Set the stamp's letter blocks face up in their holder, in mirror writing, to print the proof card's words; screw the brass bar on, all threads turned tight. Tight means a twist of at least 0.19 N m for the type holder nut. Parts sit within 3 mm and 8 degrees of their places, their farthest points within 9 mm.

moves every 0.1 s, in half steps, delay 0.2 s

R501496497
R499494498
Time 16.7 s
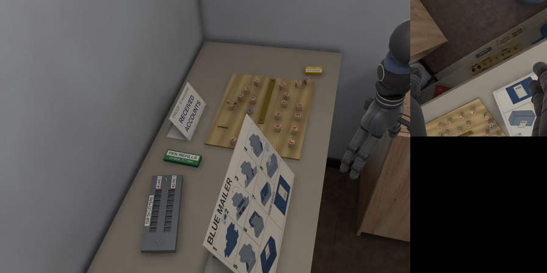C547 R585704410500600500421500439152t500408677i515590678m485590678e675565378

R498484497e502492503
R499470496e502478503
R499458496e502466503
R499450496e503460501
R498440497e503456498
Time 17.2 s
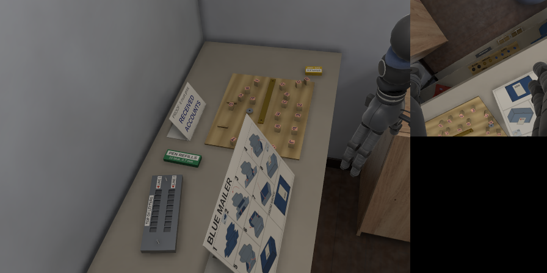C547 R585699410500600500421500439152t500408677i515590678m485590678e675560378

R501446497e504460499
R501454497e502462503
R501454497e502460503
R498452497e501460502
R498454497e502464503
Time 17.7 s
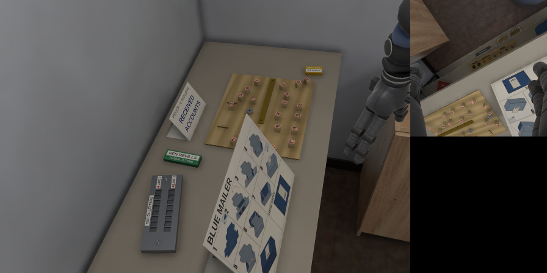C547 R585686410500600500421500439152t500408677i515590678m485590678e675548377

R499458496e502466503
R501458497e502464503
R501454497e502462503
R499452496e502460503
R499452496e502462503
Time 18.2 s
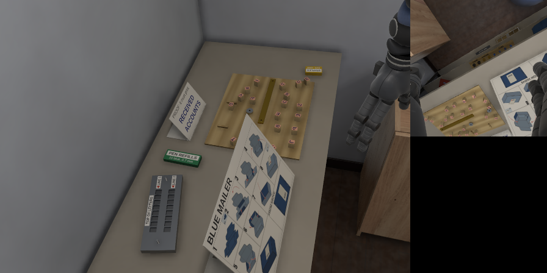C547 R585675410500600500421500439152t500408677i515590678m485590678e675537377

R498452497e502460503
R498460497e501464504
R499470496e500470507
R501482497
hold
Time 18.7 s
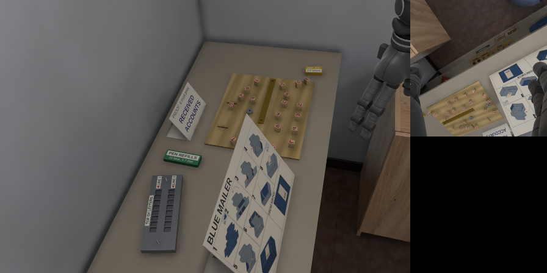C547 R585664410500600500421500439152t500408677i515590678m485590678e674526378

hold
hold
hold
hold
B501499501
B502495502
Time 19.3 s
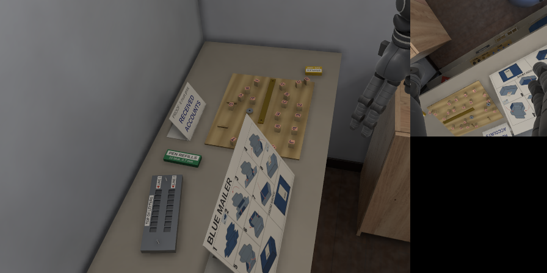C547 R585664410500600500421500439152t500408677i515590678m485590678e674525378

B505490504
B507484507
B510480510
B512475512
B514470513
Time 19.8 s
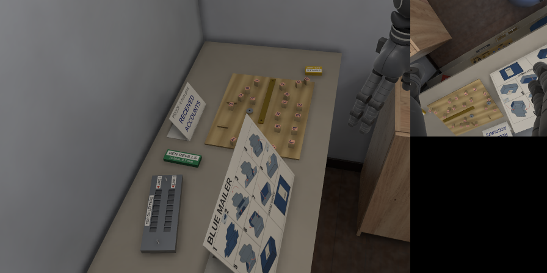C547 R584664415500600500422500437152t500408677i515590678m485590678e674525386

B516467515
B518464517
B519461518
B520458519
B521456520
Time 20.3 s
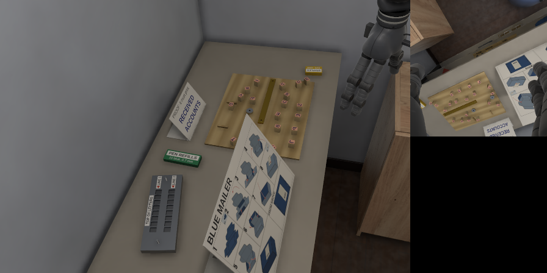C547 R582664432500600500426500433152t500408677i515590678m485590678e673525409

B522455521
B522455521
B522455521
B522455521
B521457520
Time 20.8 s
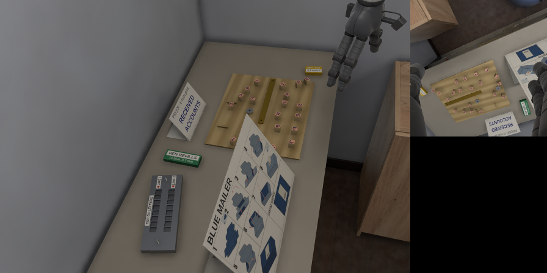C547 R577664455500600500431500428152t500408677i515590678m485590678e670525439

B520459519
B519461518
B517465517
B515468515
B513472513
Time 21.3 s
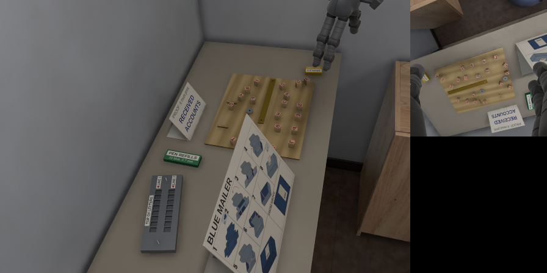C547 R571664476500600500436500423152t500408677i515590678m485590678e665525465

B512476511
B510481509
R499498496 B507486506
B504491504
hold
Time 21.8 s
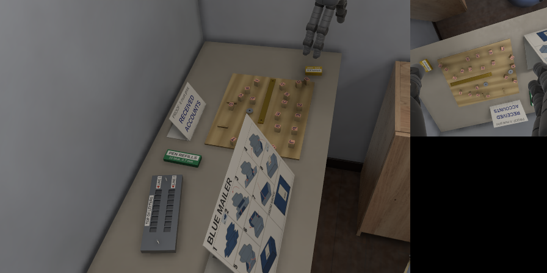C547 R566664488500600500439500420152t500408677i515590678m485590678e661525480

hold
hold
hold
hold
hold
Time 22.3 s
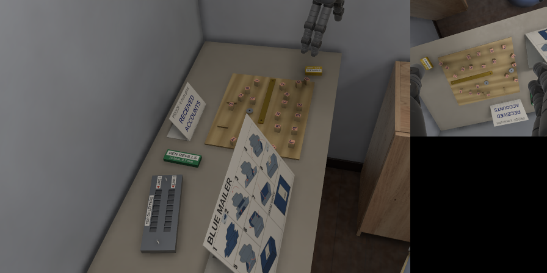C547 R566663489500600500440500420152t500408677i515590678m485590678e661525481

hold
hold
hold
hold
R501498497
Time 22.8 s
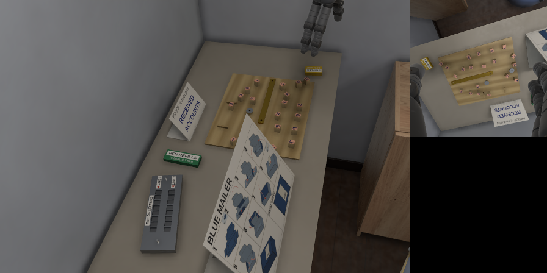C547 R566664489500600500440500420152t500408677i515590678m485590678e661525481

R503498501
R504496502
R504494502
R507494503501500502500
R508494504
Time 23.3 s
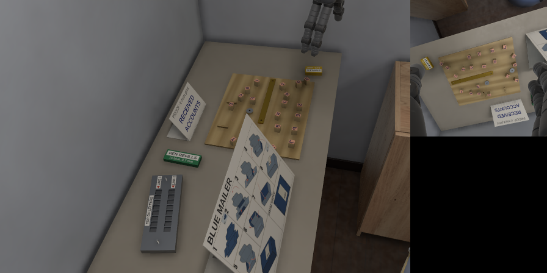C547 R566664490500600500440500420152t500408677i515590678m485590678e662525481

R509496506501500502500
R508494509
R510494510501502502500e516506499
R511492512502502503500e522506497
R513494513e523508499
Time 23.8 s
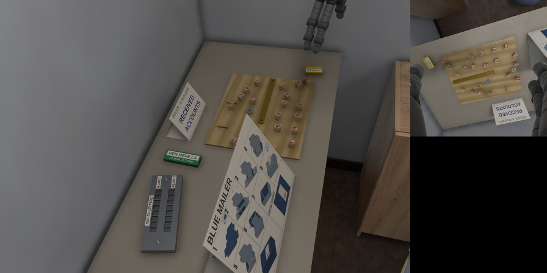C547 R568663493499600500440500420152t500408677i515590678m485590678e666526481

R516494513501500502500e522512500
R515494514502500503500e525512498
R516494516502500503500
R517494515502500503500
R518494516
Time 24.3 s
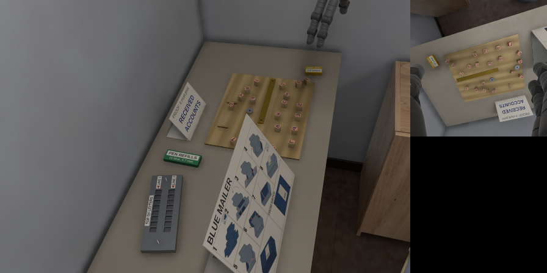C547 R572662497496600501439499421152t500408677i515590678m485590678e672528479

R520496518502500503500
R521494520501500504500e534516496
R522496519501500504500e533516495
R521496520502500503500e529518497
R522498519502500503500e534522496
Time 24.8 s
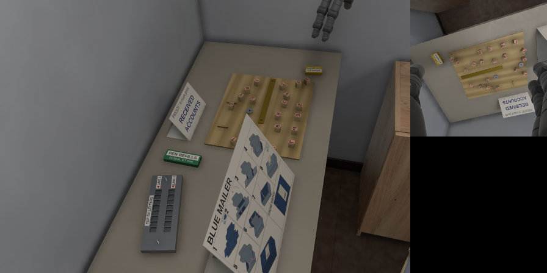C547 R577662503493600502439497421152t500408677i515590678m485590678e681531478

R522500519502500503500e535522498
R522502519502500506500e537526497
R522502519e537528497
R522502519501498504500e537532497
R522504519502498506500e537534497
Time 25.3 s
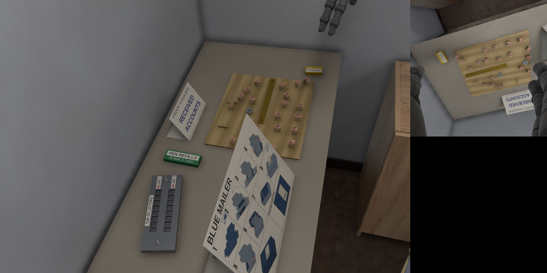C547 R582662509488599503440495420152t500408677i515590678m485590678e690536477

R524506517e537532497
R522508514501498504500e532534497
R520510515502496506500e532536497
R519512514502498506500e535542498
R519514514502498506500e529544500
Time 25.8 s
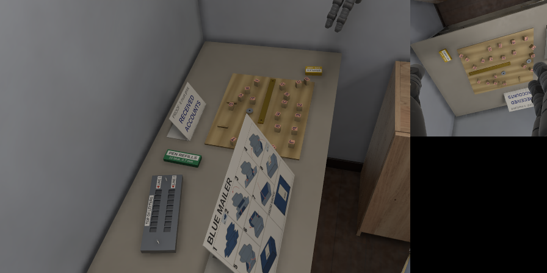C547 R588665514483599503442492419152t500408677i515590678m485590678e699544475

R516516513501496504500e529544500
R515516511501496504500e527544501
R512520511502496506500e529548500
R510520510502494506500e524548500
R507524507501494504500e519552504
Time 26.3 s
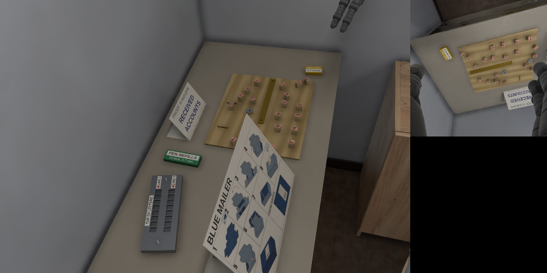C547 R592670519478598502445490417152t500408677i515590678m485590678e707555475

R505524507501494504500e519552504
R502526506500494507500e517552503
R499526506500492507500e517554503
R497528502502492506500e511554505
R491528501502492506500e509556506
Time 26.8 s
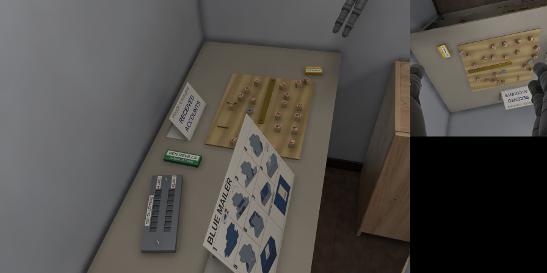C547 R593677522472596501450486414152t500408677i515590678m485590678e712568475

R488528501502490506500e503556508
R486530500502490506500e503558508
R482530498502490506500e498552508
R476530497502488506500e495554511
R473530496502488506500e489554512
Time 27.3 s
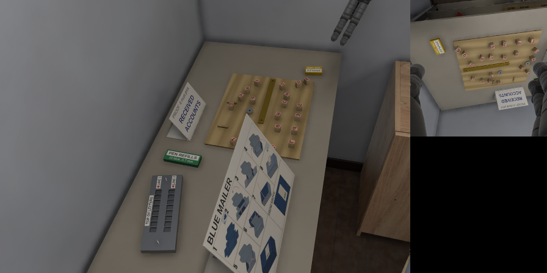C547 R590685523467594499459484410152t500408677i515590678m485590678e714582477

R469528494502488506500
R467528494502486506500
R464528493503486505500
R460526491503486505500
R457526490503484505500
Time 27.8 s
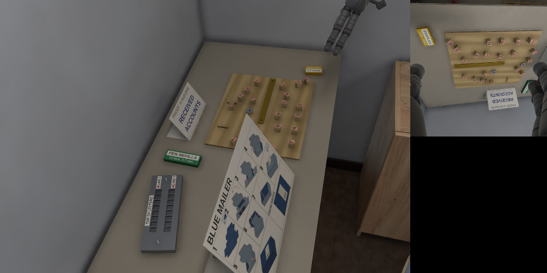C547 R582694522462592495471483406152t500408677i515590678m485590678e710594480

R454524490503484505500e474548518
R452522489503484505500e469540519
R444518490506482505500e463538520
R439520488506480505500e457542522
R441518487505482504500e457532522
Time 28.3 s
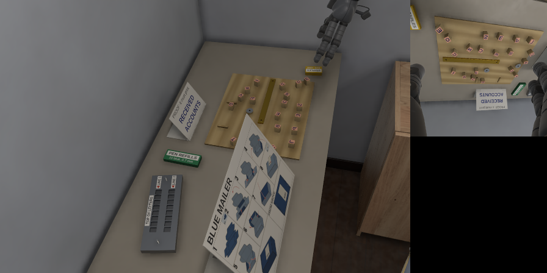C547 R571701521459591492485485402152t500408677i515590678m485590678e703605484

R445514487507482503500e462524519
R441510487508480504500e456524520
R439508486508480504500e451524521
R443506488507482503500e455518519
R439504486508482502500e449518521
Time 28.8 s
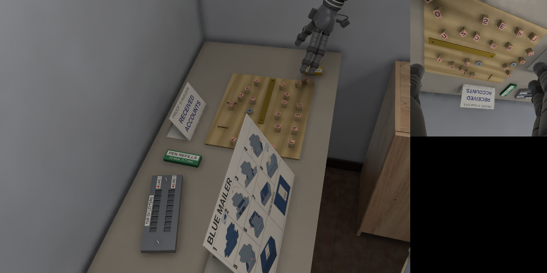C547 R555705518457590490503490401152t500408677i515590678m485590678e691612490

R441500487508480502500e452514518
R443500488509480503500e448514519
R443498488509480503500e448508519
R442496486510480500500e443504519
R444496485510480500500e445500518
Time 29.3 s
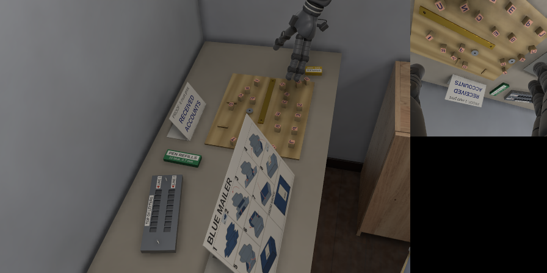C547 R539707516457590488521498402152t500408677i515590678m485590678e678615495

R445496484510480500500e448498516
R448496484512480499500e444496517
R449494486511480498500e441494516
R449492486511480498500e438492516
R452488487511480498500e440486515
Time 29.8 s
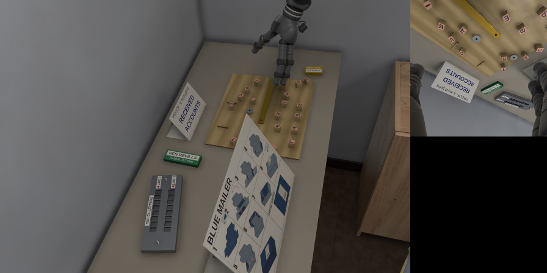C547 R525707513460591489540506408152t500408677i515590678m485590678e663614500

R455488487511480498500e447484512
R461488493512480497500e449480511
R473492496513480494500e451480509
R487494502512480492500e457478508
R499500506512480489500e463476506
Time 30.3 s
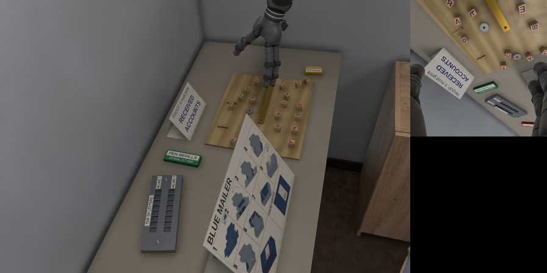C547 R514705511464593490556513418152t500408677i515590678m485590678e649609503

R505500507512480489500e463476506
R508500509512482489500e467472505
R510498510511484488500e466474504
R508494512511482488500e463476503
R509492513509482489500e466472504
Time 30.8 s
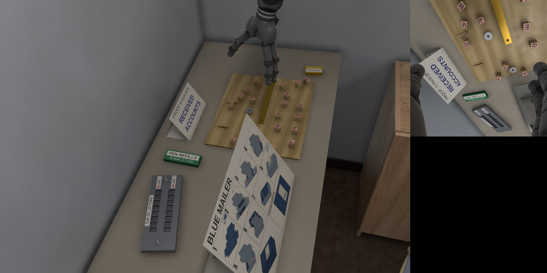C547 R514706514474596495571515431152t500408677i515590678m485590678e641602504

R513494515509484489500e472472505
R511490517510486490500e477476501
R510486518510486490500
R512486518509486489500e474474501
R514488517509488489500e473470499
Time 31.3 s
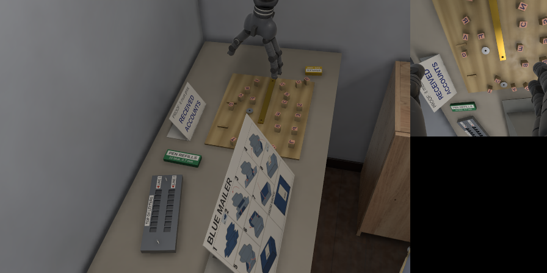C547 R517705519484599500582514444152t500408677i515590678m485590678e635595504

R511484517509488489500e476472500
R513486515508488490500e480480499
R512482518508490490500e480476499
R514486517508490490500e477480499
R511482517506490491500e477478499
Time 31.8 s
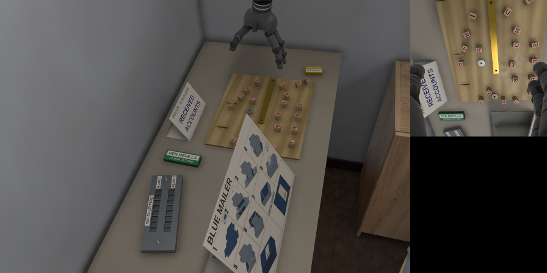C547 R521702524492600506589510455152t500408677i515590678m485590678e630587504

R513486515506492491500e482482498
R513484515507494493500e482484498
R512482514505494494500e484488499
R511482512505492494500e484488499
R511484512505494494500e489486498
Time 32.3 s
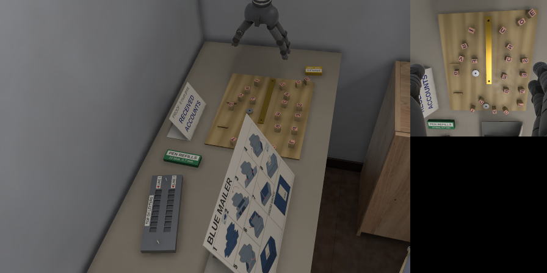C547 R524699530499599511592505462152t500408677i515590678m485590678e627581504

R510486510504494495500e489488498
R508486509504496495500e484492499
R507488507504496495500e484492499
R506488505504496495500e487496499
R505490504e494496499
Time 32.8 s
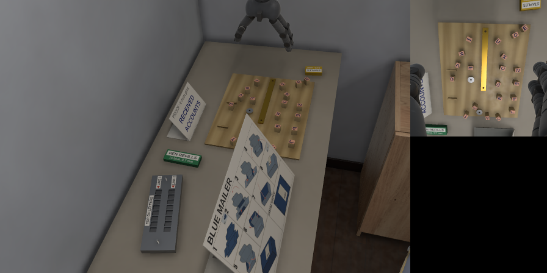C547 R526696533503599515594502467152t500408677i515590678m485590678e625577503

R507492503502498499500e494494499
R504492502502498499500e494496499
R502492499e490500500
Re491506501
R501496497
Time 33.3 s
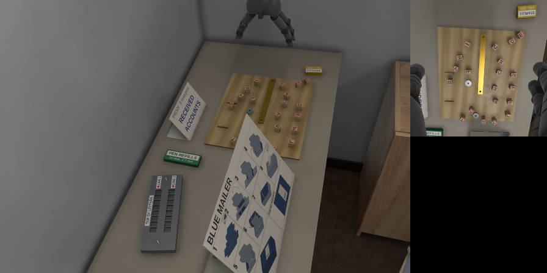C547 R528695535505599516595501469152t500408677i515590678m485590678e624575503

hold
hold
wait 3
R501492494
R503492493
R501494494
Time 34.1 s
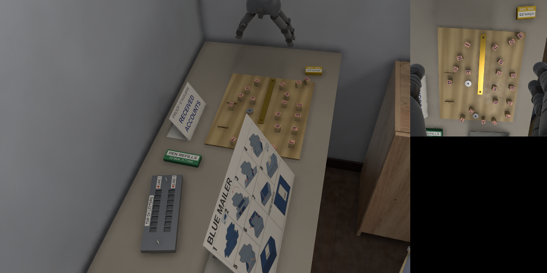C547 R528694535505599516595500469152t500408677i515590678m485590678e624575503

hold
hold
R499484488499498498500t500503500i500497500m500497500
R496470473499494498500t500512500i500489500m500489500
R488464443498486501500i500489500m500489500
R483466415494476502500t500510499i500490499m500490499e502476496
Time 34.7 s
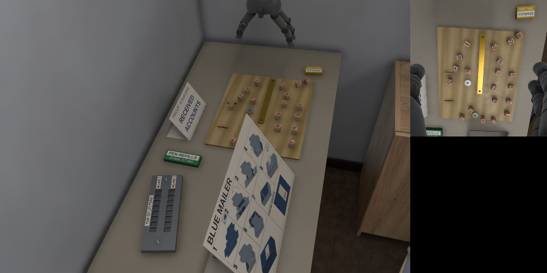C547 R528692534505599516596500470152t500411677i515588678m485588678e625573502

R479474388491470501500t500508499i500490499m500490499e493464493
R476482376491466501500t500507500i500489500m500489500e488470493
R476492380490468500500t500506500i500488500m500488500
R479498391490470500500t500506500i500488500m500488500
R481508401490474500500t500507500i500488500m500488500
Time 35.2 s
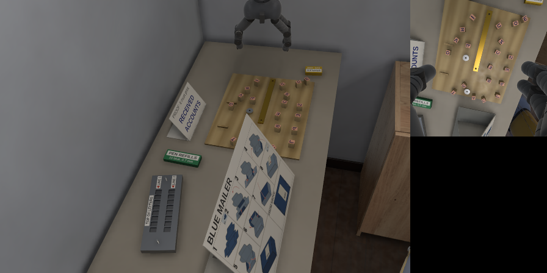C547 R523686509501599512600500494120t500427677i515569678m485569678e624566501

R483516412490476500500t500508500i500488500m500488500
R485528418492478498500t500508500i500488500m500488500e472516502
R485542425494480499500t500509500i500488500m500488500e472532505
R487556431494482499500t500509500i500488500m500488500
R488568440494484499500t500510500i500488500m500488500
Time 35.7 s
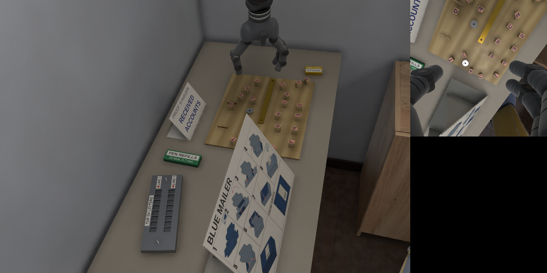C547 R519691486500600505599499516090t500438677i515550678m485550678e617570501

R491582448496486501500t500509500i500488500m500488500
R494598453496488501500t500511500i500488500m500488500
R497608463496490501500t500512500i500488500m500488500e467560501
R497614471497492499500t500512500i500489500m500489500e460562498
R496612481t500512500i500495500m500495500e467566498
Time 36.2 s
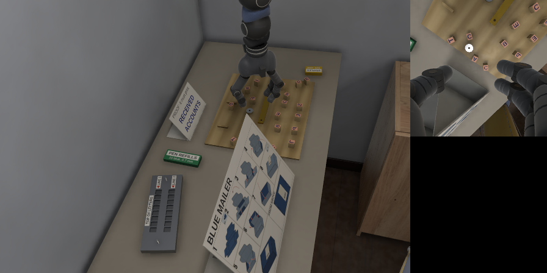C547 R516713472501600501596499529056t500453677i515532678m485532678e606583501

R500608486499498503500t500512500i500496500m500496500
R502590492t500512500
R502568496t500502499i500496499m500496499
R501546497501500502500t500507497i500492498m500492498
R501528497t500502500i500499500m500499500
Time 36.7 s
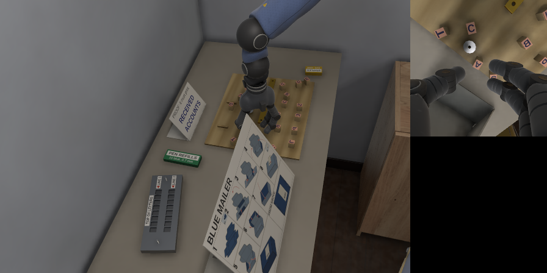C547 R515741468501600500595499532029t500472677i515523678m485523678e600598501

R501512497t500508499i500497499m500497499
Rt500511497i500494498m500494498
Rt500499501i500502501m500502501
Rt500496502i500506502m500506502
hold
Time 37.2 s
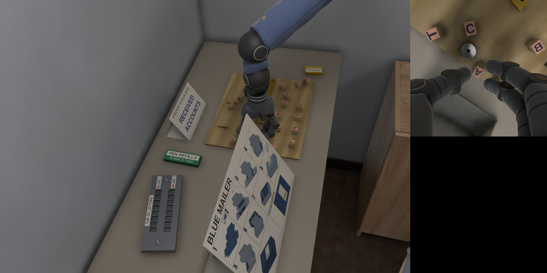C547 R515747468500600500595500533012t500482674i515516676m485516676e599601501

Rt500498501
R501500497i500501500m500501500e494496499
R498514494e485506496
R495526493e488518496
R497530495e493526497
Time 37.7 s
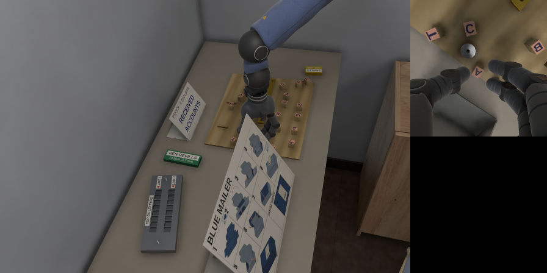C547 R516747468500600500595500533025t500476677i515523678m485523678e598600500

R502528496e496526498
R501512497
R501502497
hold
Rt500504500i500496500m500496500
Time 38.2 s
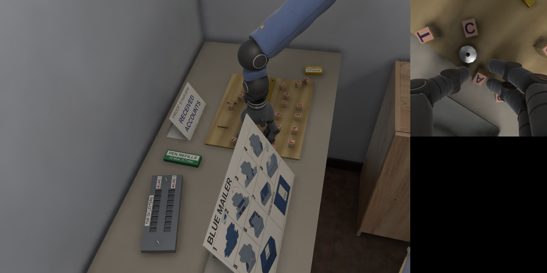C547 R515754468500600500595500532025t500476677i515523678m485523678e596604500

Rt500505500i500495500m500495500
Rt500505500i500495500m500495500
Rt500505500i500495500m500495500
Rt500505500i500495500m500495500
Rt500505500i500495500m500495500
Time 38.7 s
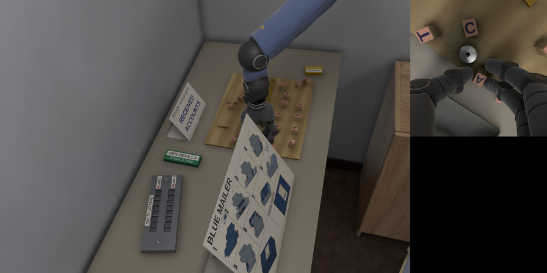C547 R515754468500600500595500533013t500482677i515517678m485517678e596604500

Rt500500499i500495500m500499500
Rt500499500i500495500
Ri500495500
Rt500502500i500499500m500497499
Rt500505498i500498498m500495498
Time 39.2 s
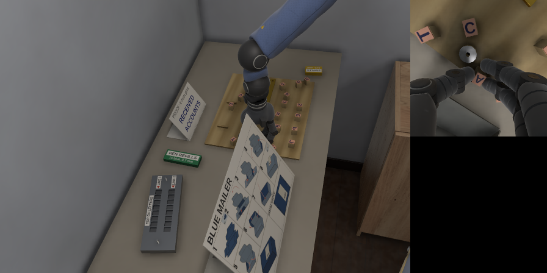C547 R515754468500600500595500533008t500482677i515510678m485516679e596604500

hold
Rt500505498m500495498
hold
hold
R501480497
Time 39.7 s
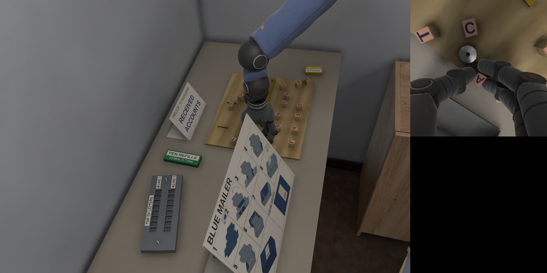C547 R515754468500600500595500533005t500484676i515508676m485516678e596604500

R501456497
R496424498
R490402500500502500500
R477402501500508500500
R460416501499516498500e479454495
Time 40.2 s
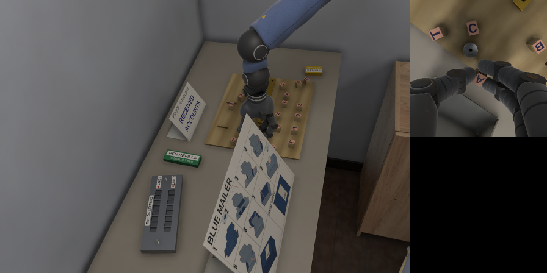C547 R514740468500600500595500532005t500485676i515508676m485516678e600597501

R441450499501526497500e453476488
R423476490501534497500e432502481
R408494468499548498500e418522476
R395496448499558498500
R391498432499564498500
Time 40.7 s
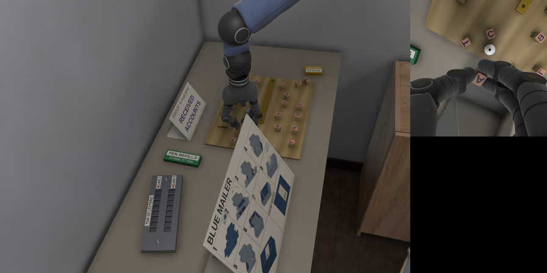C547 R497729466501600499600499505005t500485676i515508676m485516678e587592497

R391498422499566498500
R392496416500568500500e398534451
R395498417500568500500e397532445
R399500419500566500500
R403504421500564500500
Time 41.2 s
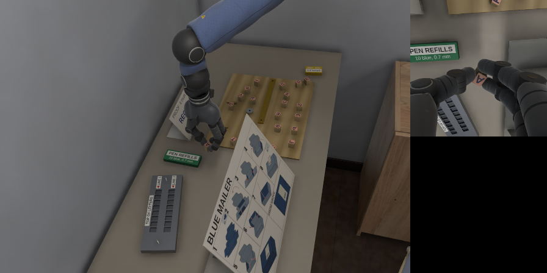C547 R469729447502600498585497448005t500485676i515508676m485516678e560601485

R415512429500556500500
R429514442498546501500
R444520453498538501500
R460524467501528502500
R478526479501516502500
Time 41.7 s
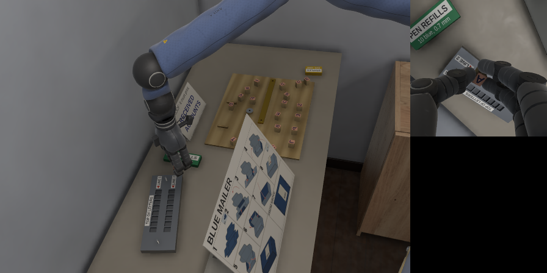C547 R447733430501600496551496414005t500485676i515508676m485516678e541610471

R490522490
R499512498
hold
hold
hold
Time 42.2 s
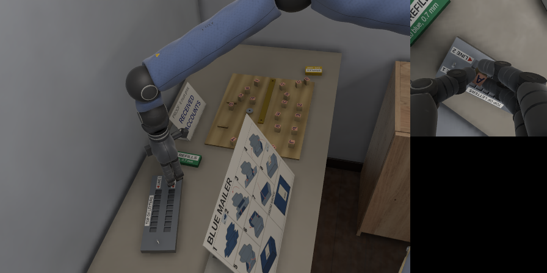C547 R444738428500600496545496411005t500485676i515508676m485516678e539615468

R497512495
R492528496
R492542496e486524483
R492544496
R495536496
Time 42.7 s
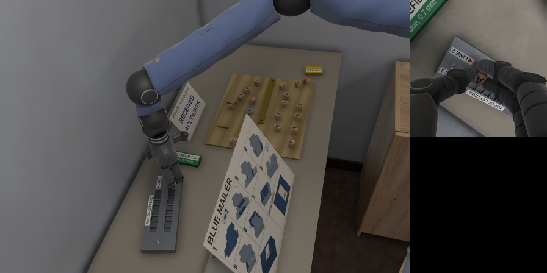C547 R443743428500600496545496411005t500485676i515508676m485516678e537618466

R499524498
R501510497
hold
hold
hold
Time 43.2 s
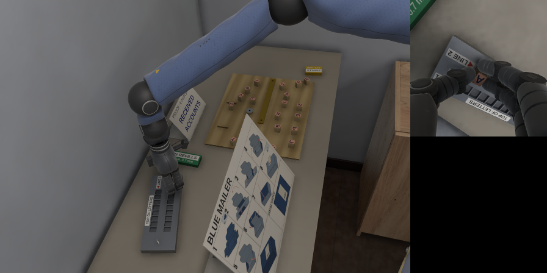C547 R442749428500600496545497411005t500485676i515508676m485516678e536621464

R501500497498498501500
R501502497497496502500
R502504499
R502504499
R501504497
R501502497
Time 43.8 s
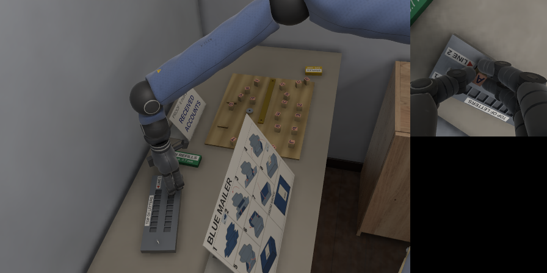C547 R442750428499600494547496412005t500485676i515508676m485516678e537622465

R501500497
hold
R501498497
hold
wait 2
R501500497
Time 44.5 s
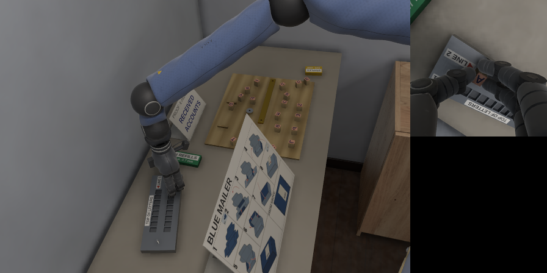C547 R442751428499600495547496412005t500485676i515508676m485516678e537622464

R501502494499500498500
hold
Rt500503499m500496499
R501498497t500501500m500499500
Rt500499500i500501500m500501500
Rt500498500i500503500m500502500
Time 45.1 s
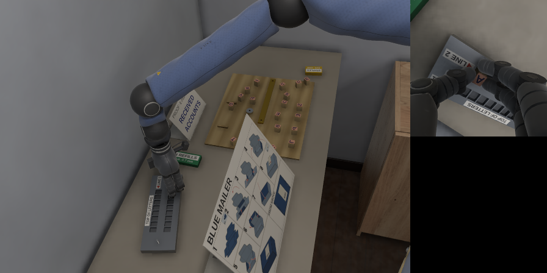C547 R442752427500600494547495412005t500484676i515508676m485516679e536623464

Rt500496500i500504500m500503500
Rt500496500i500505500m500504500
Ri500507501m500502500
Ri500506501m500501499
Ri500505501
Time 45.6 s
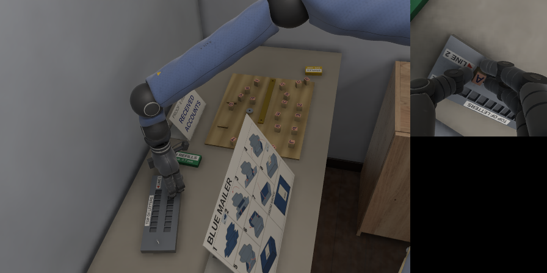C547 R442752427500600494547495412015t500480677i515514677m485520679e536623464

R501496497m500500499
R501494497i500502501
R501488497i500502501
R502480499
R503462501500502500500
R507446507502508499500t500496500i500504500m500503500
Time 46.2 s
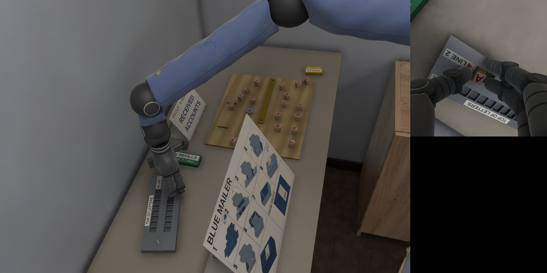C547 R442751427500600494547495412018t500479676i515519678m485520678e537622464

R522442521502520499500
R538452537502534499500
R556464561502552499500e566492554
R572476577502568499500e579502560
R584488588502580499500e591510562
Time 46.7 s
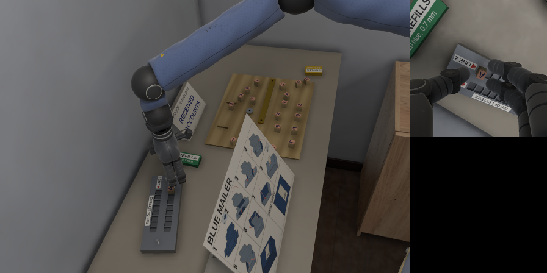C547 R448739434499600495530496405025t500476677i515523678m485523678e547616474

R591496591501584497500
R594498588501584497500
R599496588502586496500e596498548
R601496581502586496500e591478544
R603496577502586496500e595488539
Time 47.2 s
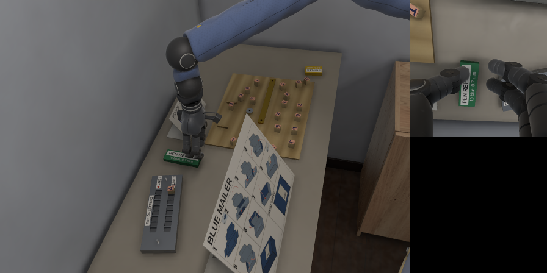C547 R470737457497600498458497409025t500475677i515523678m485523678e573618490

R601502569499580496500e595510532
R593502562499574496500e590514526
R579508552501562497500e576514519
R565514543501552497500e562512513
R550530531501538497500
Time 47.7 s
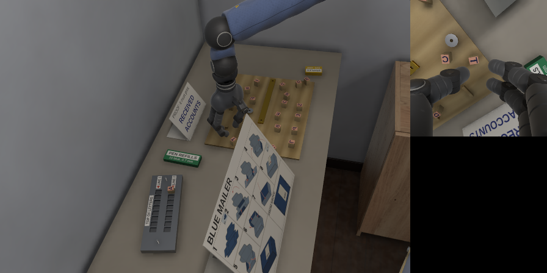C547 R496737477499600500408499460025t500475677i515523678m485523678e598618499

R532536519499526498500
R517532510
R506524501502504499500
R499512496
hold
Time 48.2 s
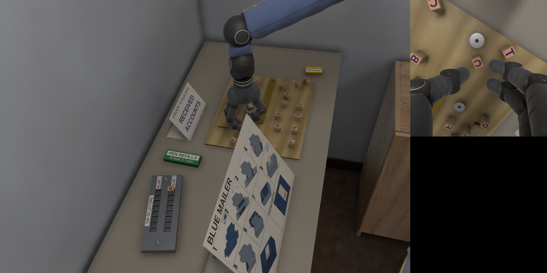C547 R505746484500600499401500485025t500475677i515523678m485523678e605622499

R501496497
hold
R502500499
R503514498
R504528499499498503500
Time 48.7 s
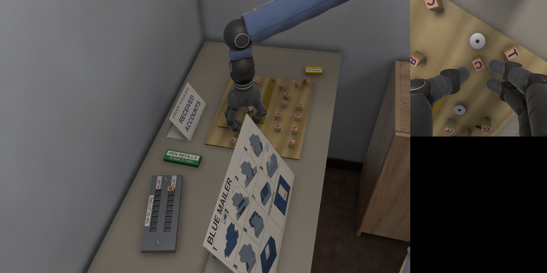C547 R505747483500600500401500485025t500475677i515523678m485523678e604623499

R504532499
R503524498
R499510496
R501502497
hold
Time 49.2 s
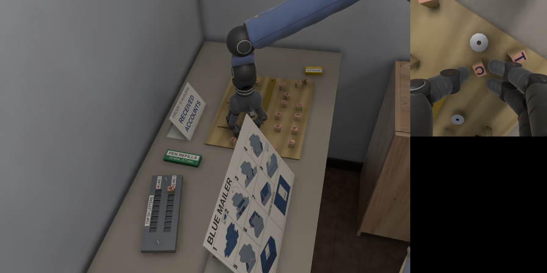C547 R506754484499600500401499484025t500475677i515523678m485523678e605626499

Rt500505500i500495500m500496500
hold
Rt500505500i500495500m500496500
Rt500505500i500495500m500496500
Rt500505500i500495500m500496500
Rt500505500i500495500m500496500
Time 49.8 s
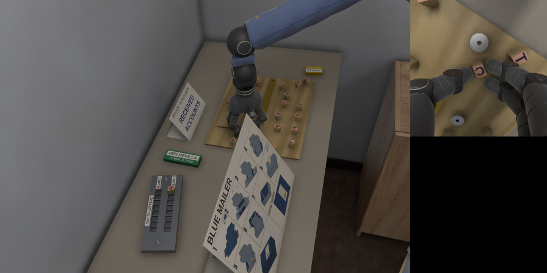C547 R506754484499600500401499484015t500481677i515518678m485519678e605626499

Rt500499500i500499499m500496500
Rm500496500
Rt500499499m500496500
Rm500496500
Rm500496500
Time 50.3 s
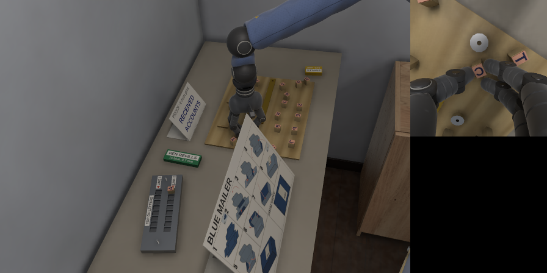C547 R506754484499600500401499484010t500482677i515516678m485513678e605626499

Rm500495500
Rt500502499i500498499m500499499
Rt500504499i500497499m500500499
hold
hold
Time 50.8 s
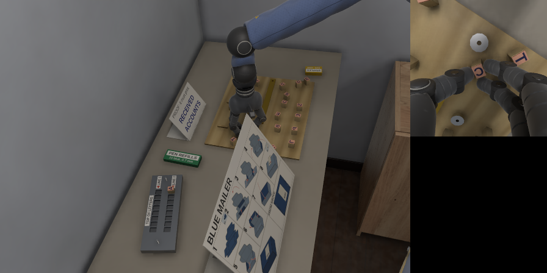C547 R506754484499600500401499484007t500482676i515516678m485508677e605626499

R501480497i500497499
R501466497m500499500e498482504
R499460496500494500500
R498466497500484500500i500496499
R498478497498466501500
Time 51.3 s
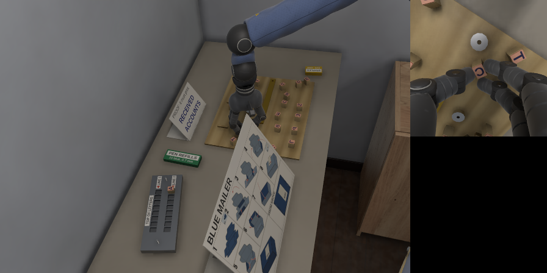C547 R506750484499600500401499484006t500484676i515516678m485508677e606623499

R496488498497452502500
R498496497497448502500
R499502498498454501500
R501514497498468501500
R501524497500482500500
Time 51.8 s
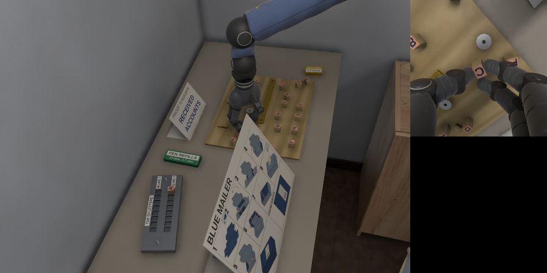C547 R505747483498600497413497450006t500484676i515516678m485508677e606620500

R501526497500494500500e488508496
R501522497e491508497
R501512497
R502506496
R501500497
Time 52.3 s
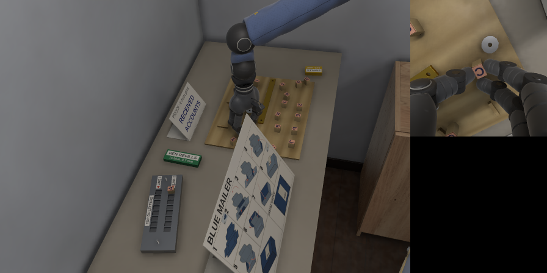C547 R505753483499600497420497441006t500484676i515516678m485508677e604622499

R501500497
hold
hold
hold
Rt500501500i500498500
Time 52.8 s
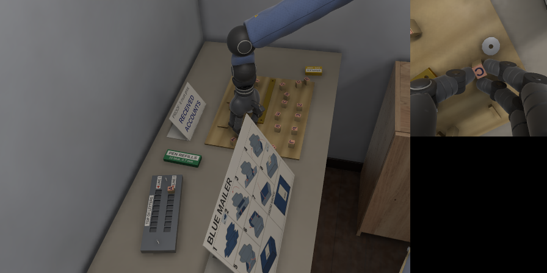C547 R505754483499600497419497441006t500484676i515516678m485508677e604623499

Rt500501500i500499500
Rt500498500i500501500m500502500
Rt500497500i500503500m500503500
Rt500496500i500504500m500505500
Rt500494500i500507500m500512501
Ri500504500m500512501
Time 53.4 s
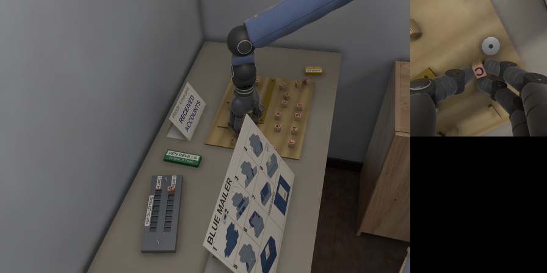C547 R505754483499600497419497441010t500481676i515518678m485510677e604623499

hold
hold
Rm500502500
hold
R501494497
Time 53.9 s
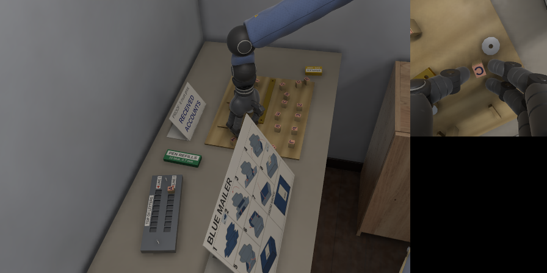C547 R505754483499600497419497441024t500476676i515522678m485522678e604623499

R501490497
R501486497
R501476497500496500500
R501462497500490500500
R499458498500472500500
R501466497502446499500
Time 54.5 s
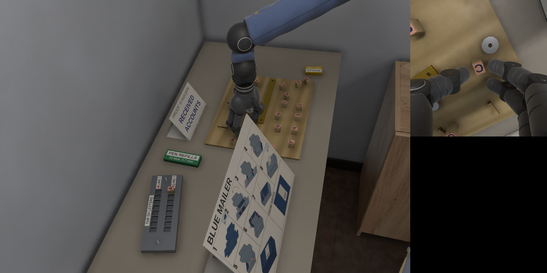C547 R505749483498600497421497438024t500476676i515522678m485523678e605620500

R498476497502424499500
R499484496502410499500e480472499
R499488498500406500500e480472499
R501492497501402502500e483472500
R502494499503404501500e480476499
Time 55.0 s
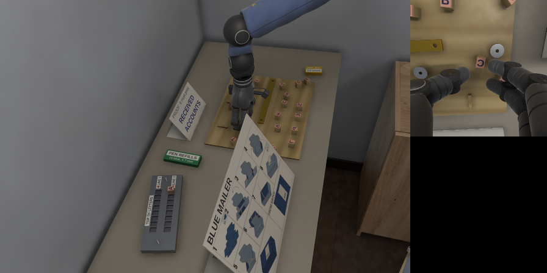C547 R505744483501600497478497402024t500476676i515522678m485523678e602613500

R502494496503402501500
R501496497501402502500
R501496497501402502500e484476499
R501496497501406502500
R499496496501404502500
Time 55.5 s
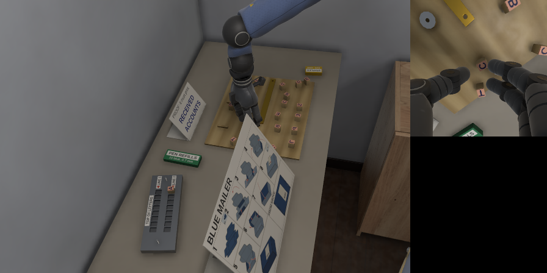C547 R506743484501600500562499421024t500476676i515522678m485523678e598606500

R501498497498412501500
R502498499498420501500e489482498
R502498499501434502500
R501500497501448502500
R502508496500466500500
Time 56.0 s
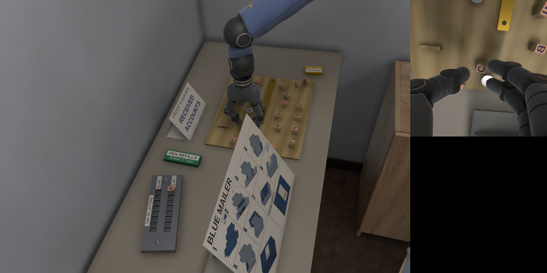C547 R506743484500600500599500486024t500476676i515522678m485523678e596600500

R501512497
R501514497500496500500
hold
hold
hold
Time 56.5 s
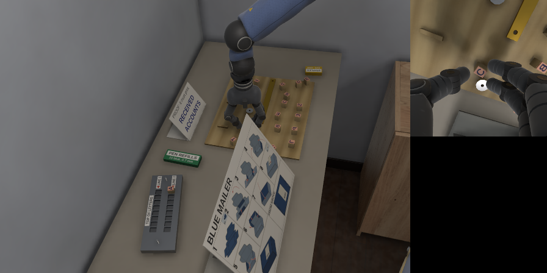C547 R506747484501600500600499501024t500476676i515522678m485523678e594601499

R502504496501506502500
R504512495501512502500
R505524497500512500500
R503528498500510500500
R502524496
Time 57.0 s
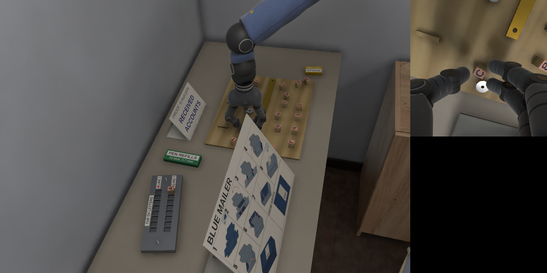C547 R506750483500600500600500495024t500476676i515522678m485523678e595603499

R501516497501504502500
R499506498e496506498
Re494500499
hold
Rt500504500i500495499m500496500
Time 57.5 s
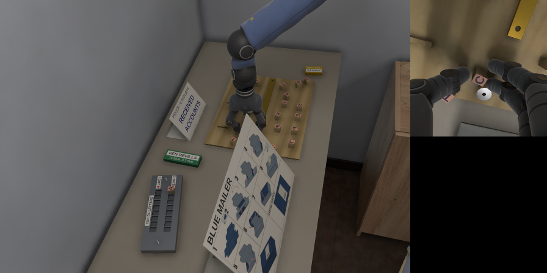C547 R506754484499600500600501492024t500476676i515522678m485523678e594605499

Ri500494499
Rt500504500i500495500m500495500
Rt500504500i500496500m500495500
Rt500504500i500496500m500495500
Rt500499500i500495500m500501500
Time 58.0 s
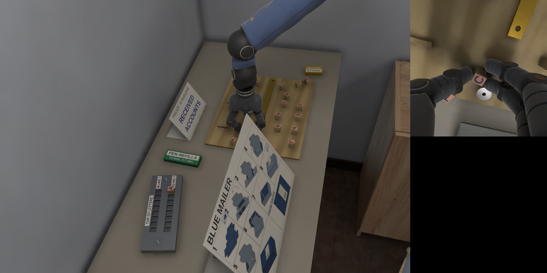C547 R506754483499600500600501492015t500480676i515517678m485518678e594605499

Ri500495500m500501500
Ri500495500
Ri500495500
Ri500500499m500499500
Rt500504499i500499499m500496499
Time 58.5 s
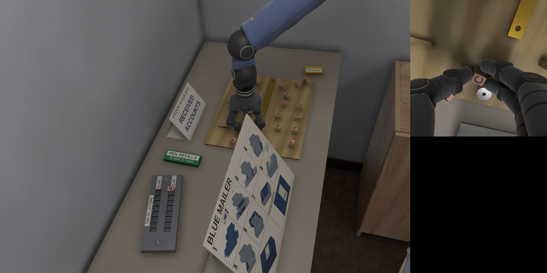C547 R506754483499600500600501492012t500479676i515510678m485519678e594605499

Rt500503500i500498500
Rt500499500i500501501m500499500
Rt500502499i500499500m500497499
Rm500496499
Rt500504499
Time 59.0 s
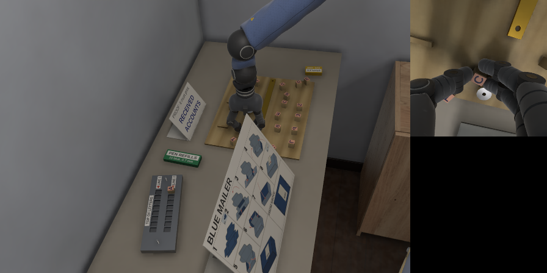C547 R506754483499600500600501492011t500480676i515509678m485518678e594605499

hold
hold
R501480497i500499499m500495498
R501462497
R495448493500504500500
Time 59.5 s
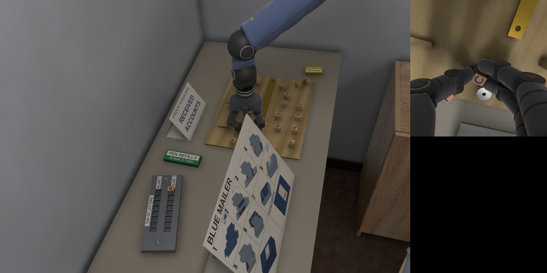C547 R506753483499600500600501492009t500481676i515508677m485517678e594605499

R490446485499512498500
R474450472499528498500
R460460459499544498500
R444470443499562498500e451510485
R435476433499576498500e438518480
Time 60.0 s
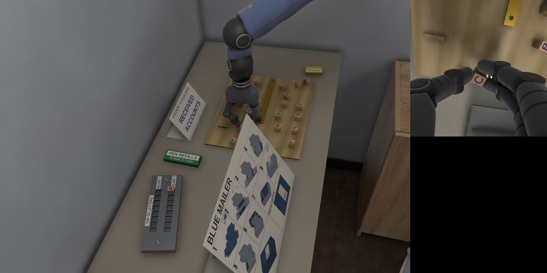C547 R501741479500600500596500473009t500481676i515507677m485517678e593601499

R426482424501584497500e429528474
R425488423499588498500e428534472
R423490419499590498500
R424492421499592498500
R423494419498592501500
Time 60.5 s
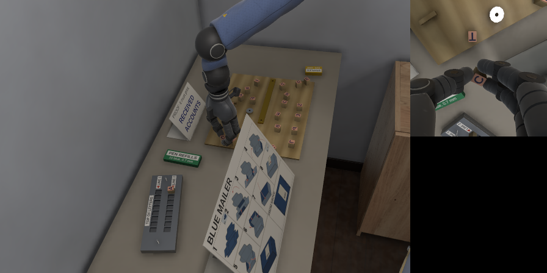C547 R483737460501600499552499414009t500481676i515507677m485517678e575607492

R423496419498592501500
R420498419498592501500e428542455
R421500420500592500500e425536450
R423504419500590500500e431540448
R429506425501586502500e435538447
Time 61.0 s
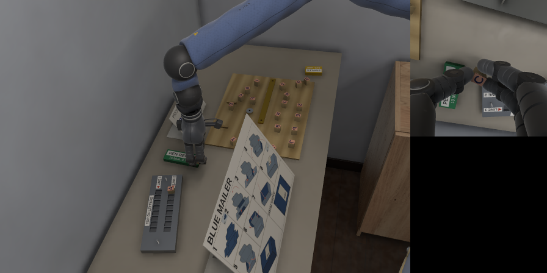C547 R462737439499600498470498405009t500481676i515507677m485517678e557617481

R435508430501580502500e432516447
R442508440499570503500e441506453
R451514449499558503500e451516456
R463520460501546502500
R475528471501532502500
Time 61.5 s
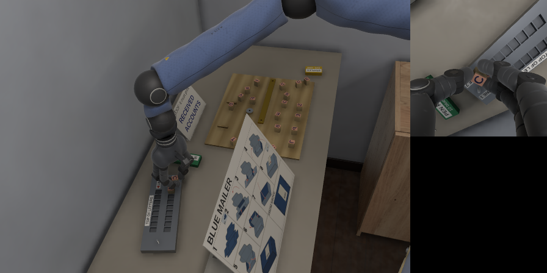C547 R445740423497600499417497444009t500481676i515507677m485517678e541622468

R488536482501518502500
R496534491
R499524496
R501512497
R501502497
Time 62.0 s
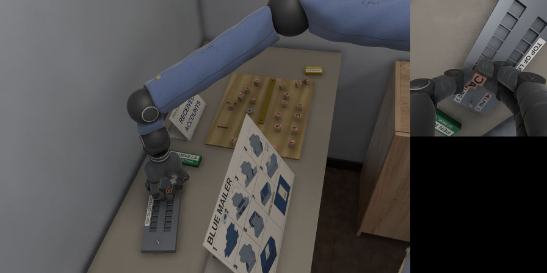C547 R441749419497600500409497458009t500481676i515507677m485517678e537629463

hold
hold
R498498501501502497500
R497498502498504494500
R497500499
R502502499501500497500
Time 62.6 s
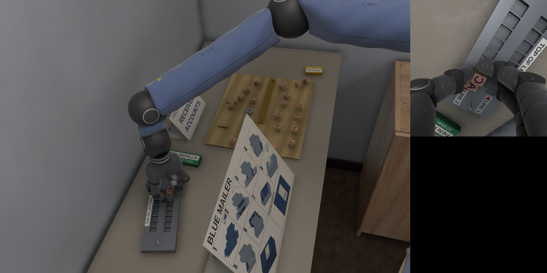C547 R441749420498600500409498459009t500481676i515507677m485517678e536629462

R503502498502500499500
R501502497
R501504497
R501504497
hold
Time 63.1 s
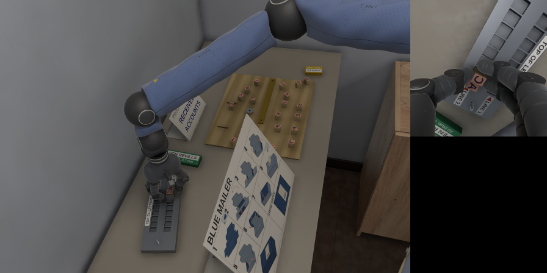C547 R441751420499600500409499459009t500481676i515507677m485517678e535630461

hold
R502498499
hold
hold
hold
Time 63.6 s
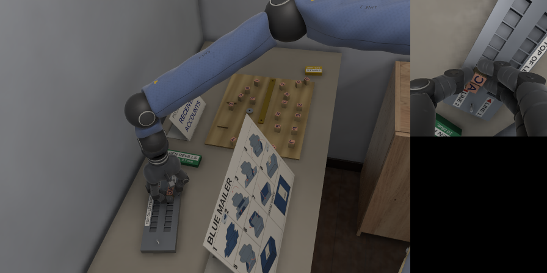C547 R441751420499600500409499459009t500481676i515507677m485517678e535631461

R501500497
R501502497
R501502497
R501500497m500497499
Rt500501500m500499500
Rt500499500i500501500m500501500
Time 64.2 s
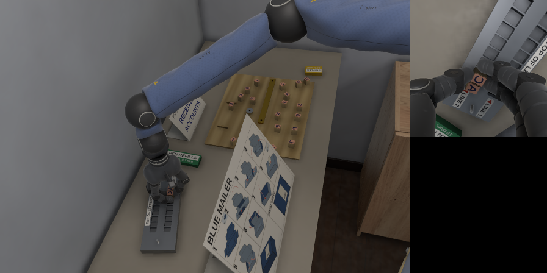C547 R441752420499600500409499459009t500481676i515507677m485517678e535631460

Rt500498500i500503500m500502500
Rt500497500m500503500
Ri500503500
Rt500499500i500508501m500500499
Rt500501500i500508501m500499500
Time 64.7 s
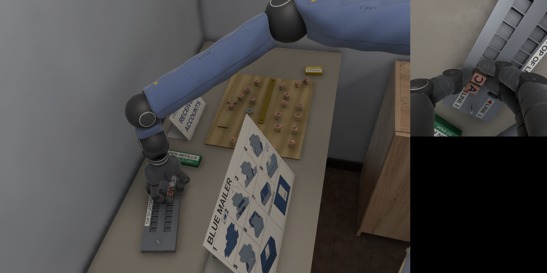C547 R441752420499600500409499459015t500478676i515510677m485520679e535631460

Ri500507501
R501496497
R501494497
R501488497i500501500
R501482497
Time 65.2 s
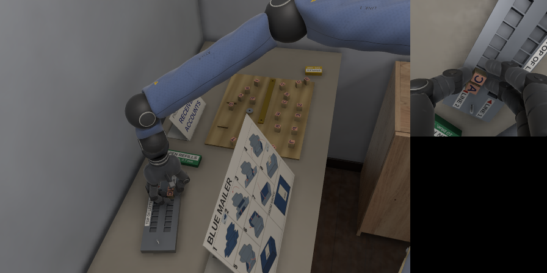C547 R441752420499600500409499459018t500479676i515519678m485520678e535631460

R503466498500498500500e499478506
R508452504500494500500t500496500i500504500m500504499e499456513
R521450520500482500500e514450527
R538458537500468500500t500497500m500503500
R558464560500454500500
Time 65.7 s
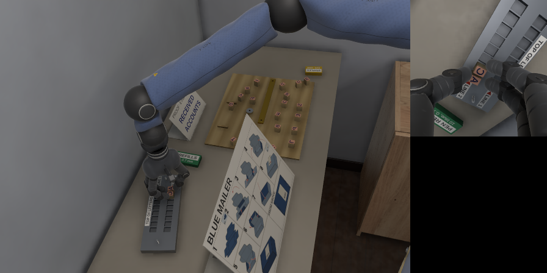C547 R443743422499600500411499454023t500476676i515522678m485522678e537623464

R574472576500442500500
R586482587500432500500e576460565
R588486590500428500500
R588490590502428499500
R588494590502428499500
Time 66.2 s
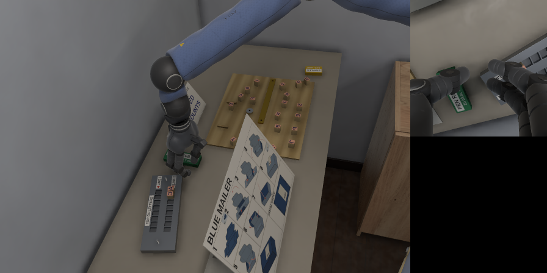C547 R462737442498600500448499415025t500475677i515523678m485523678e556612481

R593494589501426497500e586464548
R594496588501426497500e588464544
R597496582502428499500e588464540
R593498569500432500500e581472534
R592496556500436500500
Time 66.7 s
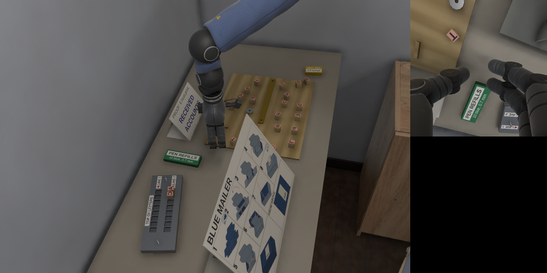C547 R487737466499600500511500401025t500475677i515523678m485523678e579602494

R586496541502442499500
R576494523502452499500
R572498506502458499500
R570498486500466500500e551490514
R571498469500470500500
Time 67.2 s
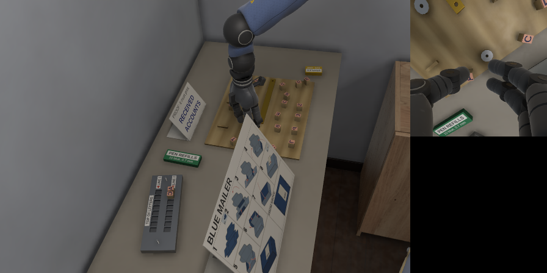C547 R508737476499600500557500418025t500475677i515523678m485523678e599597501

R572504453500474500500
R574518445501476497500
R556530454501482497500
R533540470500488500500e504522499
R516536484
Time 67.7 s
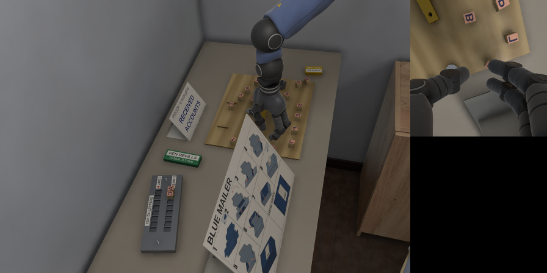C547 R526740465500600500575501433025t500475677i515523678m485523678e610597503

R505524494
R501510497
hold
hold
hold
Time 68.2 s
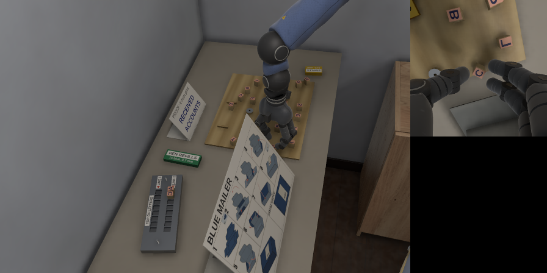C547 R528747464499600500576500435025t500475677i515523678m485523678e609600503

R498514494499498498500
R498532494
R498536494
R499526498
R501512497
hold
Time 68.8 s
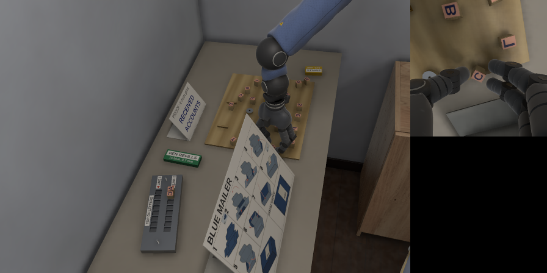C547 R528753463500600499577499436025t500475677i515523678m485523678e607604502

hold
Rt500504500i500496500m500496500
Rt500505500m500495500
Rt500505500i500496500m500495500
Rt500505500i500496500m500495500
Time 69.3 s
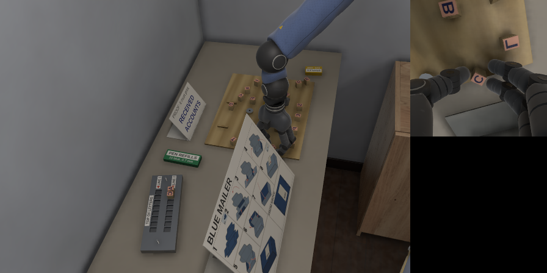C547 R528754463500600499577499436021t500477677i515521678m485521678e607605502

Rt500505500i500496500m500495500
Rt500499500i500496500m500499500
Ri500496500m500500499
Ri500496500
Ri500496500
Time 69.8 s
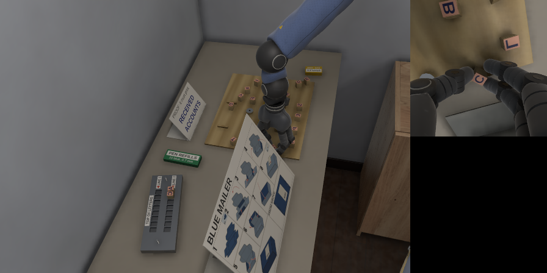C547 R528754463500600499577499436014t500480677i515515678m485518679e607605502

Rt500501500i500495500
Ri500495500
Ri500499500
Rt500503498i500500499m500497499
Rt500504498i500500499
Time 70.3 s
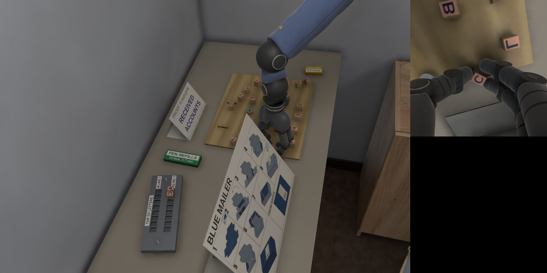C547 R528754463500600499577499436011t500480677i515509678m485518678e607605502

Rt500504499i500499499m500496499
hold
hold
hold
R501480497
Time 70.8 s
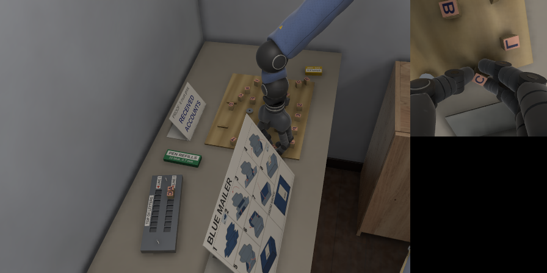C547 R528754463500600499577499436009t500482676i515508677m485518678e607605502

R499458498
R492436503500502500500e507462503
R481426508500506500500
R456434525500514500500
R435452540499520498500
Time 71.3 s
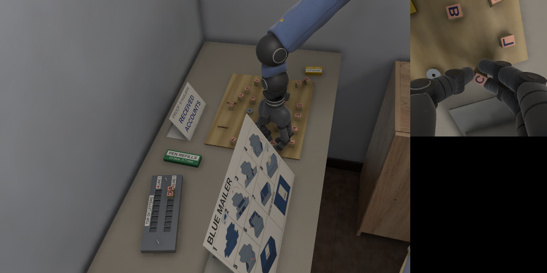C547 R527745464500600500576500435009t500482676i515508677m485518678e609598502

R427476545501522497500
R427488538502524499500e447500490
R429496520500530500500
R428496501500538500500
R424496477500546500500
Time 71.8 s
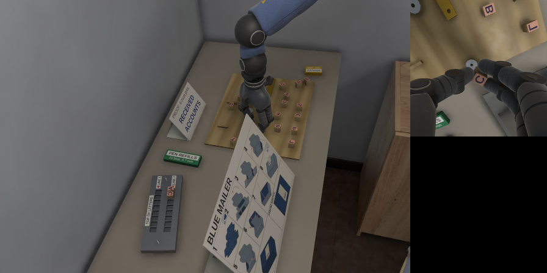C547 R510737474501600499562499421009t500482676i515508677m485518678e597596500

R419498459501552502500
R409498441501562502500e420528472
R405498425500568500500e410528464
R406496412500572500500
R406496405499574503500
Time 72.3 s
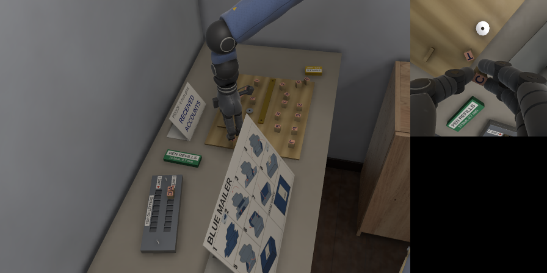C547 R488737465500600498518498402009t500482676i515508677m485518678e577602493

R412500400499574503500
R414498399499574503500e412538449
R414500399500572500500m500495498
R414502399498572501500
R420506404499568503500
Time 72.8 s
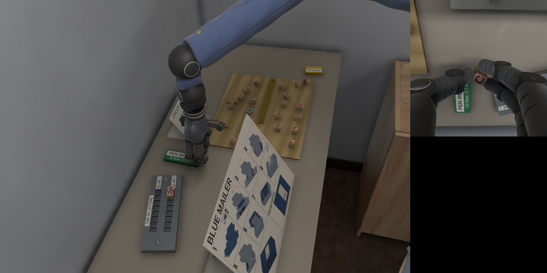C547 R464737441498600499454498411009t500482676i515508677m485518678e554612480

R431510416501560502500
R443516427501550502500e439534442
R452522441501540502500e451530449
R470532463501528502500e466532460
R484538477501516502500
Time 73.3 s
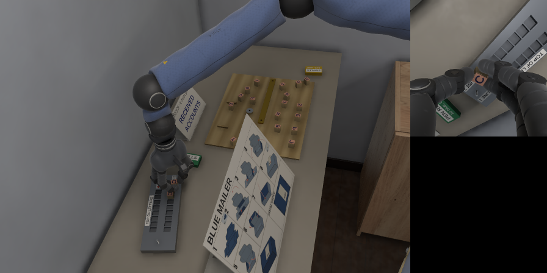C547 R445740419497600500414497449009t500482676i515508677m485518678e537622465

R495536489
R499526496
hold
R502502499
hold
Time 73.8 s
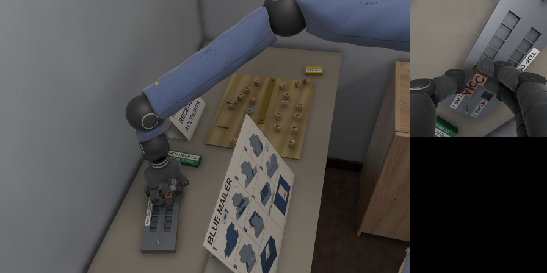C547 R441749415496600501409497458009t500482676i515508677m485518678e535627461

hold
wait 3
R502498499
hold
R501498497
hold
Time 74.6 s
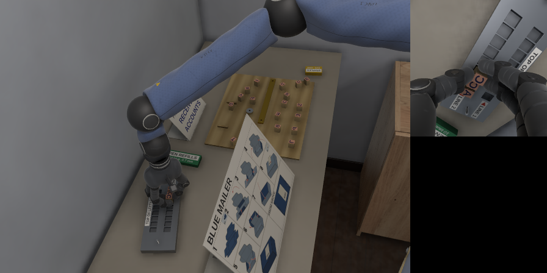C547 R441749415496600501410497457009t500482676i515508677m485518678e535627461

R501498497499502498500
R499500498499504496500
R498502497498506494500
R498504497498504494500
R498504497
R501504497
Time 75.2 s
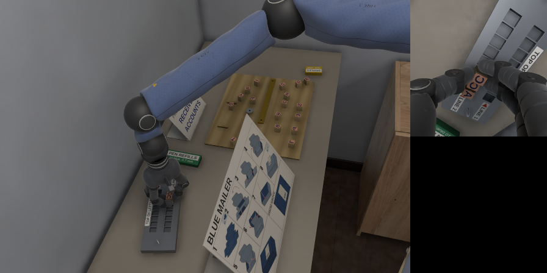C547 R441750415500600499408500460009t500482676i515508677m485518678e533628459

R502504496
hold
hold
hold
R501498497503500501500
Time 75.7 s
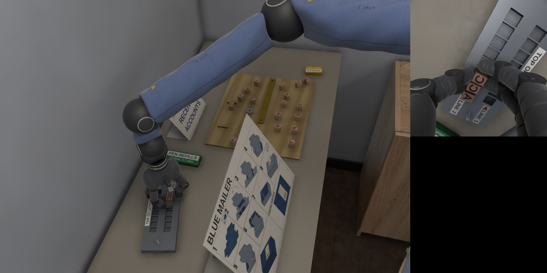C547 R441751415500600499408500460009t500482676i515508677m485518678e533629458

R502500499503498501500
hold
R500500500t500501500m500496499
Rm500499500
Rt500499500i500501500m500501500
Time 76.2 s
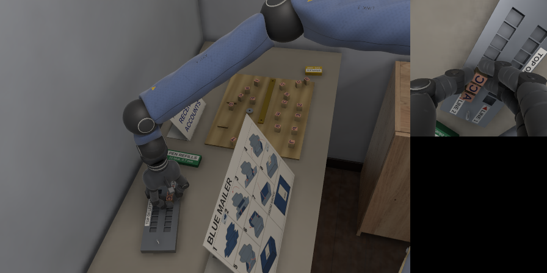C547 R441752415500600501409500459009t500482677i515508677m485518678e533629458

Rt500498500i500503500m500502500
Rt500497500i500504500m500503500
Ri500503500
Rt500500499i500507501m500501500
Ri500507501m500498500
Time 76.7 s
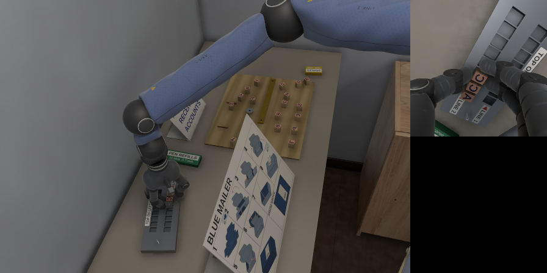C547 R441752415500600501409500459015t500479677i515512677m485521678e532629458

Rt500501500i500506501m500498500
R501496497t500500501
R501494497
R501490497i500501500
R501482497
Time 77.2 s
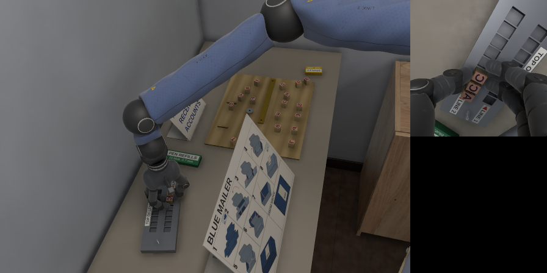C547 R441752415500600501409500460017t500479677i515519678m485519678e532629458

R503466501501498502500
R506454505500494500500t500496500i500504500m500504500
R517452525500480500500
R527458547500464500500m500503500e525456536
R541466574500446500500
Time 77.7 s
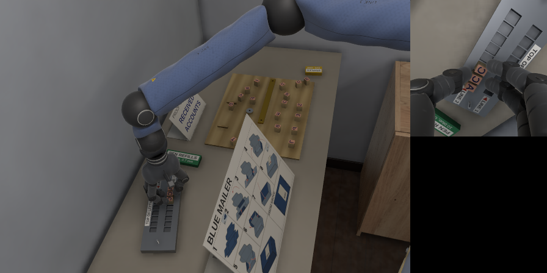C547 R443743418499600501411500453023t500477677i515522678m485522678e535624462

R550472592500432500500
R561480606500424500500
R565484613502418499500
R565490613502416499500e567456551
R562494612502416499500e565456545
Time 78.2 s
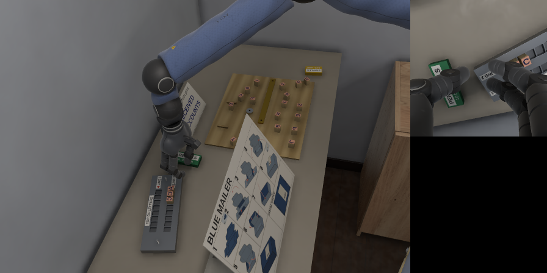C547 R456737443499600501455500411025t500475677i515523678m485523678e551611478

R565496616502416499500e561458540
R567498616501414497500
R563496614500416500500
R563498614500416500500
R565494616503416501500e551462526
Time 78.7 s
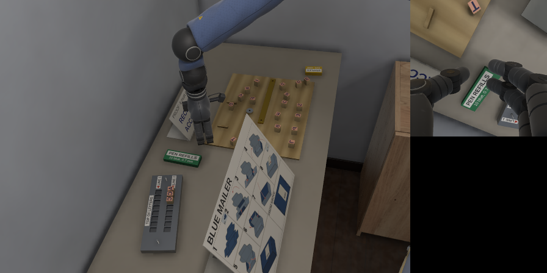C547 R473737474500600500530500404025t500475677i515523678m485523678e568600489

R565496613502414499500e542466519
R566496615502414499500e541466518
R563496614503416501500
R563500614503416501500
R564500611502416499500
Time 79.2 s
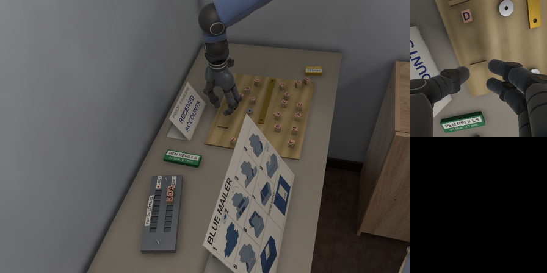C547 R490737505499600500588501453025t500475677i515523678m485523678e581590495

R561502606502420499500e530506511
R555506595503428501500e539534515
R552512583503438501500e538552513
R544514572502446499500e526554509
R532520553502458499500e511552502
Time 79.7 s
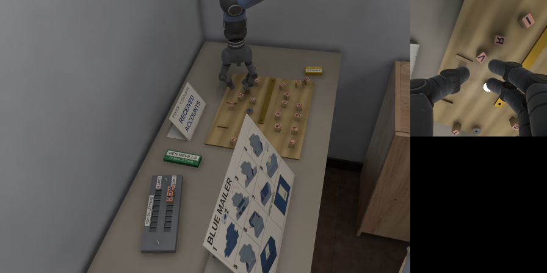C547 R505740532500600500598500519025t500475677i515523678m485523678e592592499

R523532533502470499500e500554500
R510522518e499544498
R505522504501496502500e496538498
Re494528499
R501500497
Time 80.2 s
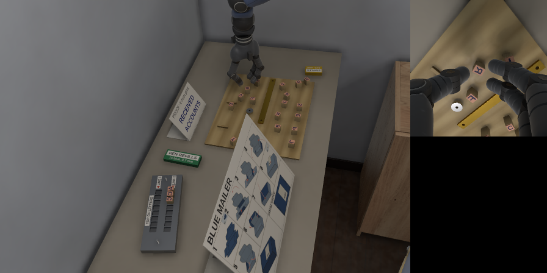C547 R510747541500600500591500541025t500475677i515523678m485523678e595602499

hold
hold
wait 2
R501494497
R499494496
hold
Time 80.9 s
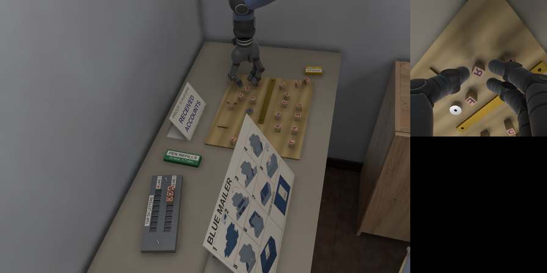C547 R510747541499600501591501541025t500475677i515523678m485523678e595603499

hold
R501496497
hold
R501504497499500498500
R501520497
R501530497
R501530497
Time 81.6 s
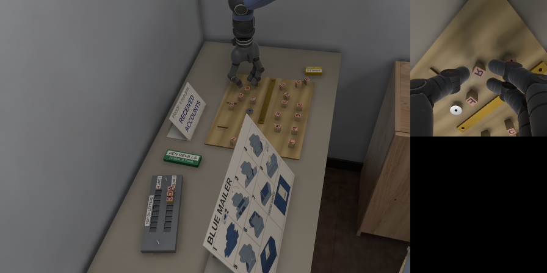C547 R509749541500600500591500541025t500475677i515523678m485523678e593604499

R501518497
R501504497
hold
Rt500505500i500496500m500495500
Rt500506500i500495500
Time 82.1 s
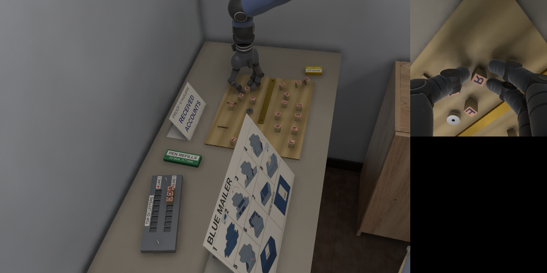C547 R510754541500600500591500541025t500475677i515523678m485523678e592607498

Rt500506500i500495500m500495500
Rt500506500i500495500m500494500
Rt500501500i500495500m500499500
Ri500495500
Rt500500499i500495500
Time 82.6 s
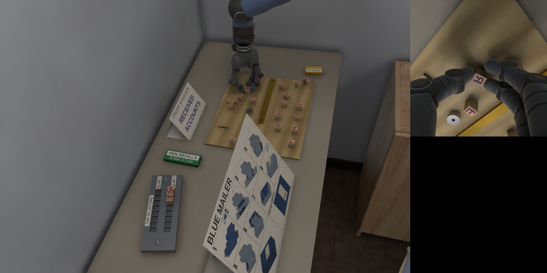C547 R509754541500600500591500541013t500482678i515516678m485518679e592607498

Ri500495500
Ri500495500
Ri500495500
Rt500504499i500499499m500496499
Rt500505498m500495498
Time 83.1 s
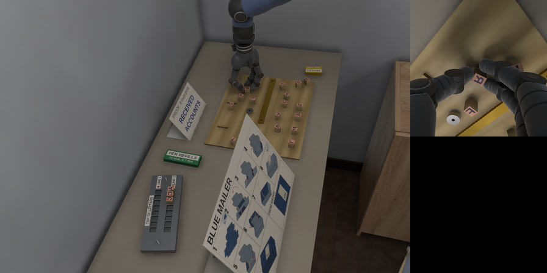C547 R510754541500600500591500541010t500481677i515509678m485519679e592607498

Rt500505498i500500499
hold
Rt500504499m500494499
hold
Rm500494498
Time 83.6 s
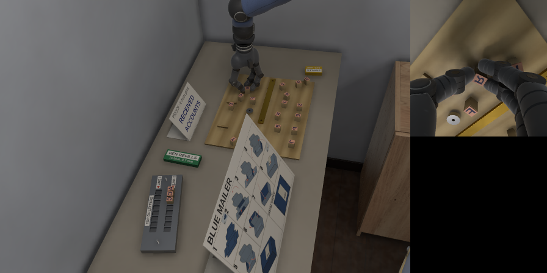C547 R510754541500600500591500541008t500483676i515508677m485519679e592607498

R501494497
R501480497
R499462496
R496446491500506500500
R489442481499514498500
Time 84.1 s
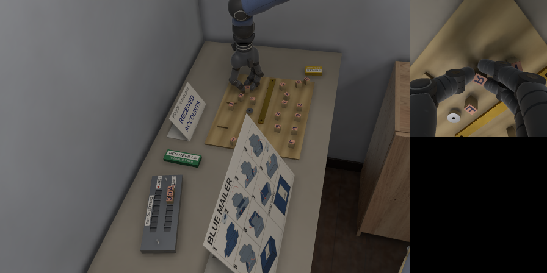C547 R509751541500600500591500541008t500483676i515508677m485518679e593605499

R475448459499528498500
R458458439500544500500
R444470415500562500500
R435478401500574500500
R428482394500580500500e452526487
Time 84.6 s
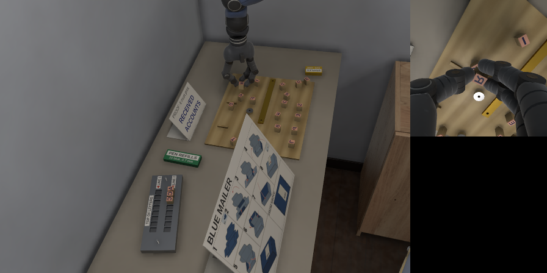C547 R501739529500600500600500509008t500483676i515508677m485518679e594602499

R428486392500582500500e447524483
R428492392500582500500
R429496393500582500500
R429498393500580500500
R429498393502580499500
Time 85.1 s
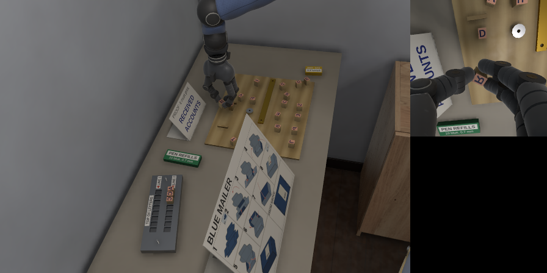C547 R482737501500600501580501439008t500483676i515508677m485518679e582608495

R429498393502582499500e426534463
R427496390500582500500e424534460
R428496392500582500500e424534455
R426498388502586499500
R424498389502586499500
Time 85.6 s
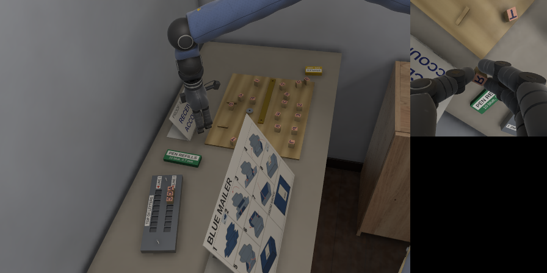C547 R463737474501600502518502402008t500483676i515508677m485518679e564617486

R425500387502586499500
R427500390502582499500e409514431
R429502393502580499500e405478429
R433502403502574499500e407458428
R441506410500568500500e415460429
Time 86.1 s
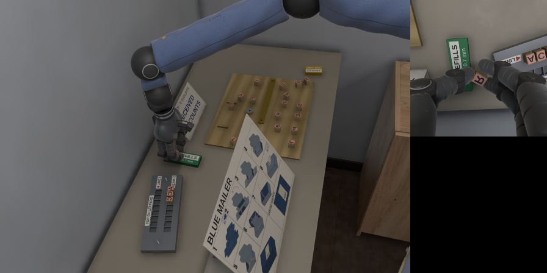C547 R444738445504600502445503417008t500483676i515508677m485518679e541620469

R449510421500560500500e430472434
R457514437500550500500e445492441
R470524453500538500500e455504448
R482534471500524500500e471514461
R492536484501512502500e482522474
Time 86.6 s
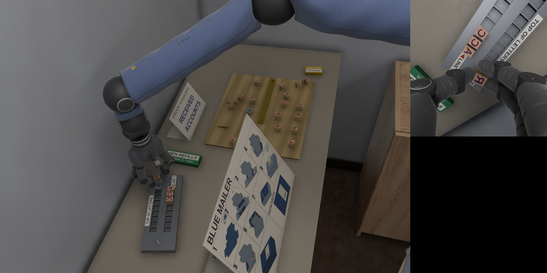C547 R431742427505600500411504454008t500483676i515508677m485518679e524614453

R497532492
R502518496
R503508498
hold
hold
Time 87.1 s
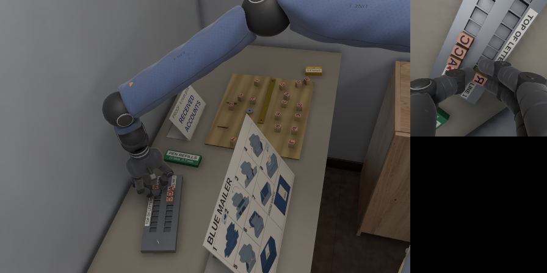C547 R430749425504600500409504459008t500483676i515508677m485518679e522618450

hold
hold
hold
R502498499
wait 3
R503498498
R503500498499500503500
R502504499
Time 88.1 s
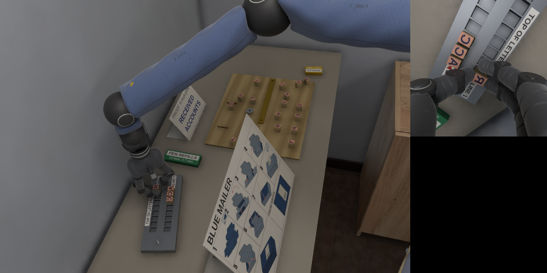C547 R430749425504600500409504459008t500483676i515508677m485518679e522618450

R502504499
R501504494
R499504496
hold
hold
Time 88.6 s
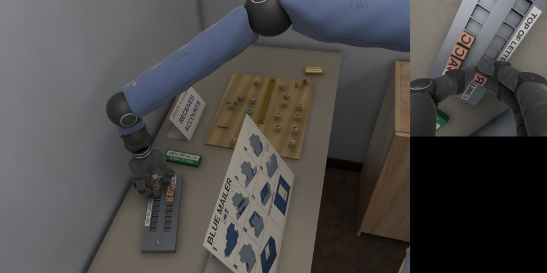C547 R430751425503600500409503459008t500483676i515508677m485518679e523619450

hold
R503498498
R503500498
R501500497
R501500497t500502500m500496499
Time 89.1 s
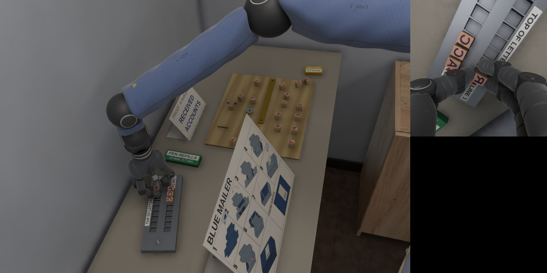C547 R430751425503600500409503459008t500483676i515508677m485518679e523619451

Rt500501500m500498500
R501498497t500499500i500501500m500501500
Rt500498500i500503500m500502500
Rt500497499i500504500m500503499
Rt500497499i500504500m500503499
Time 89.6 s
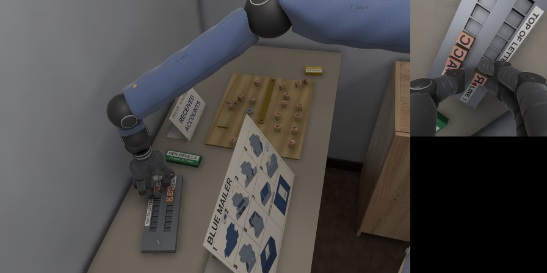C547 R430752425503600500409503459010t500482677i515509677m485520679e523619450

Rt500499500i500507501m500501500
Ri500507501m500499500
Rm500498500
R501496497
R501494497
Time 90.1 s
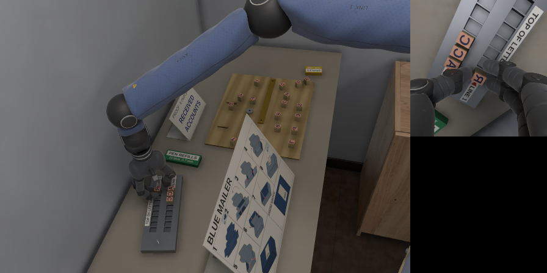C547 R430752425503600500409503459017t500479677i515517678m485521678e523619450

R501488497
R502482499i500501500
R503466501
R508454504502496499500t500496500i500504500m500503500
R525450519500490500500
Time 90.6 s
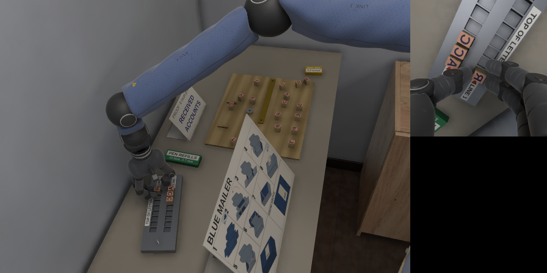C547 R430749426503600500409503459018t500479677i515519678m485520678e524617452

R549456537500480500500i500503500e535462548
R572464562500472500500e554456565
R587474574500464500500
R596482580500462500500
R599488580499460498500
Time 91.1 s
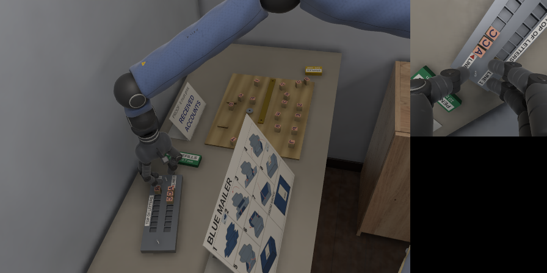C547 R442739436503600501417503444025t500475677i515523678m485523678e536606467

R597492582499460498500e579470562
R598496583500460500500e585470561
R598494583500460500500e586474558
R601496584500460500500e590478554
R597496582500460500500e588476547
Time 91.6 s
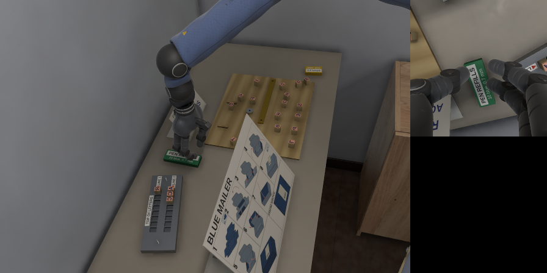C547 R468737458502600501443502418025t500475677i515523678m485523678e560598485

R599498580499462498500e587478542
R597498582499460498500e589484538
R598496583500460500500e591482534
R598496583500460500500e597492533
R601496584500460500500e606508532
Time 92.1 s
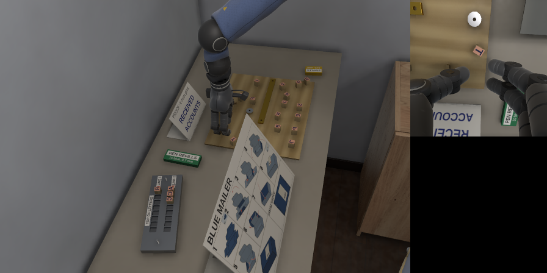C547 R493737480501600501476501403025t500475677i515523678m485523678e585591496

R601498581500460500500e602514525
R601498581502460499500e608518523
R600498582502460499500
R601496584500460500500
R597496582500460500500e592512507
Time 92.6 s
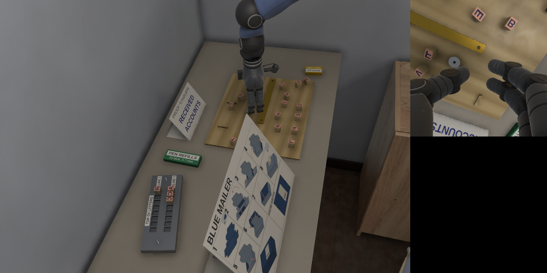C547 R520737503500600501513501401025t500475677i515523678m485523678e614593503

R599498580500460500500
R599500580500460500500
R598498583502460499500e577516499
R597502582502462499500e574526498
R595506578500462500500e561516497
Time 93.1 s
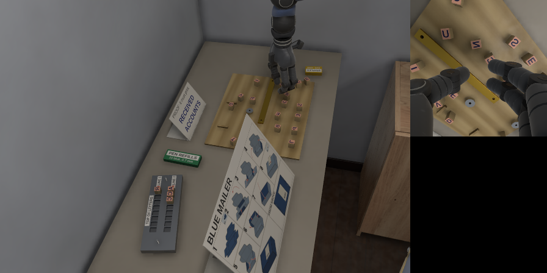C547 R545738525500600500548500412025t500475677i515523678m485523678e638594504

R586512569500466500500
R571514558502470499500e531518496
R555522542502476499500e522530497
R539528529502484499500e507532500
R520526515e494520499
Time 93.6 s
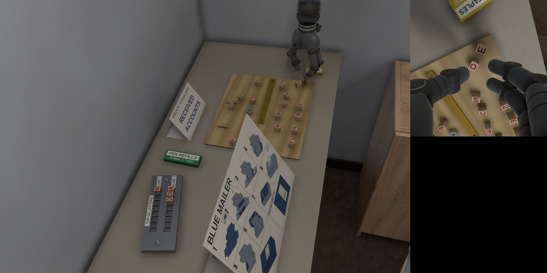C547 R567741544500600500572500431025t500475677i515523678m485523678e651598503

R507520503
R501510497
hold
hold
hold
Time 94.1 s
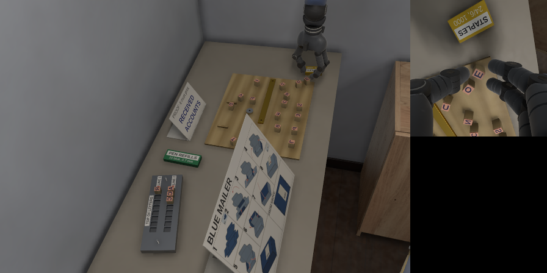C547 R571748547501600500576499435025t500475677i515523678m485523678e651601503

hold
hold
R498494497
hold
hold
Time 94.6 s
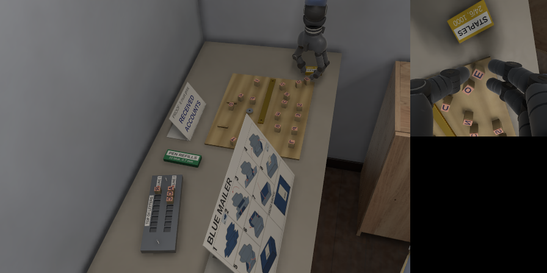C547 R571747547500600500576500434025t500475677i515523678m485523678e651601503

R499496496
hold
hold
R499514496500498500500
R497528492
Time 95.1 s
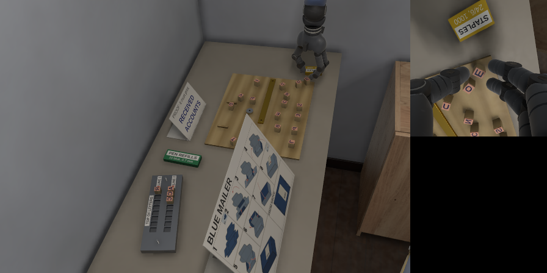C547 R571747547500600500576500434025t500475677i515523678m485523678e651601503

R497532492
R499524496
R501512497
R501502497501500502500
hold
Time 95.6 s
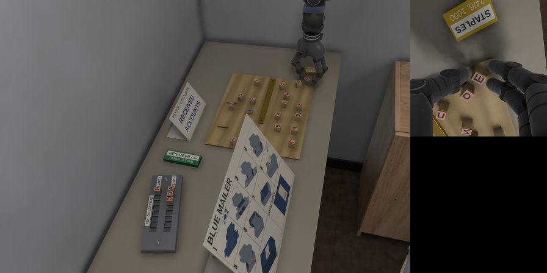C547 R570754547501600500576499435025t500475677i515523678m485523678e648604503

Rt500505500i500496500m500495500
Ri500495500
Rt500505500i500495500m500495500
Rt500505500i500495500m500495500
Rt500505500i500495500m500494500
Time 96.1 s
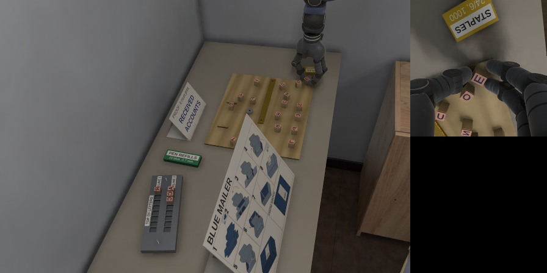C547 R570754546500600500576500435016t500480677i515519678m485519678e649604503

Rt500500499i500495500m500500499
Rt500499499i500495500m500500499
Ri500495500
Ri500495500
Rt500501500i500499500m500498500
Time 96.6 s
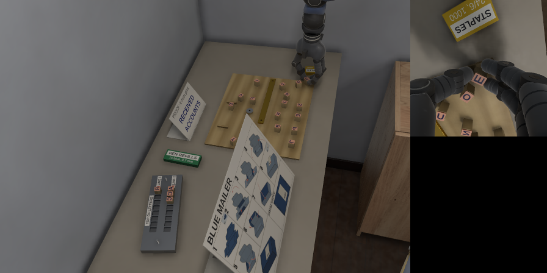C547 R570754546500600500576500435012t500480677i515511678m485519678e649604503

Rt500504499i500498499m500496499
hold
Rt500505499m500496499
Rt500504499
Ri500499499m500495498
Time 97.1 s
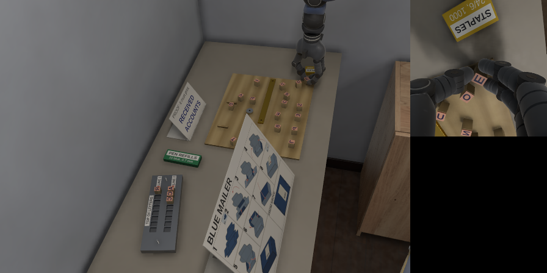C547 R570754546500600500576500435009t500482676i515508678m485518678e649604503

hold
hold
R501478497
R499460496
R494446492500504500500
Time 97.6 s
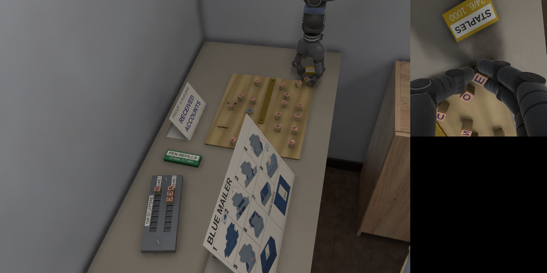C547 R570753546500600500576500435008t500482676i515507677m485518678e649604503

R485440481500508500500
R464446464500514500500
R438454445500522500500e470490506
R419468427499532498500e448492506
R406476416499538498500
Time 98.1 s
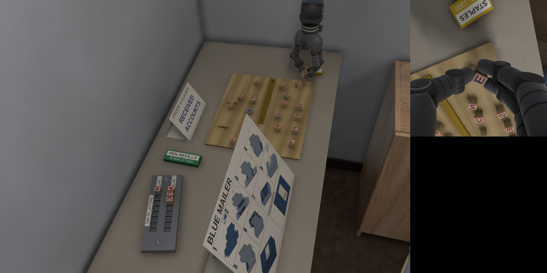C547 R563740540499600501569501428008t500482676i515507677m485518678e650599503

R400482411500540500500
R405490410500540500500
R401492408500540500500e417516503
R401496408500540500500e411514500
R401496408500540500500e408514497
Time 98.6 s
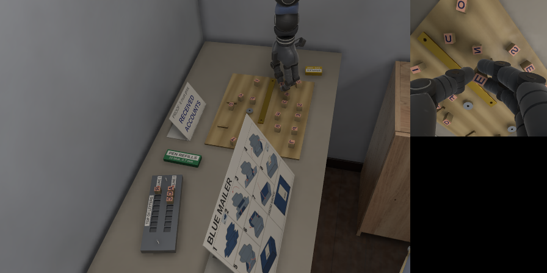C547 R538737517500600501539501408008t500482676i515507677m485518678e633601504

R401496408500542500500e406520494
R401498408500542500500e401524490
R402498410500540500500e401524486
R401496408500540500500e400526481
R404496408500540500500e399524477
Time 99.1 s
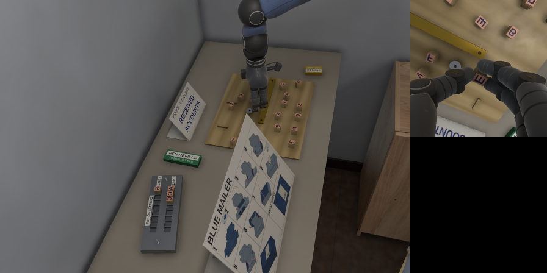C547 R511737494501600502503502400008t500482676i515507677m485518678e608605502

R401498408500540500500e396524472
R399496409500540500500e395522467
R402496410500540500500
R401496408500542500500
R402498407500542500500e393524450
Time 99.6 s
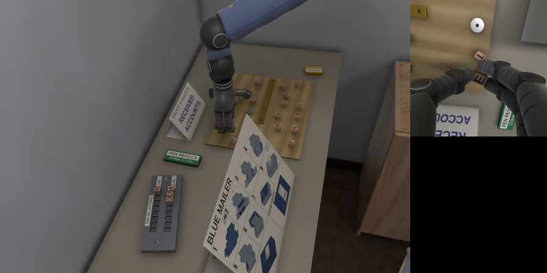C547 R486737471502600501467502406008t500482676i515507677m485518678e581610494

R404498408500540500500e383498442
R402496410502540499500e389494437
R402496410500540500500e391512432
R402500407500542500500e390506425
R402500410500540500500e390482417
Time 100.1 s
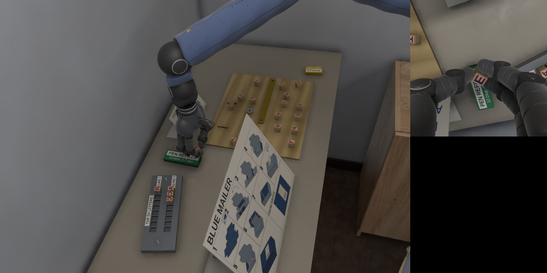C547 R460737447503600500434503425008t500482676i515507677m485518678e552612479

R403504411503538501500e392484409
R412510417503536501500e409510412
R425514430500532500500e434528424
R440520444498526501500
R461532461501518502500
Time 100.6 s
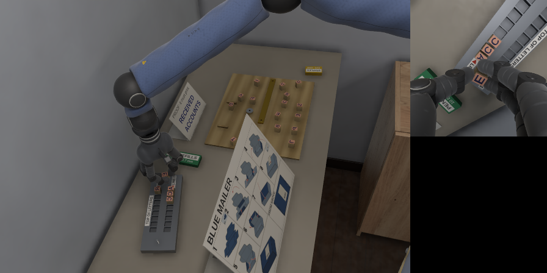C547 R436739426505600500413504451008t500482676i515507677m485518678e527612457

R479540476501510502500
R493536490
R499526496
R501512497
hold
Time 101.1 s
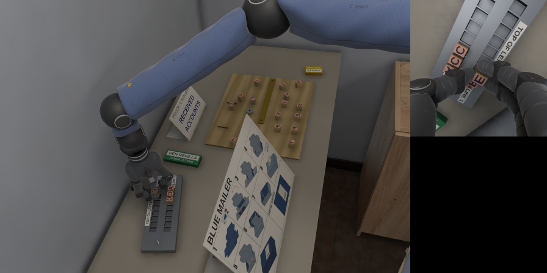C547 R430748421504600499409504459008t500482676i515507677m485518678e522620449

hold
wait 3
R502498499
R504498499
hold
hold
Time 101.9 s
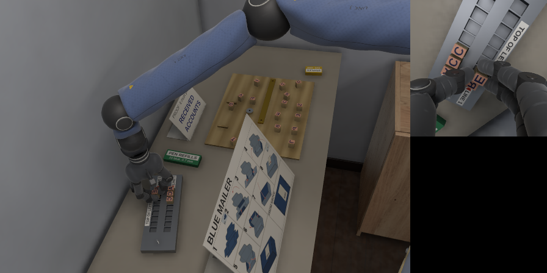C547 R430749421504600499409503459008t500482676i515507677m485518678e522620449

hold
R498500497501500497500
R498504497502502496500
R499506496502502496500
R501504497
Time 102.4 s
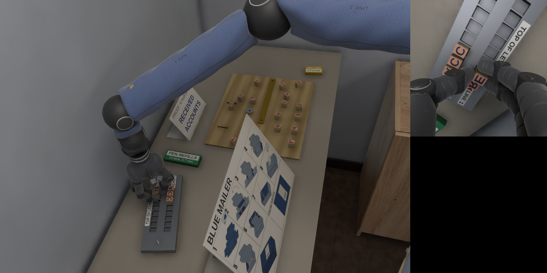C547 R430749421505600499409504459008t500482676i515507677m485518678e521620448

R501504497
R502504499
hold
hold
hold
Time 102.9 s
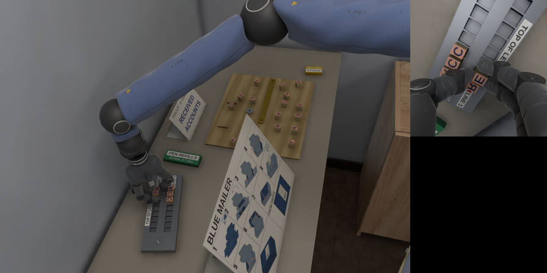C547 R430751421506600500409506460008t500482676i515507677m485518678e520622446

R502500496
R502502496
hold
R501500497t500502499m500496499
Rt500501500m500499500
Rt500499500i500501500m500501500
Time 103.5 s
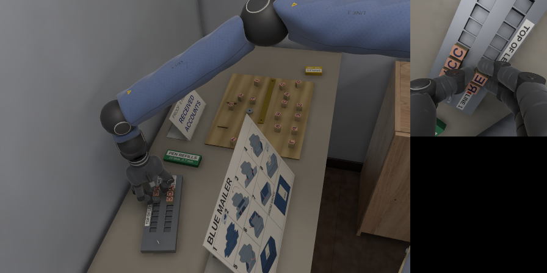C547 R430752421506600500409506460008t500482676i515507677m485518678e520622446

Rt500498500i500503500m500502500
R501496497t500497500i500504500m500503500
Rt500497500
Rt500499500i500505501m500501500
Ri500507501m500499500
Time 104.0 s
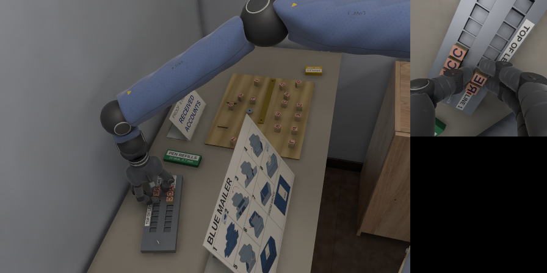C547 R430752421506600500409506460014t500479677i515511677m485521679e520622446

hold
R501496497
R501494497i500503500
R501488497
R501482497m500499500
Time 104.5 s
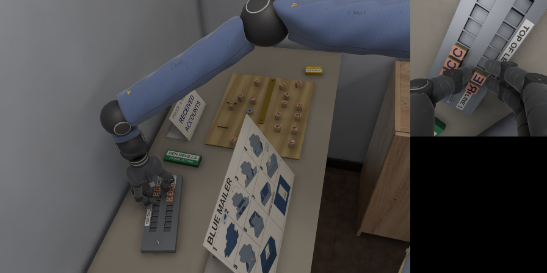C547 R430752421506600500409506460018t500479677i515518678m485520679e520622446

R503466501501498502500i500501501
R511454505500494500500t500497500i500504501m500503500e508470516
R527450522500486500500e517460532
R547456541500474500500t500497500i500503500
R572466562500460500500
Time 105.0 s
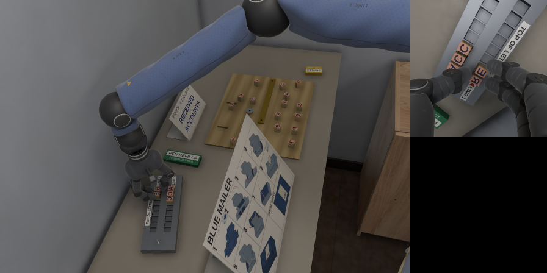C547 R432743423505600501411505455022t500477677i515522678m485522679e523615452

R589472577500452500500
R597480586500448500500e582460582
R597486586498446501500e584458576
R600492587500444500500
R600496587500444500500
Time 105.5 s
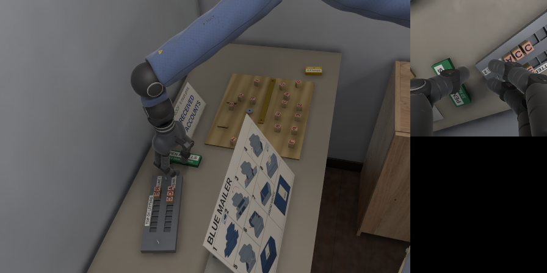C547 R455737443503600503438504422025t500475677i515523678m485523679e543603473

R597498586499446498500e586472558
R600496589499444498500e589468556
R599496588500444500500e593470551
R596494587500446500500e592468546
R600500587499446498500e593480541
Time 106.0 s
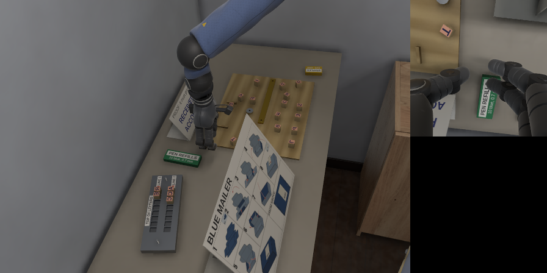C547 R480737467501600504484504401025t500475677i515523678m485523679e568594489

R600496587500446500500e595478537
R603498590500444500500e595478532
R599494588500444500500e604496531
R599496588499444498500e625532534
R601498588499444498500e634556530
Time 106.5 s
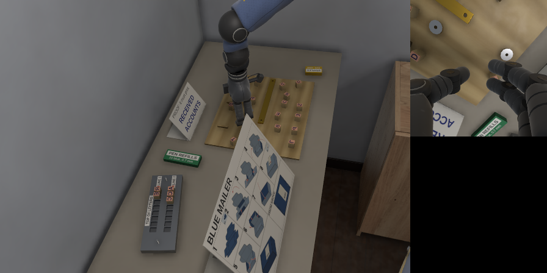C547 R507737491500600503534503406025t500475677i515523678m485523679e595588499

R603498590499444498500e617536519
R604498589500444500500e599506510
R597496586500446500500
R596498584502446499500e587514503
R596502584501446497500
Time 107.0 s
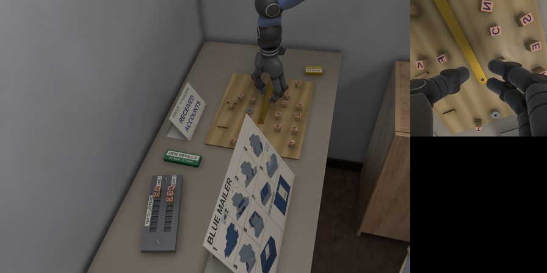C547 R533737515499600501575502434025t500475677i515523678m485523679e625593504

R597508582499448498500
R583510572500454500500e557518498
R573514561502460499500e545526498
R556522547502468499500
R536528531502478499500
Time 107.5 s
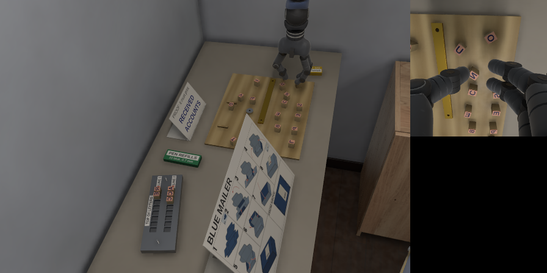C547 R556740535500600500596500473025t500475677i515523678m485523679e644597504

R517526515502488499500
R507520503
R502512496
hold
hold
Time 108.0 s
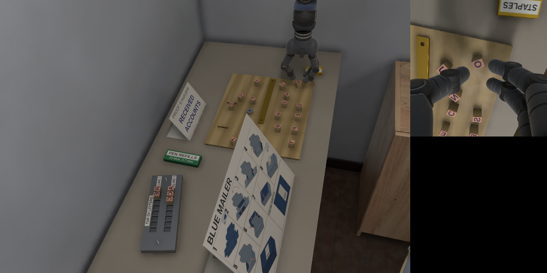C547 R561747540500600500599500483025t500475677i515523678m485523679e644600504

hold
hold
hold
R498496497
hold
hold
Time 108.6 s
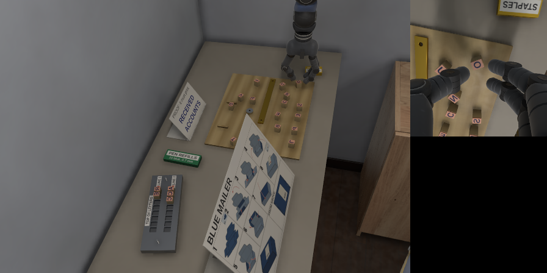C547 R561747540500600500599500483025t500475677i515523678m485523679e644600504

hold
R498512497
R494526499
R496530498
R499524498
R501512497
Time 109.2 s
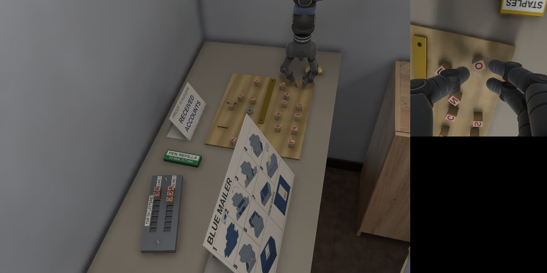C547 R560751540500600500599500483025t500475677i515523678m485523679e641602504

hold
hold
Rt500504500i500495500m500494500
Rt500505500
Rt500505500i500495500m500494500
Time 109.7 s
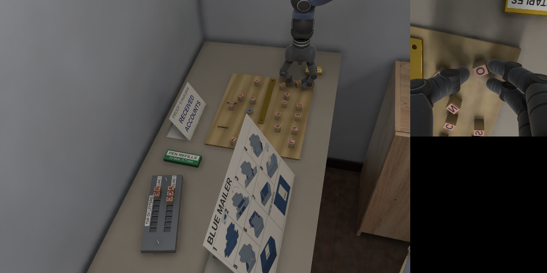C547 R560754540500600500599500483025t500476677i515523678m485523679e641603504

Rt500505500i500495500m500493499
Rt500505500i500494500m500494500
Rt500500499i500499500m500494500
Rt500499499i500500499m500495500
Rt500502499i500497498m500499499
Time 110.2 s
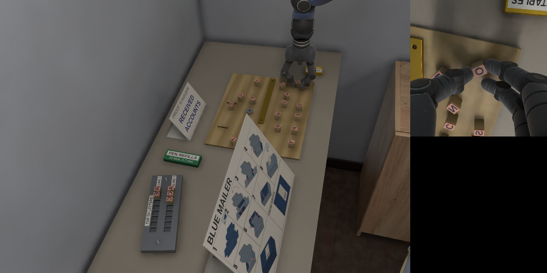C547 R560754540500600500599500483011t500481677i515518679m485513678e641603504

Rt500506499i500494499m500498499
Rt500507499i500494499
hold
hold
hold
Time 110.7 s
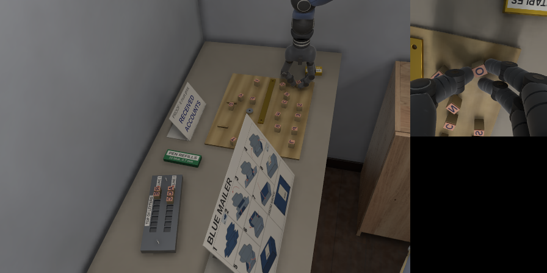C547 R560754540500600500599500483009t500483677i515518679m485509678e641603504

hold
hold
R502498496
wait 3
R502480499498500501500
R501462497
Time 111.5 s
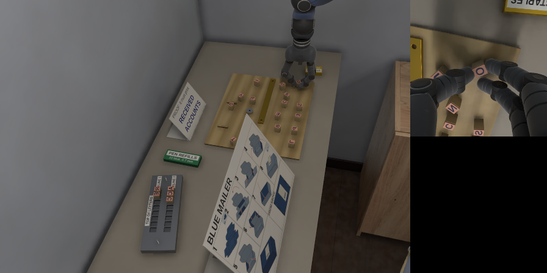C547 R560754540500600500599500483008t500483677i515518679m485509677e641603504

R493444490500502500500
R481438479
R457444459500502500500
R437456439499504498500
R419470420499506498500
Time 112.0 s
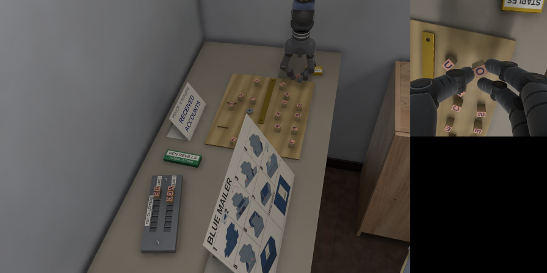C547 R556742536499600500598501482008t500483677i515518679m485509677e644598504

R407478411499508498500e423488504
R405486407499508498500
R402488407502506499500
R407494406500506500500
R405496403499506498500e405512495
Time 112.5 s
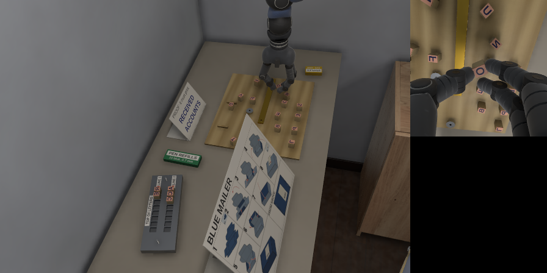C547 R533737514501600500597499476008t500483677i515518679m485509677e626596504

R405496403499508498500e397510488
R405496403499508498500e402514484
R405494403498508501500e405512482
R410502399500506500500e402518477
R408494401500506500500e404516473
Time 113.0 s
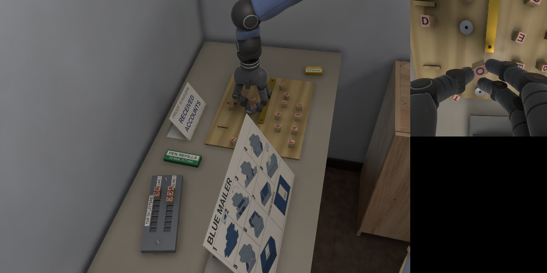C547 R508737489502600500595498469008t500483677i515518679m485509677e601599501

R410496399500506500500e401516468
R411498398500508500500
R412496400500508500500
R413498397500506500500
R412498396500506500500e400518450
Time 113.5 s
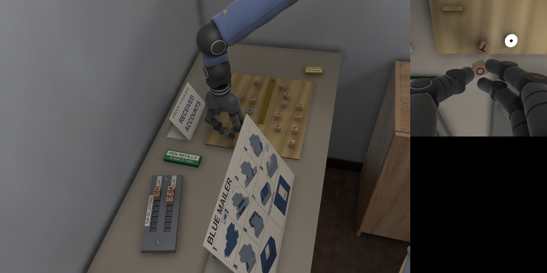C547 R484737464502600500593498463008t500483677i515518679m485509677e574602492

R415496396500508500500e396514443
R415494396500508500500
R415496396500506500500
R416504395500506500500
R417504397500508500500
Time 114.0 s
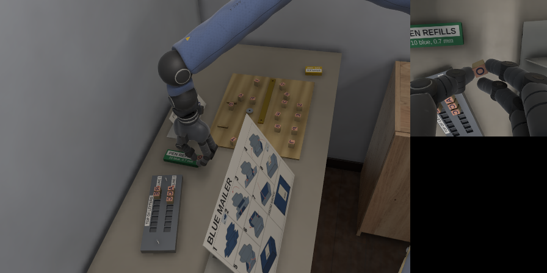C547 R461737437503600500590497457008t500483677i515518679m485509677e548606477

R421510399500508500500
R430516412e424524424
R442522426500504500500t500503498i500493497e438524431
R463532453
R482540474
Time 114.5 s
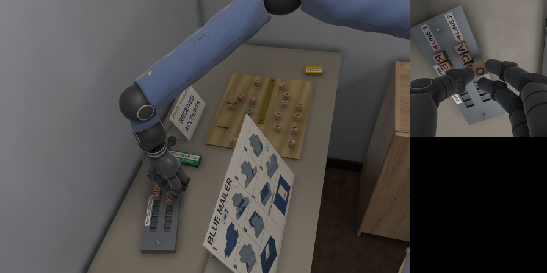C547 R442741413504600499588496452008t500483677i515518679m485509677e527612457

R493536490
R499526496
R502512499501502502500
hold
R501498497
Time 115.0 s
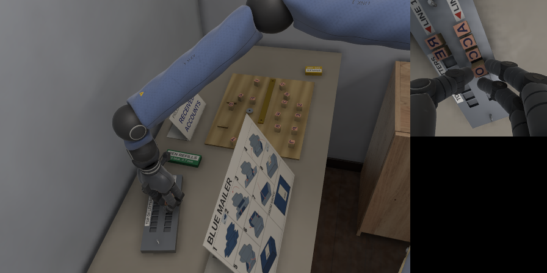C547 R439749410504600499587496452009t500482676i515517679m485509677e524618453

hold
hold
R500498500501498502500
R501498502502498503500
R501500502
R502500499
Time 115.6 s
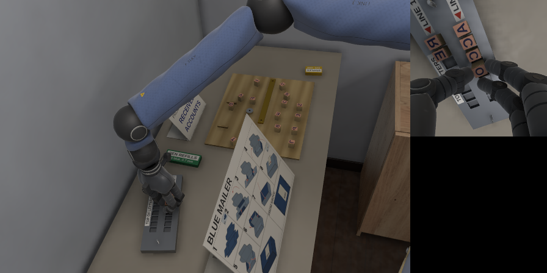C547 R439749410503600500588497452009t500482676i515517679m485509677e525618453

R501502497
R501504497
R501506497
R501504497
hold
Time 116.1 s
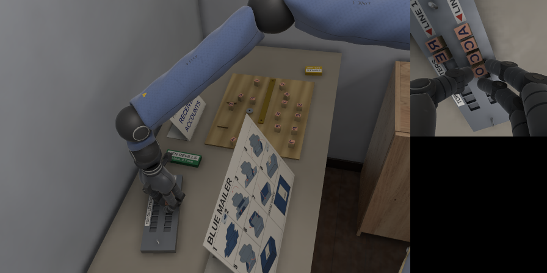C547 R439751411502600500588498452009t500482676i515517679m485509677e525619453

hold
hold
R502500496
R502502496
R502502496500502500500
R501500497t500503499i500495498
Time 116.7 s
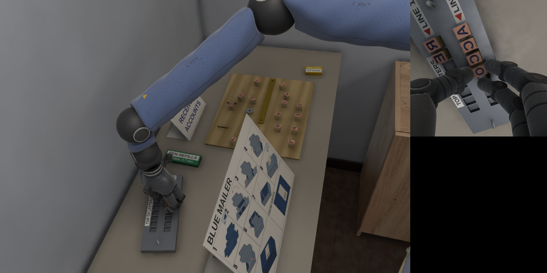C547 R439752410502600500588498452009t500482676i515517679m485509677e525620453

Rt500501500i500498500
Rt500499500i500501500m500501500
Rt500498500i500502500m500503500
Rt500497500i500503500m500504500
Rt500497500i500503500
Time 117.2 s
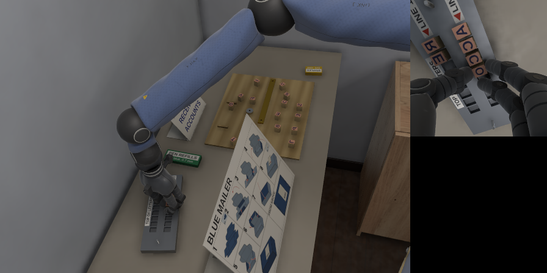C547 R439752410502600500587498451011t500480677i515519679m485510677e525620453

Rt500499500i500501500m500506501
Rm500507500
Rt500501500i500499499m500506500
hold
R501494497
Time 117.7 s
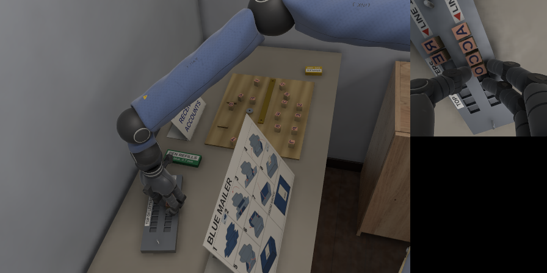C547 R439752410502600500587498451018t500479677i515521679m485518678e525620453

R501488497
R502482499
R503468501
R506454505500504500500t500496500i500503500m500504500
R520450523500514500500
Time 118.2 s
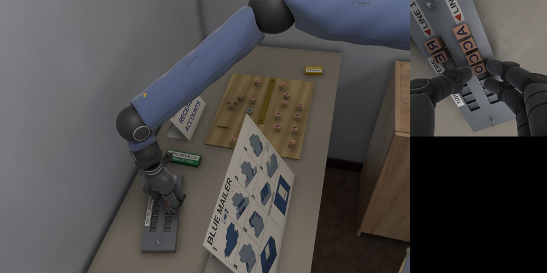C547 R439749411502600500587498451018t500479677i515520678m485519678e526618454

R538460545500526500500t500497500
R557468570500538500500e561486565
R570474585500546500500
R579480594500552500500
R580488596499554498500
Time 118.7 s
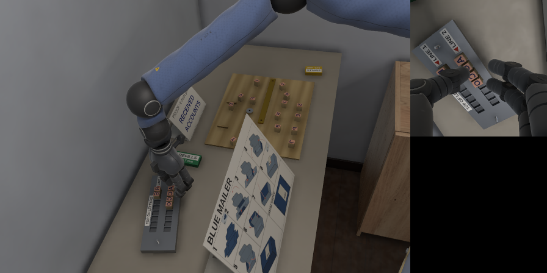C547 R451739425501600500571499430025t500475677i515523678m485523678e540613469

R581494597501554497500
R579496598502554499500e597506560
R581496597500554500500e596502556
R582496599500554500500
R582498599500556500500
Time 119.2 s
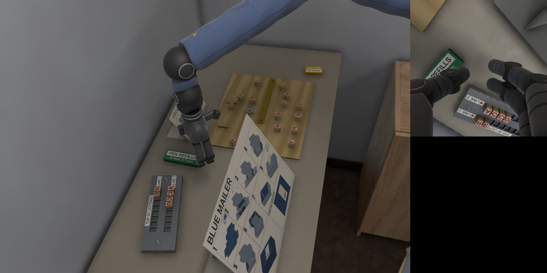C547 R471737451500600499529499404025t500475677i515523678m485523678e565614487

R582498599502556499500
R581498597502554499500
R580496596502554499500e588498530
R581498597500554500500e587500525
R582496599500554500500e588498522
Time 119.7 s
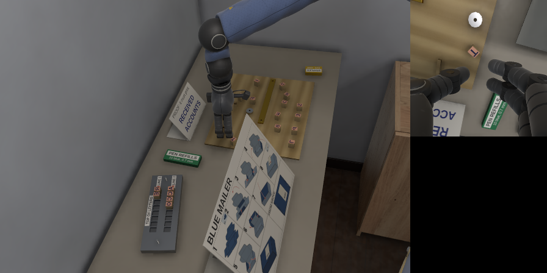C547 R493737477500600499479499402025t500475677i515523678m485523678e592615497

R582496599500554500500
R580498596502554499500
R581496597502554499500
R581498595502554499500
R581498597502554499500e571498505
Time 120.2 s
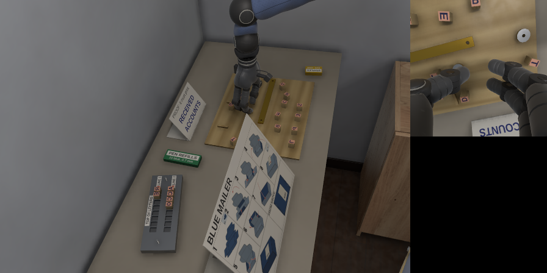C547 R514737504500600499435499424025t500475677i515523678m485523678e615614502

R581500597502554499500e560498503
R579502594502552499500e552502501
R574508587502550499500e543508500
R565512577503544501500e538508498
R554514565503536501500
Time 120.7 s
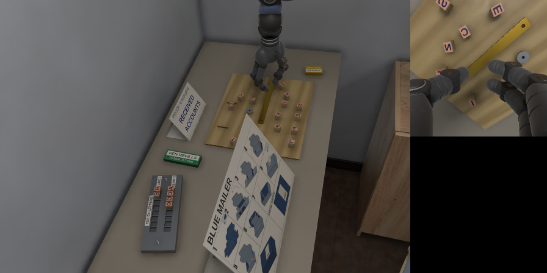C547 R534739530500600500407500463025t500475677i515523678m485523678e632614503

R543520548502528499500
R529526531500520500500
R515528514
R507520503
R502510496
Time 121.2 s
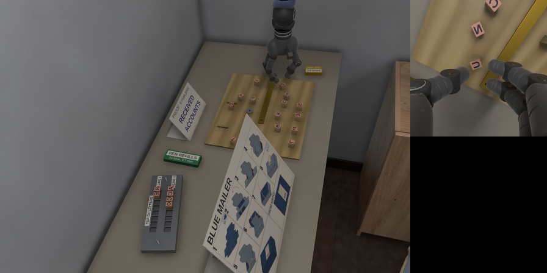C547 R544745542500600499401500486025t500475677i515523678m485523678e636617503

hold
hold
hold
hold
R502512499
R503528501502500499500
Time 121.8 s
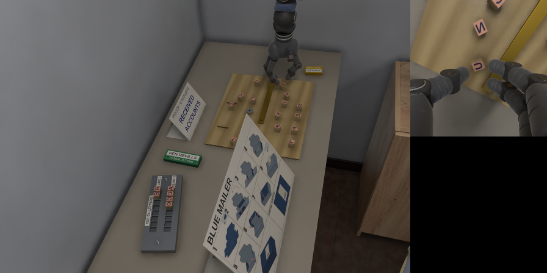C547 R544747542500600500401500485025t500475677i515523678m485523678e636618503

R503532501
R500522500
R502510496
hold
hold
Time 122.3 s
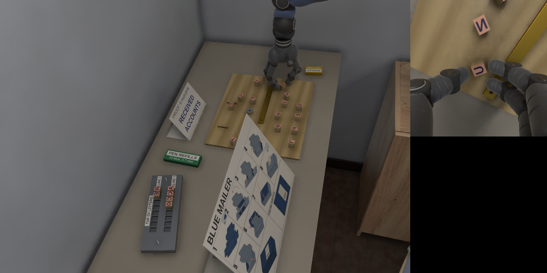C547 R545754543500600500401500485025t500475677i515523678m485523678e634621502

R501496497t500505500i500496500m500496500
Ri500495500
Rt500505500i500495500m500496500
Rt500505500i500495500m500496500
Rt500505500i500495500m500496500
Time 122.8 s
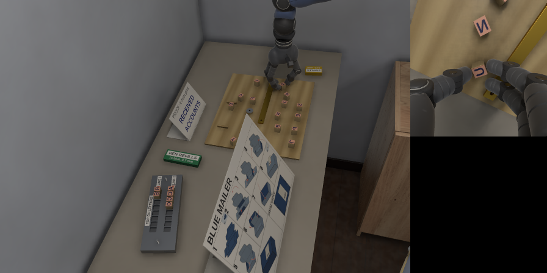C547 R545754543500600500401500485017t500480677i515519678m485520678e634621502

Rt500500499i500500499m500496501
Rt500499499i500500499m500496500
Rm500495500
Rm500494500
Rm500495500
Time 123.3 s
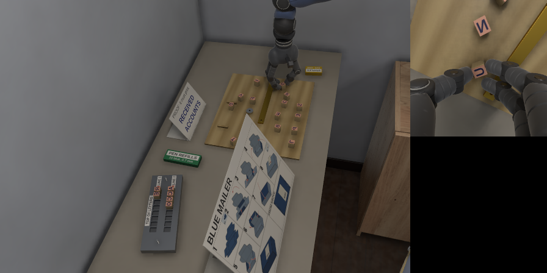C547 R545754542500600500401500485013t500480676i515519678m485514678e634621502

Rm500495500
Rt500503499i500498499m500499499
Rt500504499i500497499m500499499
Rt500504499i500496499
hold
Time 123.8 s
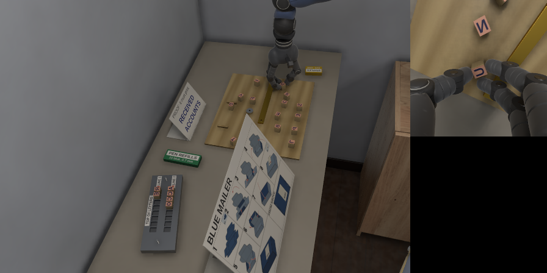C547 R545754542500600500401500485009t500481676i515518678m485508678e635621502

hold
R501478497
R499460496
R495446489500496500500
R485442479500492500500e499476503
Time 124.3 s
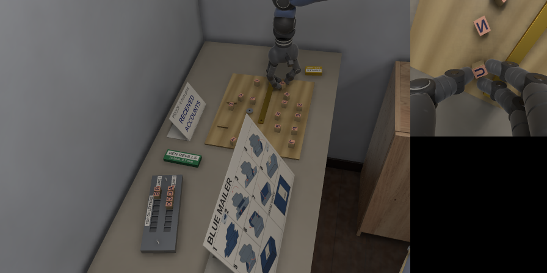C547 R545750543500600501401500485009t500482676i515518678m485508677e636620502

R466444458500480500500e488474503
R452456436500468500500
R434468414498456501500
R423476402497450499500
R419484396499446498500e434498499
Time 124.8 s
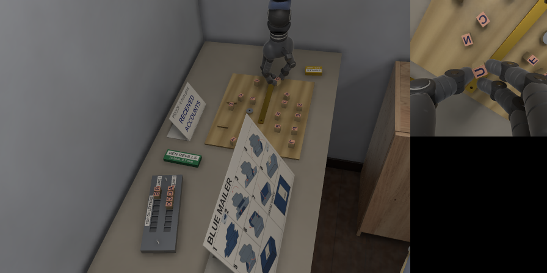C547 R535739530499600501407499463009t500482676i515518678m485508677e634614503

R417490392500446500500e428498498
R421492394498446501500
R419494393497446499500
R417496392498446501500
R417498392498446501500e411504486
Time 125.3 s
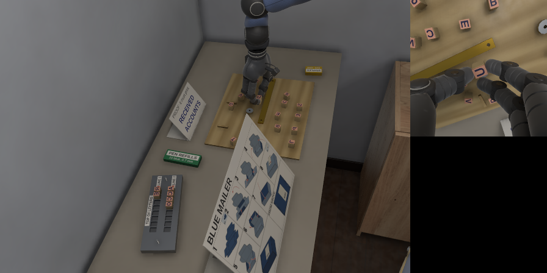C547 R514737503500600500436499424009t500482676i515518678m485508677e616614502

R419498393497444499500e405500482
R418494391497444499500e402504477
R420498390498446501500e403504474
R418496391498446501500
R421496394500446500500
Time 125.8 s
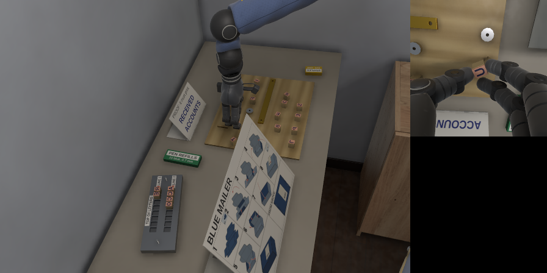C547 R492737475500600498481498402009t500482676i515518678m485508677e591614497

R417496392500446500500
R419498393500446500500
R417496389498446501500e393498447
R419496393498446501500e392494441
R421498394500446500500
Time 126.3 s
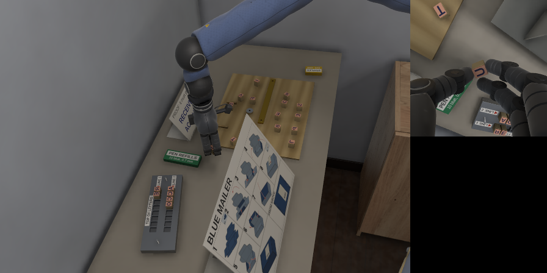C547 R471737447502600498530498405009t500482676i515518678m485508677e563614486

R421502392500446500500
R419502393500446500500
R424504399500448500500
R431508406500452500500
R443514423500462500500e429502428
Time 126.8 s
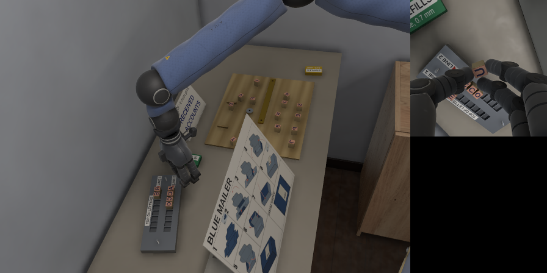C547 R450738420504600499572497431009t500482676i515518678m485508677e536613466

R450520435501468502500
R468530457501478502500
R485540474499488503500
R496536491
R499526496
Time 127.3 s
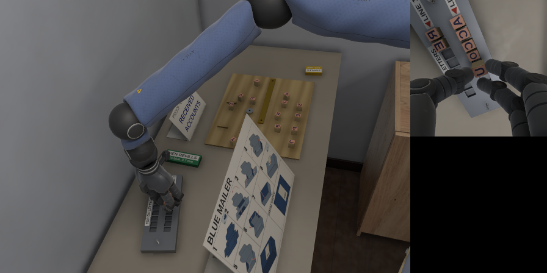C547 R439745406504600500587496451009t500482676i515518678m485508677e523616452

R501514497500500500500
hold
hold
hold
R502496499499494503500
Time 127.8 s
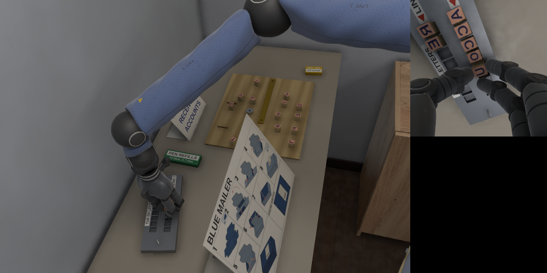C547 R439749405504600500587497452009t500482676i515518678m485508677e523619451

R504496499499490506500
R504498499499492506500
R502502499
R499504498
R501504497
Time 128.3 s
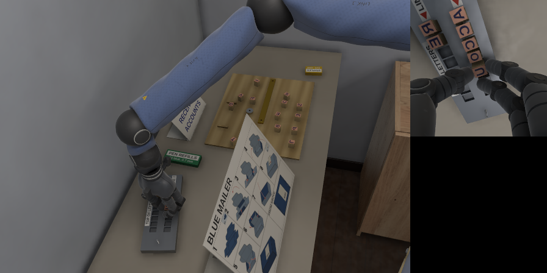C547 R439750406501600499590499456009t500482676i515518678m485508677e525618453

R501504497
R501504497
hold
hold
hold
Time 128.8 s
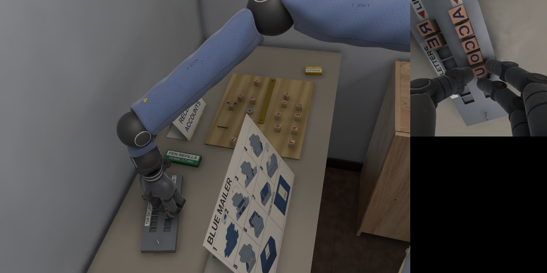C547 R439751406501600499590499456009t500482676i515518678m485508677e525619452

R501500497i500495498
R499504498499500498500
hold
Rt500502500i500497499
Rt500501500i500499500
Rt500499500i500501500m500501500
Rt500498500i500502500m500503500
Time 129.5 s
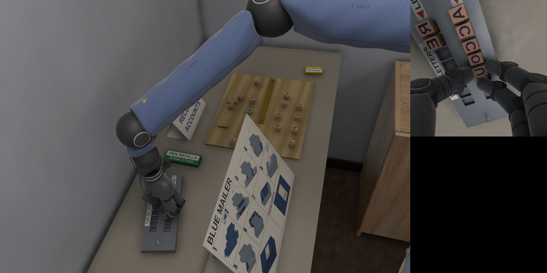C547 R439752406502600498590498456009t500482677i515518678m485508677e524620452

Rt500497500i500503500m500504500
Rm500503500
Rt500499500i500501500m500506501
Rt500501500i500498500m500508501
Rt500501500i500498500
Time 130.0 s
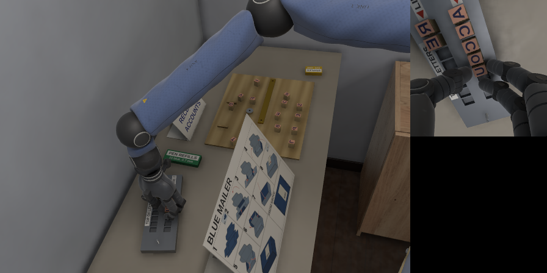C547 R439752406502600498590498456015t500479677i515521678m485512677e524620452

Rm500504500
R501496497
R501490497t500499500
R502480499
R503464501
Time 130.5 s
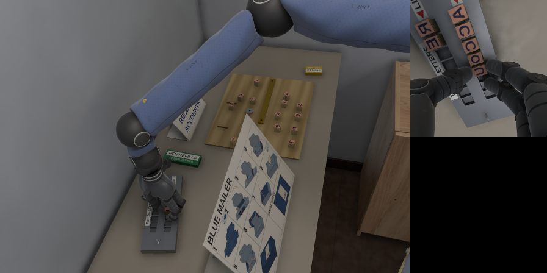C547 R439752406502600498590498456017t500480677i515520678m485519678e524620452

R507448507t500497500i500504500m500504500
R522442529t500497500
R541448552i500503500
R559462579500500500500e560468566
R573476596e571474572
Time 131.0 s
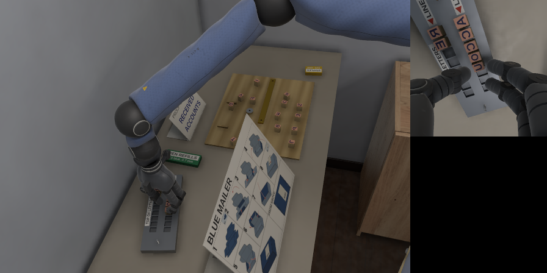C547 R442741410501600499590498456024t500476677i515523678m485522678e530612460

R579490601e581486573
R583496603e583490569
R584498598
R585498597502502499500
R587498596
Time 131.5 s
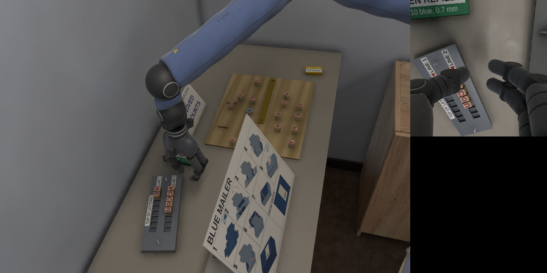C547 R461737436501600499590499456025t500476677i515523678m485523678e552606480

R586496594
R588496593500500500500e596490548
R590498593e595488544
R590498593e596486538
R591496591502500499500
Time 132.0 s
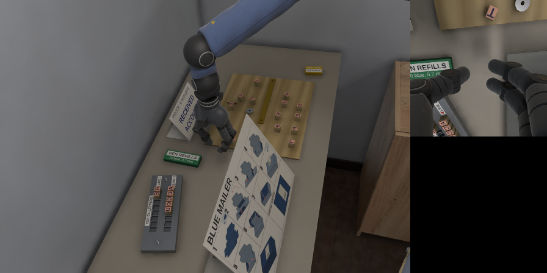C547 R484737462501600499590499456025t500476677i515523678m485523678e579603494

R591496591
R591498591
R592496592500502500500e592492522
R592496592e592492517
R593498589e591496513
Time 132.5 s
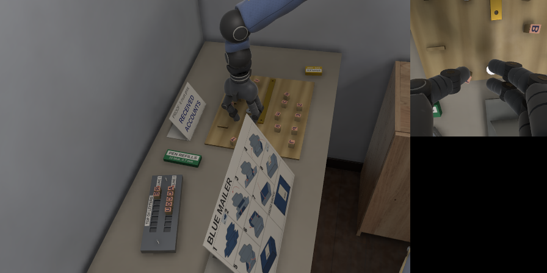C547 R508737487501600499589499455025t500476677i515523678m485523678e605600502

R594500591503500501500e589498510
R595502593e582496507
R591504591
R585510582
R575516570502502499500
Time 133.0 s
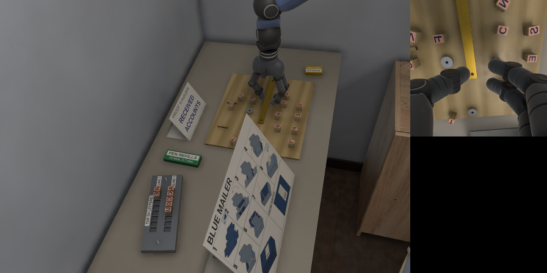C547 R532738511500600500589500455025t500476677i515523678m485523678e629598504

R556524554
R539528536
R520528515
R507522503e490510500
R501510497
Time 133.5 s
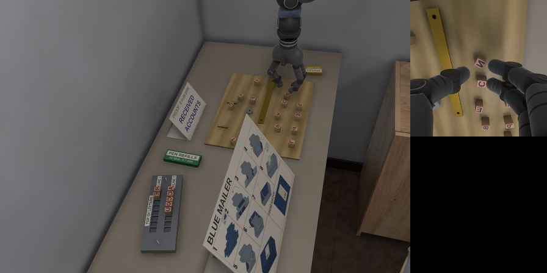C547 R548744527500600500589499454025t500476677i515523678m485523678e637602504

R499500498
hold
hold
R501512497501500502500
R499528498
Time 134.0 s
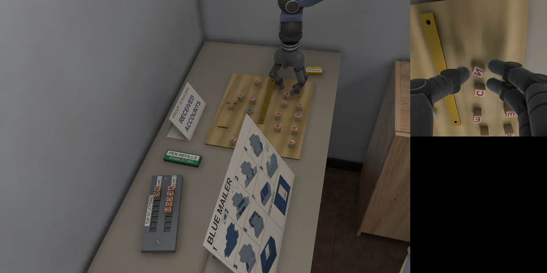C547 R548747527500600500589500454025t500476677i515523678m485523678e637602504

R501532497
R501524497
R499512496
hold
hold
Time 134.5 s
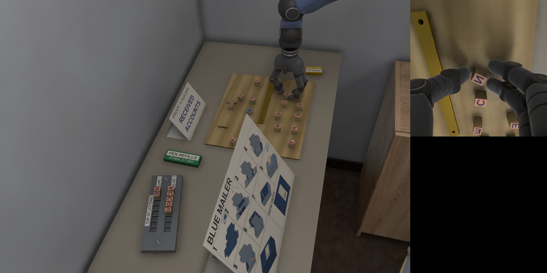C547 R548754527500600500589500454025t500476677i515523678m485523678e635605504

Rt500504500i500496500m500496500
Rt500505500i500495500m500495500
Rt500505500i500495500m500495500
Rt500505500i500495500m500495500
Rt500505500i500495500m500495500
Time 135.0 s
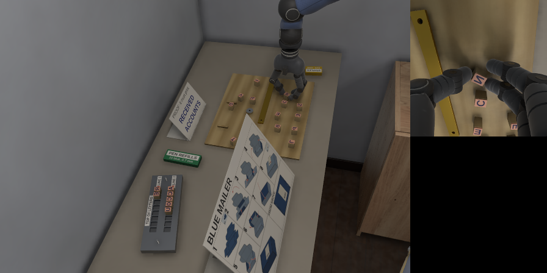C547 R548754527500600500589500454016t500480677i515519678m485519678e635606504

Rt500500499i500495500m500499500
Rt500499499i500495500m500500499
Ri500495500
Ri500495500
Ri500499500m500498500
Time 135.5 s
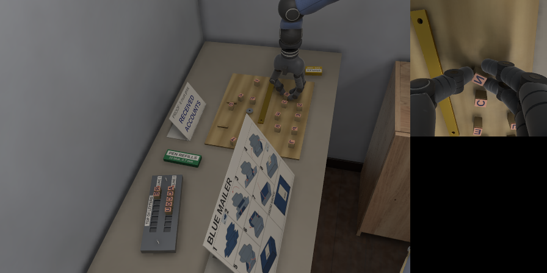C547 R548754527500600500589500454012t500480676i515512678m485519678e635606504

Rt500504499i500499499m500496499
Ri500499499
Rt500504499i500498499m500496499
hold
hold
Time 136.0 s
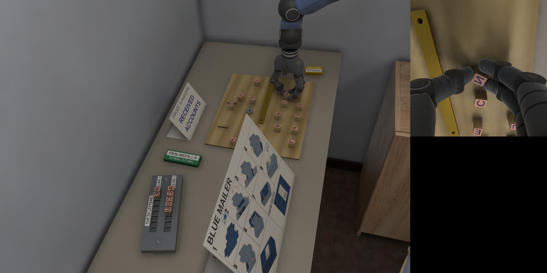C547 R548754527500600500589500454009t500482676i515509677m485518678e635606504

R501480497m500495498
R499462498
R493444493500502500500
R484438484500506500500
R466444468500518500500e484482501
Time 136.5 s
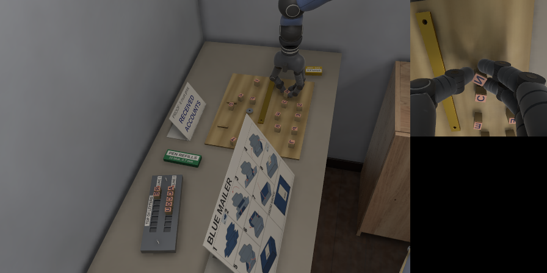C547 R547748527500600500589501454008t500482676i515508677m485518678e637603504

R443456452499528498500e461490500
R422468435499536498500e440500500
R408478422499544498500e424508499
R401484415499548498500e413514497
R400488413497548499500e411518493
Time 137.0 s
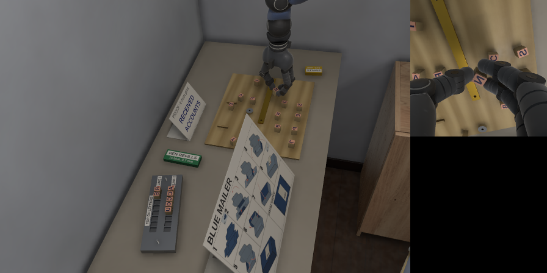C547 R532738514500600500573500432008t500482676i515508677m485518678e627600504

R403494414497548499500e413522489
R401494415498550501500
R405500410498550501500
R406498409498550501500
R410496407498548501500e409526477
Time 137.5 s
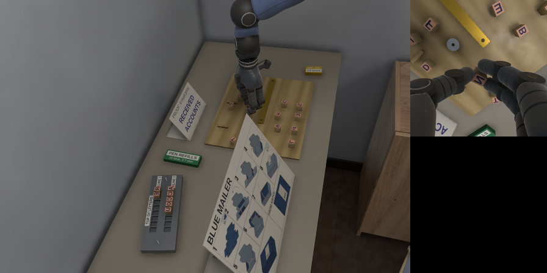C547 R505737492500600499536499407008t500482676i515508677m485518678e604606501

R409496402500550500500e406524472
R414496399500550500500e411530469
R418496398498550501500e417530467
R421498394498550501500e418528464
R423498395498550501500
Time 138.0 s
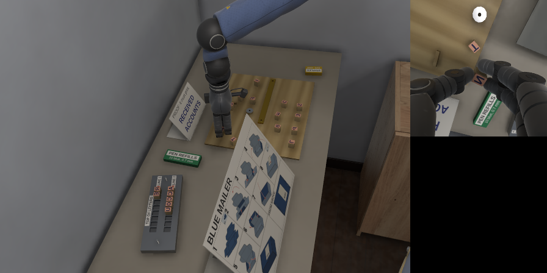C547 R482737467499600498491498400008t500482676i515508677m485518678e580612494

R427498393498548501500
R430496390498548501500
R432496389498550501500e412504449
R435498387500550500500e408492444
R435498384501548502500e412508439
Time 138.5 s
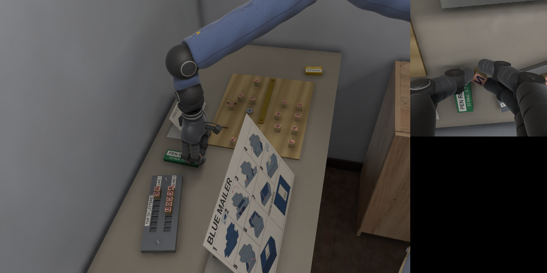C547 R463737439498600498449497414008t500482676i515508677m485518678e558618482

R438504385500548500500e420522436
R440506391498548501500e418504433
R444510400498544501500e422504432
R453514413501536502500e438518438
R464522430501528502500e454532447
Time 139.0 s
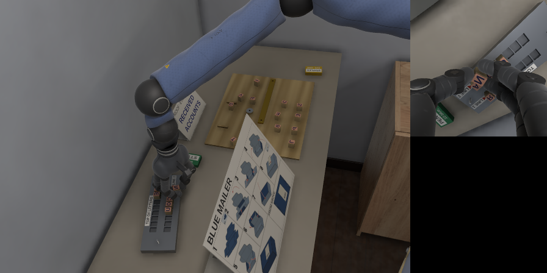C547 R446739410497600499417497444008t500482676i515508677m485518678e536618465

R477532453499520503500
R489540476499512503500
R496536491
R499526496500500500500
R501512497
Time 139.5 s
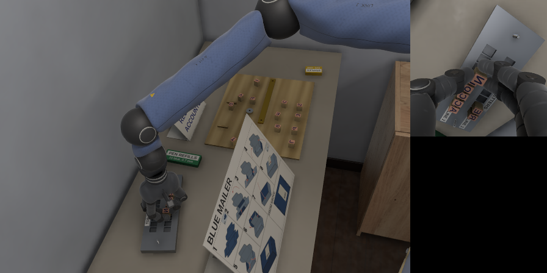C547 R441748400496600500409496458008t500482676i515508677m485518678e529626456

hold
hold
hold
R501496502502504499500
R499498503501506497500
R500500500501504497500
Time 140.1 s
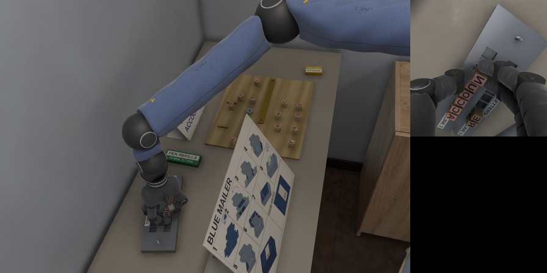C547 R441749400496600500409496458008t500482676i515508677m485518678e529627455

R502502499
R502502499
R502504499
R501504497
R501504497
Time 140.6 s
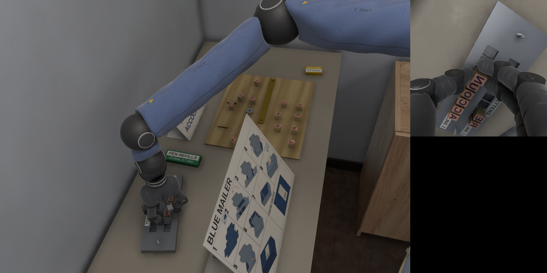C547 R441750401497600500408498460008t500482676i515508677m485518678e529628454

hold
hold
hold
R501500497
R501502494
R501502494
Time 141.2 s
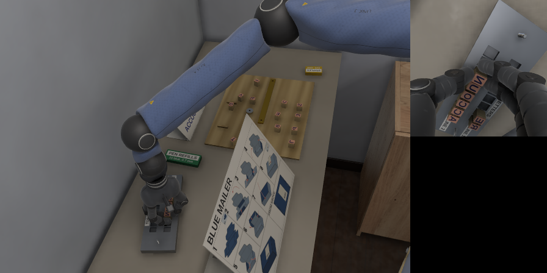C547 R441751401497600500408498460008t500482676i515508677m485518678e529629454

R501500497m500497499
R501500497t500501500m500499500
Rt500499500i500501500m500501500
Rt500498500i500503500m500502500
Rt500497500i500504500m500503500
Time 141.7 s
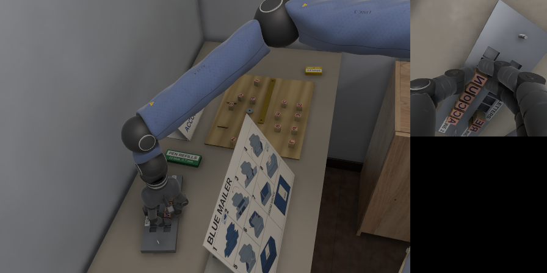C547 R441752400497600500408498460009t500482676i515508677m485518678e528629454

hold
Rt500499500i500506501m500501500
Ri500508501m500499500
hold
R501496497
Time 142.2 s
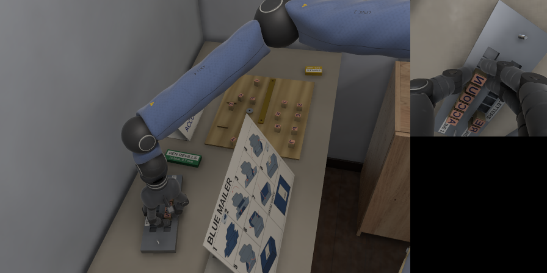C547 R441752400497600500408498460016t500479676i515514678m485521678e528629454

R501494497i500502500
R501488497
R502482499
R503466501502498499500
R505454504502492499500t500497500i500504500m500503500
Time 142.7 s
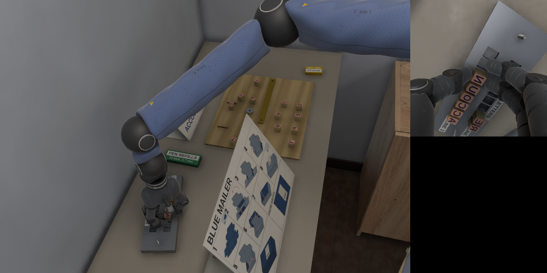C547 R441751400497600500408498460019t500479676i515519678m485520678e529628454

R511450517500478500500e506462520
R523456533500460500500i500503500e517454532
R534466550500440500500e528454541
R541472564499426498500e541454549
R547480572499416498500e543458548
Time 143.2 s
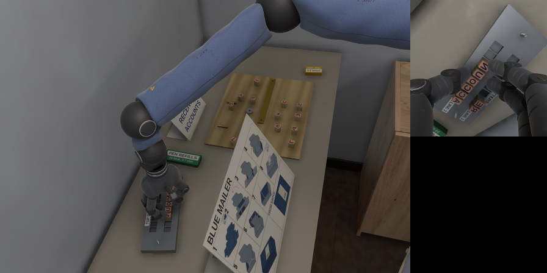C547 R444740406497600501419498441024t500476676i515523678m485523678e533618462

R548486574500410500500e544454547
R550492577502408499500
R552494576502408499500
R550494577502408499500
R550496577502406499500e541458532
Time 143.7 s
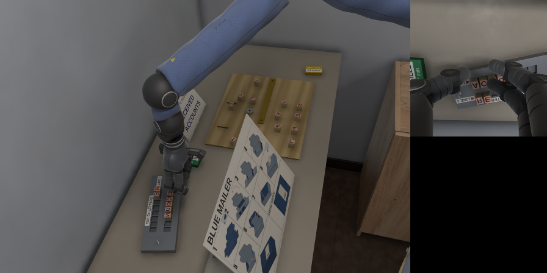C547 R457737425499600499484499401025t500476676i515523678m485523678e545605475

R552498576502408499500e539458529
R552496573502410499500e539458529
R554498572500408500500e544460528
R556496571500408500500e540458523
R558494571503408501500
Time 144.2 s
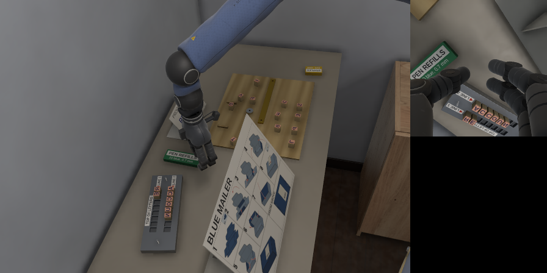C547 R470737446500600499563500422025t500476676i515523678m485523678e557593483

R560496566503410501500
R561500560500414500500
R559500554500420500500
R552508547501430502500e544502521
R543516538503440501500e549532525
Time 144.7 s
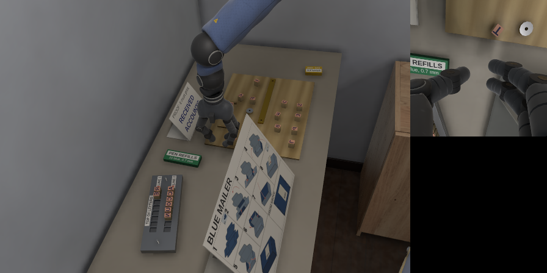C547 R486737464500600500600500493025t500476676i515523678m485523678e569583489

R534530525502458499500e542556522
R521538517500474500500e530560516
R510534508500488500500
R503524501e508542504
R499510496e505532504
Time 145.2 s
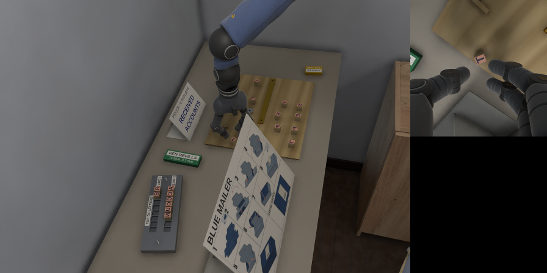C547 R495744473500600500594500533025t500476676i515523678m485523678e578593494

Re504520502
hold
hold
R499514498e500530500
R497530499e506556501
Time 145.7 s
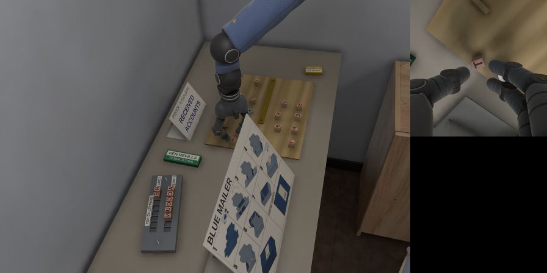C547 R495747473500600500594500534025t500476676i515523678m485523678e580596494

R499534498
R499524498
R501510497
hold
hold
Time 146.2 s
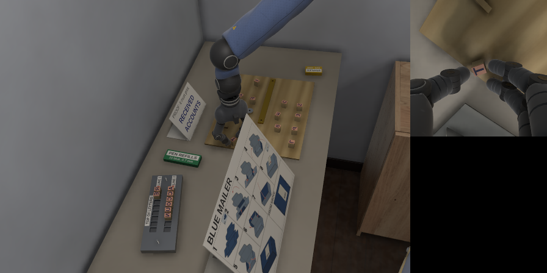C547 R494754473500600500594500534025t500476676i515523678m485523678e580605494

Rt500504500i500496500m500495500
Rt500505500i500495500m500494500
Rt500505500i500495500m500494500
Rt500505500i500495500m500494500
Rt500505500i500495500m500494500
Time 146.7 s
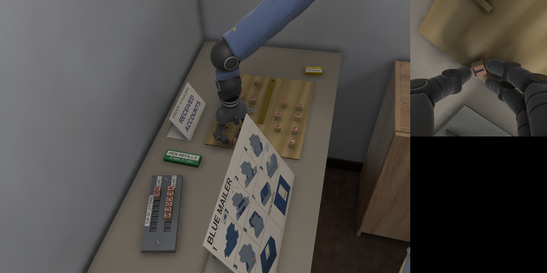C547 R494754473500600500594500534017t500480676i515520678m485519679e580605494

Rt500499500i500500499m500494500
Ri500500499m500494499
R501498497m500494499
Rt500505499i500496500m500498499
Rt500507498i500495499m500499499
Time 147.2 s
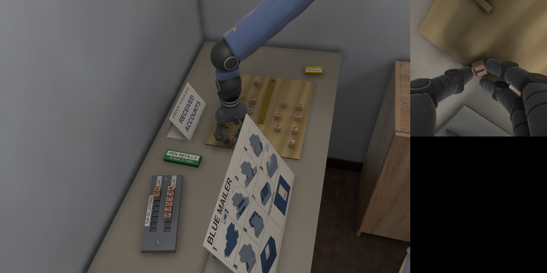C547 R494754473500600500594500534012t500480677i515519678m485510678e580605494

hold
Rt500504499i500494498
hold
hold
R501480497
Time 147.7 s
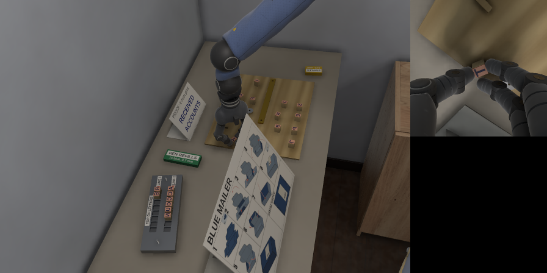C547 R494754473500600500594500534008t500483676i515518679m485508677e580605494

R499458496
R492436488500502500500
R483428478500506500500
R461438457501514497500
R441452431501522497500
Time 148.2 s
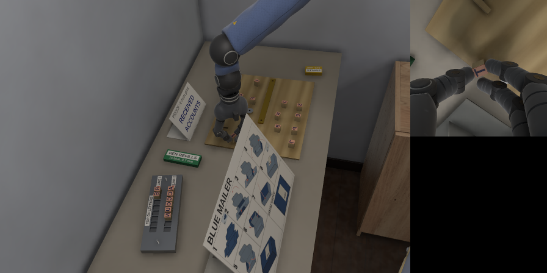C547 R493745472499600500595501532008t500483677i515518679m485508677e581599495

R422472410501528497500e414506462
R412486400501532497500e398514451
R413494394501534497500
R415494393502534499500
R419498388502534499500
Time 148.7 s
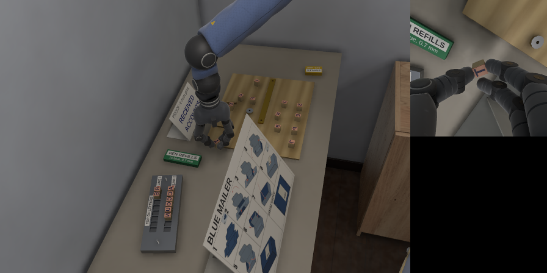C547 R475736452502600500599498510008t500483677i515518679m485508677e560599485

R422496389502534499500
R427498385502534499500e413526429
R429498382500532500500e416524427
R432498382500532500500
R437504386502532499500e418518415
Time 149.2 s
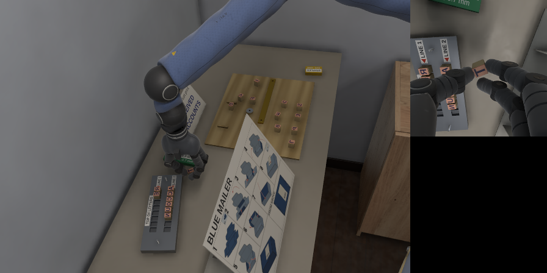C547 R455736423503600501598497479008t500483677i515518679m485508677e536606467

R442512397502530499500e420504412
R452522416500524500500e440512427
R469536441500516500500
R487550470500510500500
R495542489
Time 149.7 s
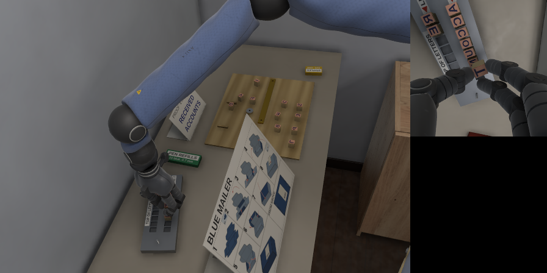C547 R439740397505600500589496454008t500483677i515518679m485508677e519611447

R501528497
R501512497
hold
hold
R502498496
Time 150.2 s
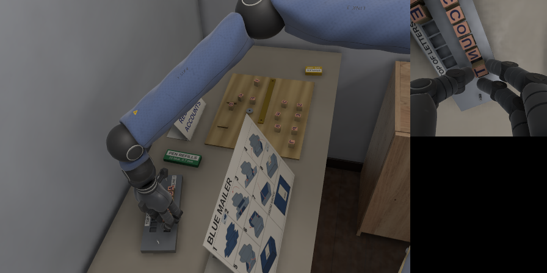C547 R438749395505600500588496452008t500483677i515518679m485508677e518616445

hold
R501502502499498503500
R501504504499498506500
R501504504
R500502500
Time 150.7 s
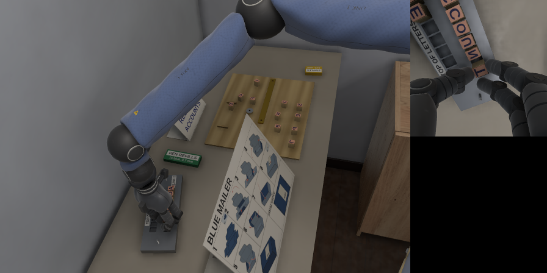C547 R438749395503600500588497453008t500483677i515518679m485508677e519616446

R499502496
R501504494
R502506496
R502504499
R502502499
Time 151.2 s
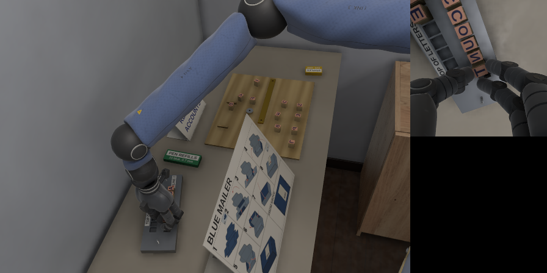C547 R438751396502600499588498453008t500483677i515518679m485508677e519617447

hold
R501498497
hold
hold
R501498497
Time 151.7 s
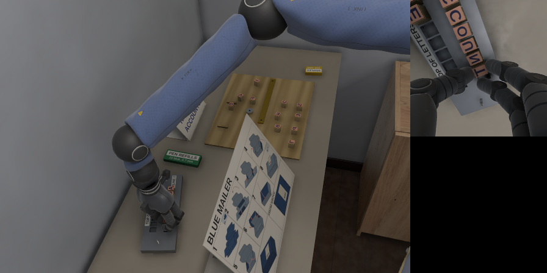C547 R438752396502600499588498453008t500483677i515518679m485508677e520618446

R501500497
hold
R501500497t500502499i500495498
Rt500501500i500498500
Rt500499500i500501500m500501500
Rt500498500i500502500m500503500
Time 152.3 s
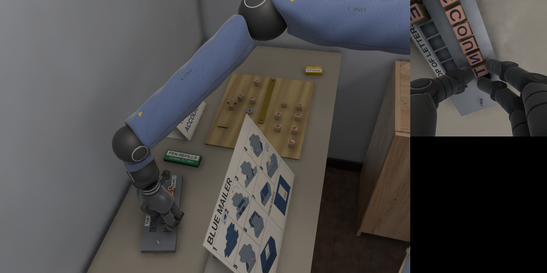C547 R438752396502600499588498453009t500482677i515518679m485508677e519618446

Rt500497500i500503500m500504500
Rt500497500i500503500m500504500
Ri500502500m500506501
Ri500499500m500507501
hold
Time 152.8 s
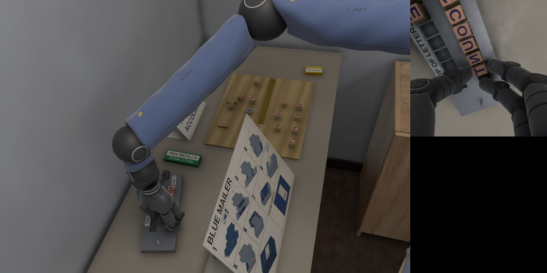C547 R438752396502600499588498453017t500479677i515522679m485513677e519618446

R501496497i500498499m500504500
R501494497t500501500m500502500
R499488498
R499482498
R503466501
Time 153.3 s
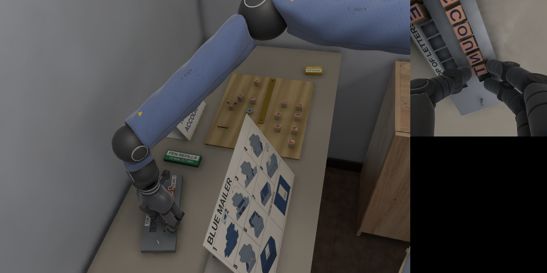C547 R438751396502600499588498453018t500479677i515520678m485519678e520617446

R507452507t500496500i500503500m500504500
R519448531
R535454558500502500500
R554464589
R562474605499502498500e569476576
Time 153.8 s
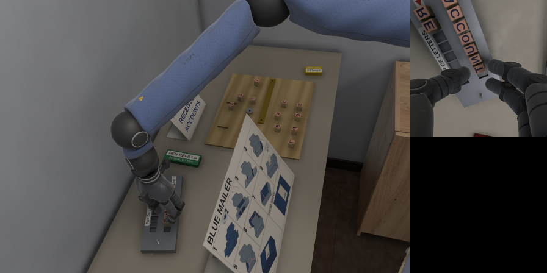C547 R442741403502600500588499452025t500476677i515522678m485523678e525610454

R566484615499502498500e572476574
R566490615502504499500
R567494612
R567496609500502500500
R573498607500502500500
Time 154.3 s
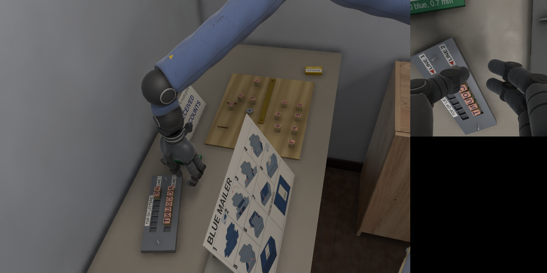C547 R459737432502600500587499450025t500475677i515523678m485523678e545604475

R579498608e587490557
R583498601500502500500e588484551
R587496598
R593494594502504499500
R601500588502504499500
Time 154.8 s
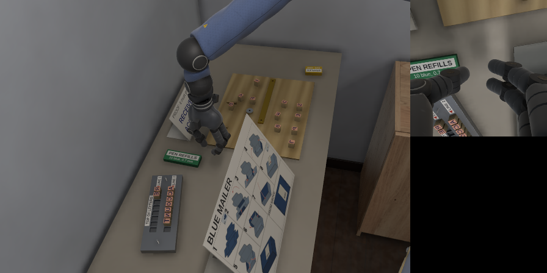C547 R479737461501600499586499449025t500475677i515523678m485523678e570600490

R602496583
R607496579500502500500e609488535
R612496571500502500500
R616498566502502499500
R615496562503502501500
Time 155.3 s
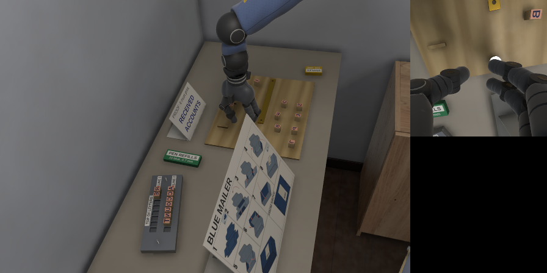C547 R507737483501600499585499447025t500475677i515523678m485523678e600598501

R619500557500502500500e617496515
R620502556500504500500e613492510
R619504557
R611508553
R598516544500502500500
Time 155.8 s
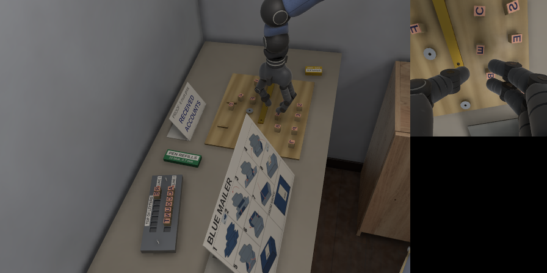C547 R538738499500600500583500445025t500475677i515523678m485523678e631596504

R577526535
R556532525502502499500
R527528511
R508524502
R501512497
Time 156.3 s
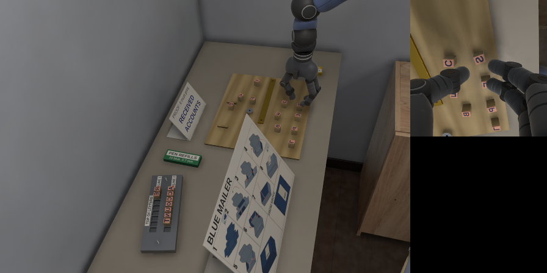C547 R556745508500600500583500443025t500475677i515523678m485523678e647599503

hold
hold
hold
hold
R497514499e484504501
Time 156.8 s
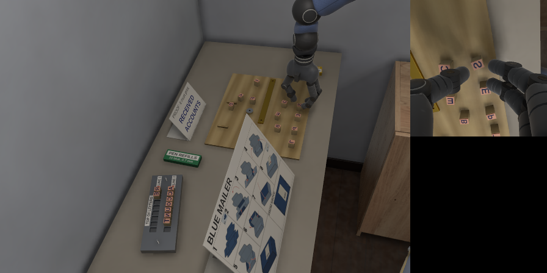C547 R557747508500600500582500443025t500475677i515523678m485523678e646600503

R496528501500498500500
R496532498
R499526496
R499510498
R501500497
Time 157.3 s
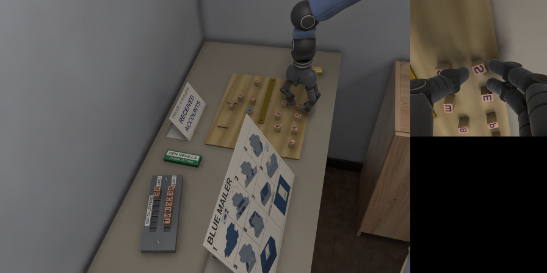C547 R556754508500600500583500444025t500475677i515523678m485523678e643602504

hold
Rt500506500i500495500m500495500
hold
Rt500506500i500495500
Rt500506500i500495500m500495500
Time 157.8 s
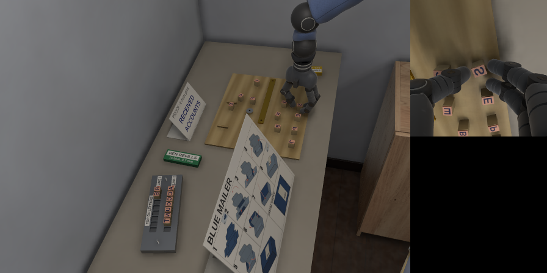C547 R556754508500600500583500444018t500479677i515520678m485520678e643603504

Rt500501500i500499500m500495500
Rm500495500
Rt500500499i500500499m500495500
Rm500495500
Rm500495500
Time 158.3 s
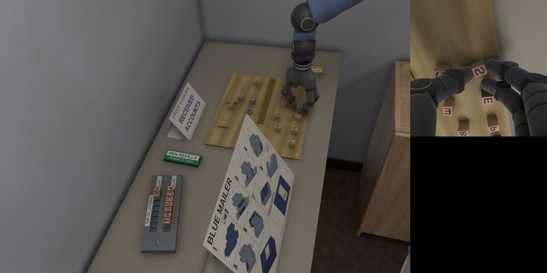C547 R556754508500600500583500444013t500481677i515519678m485513678e643603504

Rm500495500
Rt500504499i500497499m500499499
Rt500505498i500496499m500500499
Rm500500499
Ri500495499
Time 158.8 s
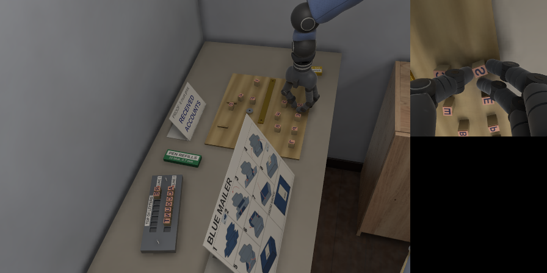C547 R556754508500600500583500444008t500483676i515519678m485508677e643603504

hold
Rt500503500
hold
R501488497
R501472497
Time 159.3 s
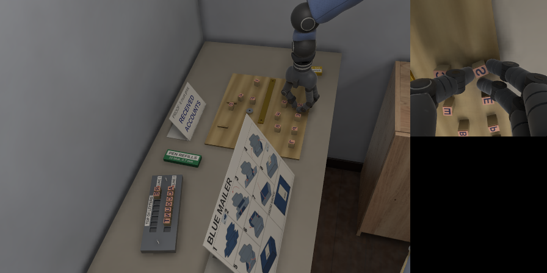C547 R556754508500600500583500444008t500483677i515519678m485508677e643603504

R495454496
R487442492
R469442480
R444452468e455480504
R416462455499498498500
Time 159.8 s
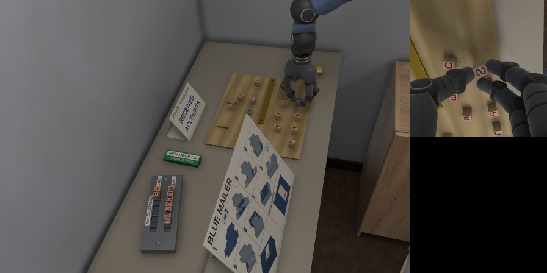C547 R553743507500600500583500444008t500483677i515519678m485508677e644599504

R398472443
R389480437501498497500
R387488437e380502495
R387492434500498500500e380502490
R387494434500498500500
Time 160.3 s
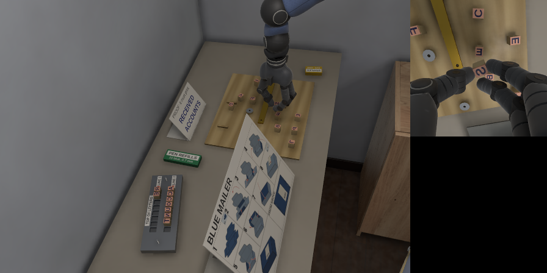C547 R527737493501600500584499445008t500483677i515519678m485508677e619597504

R391496432500498500500
R391496429500498500500
R397498423500498500500e392514470
R398496417500498500500e389512465
R401496412500496500500e392512460
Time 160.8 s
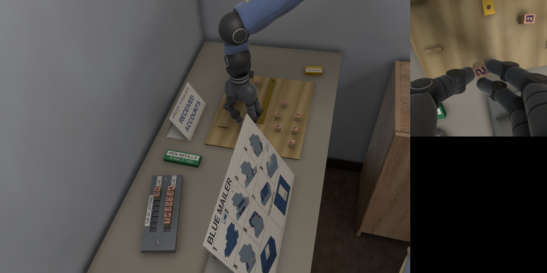C547 R498737476502600500585498447008t500483677i515519678m485508677e589599498

R406496409e397514456
R409494405e400512452
R418502401500498500500
R422498396
R426496391500498500500
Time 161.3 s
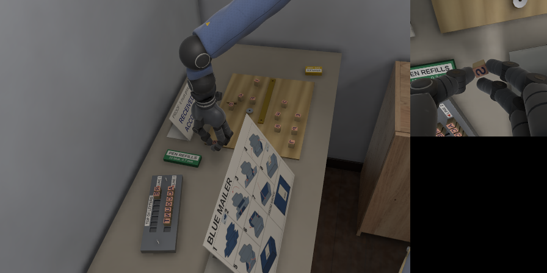C547 R474737452503600500586498449008t500483677i515519678m485508677e561601486

R429496389500498500500
R434498385e414516435
R438498385500498500500e417512431
R438498385e419514427
R438502385500498500500
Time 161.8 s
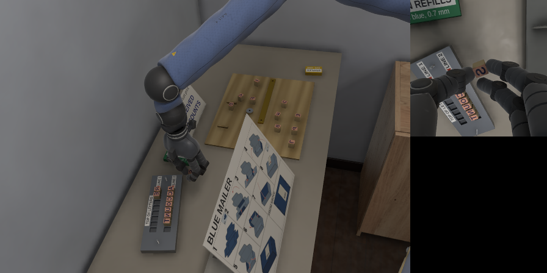C547 R455737423504600500587497450008t500483677i515519678m485508677e539605469

R442508390500498500500
R446514396500498500500
R456520411500498500500
R468528435
R480538460
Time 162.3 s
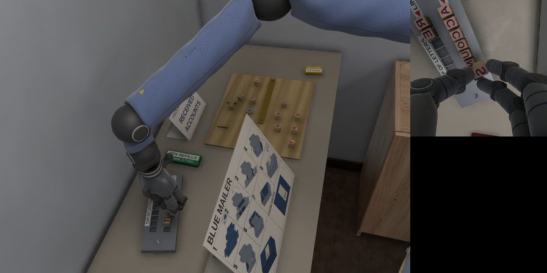C547 R441740396505600500587496452008t500483677i515519678m485508677e520611449

R492540481
R498530494
R501518497
hold
hold
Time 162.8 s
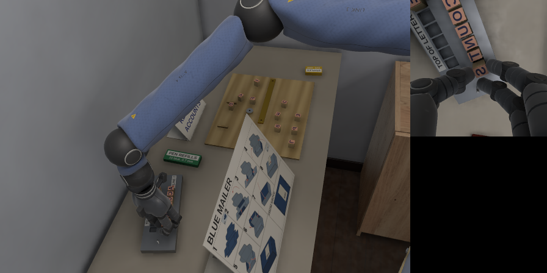C547 R438749391504600500588496452008t500483677i515519678m485508677e517617443

hold
R502502499500498500500
R503506501500496500500
R502506499
R502504499
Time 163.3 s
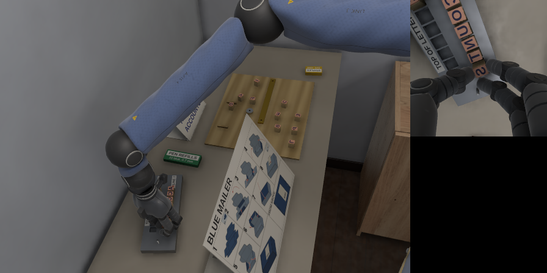C547 R438750391504600500588496453008t500483677i515519678m485508677e517618443

R501504497
R501504497
R501502497
hold
hold
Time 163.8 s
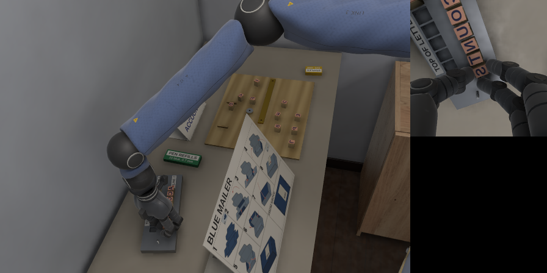C547 R438752391504600500588496453008t500483677i515519678m485508677e517619443

R501500497499500503500
R501502497
R501502497
Rt500502499i500496498
Rt500501500i500499500
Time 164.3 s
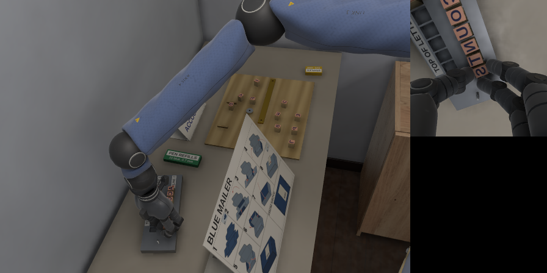C547 R438753391503600499588497453008t500483677i515519678m485508677e518619444

Rt500499500i500501500m500501500
Rt500498500i500502500m500503500
Rt500496500i500503500m500504500
Rt500496500i500504500m500504500
Ri500502500m500507501
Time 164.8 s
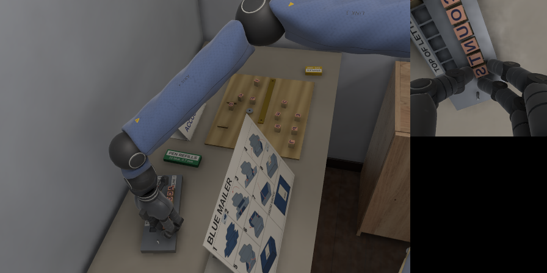C547 R438753391503600499588497453012t500481677i515521678m485510677e518619443

R501498497t500499500i500498500m500507501
hold
Ri500497500
R501494497
R501488497
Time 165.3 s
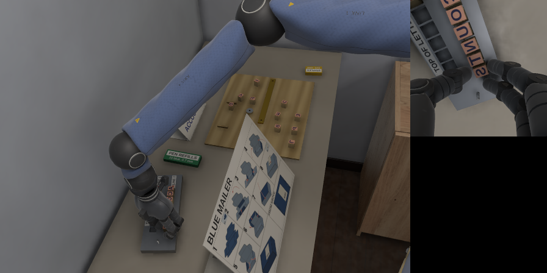C547 R438753391503600499588497453019t500479677i515521679m485518678e518619443

R502482499e493486497
R503466501m500501500
R506450508t500497500i500503500m500504500
R519446531500498500500m500504500
R536452560500496500500
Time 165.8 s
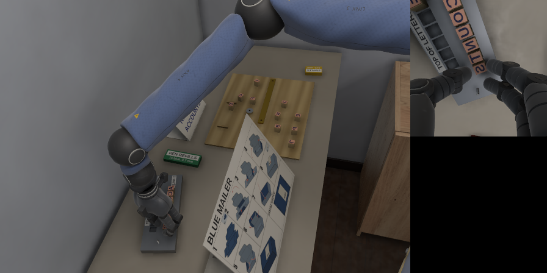C547 R438746392503600499588497453020t500478677i515521679m485520678e518614446

R553464588500494500500m500502500
R561474604500492500500
R567484612500492500500
R567490612500492500500e574480573
R567494612500492500500e575478567
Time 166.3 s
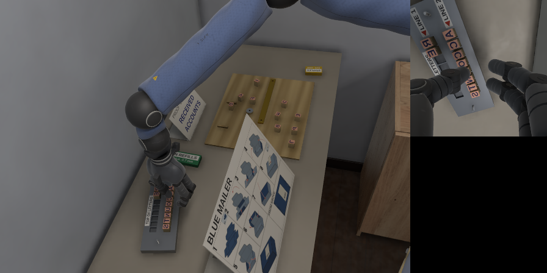C547 R452738415502600500591498458025t500476677i515523679m485523678e534606465

R567496609500490500500
R570498610502492499500
R573496610502492499500
R579496608500492500500
R583498603500492500500e588484551
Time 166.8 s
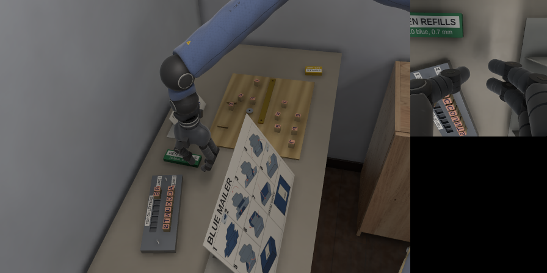C547 R469737445502600500594499466025t500476677i515523679m485523678e556601482

R585498599500492500500e589486546
R585496597500492500500e590488543
R587496596501492502500e595486539
R595500593503490501500
R597496589500492500500
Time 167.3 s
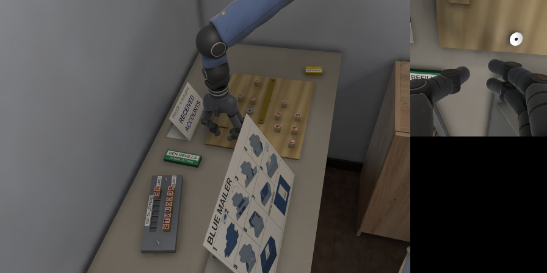C547 R492737472501600500596499473025t500476677i515523679m485523678e582596495

R599496588500492500500
R602498585500492500500e597492521
R604498584502492499500e598490520
R601500581502492499500e592494515
R599504580501492502500e597504511
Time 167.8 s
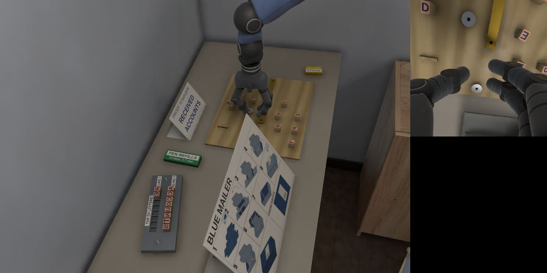C547 R518738496500600499598500480025t500476677i515523679m485523678e609593503

R595512575501492502500
R586516565500494500500e581534505
R567524551502496499500e554532502
R545532534502496499500e526526499
R523530516e503520501
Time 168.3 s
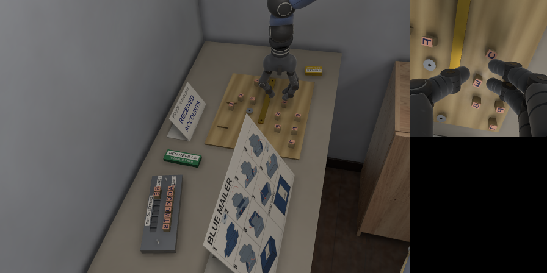C547 R541742515499600499599501486025t500476677i515523679m485523678e632597504

R507522503
R499512496
hold
hold
hold
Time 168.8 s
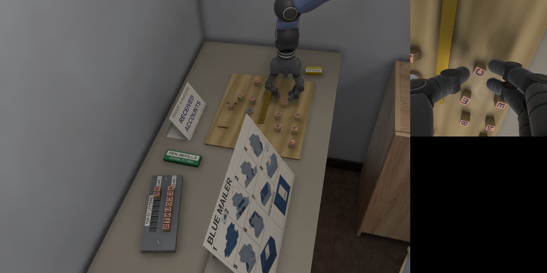C547 R543747517500600500599500488025t500476677i515523679m485523678e633599504

R503512498500502500500
R503528498
R502532496
R501524497e490528500
R501512497e497524499
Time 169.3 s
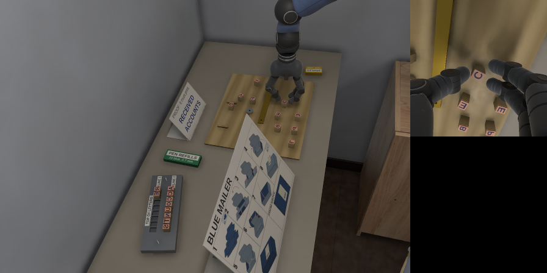C547 R544752517500600500599500487025t500476677i515523679m485523678e631602504

hold
hold
Rt500505499i500495499m500496500
Rt500506499i500494499m500495500
Rt500506500i500494500m500495500
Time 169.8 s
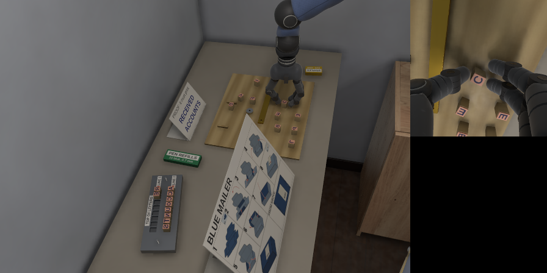C547 R544754517500600500599500487023t500477677i515522678m485522678e632604504

Rt500505500i500495500m500495500
Rt500499500i500495500m500499500
R501496497t500499500i500495500
Ri500495500
Ri500495500
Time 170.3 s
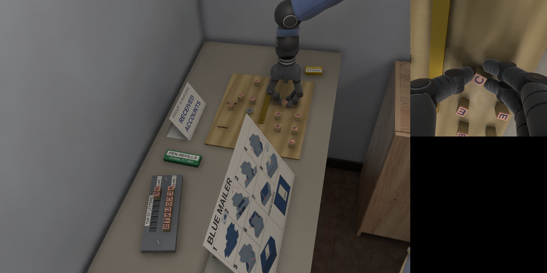C547 R544754517500600500599500487014t500480677i515514678m485519678e632604504

Ri500495500
Rt500503499i500499499m500498499
Rt500505499i500499499m500496499
Rt500505498
Rm500496499
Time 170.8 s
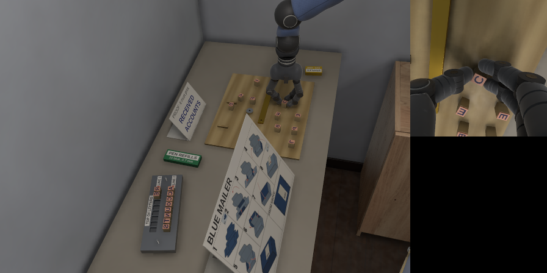C547 R544754517500600500599500487010t500481677i515509677m485518678e632604504

Rt500503499i500499500m500495499
Rm500494498
hold
hold
R501480497
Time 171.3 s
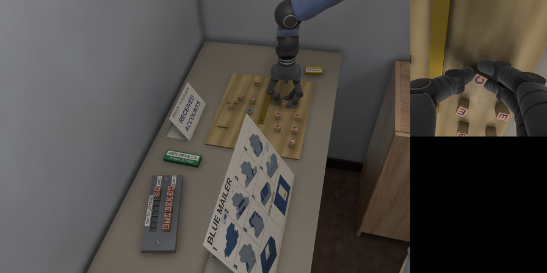C547 R544754517500600500599500487008t500482676i515508677m485518678e632604504

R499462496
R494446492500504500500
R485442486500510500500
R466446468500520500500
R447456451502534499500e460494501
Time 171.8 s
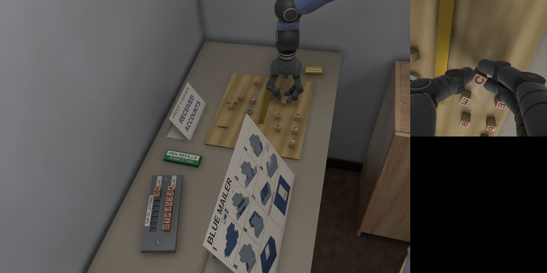C547 R543745516499600500599501484008t500482676i515508677m485518678e634600504

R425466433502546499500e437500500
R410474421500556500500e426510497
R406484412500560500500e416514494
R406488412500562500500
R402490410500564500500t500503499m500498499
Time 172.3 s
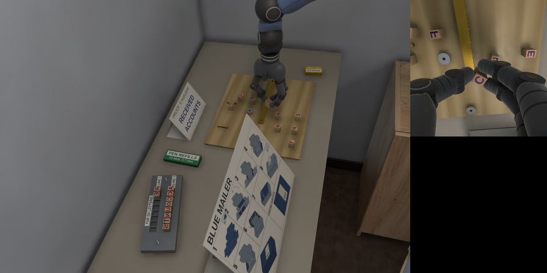C547 R523738499500600501583501444006t500483676i515508677m485516678e619600504

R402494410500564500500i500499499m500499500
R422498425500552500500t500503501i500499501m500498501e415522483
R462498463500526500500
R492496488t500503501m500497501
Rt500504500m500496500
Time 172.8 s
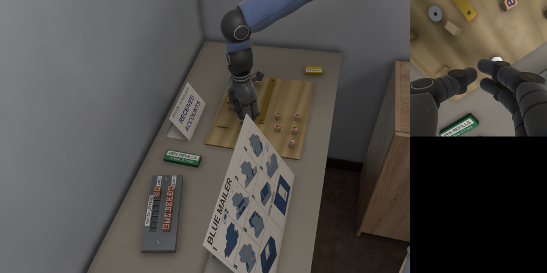C547 R503737480501600502549501413000t500487676i515507678m485512678e598605500

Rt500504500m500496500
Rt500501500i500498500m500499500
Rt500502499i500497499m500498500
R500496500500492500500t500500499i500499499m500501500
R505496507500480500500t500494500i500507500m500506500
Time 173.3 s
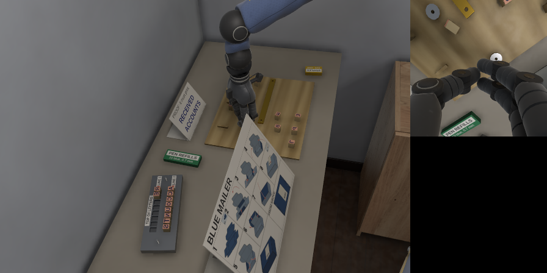C547 R503737481500600501549501413000t500491676i515506678m485509678e598605500

R508496519500460500500t500488500i500513500m500511500
R509496528500438500500t500489500i500513500m500510500
R512496535500422500500t500493500
R512496538500416500500e508474502
R513498540500412500500
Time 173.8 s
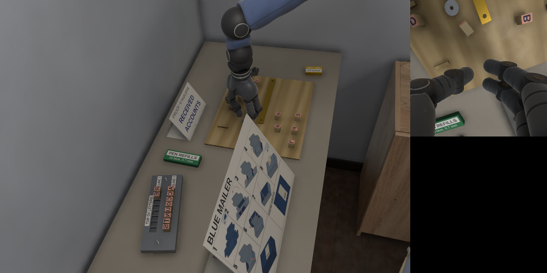C547 R505736487500600501581500442017t500480676i515519678m485519678e600602501

R513498540500410500500
R514508539500414500500
R512516538500420500500
R510526529500434500500e486498500
R507536522500448500500
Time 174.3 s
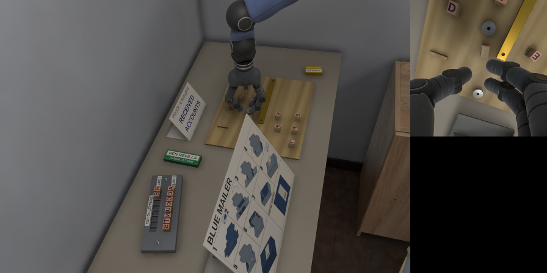C547 R508739497500600500599500515019t500479676i515520678m485520678e601597501

R505538511501466502500
R503532505503484501500
R502520499
hold
R501498497500500500500
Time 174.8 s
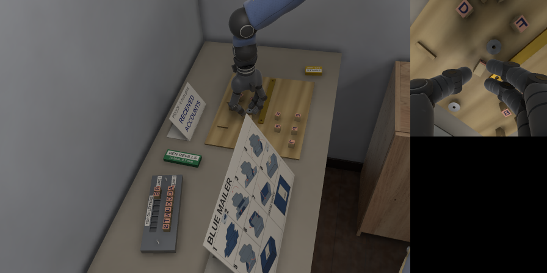C547 R509748501500600500591500542019t500479676i515520678m485520678e598599500

hold
hold
R502514496
R504532495501502502500
R504536495
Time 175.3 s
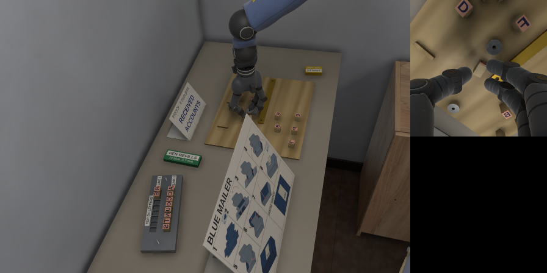C547 R509749501500600500591500542019t500479676i515520678m485520678e598600500

R502528496
R501514497
R501502497500500500500
hold
Rt500503500i500496500m500497500
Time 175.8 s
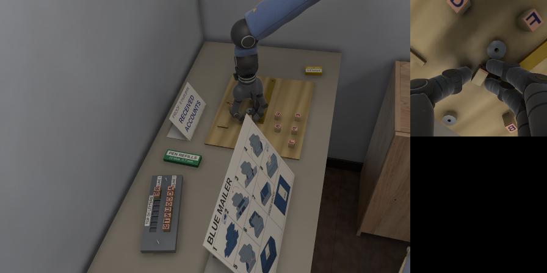C547 R509756501500600500591500541019t500479676i515520678m485520678e597604500

Rt500504500m500496500
Ri500496500m500496500
Rt500504500i500496500m500496500
Rt500504500i500496500m500496500
Rt500499500i500495500m500501500
Rt500498500i500495500m500501500
Ri500495500
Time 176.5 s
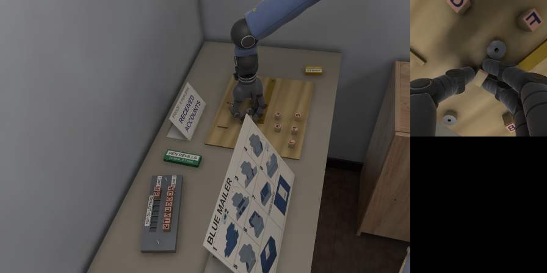C547 R509756501500600500591500541009t500483677i515514678m485516678e597604500

Ri500495500
Rt500503499i500499499m500498499
Rt500506498i500498498m500495498
Rt500504500i500498500m500495500
Rt500500501i500499500m500499500
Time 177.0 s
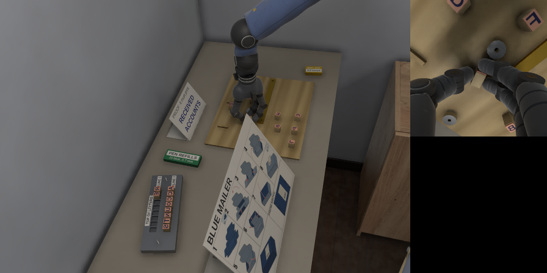C547 R509756501500600500591500541007t500482676i515508678m485516678e597604500

Rt500502499i500497500m500497499
Rt500503498i500498499m500497498
Rt500505498i500497499m500495498
hold
hold
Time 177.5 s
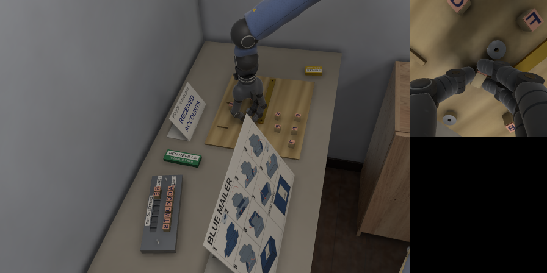C547 R509756501500600500591500541005t500484676i515506677m485515678e597604500

R498494497500502500500
R498488497
R499478496
R501466497
R503452501
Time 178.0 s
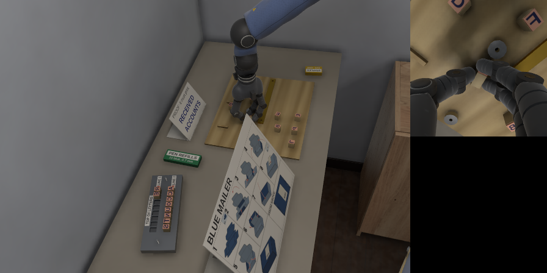C547 R509755501500600500592500540004t500484676i515506677m485515678e597603500

R511440505
R531442520500498500500e533464509
R553448539500496500500
R582462560499494498500
R600476572499494498500e594500513
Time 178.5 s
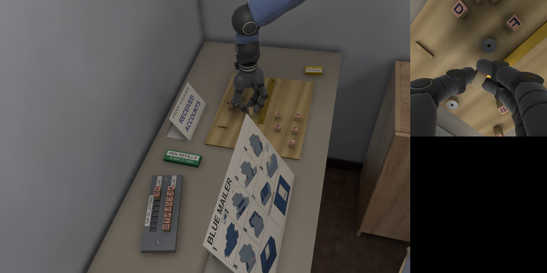C547 R513742504499600500591500541004t500484676i515506677m485515678e606594502

R606486578500494500500e604516511
R607494579500494500500
R600502575502494499500
R588508566502494499500
R571518551
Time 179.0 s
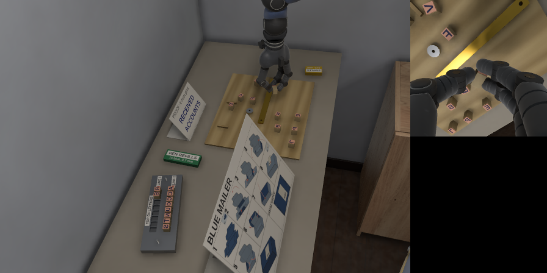C547 R539738524499600499589501546004t500484676i515506677m485515678e632595504

R555524538500496500500
R533524523e514530500
R515520507504498499500e509534499
R505512497514500500500
R503504493527500501500
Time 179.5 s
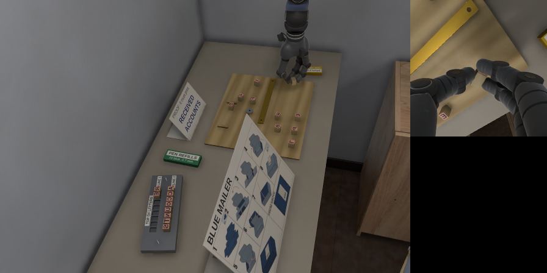C547 R554744536500600499587501549004t500484676i515506677m485515678e641600504

R500502490544500501500
R501506487557500502500
R501510484564500502500
R500514486567500503500
R499518484567500503500
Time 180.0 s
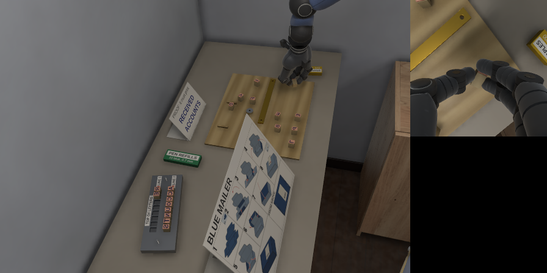C547 R554747535498594534587485547004t500484676i515506677m485515678e643602504

R500520486567500503500e417554499
R501522484567500503500
R501520487560500503500
R501518487550500502500e432612479
R500512490534500501500e469602475
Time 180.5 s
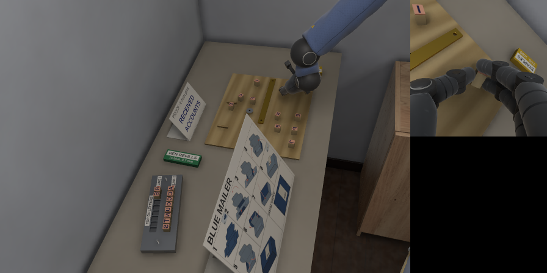C547 R554751534496560580588464531004t500484676i515506677m485515678e625617503

R500510490524500500500e495586482
R504508495e504548488
R503508493e497516495
R500502493e493498500
R498500494e491490501
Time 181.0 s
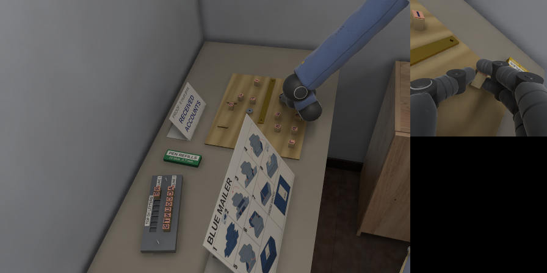C547 R554754533495541591588459523004t500484676i515506677m485515678e624636499

R498498494
hold
hold
hold
hold
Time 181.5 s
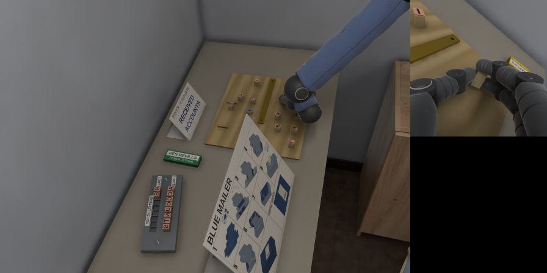C547 R554755533495541591588459523004t500484676i515506677m485515678e625636498

hold
R499494491
hold
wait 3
R500498493t500503499m500496499
Rt500501500i500499500m500499500
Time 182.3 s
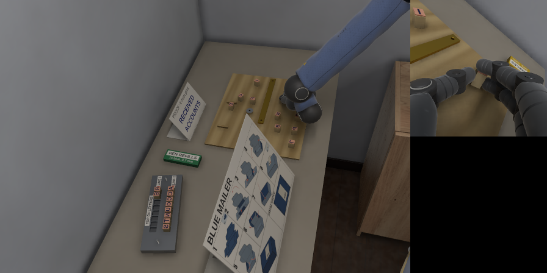C547 R554755533495541591588459523004t500484676i515506677m485515678e626637498

Rt500499500i500501500m500501500
Rt500498500i500502500m500502500
Rt500497500i500504500m500503500
Rt500495500i500505500m500504500
Rt500492500i500516501m500508500
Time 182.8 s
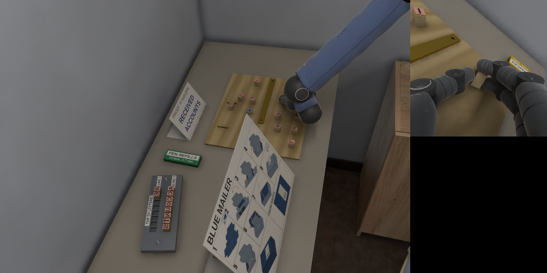C547 R554755533495541591588459523008t500482676i515508677m485518678e626637498

Rt500494500m500506500
Ri500511501
Ri500505500
R499494496
R499492496
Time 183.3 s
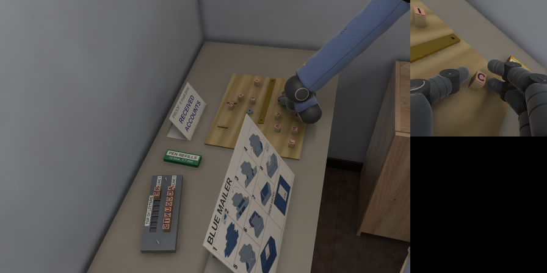C547 R554755533495541591588459523027t500475676i515523678m485525678e626637498

R498486494
R500478493e516494501
R501468494m500499500e529490504
R501462494492500498500t500503499i500498499m500497499e518460512
R499456496483500500500t500499500i500501500m500499500e503422522
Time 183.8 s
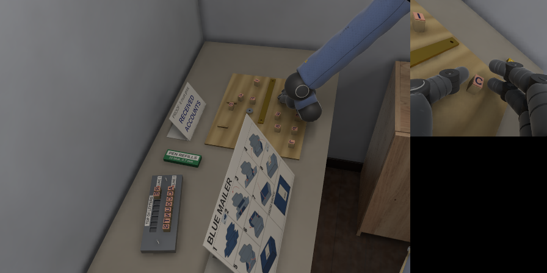C547 R554752533496541591588459523028t500474676i515524678m485525678e631637498

R498460497470500499500t500502499i500498499m500498499e517398525
R500468500460500498500t500504499i500497499m500497499e550402519
R501472502451502499500e573424511
R503474505442506501500i500498500e573446501
R503476508435512501500t500497501i500502501m500502501
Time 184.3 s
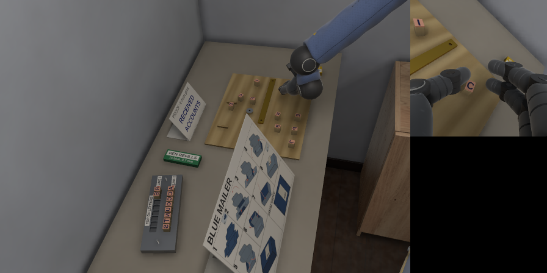C547 R555744533497565576588465533020t500478675i515521677m485521677e640618502

R501482509433528505500
R501486509431546509500
R502492506437568514500
R502494506448588519500
R503498505461600522500e494516499
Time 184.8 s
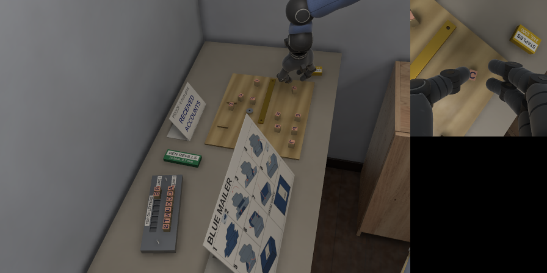C547 R556742535507596528598488516025t500476676i515523678m485523678e647611503

R507500503471604522500
R506502501482600517500
R504508499491594511500
R499510498497580507500e503514498
R501512497499564503500e499514498
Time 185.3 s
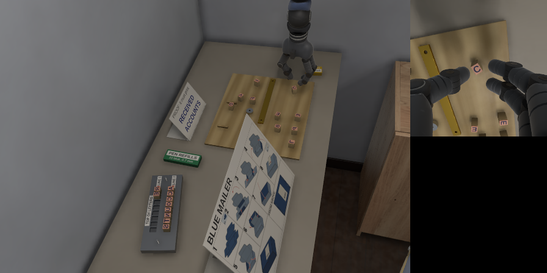C547 R557744535501600501575499434025t500476676i515523678m485523678e650616502

R501510497500544500500e496516498
R502510496500526500500e494514499
R501504497500512500500
hold
R501496497
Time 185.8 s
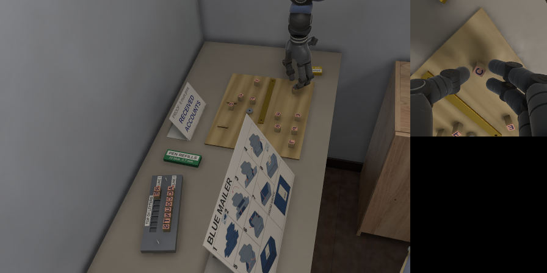C547 R556747535500600500546500411025t500476676i515523678m485523678e650618501

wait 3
R500496500
hold
hold
R501498497
hold
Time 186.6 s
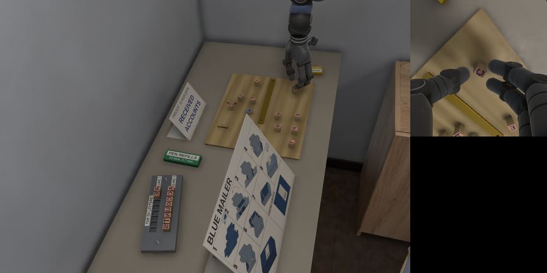C547 R556747536500600500546500411025t500476676i515523678m485523678e650618501

hold
R502512496503498501500
R501528494503496501500
R501532494
R502524496
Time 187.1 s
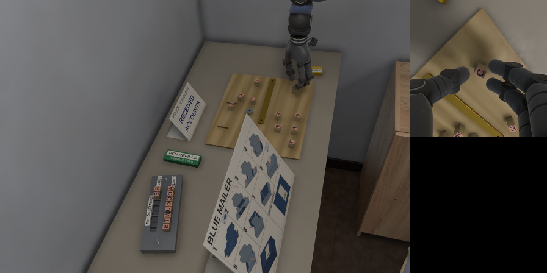C547 R557749535500600501547500412025t500476676i515523678m485523678e650619501

R502512496500500500500
hold
hold
R501496497t500503500i500497500m500496500
Rt500504500i500496500m500495500
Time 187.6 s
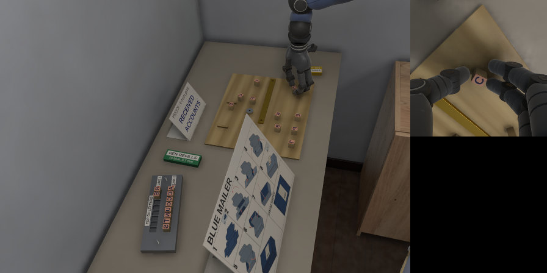C547 R557754535500600500548500412025t500476676i515523678m485523678e649621501

Rm500495500
Rt500504501i500496501m500495500
Rt500504501i500496501m500495500
Rt500499500i500495500m500499500
Ri500494499m500500499
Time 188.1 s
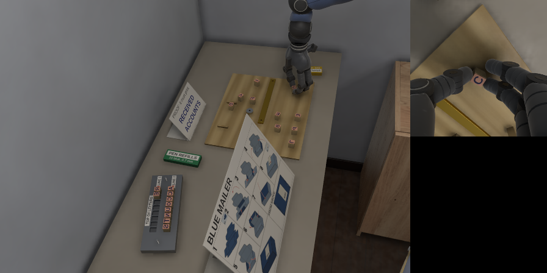C547 R557754535500600500548500412015t500480677i515518678m485517679e649621501

Ri500494499
Ri500495500
Ri500496500
Ri500496500
Rt500502500i500499500m500499500
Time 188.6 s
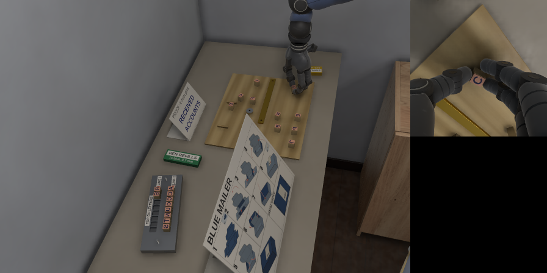C547 R557754535500600500548500412013t500479677i515510678m485518678e649621501

Rt500505499i500499499m500497499
Ri500499499
Rm500496499
hold
hold
R501478497i500499500
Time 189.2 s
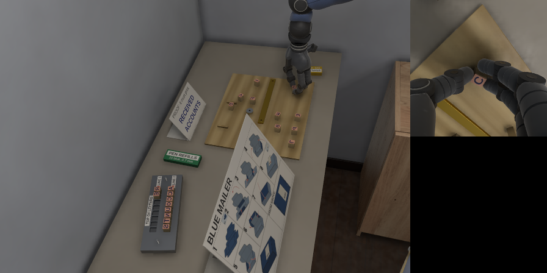C547 R557754535500600500548500412009t500481676i515508677m485517678e649621501

R499460496
R492446491500502500500
R483442482500506500500
R462446463500514500500
R442454443500522500500
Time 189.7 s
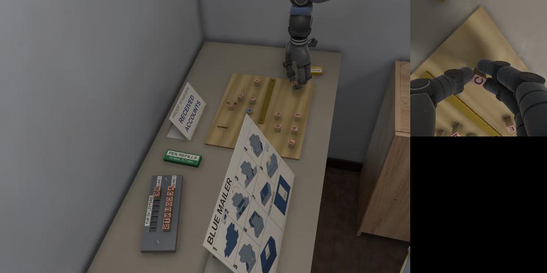C547 R555745534500600501546501411009t500481676i515507677m485517678e650617501

R421468423499528498500e441502506
R406476412499532498500
R402482407499534498500
R404488408500536500500e412504502
R405492407500536500500e403494501
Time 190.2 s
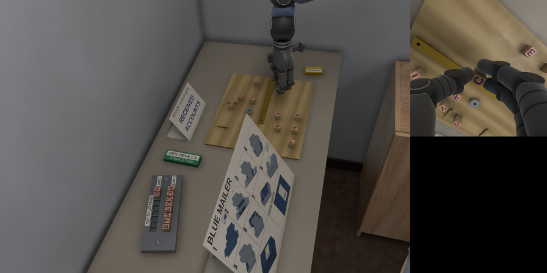C547 R535737515500600501522501402009t500481676i515507677m485517678e637618502

R401494405500536500500e392482498
R404496406500534500500e393494493
R401496405502536499500e390494488
R405498407500536500500e389492483
R404496406500536500500e388496477
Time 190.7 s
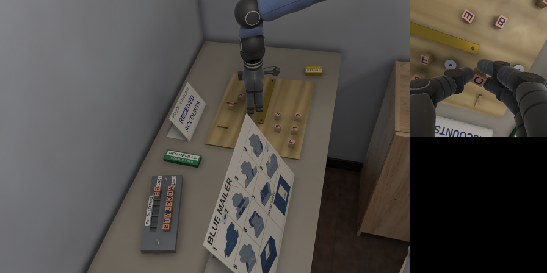C547 R509737491501600502489502401009t500481676i515507677m485517678e610615501

R405496407500534500500e384486472
R404498406500534500500e384496465
R402494407500536500500e385498460
R404496406500536500500e384492454
R404496406500536500500e387498449
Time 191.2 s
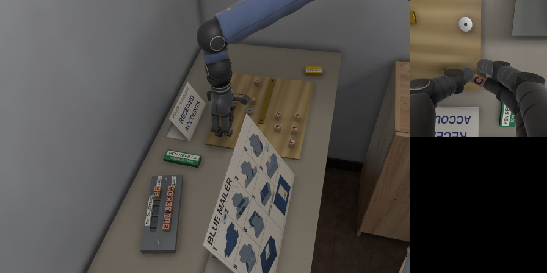C547 R484737467502600501458502409009t500481676i515507677m485517678e579613493

R405496407500536500500e397508445
R405498407500534500500e391498436
R404498406500534500500e392496431
R404498406500536500500e402512427
R407502406500536500500e401522420
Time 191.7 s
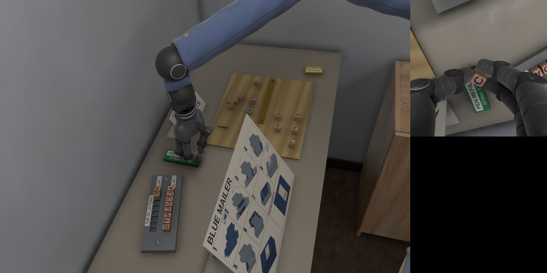C547 R458737443503600501431503427009t500481676i515507677m485517678e550611477

R410506411502534499500e404502413
R414510416501532502500e402484410
R425512425501526502500e422494418
R438520438501522502500e438516426
R460532459500516500500
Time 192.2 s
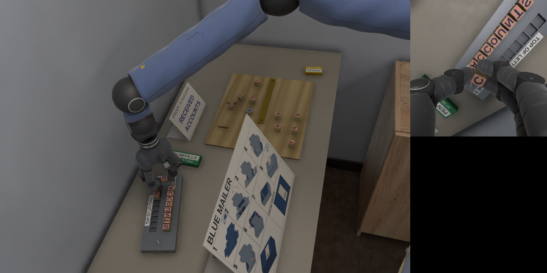C547 R435739421504600500413504451009t500481676i515507677m485517678e525611455

R481540479
R494536492499502503500
R499524496
R502512496
hold
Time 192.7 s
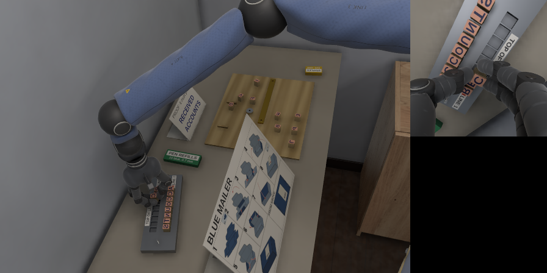C547 R429748415504600499409503458009t500481676i515507677m485517678e520618447

Rm500495498
hold
R501498497502502499500
R500500500502502496500
R500500500501502494500
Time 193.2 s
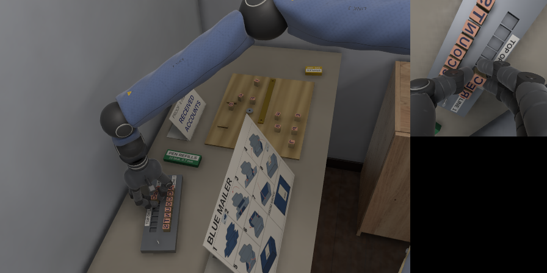C547 R429749415504600500409503458009t500481676i515507677m485517678e520618447

R500502500
R502502499
R502502499
R502502499
R501506497
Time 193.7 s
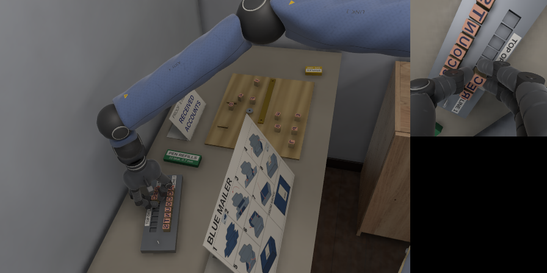C547 R429750415506600500409506459009t500481676i515507677m485517678e518619445

hold
R501502497
hold
hold
hold
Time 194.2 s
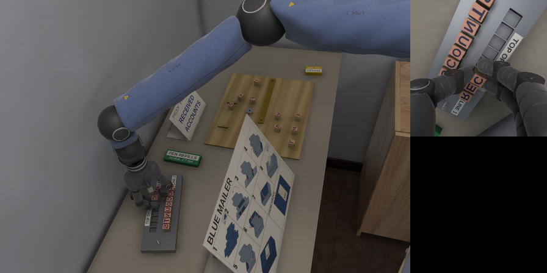C547 R429752415506600500409506459009t500481676i515507677m485517678e518620444

R502498496
R502500496
hold
R501500497t500502499m500497499
Rt500501500m500499500
Rt500499500i500501500m500501500
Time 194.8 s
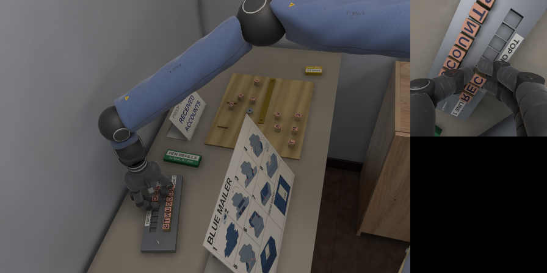C547 R429752415506600500409506459009t500481676i515507677m485517678e518620444

R501498497t500498500i500503500m500502500
Rt500497500i500504500m500503500
Ri500503500
Rt500499500i500505501m500501500
Rt500501500i500508501m500499500
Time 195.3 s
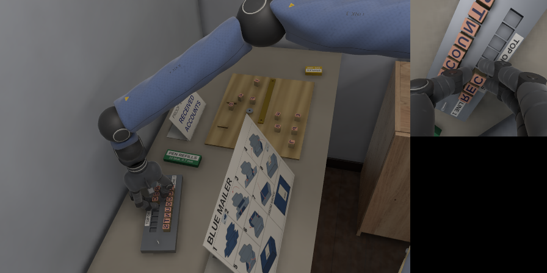C547 R429752415506600500409506459014t500478677i515510677m485520678e518620444

Ri500508501m500499500
R501496497
R501494497
R501488497
R501482497502502499500
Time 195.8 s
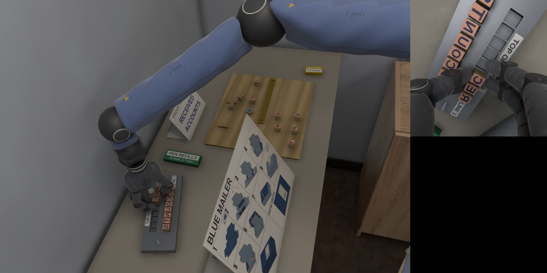C547 R429752415506600500409506459018t500479677i515519678m485519678e518620444

R503464501
R506450505t500497500i500504500m500504500
R525446526500502500500e526466538
R547454548498504501500m500503500e541466559
R567464573498508501500
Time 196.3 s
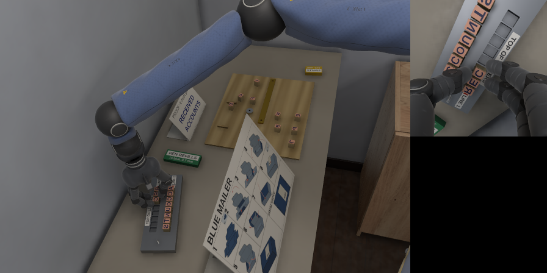C547 R430744416506600501409506460021t500477677i515521678m485521678e521614449

R581474587500508500500
R591484595500510500500
R590490593500510500500e591490581
R590494593500510500500e588490573
R592496592500510500500e590492567
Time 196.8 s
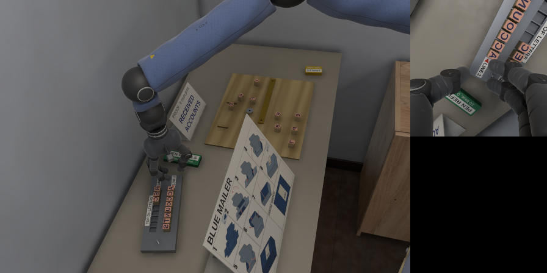C547 R450737438505600500406504467025t500476677i515523678m485523678e542609472

R597498589500510500500e597494564
R601498584500508500500e598498559
R607498579500510500500e607500558
R609498571500510500500e608500552
R613498566501510502500e612496547
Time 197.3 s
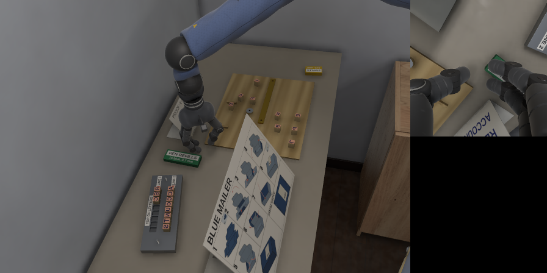C547 R475737462504600500403503475025t500476677i515523678m485523678e570606490

R613494563501510502500e616492542
R619496557500510500500e614494536
R621500550500510500500e622498530
R624496546501510502500e626496525
R627498541500508500500e624494519
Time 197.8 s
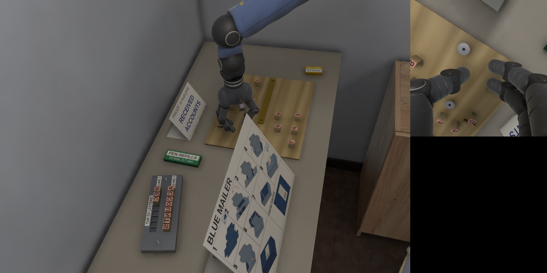C547 R505737479502600500401502484025t500476677i515523678m485523678e602604501

R627502537500508500500
R624502536500510500500
R619510533502510499500
R605516530502508499500e601504496
R581526522500506500500e572506495
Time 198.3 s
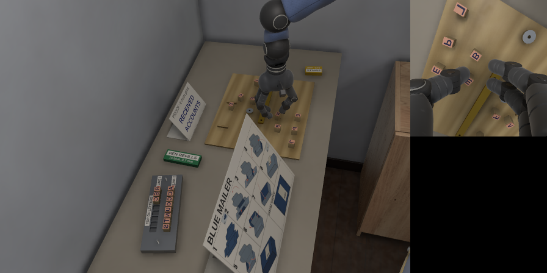C547 R538738490500600500400500493025t500476677i515523678m485523678e636603504

R555534516500504500500
R528532505
R510524500
R501512497
hold
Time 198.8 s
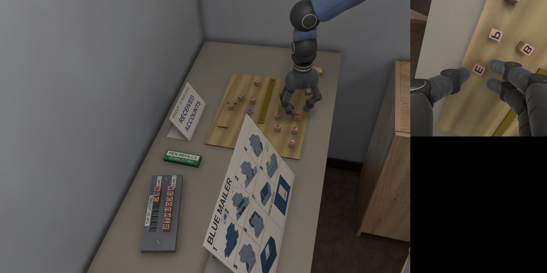C547 R554746495500600500400500496025t500476677i515523678m485523678e646606503

hold
R501512497
R499526496501500502500
R499532496
R498524497
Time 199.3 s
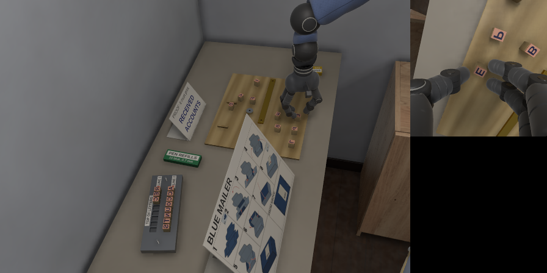C547 R554749495500600500400500496025t500476677i515523678m485523678e646608503

R499512498
hold
hold
Rt500504500i500495500m500496500
Rt500505500m500495500
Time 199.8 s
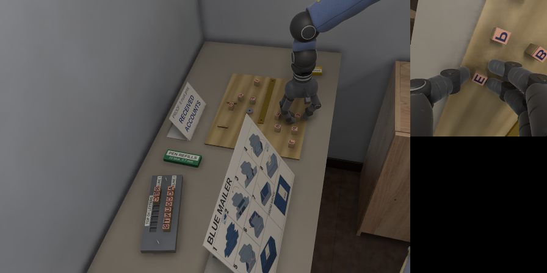C547 R554754495500600500400500496025t500476677i515523678m485523678e645609503

Rt500505500i500495500m500495500
Rt500505500i500495500m500495500
Rt500505500i500495500m500495500
Rt500499500i500495500m500500499
Ri500494500
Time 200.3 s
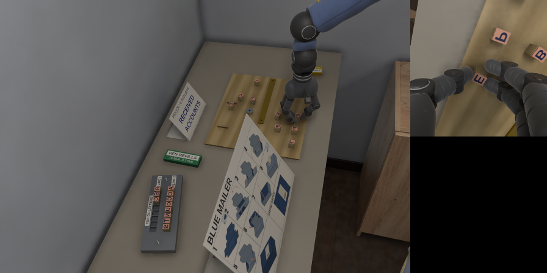C547 R554754495500600500400500496013t500481677i515516678m485518679e645609503

Rt500499499i500494499m500500499
Ri500494500
Rt500504499i500499499m500499500
Rt500505499i500499499m500497499
Ri500500499
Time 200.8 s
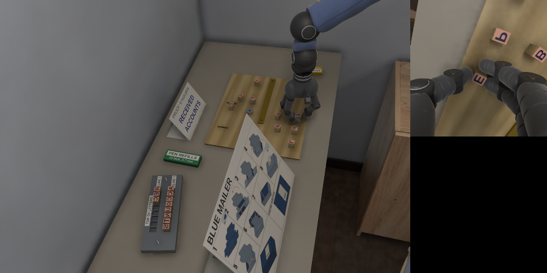C547 R554754495500600500400500496011t500480676i515508678m485519678e645609503

Rm500496499
hold
hold
R501480497
R499462496e506482501
R492446496500498500500e501476502
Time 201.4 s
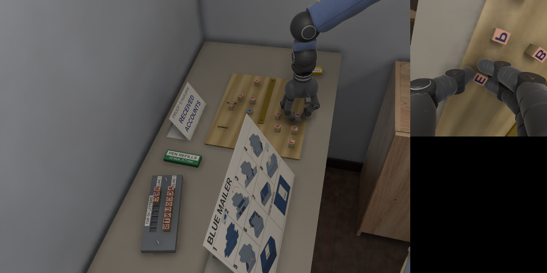C547 R554754495500600500400500496008t500483676i515508677m485519678e645609503

R480440492e492474503
R454444486500496500500e466484504
R427454478501494497500e438490506
R401466468501494497500e404494505
R384476465499492498500e385498501
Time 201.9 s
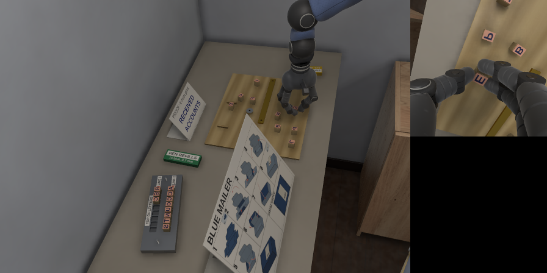C547 R547741493499600500400499494008t500483676i515508677m485519678e639603504

R375484462499490498500e378504496
R376488461500490500500e377506490
R382494459500492500500e378506484
R380494456500492500500
R381496453500490500500
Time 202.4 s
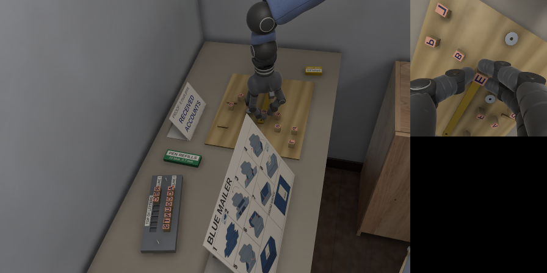C547 R517737485501600500401501486008t500483676i515508677m485519678e607603502

R383496446500490500500
R388498439502490499500e384512461
R392496434501492502500e383506456
R394496427501492502500
R398496422500490500500
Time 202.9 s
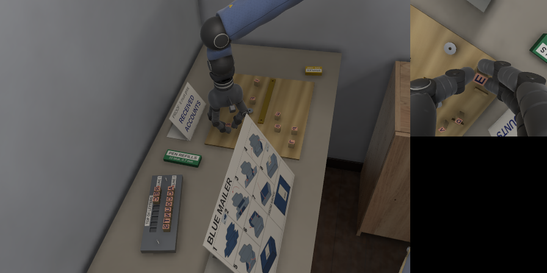C547 R486737471503600500403502478008t500483676i515508677m485519678e576605493

R405498415500490500500
R408496408500490500500e401510440
R416498405500492500500e403506436
R417496399500490500500
R423498398500490500500
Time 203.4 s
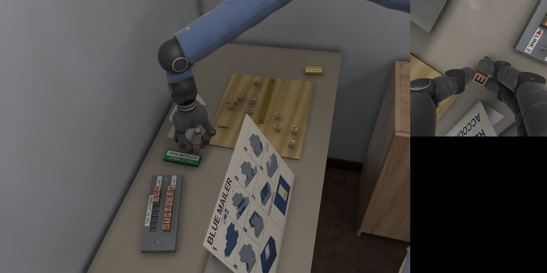C547 R460737450503600499405503470008t500483676i515508677m485519678e549607477

R425502397501492502500
R426504398501492502500e413514419
R429508403500492500500
R436514413500492500500
R450524430500494500500
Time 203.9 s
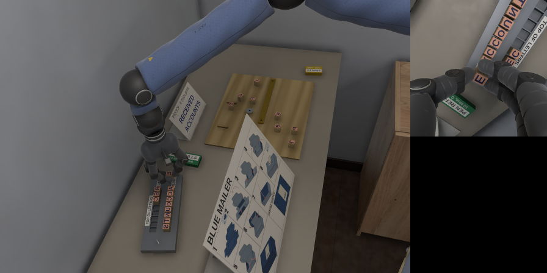C547 R439738424504600500408504462008t500483676i515508677m485519678e527611457

R467534452501496502500
R485542474501498502500
R496536491
R501526497
R502512499
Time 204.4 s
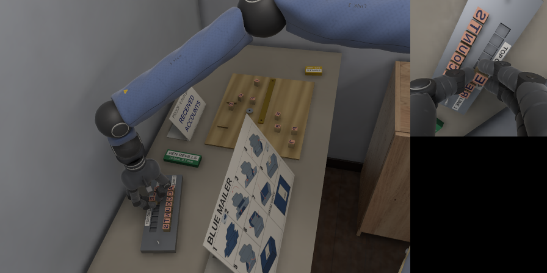C547 R429746411504600500409504458008t500483676i515508677m485519678e519618445

R501502497
hold
hold
R502498499501502497500
R501498502499504496500
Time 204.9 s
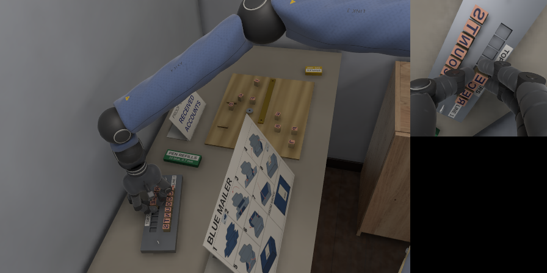C547 R429749410504600500409504458008t500483676i515508677m485519678e519619445

R500500500499502496500
R502502499
R502504496
R501504497
R501504497
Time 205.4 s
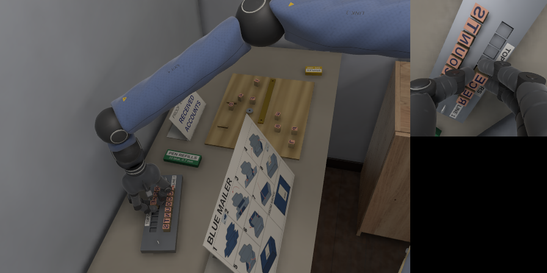C547 R430750411507600500409506460008t500483676i515508677m485519678e518620443

R501504497m500495498
hold
hold
hold
R501500497e497500492
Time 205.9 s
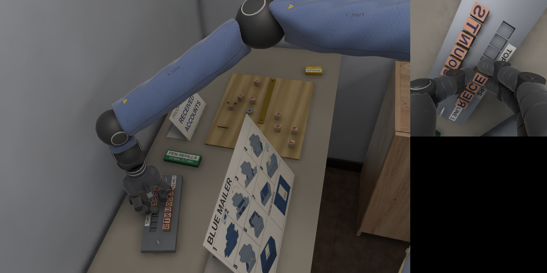C547 R429751411507600500409506460008t500483676i515508677m485518678e518621443

R502502496501502502500e497500495
R502502496
Rt500502499m500497499
Rt500501500m500499500
R499498498t500499500i500501500m500501500
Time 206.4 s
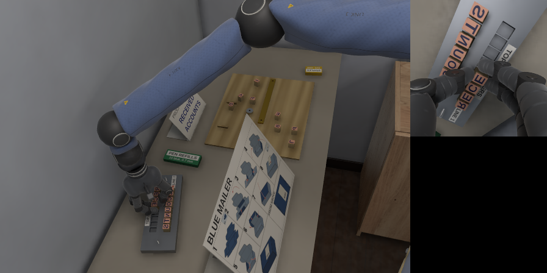C547 R430752411506600500408505460008t500483676i515508677m485518678e518620443

Rt500498500i500503500m500502500
Rt500497500i500504500m500503500
hold
Rt500499500i500506501m500501500
Ri500507501m500498500
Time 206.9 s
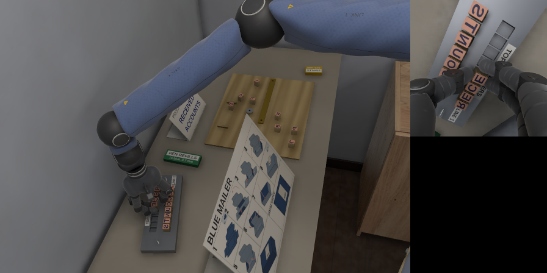C547 R429752411506600500408505460014t500480677i515511677m485521678e517620443

Ri500507501
R501496497
R501494497
R501488497
R501482497
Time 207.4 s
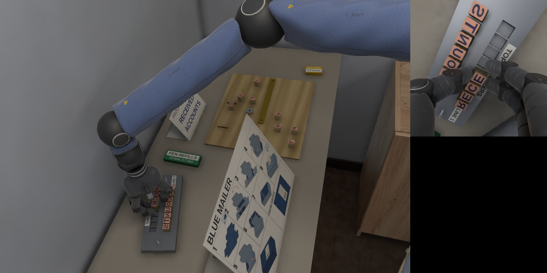C547 R429752411506600500408505460018t500479677i515519678m485520678e517620443

R503468501500498500500
R506454505500494500500t500496500i500504500m500503500
R517450525500486500500
R533456545500476500500i500503500
R550466573500464500500e542462558
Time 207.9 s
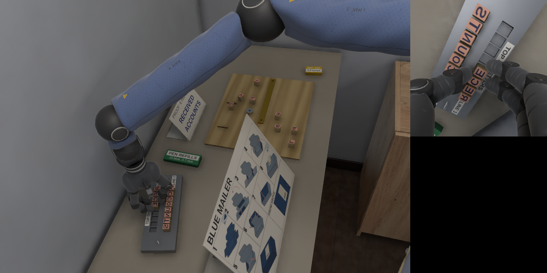C547 R430745412506600500410505457021t500477677i515521678m485521678e520614447

R561474589500456500500e555456567
R568482599500450500500e561456568
R570486602500448500500e564462565
R568490604498448501500e563468564
R570494602498448501500e568470560
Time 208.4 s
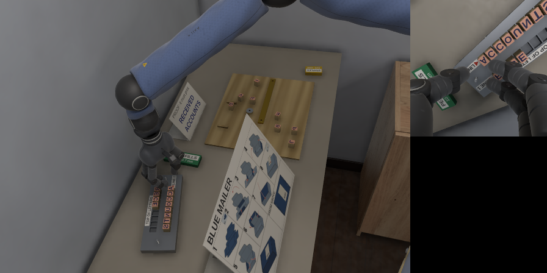C547 R445738435504600502432505427025t500475677i515523678m485523678e535602466

R571496604500446500500e564472555
R572494606501446502500e569468552
R570496602500448500500
R571494604500448500500
R571496604500448500500
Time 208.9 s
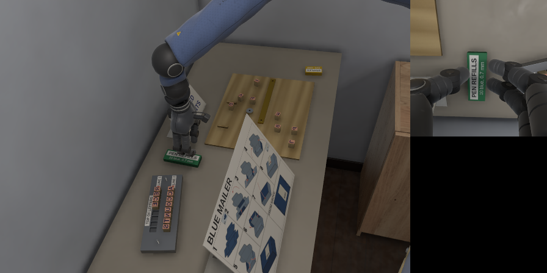C547 R463737463502600503474504404025t500475677i515523678m485523678e554593481

R572498606498446501500e578500544
R571496604498446501500e579504541
R574498605500448500500e579516538
R572496606500448500500e573512532
R572498601500448500500e574522530
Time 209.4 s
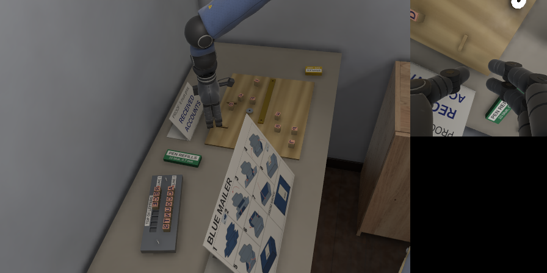C547 R482737491500600502522502402025t500475677i515523678m485523678e575591493

R568496604500446500500e563512525
R574500605500446500500e562520520
R569496605500446500500e553518517
R573500603500448500500
R568502599500450500500
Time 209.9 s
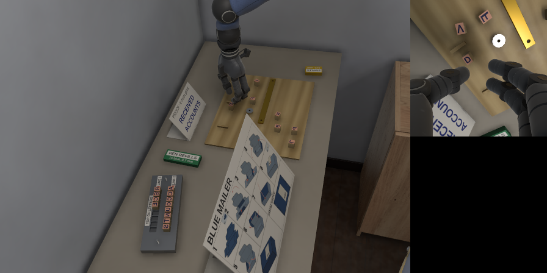C547 R500737519499600501565501424025t500475677i515523678m485523678e594594499

R566508593502452499500e532536507
R558510584502456499500e529550504
R552516569502464499500
R538522552503472501500
R523526533503480501500e490536500
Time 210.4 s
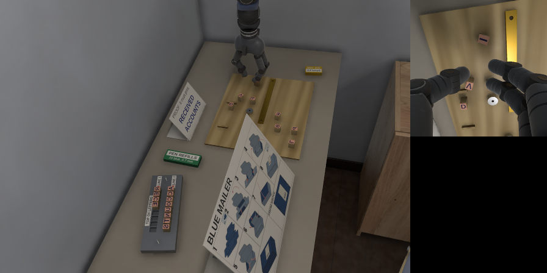C547 R517740545500600499591500458025t500475677i515523678m485523678e603599501

R513526515e489540498
R506522501e491536497
R502508499500500500500e491524494
hold
hold
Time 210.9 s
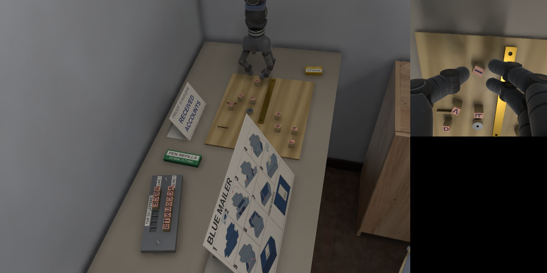C547 R521747551500600500595500469025t500475677i515523678m485523678e603605501

hold
hold
R498512497
R497528495502500499500
R497532495
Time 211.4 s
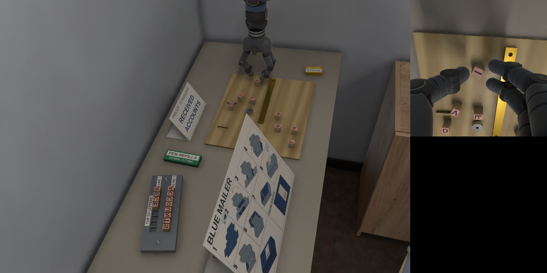C547 R521748551500600500595500469025t500475677i515523678m485523678e602606501

R499524496
R499512496501500502500
R501500497
hold
Rt500504500i500495500m500496500
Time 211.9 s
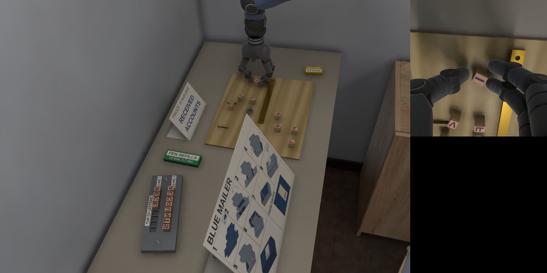C547 R521754551500600500595500469025t500475677i515523678m485523678e601610500

Rt500505500m500495500
Rt500505500i500494500m500495500
Rt500505500i500494500m500495500
Rt500505500i500494500m500495500
Rt500499500i500494500m500500499
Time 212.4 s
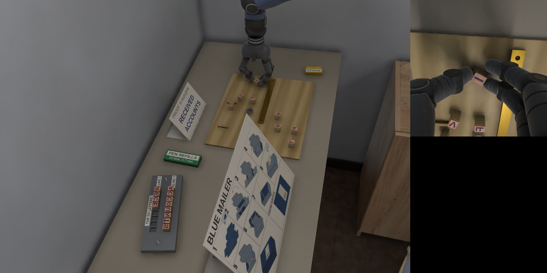C547 R521754551500600500595500469014t500481677i515517678m485518678e601610500

Rt500499499i500494499m500500499
Ri500494499
Rt500504499i500499499m500498499
Rt500506499i500499499m500496499
hold
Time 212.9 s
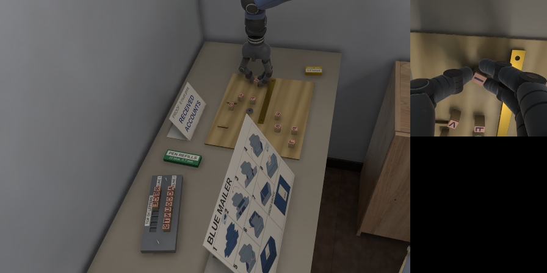C547 R521754551500600500595500469011t500480676i515509678m485518678e601610500

hold
Rt500503499m500495499
hold
Rm500494498
R501494497
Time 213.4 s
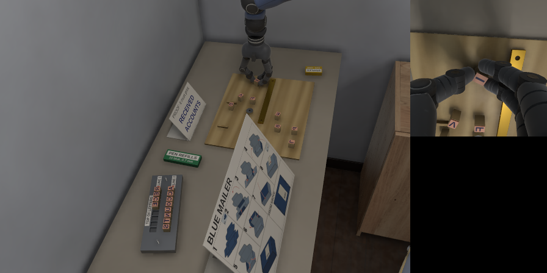C547 R521754551500600500595500469008t500483676i515509677m485519679e601610500

R501480497
R499462496
R495446489500504500500
R490440478500508500500
R475446456500520500500
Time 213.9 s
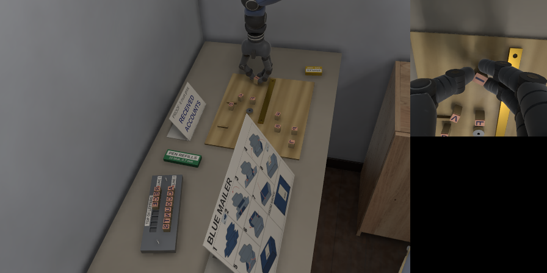C547 R520748551500600501595501468008t500483676i515509677m485518678e603606501

R459456433500530500500
R445468409499540498500
R436476396500548500500e469506494
R431484388500552500500e460512491
R429488386500552500500e449518489
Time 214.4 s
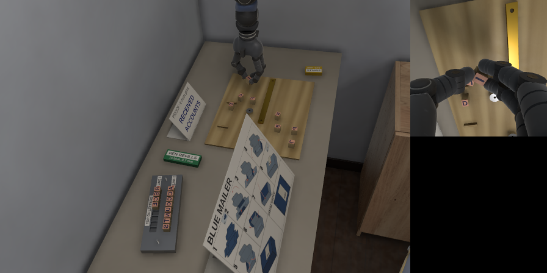C547 R509738532499600501581501442008t500483676i515509677m485518678e602603501

R429494386500554500500
R428496384500554500500
R432496389500552500500
R431498385499552498500
R429498386500554500500e430526472
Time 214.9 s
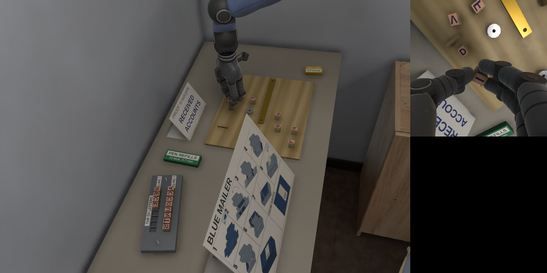C547 R490737503500600503545502411008t500483676i515509677m485518678e590608498

R428496384500554500500e425526469
R429496386500554500500e423526465
R431498385500552500500e420532460
R431498388500552500500e412508456
R431496388500552500500e408498451
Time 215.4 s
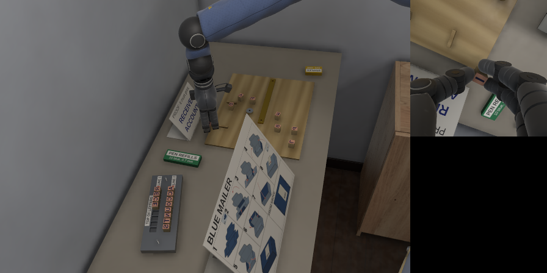C547 R472737473501600503498503400008t500483676i515509677m485518678e570614489

R429494386500552500500e405486446
R432498386499552498500e409496441
R429496386500554500500e407502435
R431498388500554500500e412500432
R429500386500552500500e405488422
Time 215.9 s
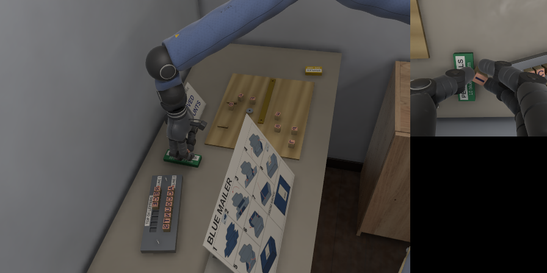C547 R453737444503600502451503413008t500483676i515509677m485518678e546612475

R432502389500552500500e408492418
R434506393500550500500e413494414
R440510401500546500500e428510419
R450514416500540500500e444524429
R461520432500532500500
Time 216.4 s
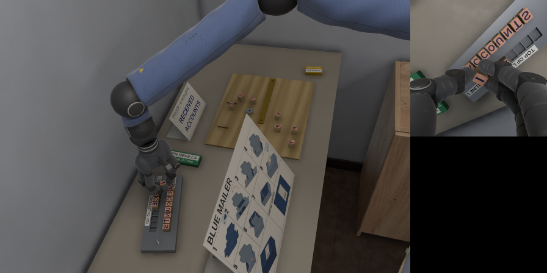C547 R436739416504600501418504443008t500483676i515509677m485518678e524610454

R474532455500520500500
R486540473501512502500
R496536491
R501526494
R501512497
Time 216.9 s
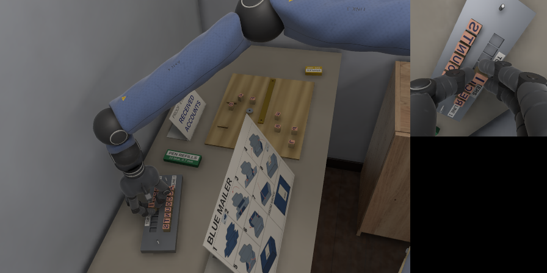C547 R429747406504600500409504459008t500483676i515509677m485518678e518618443

hold
hold
hold
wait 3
R502498499
hold
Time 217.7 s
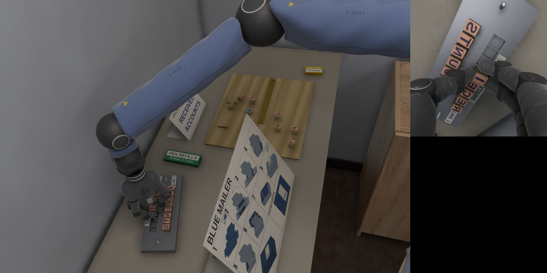C547 R429749406504600500409504459008t500483676i515509677m485518678e518620443

hold
hold
R501498497499500498500
R502498499499500496500
R502500499
R501502497
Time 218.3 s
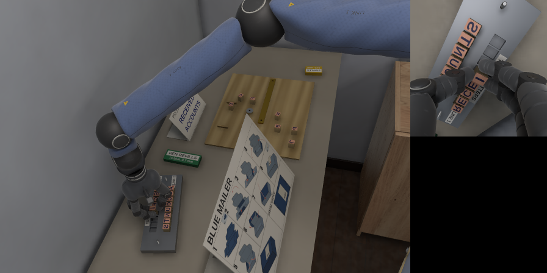C547 R429749406505600500409505459008t500483676i515509677m485518678e517620442

R502504499
R502504499
R502504499
R501504497
hold
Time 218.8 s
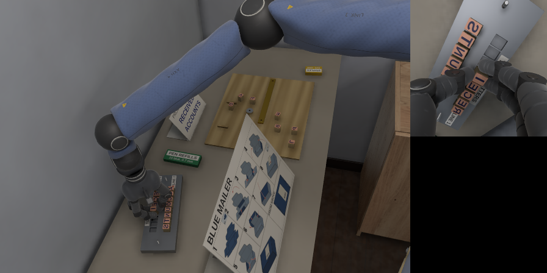C547 R429751406506600500409505459008t500483676i515509677m485518678e517621442

hold
hold
R502498499
R502500499
R501502497
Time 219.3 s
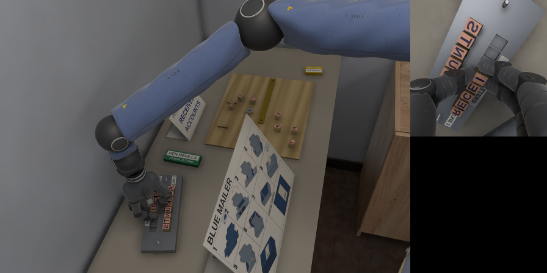C547 R429751406506600500409505459008t500483676i515509677m485518678e517621442

Rt500501499m500496498
Rt500501500m500498500
Rt500499500i500501500m500501500
Rt500498500i500503500m500503500
Rt500497500i500504500m500504500
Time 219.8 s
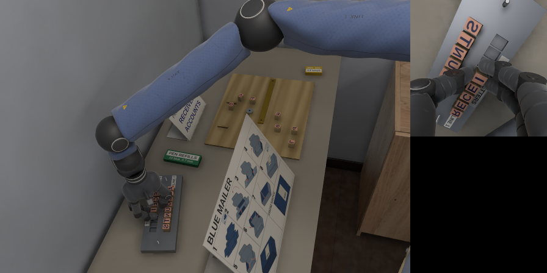C547 R429752406506600500409505459010t500482677i515509677m485519679e517622441

Rm500503500
Rt500499500i500507501m500500499
Rm500498500
hold
Ri500502500
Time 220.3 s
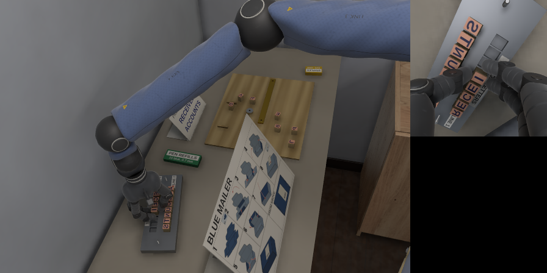C547 R429752406506600500409505459017t500479677i515516678m485521678e517622441

R501494497
R499488498
R500482500i500501500
R503468501500498500500
R507454507t500496500i500505500m500503500
R519450528500494500500e513466530
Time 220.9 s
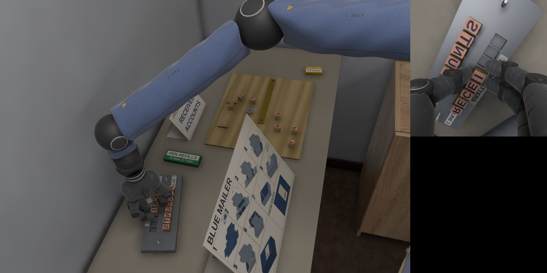C547 R429750406506600500409505458018t500479677i515518678m485520678e517619443

R532456551500490500500e529464546
R550466577500484500500t500499500e546468563
R561474596500480500500e560470573
R568484606498478501500e567478577
R567486605498478501500e568480572
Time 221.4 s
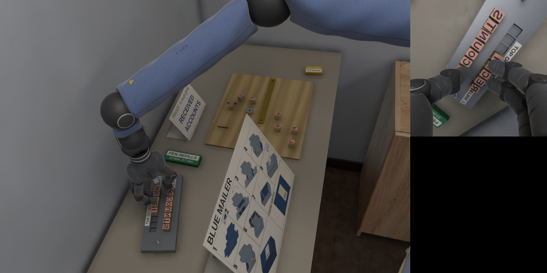C547 R437739420505600501414505450025t500475677i515523678m485523678e528610458

R567492605500480500500e567478563
R568496606500480500500
R567494605500478500500
R570496610500478500500
R571498607501478502500e573482550
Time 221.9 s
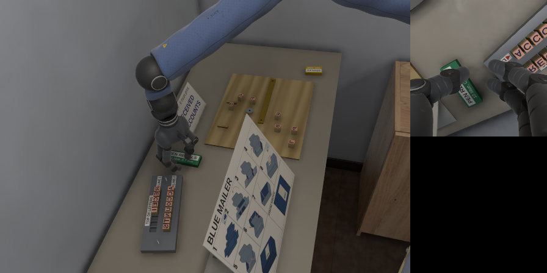C547 R455737448504600501425503434025t500475677i515523678m485523678e547603476

R569498608501478502500e569484545
R568496606500478500500e568488539
R567496605498480501500e566490537
R568498606499480503500e565488535
R568496606501478502500e562490530
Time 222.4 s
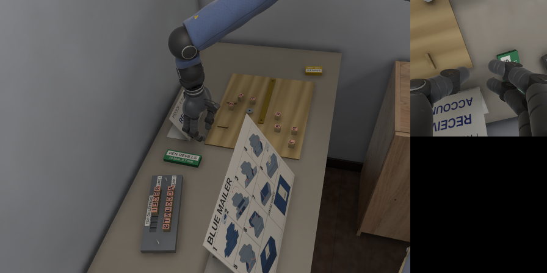C547 R473737478503600501440502420025t500475677i515523678m485523678e568599489

R568498606501478502500e559492525
R569500608500480500500e552496523
R569502608500480500500e548500518
R567506602501480502500e546502517
R560508595501480502500e536508514
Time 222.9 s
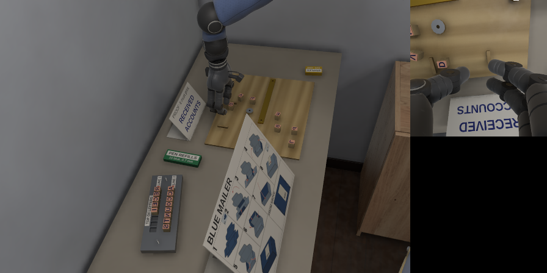C547 R491738506501600500456500410025t500475677i515523678m485523678e584595496

R554514582501484502500e533532513
R541524559500488500500e521542505
R530530540500492500500e506538501
R514528517
R505520504503498501500
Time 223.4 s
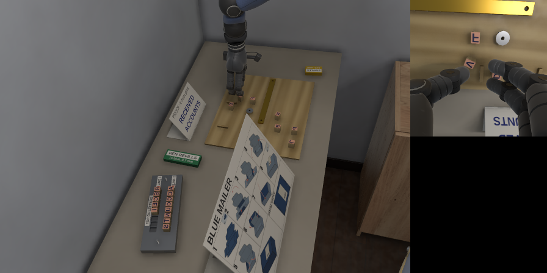C547 R504743528500600499470499405025t500475677i515523678m485523678e593600499

R499510496
hold
hold
hold
hold
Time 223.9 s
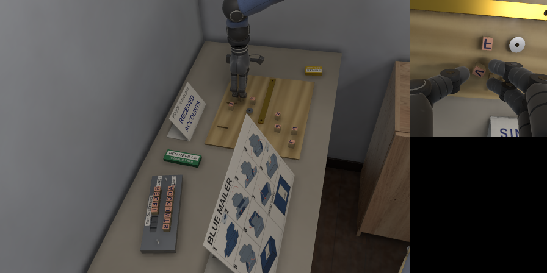C547 R505747530500600500472500404025t500475677i515523678m485523678e593602499

hold
hold
R499496496
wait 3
R501512497
R502526499
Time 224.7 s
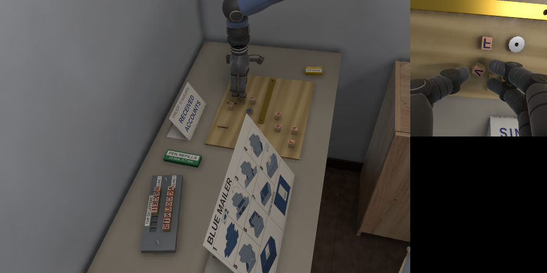C547 R505747530500600500472500404025t500475677i515523678m485523678e593602499

R503530498
R502524496
R501512494
hold
hold
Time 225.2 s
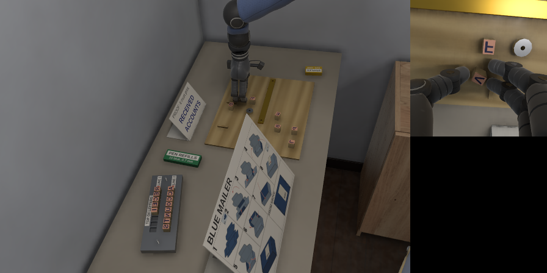C547 R505754530500600500472500404025t500475677i515523678m485523678e591607498

Rt500504500i500497501m500495500
Rt500505500i500496501m500494500
Rt500505500i500495500m500494500
Rt500505500i500494500m500494500
Rt500502500i500494500m500497500
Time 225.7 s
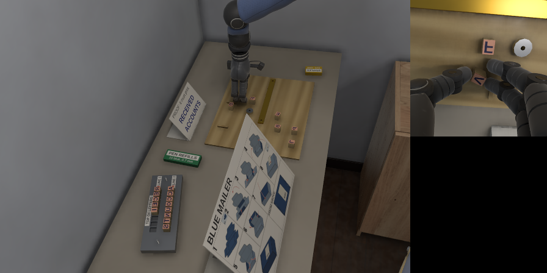C547 R505754530500600500472500404017t500480677i515520679m485518679e591607498

Rt500500499i500494500m500499499
Ri500494500
Ri500494500
Ri500494499
Rt500503499i500498498m500497499
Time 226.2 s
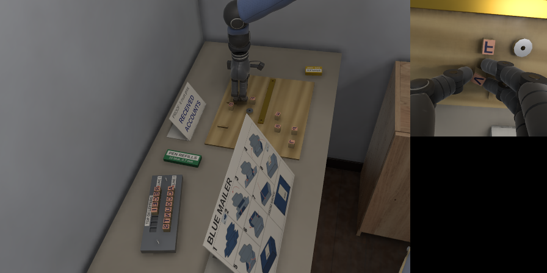C547 R505754530500600500472500404012t500480676i515511679m485518678e591607498

Rt500504499m500496499
Ri500500499
Rm500496499
hold
Rm500495498
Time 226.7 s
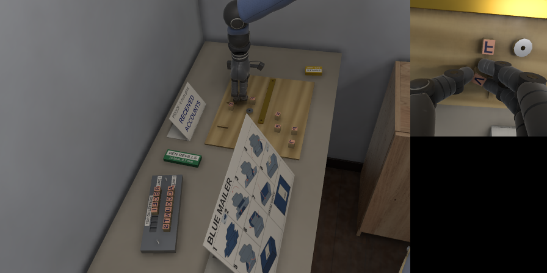C547 R505754530500600500472500404009t500481676i515508677m485517678e591607498

R501494497
R501480497
R499462496
R495446489500502500500
R489440476500504500500e498472501
R473446450500510500500e484474499
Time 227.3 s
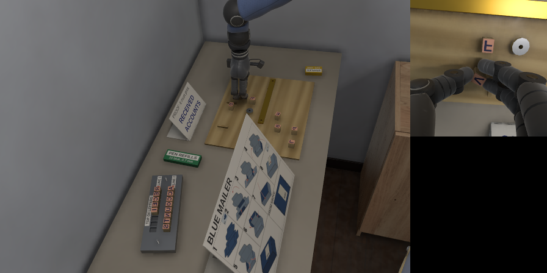C547 R505749530500600500471500404009t500481676i515508677m485517678e593603499

R456456426502514499500
R442468401501518497500
R434478390499520498500
R433486384499522498500e440514480
R434490385500522500500e437510478
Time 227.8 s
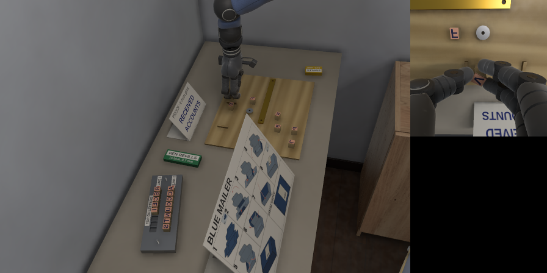C547 R495738512500600501460501408009t500481676i515508677m485517678e587599497

R432492382500522500500e429514474
R432496382499522498500e430522468
R432498379499522498500e425522464
R433498381499520498500
R433496384500520500500
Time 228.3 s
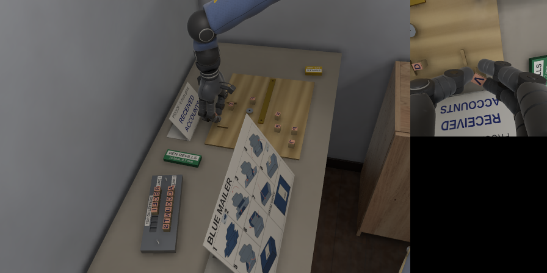C547 R477737482501600501442501418009t500481676i515508677m485517678e570601490

R432496382500522500500
R434498383499522498500e415524447
R434498385501522497500e416520441
R432496382500522500500e414522438
R433500381500522500500e419526434
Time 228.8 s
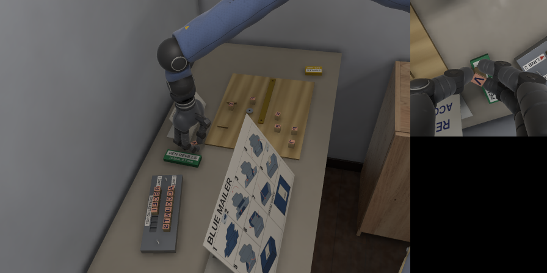C547 R459737452503600500428502431009t500481676i515508677m485517678e549606478

R433498384500522500500
R434502385500520500500e414510421
R435504387500520500500e413500414
R436508389500520500500e421508413
R445516402502518499500
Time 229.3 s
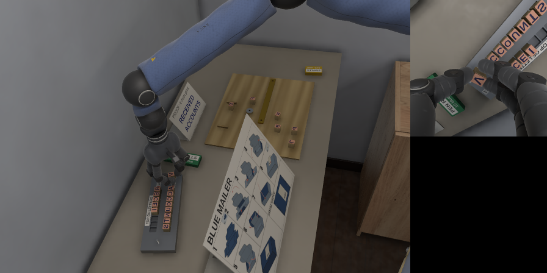C547 R441738422503600500416503446009t500481676i515508677m485517678e528609458

R455520420500514500500
R472532449500510500500
R488542472501506502500
R497536488
R499526496
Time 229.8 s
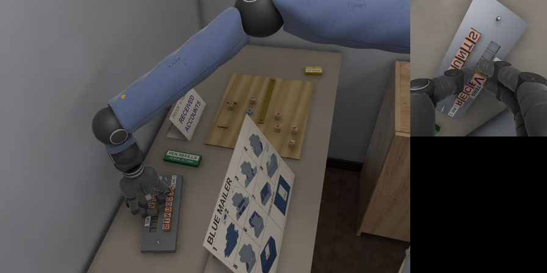C547 R429744402505600500409504458009t500481676i515508677m485517678e516617442

R501512497
hold
R501498497500500500500
hold
hold
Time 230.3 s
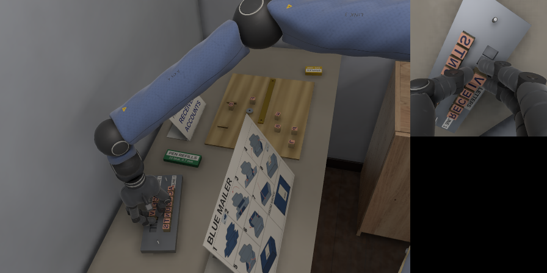C547 R429749401504600500409504459009t500481676i515508677m485517678e516620441

hold
hold
hold
R503498498
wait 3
R498498497501502497500
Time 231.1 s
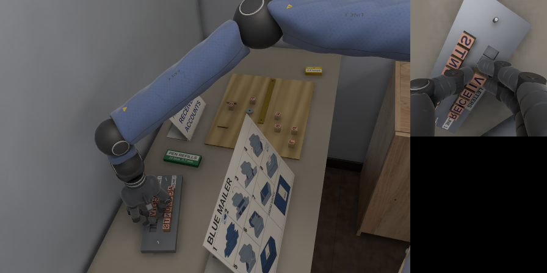C547 R429749401504600500409504459009t500481676i515508677m485517678e516620441

R498500497499502496500
R498504497499502496500
R499506498
R501506497
R501504497
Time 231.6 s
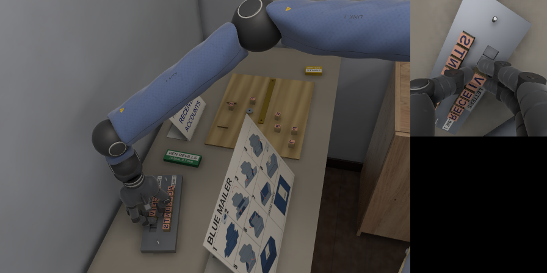C547 R429750401507600500408506460009t500481676i515508677m485517678e515621439

hold
hold
hold
R503500498500498500500
R503502498
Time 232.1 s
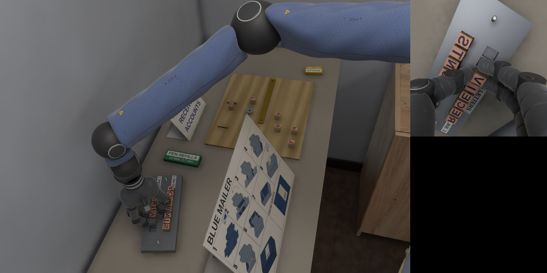C547 R429751401507600500408506460009t500481676i515508677m485517678e515621439

hold
R501502497t500502499m500497499
Rt500501500m500499500
Rt500499500i500501500m500501500
R501496497t500498500i500503500m500502500
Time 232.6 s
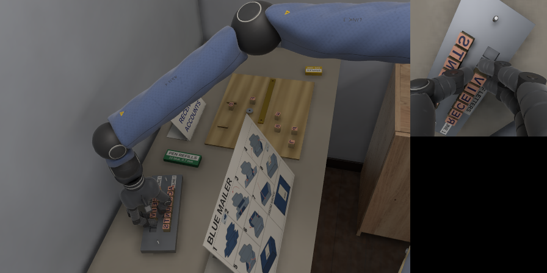C547 R429752401507600500409506459009t500481676i515508677m485517678e515622438

Rt500497500m500502500
Rt500498500
Rt500499500i500505501
R501496497
R501494497
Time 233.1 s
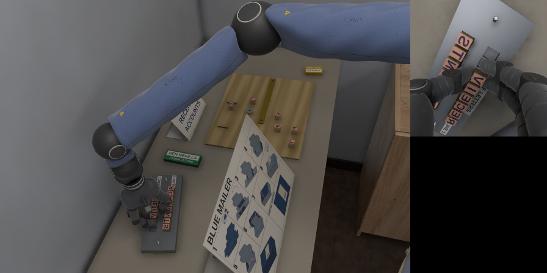C547 R429752401507600500409506459015t500478676i515512677m485520678e515622438

R501488497t500501500i500504500
R501482497i500504500e494488495
R503468501500498500500i500504500
R505452504500492500500t500497501i500506501m500503500
R517450518500478500500
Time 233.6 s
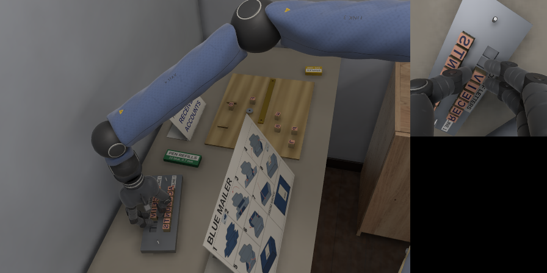C547 R429749401507600500409506459017t500479676i515518677m485520678e515619439

R531456535501460502500t500497500
R548466557501440502500
R557472570500426500500i500501500e539446558
R564482580498416501500e545440562
R570486585498408501500
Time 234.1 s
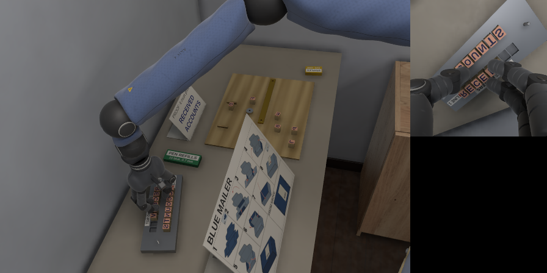C547 R438739413505600503434505425024t500476676i515522678m485523678e522606452

R573492586500406500500
R573496586500406500500
R572496584500408500500e558452553
R574496583498408501500e561452550
R577496581498406501500e564448548
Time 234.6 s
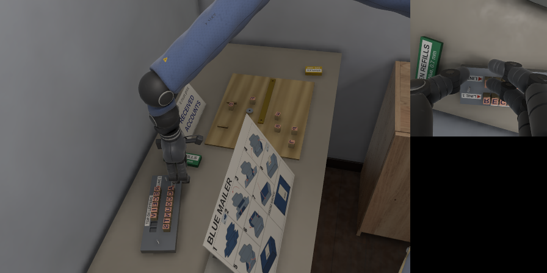C547 R457737436501600504512504401025t500476676i515523678m485523678e538591469

R579496580500406500500
R580496578500406500500
R582496577499406498500
R581498573499408498500e556460529
R580496571500410500500e549458522
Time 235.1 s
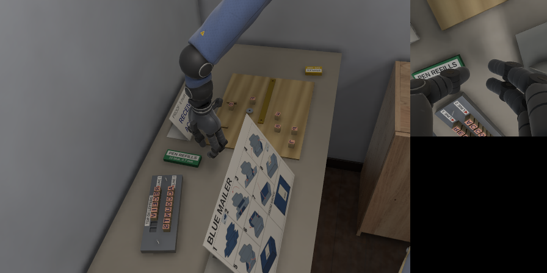C547 R478737457498600503583503444025t500476676i515523678m485523678e556578481

R580496564500414500500
R581496561501416497500e556474525
R578498558501418497500e566498533
R579496560502418499500e580510540
R583498557502418499500e589518541
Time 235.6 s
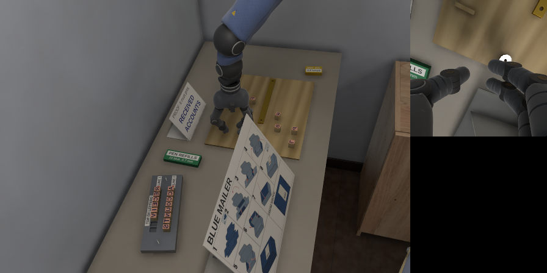C547 R499737475498600500598502519025t500476676i515523678m485523678e572568488

R582500556502418499500e585520536
R580502554501420497500e582520531
R580504554501420497500e580522528
R575506550502424499500e577526525
R568510546502432499500e573532522
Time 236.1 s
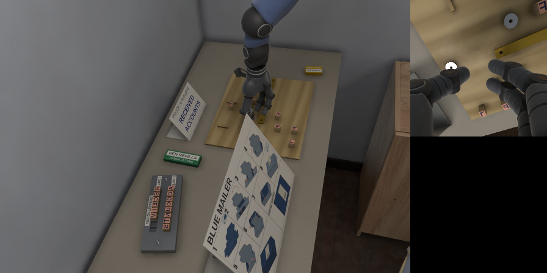C547 R520738490499600499560501580025t500476676i515523678m485523678e595572497

R558516538502442499500e567544520
R544524528502456499500e552550516
R530528519502470499500e538556513
R516528509502484499500e520546508
R506522501e508538504
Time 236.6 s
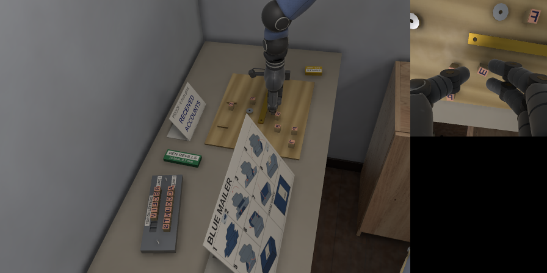C547 R533744500500600499516501599025t500476676i515523678m485523678e612581502

R502512496
R501500497
hold
hold
hold
hold
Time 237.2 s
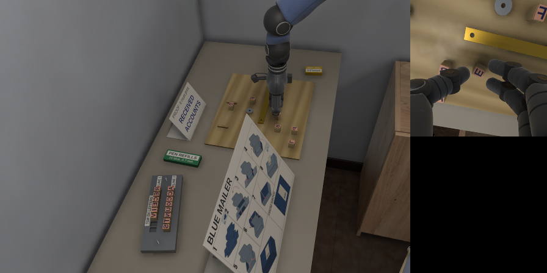C547 R534747501500600500514500599025t500476676i515523678m485523678e613586503

R498496497
hold
hold
R501496497
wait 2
R503512498e507530503
R505528497e512552504
R506532498e512552504
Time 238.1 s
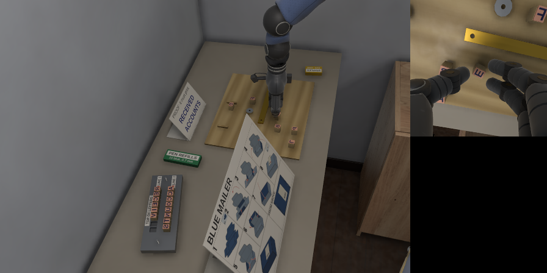C547 R534747501500600500514500599025t500476676i515523678m485523678e614587503

R501524497e507540503
R501510497
hold
hold
R501496497t500504500i500495500m500495500
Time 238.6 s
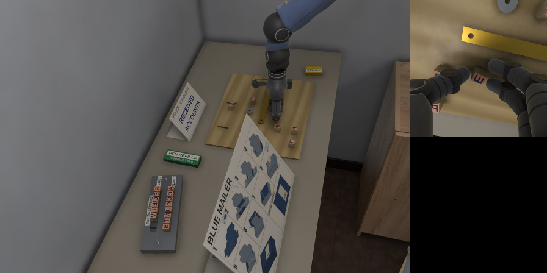C547 R534754501500600500514500599025t500476676i515523678m485523678e615595503

Rt500505500m500494500
Ri500494500m500494500
Rt500505500i500494500m500494500
Rt500499500i500494500m500499500
Rt500499500i500494500
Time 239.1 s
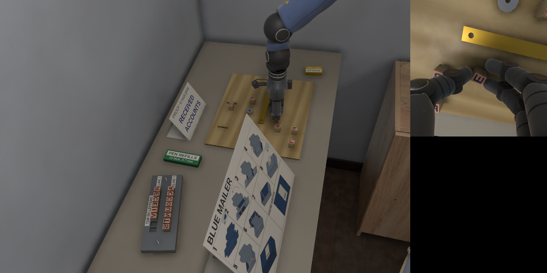C547 R534754501500600500514500599015t500480677i515517678m485518679e616595503

Ri500494500
Ri500494500m500499499
Rt500503499i500499499m500496499
Rt500505498i500499498m500495498
hold
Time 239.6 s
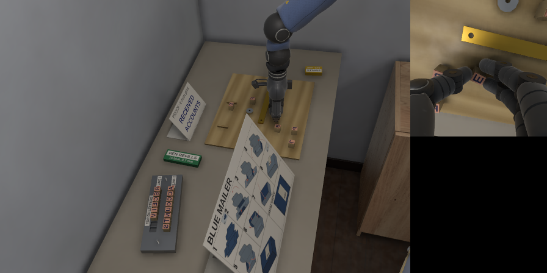C547 R534754501500600500514500599012t500479677i515509678m485517679e615595503

Rt500504499m500495499
hold
hold
R501480497e516512501
R499462496500502500500e528512502
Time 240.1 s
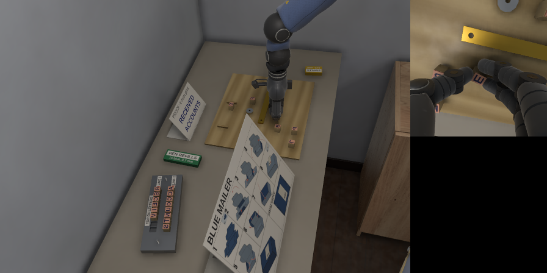C547 R534754501500600500514500599009t500481676i515508677m485517679e616595503

R493446493500508500500e524498503
R483440485500514500500
R465448473499530498500
R446456464499548498500
R430472451499566498500
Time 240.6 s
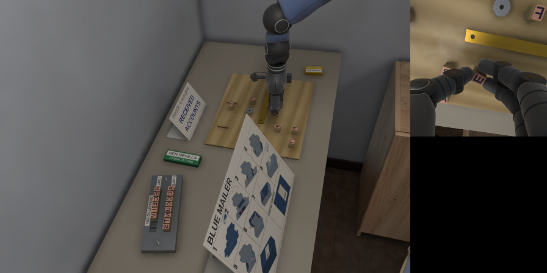C547 R532743499499600500522500598009t500481676i515508677m485517679e619593504

R417478443500578500500
R412484439500582500500e424522489
R408488437500586500500
R409492438501586502500
R413498436501586502500e423532480
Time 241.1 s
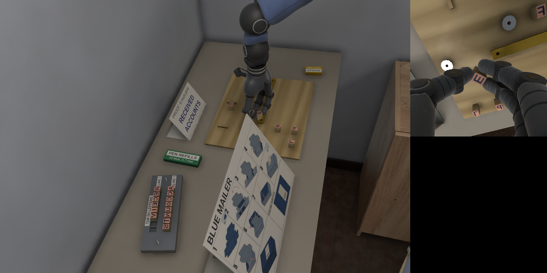C547 R512737486500600500577500564009t500481676i515508677m485517679e602597501

R412496434501586502500
R411496430500588500500
R413498429501588502500e413530468
R420498429501584502500e420520468
R427496431501580502500e423524465
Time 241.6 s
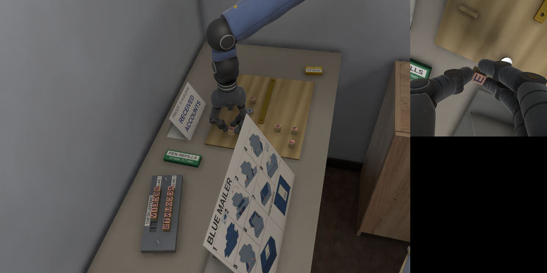C547 R488737469500600500600500491009t500481676i515508677m485517679e580605494

R425496425500586500500e421538459
R424498421500588500500e421540455
R425498415501590502500e421538452
R427496414503590501500
R429496410502590499500
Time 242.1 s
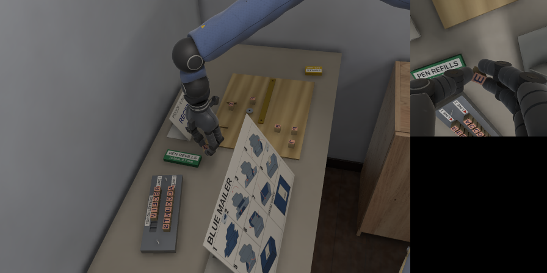C547 R468737450500600501565501424009t500481676i515508677m485517679e559613484

R431498406502590499500
R433498403502592499500m500494497
R434498400502594499500
R435500401502592499500e426532424
R439504404503590501500e423512422
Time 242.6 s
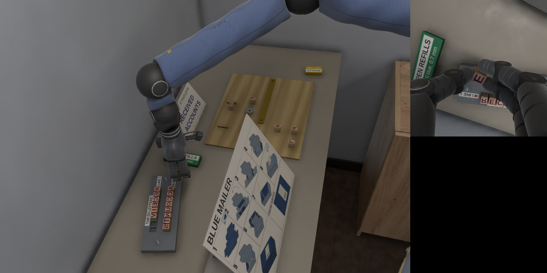C547 R449737427502600502488502401009t500481676i515508677m485516679e539623467

R445506412503582501500e426484427
R446506418500574500500e430466429
R453510431500566500500e437462432
R463516443500554500500e449474440
R475526456500540500500e465488452
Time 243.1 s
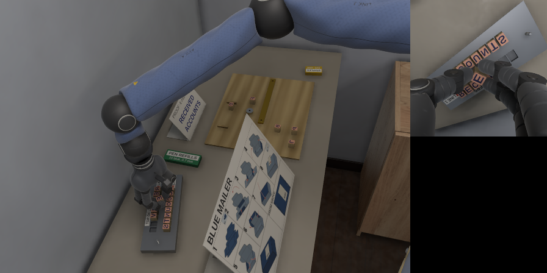C547 R434739404504600501423504436009t500481676i515508677m485516678e520618447

R485536474498524501500e471496461
R492538488499512503500e483506475
R498530494
R503518498500500500500
hold
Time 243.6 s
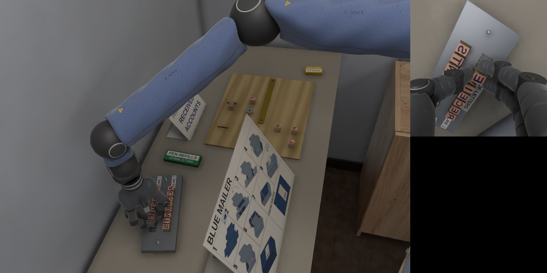C547 R429748396504600500409504459009t500481676i515508677m485516678e514617439

R501498497
hold
hold
R499498498500502500500
R497496499501506497500
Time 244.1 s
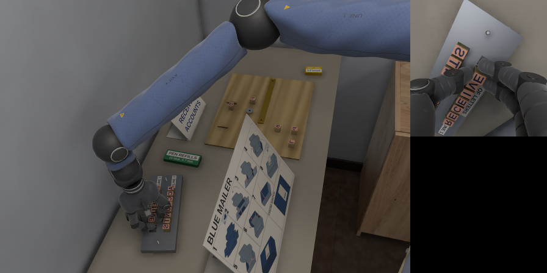C547 R429749396504600499409504458009t500481676i515508677m485516678e514618439

R498496497501508497500
R498496497501508497500
R499500498501506497500
hold
R501502497
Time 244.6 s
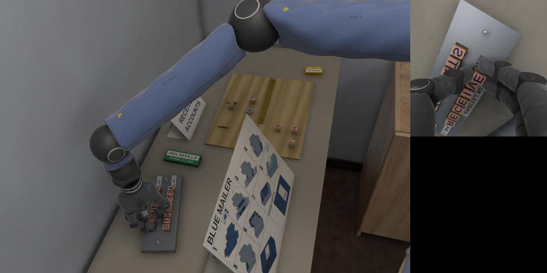C547 R428749396506600499407506464009t500481676i515508677m485516678e513619437

R501504497
R501504497
R501504497
R501502497
hold
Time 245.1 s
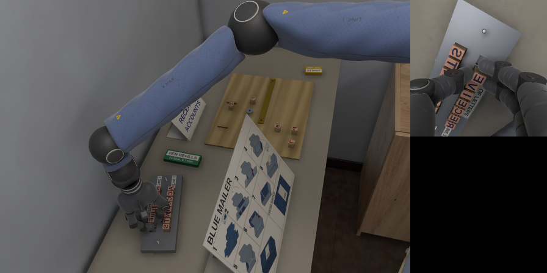C547 R428751396507600499407506464009t500481676i515508677m485516678e513620436

R501498497
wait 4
R502500496
hold
hold
hold
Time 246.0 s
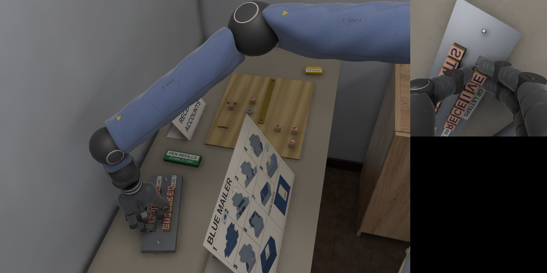C547 R428751396507600499407506464009t500481676i515508677m485516678e513620436

R502498499
R502500499
R502502499
Rt500502499m500496499
Rt500501500m500499500
R501498497t500499500i500501500m500501500
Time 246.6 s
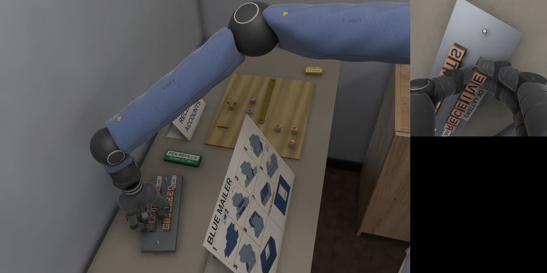C547 R428752397507600499407506464009t500481676i515508677m485516678e513621436

Rt500498500i500503500m500502500
Rt500497500m500502500
hold
Rt500499500i500504501
Rt500502500i500507501
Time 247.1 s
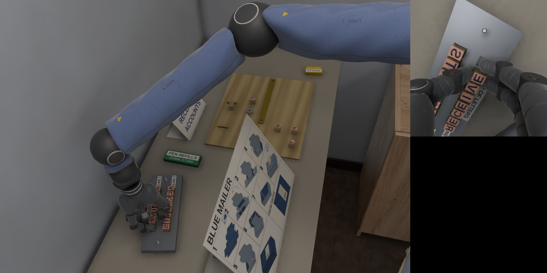C547 R428752397507600499407506464014t500478677i515511677m485519679e513621436

Rt500502500i500507501
R501496497
R501494497
R499488498i500501500
R499482498i500501500
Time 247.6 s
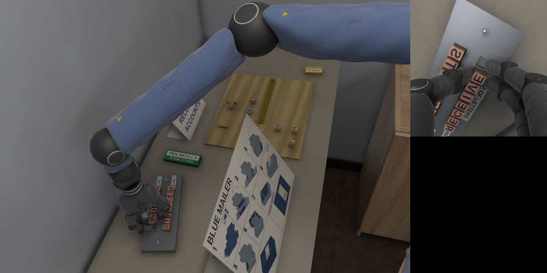C547 R428752396507600499407506464017t500479677i515518678m485519679e513621436

R500468500502498499500
R506456505502496499500t500496500i500504500m500504499
R515450526500492500500
R529456550500486500500e527464547
R545466576500476500500e539460561
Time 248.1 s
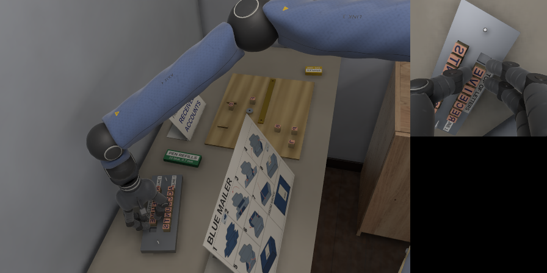C547 R429745398507600500408506462021t500477677i515521678m485521678e515615440

R554474594498470501500e550462573
R561482606498468501500e557468577
R563486610501468502500e564472575
R561490606501468502500e560474566
R561494606500466500500e562478562
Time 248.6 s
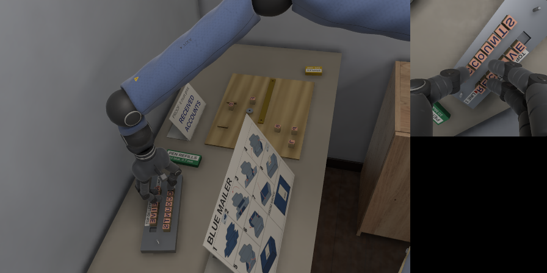C547 R442738421505600501419505441025t500475677i515523678m485523678e529605460

R561496606498466501500e563482561
R561498606499468503500e567480559
R563496610501468502500e567476551
R563500607500466500500e562484548
R562496608498466501500e565480545
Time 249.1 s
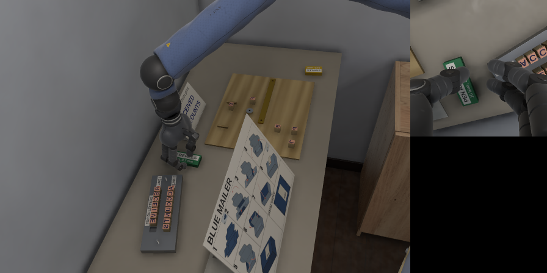C547 R457737450503600502440503420025t500475677i515523678m485523678e547597476

R561496606498468501500
R563498610501468502500
R562498608501468502500
R562498608499466503500
R563500607498466501500e565512531
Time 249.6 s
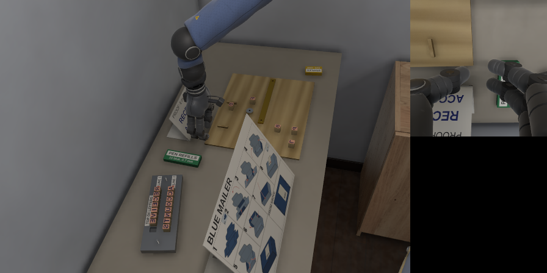C547 R474738479502600502467502406025t500475677i515523678m485523678e565592488

R559502605500468500500e558518528
R561508604500470500500e555526523
R553510592501472502500
R545516576501476502500e533528513
R533522555500482500500e513530505
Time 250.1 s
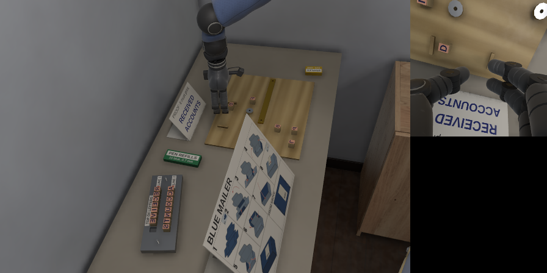C547 R489739508500600500496500400025t500475677i515523678m485523678e582595495

R525530536500488500500e500526500
R512528518e493524497
R505520504
R501510497
hold
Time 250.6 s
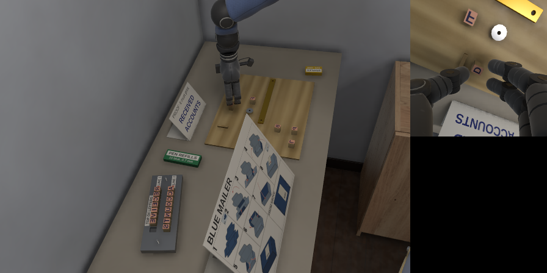C547 R496747519500600499508499400025t500475677i515523678m485523678e584600496

hold
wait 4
R501494497
hold
hold
hold
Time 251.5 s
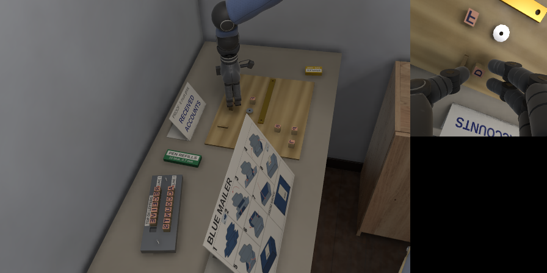C547 R496747519500600500508500400025t500475677i515523678m485523678e584600496

R499512498502498499500
R499528498502496499500
R498532497
R501524497
R501512497
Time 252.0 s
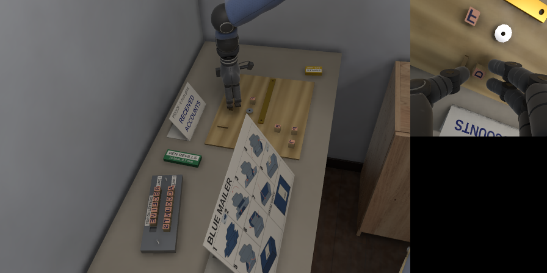C547 R495751519500600500509500400025t500475677i515523678m485523678e582603495

hold
hold
Rt500504500i500496500m500497500
Rt500505500m500496500
Rt500505500i500496500m500496500
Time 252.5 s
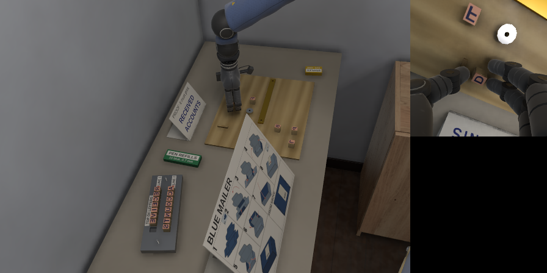C547 R495754519500600500510500400025t500475677i515522678m485523678e582604495

Rt500505500i500496500m500496500
Rt500505500i500496500m500496500
Rt500501500i500496500m500501500
Rt500499500i500495500m500501500
hold
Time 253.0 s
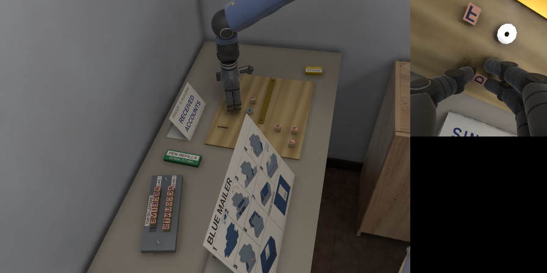C547 R495754519500600501510500400013t500482677i515516678m485519678e582604495

Ri500495500
Ri500495500
Ri500495500
Rt500503499i500500499m500498500
Rt500506498i500499499m500496499
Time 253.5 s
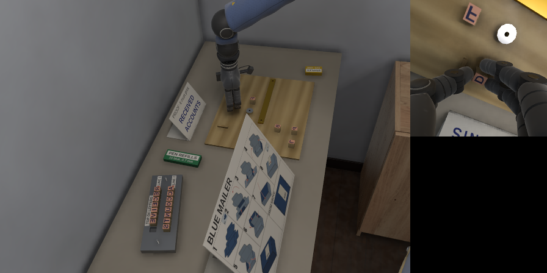C547 R495754519500600500510500400011t500481677i515509678m485520678e582604495

hold
Rm500496499
Rt500503499
hold
R501494497m500495498
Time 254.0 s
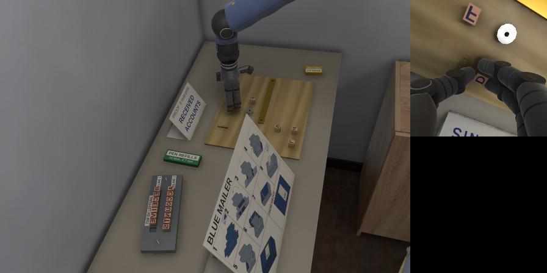C547 R495754519500600500510500400008t500484676i515508677m485520678e582604495

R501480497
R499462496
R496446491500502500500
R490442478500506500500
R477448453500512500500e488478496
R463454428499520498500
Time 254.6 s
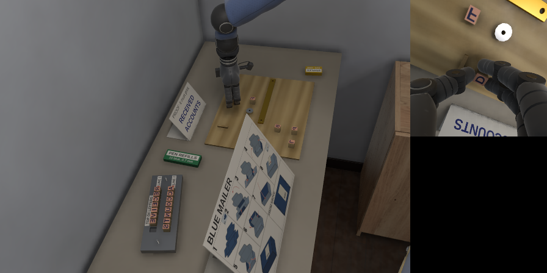C547 R495746518500600501509501400008t500484676i515508677m485519678e584599496

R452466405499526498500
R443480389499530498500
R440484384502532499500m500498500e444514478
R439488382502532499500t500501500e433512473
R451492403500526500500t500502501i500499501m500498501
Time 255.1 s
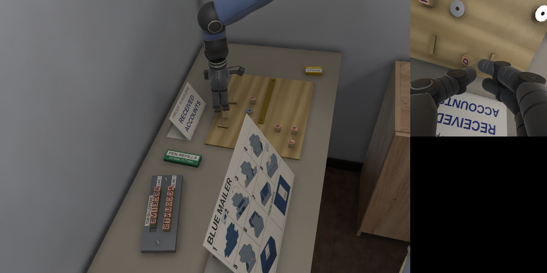C547 R483738497500600500487501401003t500486675i515508677m485515677e576597493

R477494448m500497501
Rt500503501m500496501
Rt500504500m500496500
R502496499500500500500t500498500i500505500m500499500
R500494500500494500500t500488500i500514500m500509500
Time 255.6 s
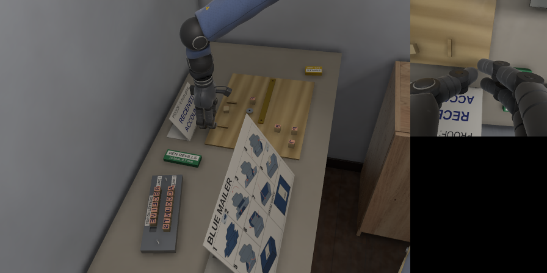C547 R476737481501600501473501404000t500489676i515507678m485512678e570598490

R501492504500484500500t500487500i500514500m500511500
R506490515500466500500
R511490527501448502500
R516492538501432502500i500502500
R519494545500418500500e499472498
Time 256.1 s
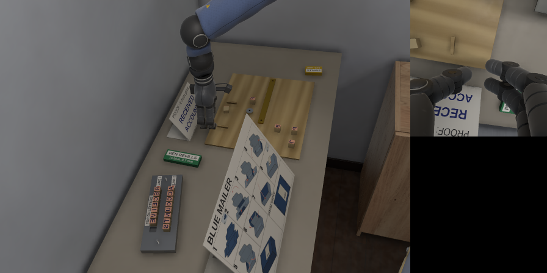C547 R476736484501600501490501401021t500477676i515521678m485521678e571596491

R518494551500412500500e495470496
R516494548500410500500e495468496
R517496546500410500500
R517494549501410502500
R519500550501410502500
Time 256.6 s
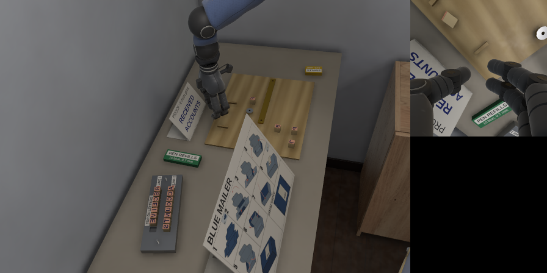C547 R480735497500600500561500421023t500477676i515522678m485522678e571586491

R519502550500410500500
R516508548502410499500e477484487
R516514545502414499500e470490484
R515520540503424501500e487512495
R512526535501436502500e501540504
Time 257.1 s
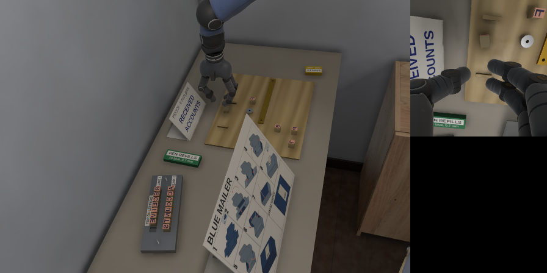C547 R485737510500600500600500490023t500477676i515522678m485522678e568581489

R512536525500452500500e506556508
R508540516500468500500e502562506
R505536507502482499500e498558504
R503526501503492501500e499544503
R501512497e497528499
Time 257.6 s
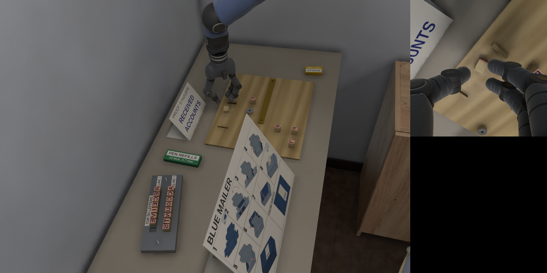C547 R488746518500600499593500536023t500477676i515522678m485522678e570591490

R502502496e496516498
R501496497500500500500e493514497
hold
R501498497
R502508496500502500500e496526501
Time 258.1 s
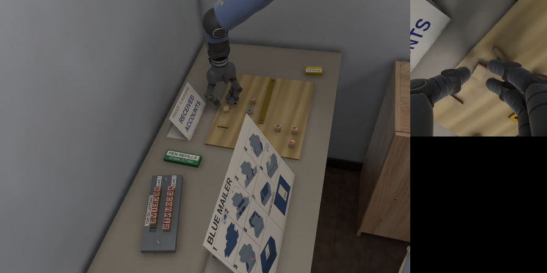C547 R488749518500600500592500538023t500477676i515522678m485522678e570594490

R504524492500506500500e502550503
R505534494500506500500e501558502
R504530495500504500500e497554499
R502518496
R501504497
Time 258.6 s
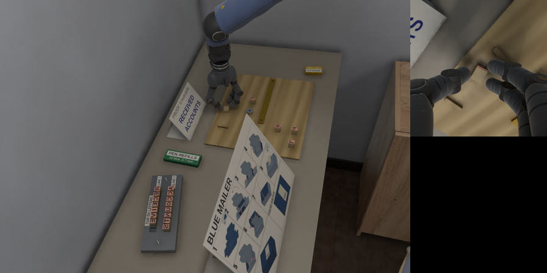C547 R488755518500600500593500535023t500477676i515522678m485522678e572602491

hold
R501498497t500501500i500499500m500498500
Rt500504500i500496500m500495500
hold
Rt500504500i500496500m500495500
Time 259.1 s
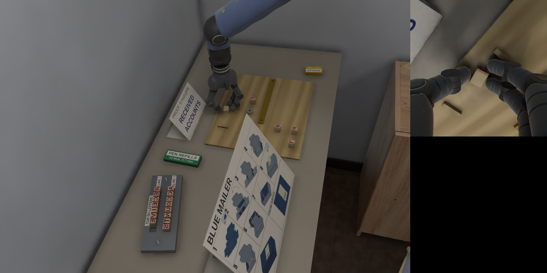C547 R488757518500600500594500535022t500477676i515521678m485521678e572603491

Rt500504500i500496500m500495500
Rt500499500i500496500m500499500
Ri500496500
Rt500499500i500495500
hold
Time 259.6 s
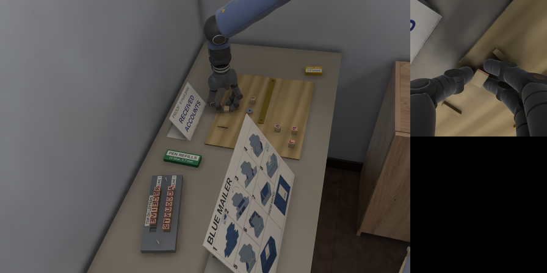C547 R488756518500600500594500535014t500480677i515515678m485518678e572603491

Ri500495500
Ri500495500
Rt500501500i500500499
Rt500504499i500500499m500496499
Rt500505498i500500499m500495498
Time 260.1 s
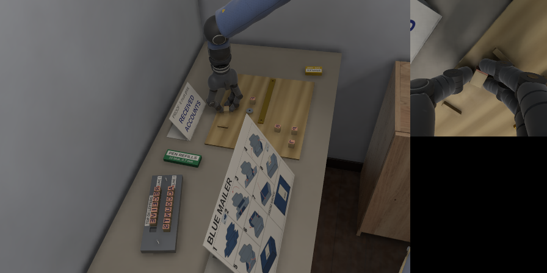C547 R488757518500600500594500535011t500480677i515509678m485518678e572603491

Ri500498499
hold
Rt500503499m500496499
hold
hold
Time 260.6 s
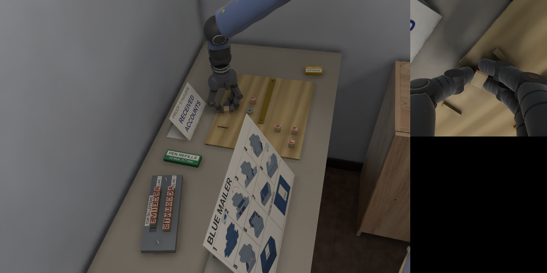C547 R488757518500600500594500535009t500482676i515509677m485517678e572603491

R499494496
R501488494501502502500e508516504
R502480496e515516507
R503470498i500499500e515510507
R501454502t500502500i500500501e517506508
R503444508e520500508
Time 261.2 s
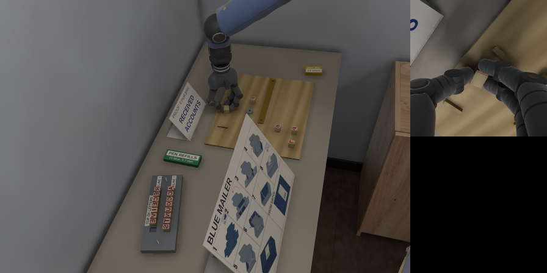C547 R488753518499600500594500534009t500482676i515509677m485517678e576603493

R513442533500496500500
R521450556499492498500t500503499i500499499
R530468576499490498500
R534484586500490500500e505522504
R535494590500490500500e503534498
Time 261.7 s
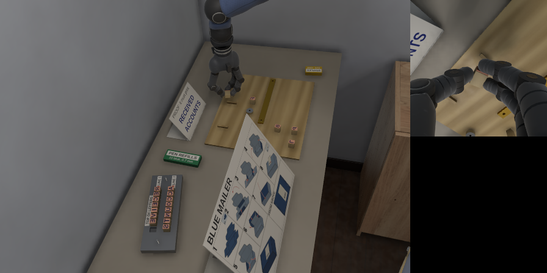C547 R492742529500600500592500539009t500481676i515508677m485517678e581599495

R536504584502490499500
R530512572502492499500
R521518551502494499500
R513520530
R508518512504498499500
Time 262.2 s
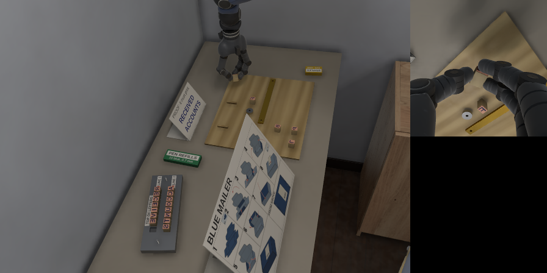C547 R500744550500600499589500546009t500481676i515509677m485517678e581605495

R503510501516498501500
R502504496528500502500
R503502491544500504500
R501504487554500504500
R501506487561500504500t500504499i500499500m500495499
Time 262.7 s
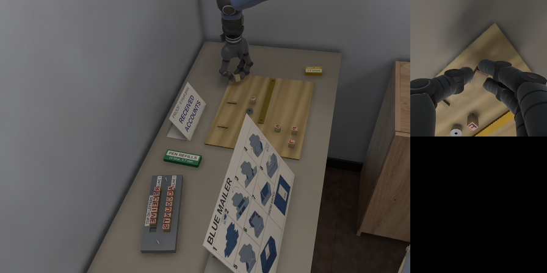C547 R501748552499598518588493546009t500481676i515509677m485517678e586604497

R498508487564500505500
R498514487567500505500i500498500
R500520486572500506500m500494498
R503520486574500505500t500504498
R503520486565500504500e444602463
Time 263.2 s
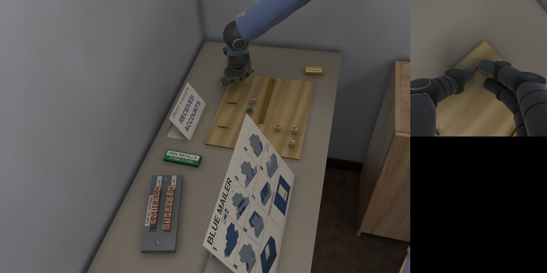C547 R501750551495573568589473536009t500482677i515508677m485517678e583607495

R499518488554500504500e473618468
R504514492538502503500e491598477
R505508494526500502500e491566480
R502504496t500504499e491534487
R501506494t500503500
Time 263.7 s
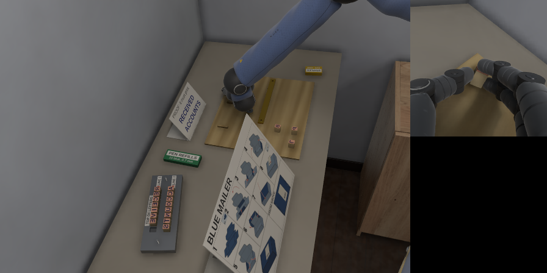C547 R501754550493540591591464523008t500482676i515508677m485517678e577628489

R501502497503500501500i500500499m500495499
R502500499t500503499
Ri500501500
hold
hold
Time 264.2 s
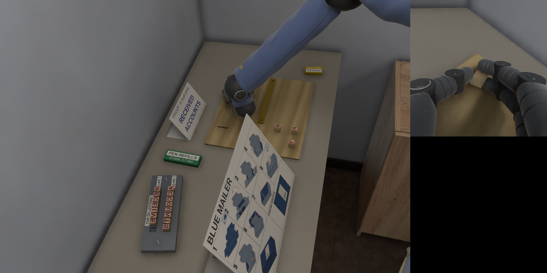C547 R501755550492537592591464522009t500481677i515508677m485517679e576631488

hold
hold
R502496496
R503496498
R503496498
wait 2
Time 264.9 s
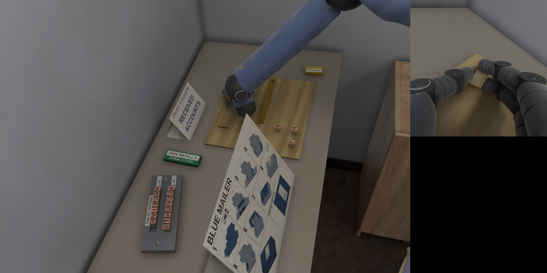C547 R501755550492537592591464522009t500482677i515509677m485517679e576631489

R501498497
R501500497
hold
Rt500502499i500499500m500496498
Rt500501500i500499500m500499500
Rt500499500i500501500m500501500
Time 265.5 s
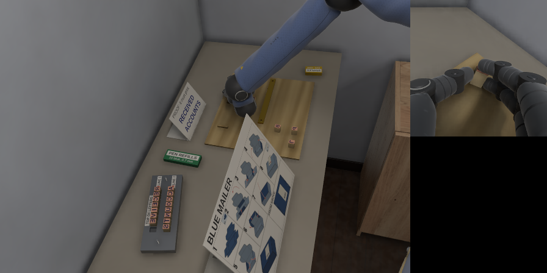C547 R501756550492537592591464522009t500481677i515508677m485517679e576631488

Rt500498500i500503500m500502500
Rt500497500i500504500m500503500
Rt500496500i500505500m500504500
Rt500495500i500512501m500505500
Rt500497500i500511501m500504499
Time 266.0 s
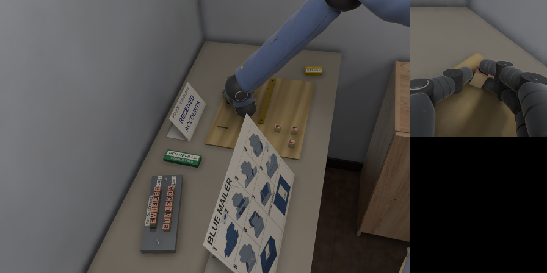C547 R501756550492537592591464522016t500478677i515512677m485521679e576631488

Rm500502499
Ri500504500
hold
R501492497
R501486497
R501476497
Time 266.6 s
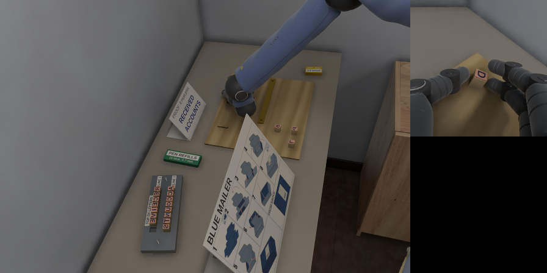C547 R501756550492537592591464522026t500475677i515523678m485524678e576631488

R501468497497500499500m500499500
R501458497492500498500
R502454496482500498500
R502454499464502498500
R503462501448502494500
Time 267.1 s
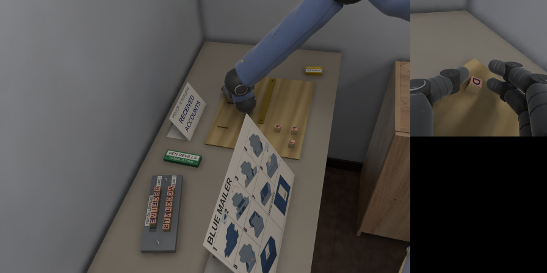C547 R501749550492542591590464524026t500475677i515523678m485523678e581623492

R501470502435506496500
R500476500426510497500
R501480502423524501500
R501482502424542506500
R500488500433566512500
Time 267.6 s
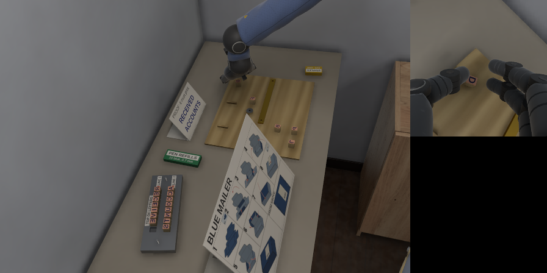C547 R502743550499581559591477534026t500475677i515524678m485523678e593609498

R502494499442584515500
R503498498455598519500
R507498500470606520500
R508500497482608517500
R507500495491608511500
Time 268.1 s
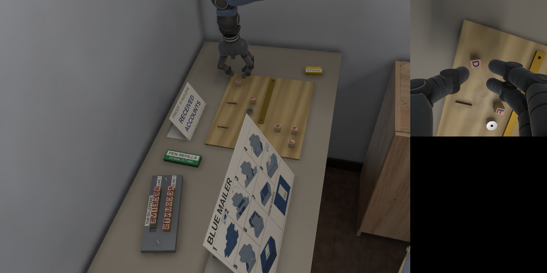C547 R502742550506600508596496473026t500475677i515524678m485523678e588617496

R504500495497604507500
R501500497499606503500
R499502496500604500500
R499504496499602498500
R502506496500604500500e487524492
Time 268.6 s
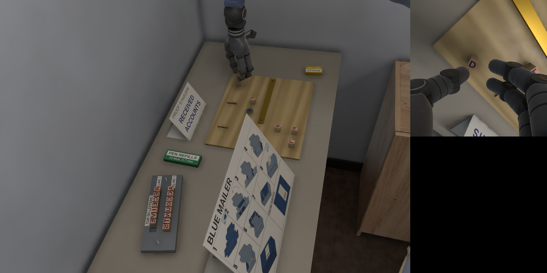C547 R503742549500600499532500405026t500475677i515524678m485523678e592625496

R502504496502604499500
R504504495502604499500
R501506494500596500500
R501508497500586500500
R501510497499566498500
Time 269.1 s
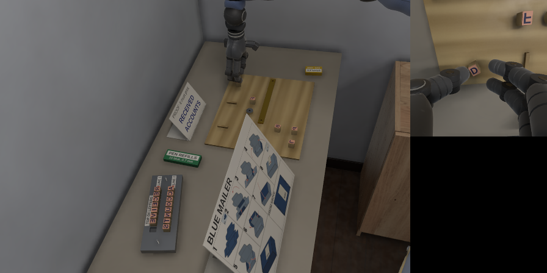C547 R503744549500600500441500419026t500475677i515524678m485523678e593631494

R502508496499542498500
R502504496502522499500
hold
R502496496500500500500
hold
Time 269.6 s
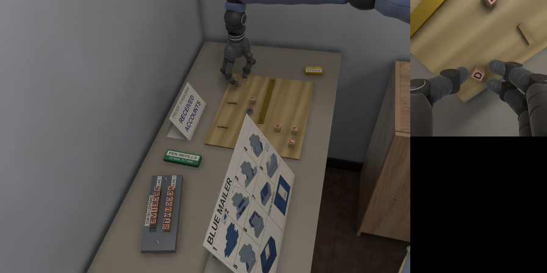C547 R503747549500600500412500452026t500475677i515524678m485523678e592635493

R499496496
hold
hold
R499510503500496500500
R497522507501492502500
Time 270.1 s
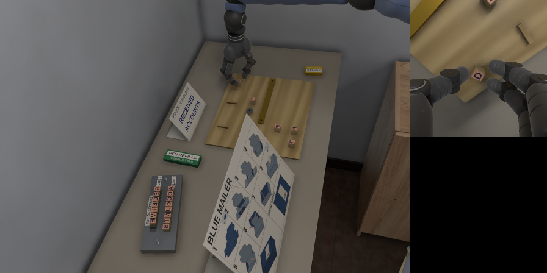C547 R503747549500600500413500451026t500475677i515524678m485523678e592635493

R498528504503492501500
R500522500
R502512496
R502500496500500500500
R502496496
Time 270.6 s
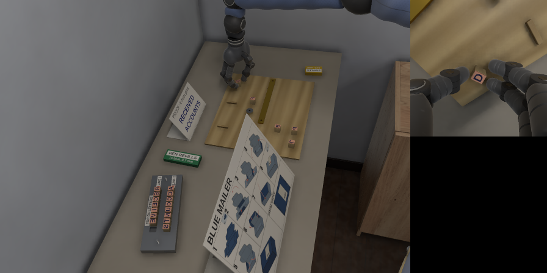C547 R502753551500600500415500447026t500475677i515524678m485523678e589637491

Rt500505500i500496500m500496500
Rm500495500
Rt500505500i500496500m500495500
Rt500505500i500495500m500495500
Rt500505500m500495500
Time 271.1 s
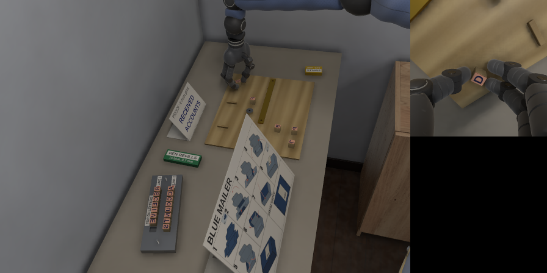C547 R502754551500600500415500447018t500479677i515520678m485519678e588637491

Rt500500499i500495500m500500499
Rt500499499i500495500m500500499
Ri500495500
Ri500495500
Ri500495500
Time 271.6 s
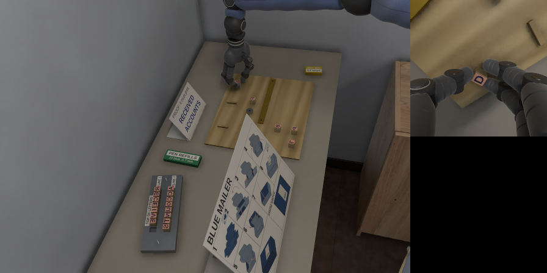C547 R502754551500600500415500447013t500480677i515514678m485519678e588637491

Ri500495500
Rt500502499i500499499m500498499
Rt500504499i500500499m500497499
hold
hold
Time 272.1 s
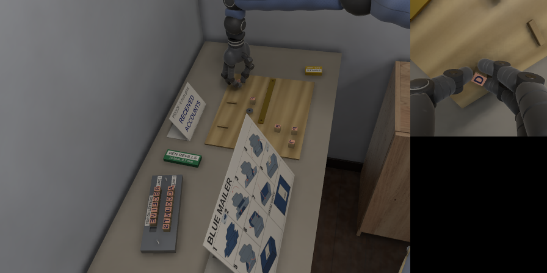C547 R502754551500600500415500447010t500481676i515508677m485518678e588637491

R502478496i500499500m500497499
R501460494
R497444488m500496499
R490442475
R475444449e497474507
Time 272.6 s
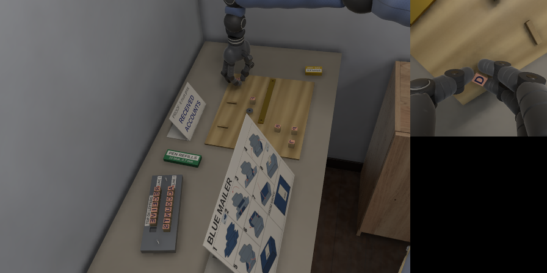C547 R502749550500600500415500447009t500482676i515508677m485518678e591635493

R463456421499502498500e490460507
R449466397e479448505
R443474384499504498500e465438502
R443482377e457442498
R445488377e453472491
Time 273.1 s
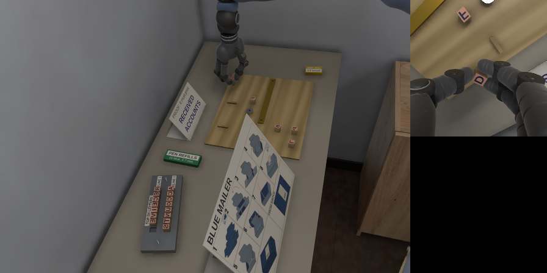C547 R494738532500600501414501448009t500482676i515507677m485518678e591622496

R445492377497502499500e449480486
R445496377499504498500e443488481
R445496380e444500478
R441498375497502499500e439498474
R444496379497502499500e435488472
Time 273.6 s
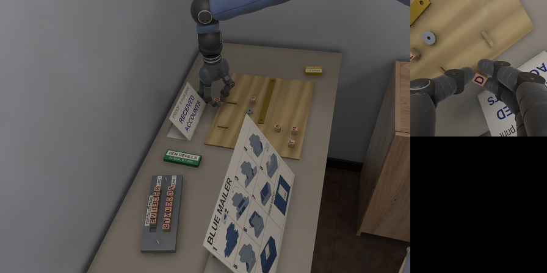C547 R480736501501600501413502451009t500482676i515507677m485518678e579616493

R443494377500502500500e430494468
R445496377500504500500e430504465
R447498379e425490461
R444496376499502498500e417488453
R444496376499502498500e419502449
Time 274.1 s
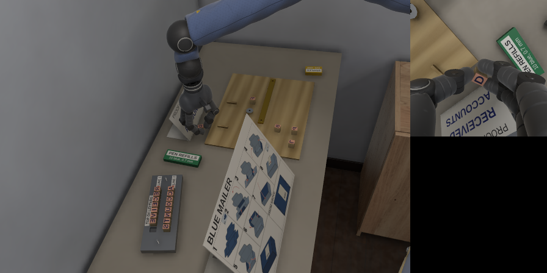C547 R465737470502600501412502453009t500482676i515507677m485518678e562613485

R445496377e422516447
R445496377500502500500e422502442
R445496377500504500500e414484435
R444496379e409468427
R444500379497502499500e410480421
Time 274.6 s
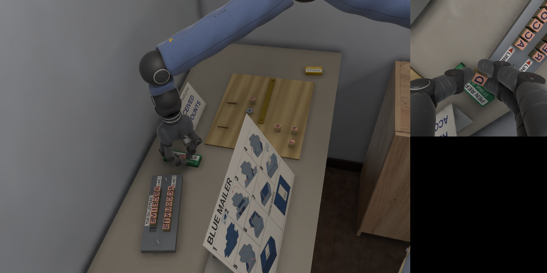C547 R450737438503600500411503455009t500482676i515507677m485518678e541611470

R445500380499502498500e423500419
R449506382500504500500e431522421
R451510386e435528419
R457516398500502500500e445530424
R464520418e455528431
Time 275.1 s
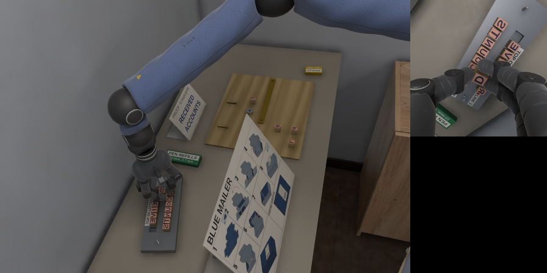C547 R436738407504600500409503458009t500482676i515507677m485518678e520611449

R477534445e469534448
R489540469e484534465
R497536488e495530482
R501526497e498522489
R502512499
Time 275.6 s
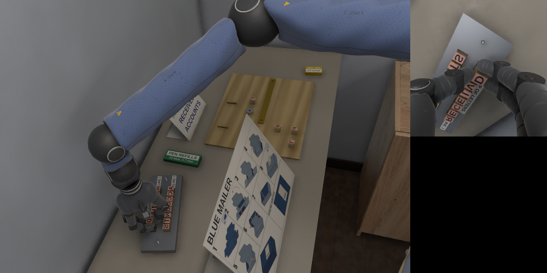C547 R429746391504600500409504458009t500482676i515507677m485518678e513618437

hold
hold
hold
R501498497
hold
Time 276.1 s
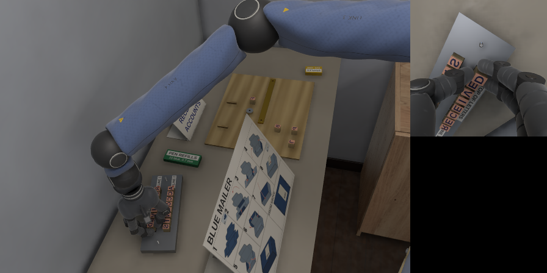C547 R429749391504600500409503458009t500482676i515507677m485518678e513619437

R501500497
R499500498
hold
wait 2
R501500497499504496500
R500504500498504494500
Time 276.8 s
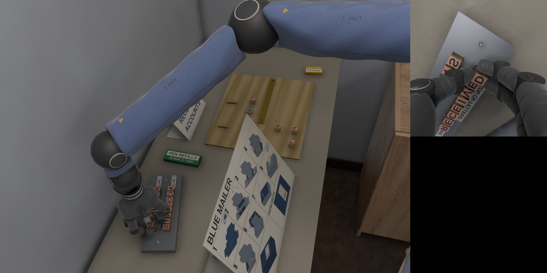C547 R429749391504600500409503458009t500482676i515507677m485518678e513619437

R499506498
R499504498
R501504497
R502504496
hold
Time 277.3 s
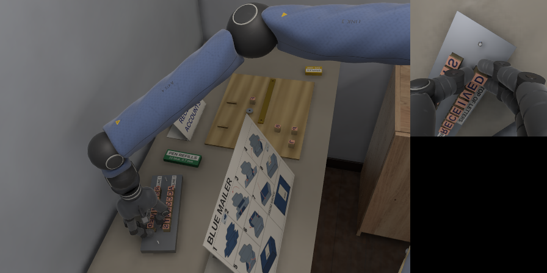C547 R428751392506600499409505460009t500482676i515507677m485518678e512621435

R501500497
hold
hold
R502500499502502499500
hold
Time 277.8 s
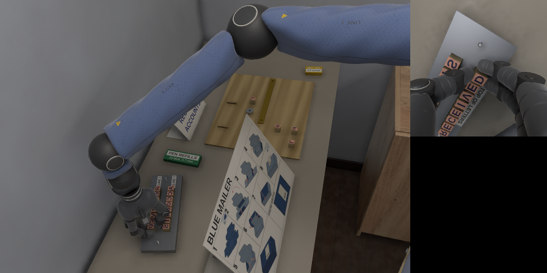C547 R428752392506600499409505460009t500482676i515507677m485518678e512621435

R501502497
Rm500497499
Rt500501500m500499500
Rt500499500i500501500m500501500
Rt500498500i500503500m500502500
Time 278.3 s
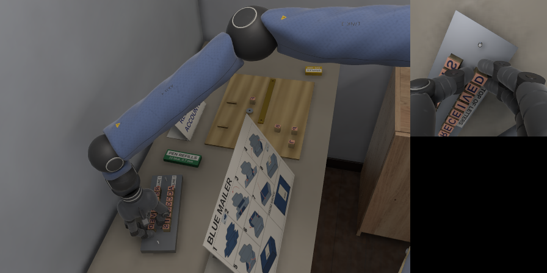C547 R428752392507600499408506461009t500482676i515507677m485518678e512622434

Rt500497500m500503500
Ri500503500
Rt500499500i500506500m500501500
Rt500501500i500508501m500498500
Rt500501500i500507501m500498500
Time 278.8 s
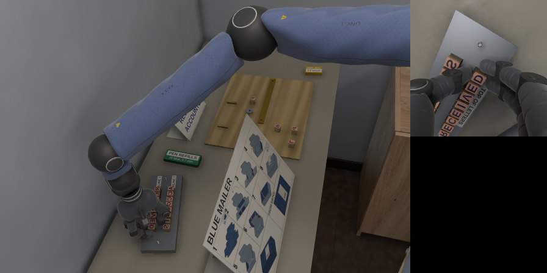C547 R428752392507600499408506461016t500479676i515512677m485521678e512622434

R501496497i500505501
R499494498
R499490498
R501482497
R501462497
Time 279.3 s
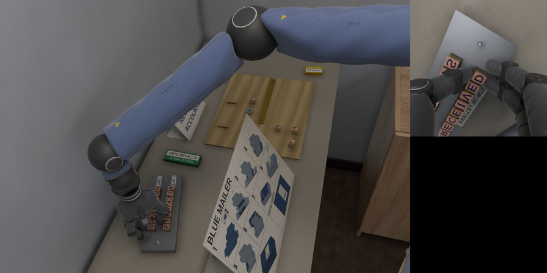C547 R428751392507600499408506461017t500479676i515519678m485519678e512621434

R501442502501500502500e501462512
R507420522e505424525
R513408544501500504500e516412545
R516410559499500506500
R519424567499500506500
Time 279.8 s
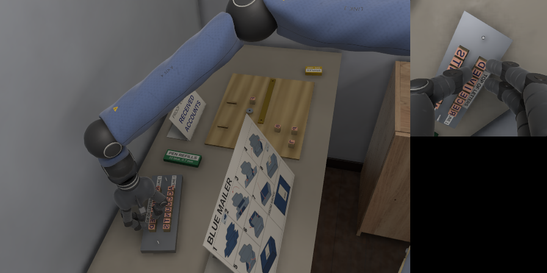C547 R429736397505600500408504461017t500479676i515519678m485519678e514607441

R517442561501500504500
R512452550
R509468530501500502500
R506480515
R505488507
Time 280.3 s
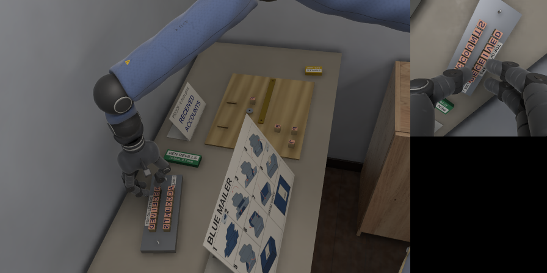C547 R433721411500600500408500461017t500479676i515519678m485519678e524597454

R501494502500500500500
hold
hold
Rt500499500i500501500m500501500
Rt500489504i500511503m500510503
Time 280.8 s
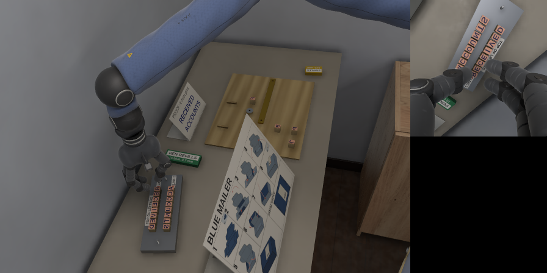C547 R433720412500600500408500461017t500479676i515519678m485519678e525596456

Rt500467508i500529506m500529506
Rt500447504i500552503m500550504
Rt500443496i500553498m500551499
Rt500464494i500537495m500538495
Rt500481495i500523495m500524494
Rt500491497
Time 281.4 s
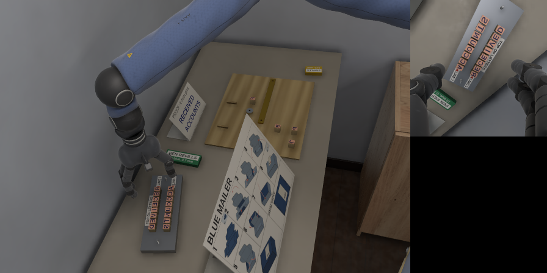C547 R433720412500600500408500461132t500420681i515575682m485573683e525596456

hold
R502496496t500504499i500497499m500497499
R507486503500496500500t500513500i500488500m500489500
R515474514500490500500m500489500
R529470536500480500500t500510499i500490499m500489499e525466526
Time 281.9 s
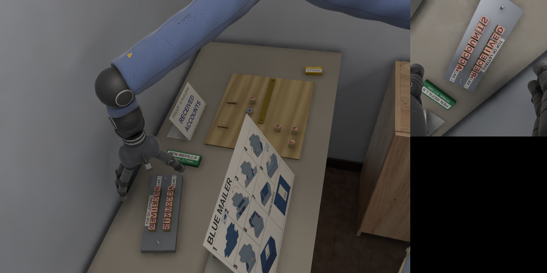C547 R434720412500600500408500460152t500411677i515587679m485586678e525595456

R548474557500468500500t500507499i500490499m500489499
R565476577500456500500t500506500i500489500m500489500
R576482591502448499500t500506500i500488500m500487500
R579488598502444499500t500507500i500488500m500487500e572468560
R581492597502442499500t500508500i500488500m500488500e574466556
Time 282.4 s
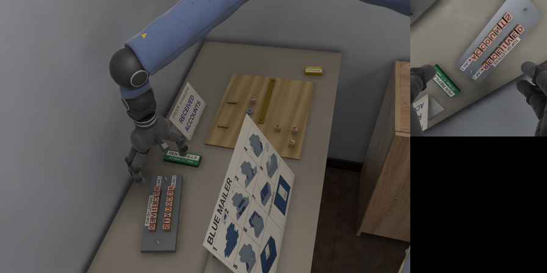C547 R445714427500600501422500437120t500426677i515569678m485568678e539586469

R580494596502444499500t500508500i500488500m500488500e578468553
R580496596502444499500t500508500i500488500m500488498e577474549
R581496597502444499500t500509500i500488496m500488493e580474547
R583498596501444497500t500510500i500488490m500488488e580476542
R582498599502444499500t500510500i500487483m500487485e580480540
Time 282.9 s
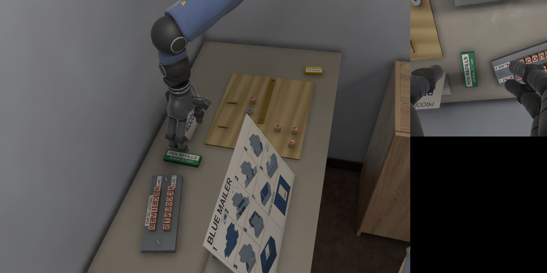C547 R466713453500600502465501406088t500438677i515550678m485548677e560576483

R582496599502442499500t500510499i500489486m500489489
R581496597502442499500t500511491i500490492m500490494e591506542
R581496597502444499500t500512487i500491498m500493499
R581498597503444501500t500512484i500495500e595522537
R580496596503444501500t500511490i500497500m500498500e592522532
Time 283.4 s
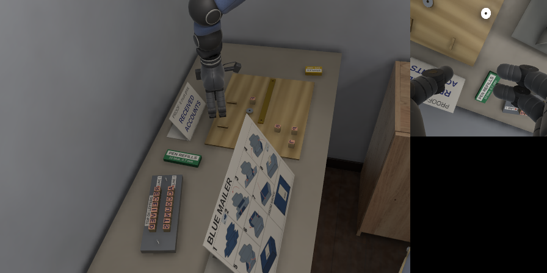C547 R488713479500600502516502401051t500456672i515530660m485529660e584573494

R583500596502444499500t500508495e595530529
R579500594502444499500t500506499i500499500e585522522
R575506589503448501500t500495504m500499500e575522517
R570510581503452501500t500497501i500497499m500498499e571530515
R564518575503456501500t500504499i500499500m500499500e561530512
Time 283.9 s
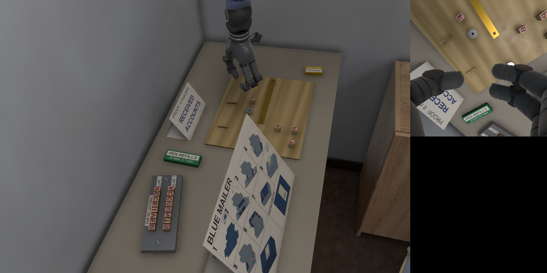C547 R509714506498600502562502422033t500470659i515526660m485526660e609578501

R558526567502460499500m500501500
R553532563502462499500i500501500m500501500e533532506
R548540557501466502500i500501500e533546506
R547552551501470502500e522546504
R541560542503474501500
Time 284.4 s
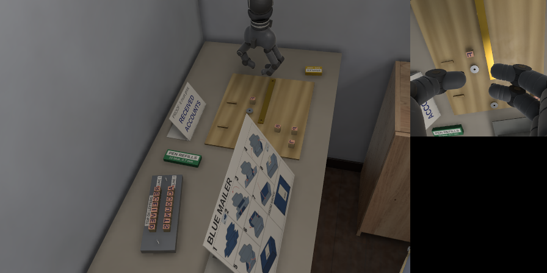C547 R524721525498600501587503451030t500472659i515525660m485525660e622586504

R530570533503480501500
R523576523501484502500
R513572513501490502500
R508562504
R503544501e490546500
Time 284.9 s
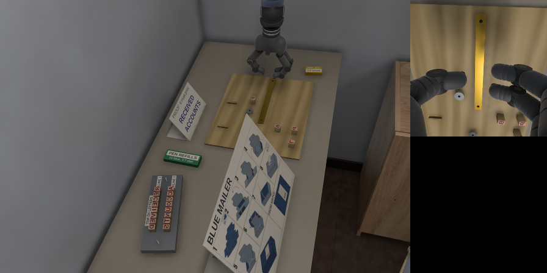C547 R532739535497600500595503469030t500473659i515525660m485526660e622596504

R503526498e496540501
R503510498e496526501
Re493510500
R499496496
hold
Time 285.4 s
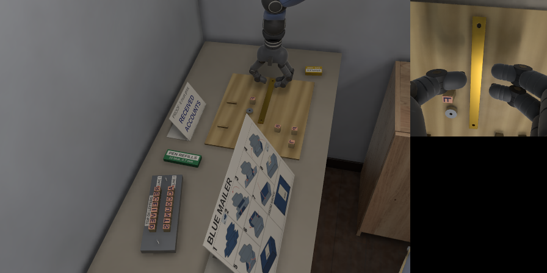C547 R533748536497600501595504470030t500473659i515526660m485526660e622602504

hold
hold
R501494497
hold
hold
R502496496
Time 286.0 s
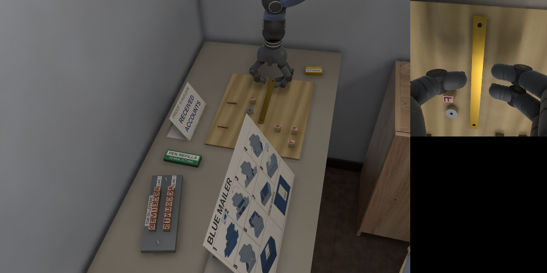C547 R533748536496600501595504470030t500473659i515526660m485526660e622601504

hold
hold
R495500486500498500500
R492508474
R488520462
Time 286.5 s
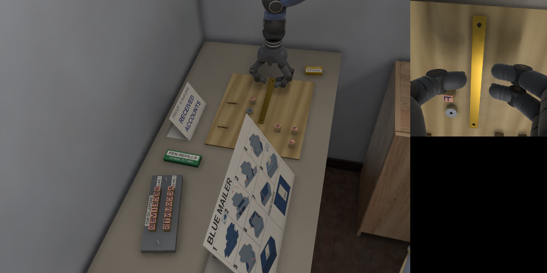C547 R533748535496600501595504470030t500473659i515526660m485526660e622602504

R487530460502500499500
R491538470
R497540485
R501530497
R501518497
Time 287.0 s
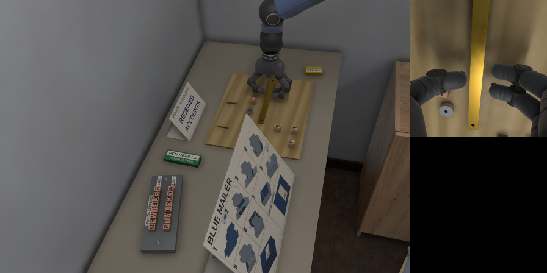C547 R530757528497600501596503471030t500473659i515525660m485526660e618607503

R501506497
hold
hold
R501496497
R501498497
R501500497
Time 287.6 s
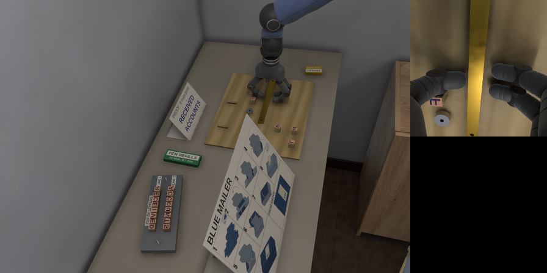C547 R530760528497600501596503471030t500473659i515526660m485526660e618608503

R501502497
hold
R501500497
R501500497
R501502497
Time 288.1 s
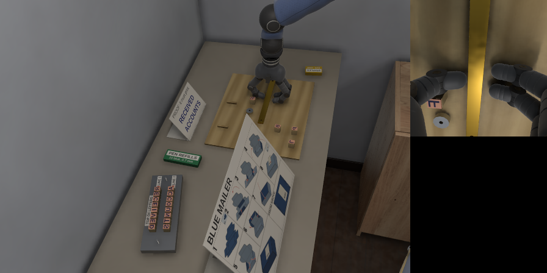C547 R530761528497600501596503471030t500473659i515526660m485526660e617609503

R501502497
R501496497
Rm500500501
hold
hold
hold
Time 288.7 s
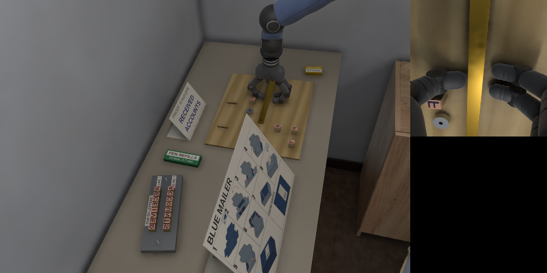C547 R530761528497600501596503471030t500473659i515526660m485526660e617609503

hold
R501494497
R501492497t500504499i500496500m500496500
R501492497t500505500m500495500
Ri500495500m500495500
Rt500503500i500495500m500495500
Rt500498500i500495500m500495500
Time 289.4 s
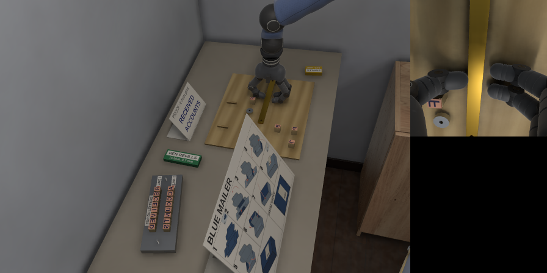C547 R530761528497600501596503471023t500476659i515522660m485522660e618609503

Ri500495500m500495500
Ri500495500m500495500
Ri500495500m500495500
Ri500495500m500495500
Ri500495500m500499500
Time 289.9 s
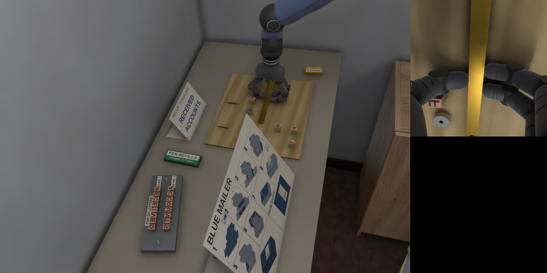C547 R530761528497600501596503471017t500475659i515515660m485515660e618609503

Ri500495500m500501500
Rt500503500i500500499m500499500
Rt500509497i500497498m500495498
Rt500514494i500493495m500491495
Rt500516491i500488493m500488493
hold
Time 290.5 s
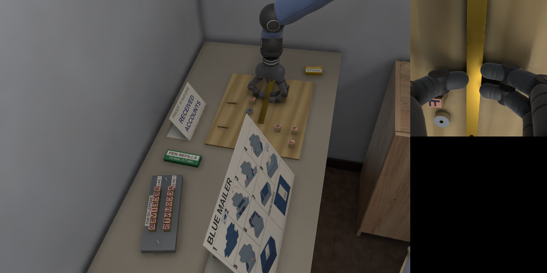C547 R530761528497600501596503471014t500476659i515512660m485512660e618609503

Rt500517491i500487493m500487493
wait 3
R499496498
hold
R501494497498500501500
R501494497
R501492497
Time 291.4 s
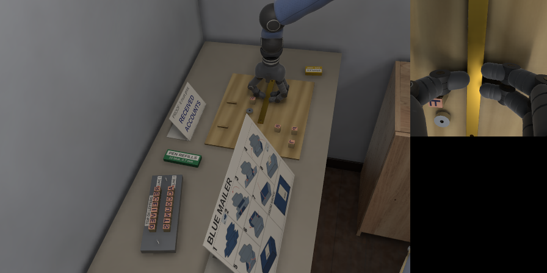C547 R530760528496600501596504471013t500476660i515512661m485512661e618609503

R501488497
R501486497
hold
hold
hold
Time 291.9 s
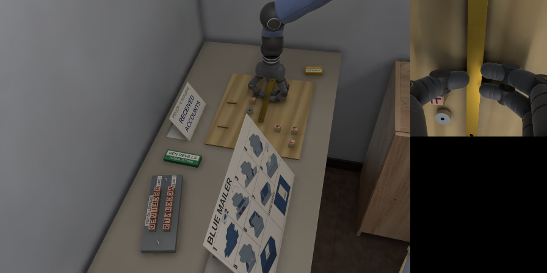C547 R530759528496600501596504471013t500476660i515512661m485512661e619608503

R499482498
R501468497
R498446494
R495434489
R483428478
R472432463501498497500
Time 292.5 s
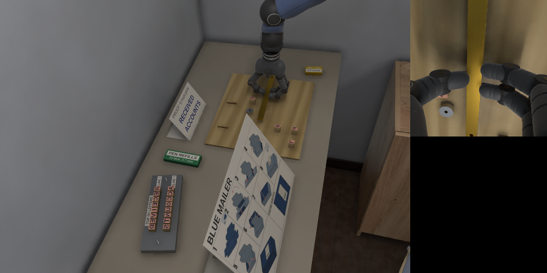C547 R530752527496600501596504471013t500476661i515512661m485512661e622603504

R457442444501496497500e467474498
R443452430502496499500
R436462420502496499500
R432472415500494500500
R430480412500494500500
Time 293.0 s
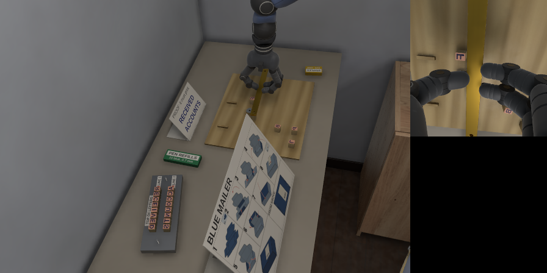C547 R520738515497600502596504473013t500476661i515512661m485512661e615597503

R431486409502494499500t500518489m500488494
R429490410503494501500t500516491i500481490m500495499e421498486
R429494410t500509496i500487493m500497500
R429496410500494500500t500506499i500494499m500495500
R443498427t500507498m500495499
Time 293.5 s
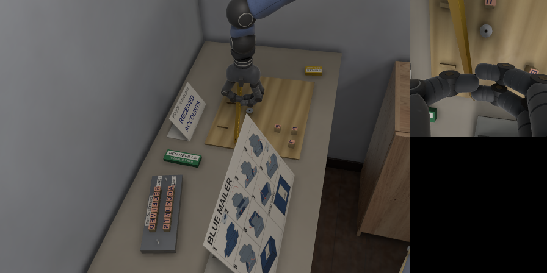C547 R502734493497600504598504478000t500490653i515501655m485501655e597596500

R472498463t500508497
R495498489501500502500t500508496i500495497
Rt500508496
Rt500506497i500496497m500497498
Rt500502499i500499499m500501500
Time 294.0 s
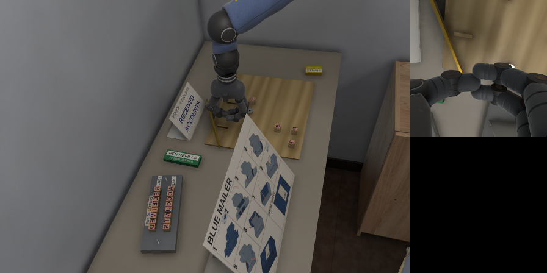C547 R492734481497600504598504480000t500491655i515501658m485501657e589598498

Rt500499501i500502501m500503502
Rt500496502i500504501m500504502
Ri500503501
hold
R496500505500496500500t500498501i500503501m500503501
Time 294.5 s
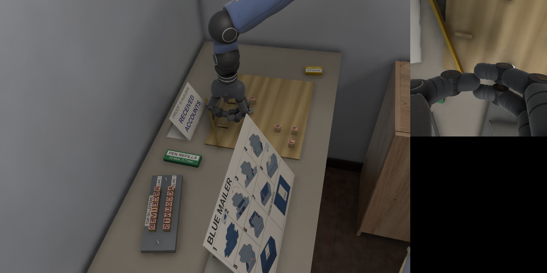C547 R492734481496600504598504481000t500489657i515505659m485504658e589598498

R487504513499492498500t500494501i500509501m500509501
R474504530499484496500t500492501i500513501m500513501
R461502549497476492500t500492501i500512501m500512501
R450502561497470492500i500508500
R448508562499468491500
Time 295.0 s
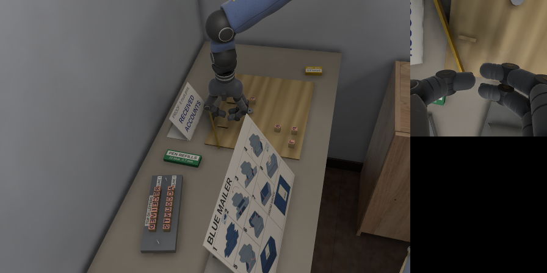C547 R489736486498600503599502489011t500481658i515515660m485515660e582598496

R453520556499470491500
R463538545500474493500
R477548530501484497500
R489552515502490499500
R496542505
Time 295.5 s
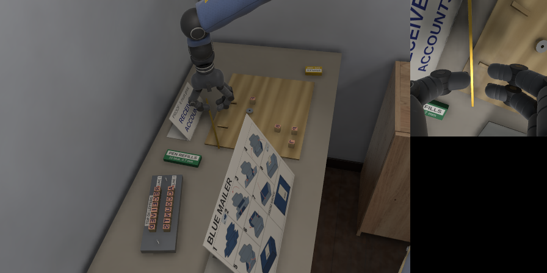C547 R477742501506600500599494515020t500478659i515521660m485520660e565603488

R502530499
R501512497
hold
R499498496
hold
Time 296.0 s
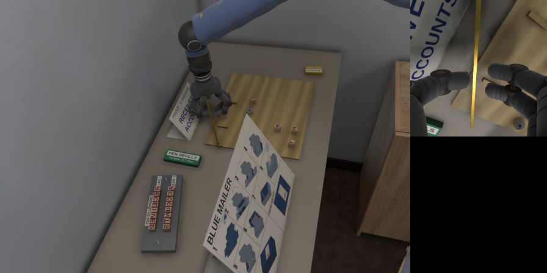C547 R475751503506600501598494518020t500478659i515521660m485520660e562607486

hold
hold
R501506497
R501518497
R501530497
R501534497
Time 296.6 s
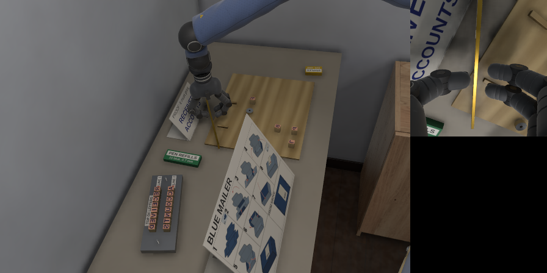C547 R475752503506600501598494517020t500478659i515521660m485520660e562609485

R502526499
R503516498
R502506496e487508492
hold
hold
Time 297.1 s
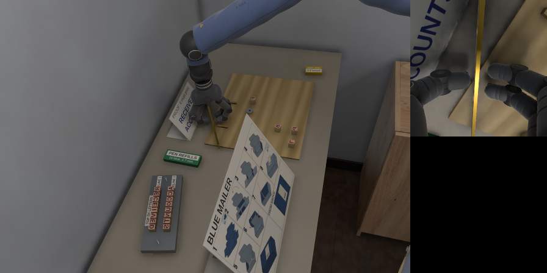C547 R476760503506600501598494517020t500478659i515521660m485520660e560613484

Rt500506500i500496500m500496500
Rt500507500i500495500m500495500
Ri500495500m500495500
Rt500504500i500495500m500494500
Rt500498500i500495500m500494500
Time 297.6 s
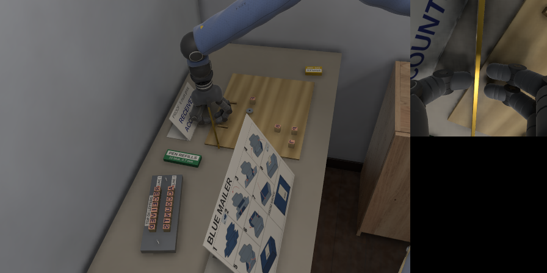C547 R475760503506600501598494517012t500483659i515517660m485517660e560613484

Ri500495500m500494500
Ri500495500m500494499
Ri500495500m500495499
Rt500502499i500500499m500499499
Rt500506497i500498498m500498498
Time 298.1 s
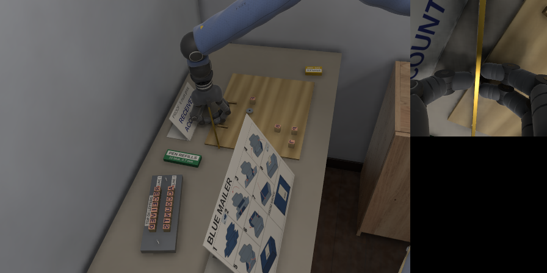C547 R475760503506600501598494517005t500482659i515510660m485509660e560613484

Rt500509496i500496497m500495497
Rt500509495i500494496m500493496
hold
Rt500509496i500492497m500492496
hold
hold
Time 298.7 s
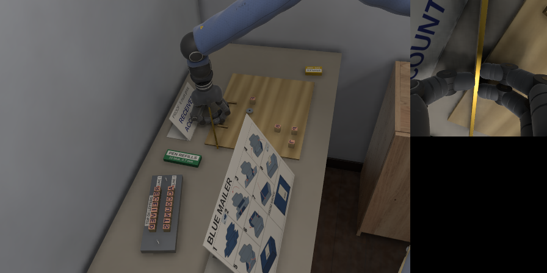C547 R475760503506600501598494517001t500485658i515509659m485508660e560613484

hold
R501494497
R501492497
R499490498
R501486497
R501484497
R501484497
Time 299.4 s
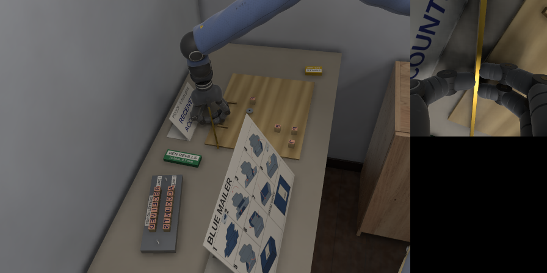C547 R475759503506600501598494517001t500485658i515509660m485508660e560612484

R501486497
hold
hold
hold
hold
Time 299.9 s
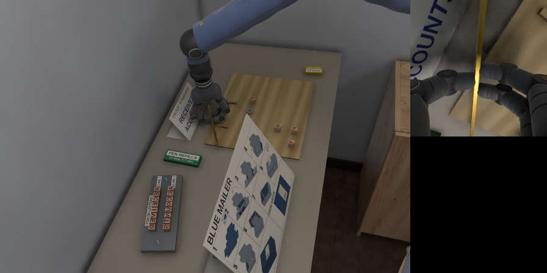C547 R475757503506600501598494517001t500485658i515509660m485508660e560611484

R501482497
R501468497
R503450498
R514442500499504503500
R539444505498510508500
R567456510499516513500
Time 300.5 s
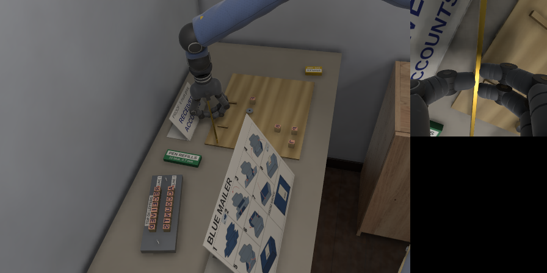C547 R476749503505600501599495516001t500485658i515509660m485508660e565605487

R587472513499522516500
R592482515498524518500
R597490514498524518500
R596494512499526520500
R594498511501526519500e641508522
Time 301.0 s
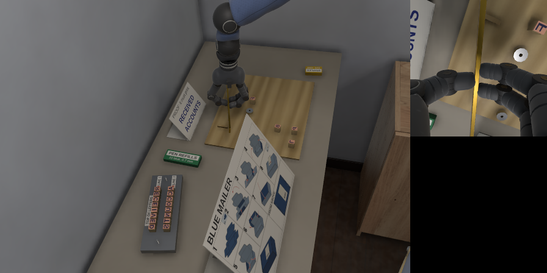C547 R497743507491600501600509498001t500485658i515509660m485508660e599601501

R597502514501524519500e638512515
R594508513502524518500e635516507
R584518510502522518500e616520500
R566530508503516515500
R544540504501510509500
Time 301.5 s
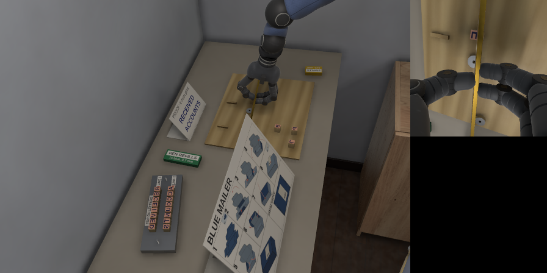C547 R521745511475597507594526476001t500485658i515509660m485508660e635604504

R522546500501506504500
R506542498501502502500
R501530497
R501516497
R502508496
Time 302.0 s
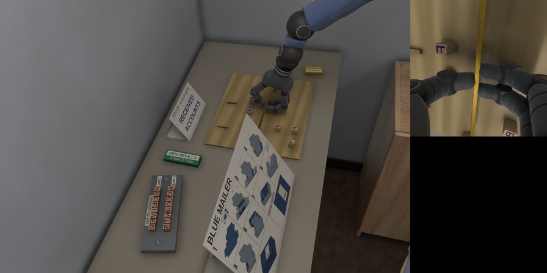C547 R526757512471595509591530472001t500485658i515509660m485508660e640610503

R502506496
R501502497
R499500498
R501500497
hold
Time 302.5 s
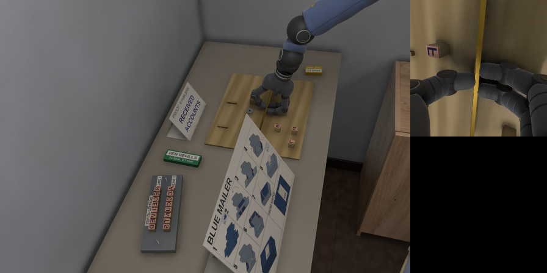C547 R527759512471595509591530472001t500485658i515509660m485508660e639611503

hold
Ri500493496m500491495
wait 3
R499496498
R498496497
hold
hold
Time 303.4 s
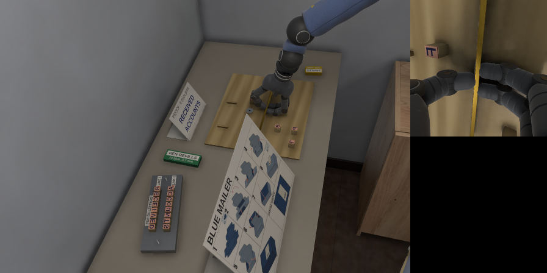C547 R526760512471595509591530472001t500485658i515509660m485508660e639612503

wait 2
R501496497
hold
R501498497501500497500t500506497i500495497m500493496
R501498497498500494500t500502499i500498499m500498499
R501496497497500492500t500499500i500501500m500501500
R501496497496500491500t500498500i500502500m500502500
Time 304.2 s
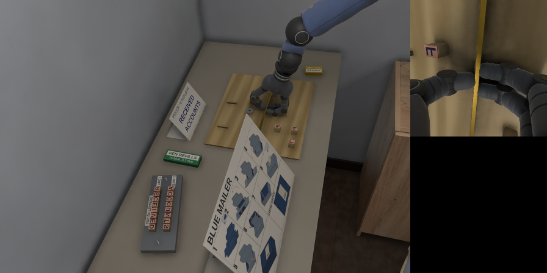C547 R526760511473596508592528472001t500485659i515509660m485508660e637612503

R502496496498500489500t500497500i500503500m500503500
R504496495498500489500t500496500i500504500m500504500
R507494495498500489500t500488501i500513500m500514500
R507494495497500492500t500491501i500513500m500514500
R507496495498500494500t500495500
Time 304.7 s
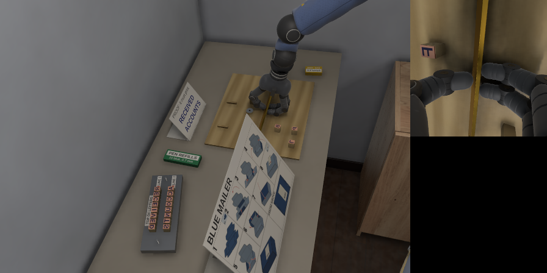C547 R527760511481598506594520471015t500478659i515516660m485515661e632611504

R507496495499500496500t500499499i500505500
R507496495499500496500i500502500
R505494497498500494500
R502492496498500494500
R499484496497500492500
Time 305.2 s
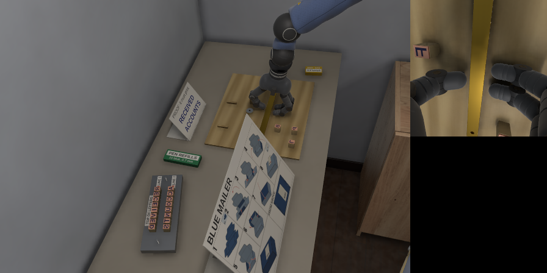C547 R529759511486599504595515471030t500473658i515526660m485525661e629610504

R501476497498500489500
R499462498e484480501
R502452499e497474502
R505444507499500498500
R505446518498500497500
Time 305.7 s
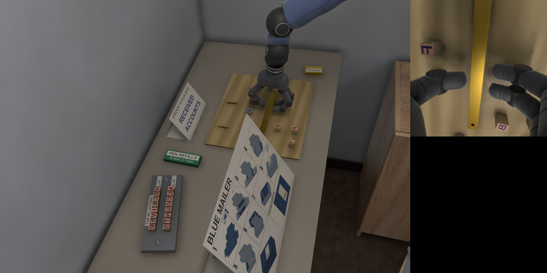C547 R529753511491600503595509471031t500473659i515526660m485525661e627605504

R509466530498502494500
R509488535499502491500
R506504527498500494500
R505508514
hold
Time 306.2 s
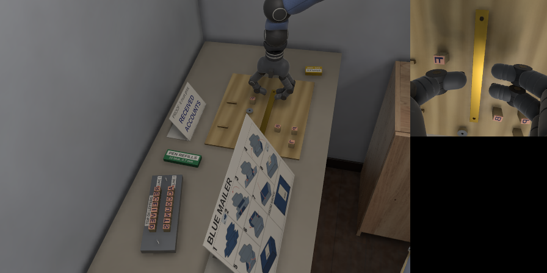C547 R531746518496600501595504470031t500473659i515526660m485525661e626602504

R502498499502500499500
R501496497
hold
R498498494
R495502486
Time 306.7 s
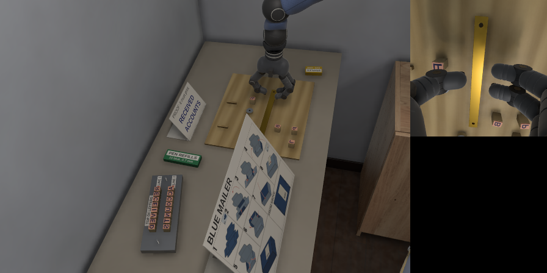C547 R532747519497600501595504470031t500473659i515526660m485525661e625603504

R493510476
R491522465500502500500
R489534459
R493542468
R497542485
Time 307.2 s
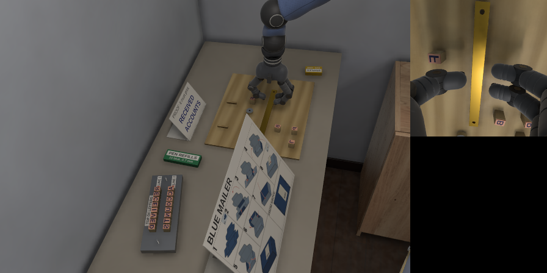C547 R530752513497600501595503470031t500473659i515526660m485525661e622606504

R499532496
R501518497e489510498
R502506496
R501498497
hold
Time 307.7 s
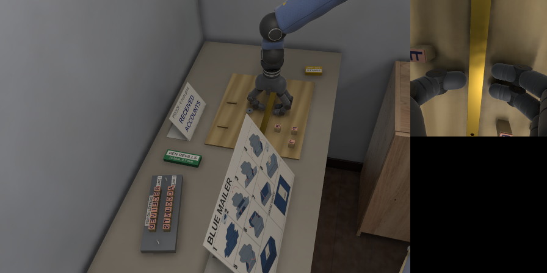C547 R529760511497600501595504470031t500473659i515526660m485525661e619609503

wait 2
R501500497
R501502497
R501502497
R501500497
R501496497
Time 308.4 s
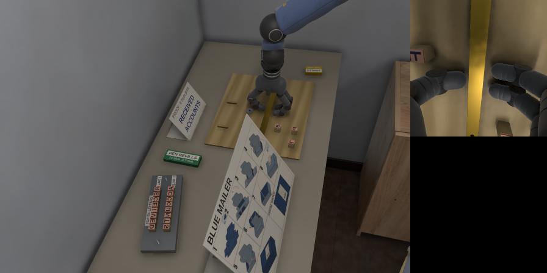C547 R529761511497600501595504470031t500473659i515526660m485525661e619610503

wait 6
R502494499
R502492499t500505500i500496500m500495500
R502494499500502500500t500506500i500495500
Ri500495500m500494500
Rt500503500i500495500m500494500
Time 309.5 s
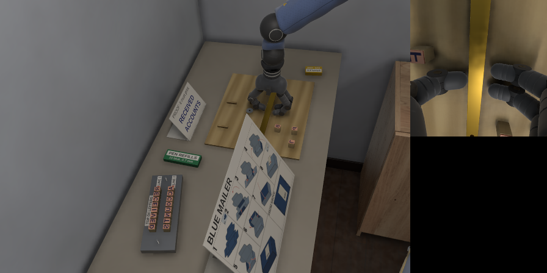C547 R529761511497600501595504469024t500476659i515523660m485522660e620610503

Rt500497500i500495500m500494500
R501496497t500497500i500495500m500494500
Ri500495500m500494500
Ri500495500m500499500
Ri500495500m500501499
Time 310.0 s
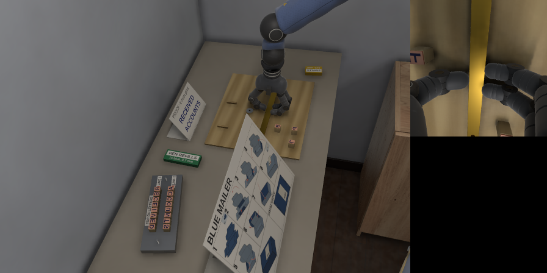C547 R529761511497600501595504469017t500475659i515515660m485514661e620610503

Ri500495500
Rt500504499i500499499m500497499
Rt500509497i500497497m500493498
Rt500514494i500493495m500490496
Rt500515492i500489493m500488494
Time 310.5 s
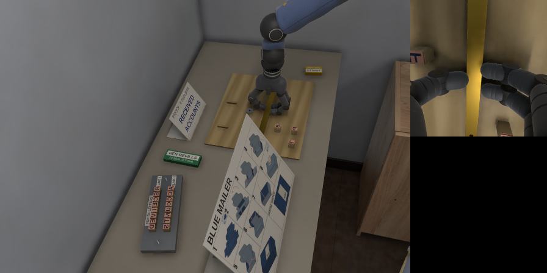C547 R529761511497600501595504469014t500476659i515513660m485513660e620610503

hold
Rt500516492i500487493m500487494
hold
Rm500487493
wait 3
R499498498502498499500
hold
R501496497
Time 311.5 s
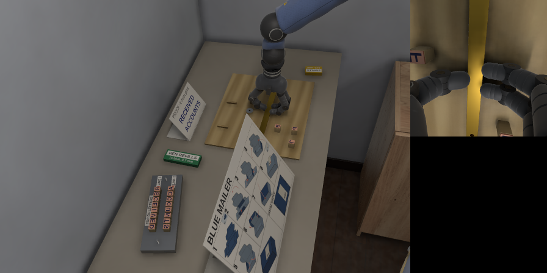C547 R529760511496600501595504469013t500477660i515513661m485513661e620610503

hold
R501494497
R501490497
R499488496
hold
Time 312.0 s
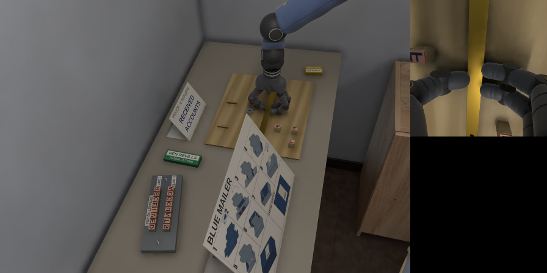C547 R529760511497600501595504470013t500477660i515512661m485513660e620609503

Rt500517489
R499494498
hold
R501492497
R501484497
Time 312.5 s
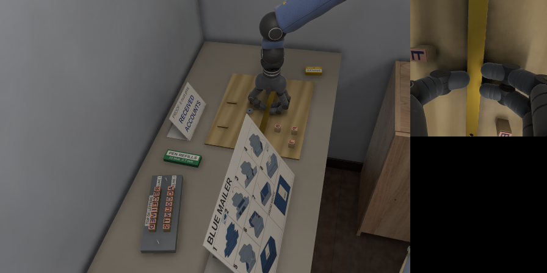C547 R529759511497600502595503470013t500477661i515512661m485512660e620609503

R501472497
R499454496
R495436493i500489494
R484426484
R474426472499498498500
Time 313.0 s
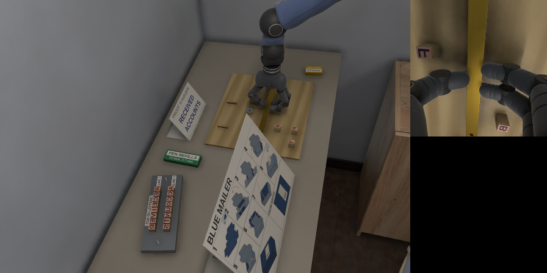C547 R529753511497600502595504470013t500477661i515512661m485512660e623605504

R457434459499496498500e466474499
R442446447502496499500e449476496
R434460439502496499500e438484494
R433472437502494499500
R433484434500494500500
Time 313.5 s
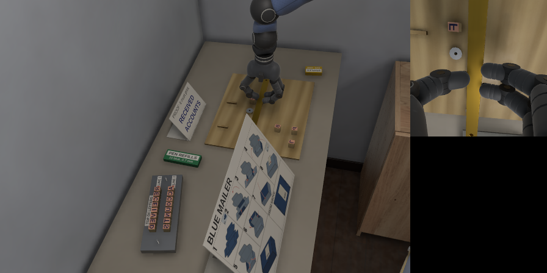C547 R519737502497600502596503472013t500477661i515512661m485512660e614597503

R429484432501494502500
R434494431502496499500
R431494431502494499500e422506481
R429496432501494502500e423506480
R431496431501494502500e424504477
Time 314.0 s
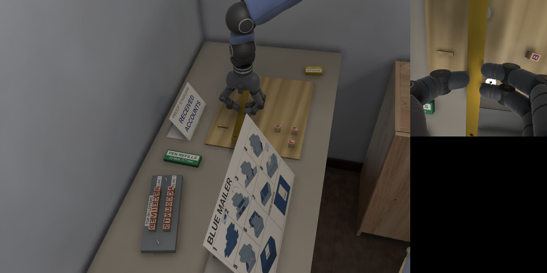C547 R501735485498600503597503477013t500477661i515512661m485512660e595598500

R434496429501496502500
R433494430501496502500
R435498430503494501500
R437496429503494501500
R436494427501494502500t500518488i500490495m500488494
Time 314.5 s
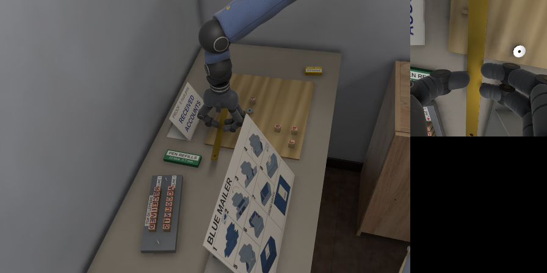C547 R483735468497600504598504481013t500477661i515512661m485512660e575600493

R436494427501494502500e422506461
R438496426
R438494424503496501500
R441494424503494501500
R441496424501494502500
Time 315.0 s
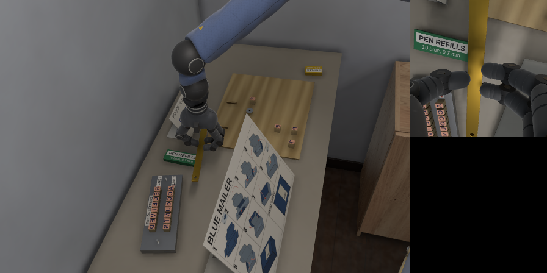C547 R466735449496600506599504486013t500477660i515513662m485513661e556601482

R441498424501494502500
R441498424501494502500
R441500421503494501500e427510439
R443504423503494501500e431510438
R444506429e437516439
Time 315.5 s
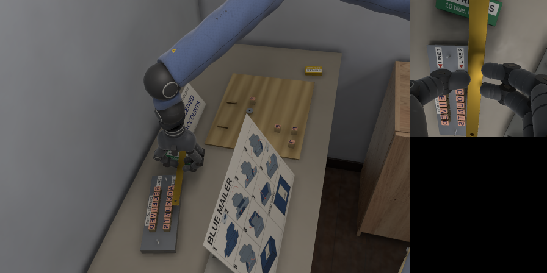C547 R450735430496600507600505492013t500477660i515513662m485513661e538604468

R450512435501496502500e443522442
R460520445501496502500
R470530460
R484532480
R496532491
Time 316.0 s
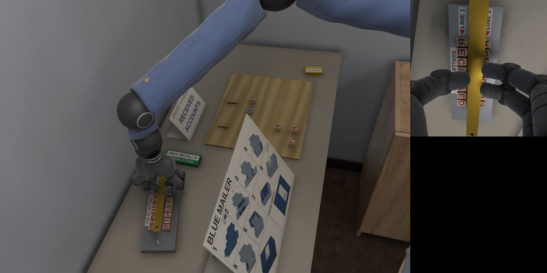C547 R437740414496600509600505496013t500477660i515513662m485513661e525608455

R502524499
R502514496
R502506496
hold
hold
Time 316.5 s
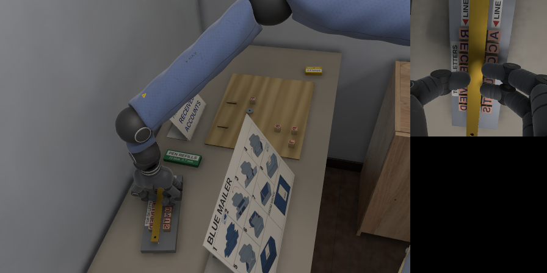C547 R436747412495600509600505496013t500477660i515513662m485513661e524613453

hold
R501502497500498500500
R502506496
R502506496
R501504497i500489494m500486492
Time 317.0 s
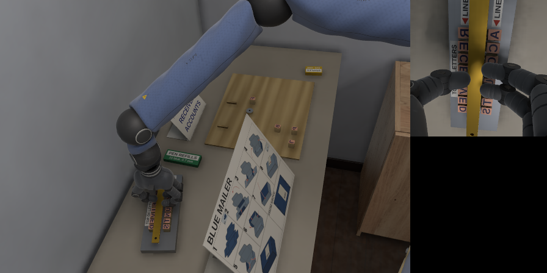C547 R436748412495600509600505497013t500477660i515513662m485513661e524614452

R501502497
R501504497
R501504497
R501504497
R501500497
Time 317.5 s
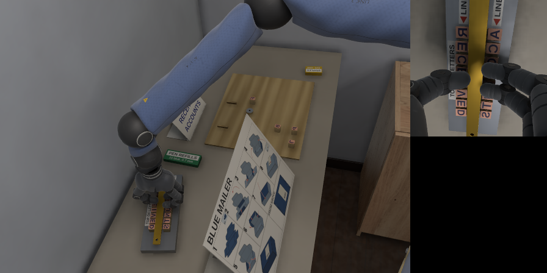C547 R436751412495600509600505497013t500477660i515513662m485513661e523615452

hold
hold
R501500497496500501500
R501504497493500500500
R503506498493500500500
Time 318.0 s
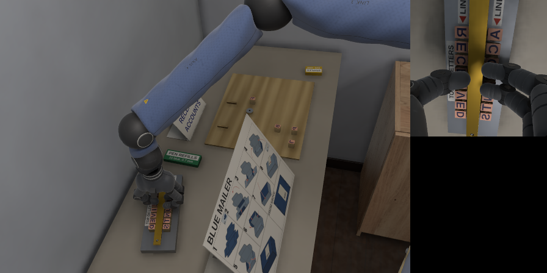C547 R436751412495600507600505496013t500477660i515513662m485513661e524616452

R503504498
R501500497497500499500
R498496497500498500500
R498496497500496500500
R499498496t500513493i500492496m500489494
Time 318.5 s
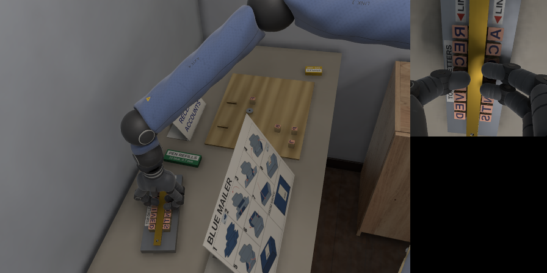C547 R436753412495600504600505497013t500477660i515513662m485513661e525617453

R501498497t500505497i500497498m500496498
Rt500499500i500501500m500501500
Rt500498500i500502500m500502500
Rt500496500i500504500m500504500
Rt500495500i500505500m500505500
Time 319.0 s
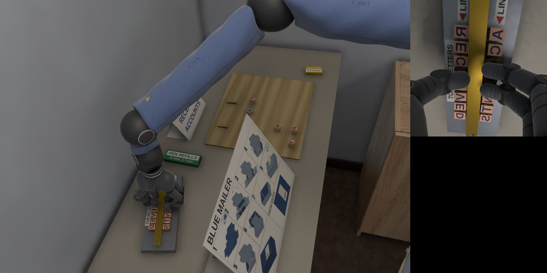C547 R436753412495600503600505498014t500477660i515513662m485513661e525617453

Rt500495499i500510499m500510499
Rt500500499m500508499
Rt500502499i500505499
Rt500503499
R501496497
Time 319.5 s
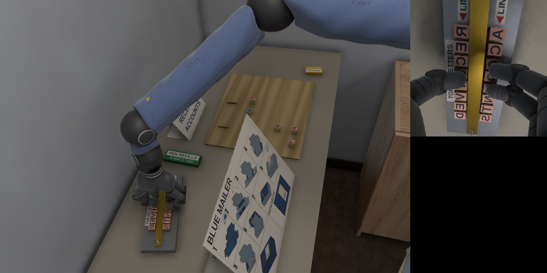C547 R436753412495600503600505498028t500473659i515524661m485523660e525617453

R500488500
R500478507
R500480529503500498500
R500488553504500495500
R499494569504500495500
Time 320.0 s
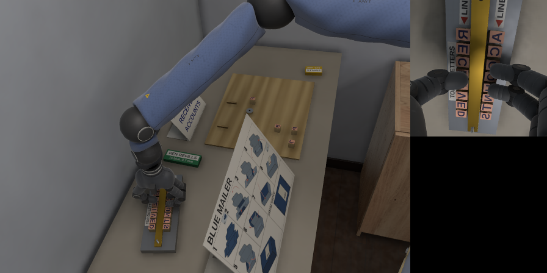C547 R436750415496600504600504498027t500475658i515524660m485524660e526615455

R497496574504500495500
R498498564
R499498552503500498500
R501498533503500498500
R500498522
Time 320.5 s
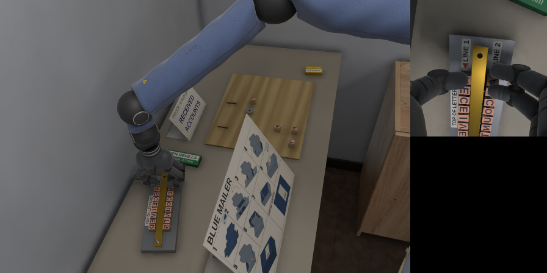C547 R435750432500600507600501498027t500475658i515524660m485524660e527614456

R501498509
hold
hold
R500506500502502499500
R500514500502504499500
R502514499
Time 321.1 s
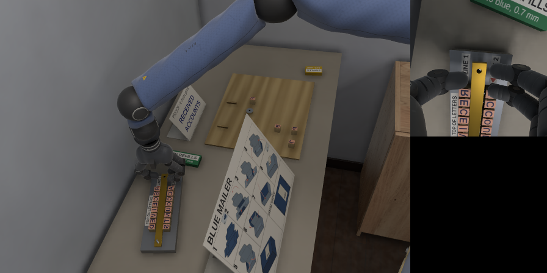C547 R435750436500600507600500498027t500475658i515524660m485524660e527614456

R501504497
hold
Rt500504500i500495500m500496500
Rt500505500m500495500
R501498497i500494500m500495500
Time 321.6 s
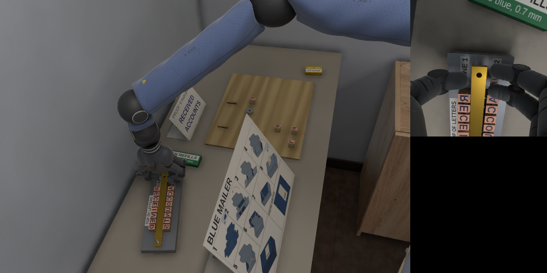C547 R435753436501600508600499496027t500475658i515524660m485524660e526616455

Rt500503500i500494500m500495500
Rt500503500i500494500m500495500
Rt500503500i500500499m500495500
Rt500499500i500499499m500499500
Rt500502498i500497498m500498498
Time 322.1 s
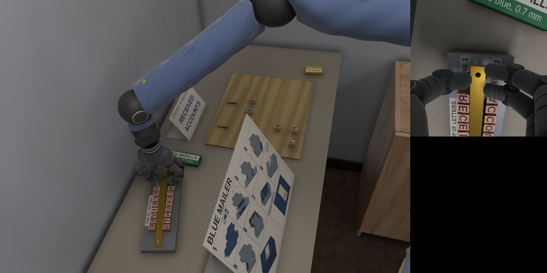C547 R435753436501600508600500496015t500480659i515516661m485517661e526616455

Rt500504497i500495498m500496497
Rt500507496i500494497m500495497
hold
Ri500493498m500494498
hold
hold
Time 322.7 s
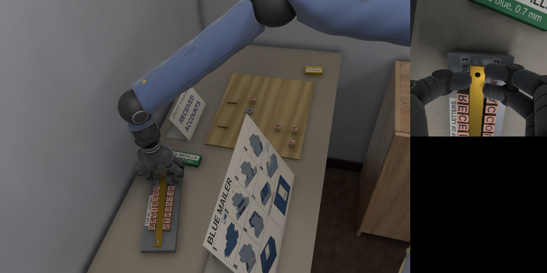C547 R435753436501600508600500496014t500480659i515516660m485516660e526616455

hold
R503496498500502500500
R505494497503502501500
R506494498503504501500
hold
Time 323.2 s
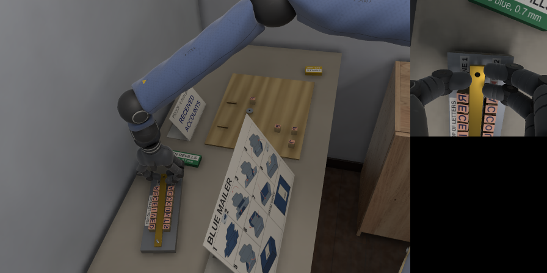C547 R435753436501600508600499496014t500479659i515516661m485516661e527615456

R504498499
R502500499498500501500
R502502499496500501500
R500504500
R502502499497502499500
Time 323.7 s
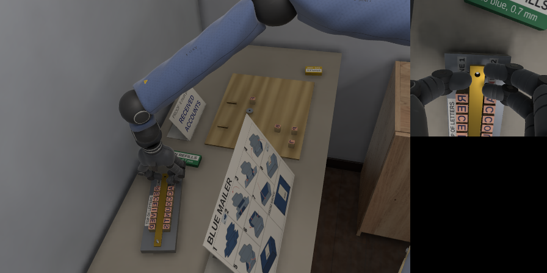C547 R436753436500600508600500495014t500479659i515516661m485516661e527616457

hold
hold
hold
R501502497498498501500
R500508500496498501500e501508497
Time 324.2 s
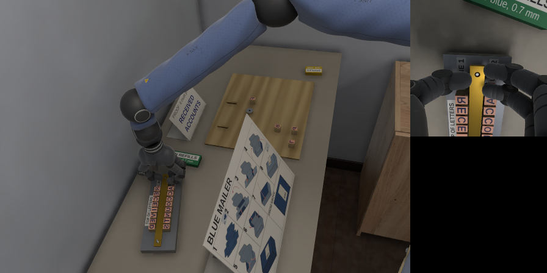C547 R436754436501600506600499494014t500479659i515516661m485516661e528617457

R500510500494500502500e502510499
R502508499494500502500
R502504499496500501500
R501502497
R499500498
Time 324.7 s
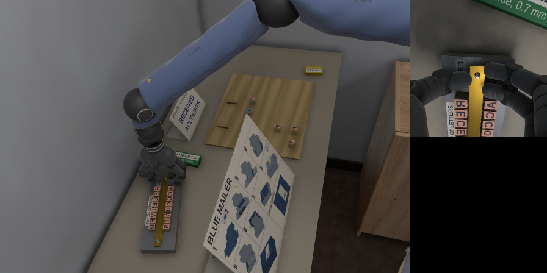C547 R436757437500600501600500495014t500479659i515516661m485516661e529618458

R501500497498500501500t500505497i500495497m500496498
Rt500502499i500498499m500499499
Rt500499500i500501500m500501500
Rt500498500i500503500m500503500
Rt500496500i500504500m500504500
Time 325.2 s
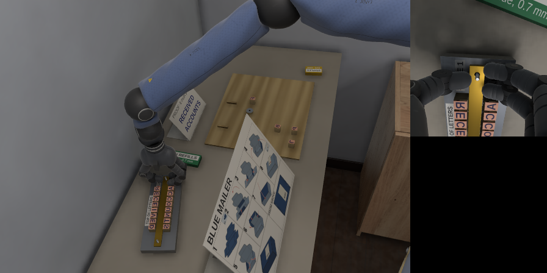C547 R436757437500600500600500495014t500479659i515515661m485516660e529619458

Rt500494500i500508500m500508500
Rt500497500m500506500
hold
Rt500501500
hold
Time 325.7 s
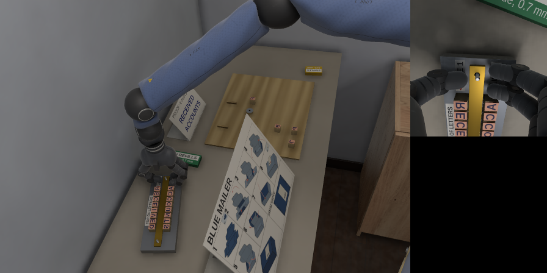C547 R436757436500600500600500495027t500474659i515524661m485524661e529619458

R501496497
R501494497
R501490497i500499499
R501484497
R502476499
R504464499
R511456505t500501499m500499499
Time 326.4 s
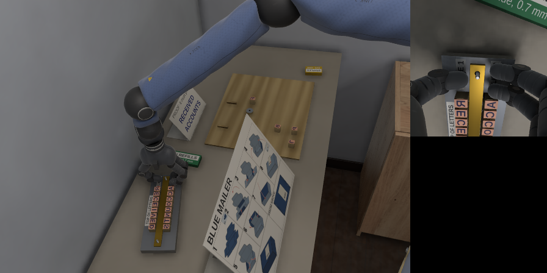C547 R436755436500600500600500495026t500475659i515523660m485524661e530617459

R530454526500502500500i500499500
R550460548500504500500t500501500m500499500
R572470570499504498500
R584478583499504498500
R591484591500506500500
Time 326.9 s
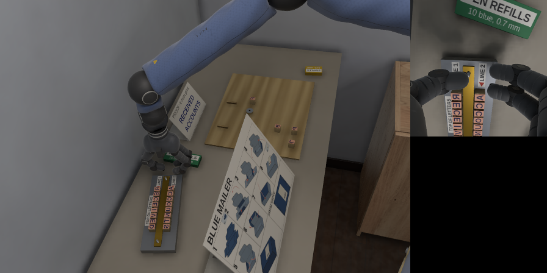C547 R444745444499600501600501493025t500476659i515523660m485523660e540610470

R590490586500506500500e582486560
R591494588499506498500e580488554
R590496586499506498500e582488548
R591496588e582494546
R591496588502504499500e581494541
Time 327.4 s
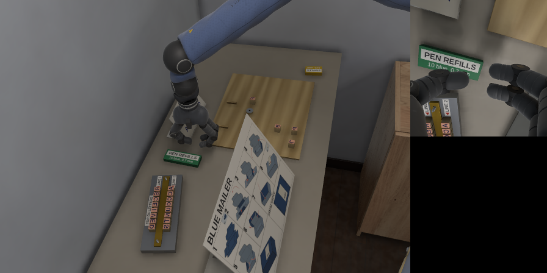C547 R467743468500600500599501488024t500476659i515523660m485523660e564605487

R593500589500506500500e585500539
R593500589500506500500e584500535
R591502588500506500500e578498529
R589508584500506500500
R581510580500506500500
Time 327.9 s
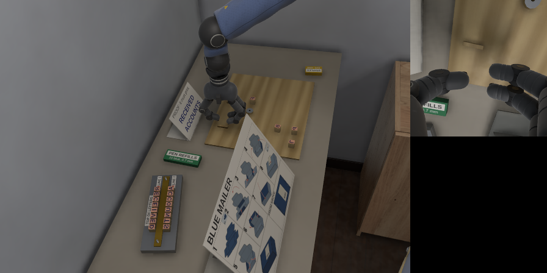C547 R491743492500600500599500484024t500476659i515523660m485523660e588602497

R572514570
R555522552502502499500
R538530535502502499500
R517530515
R505522504
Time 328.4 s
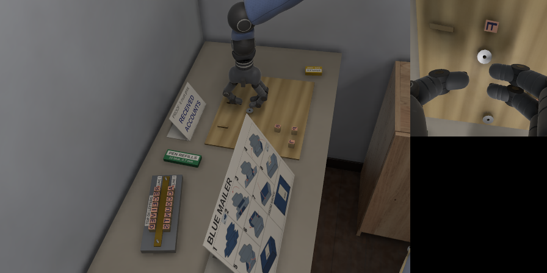C547 R509748510500600500598500480024t500476659i515523660m485523660e602605501

R501508497
R502500496
hold
hold
R498514497
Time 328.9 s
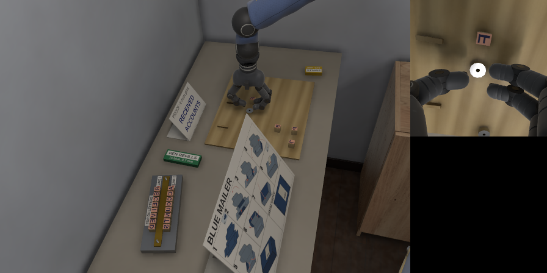C547 R511753512500600500598500480024t500476659i515523660m485523660e602607501

R495530496500502500500
R497532495
R499522498
R502512496
R502502496
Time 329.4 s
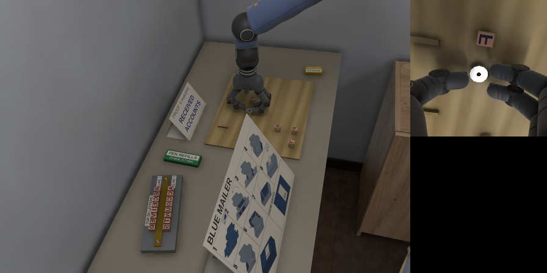C547 R510758512500600500598500479024t500476659i515523660m485523660e600611500

hold
Rt500504500i500496500m500496500
Ri500495500m500495500
Rt500504500m500495500
Rt500504500i500495500m500495500
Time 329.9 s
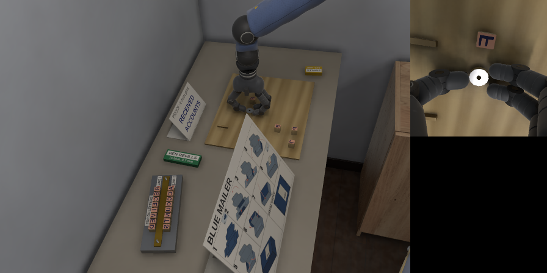C547 R510760512500600500598500479021t500478659i515521660m485521660e600611500

Rt500498500i500500501m500495500
Rt500501498i500498499m500498498
Rt500507495i500494496m500494496
Rt500510495i500493496m500494496
hold
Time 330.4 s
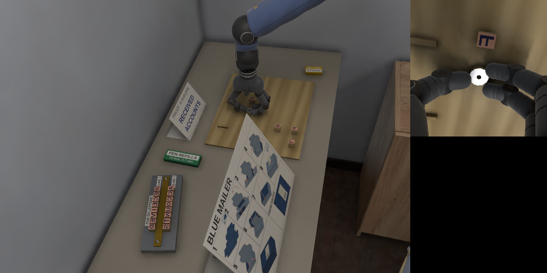C547 R510760512500600500598500479016t500479658i515518660m485516660e600611500

Rt500511495i500491496m500493497
Rt500511494m500492496
hold
Rt500512494i500490496
R501494497m500491496
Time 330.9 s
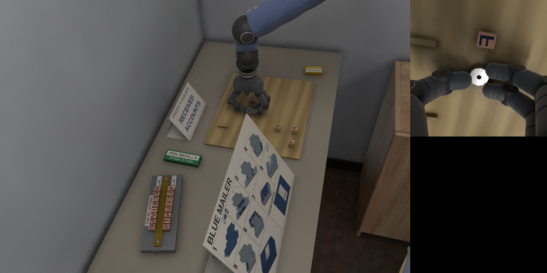C547 R510760512500600500598500479015t500479659i515518660m485516660e600611500

R501480497t500512493i500490495
R499460496i500489495e504480502
R494442492500496500500t500513493i500489494m500490495e504466502
R488434486500490500500
R472438470500480500500t500513492
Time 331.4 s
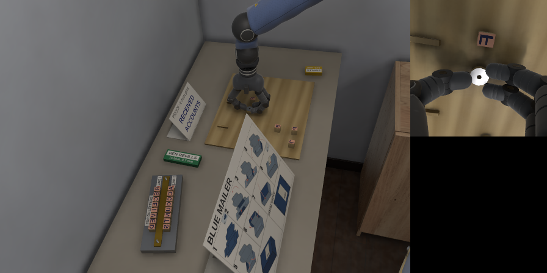C547 R510755511500600500598500479015t500480659i515518661m485517660e601606501

R454450454502466499500i500488494
R433462434502452499500
R419468420500440500500t500514491m500489494
R410476407499432498500e401480468
R406482405500428500500e393478464
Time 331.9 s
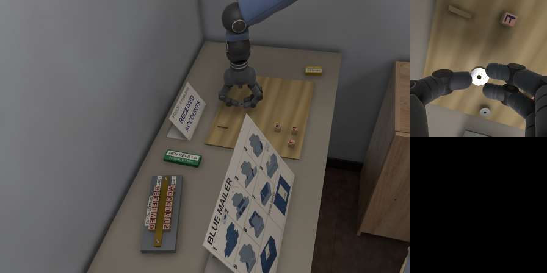C547 R499742501499600500600501509015t500480659i515518661m485517660e590599498

R405488403500428500500
R405494400500428500500
R403494401500428500500
R403496404501426502500
R403498404501426502500
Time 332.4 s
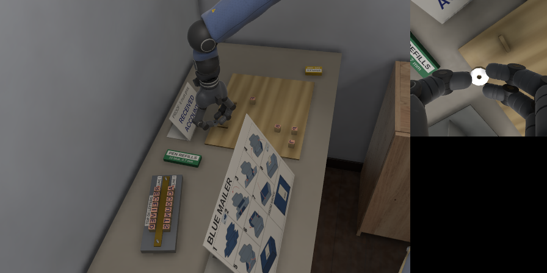C547 R474739476500600500574500568015t500480659i515518661m485517660e562594486

R406500402500428500500
R407504403500430500500e394494420
R412506410499434503500
R425510423499442503500
R439514435501450502500
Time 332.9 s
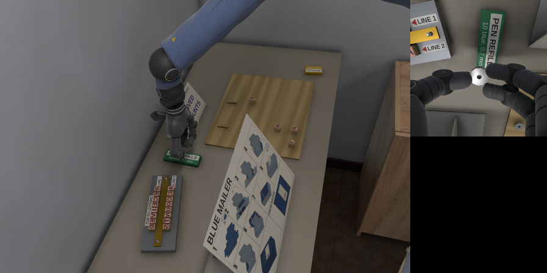C547 R449740451501600500516500599015t500480659i515518661m485517660e535591466

R455524451501464502500
R468530464500476500500
R485532481500486500500
R495524493
R501512497
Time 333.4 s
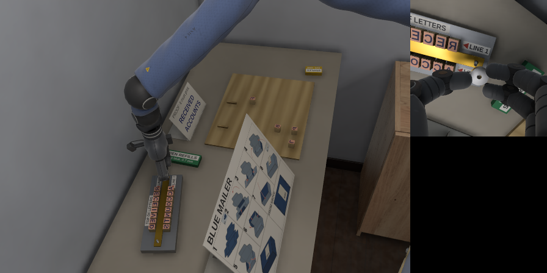C547 R436747438501600500480500598015t500480659i515518661m485517660e523596453

hold
hold
hold
hold
R503500498
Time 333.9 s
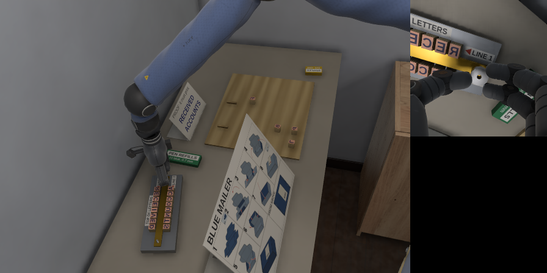C547 R436750438500600500479500598015t500480659i515518661m485517660e522597453

R506504498
hold
R502500496
R502500496
R502502496
R501502497
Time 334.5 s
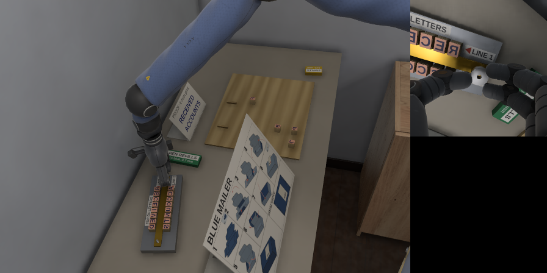C547 R436751438500600500479500598015t500480659i515518661m485517660e523598453

R501502497
R501504497
R501506497
R501506497
R502502499
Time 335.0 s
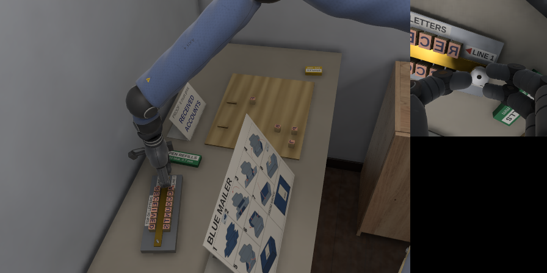C547 R436752438500600500479500598015t500480659i515518661m485517660e522599453

R502500499
R501496497
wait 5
R501496497501502502500
R499496498501506502500t500512492i500489494m500492496
R499496498500518500500t500510494i500491495m500494497
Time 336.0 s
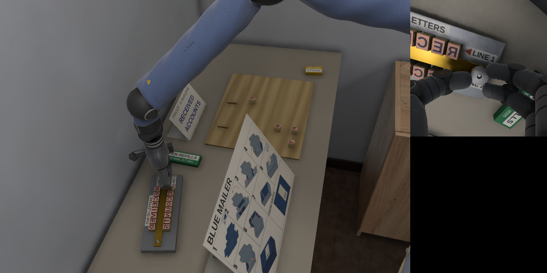C547 R436753438500600500480500598015t500480659i515518661m485516660e523600453

R499498498500554500500t500509495i500492496m500495498
R499498498500592500500t500507495i500493496m500496498
R498498501500612500500t500507496
R498498501500618500500t500506496i500494497m500497499
R498498501500614500500
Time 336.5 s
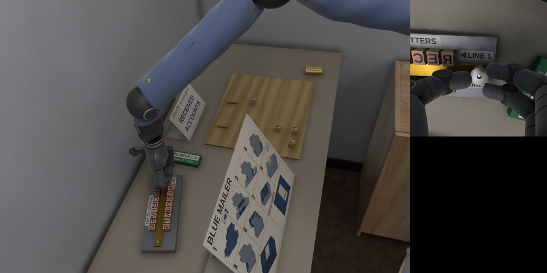C547 R436753437499600500526500596015t500479659i515518661m485516660e526607456

R499498503500612500500
R499498503500612500500
R502500503500610500500i500496498
R504500502499610498500
R504500502499612498500
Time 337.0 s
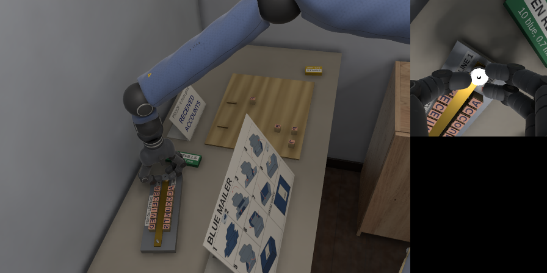C547 R435753437499600500596500528016t500479659i515517660m485517661e531620460

R504500502500608500500t500506497e512544499
R504502502500606500500
R507502503502606499500
R506502501502606499500
R506502501500606500500
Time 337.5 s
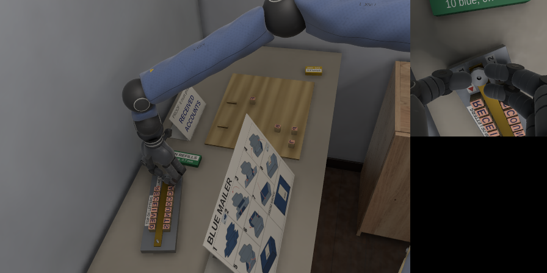C547 R435753438499600500576500435015t500480659i515516660m485519661e535630461

R504502499499606498500m500493497e507534493
R504502499499606498500
R504502499502590499500
R504500499502550499500
hold
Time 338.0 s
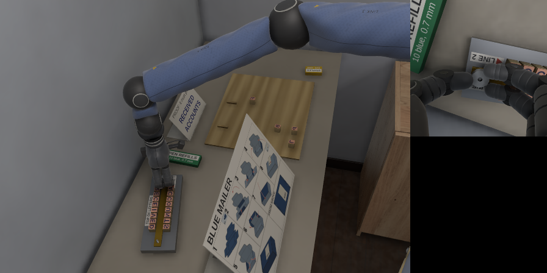C547 R436753438499600500492500400014t500481658i515515659m485520662e538639460

hold
R499502498500494500500t500502499m500493497e490494492
R493502497500482500500t500501500i500499500m500497499e478478489
R493502497500452500500t500499500i500501500m500501500e473464489
R495498496500422500500t500498500i500502500m500503501
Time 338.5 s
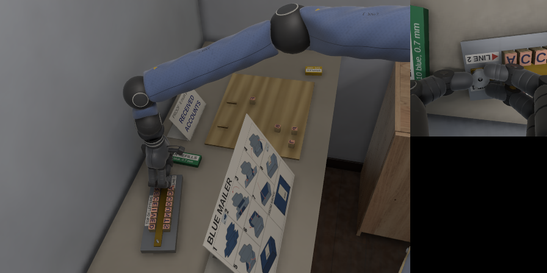C547 R436753438500600500481500402014t500481658i515516659m485519661e537637460

R497498495500404500500t500497500m500505501
R499496496500394500500t500498500i500501499m500503500
R501496494501392502500
R502494496501390502500
R503496493500392500500i500501500m500499499e483460492
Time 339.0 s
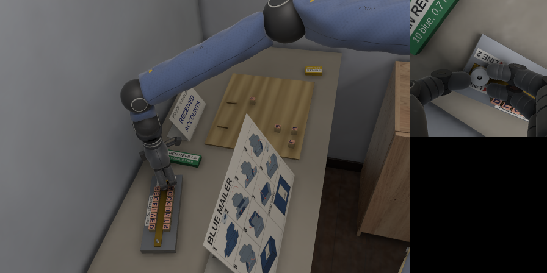C547 R435754438500600500555500417020t500478658i515519659m485523662e533627459

R502496496500390500500
R502496496500392500500i500501501
R502496496498400501500m500499499
R502496496498408501500e490480492
R503496498501410502500
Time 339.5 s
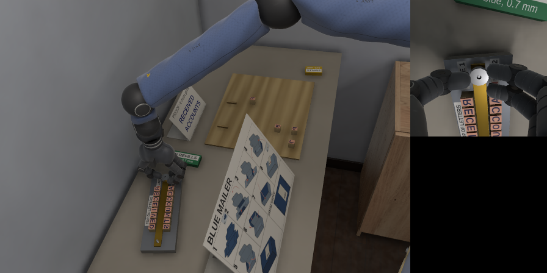C547 R435754437500600500600500500020t500478658i515520660m485522661e529616458

R502496499501404502500m500499500
R501496497500396500500
R501496497500388500500
R502496499500388500500
R502498499500388500500
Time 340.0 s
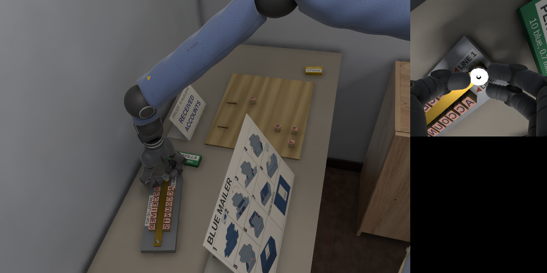C547 R436754437500600500562500578020t500478658i515520660m485521660e525607456

R502498499501388502500t500501500i500498500m500498500
R500496500499422503500t500505500i500495500m500495500
R502498499500474500500i500495500m500495500
R502498499500536500500t500499500i500495500m500495500
R501500497500584500500i500500499m500495500
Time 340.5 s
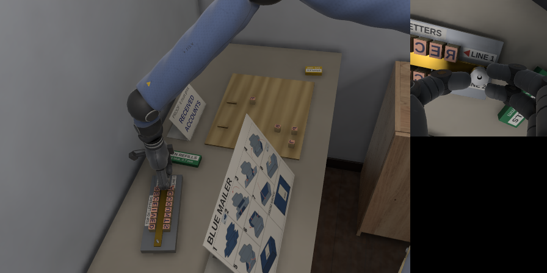C547 R436754438500600500482500598016t500479659i515518660m485518660e521598451

R501500497499608498500t500500499i500499499m500499499
R501500494499616498500t500503499i500498499m500499499
R501498494500614500500t500505498i500496498m500498497
R501498494502610499500t500506498i500495498m500496498
R501500494502610499500
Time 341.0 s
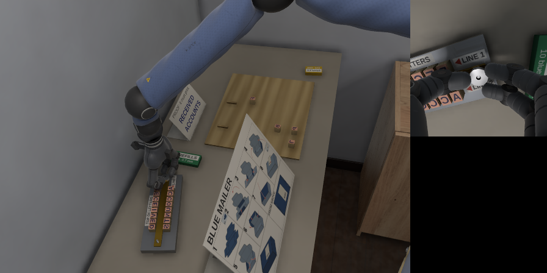C547 R436754437500600500559500581015t500479659i515517660m485516661e527609457

R501500494500610500500e509548503
R499500496500608500500
R501500497499608498500
R501500497499610498500
R501502497499610498500
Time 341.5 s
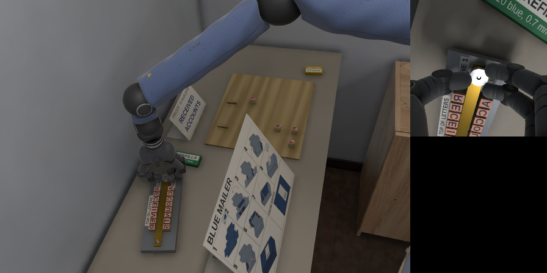C547 R435754437500600500600500495015t500479659i515517661m485516661e531621459

R501502497502610499500
R501502497502610499500
R499502498500606500500
R500502500500604500500e503536491
R500502500499604498500
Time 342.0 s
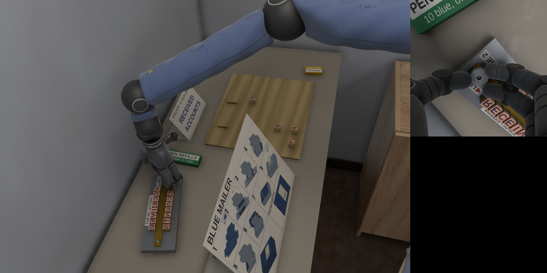C547 R435754437500600500550500413015t500479659i515517661m485516661e535632460

R500502500501592497500t500503498i500496498m500496498
R500502500502550499500t500501499i500499499m500499499
R500502500501500502500t500499500i500501500m500501500
R501500497501450502500t500497500i500502500m500502500
R501496497500412500500i500503500m500503500
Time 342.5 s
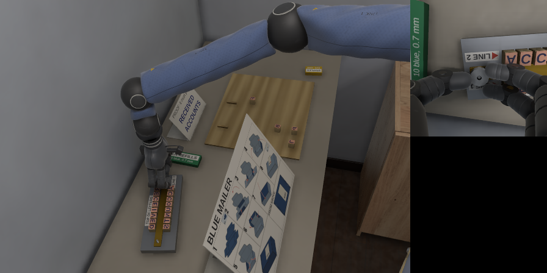C547 R435754438500600500483500402015t500480658i515518660m485517661e536637459

R499494496500396500500t500498500i500502500
R501494494500394500500i500502500m500503500e483462497
R500494493499396503500t500501500
R501494494499392503500m500501500
R502496496500390500500
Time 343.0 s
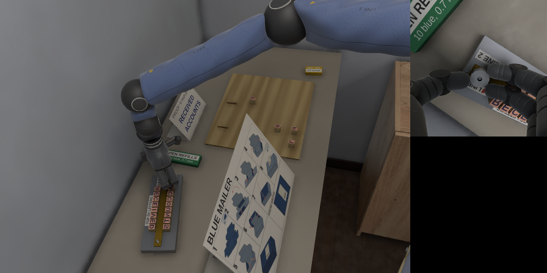C547 R435754438500600500559500419021t500477658i515521661m485521661e534629460

R502496496500390500500i500499499
R501496494500392500500
R502496496501392502500e478458489
R502496496501392502500
R502496499500390500500
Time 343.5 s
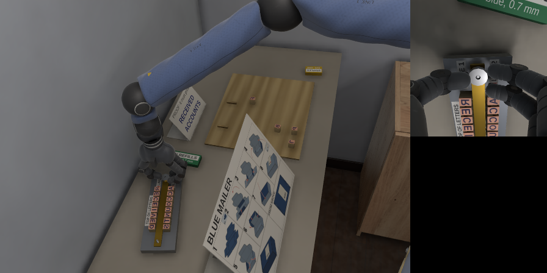C547 R436754437500600500600500505021t500478658i515521660m485521661e530618459

R503498498500392500500
R502496499498390501500m500499499
R501496502498388501500
R500496500500384500500
R501498497501384502500
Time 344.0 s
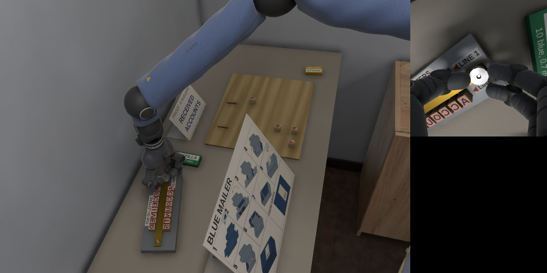C547 R436754437500600500550500587020t500478658i515520660m485521660e525606455

R501498497501414502500i500495500m500495500
R502498499500466500500
R502496499500524500500m500495500
R502498496500574500500i500495500m500495500
R502498496500604500500i500499500m500495500
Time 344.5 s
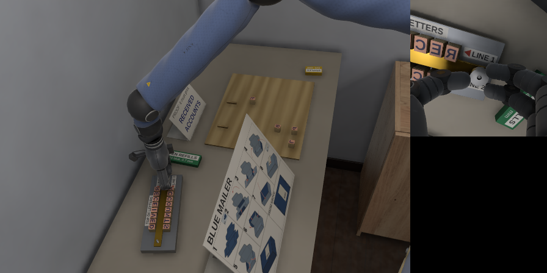C547 R436754438500600500485500599016t500478658i515517660m485516660e522600452

R502500496500614500500t500501499i500499499m500500499
R501500494499616498500t500503499i500499499m500499499
R500500493499614498500t500505498i500497498m500497498
R501500494502612499500
R501500494502610499500m500496498e514548503
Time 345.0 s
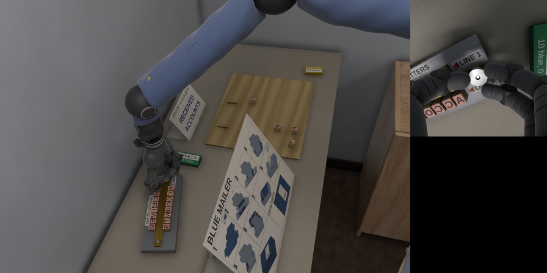C547 R436754437500600500571500571015t500478658i515516660m485515660e528612458

R499500496500610500500
R499500496500610500500
R501500497499608498500
R499500498499608498500
R499500498502608499500
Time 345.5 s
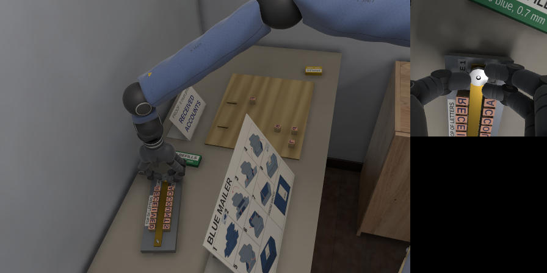C547 R436754437500600500598500478015t500478658i515516660m485515660e532624460

R499500498502608499500e503538491
R500502500500608500500
R500502500500606500500
R501502502500604500500
R501502502501598497500
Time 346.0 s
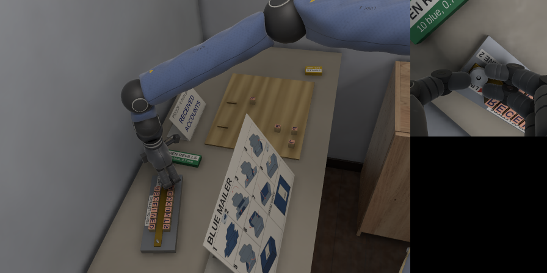C547 R435754437500600500536500407015t500479658i515517660m485516660e535634459

R501502502501568497500
hold
R501502502501504502500
hold
hold
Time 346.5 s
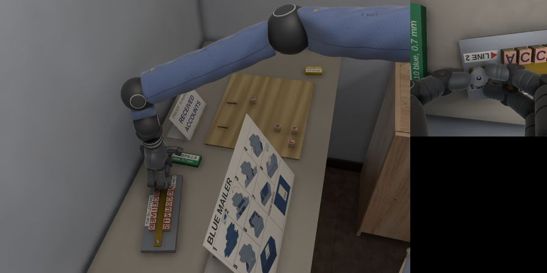C547 R435754437501600500479500402015t500479658i515517660m485516660e537639459

R500500500502494499500t500503499m500496498
R500498500502482499500t500501499i500498499m500498499
R499498498500448500500t500499500i500501500m500501500
R499496498500414500500t500498500i500502500m500503500e486470497
R501494497500396500500t500497500i500502500
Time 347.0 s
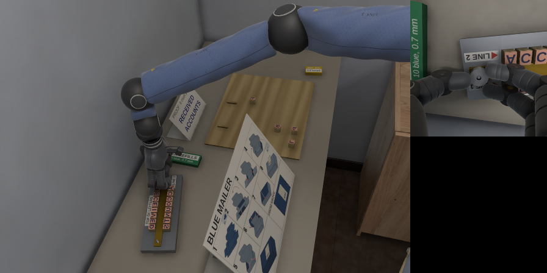C547 R435754438500600500488500401015t500479658i515518660m485516660e536637459

R501492494501394502500t500499500
R500494493499396503500i500501500m500503500
R501496494500392500500i500501500
R501496494500390500500t500501501
R501496494500392500500e483460492
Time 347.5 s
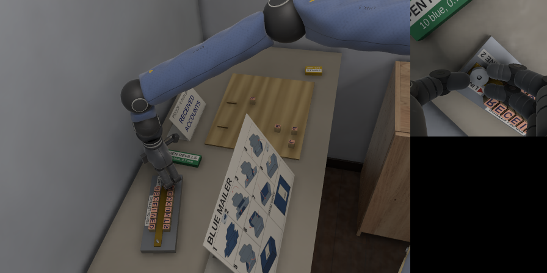C547 R435754437500600500572500431020t500477658i515520660m485520660e533628459

R503496498500392500500
R503496498500390500500
R503496498498392501500
R502496499498390501500
R502496499500390500500
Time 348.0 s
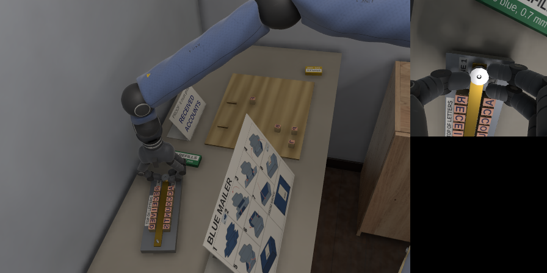C547 R436754437500600500597499523020t500478659i515520660m485521660e529616458

R501496497501388502500e474454479
R502496496501388502500
R502496499500386500500
R502498499500384500500
R500498500500410500500t500505500i500495500m500495500
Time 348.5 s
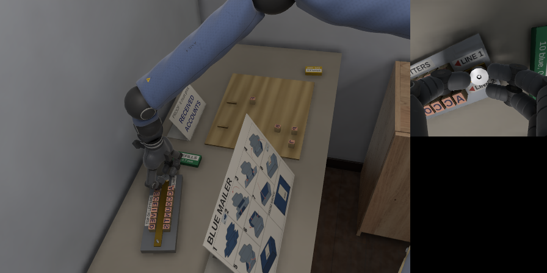C547 R436754437500600501532499595020t500478659i515520660m485521660e524603454

hold
R502496499500518500500t500505500i500495500m500495500
R502498499500570500500t500499499i500499499m500495499
R502500499500604500500t500500498i500498498m500499499
R502500496500614500500t500503498i500496498m500499499
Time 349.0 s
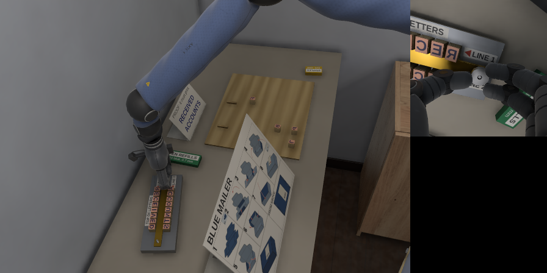C547 R436754437500600500495500600014t500481660i515518661m485516661e523601453

R501500494500614500500t500506497m500498498
R501500494500610500500i500496498
R501500494500612500500
R501500494499610498500i500495498
R501500494499610498500m500497499
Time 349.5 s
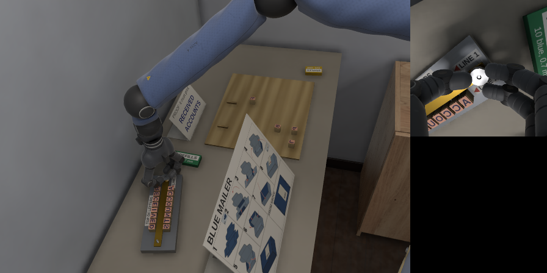C547 R436754437500600500582500557014t500480659i515517660m485516660e529614458

R499500496502610499500
R501500497502610499500e505544494
R501500497500610500500
R501500497500608500500
R501500497500608500500
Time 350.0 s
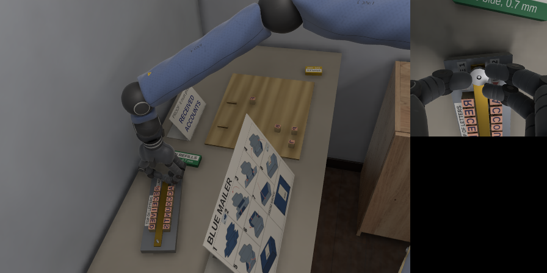C547 R435754437500600500592500462014t500480659i515517660m485516660e533626459

R499502498499606498500
R500502500499604498500
R502502499502604499500
R502502499502600499500t500504498i500496498e503530491
R502502499500566500500t500502499i500498499m500499499
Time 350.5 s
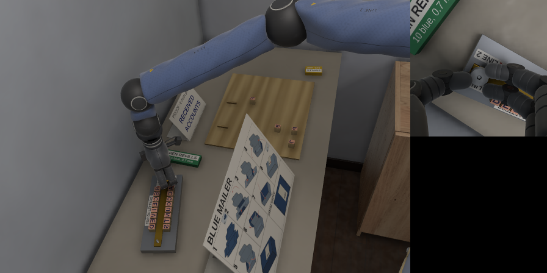C547 R435754438500600500520500402014t500480659i515517661m485516660e536636459

R500500500500518500500t500499500i500501500m500501500
R501500497500464500500t500498500i500502500m500502500
R499496496501420502500t500496500i500503500m500502500
R498494494501398502500m500502500
R499492496500396500500t500499500m500502500
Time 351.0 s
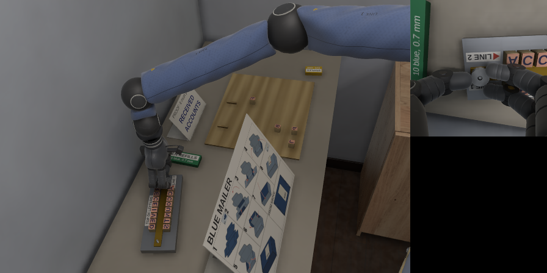C547 R435754438501600500501500400017t500479658i515519660m485518660e536636459

R501496494500394500500
R501494494498394501500t500501500
R501496494498392501500e482462495
R502496496501392502500
R502496496501392502500
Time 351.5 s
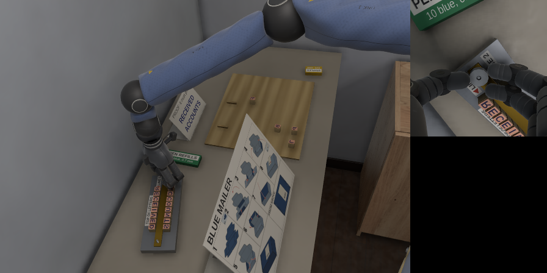C547 R435754437500600500583500444021t500477658i515521661m485520660e533626459

R502496496500390500500
R502496496500392500500
R503498498500390500500
R502496499498390501500
R501494497498390501500e479456483
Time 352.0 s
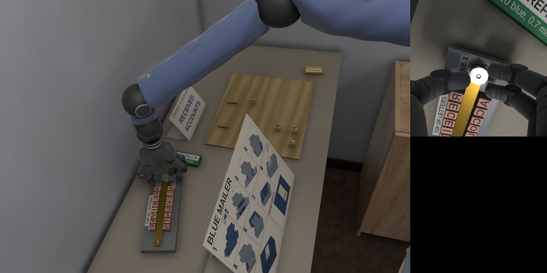C547 R436754437500600501592499539020t500478658i515521661m485520660e529615458

R502496499500388500500
R502496499501386502500
R502498499501386502500
R500498500500402500500t500505500i500494499m500495500
hold
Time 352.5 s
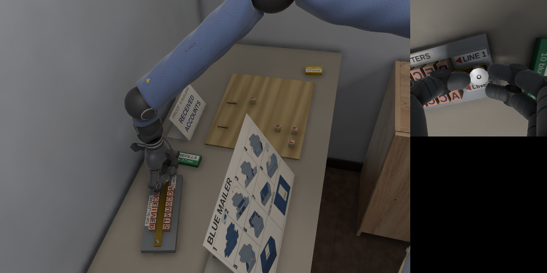C547 R436754437500600500515500599020t500478658i515521661m485520660e523602453

R501498497500506500500t500499500m500495500
R502498499500560500500i500500499m500495500
R503498498500596500500t500501499i500499499m500499499
R502498496500614500500t500504499i500498499m500499499
R501498494500616500500t500506498i500496499m500498498
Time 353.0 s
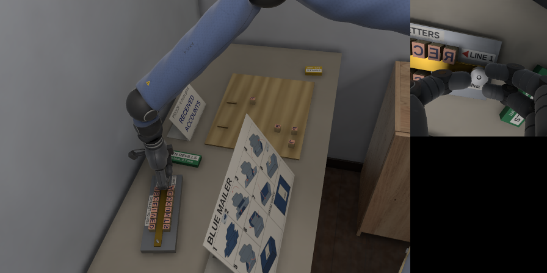C547 R436754438500600500510500600015t500478658i515517660m485515661e524604454

R501500494502614499500
R501500494502610499500i500495498
R499500496500608500500
R499500496500608500500
R501500497499610498500e511546498
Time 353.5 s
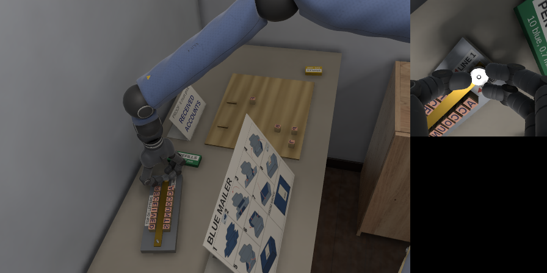C547 R436754437500600501590500543015t500479659i515518660m485515660e530617459

R501500497499610498500
R501502497502610499500
R501502497502610499500
R501502497500608500500
R500502500500606500500
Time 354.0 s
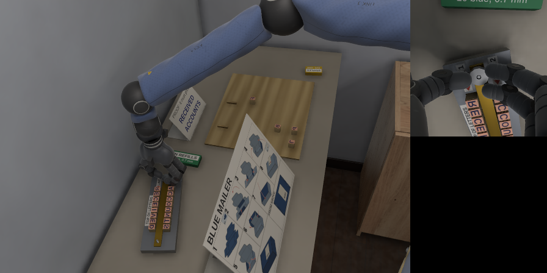C547 R435754437500600500585500447015t500479659i515517660m485516660e533628459

R500502500500604500500
R502502499500604500500e502530492
R503502501502604499500
R503502501502578499500
R502502499500536500500
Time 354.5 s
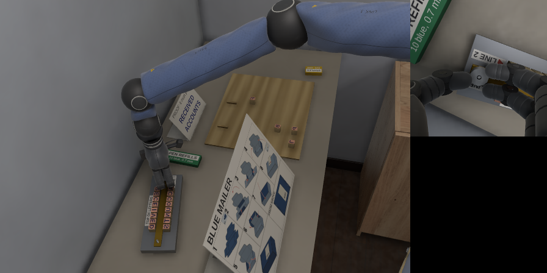C547 R435754437500600500505500400015t500480659i515518660m485516660e536637459

hold
R502500499500500500500
hold
Rt500504498
R499500498500494500500t500502499i500498499m500498499
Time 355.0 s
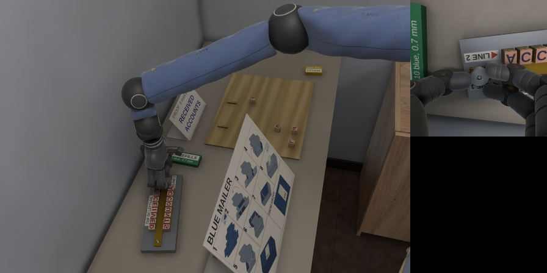C547 R435754438500600500479500402015t500480658i515518660m485516660e537638459

R499500498502488499500t500499500i500501500m500501500e486490490
R498500497502466499500t500498500i500502500m500502500e480468492
R498498497500432500500t500497500i500503500m500503500
R498494494499408503500
R500494493499398503500t500499500m500503500
R501494494500392500500e480462492
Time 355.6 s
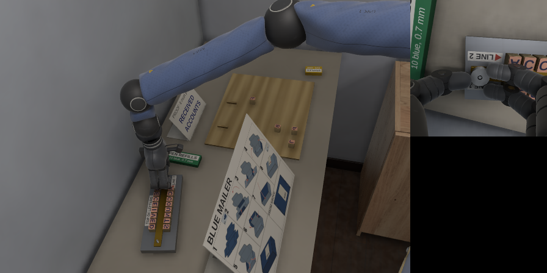C547 R435755438501600500513500401019t500478658i515520660m485518660e534632459

R501496494500390500500m500501500
R501496494500392500500t500501500
R502496496500392500500
R502496496500392500500
R503496498500398500500
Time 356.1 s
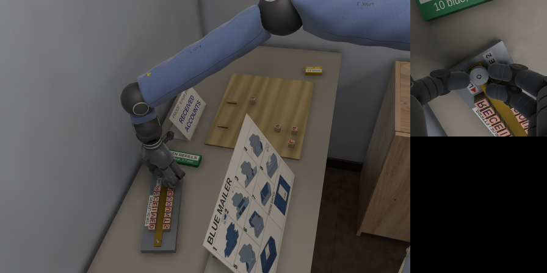C547 R435754437501600500590500456021t500478658i515521660m485521660e530621458

R502496496498404501500
R502496496498412501500
R503496498501408502500
R502496499501396502500
R502496499500386500500
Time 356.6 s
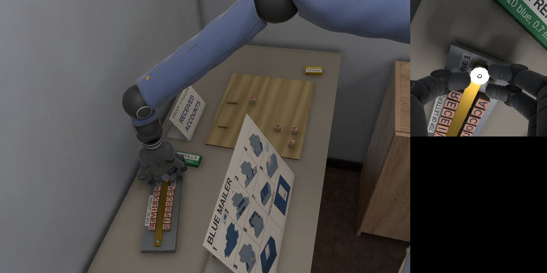C547 R436754437500600500591500542020t500478658i515521660m485521660e527611457

R501496497500386500500
R499496498500386500500
R502498499500386500500
R502498499500408500500t500505500i500494499m500495500
R502498499500458500500
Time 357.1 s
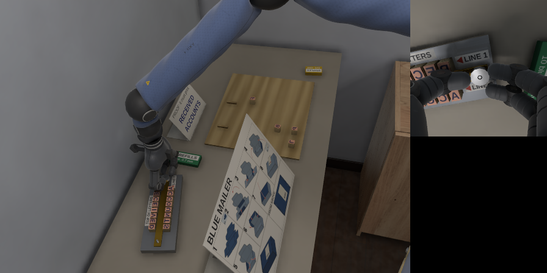C547 R436754437500600501512499599020t500478658i515521660m485521660e521599451

R501498497500518500500t500501500i500495500m500495500
R502498499500570500500t500498500i500500499m500494500
R501500497500602500500t500501499i500499499m500499499
R501500494500614500500t500503499i500498499m500499499
R501498494500616500500t500505498i500496499m500498498
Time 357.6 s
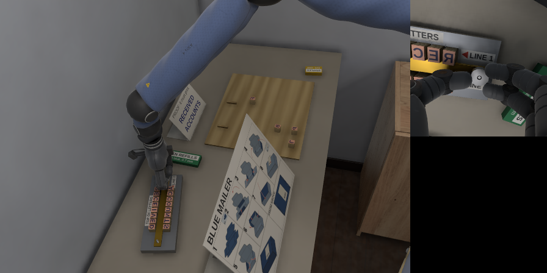C547 R436754437501600500514500599015t500479659i515517660m485515661e523602453

R501498494500616500500m500496497
R501500494500616500500i500495498
R501500494502614499500
R501500494499612498500t500505497m500496498
R499500496500608500500
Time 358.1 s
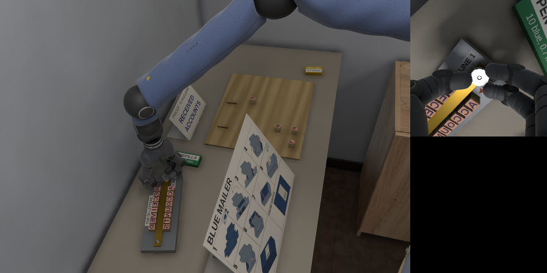C547 R436754437500600500593500538015t500480659i515517660m485517660e529615458

R499500496500608500500
R499500496500610500500e507546495
R499500496500610500500
R499502496502608499500
R498502497499610498500
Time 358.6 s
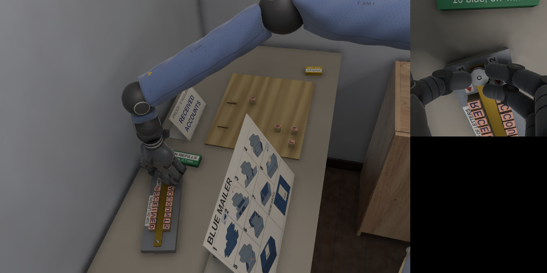C547 R435754437500600500582500443015t500480659i515517660m485517660e533627459

R499502498500608500500
R499502498500606500500
R499502498502598499500t500504498i500496498m500497499e502530489
R499502498502556499500t500501500i500499500m500499500
R499500498500506500500t500499500i500501500m500501500
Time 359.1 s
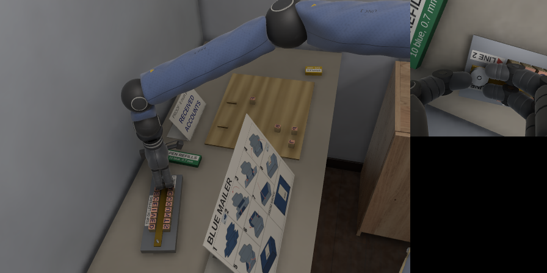C547 R435754438500600500498500400015t500480658i515517660m485517660e536636459

R498500497500452500500t500497500i500502500m500502500
R497496495501412502500i500502500m500503500
R500494493501394502500t500499500
R503496493500392500500i500501500
R501496494500390500500i500501500m500502500
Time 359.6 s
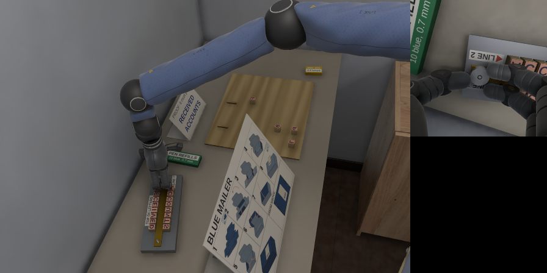C547 R435754438500600501525500403019t500477658i515520660m485518660e534632459

R501496494498392501500e481460494
R502496496500390500500
R502496496500392500500
R503496498500392500500
R502494499498392501500
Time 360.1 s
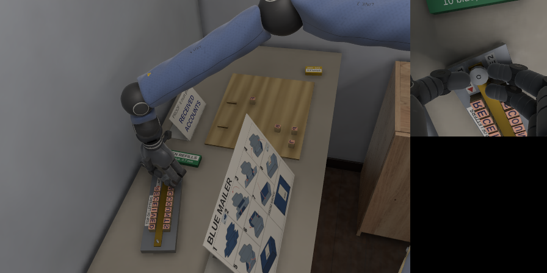C547 R435754437501600500595500468020t500478658i515520660m485520660e530621458

R502496496498392501500
R502496496501392502500
R503498498501394502500
R502498499500402500500t500505500i500495500m500496500
R502498499500442500500m500495500
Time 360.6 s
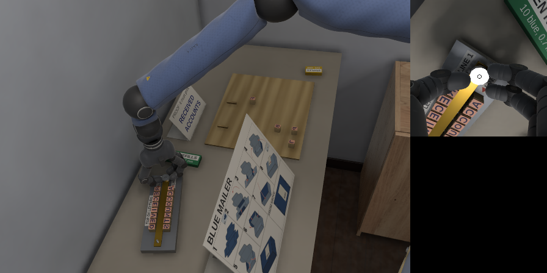C547 R436754437500600501579500562020t500478658i515521660m485521660e526610456

R501498497500492500500t500505500i500495500
R502498499500548500500t500499500i500499499m500495500
R502500499500590500500m500499500
R501500497500608500500t500501499i500497498m500499499e515550507
R499500496500614500500t500504498i500496498m500498498
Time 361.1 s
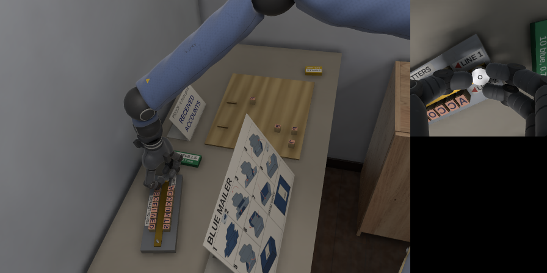C547 R436754437500600500570500571014t500480659i515518661m485516660e527611457

R499500496502612499500t500506497i500495498m500497498
R499500496502610499500
R499500496500610500500
R501500497500612500500t500505498
R501500497500582500500
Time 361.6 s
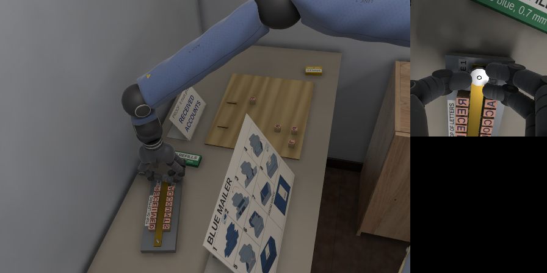C547 R435754437500600501598500478015t500480659i515518660m485516660e531623459

R501500497500540500500
hold
hold
R501498494500492500500t500503499i500496499m500497499
R501498494497480499500t500501500i500499500m500499500e487492492
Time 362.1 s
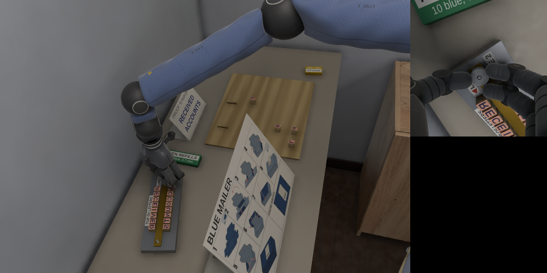C547 R435754437500600501576500435015t500480659i515518660m485516660e533628459

R500496493497446499500t500499500i500501500m500501500
R500496493500410500500t500498500i500503500m500503500
R501496494501392502500t500497500
R503494498499390503500t500498500
R502494499498390501500t500500499m500503500
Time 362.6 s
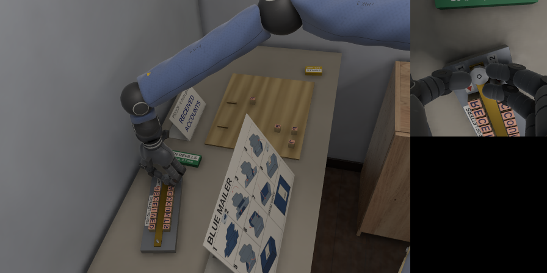C547 R435755436501600500597499478018t500478659i515520661m485517660e530621458

R502496499500390500500t500501500m500502500
R501498497501388502500
R502498499499390503500t500501500i500498499m500499500e476456483
R502498499498420501500t500505500i500494499m500495500
R501496497500470500500t500505500
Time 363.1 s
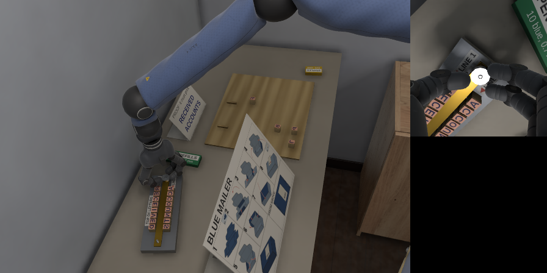C547 R436755437500600500571500570020t500478659i515521661m485520660e526609456

R501496497500528500500t500504500i500499500m500495500
R501498497500576500500t500499500i500499499m500499500
R502498496502604499500t500500498i500497498m500498498
R502500496502612499500t500503498i500496498m500497498
R499500496499612498500t500505497i500495498m500496498
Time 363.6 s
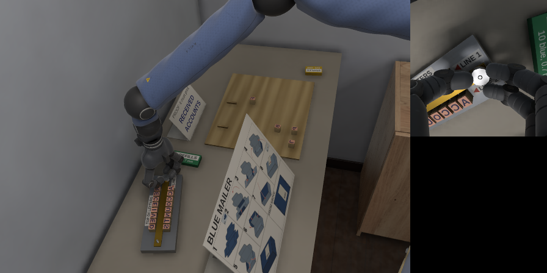C547 R436754437500600500578500563015t500481659i515518661m485517661e527612457

R499500496499612498500
R501500494502610499500
R501500494502612499500
R501500494500596500500t500503499i500497499m500498499
Rt500501500i500499500m500500499
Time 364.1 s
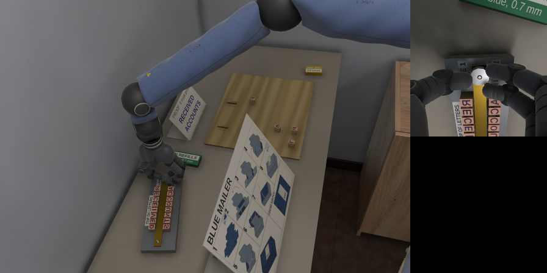C547 R435754437500600500594500467014t500480659i515518661m485516660e532625459

R501500494500496500500t500499500i500501500m500502500
R501498494500442500500t500498500i500503500m500503500e483478490
R501496494500406500500t500498500m500503501
R501494494500390500500
R503496498500388500500m500502500
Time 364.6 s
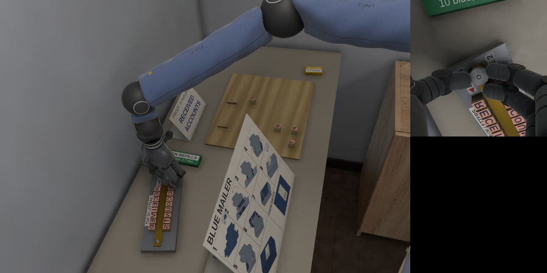C547 R435754437500600500592500462018t500478659i515519661m485518660e531623459

R502496499499390503500m500502500
R501496497499388503500
R502498496500390500500
R501496497500392500500t500503500i500497500m500497500e474458476
R502498499500432500500t500506500i500494500m500495500
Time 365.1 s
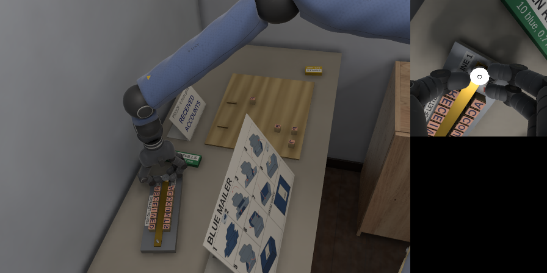C547 R436754437500600500581500558021t500477659i515521661m485520660e527611456

R501496497501482502500i500499499m500495500
R501498497500538500500t500504500m500495500
R501498497500582500500t500499499i500497498m500499499
R502500499500606500500t500501498i500495498m500498498
R501500497500612500500t500503497i500494498m500496497
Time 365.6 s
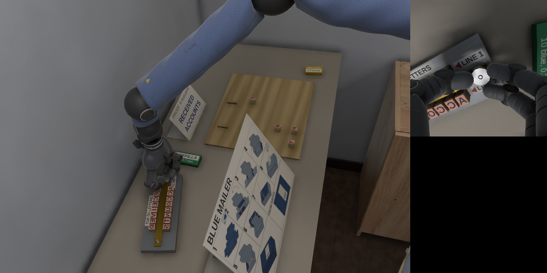C547 R436754437500600500568500574014t500482659i515520660m485517661e527611456

R501500497499614498500t500505497
R499500496501610497500
R501500494501610497500e505544494
R501500494502610499500
R502500496500586500500t500503498i500497499m500499499
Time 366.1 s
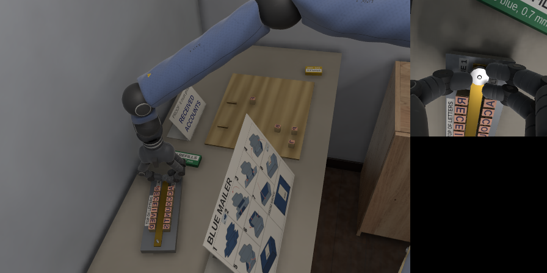C547 R435754437500600500598499482014t500480659i515518660m485516660e531623459

Rt500501500i500499500m500501500
R501500494500486500500t500499500i500502500m500502500
R501498494500432500500t500498500i500504500m500504500
R503496493500400500500i500503500m500503500
R502496496501390502500t500499500
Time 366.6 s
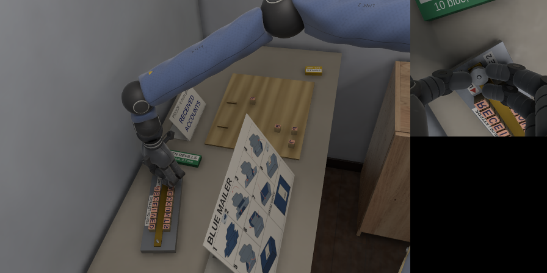C547 R435755437500600500586500449016t500479658i515519660m485516659e532625459

R502496496501388502500m500502500
R503494498500390500500
R502496499500390500500e475454481
R501498497498392501500
R501498497498396501500t500505500i500495500m500496501
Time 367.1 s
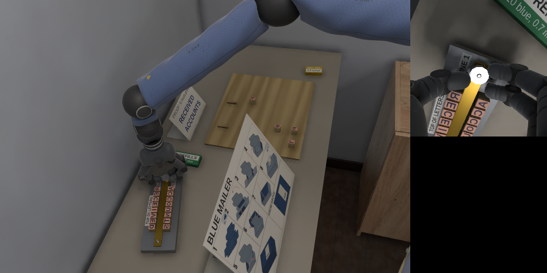C547 R436754437501600500590499544020t500478658i515521660m485520659e527613457

R502496499500440500500
R501496497501492502500t500505500i500495500m500495500
R501498497500550500500t500499500i500500499m500495500
R501500497500590500500i500498499m500499500
R502500496500608500500t500501499i500497498m500498499
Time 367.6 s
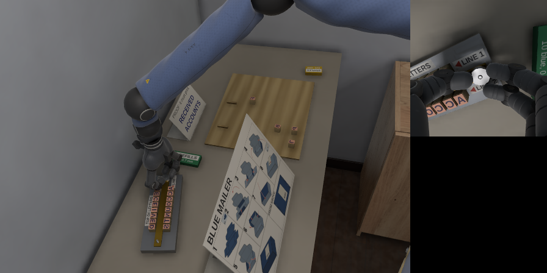C547 R436754437500600500558500582014t500481659i515519661m485516660e526609456

R501498494502610499500t500504498i500496498m500497498
R501500494501612497500t500506497i500495497
R499500496499610498500i500495498m500497498
R501500494500612500500
R502500496502610499500t500505497e509540496
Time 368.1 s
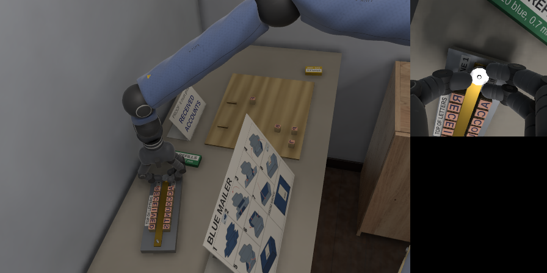C547 R435754437500600500600500498015t500480659i515519661m485515660e531622459

R502500496501582497500
R501500494499540498500
hold
hold
R501496497500500500500
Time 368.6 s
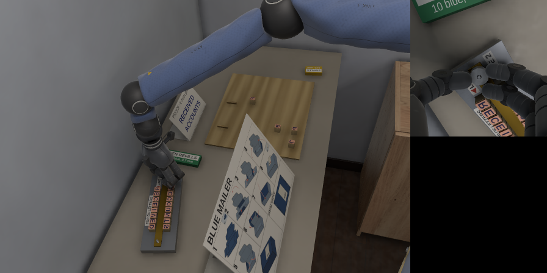C547 R435754437500600499577499436015t500480659i515518661m485515660e533627459

hold
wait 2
R502498496503492501500t500505498i500496499m500498499
R502498496503480501500t500502499i500499499m500499499
R501498494501450502500t500499500i500501500m500501500
R501496494500418500500t500498500i500503500m500502500
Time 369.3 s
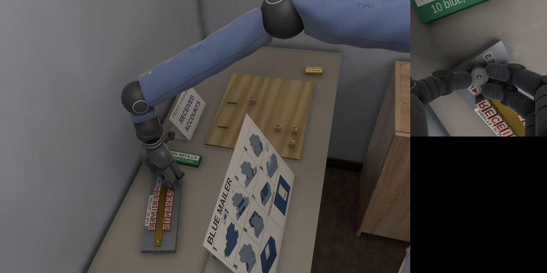C547 R435754437500600500579500438014t500480659i515518661m485515660e533626459

R502496496500402500500t500497500i500504500m500504500
R502496496500398500500m500503500
R502496499501398502500t500499500i500501500m500503500
R501496497501398502500t500501500
R502496499500400500500m500502500
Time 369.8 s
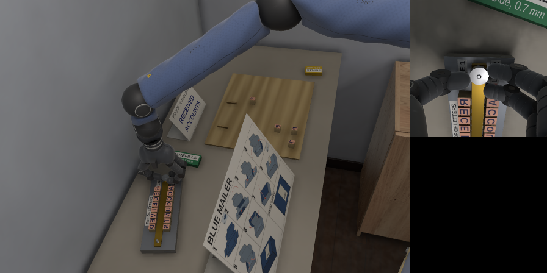C547 R435754437500600500599500511021t500477659i515521661m485518660e529618458

R501498497500408500500t500505500i500495499m500496500e478466481
R501498497500446500500t500505500i500494499
R502498499500492500500t500505500m500495500
R502498496500538500500t500499500i500499500m500499500
R502500496500568500500t500501498i500498498m500499499
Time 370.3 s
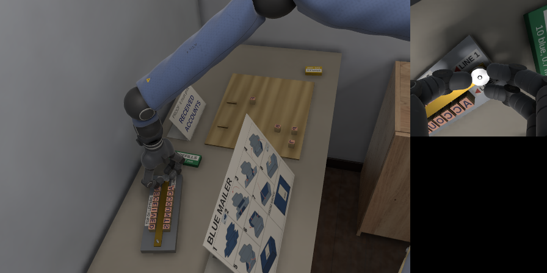C547 R436755437500600500569500572015t500481659i515519661m485517660e526610456

R502500496500584500500t500503497i500497498m500497498
R502498496500586500500t500505497i500496498m500497498
R501498494500588500500
R501498494500580500500t500504498i500497499m500498499
R501498494500546500500t500501500i500499500m500499500
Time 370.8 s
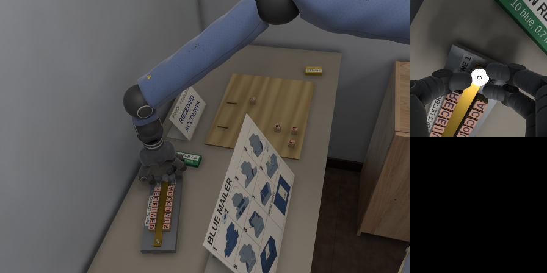C547 R435755437500600500598500518015t500480659i515518660m485517660e530619459

R501498494500506500500t500499500i500501500m500501500
R501498494500464500500t500498500i500503500m500502500
R501496494500434500500
R501496497502418499500e480468485
R502494499502416499500m500502500
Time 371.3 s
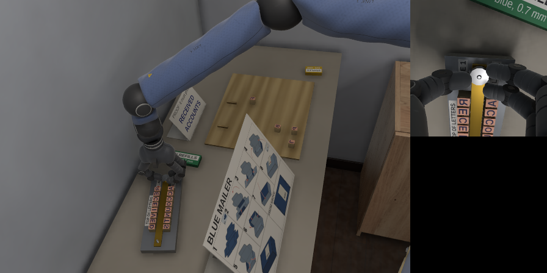C547 R435755437500600500600500508018t500479659i515520660m485518660e530619459

R502496499500414500500
R502498499500420500500i500499500
R503500498500452500500m500501500
R501496497500482500500
hold
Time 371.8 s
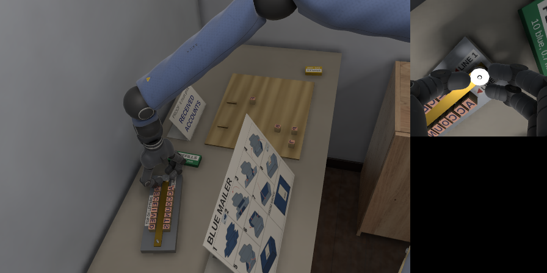C547 R436755437500600501569499573020t500478659i515521660m485520660e526610456

hold
R501500497
Rt500504500i500495500m500496500
Rt500505500m500495500
R502498499t500505500i500495500m500495500
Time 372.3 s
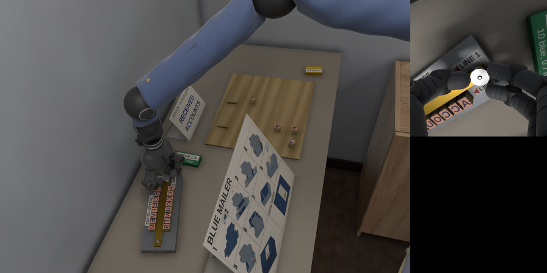C547 R436755437500600500567500575019t500479659i515519660m485520660e526610456

Rt500499500i500500499m500495500
Rt500502498i500497498m500498499
Rt500507496i500493496m500494497
Rt500512494i500489495m500491495
Rt500510495i500491496m500492496
R501500497500502500500t500512494i500490495m500491495
R501500497500516500500t500513493i500488494m500490494
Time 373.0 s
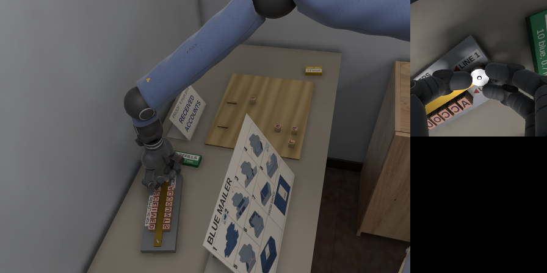C547 R436755437500600500567500575014t500480659i515517661m485516661e526610456

R501500497500530500500t500513492
R501500497500538500500m500489494
R501500497500538500500
R501500497500538500500
R502500496500540500500
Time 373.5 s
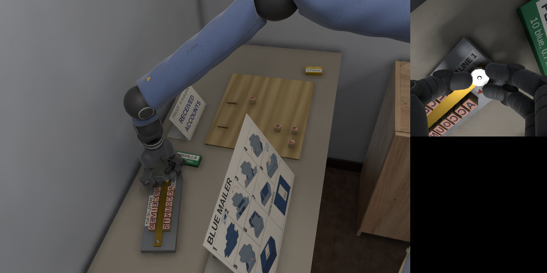C547 R436755437500600500583500556014t500481659i515518661m485516660e528613457

R502500496500540500500
R502500496500540500500
R502500496500540500500
R501500494500540500500
R501500494500538500500e498516494
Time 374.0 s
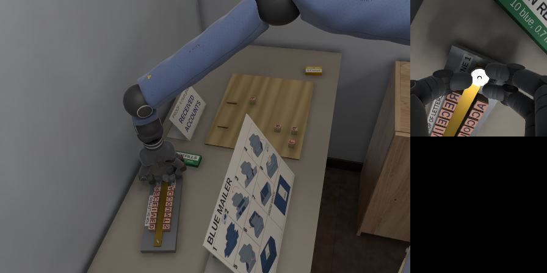C547 R435755437500600500597500524014t500480659i515517661m485516660e530618459

R501500494500538500500
R501500494502530499500
R502500496500520500500
R501500494500516500500
R501500494500514500500
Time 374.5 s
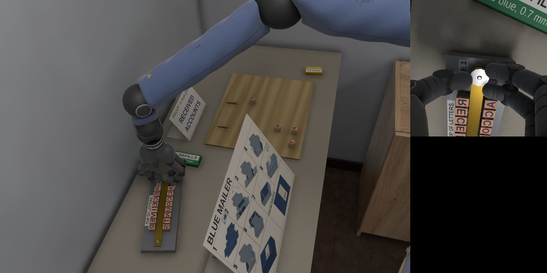C547 R435755437500600501600500497014t500480659i515517661m485516660e530620459

R501496497500496500500
hold
hold
hold
hold
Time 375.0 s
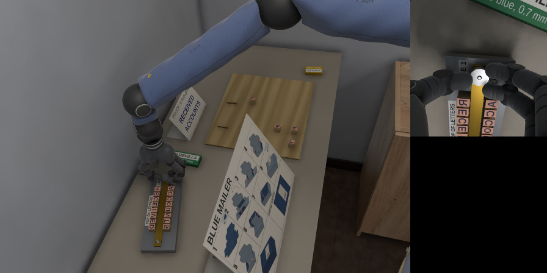C547 R435755437500600500600500497014t500481659i515518661m485516661e530620459

Rt500508496i500493497m500493496
Rt500501499i500499499m500499499
Rt500499500i500501500m500501500
Rt500497500i500503500m500503500
Rt500496500i500504500m500504500
Rm500505500
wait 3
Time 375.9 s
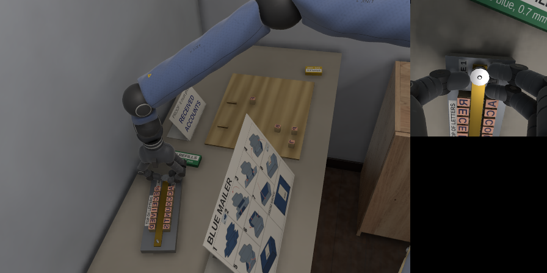C547 R435755437500600500600500497022t500477658i515522661m485521661e530620459

Ri500500499
R501494497
R501486497
R503476498t500501500
R507462500
R520454508t500499500i500501500
R548456521t500499500
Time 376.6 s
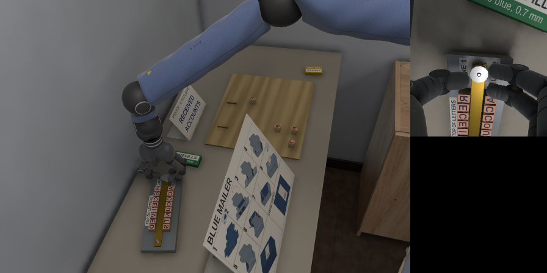C547 R436750437499600500600501497022t500477658i515521660m485522661e532617461

R578466536
R600474548
R614482553
R618490555e599484570
R618494555
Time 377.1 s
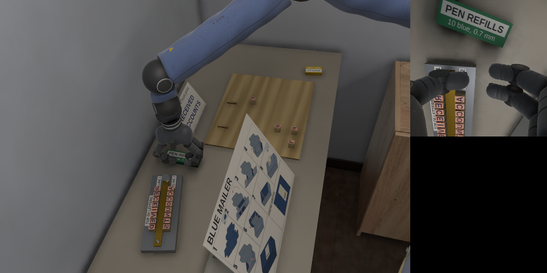C547 R457743448499600501600501497024t500476658i515522660m485522661e551611478

R617496554
R620500556
R619504554
R614508553e599496539
R602512547e592498532
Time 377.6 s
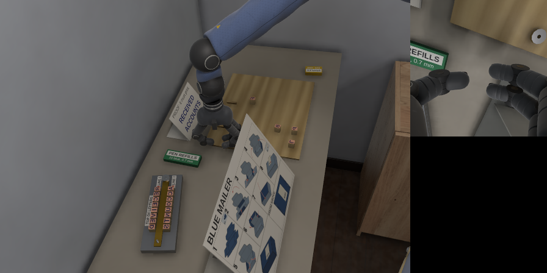C547 R488743463499600501600501497024t500476658i515522660m485522661e580608494

R588520540e576506523
R565532528e553514514
R541532518e531520506
R519530506e510520500
R506520501
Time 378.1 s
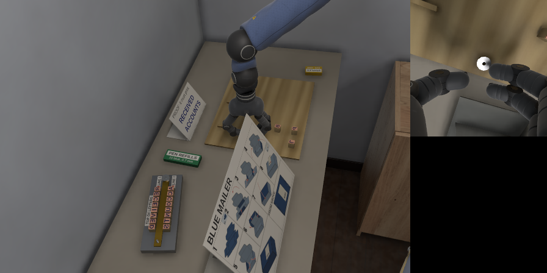C547 R508750472499600500600501497024t500476658i515522660m485522661e597609500

hold
hold
R501496497
hold
R499504496
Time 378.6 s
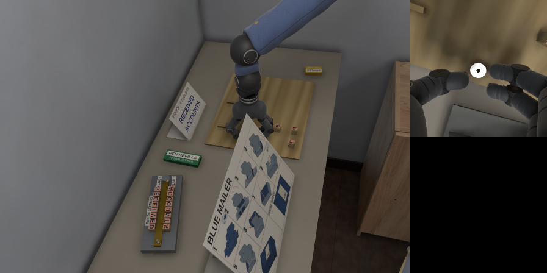C547 R509752473500600500600500497024t500476658i515522660m485522661e598610499

R498518494
R498530494500502500500
R498530497
R499522498502500499500
hold
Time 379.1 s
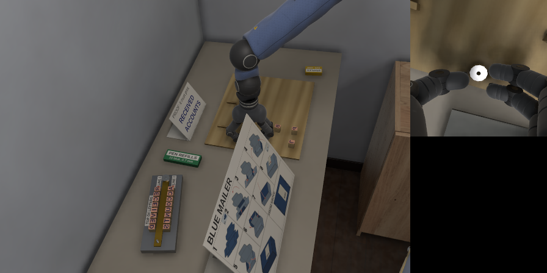C547 R508758472500600500600500496024t500476658i515522660m485522661e596614499

R501500497500500500500
R501496497t500503500i500498500m500497499
Rt500505500i500495500m500494499
Rt500505500
Rt500504500i500495500m500495500
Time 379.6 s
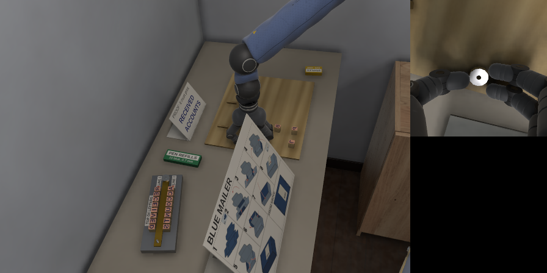C547 R508760472500600500600500496019t500479658i515521660m485519660e595615498

Rt500498500i500499500m500495500
Rm500495500
Rm500495500
Ri500501500m500495500
Rm500495500
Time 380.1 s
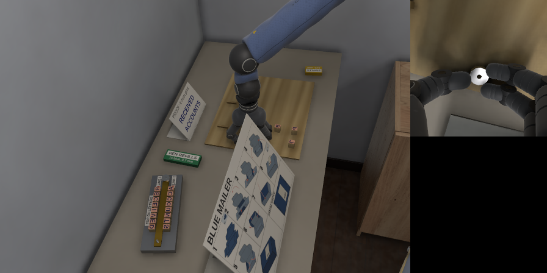C547 R508760472500600500600500496015t500478659i515518660m485513660e595615498

Rt500503499i500498499m500499499
Rt500508497i500494497m500497497
Rt500509497i500493497m500496497
hold
Rt500509495i500491496m500495497
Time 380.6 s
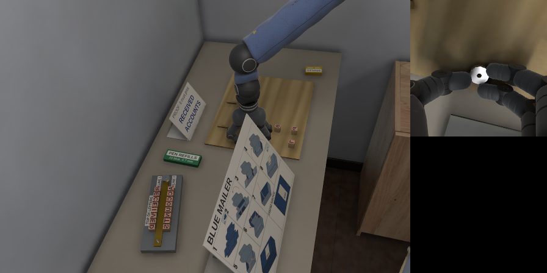C547 R508760472500600500600500496012t500480659i515519660m485509659e595615498

Rt500510494i500489495m500494497
hold
hold
Rt500506497i500493498m500497499
Rt500501500i500499500m500499500
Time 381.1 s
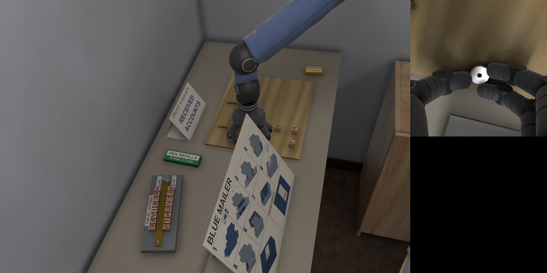C547 R508760472500600500600500496012t500480659i515519661m485509659e595615498

Rt500499500i500501500m500502500
Rt500497500i500503500m500503500
Rt500495500i500504500m500505500
Ri500505500m500511501
Ri500501499m500511500
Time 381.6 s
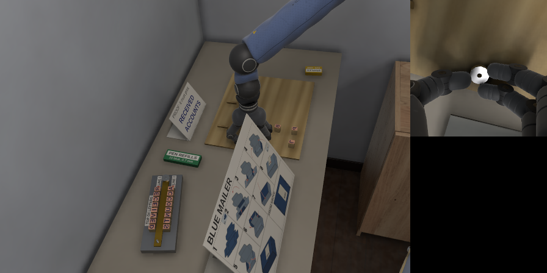C547 R508760472500600500600500496017t500477659i515522661m485511659e595615498

Rt500500499m500508500
Rm500504500
Rt500501500
hold
R501494497
R501492497
R501486497
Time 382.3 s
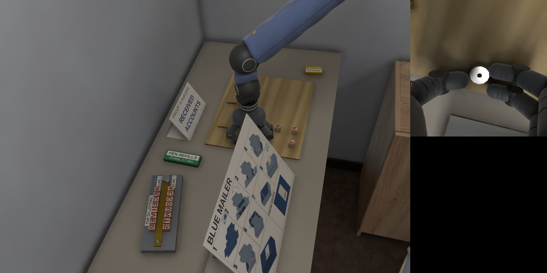C547 R508760472500600500600500496024t500476659i515523660m485522660e595615498

R501476497
R501458497
R502450499500496500500
R501462502500486500500
R499482503500484500500
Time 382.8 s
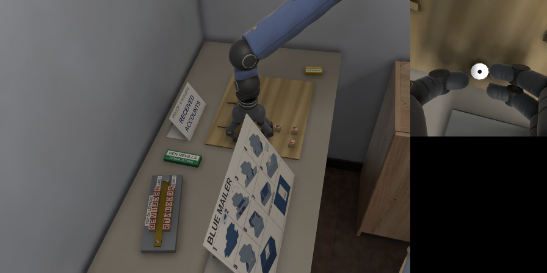C547 R508753472500600500600500496024t500476659i515523660m485522660e597611499

R501506502502490499500
R500514500
R501510497
R501500497500500500500
hold
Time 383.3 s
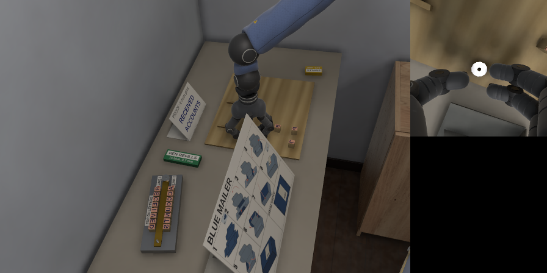C547 R508752473500600501600500505024t500476659i515523660m485522660e597610499

hold
R501512497
R501528497e492518496
R502534496e492518496
R501524497
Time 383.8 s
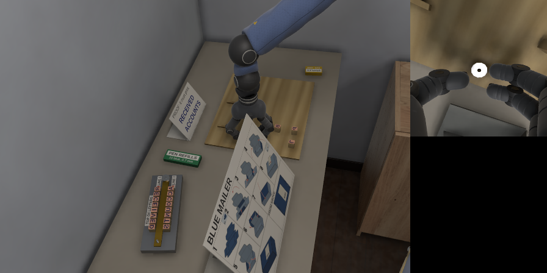C547 R508755473500600500600500505024t500476659i515523660m485522660e596612499

R501512497
R501502497
hold
Rt500505500i500495500m500496500
hold
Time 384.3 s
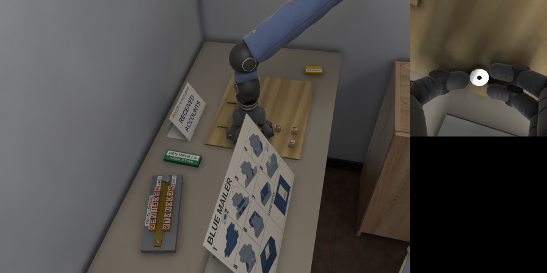C547 R508759473500600500600500505024t500476659i515523660m485522660e595614498

R501496497498498501500i500495500m500496500
Rt500503500i500495500m500496500
R502496499500500500500t500503500i500495500m500496500
Rt500501498i500498499m500499499
R501498497t500506495i500495496m500495497
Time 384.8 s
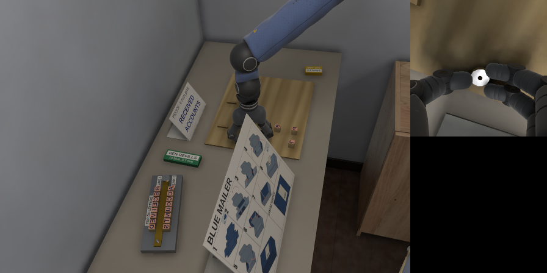C547 R508759473500600500600500506015t500480659i515517661m485518660e596614499

Rt500511492i500491494m500491495
Rt500513493i500490495m500490495
Rt500514493i500489495m500489495
Rt500514492
hold
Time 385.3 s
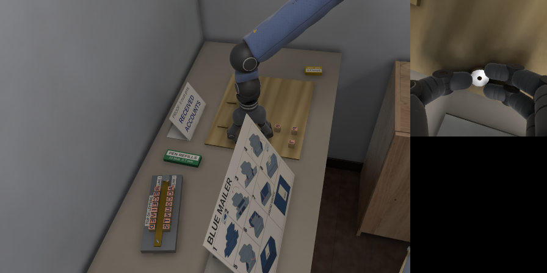C547 R509759473500600500600500505014t500480659i515517660m485518660e596614499

Rm500488494
R501488497
R501472497
R497448495
R490424490500498500500
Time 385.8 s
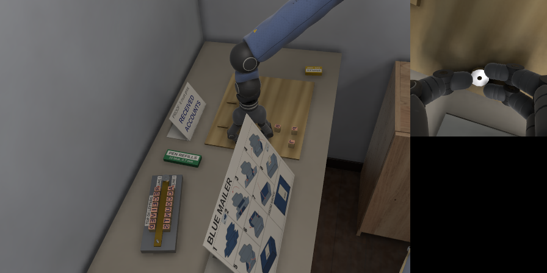C547 R509758473500600500600500505014t500481659i515516660m485518660e596613499

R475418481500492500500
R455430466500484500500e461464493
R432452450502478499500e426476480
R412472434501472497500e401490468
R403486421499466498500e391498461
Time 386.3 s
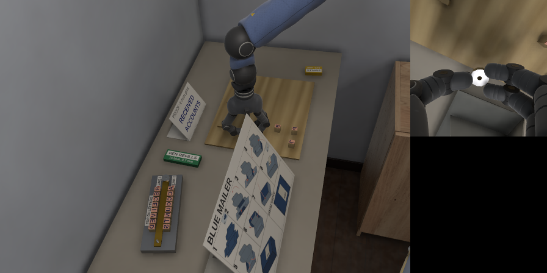C547 R502741469499600500599501513014t500481659i515516660m485518660e590603498

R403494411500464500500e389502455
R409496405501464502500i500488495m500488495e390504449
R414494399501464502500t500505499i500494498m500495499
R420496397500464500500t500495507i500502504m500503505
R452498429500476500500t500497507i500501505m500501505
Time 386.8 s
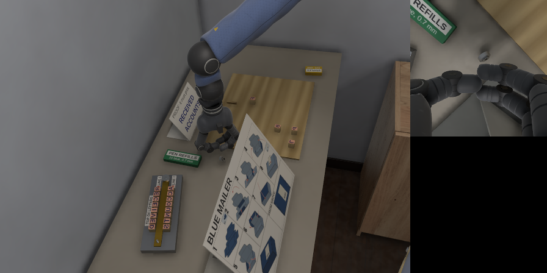C547 R477739447500600500590500543000t500493652i515506655m485506655e561603485

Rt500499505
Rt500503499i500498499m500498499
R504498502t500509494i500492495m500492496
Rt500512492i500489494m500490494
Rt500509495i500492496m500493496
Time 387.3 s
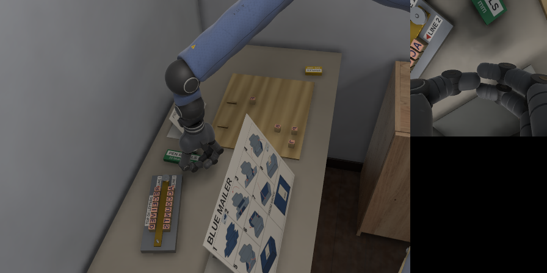C547 R469739436500600500584499555000t500492657i515506659m485507659e553603480

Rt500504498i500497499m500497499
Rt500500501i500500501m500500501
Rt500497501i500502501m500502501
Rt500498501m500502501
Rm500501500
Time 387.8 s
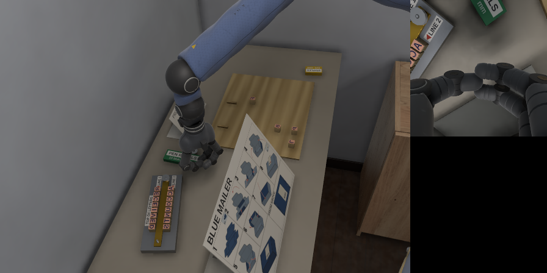C547 R469739436500600500584500555000t500493657i515505659m485505659e553603480

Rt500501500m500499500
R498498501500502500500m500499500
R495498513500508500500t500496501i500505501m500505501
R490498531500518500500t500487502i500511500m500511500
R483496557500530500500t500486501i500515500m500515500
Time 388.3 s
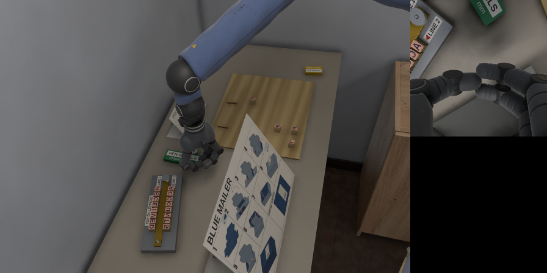C547 R468739437500600500584500554000t500492658i515506659m485506659e553603481

R476496579500542500500t500488500i500512500m500512500
R471500595500550500500
R468506599501552502500t500498500
R472518590503548501500
R480532570503538501500
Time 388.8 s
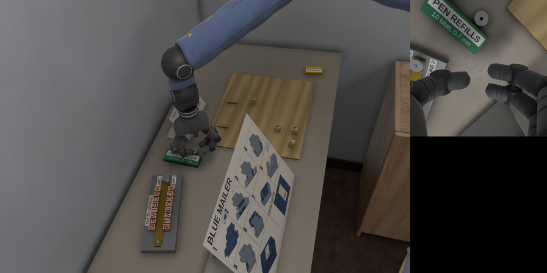C547 R462740456501600499597500522023t500476659i515522660m485522660e556607482

R486546543503524501500
R493548524501514502500
R497540507501506502500
R500524500
R501510497
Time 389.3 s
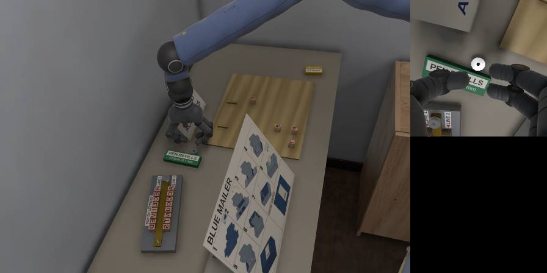C547 R458750470500600499600500497024t500476659i515522660m485522660e554616480

R501500497
hold
hold
R502508496
R501520494502498499500
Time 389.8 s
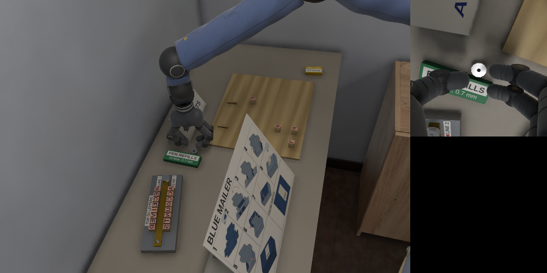C547 R458753470500600500600500497024t500476659i515522660m485522660e554617479

R500530493502496499500
R500532493
R501528494500498500500
R501518494
R499506496
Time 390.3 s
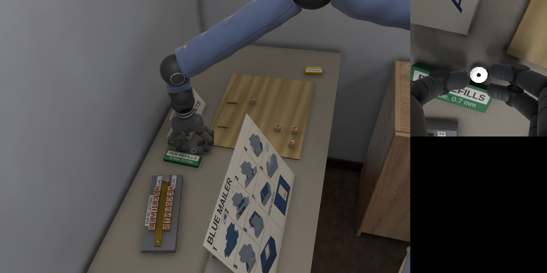C547 R458760469501600500600499499024t500476659i515522660m485522660e552621477

hold
Rt500499500
hold
Rt500506500i500495500m500495500
Rt500505500
Ri500495500m500495500
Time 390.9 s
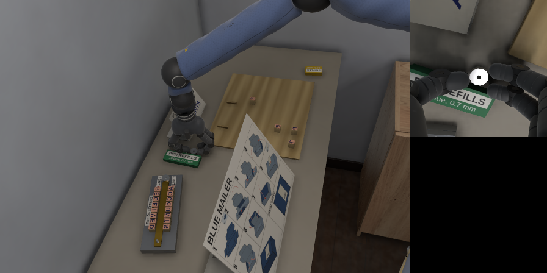C547 R457761469500600500600500499023t500477658i515522660m485522660e552622477

Rt500503500i500495500m500495500
Rt500498500i500500501m500495500
Rt500501499i500498499m500498499
Rt500507496i500495497m500495497
Rt500512493i500491494m500493495
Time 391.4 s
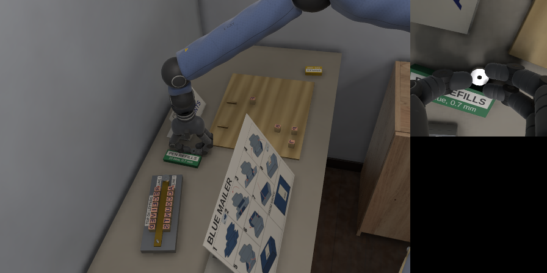C547 R457761469500600500600500499014t500480658i515517661m485516660e552622477

Rt500513493i500490495m500492495
Rt500514493i500488494m500490495
hold
hold
R502482496
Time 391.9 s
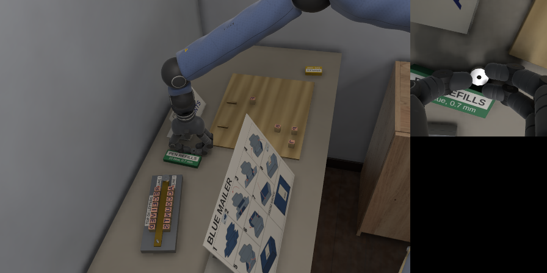C547 R457761469500600500600500499014t500480658i515517660m485516660e552622477

R501462494e497476502
R496440491500498500500t500512493i500489495m500491495
R495430482500494500500t500510494i500491496m500493496
R489432459500484500500
R483442436500476500500
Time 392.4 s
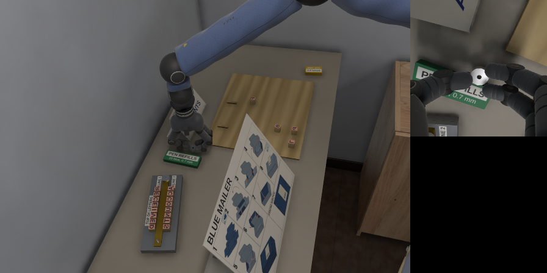C547 R457753468500600500600500500013t500481659i515517660m485516660e553615479

R475454410500466500500t500511494m500492496
R470464392501458497500t500510494m500493496
R465474378501452497500
R464482372499450498500
R464490369500450500500t500511494m500492496
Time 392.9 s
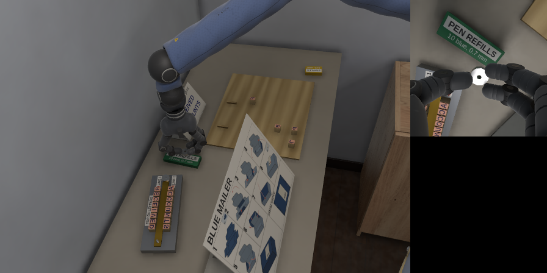C547 R451741448500600501596500529013t500481659i515517660m485516660e543607473

R464492369500450500500e430492436
R465496371497450499500t500512493i500490495m500491496e429492432
R465498371497448499500t500513492i500489494m500490495
R465502371500450500500t500514491i500488494
R466506373500452500500m500489494
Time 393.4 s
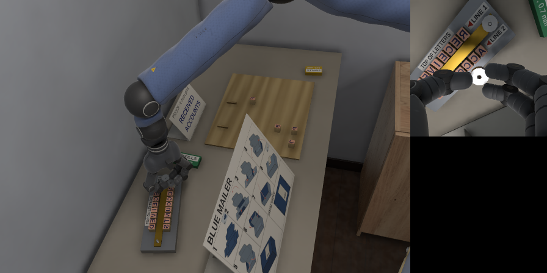C547 R442739414501600500573500568013t500481659i515517660m485516660e526604457

R470512389498458501500
R476516405498462501500
R483526429500472500500
R488532450501482502500
R495532475499490503500t500511494i500491496m500492496
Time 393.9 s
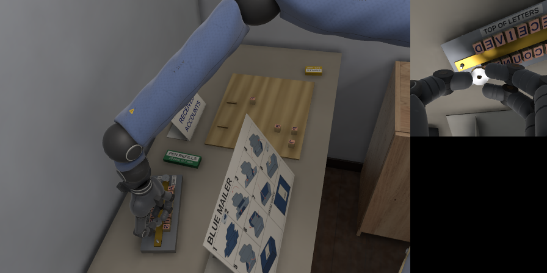C547 R434743386501600500541500591013t500481659i515517660m485516660e512606438

R499524491
R502512499
Rt500510494
hold
Rm500493496
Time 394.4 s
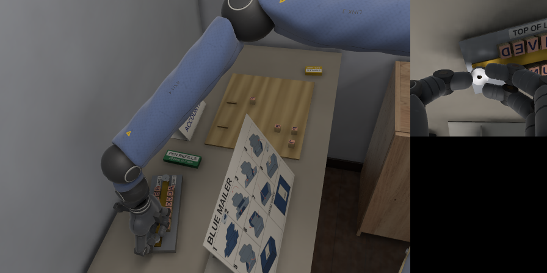C547 R433749381500600500535500594013t500481659i515517661m485516660e511609435

hold
R502502499
R504504499502500499500
R504504499
R501504497
R501504497
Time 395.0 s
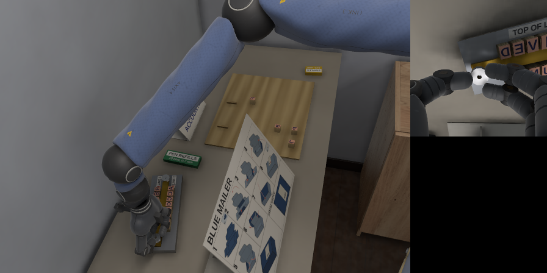C547 R434750382500600500535500594013t500481659i515517661m485516660e511610435

R501504497
R501504497
R501506497
R502506499
R502504499
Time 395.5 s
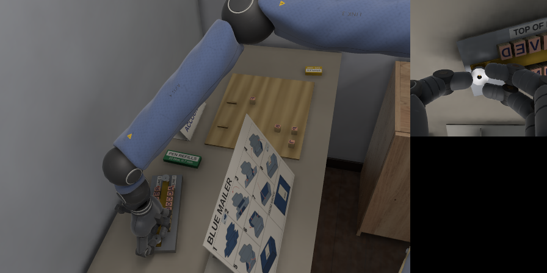C547 R434752381500600500535499594013t500481659i515517661m485516660e510611434

hold
R502500499i500492496
R501496497t500512492i500490495m500491496
Rt500513492
Ri500489495
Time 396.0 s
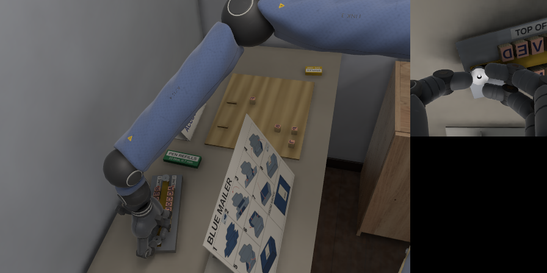C547 R433753382501600501535499594013t500481659i515517661m485516660e510612434

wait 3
R502500499500506500500t500512492i500491495m500492496
R502500499498518501500t500509494i500493496m500494497
R501500497498554501500t500508495i500494497m500495498
R501502497500588500500t500506495i500495497m500496498
R501502497500606500500
R501502497500610500500t500507496
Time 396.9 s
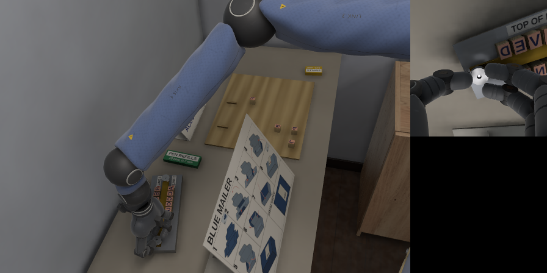C547 R433753382500600500558500581013t500481659i515517661m485516660e512617436

R501500497499610498500i500495498
R501500497499610498500
R501502497502608499500
R501502497502606499500
R501502497500604500500t500506496i500496498m500497498
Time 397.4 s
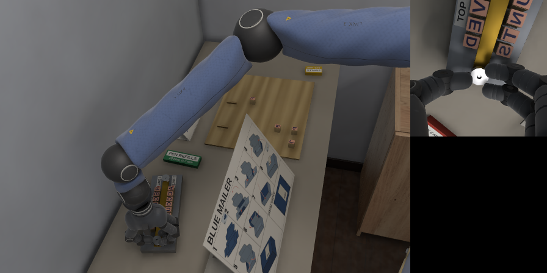C547 R433753381500600500600500495014t500481659i515517660m485516660e517630438

R501502497499604498500e508536494
R502502499499604498500m500497499
R502502499502604499500t500506497
R502502499502606499500
R502502499500604500500
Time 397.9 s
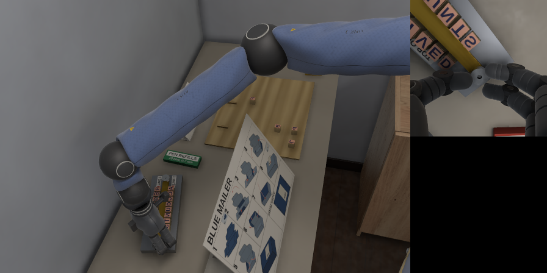C547 R433753382500600500554500416014t500481658i515517660m485516660e520640438

R502502499500604500500
R502502499502604499500
R502502499502582499500
R502502499500542500500
hold
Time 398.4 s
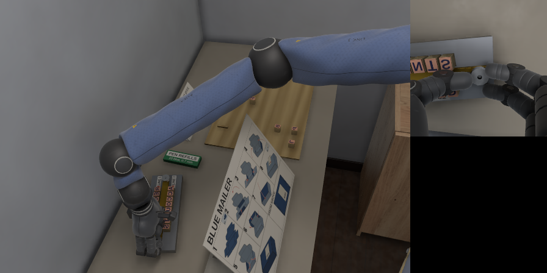C547 R433753382500600500465500406014t500481658i515518660m485516660e523648437

hold
R501498497500500500500
hold
hold
hold
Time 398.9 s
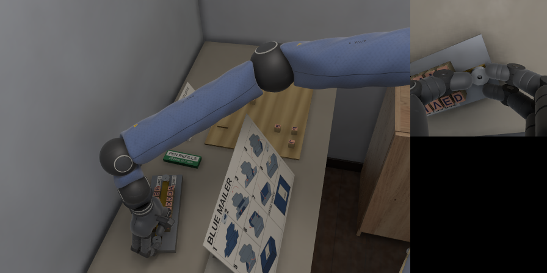C547 R433753382500600499454499411014t500481658i515518660m485516660e524649437

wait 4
Rt500505497m500496498
R501500497502494499500t500502499i500498499m500498499e491490494
R498502497502482499500t500499500i500501500m500501500e483474492
R498502497502450499500t500498500i500502500m500502500e478458496
R498498497500420500500t500497500i500503500m500504500
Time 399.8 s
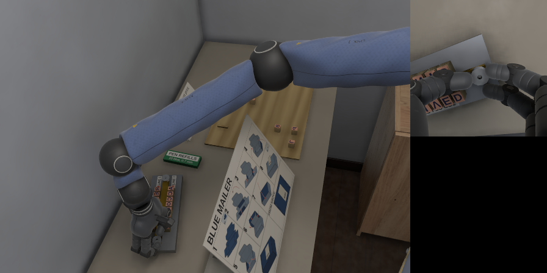C547 R433753382500600500460500409014t500480658i515518660m485516660e522646437

R499494496500406500500m500503500
R499496496500400500500t500499500m500503500
R501496494500396500500
R501496494498394501500m500501500
R502496496498396501500
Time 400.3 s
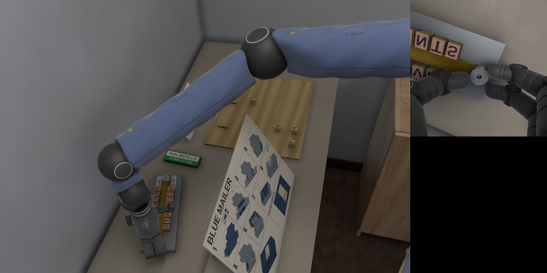C547 R432754382501600501541500409020t500478658i515520660m485521660e518637437

R501498497500396500500e484458494
R501496497500396500500
R501496497500394500500
R502498499498392501500
R501496497498396501500
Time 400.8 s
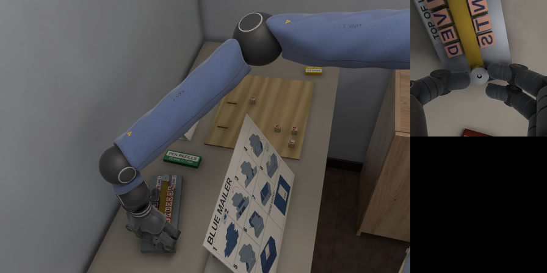C547 R433754381501600501598500481021t500478658i515521660m485521660e515626436

R502496496500404500500e489474491
R502496496500412500500
R501498497500408500500
R500496500500398500500
R502498499500392500500
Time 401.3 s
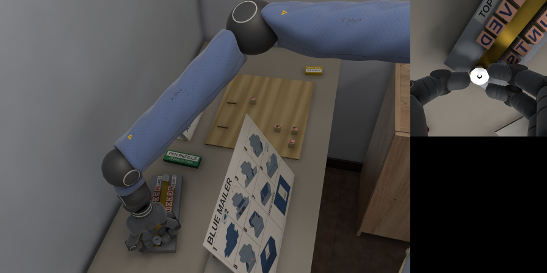C547 R433753381500600501577499564021t500478658i515521660m485521660e512616435

R502498499498390501500
R501498497500406500500t500505501i500495500m500495500
R500498500500450500500
R501498497500504500500t500505500i500495500m500495500
R502500499500558500500t500499499i500495499m500500499
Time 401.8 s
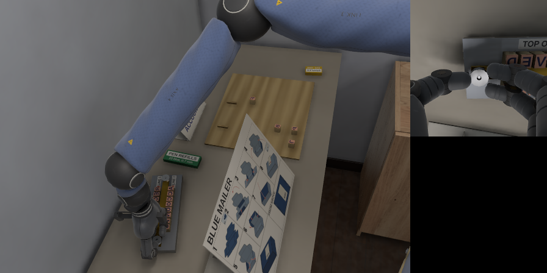C547 R433754382500600501506499600016t500480659i515517660m485519661e508606430

R502500499500594500500i500494499m500500499
R502500496500610500500
R504500495500612500500i500494500
R504500492500612500500i500495500
R503500491500610500500i500495500e512552504
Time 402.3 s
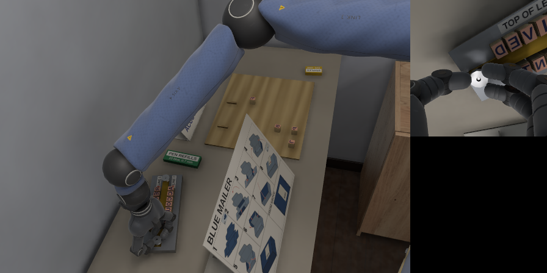C547 R433754382500600501574500568014t500479659i515512660m485519661e512616435

R502500489500612500500t500503499i500499499m500498499
R502500489500610500500t500505498i500499498m500496498
R502500489499610498500t500506498i500499498m500494498
R501500487499608498500t500505498
R499500488502608499500t500505498
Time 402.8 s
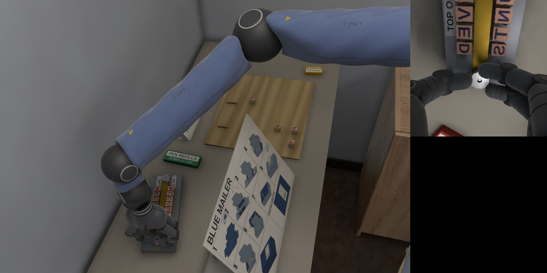C547 R433754383500600500597500476011t500480658i515508660m485520661e516629438

R498500487502608499500m500493497
R497500488500608500500
R495500489500608500500e509536492
R494500492501608502500
R493500493503608501500
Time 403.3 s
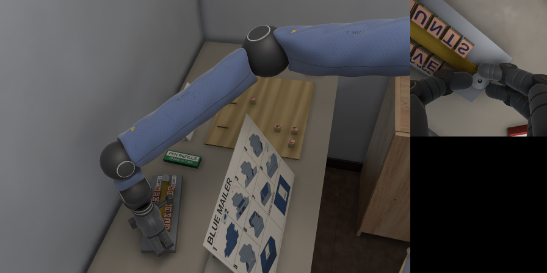C547 R434754382501600500536500407011t500481658i515508659m485520661e520640438

R494500495502606499500
R495498496500592500500t500504499m500496499
R494498499500550500500t500501500m500499500e499506496
R494498499500498500500t500499500i500501500m500501500e484470499
R492496498500450500500t500497500i500503500m500503500e480454499
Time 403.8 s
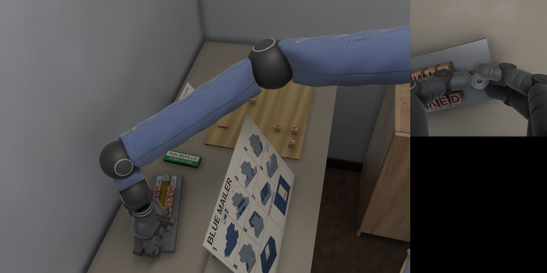C547 R433754381500600500460500408011t500480659i515507659m485520661e522646437

R492494498500420500500t500496500i500505501m500505500
R493494500500404500500i500505501m500503500
R493496497498398501500m500499500
R495496496498396501500t500500499i500502500
R498496497500396500500i500500499e485458496
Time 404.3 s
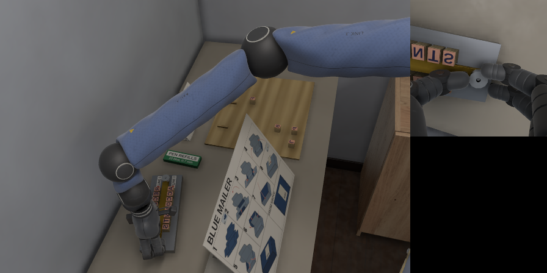C547 R433754382501600500527500404020t500476659i515514660m485524661e518636437

R499496496500396500500t500501500
R501496494500394500500i500498499
R501496497498392501500i500497499
R502496499498398501500
R502496499500408500500i500495498
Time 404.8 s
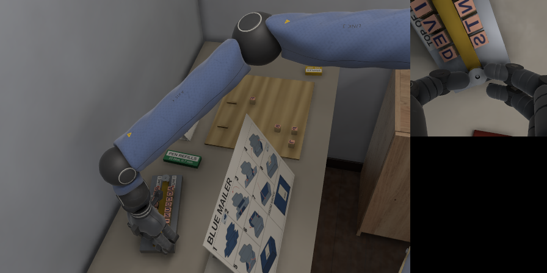C547 R433754381501600500595500468020t500477659i515516660m485522661e514625436

R501496497500412500500i500494497
R499498496500404500500
R499496496500396500500i500495497
R499496496498392501500i500494497
R499496496498390501500
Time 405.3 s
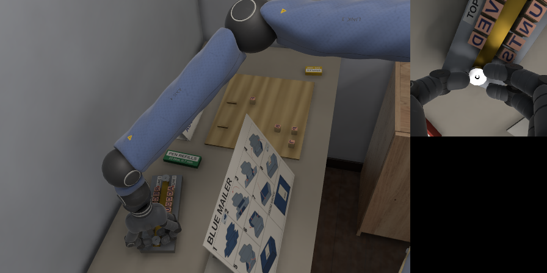C547 R433754382501600501586499552019t500477659i515515660m485522661e511614434

R501498494500388500500i500493497
R501498494500388500500t500502500i500496498m500498499
R500498493500418500500i500499500m500494500
R501498494500468500500t500501500
R503500493500528500500i500499500m500495500
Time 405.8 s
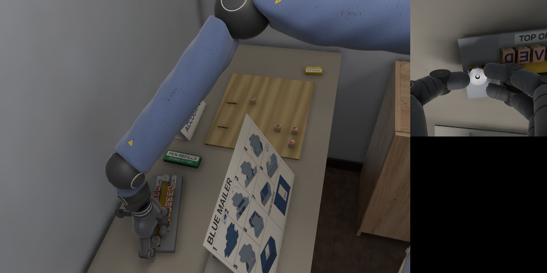C547 R433754382500600501509499600018t500478659i515516661m485520660e506602428

R504500495500578500500m500494499
R502500496500606500500i500498499m500494499
R502500496500614500500t500501499m500499499
R501500494500612500500t500503499i500497498m500499499
R501500494500612500500t500505498i500495498m500497498
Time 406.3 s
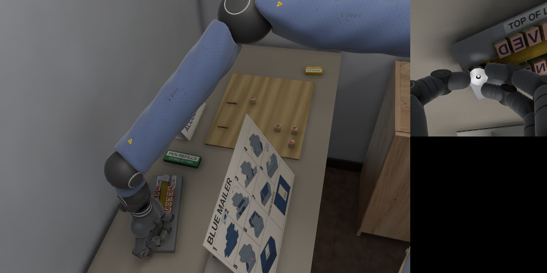C547 R433754382500600501566499575015t500478659i515517661m485514661e510611433

R501500494502612499500t500506498
R501500497502610499500i500495497
R501500497500610500500
R502500499500608500500t500505497m500496498
R502500499500608500500e513546501
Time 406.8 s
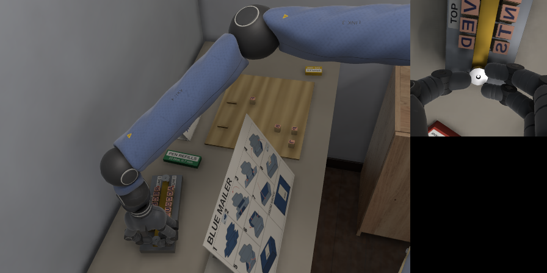C547 R433754381500600500599500485014t500479659i515517661m485514660e514625437

R502502499502604499500
R502502499502606499500
R503500501502604499500
R503502501500606500500
R503502501500604500500
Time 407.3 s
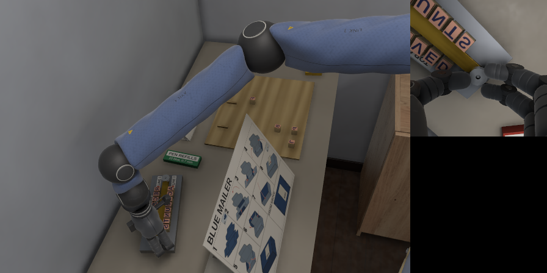C547 R432754381500600501544500410014t500479659i515516660m485514660e518636437

R504502502502604499500e510534493
R506502501502604499500
R506502501502576499500
R504502499500534500500
hold
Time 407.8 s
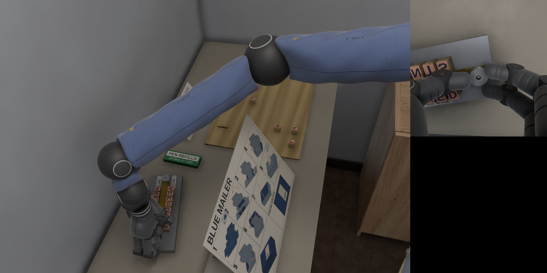C547 R432754382500600500459500409014t500479658i515516660m485515660e521645436

hold
R503500501502492499500t500503499i500497499m500497499e493488497
R503498501502482499500t500501500i500499500m500499500e488470501
R500498500500452500500t500499500i500501500m500501500e484458501
R502496499500422500500t500497500i500502500m500502500
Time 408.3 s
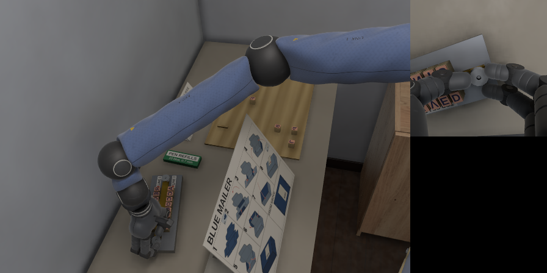C547 R432754382500600501461501408014t500480658i515517660m485515661e520642437

R501496497500404500500t500496500i500503500m500503500
R501496497500398500500t500499500
R502496496498396501500e483458497
R502496496498394501500m500503499
R502496496500396500500
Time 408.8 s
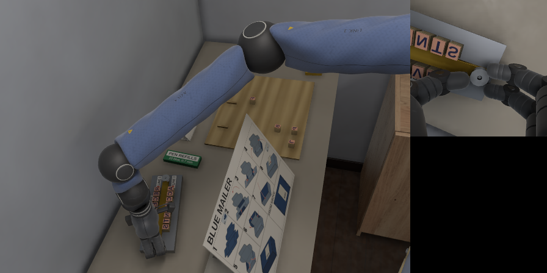C547 R432754382500600500541500409020t500477658i515520661m485518661e517631437

R501496497500404500500
R499496496500410500500m500501500
R501498497500410500500e489474491
R502498496500404500500
R502496496498396501500
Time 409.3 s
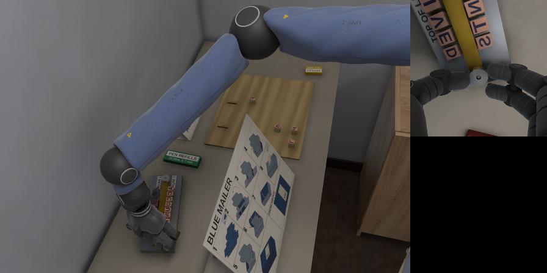C547 R433754382500600501597500474021t500477658i515520661m485521660e513621436

R501496497498392501500
R500496500500394500500
R501496497500392500500
R502496496500392500500
R502498499498388501500
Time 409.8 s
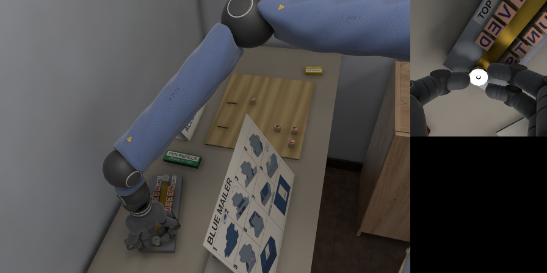C547 R433754382501600500576499565021t500477658i515520661m485521660e509610432

R499498498498388501500
R501498497500410500500t500505500i500494499m500495500
R502498499e495496489
R502500499500516500500t500505500m500495500e508528512
R502500499500570500500t500499500i500499499m500495500
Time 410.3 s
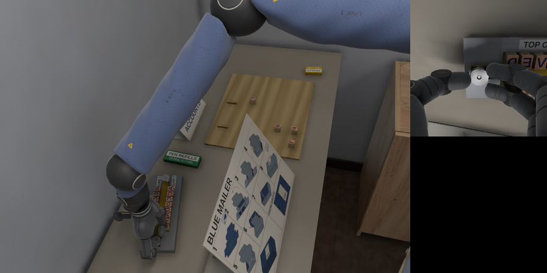C547 R433754382501600501506499600015t500480659i515518661m485517660e505600426

R502500499500602500500t500501499i500499499m500499500
R502498499500614500500t500502498i500497498m500499498
R502500496500612500500t500505497i500496498m500497497
R502500496502610499500m500497498
R502498496502608499500
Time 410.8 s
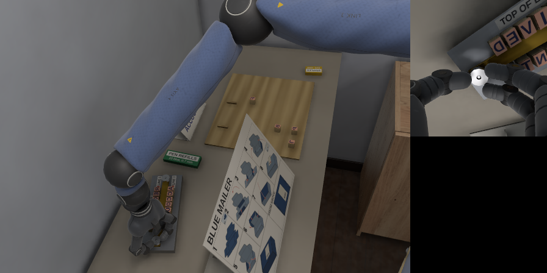C547 R433754382500600500578500562015t500479659i515517660m485516660e510613434

R502500496502608499500
R501500497500608500500e515548507
R501500497500608500500
R501500497502606499500
R501500497502604499500
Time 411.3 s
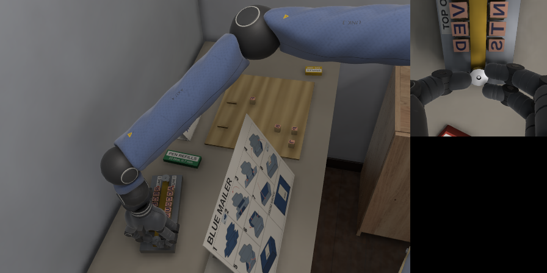C547 R432754382500600500595500469015t500479659i515517660m485516660e515625437

R502500499500606500500
R502500499500604500500
R502500499502606499500
R502500499502604499500e510536493
R502502499500606500500
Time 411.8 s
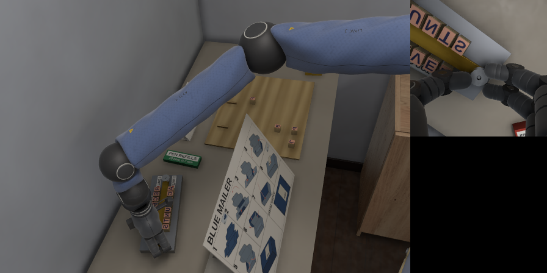C547 R432754382500600500530500405015t500479659i515517660m485517660e519637437

R501502502500606500500
R500500500502578499500t500503499i500498500m500498500e504522492
R500500500502532499500t500499500i500499500m500499500e493494493
R499500498500480500500t500498500i500501500m500501500e484464499
R499498498500436500500t500497500i500502499m500502499
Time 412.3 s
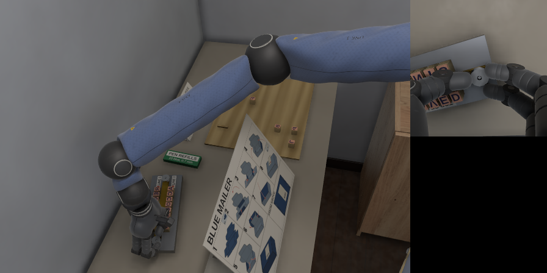C547 R432754382500600500459500409015t500480658i515517660m485517660e520643437

R501494497500410500500
R499494496500400500500i500502500m500503500
R499496496498398501500e482456495
R501496494498396501500t500501500
R502496496500396500500
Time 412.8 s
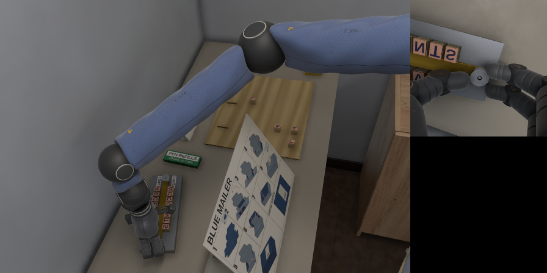C547 R432754382501600500532500405020t500477658i515520660m485520660e516631437

R501496497501398502500
R501496497498406501500
R502496496498412501500e492480496
R502496496500408500500
R502498496500398500500
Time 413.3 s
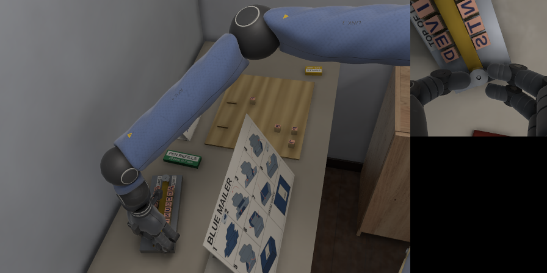C547 R433754382500600500594500465020t500478658i515520660m485521660e513622436

R499498496500392500500
R501496497500392500500
R501496497498392501500
R502496499498388501500
R502498499501386502500
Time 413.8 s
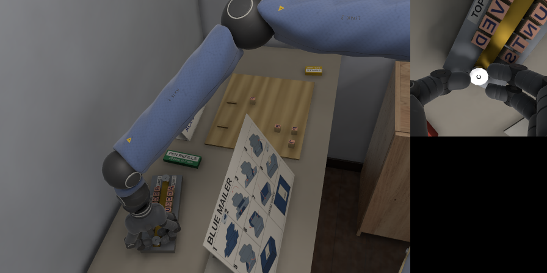C547 R433754381501600500582499557020t500478659i515520660m485521660e509610432

R502498499501386502500
R501498497500396500500t500505500i500496500m500496500
R500498500500436500500i500495500m500495500
R501498497500490500500t500501500i500495500m500495500
R502498499500552500500t500499499i500500499m500495500e511540519
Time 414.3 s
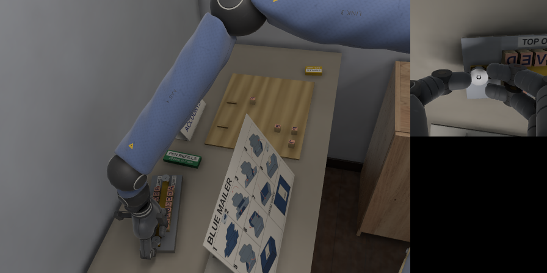C547 R433754382500600501507499600015t500480659i515518660m485518660e505598426

R502500499499594498500t500501499i500499499m500499500
R502500499500610500500t500503498i500497498m500498498
R502498499500610500500t500505498i500495498m500498498
R502498496500610500500i500496498
R502500496502610499500t500506497
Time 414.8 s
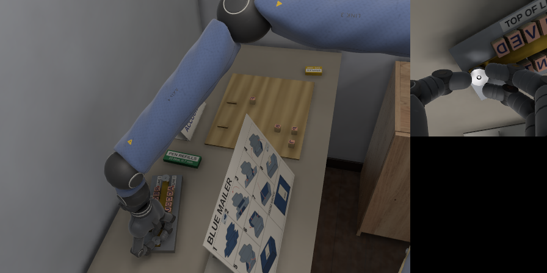C547 R433754382500600500573500569015t500479659i515517660m485516660e509610432

R502500496502610499500
R502500496500610500500e516552509
R501500497500608500500
R501500497502608499500
R501500497502608499500
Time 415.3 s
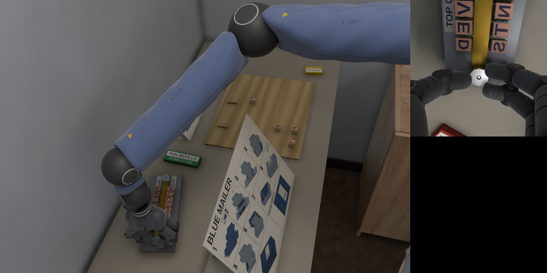C547 R432754382500600500597500476015t500480659i515517660m485516660e514623437

R502500499500606500500
R502500499500604500500
R502502499500604500500e509538496
R502502499502604499500
R502500499502606499500
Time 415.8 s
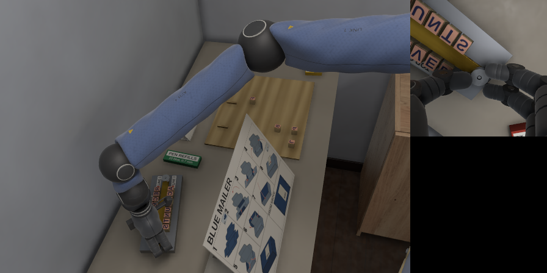C547 R432754382500600500536500407015t500480659i515517660m485517660e518635437

R502502499500604500500
R502502499500592500500
R502500499500554500500
R502500499502518499500
hold
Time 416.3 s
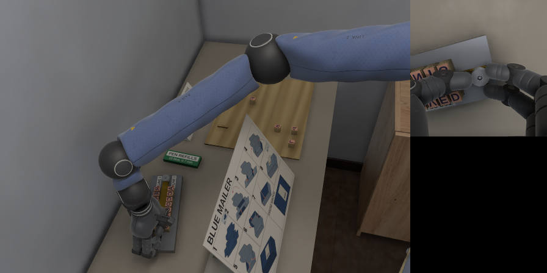C547 R432754382500600500457500410015t500481658i515518660m485517660e521644437

hold
R498500497501494502500t500503498i500497499m500497499e494488499
R498500497499482503500t500501500i500499500m500499500e486470500
R497498495498450501500t500499500i500501500m500501500e483458500
R497496495500420500500t500497500i500503500m500503500
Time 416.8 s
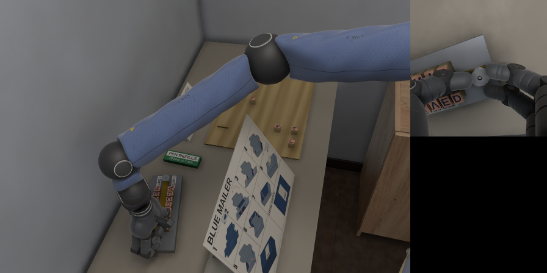C547 R432754382500600500460500408014t500480658i515518660m485517660e520641437

R497496495500404500500
R499496496500400500500e484458494
R501496497501396502500m500501500
R502496496501392502500
R502496496500394500500
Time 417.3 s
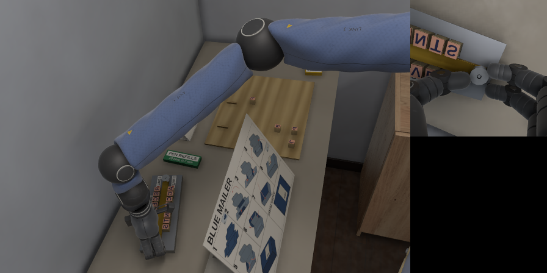C547 R432754382500600500542500409020t500478658i515520660m485520660e516629437

R501496497500400500500
R501496497500408500500e490476492
R501498494500412500500
R502498496498404501500
R502496496498394501500
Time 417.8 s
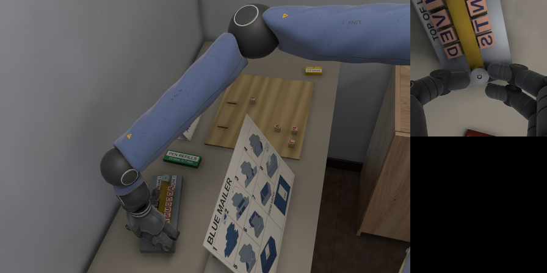C547 R432754381500600501597500475020t500477658i515521660m485520660e513620435

R502496499501392502500
R501496497501392502500
R501496497500390500500e477446470
R501496497500386500500
R501498497500386500500
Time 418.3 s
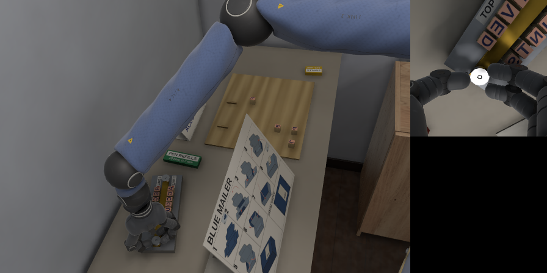C547 R433754381500600500574500567020t500477658i515521660m485520660e508607431

R501500497500386500500t500501500i500499500m500499500
R502498499500418500500t500506500i500495500m500495500
R502496499500470500500e499506498
R502498499500528500500i500495500m500500499e515544526
R502500499500574500500t500500499i500499499m500498498
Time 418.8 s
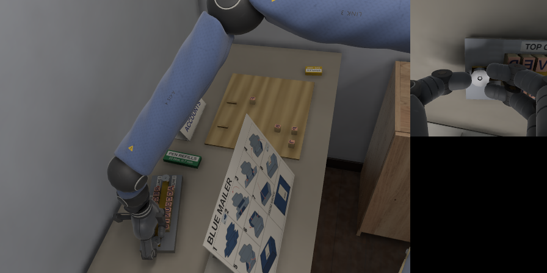C547 R433754382500600500507500600015t500480659i515518661m485519661e504597425

R502500499500598500500t500501498i500498498m500497498
R501498497500606500500t500503498i500497498m500496499
R502500496500610500500
R502500496500612500500t500504498
R502500496500610500500m500496498
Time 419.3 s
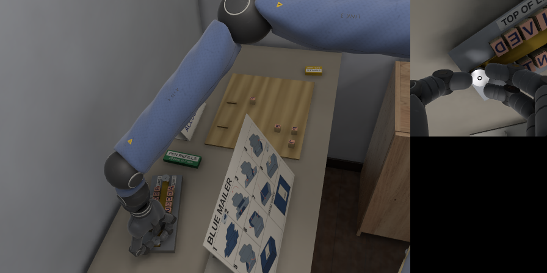C547 R432754382500600500578500563015t500480659i515517660m485518660e510611433

R501500494499602498500
R501500494499592498500
R501500494502588499500e508530497
R501500494502596499500e503526493
R498500494500606500500
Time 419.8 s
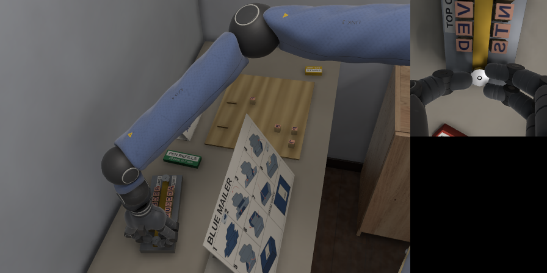C547 R432754382500600500598500478015t500480659i515517660m485517660e514623437

R499500496500608500500
R499500496500606500500
R499502496500606500500
R499502496500606500500e511542495
R498502497500604500500
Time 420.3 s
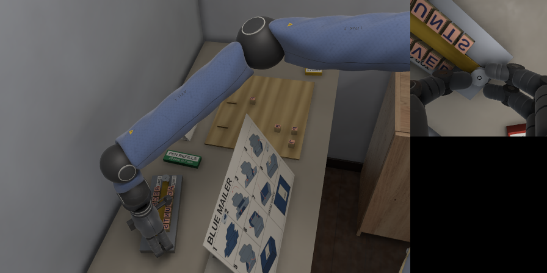C547 R432754382500600500538500408015t500480659i515517660m485517660e518634438

R498502497499604498500
R499500498499598498500t500504498i500498499m500498499
R499500498502558499500t500501500i500499500m500499500e500512493
R498500497503508501500t500499500i500501500m500501500e491478497
R497498495501458502500t500497500i500502500m500503500e481456496
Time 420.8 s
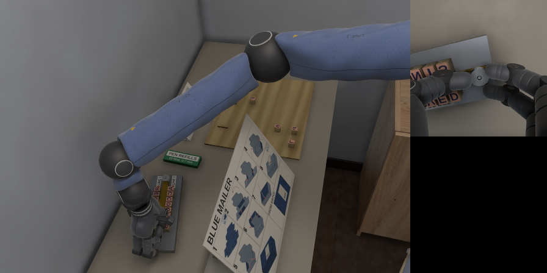C547 R432754382500600500459500409015t500480658i515517660m485517659e520642437

R497496495500424500500i500502500
R499494496500404500500
R502496496500396500500i500502500
R501496497500394500500i500501500e483456492
R499496496500392500500t500501500
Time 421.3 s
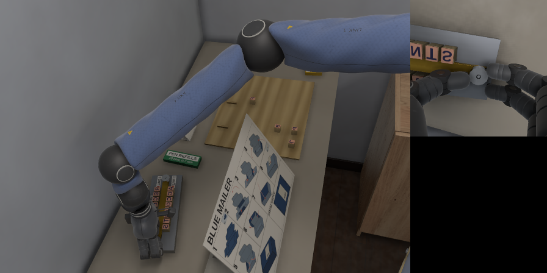C547 R432754382500600500524500403020t500477658i515520660m485520659e516631437

R501496497500394500500
R502496496498402501500m500501501e492478496
R502498496498412501500
R502498499501412502500
R501496497501404502500
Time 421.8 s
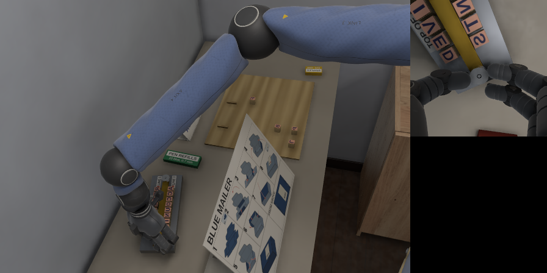C547 R432754381500600500592500460020t500478658i515520660m485520660e513621436

R501496497500396500500
R501498497500390500500e479450476
R502500496500396500500t500504500i500496500m500495500
R502498496500438500500t500505500i500495500
R502498499500492500500i500495500m500495500
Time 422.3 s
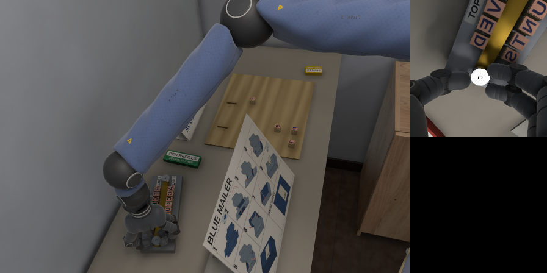C547 R432754381500600500587500549018t500479658i515520660m485520660e508609431

R501498497500550500500t500499500i500500499m500495500
R501498497500590500500t500500499i500498498m500499499
R501500497500608500500t500502498i500497498m500497498
R499500498500612500500t500504498i500495498m500497498
R501500497500612500500m500496498e517556510
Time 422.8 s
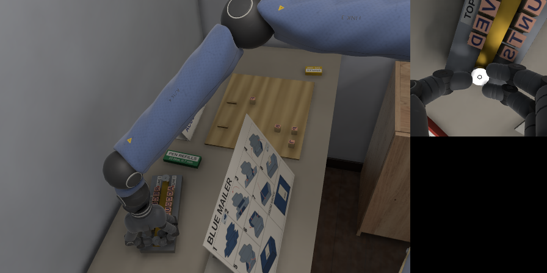C547 R432754381500600500600500507015t500480659i515518660m485516661e511615434

R501500497500612500500
R501500497500610500500
R501500497500608500500
R501500497499582498500t500505497e508534497
R501500497499544498500
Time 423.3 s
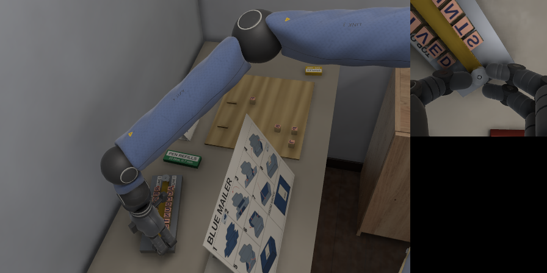C547 R432754382499600500560501420014t500480659i515518660m485516661e516628437

hold
Rm500498498
Rm500497498
R501500497503496501500t500503499i500498499m500499499
R501498497503490501500t500500501i500499500m500500501
R499498496500468500500t500498500i500502500m500501500
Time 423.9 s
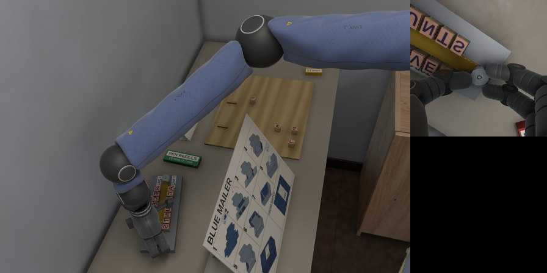C547 R432754382500600500544500410014t500480658i515518660m485516660e516630437

R499496496500432500500t500497500i500503500m500503500
R501496497500404500500
R502496496500394500500t500499500m500504500
R502496496500390500500
R502496496501390502500e479450483
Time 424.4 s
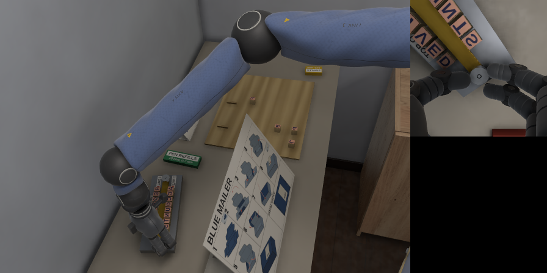C547 R432754382500600500584500445020t500477659i515521661m485518660e513623436

R501496497500390500500
R501496497500388500500
R501498497500398500500t500506500i500495500m500496500
R502500499500440500500m500495500
R502498499500492500500t500505500i500494500m500495500
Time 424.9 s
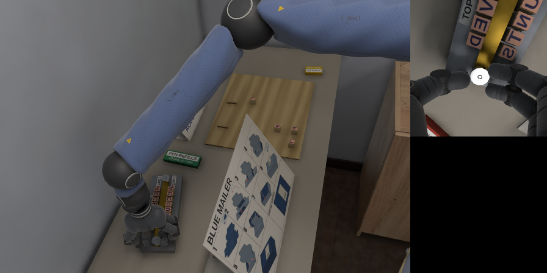C547 R432754381500600501591500541021t500478659i515521661m485521660e508609431

R501498497500550500500t500499500i500499500m500498500
R501500497500590500500t500501498i500498498m500499498
R501500497500608500500t500503497i500496497m500497497e517554515
R501500497500614500500t500505497i500495497m500496498
R501498497500614500500
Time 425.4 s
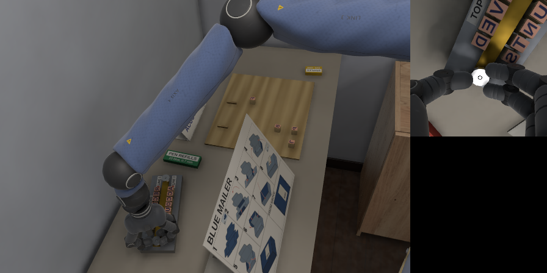C547 R432754382500600501599500517014t500481659i515518661m485517660e511615434

R501498497500612500500
R501500497500610500500e515550504
R499500496500608500500
R499500496500582500500t500502499i500498499m500498499
R499500496500536500500t500501500i500500501m500501500
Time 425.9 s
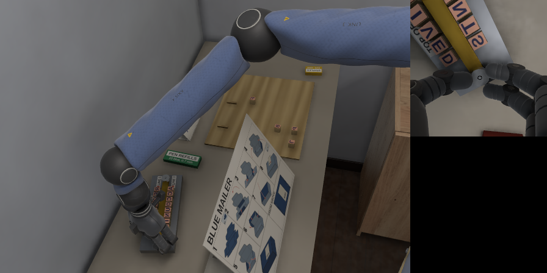C547 R432754382500600500567500426014t500481659i515518661m485517660e515628437

R499498496500480500500t500499500i500502500m500502500
R499498496500432500500t500497500i500503500m500504500
R501496494500402500500m500503500
R502496496501392502500i500502500e479452487
R501494497501390502500
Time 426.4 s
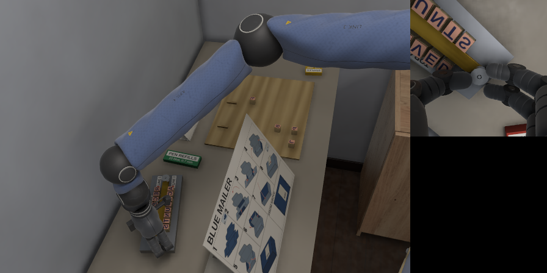C547 R432755381500600500571500430018t500479659i515520661m485519660e514626436

R501496497500390500500
R502498496500390500500
R502498499500390500500i500500499
R502498499500396500500t500505500i500495499m500496500
R501498497500440500500t500506500i500494499m500495500
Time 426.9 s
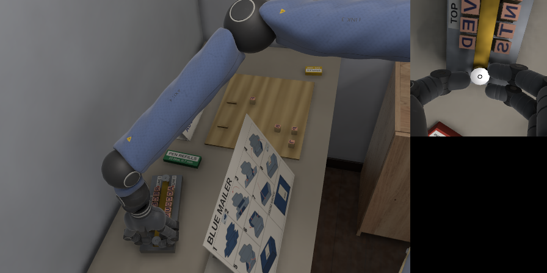C547 R432755381500600500597500523020t500478659i515521661m485520660e510612433

R501498497500494500500i500495500m500495500
R502498496500550500500t500499500i500499500m500499500e506524505
R501500497500590500500t500500499i500498499m500498499
R501500497500608500500t500503498i500497498m500497498
R501500497500612500500t500504497i500496497
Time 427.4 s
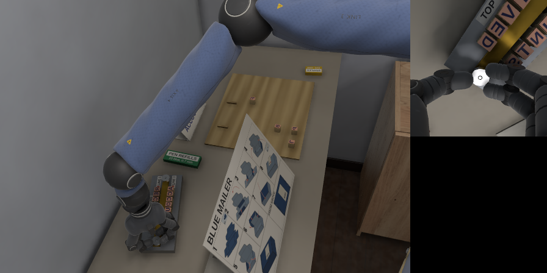C547 R432754382500600500594500535014t500481659i515518661m485517661e510613433

R501500497500612500500i500496498m500496498
R502500496500612500500e513550505
R501500494502612499500
R499500496502608499500m500497498
R499500496500582500500t500502499i500498499m500499499
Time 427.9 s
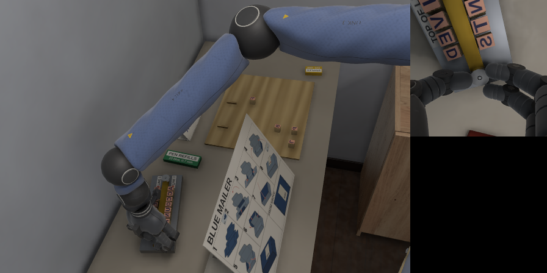C547 R432754382500600500580501441014t500480658i515518660m485517660e514626436

R499500496500536500500t500501500i500501500m500501500
R499498496500482500500t500499500i500502500m500502500
R499496496500432500500t500497500i500503500m500503500
R501496494500404500500
R502496496500394500500t500499500m500503500e483456490
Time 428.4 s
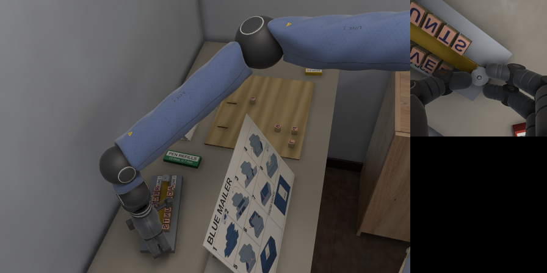C547 R432754381500600500558500419016t500480659i515519660m485518660e515628436

R502496499500390500500m500502500
R501496497500390500500
R501498497500390500500e483452482
R501496497500390500500
R501498497500398500500t500505500i500496500m500496500
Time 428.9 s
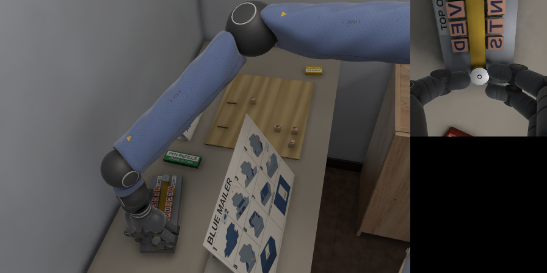C547 R432754381500600501600500502020t500478659i515521660m485521660e510615433

R501498497500442500500i500495500m500495500
R502498499498492501500t500505500i500495500
R502498496498548501500t500503500i500500499m500500501
R502500496500590500500t500500499i500498499m500499499
R502500496500610500500t500502497i500497498m500497498e516554513
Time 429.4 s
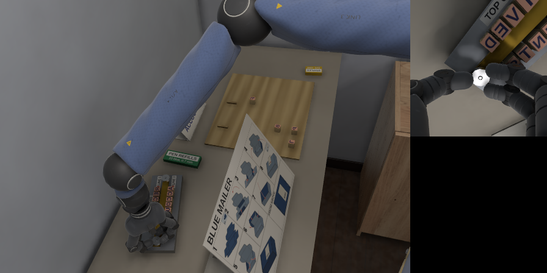C547 R432754382500600500586500551014t500482659i515518661m485518661e509611432

R502500496500612500500t500503497i500495498m500496498
R501500497500614500500
R501500497500612500500t500505498i500495498
R501500497502610499500
R501500497501608497500e509544496
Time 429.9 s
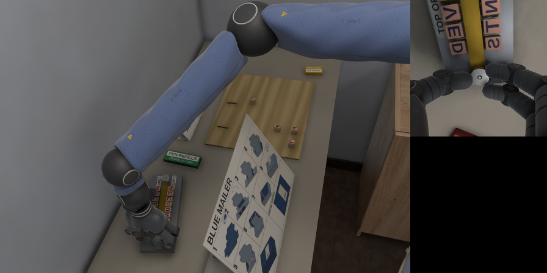C547 R432754382500600500590501457014t500481659i515518660m485516660e514624436

R501500497500586500500
R499500496500544500500
R499500496500512500500
hold
hold
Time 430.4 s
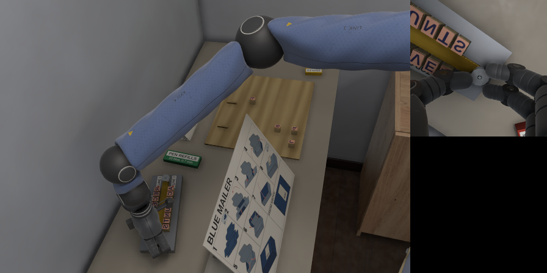C547 R432754382500600500544500410014t500481659i515518660m485516660e516631437

R501498497
hold
hold
hold
hold
R501498497
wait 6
R501498497500494500500t500504497i500496498m500498499
R502498496500484500500t500502499i500498499m500499500
R501498494500452500500t500499500i500501500m500501500
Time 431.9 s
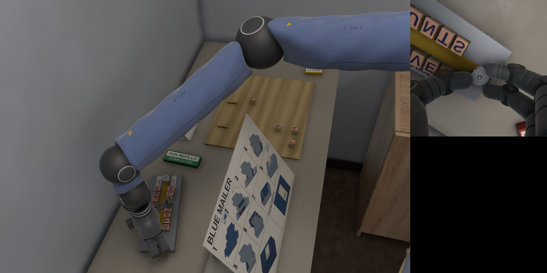C547 R432754382500600500545500411014t500481659i515518660m485516660e516630437

R501496494500418500500t500498500i500503500m500502500
R501496494500402500500t500497500m500503500
R501496497500400500500
R501496497499398503500t500499500m500502500e479454487
R501496497499398503500
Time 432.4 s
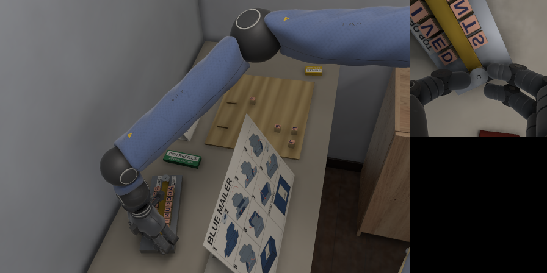C547 R432754381500600500591500459019t500478659i515520660m485519660e513623436

R501498497500400500500m500501500
R502500499500406500500t500505500i500495500m500496501
R501498497500446500500t500506500m500495500
R502498499500496500500i500494500m500495500
R501498497500548500500t500500499i500499499m500499499
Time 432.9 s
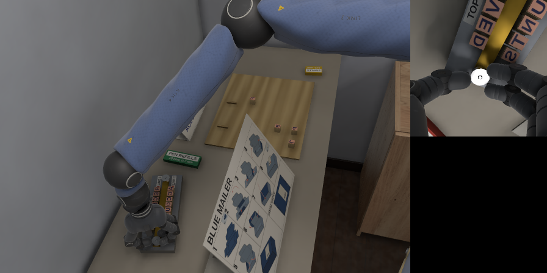C547 R432755382500600500593500537015t500480659i515518661m485517661e510612433

R501500497500586500500t500501498i500497498m500498498
R501500497500606500500t500503497i500496497m500496497
R501498497500612500500t500505497i500495497
R501498497500612500500e512550504
R501498497499608498500t500504498i500496498
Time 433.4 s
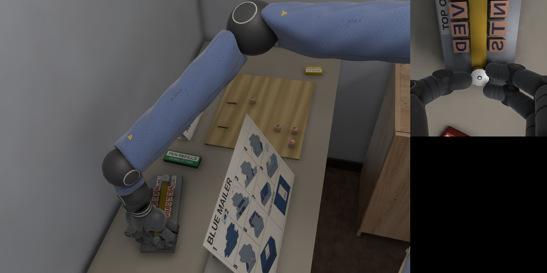C547 R432755382500600500594500467015t500480659i515518661m485517660e513622436

R501498497499574498500t500502499i500498499m500498499
R499498496500524500500t500499500i500501500m500501500
R499498496501468502500t500498500i500502500m500502500
R501496494501422502500t500497500i500503500m500503500
R501494497502400499500t500498500m500503500
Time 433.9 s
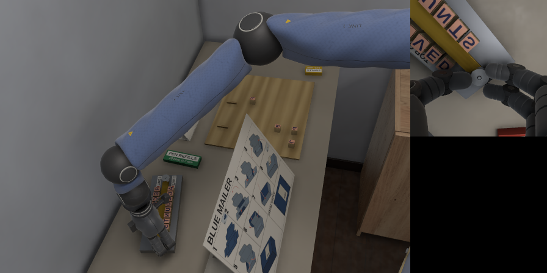C547 R432755381499600500573500432017t500479659i515518661m485518660e515627437

R501496497500392500500e479452483
R501498497500392500500t500501500
R502498499501392502500
R501498497501414502500
R501498497500452500500
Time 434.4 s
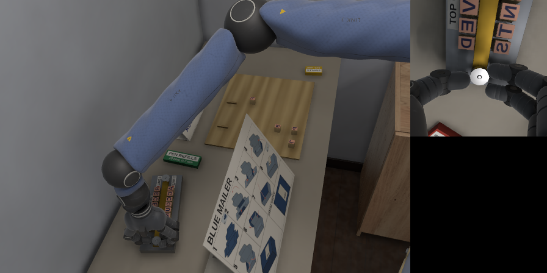C547 R432755381500600501598500520020t500478659i515521661m485520660e510614433

hold
hold
hold
R502498499t500504500i500495500m500496500
Rt500505500m500495500
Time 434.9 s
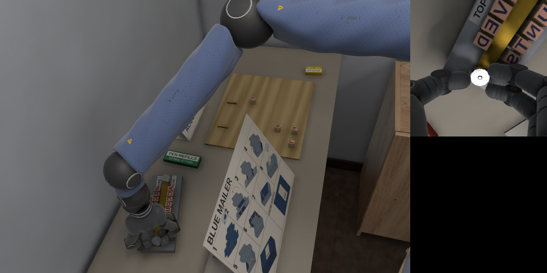C547 R432755382500600500592500540020t500478659i515521661m485520660e510612432

Rt500505500i500494500m500495500
Rt500499499i500499499m500495500
Rt500499499m500494500
Rm500494499
Rm500493499
Rm500493499
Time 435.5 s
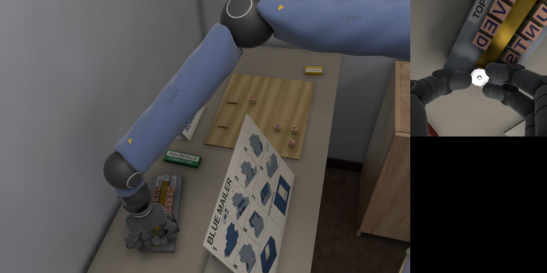C547 R433755382500600500592500540015t500479659i515518660m485515662e510612433

hold
Rt500503499i500498499m500496497
Rt500508496i500494497m500492495
Rt500513493i500490495m500488492
R500498500500502500500t500515492i500488494m500486491
R500498500500516500500
R500498500500530500500
R500498500500538500500
R500498500500538500500i500487494
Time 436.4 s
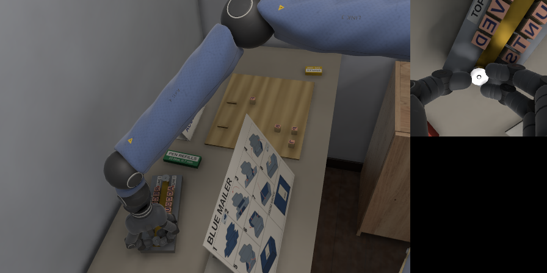C547 R433755381500600500594500533014t500480659i515518660m485514662e510613433

R500498500500540500500
R500498500500540500500
R500500500500538500500
R500500500500538500500
R500500500502538499500
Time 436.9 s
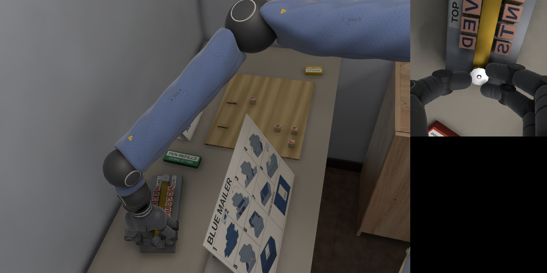C547 R432755381500600500600500499014t500480659i515518660m485514662e512618435

R500500500502538499500
R500500500500540500500e502514499
R500500500500540500500
R500500500500538500500
R500500500500538500500
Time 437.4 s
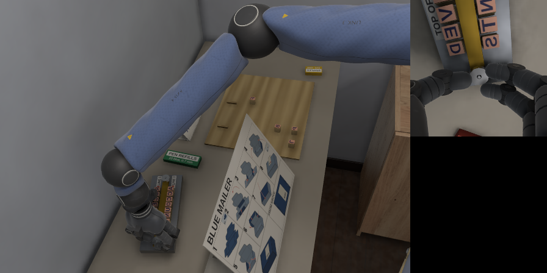C547 R432755381500600500593500464014t500480659i515518661m485514662e513622436

R500500500500538500500
R502500499500538500500
R502500499500538500500
R503500501500538500500
R503500501500540500500
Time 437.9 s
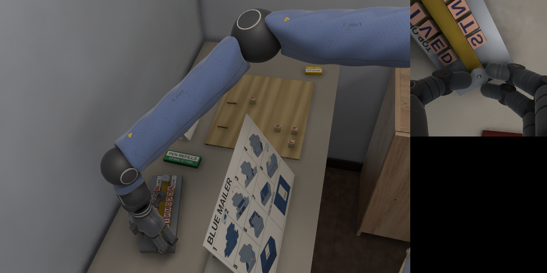C547 R432754381500600500576500435014t500480659i515518661m485514662e515627437

R503500501500540500500
R502500499500538500500
R502500499500536500500
R502500499500524500500
hold
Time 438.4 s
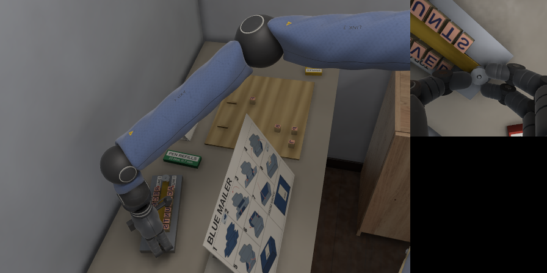C547 R432754382499600500549500413014t500480659i515518661m485514662e517631437

hold
R501498497
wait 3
Rt500512493i500489494m500488493
Rt500505498i500495498m500495498
R502498499t500499500i500501500m500501500
Rt500498500i500502500m500502500
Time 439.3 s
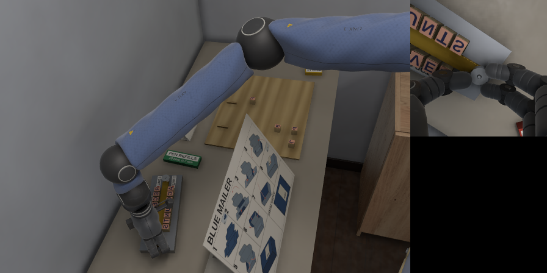C547 R432754382499600500543500410014t500480659i515518661m485513662e517632437

Rt500496500i500504500m500504500
Rm500504500
Rt500499500i500502500
hold
hold
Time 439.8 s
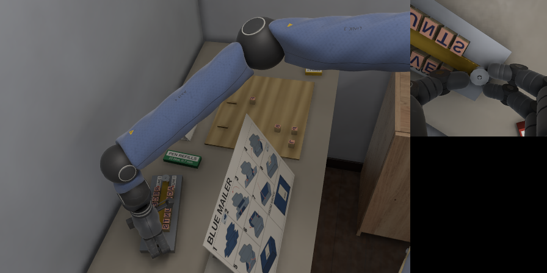C547 R432754382499600500543500410021t500476659i515521661m485518662e517632438

R501500497499496498500
R503500498501488497500
R503498498502456499500
R502496496500418500500t500499500
R501494497498398501500m500502499
R501496497498394501500t500501500i500499500m500504499
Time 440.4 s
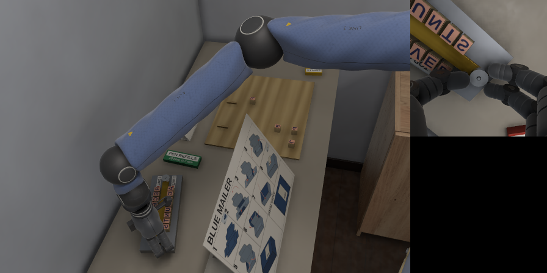C547 R432755382500600500569500428021t500477659i515522661m485518662e515628437

R501498497500394500500m500503499e479454483
R502500496500396500500i500499499m500501499
R501498497500428500500
R502498499500468500500
hold
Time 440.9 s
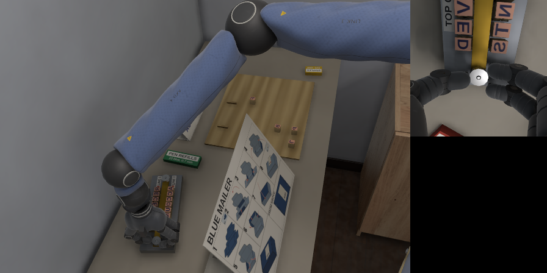C547 R433755382501600500600499507021t500478659i515520660m485521660e511617434

R501498497
hold
hold
R499498496t500503500i500498500m500497500
Rt500505500i500495500m500495500
Rm500495500
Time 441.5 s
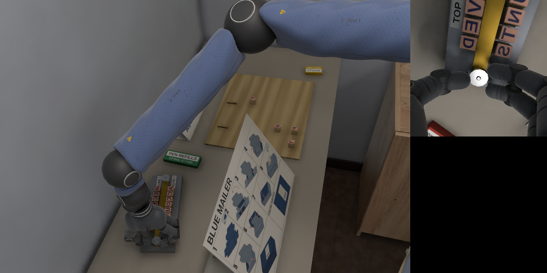C547 R433755382501600500600499510020t500478659i515520660m485521660e511617434

Rt500499500i500495500m500495500
Ri500500499m500495500
R501498497t500504497i500497498m500497498
Rt500510495i500493497m500494496
Rt500512494i500491496m500492495
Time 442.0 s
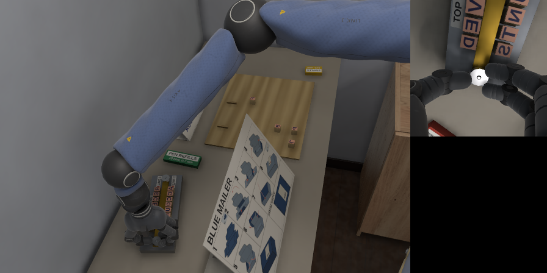C547 R433755382501600500600499510014t500479659i515517660m485515661e511617434

R501498497500502500500t500511494i500492496m500492495
R501498497500508500500t500512493i500490495m500491494
R501498497500518500500t500513493i500489495m500489494
R501498497500524500500t500514492i500489494m500489493
R501498497500524500500
R501498497500518500500
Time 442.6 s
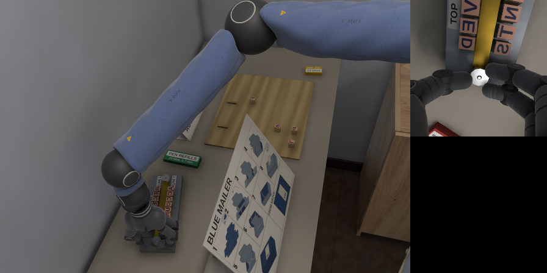C547 R432755382501600500600499499014t500480659i515518660m485516661e512618435

R501498497500514500500
R501498497500510500500
R501498497500508500500
R501498497500508500500
R501498497500510500500
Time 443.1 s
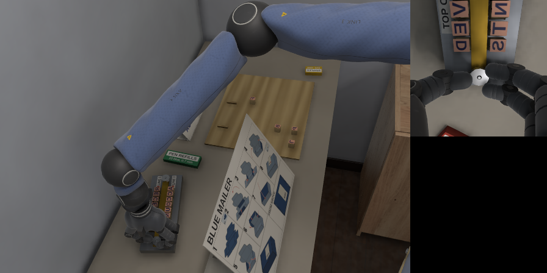C547 R432755382500600500599500488014t500480659i515518660m485516661e512620435

R501498497500510500500
R501498497500498500500
hold
hold
hold
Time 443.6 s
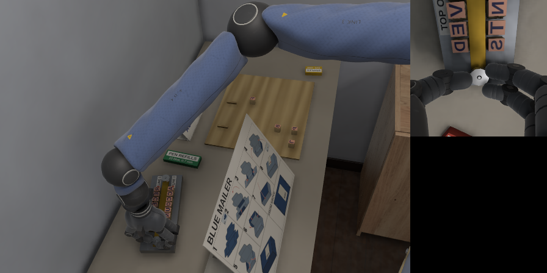C547 R432755382500600500599500486014t500480659i515518660m485516661e513620435

hold
Rt500508496i500493497m500493496
Rt500501499i500499499m500499499
Rt500499500i500501500m500501500
Rt500497500i500503500m500503500
Rt500496500i500504500m500504500
Rm500506500
Rt500499500m500504500
Rm500502499
hold
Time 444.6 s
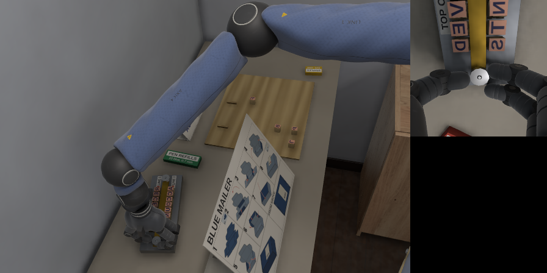C547 R432755381500600500599500486022t500476659i515521660m485521661e513620435

R501496497
R501492497
R501486497
R502476499t500494500i500507500m500506500
R502460499t500486501i500515503m500515503
R501438502t500484509i500522516m500522516
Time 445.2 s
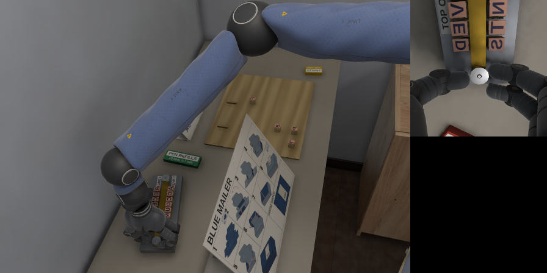C547 R432753381500600500599500486023t500476659i515522660m485522660e513619436

R501416509t500484515i500514514m500514514
R501402523
R503398544i500503503m500503503
R505404560t500497503m500503502
R508414579t500499500
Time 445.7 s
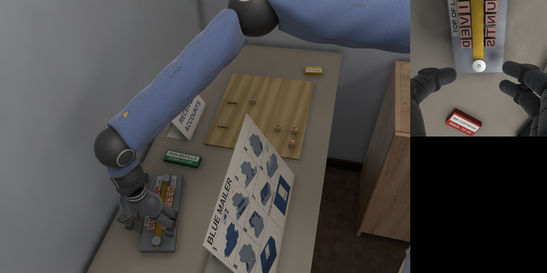C547 R433734385500600500599500486065t500455674i515543675m485542675e516605444

R509426584t500499500e530432540
R508436582e526422531
R505444572e523434523
R505456557
R504468545
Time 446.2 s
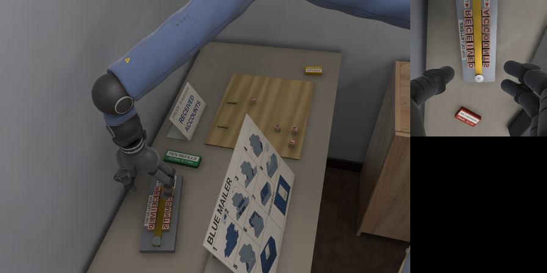C547 R434714406500600500599500486070t500453675i515545676m485546676e524587454

R501476530
R501486516
R501494504
R502496499
hold
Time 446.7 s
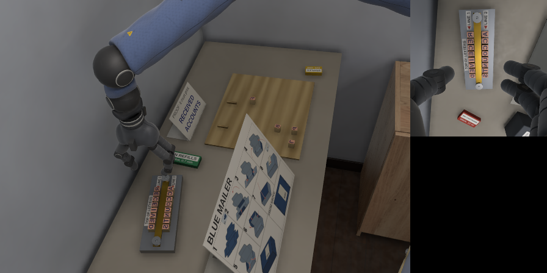C547 R435708416500600500599500486070t500453675i515545676m485546676e527583458

hold
hold
hold
R501500494
hold
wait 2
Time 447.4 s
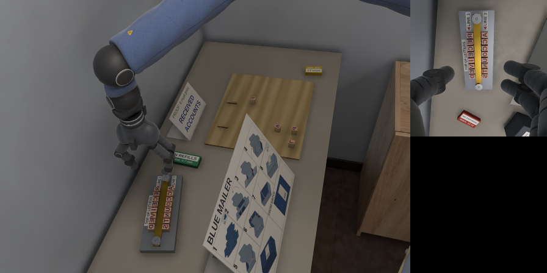C547 R435708416501600500599499486070t500453675i515545676m485546676e527583458

hold
hold
hold
hold
hold
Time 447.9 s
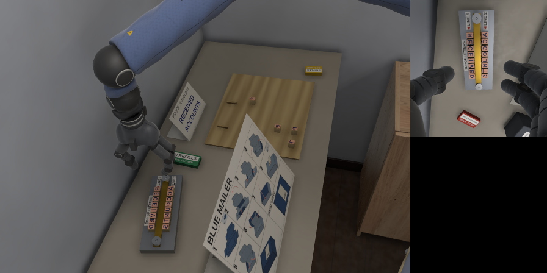C547 R435708416501600500599499486070t500453675i515545676m485546676e527583458

hold
hold
hold
hold
hold
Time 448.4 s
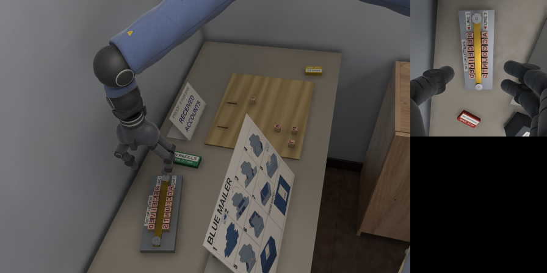C547 R435708416501600500599499486070t500453675i515545676m485546676e527583458

done
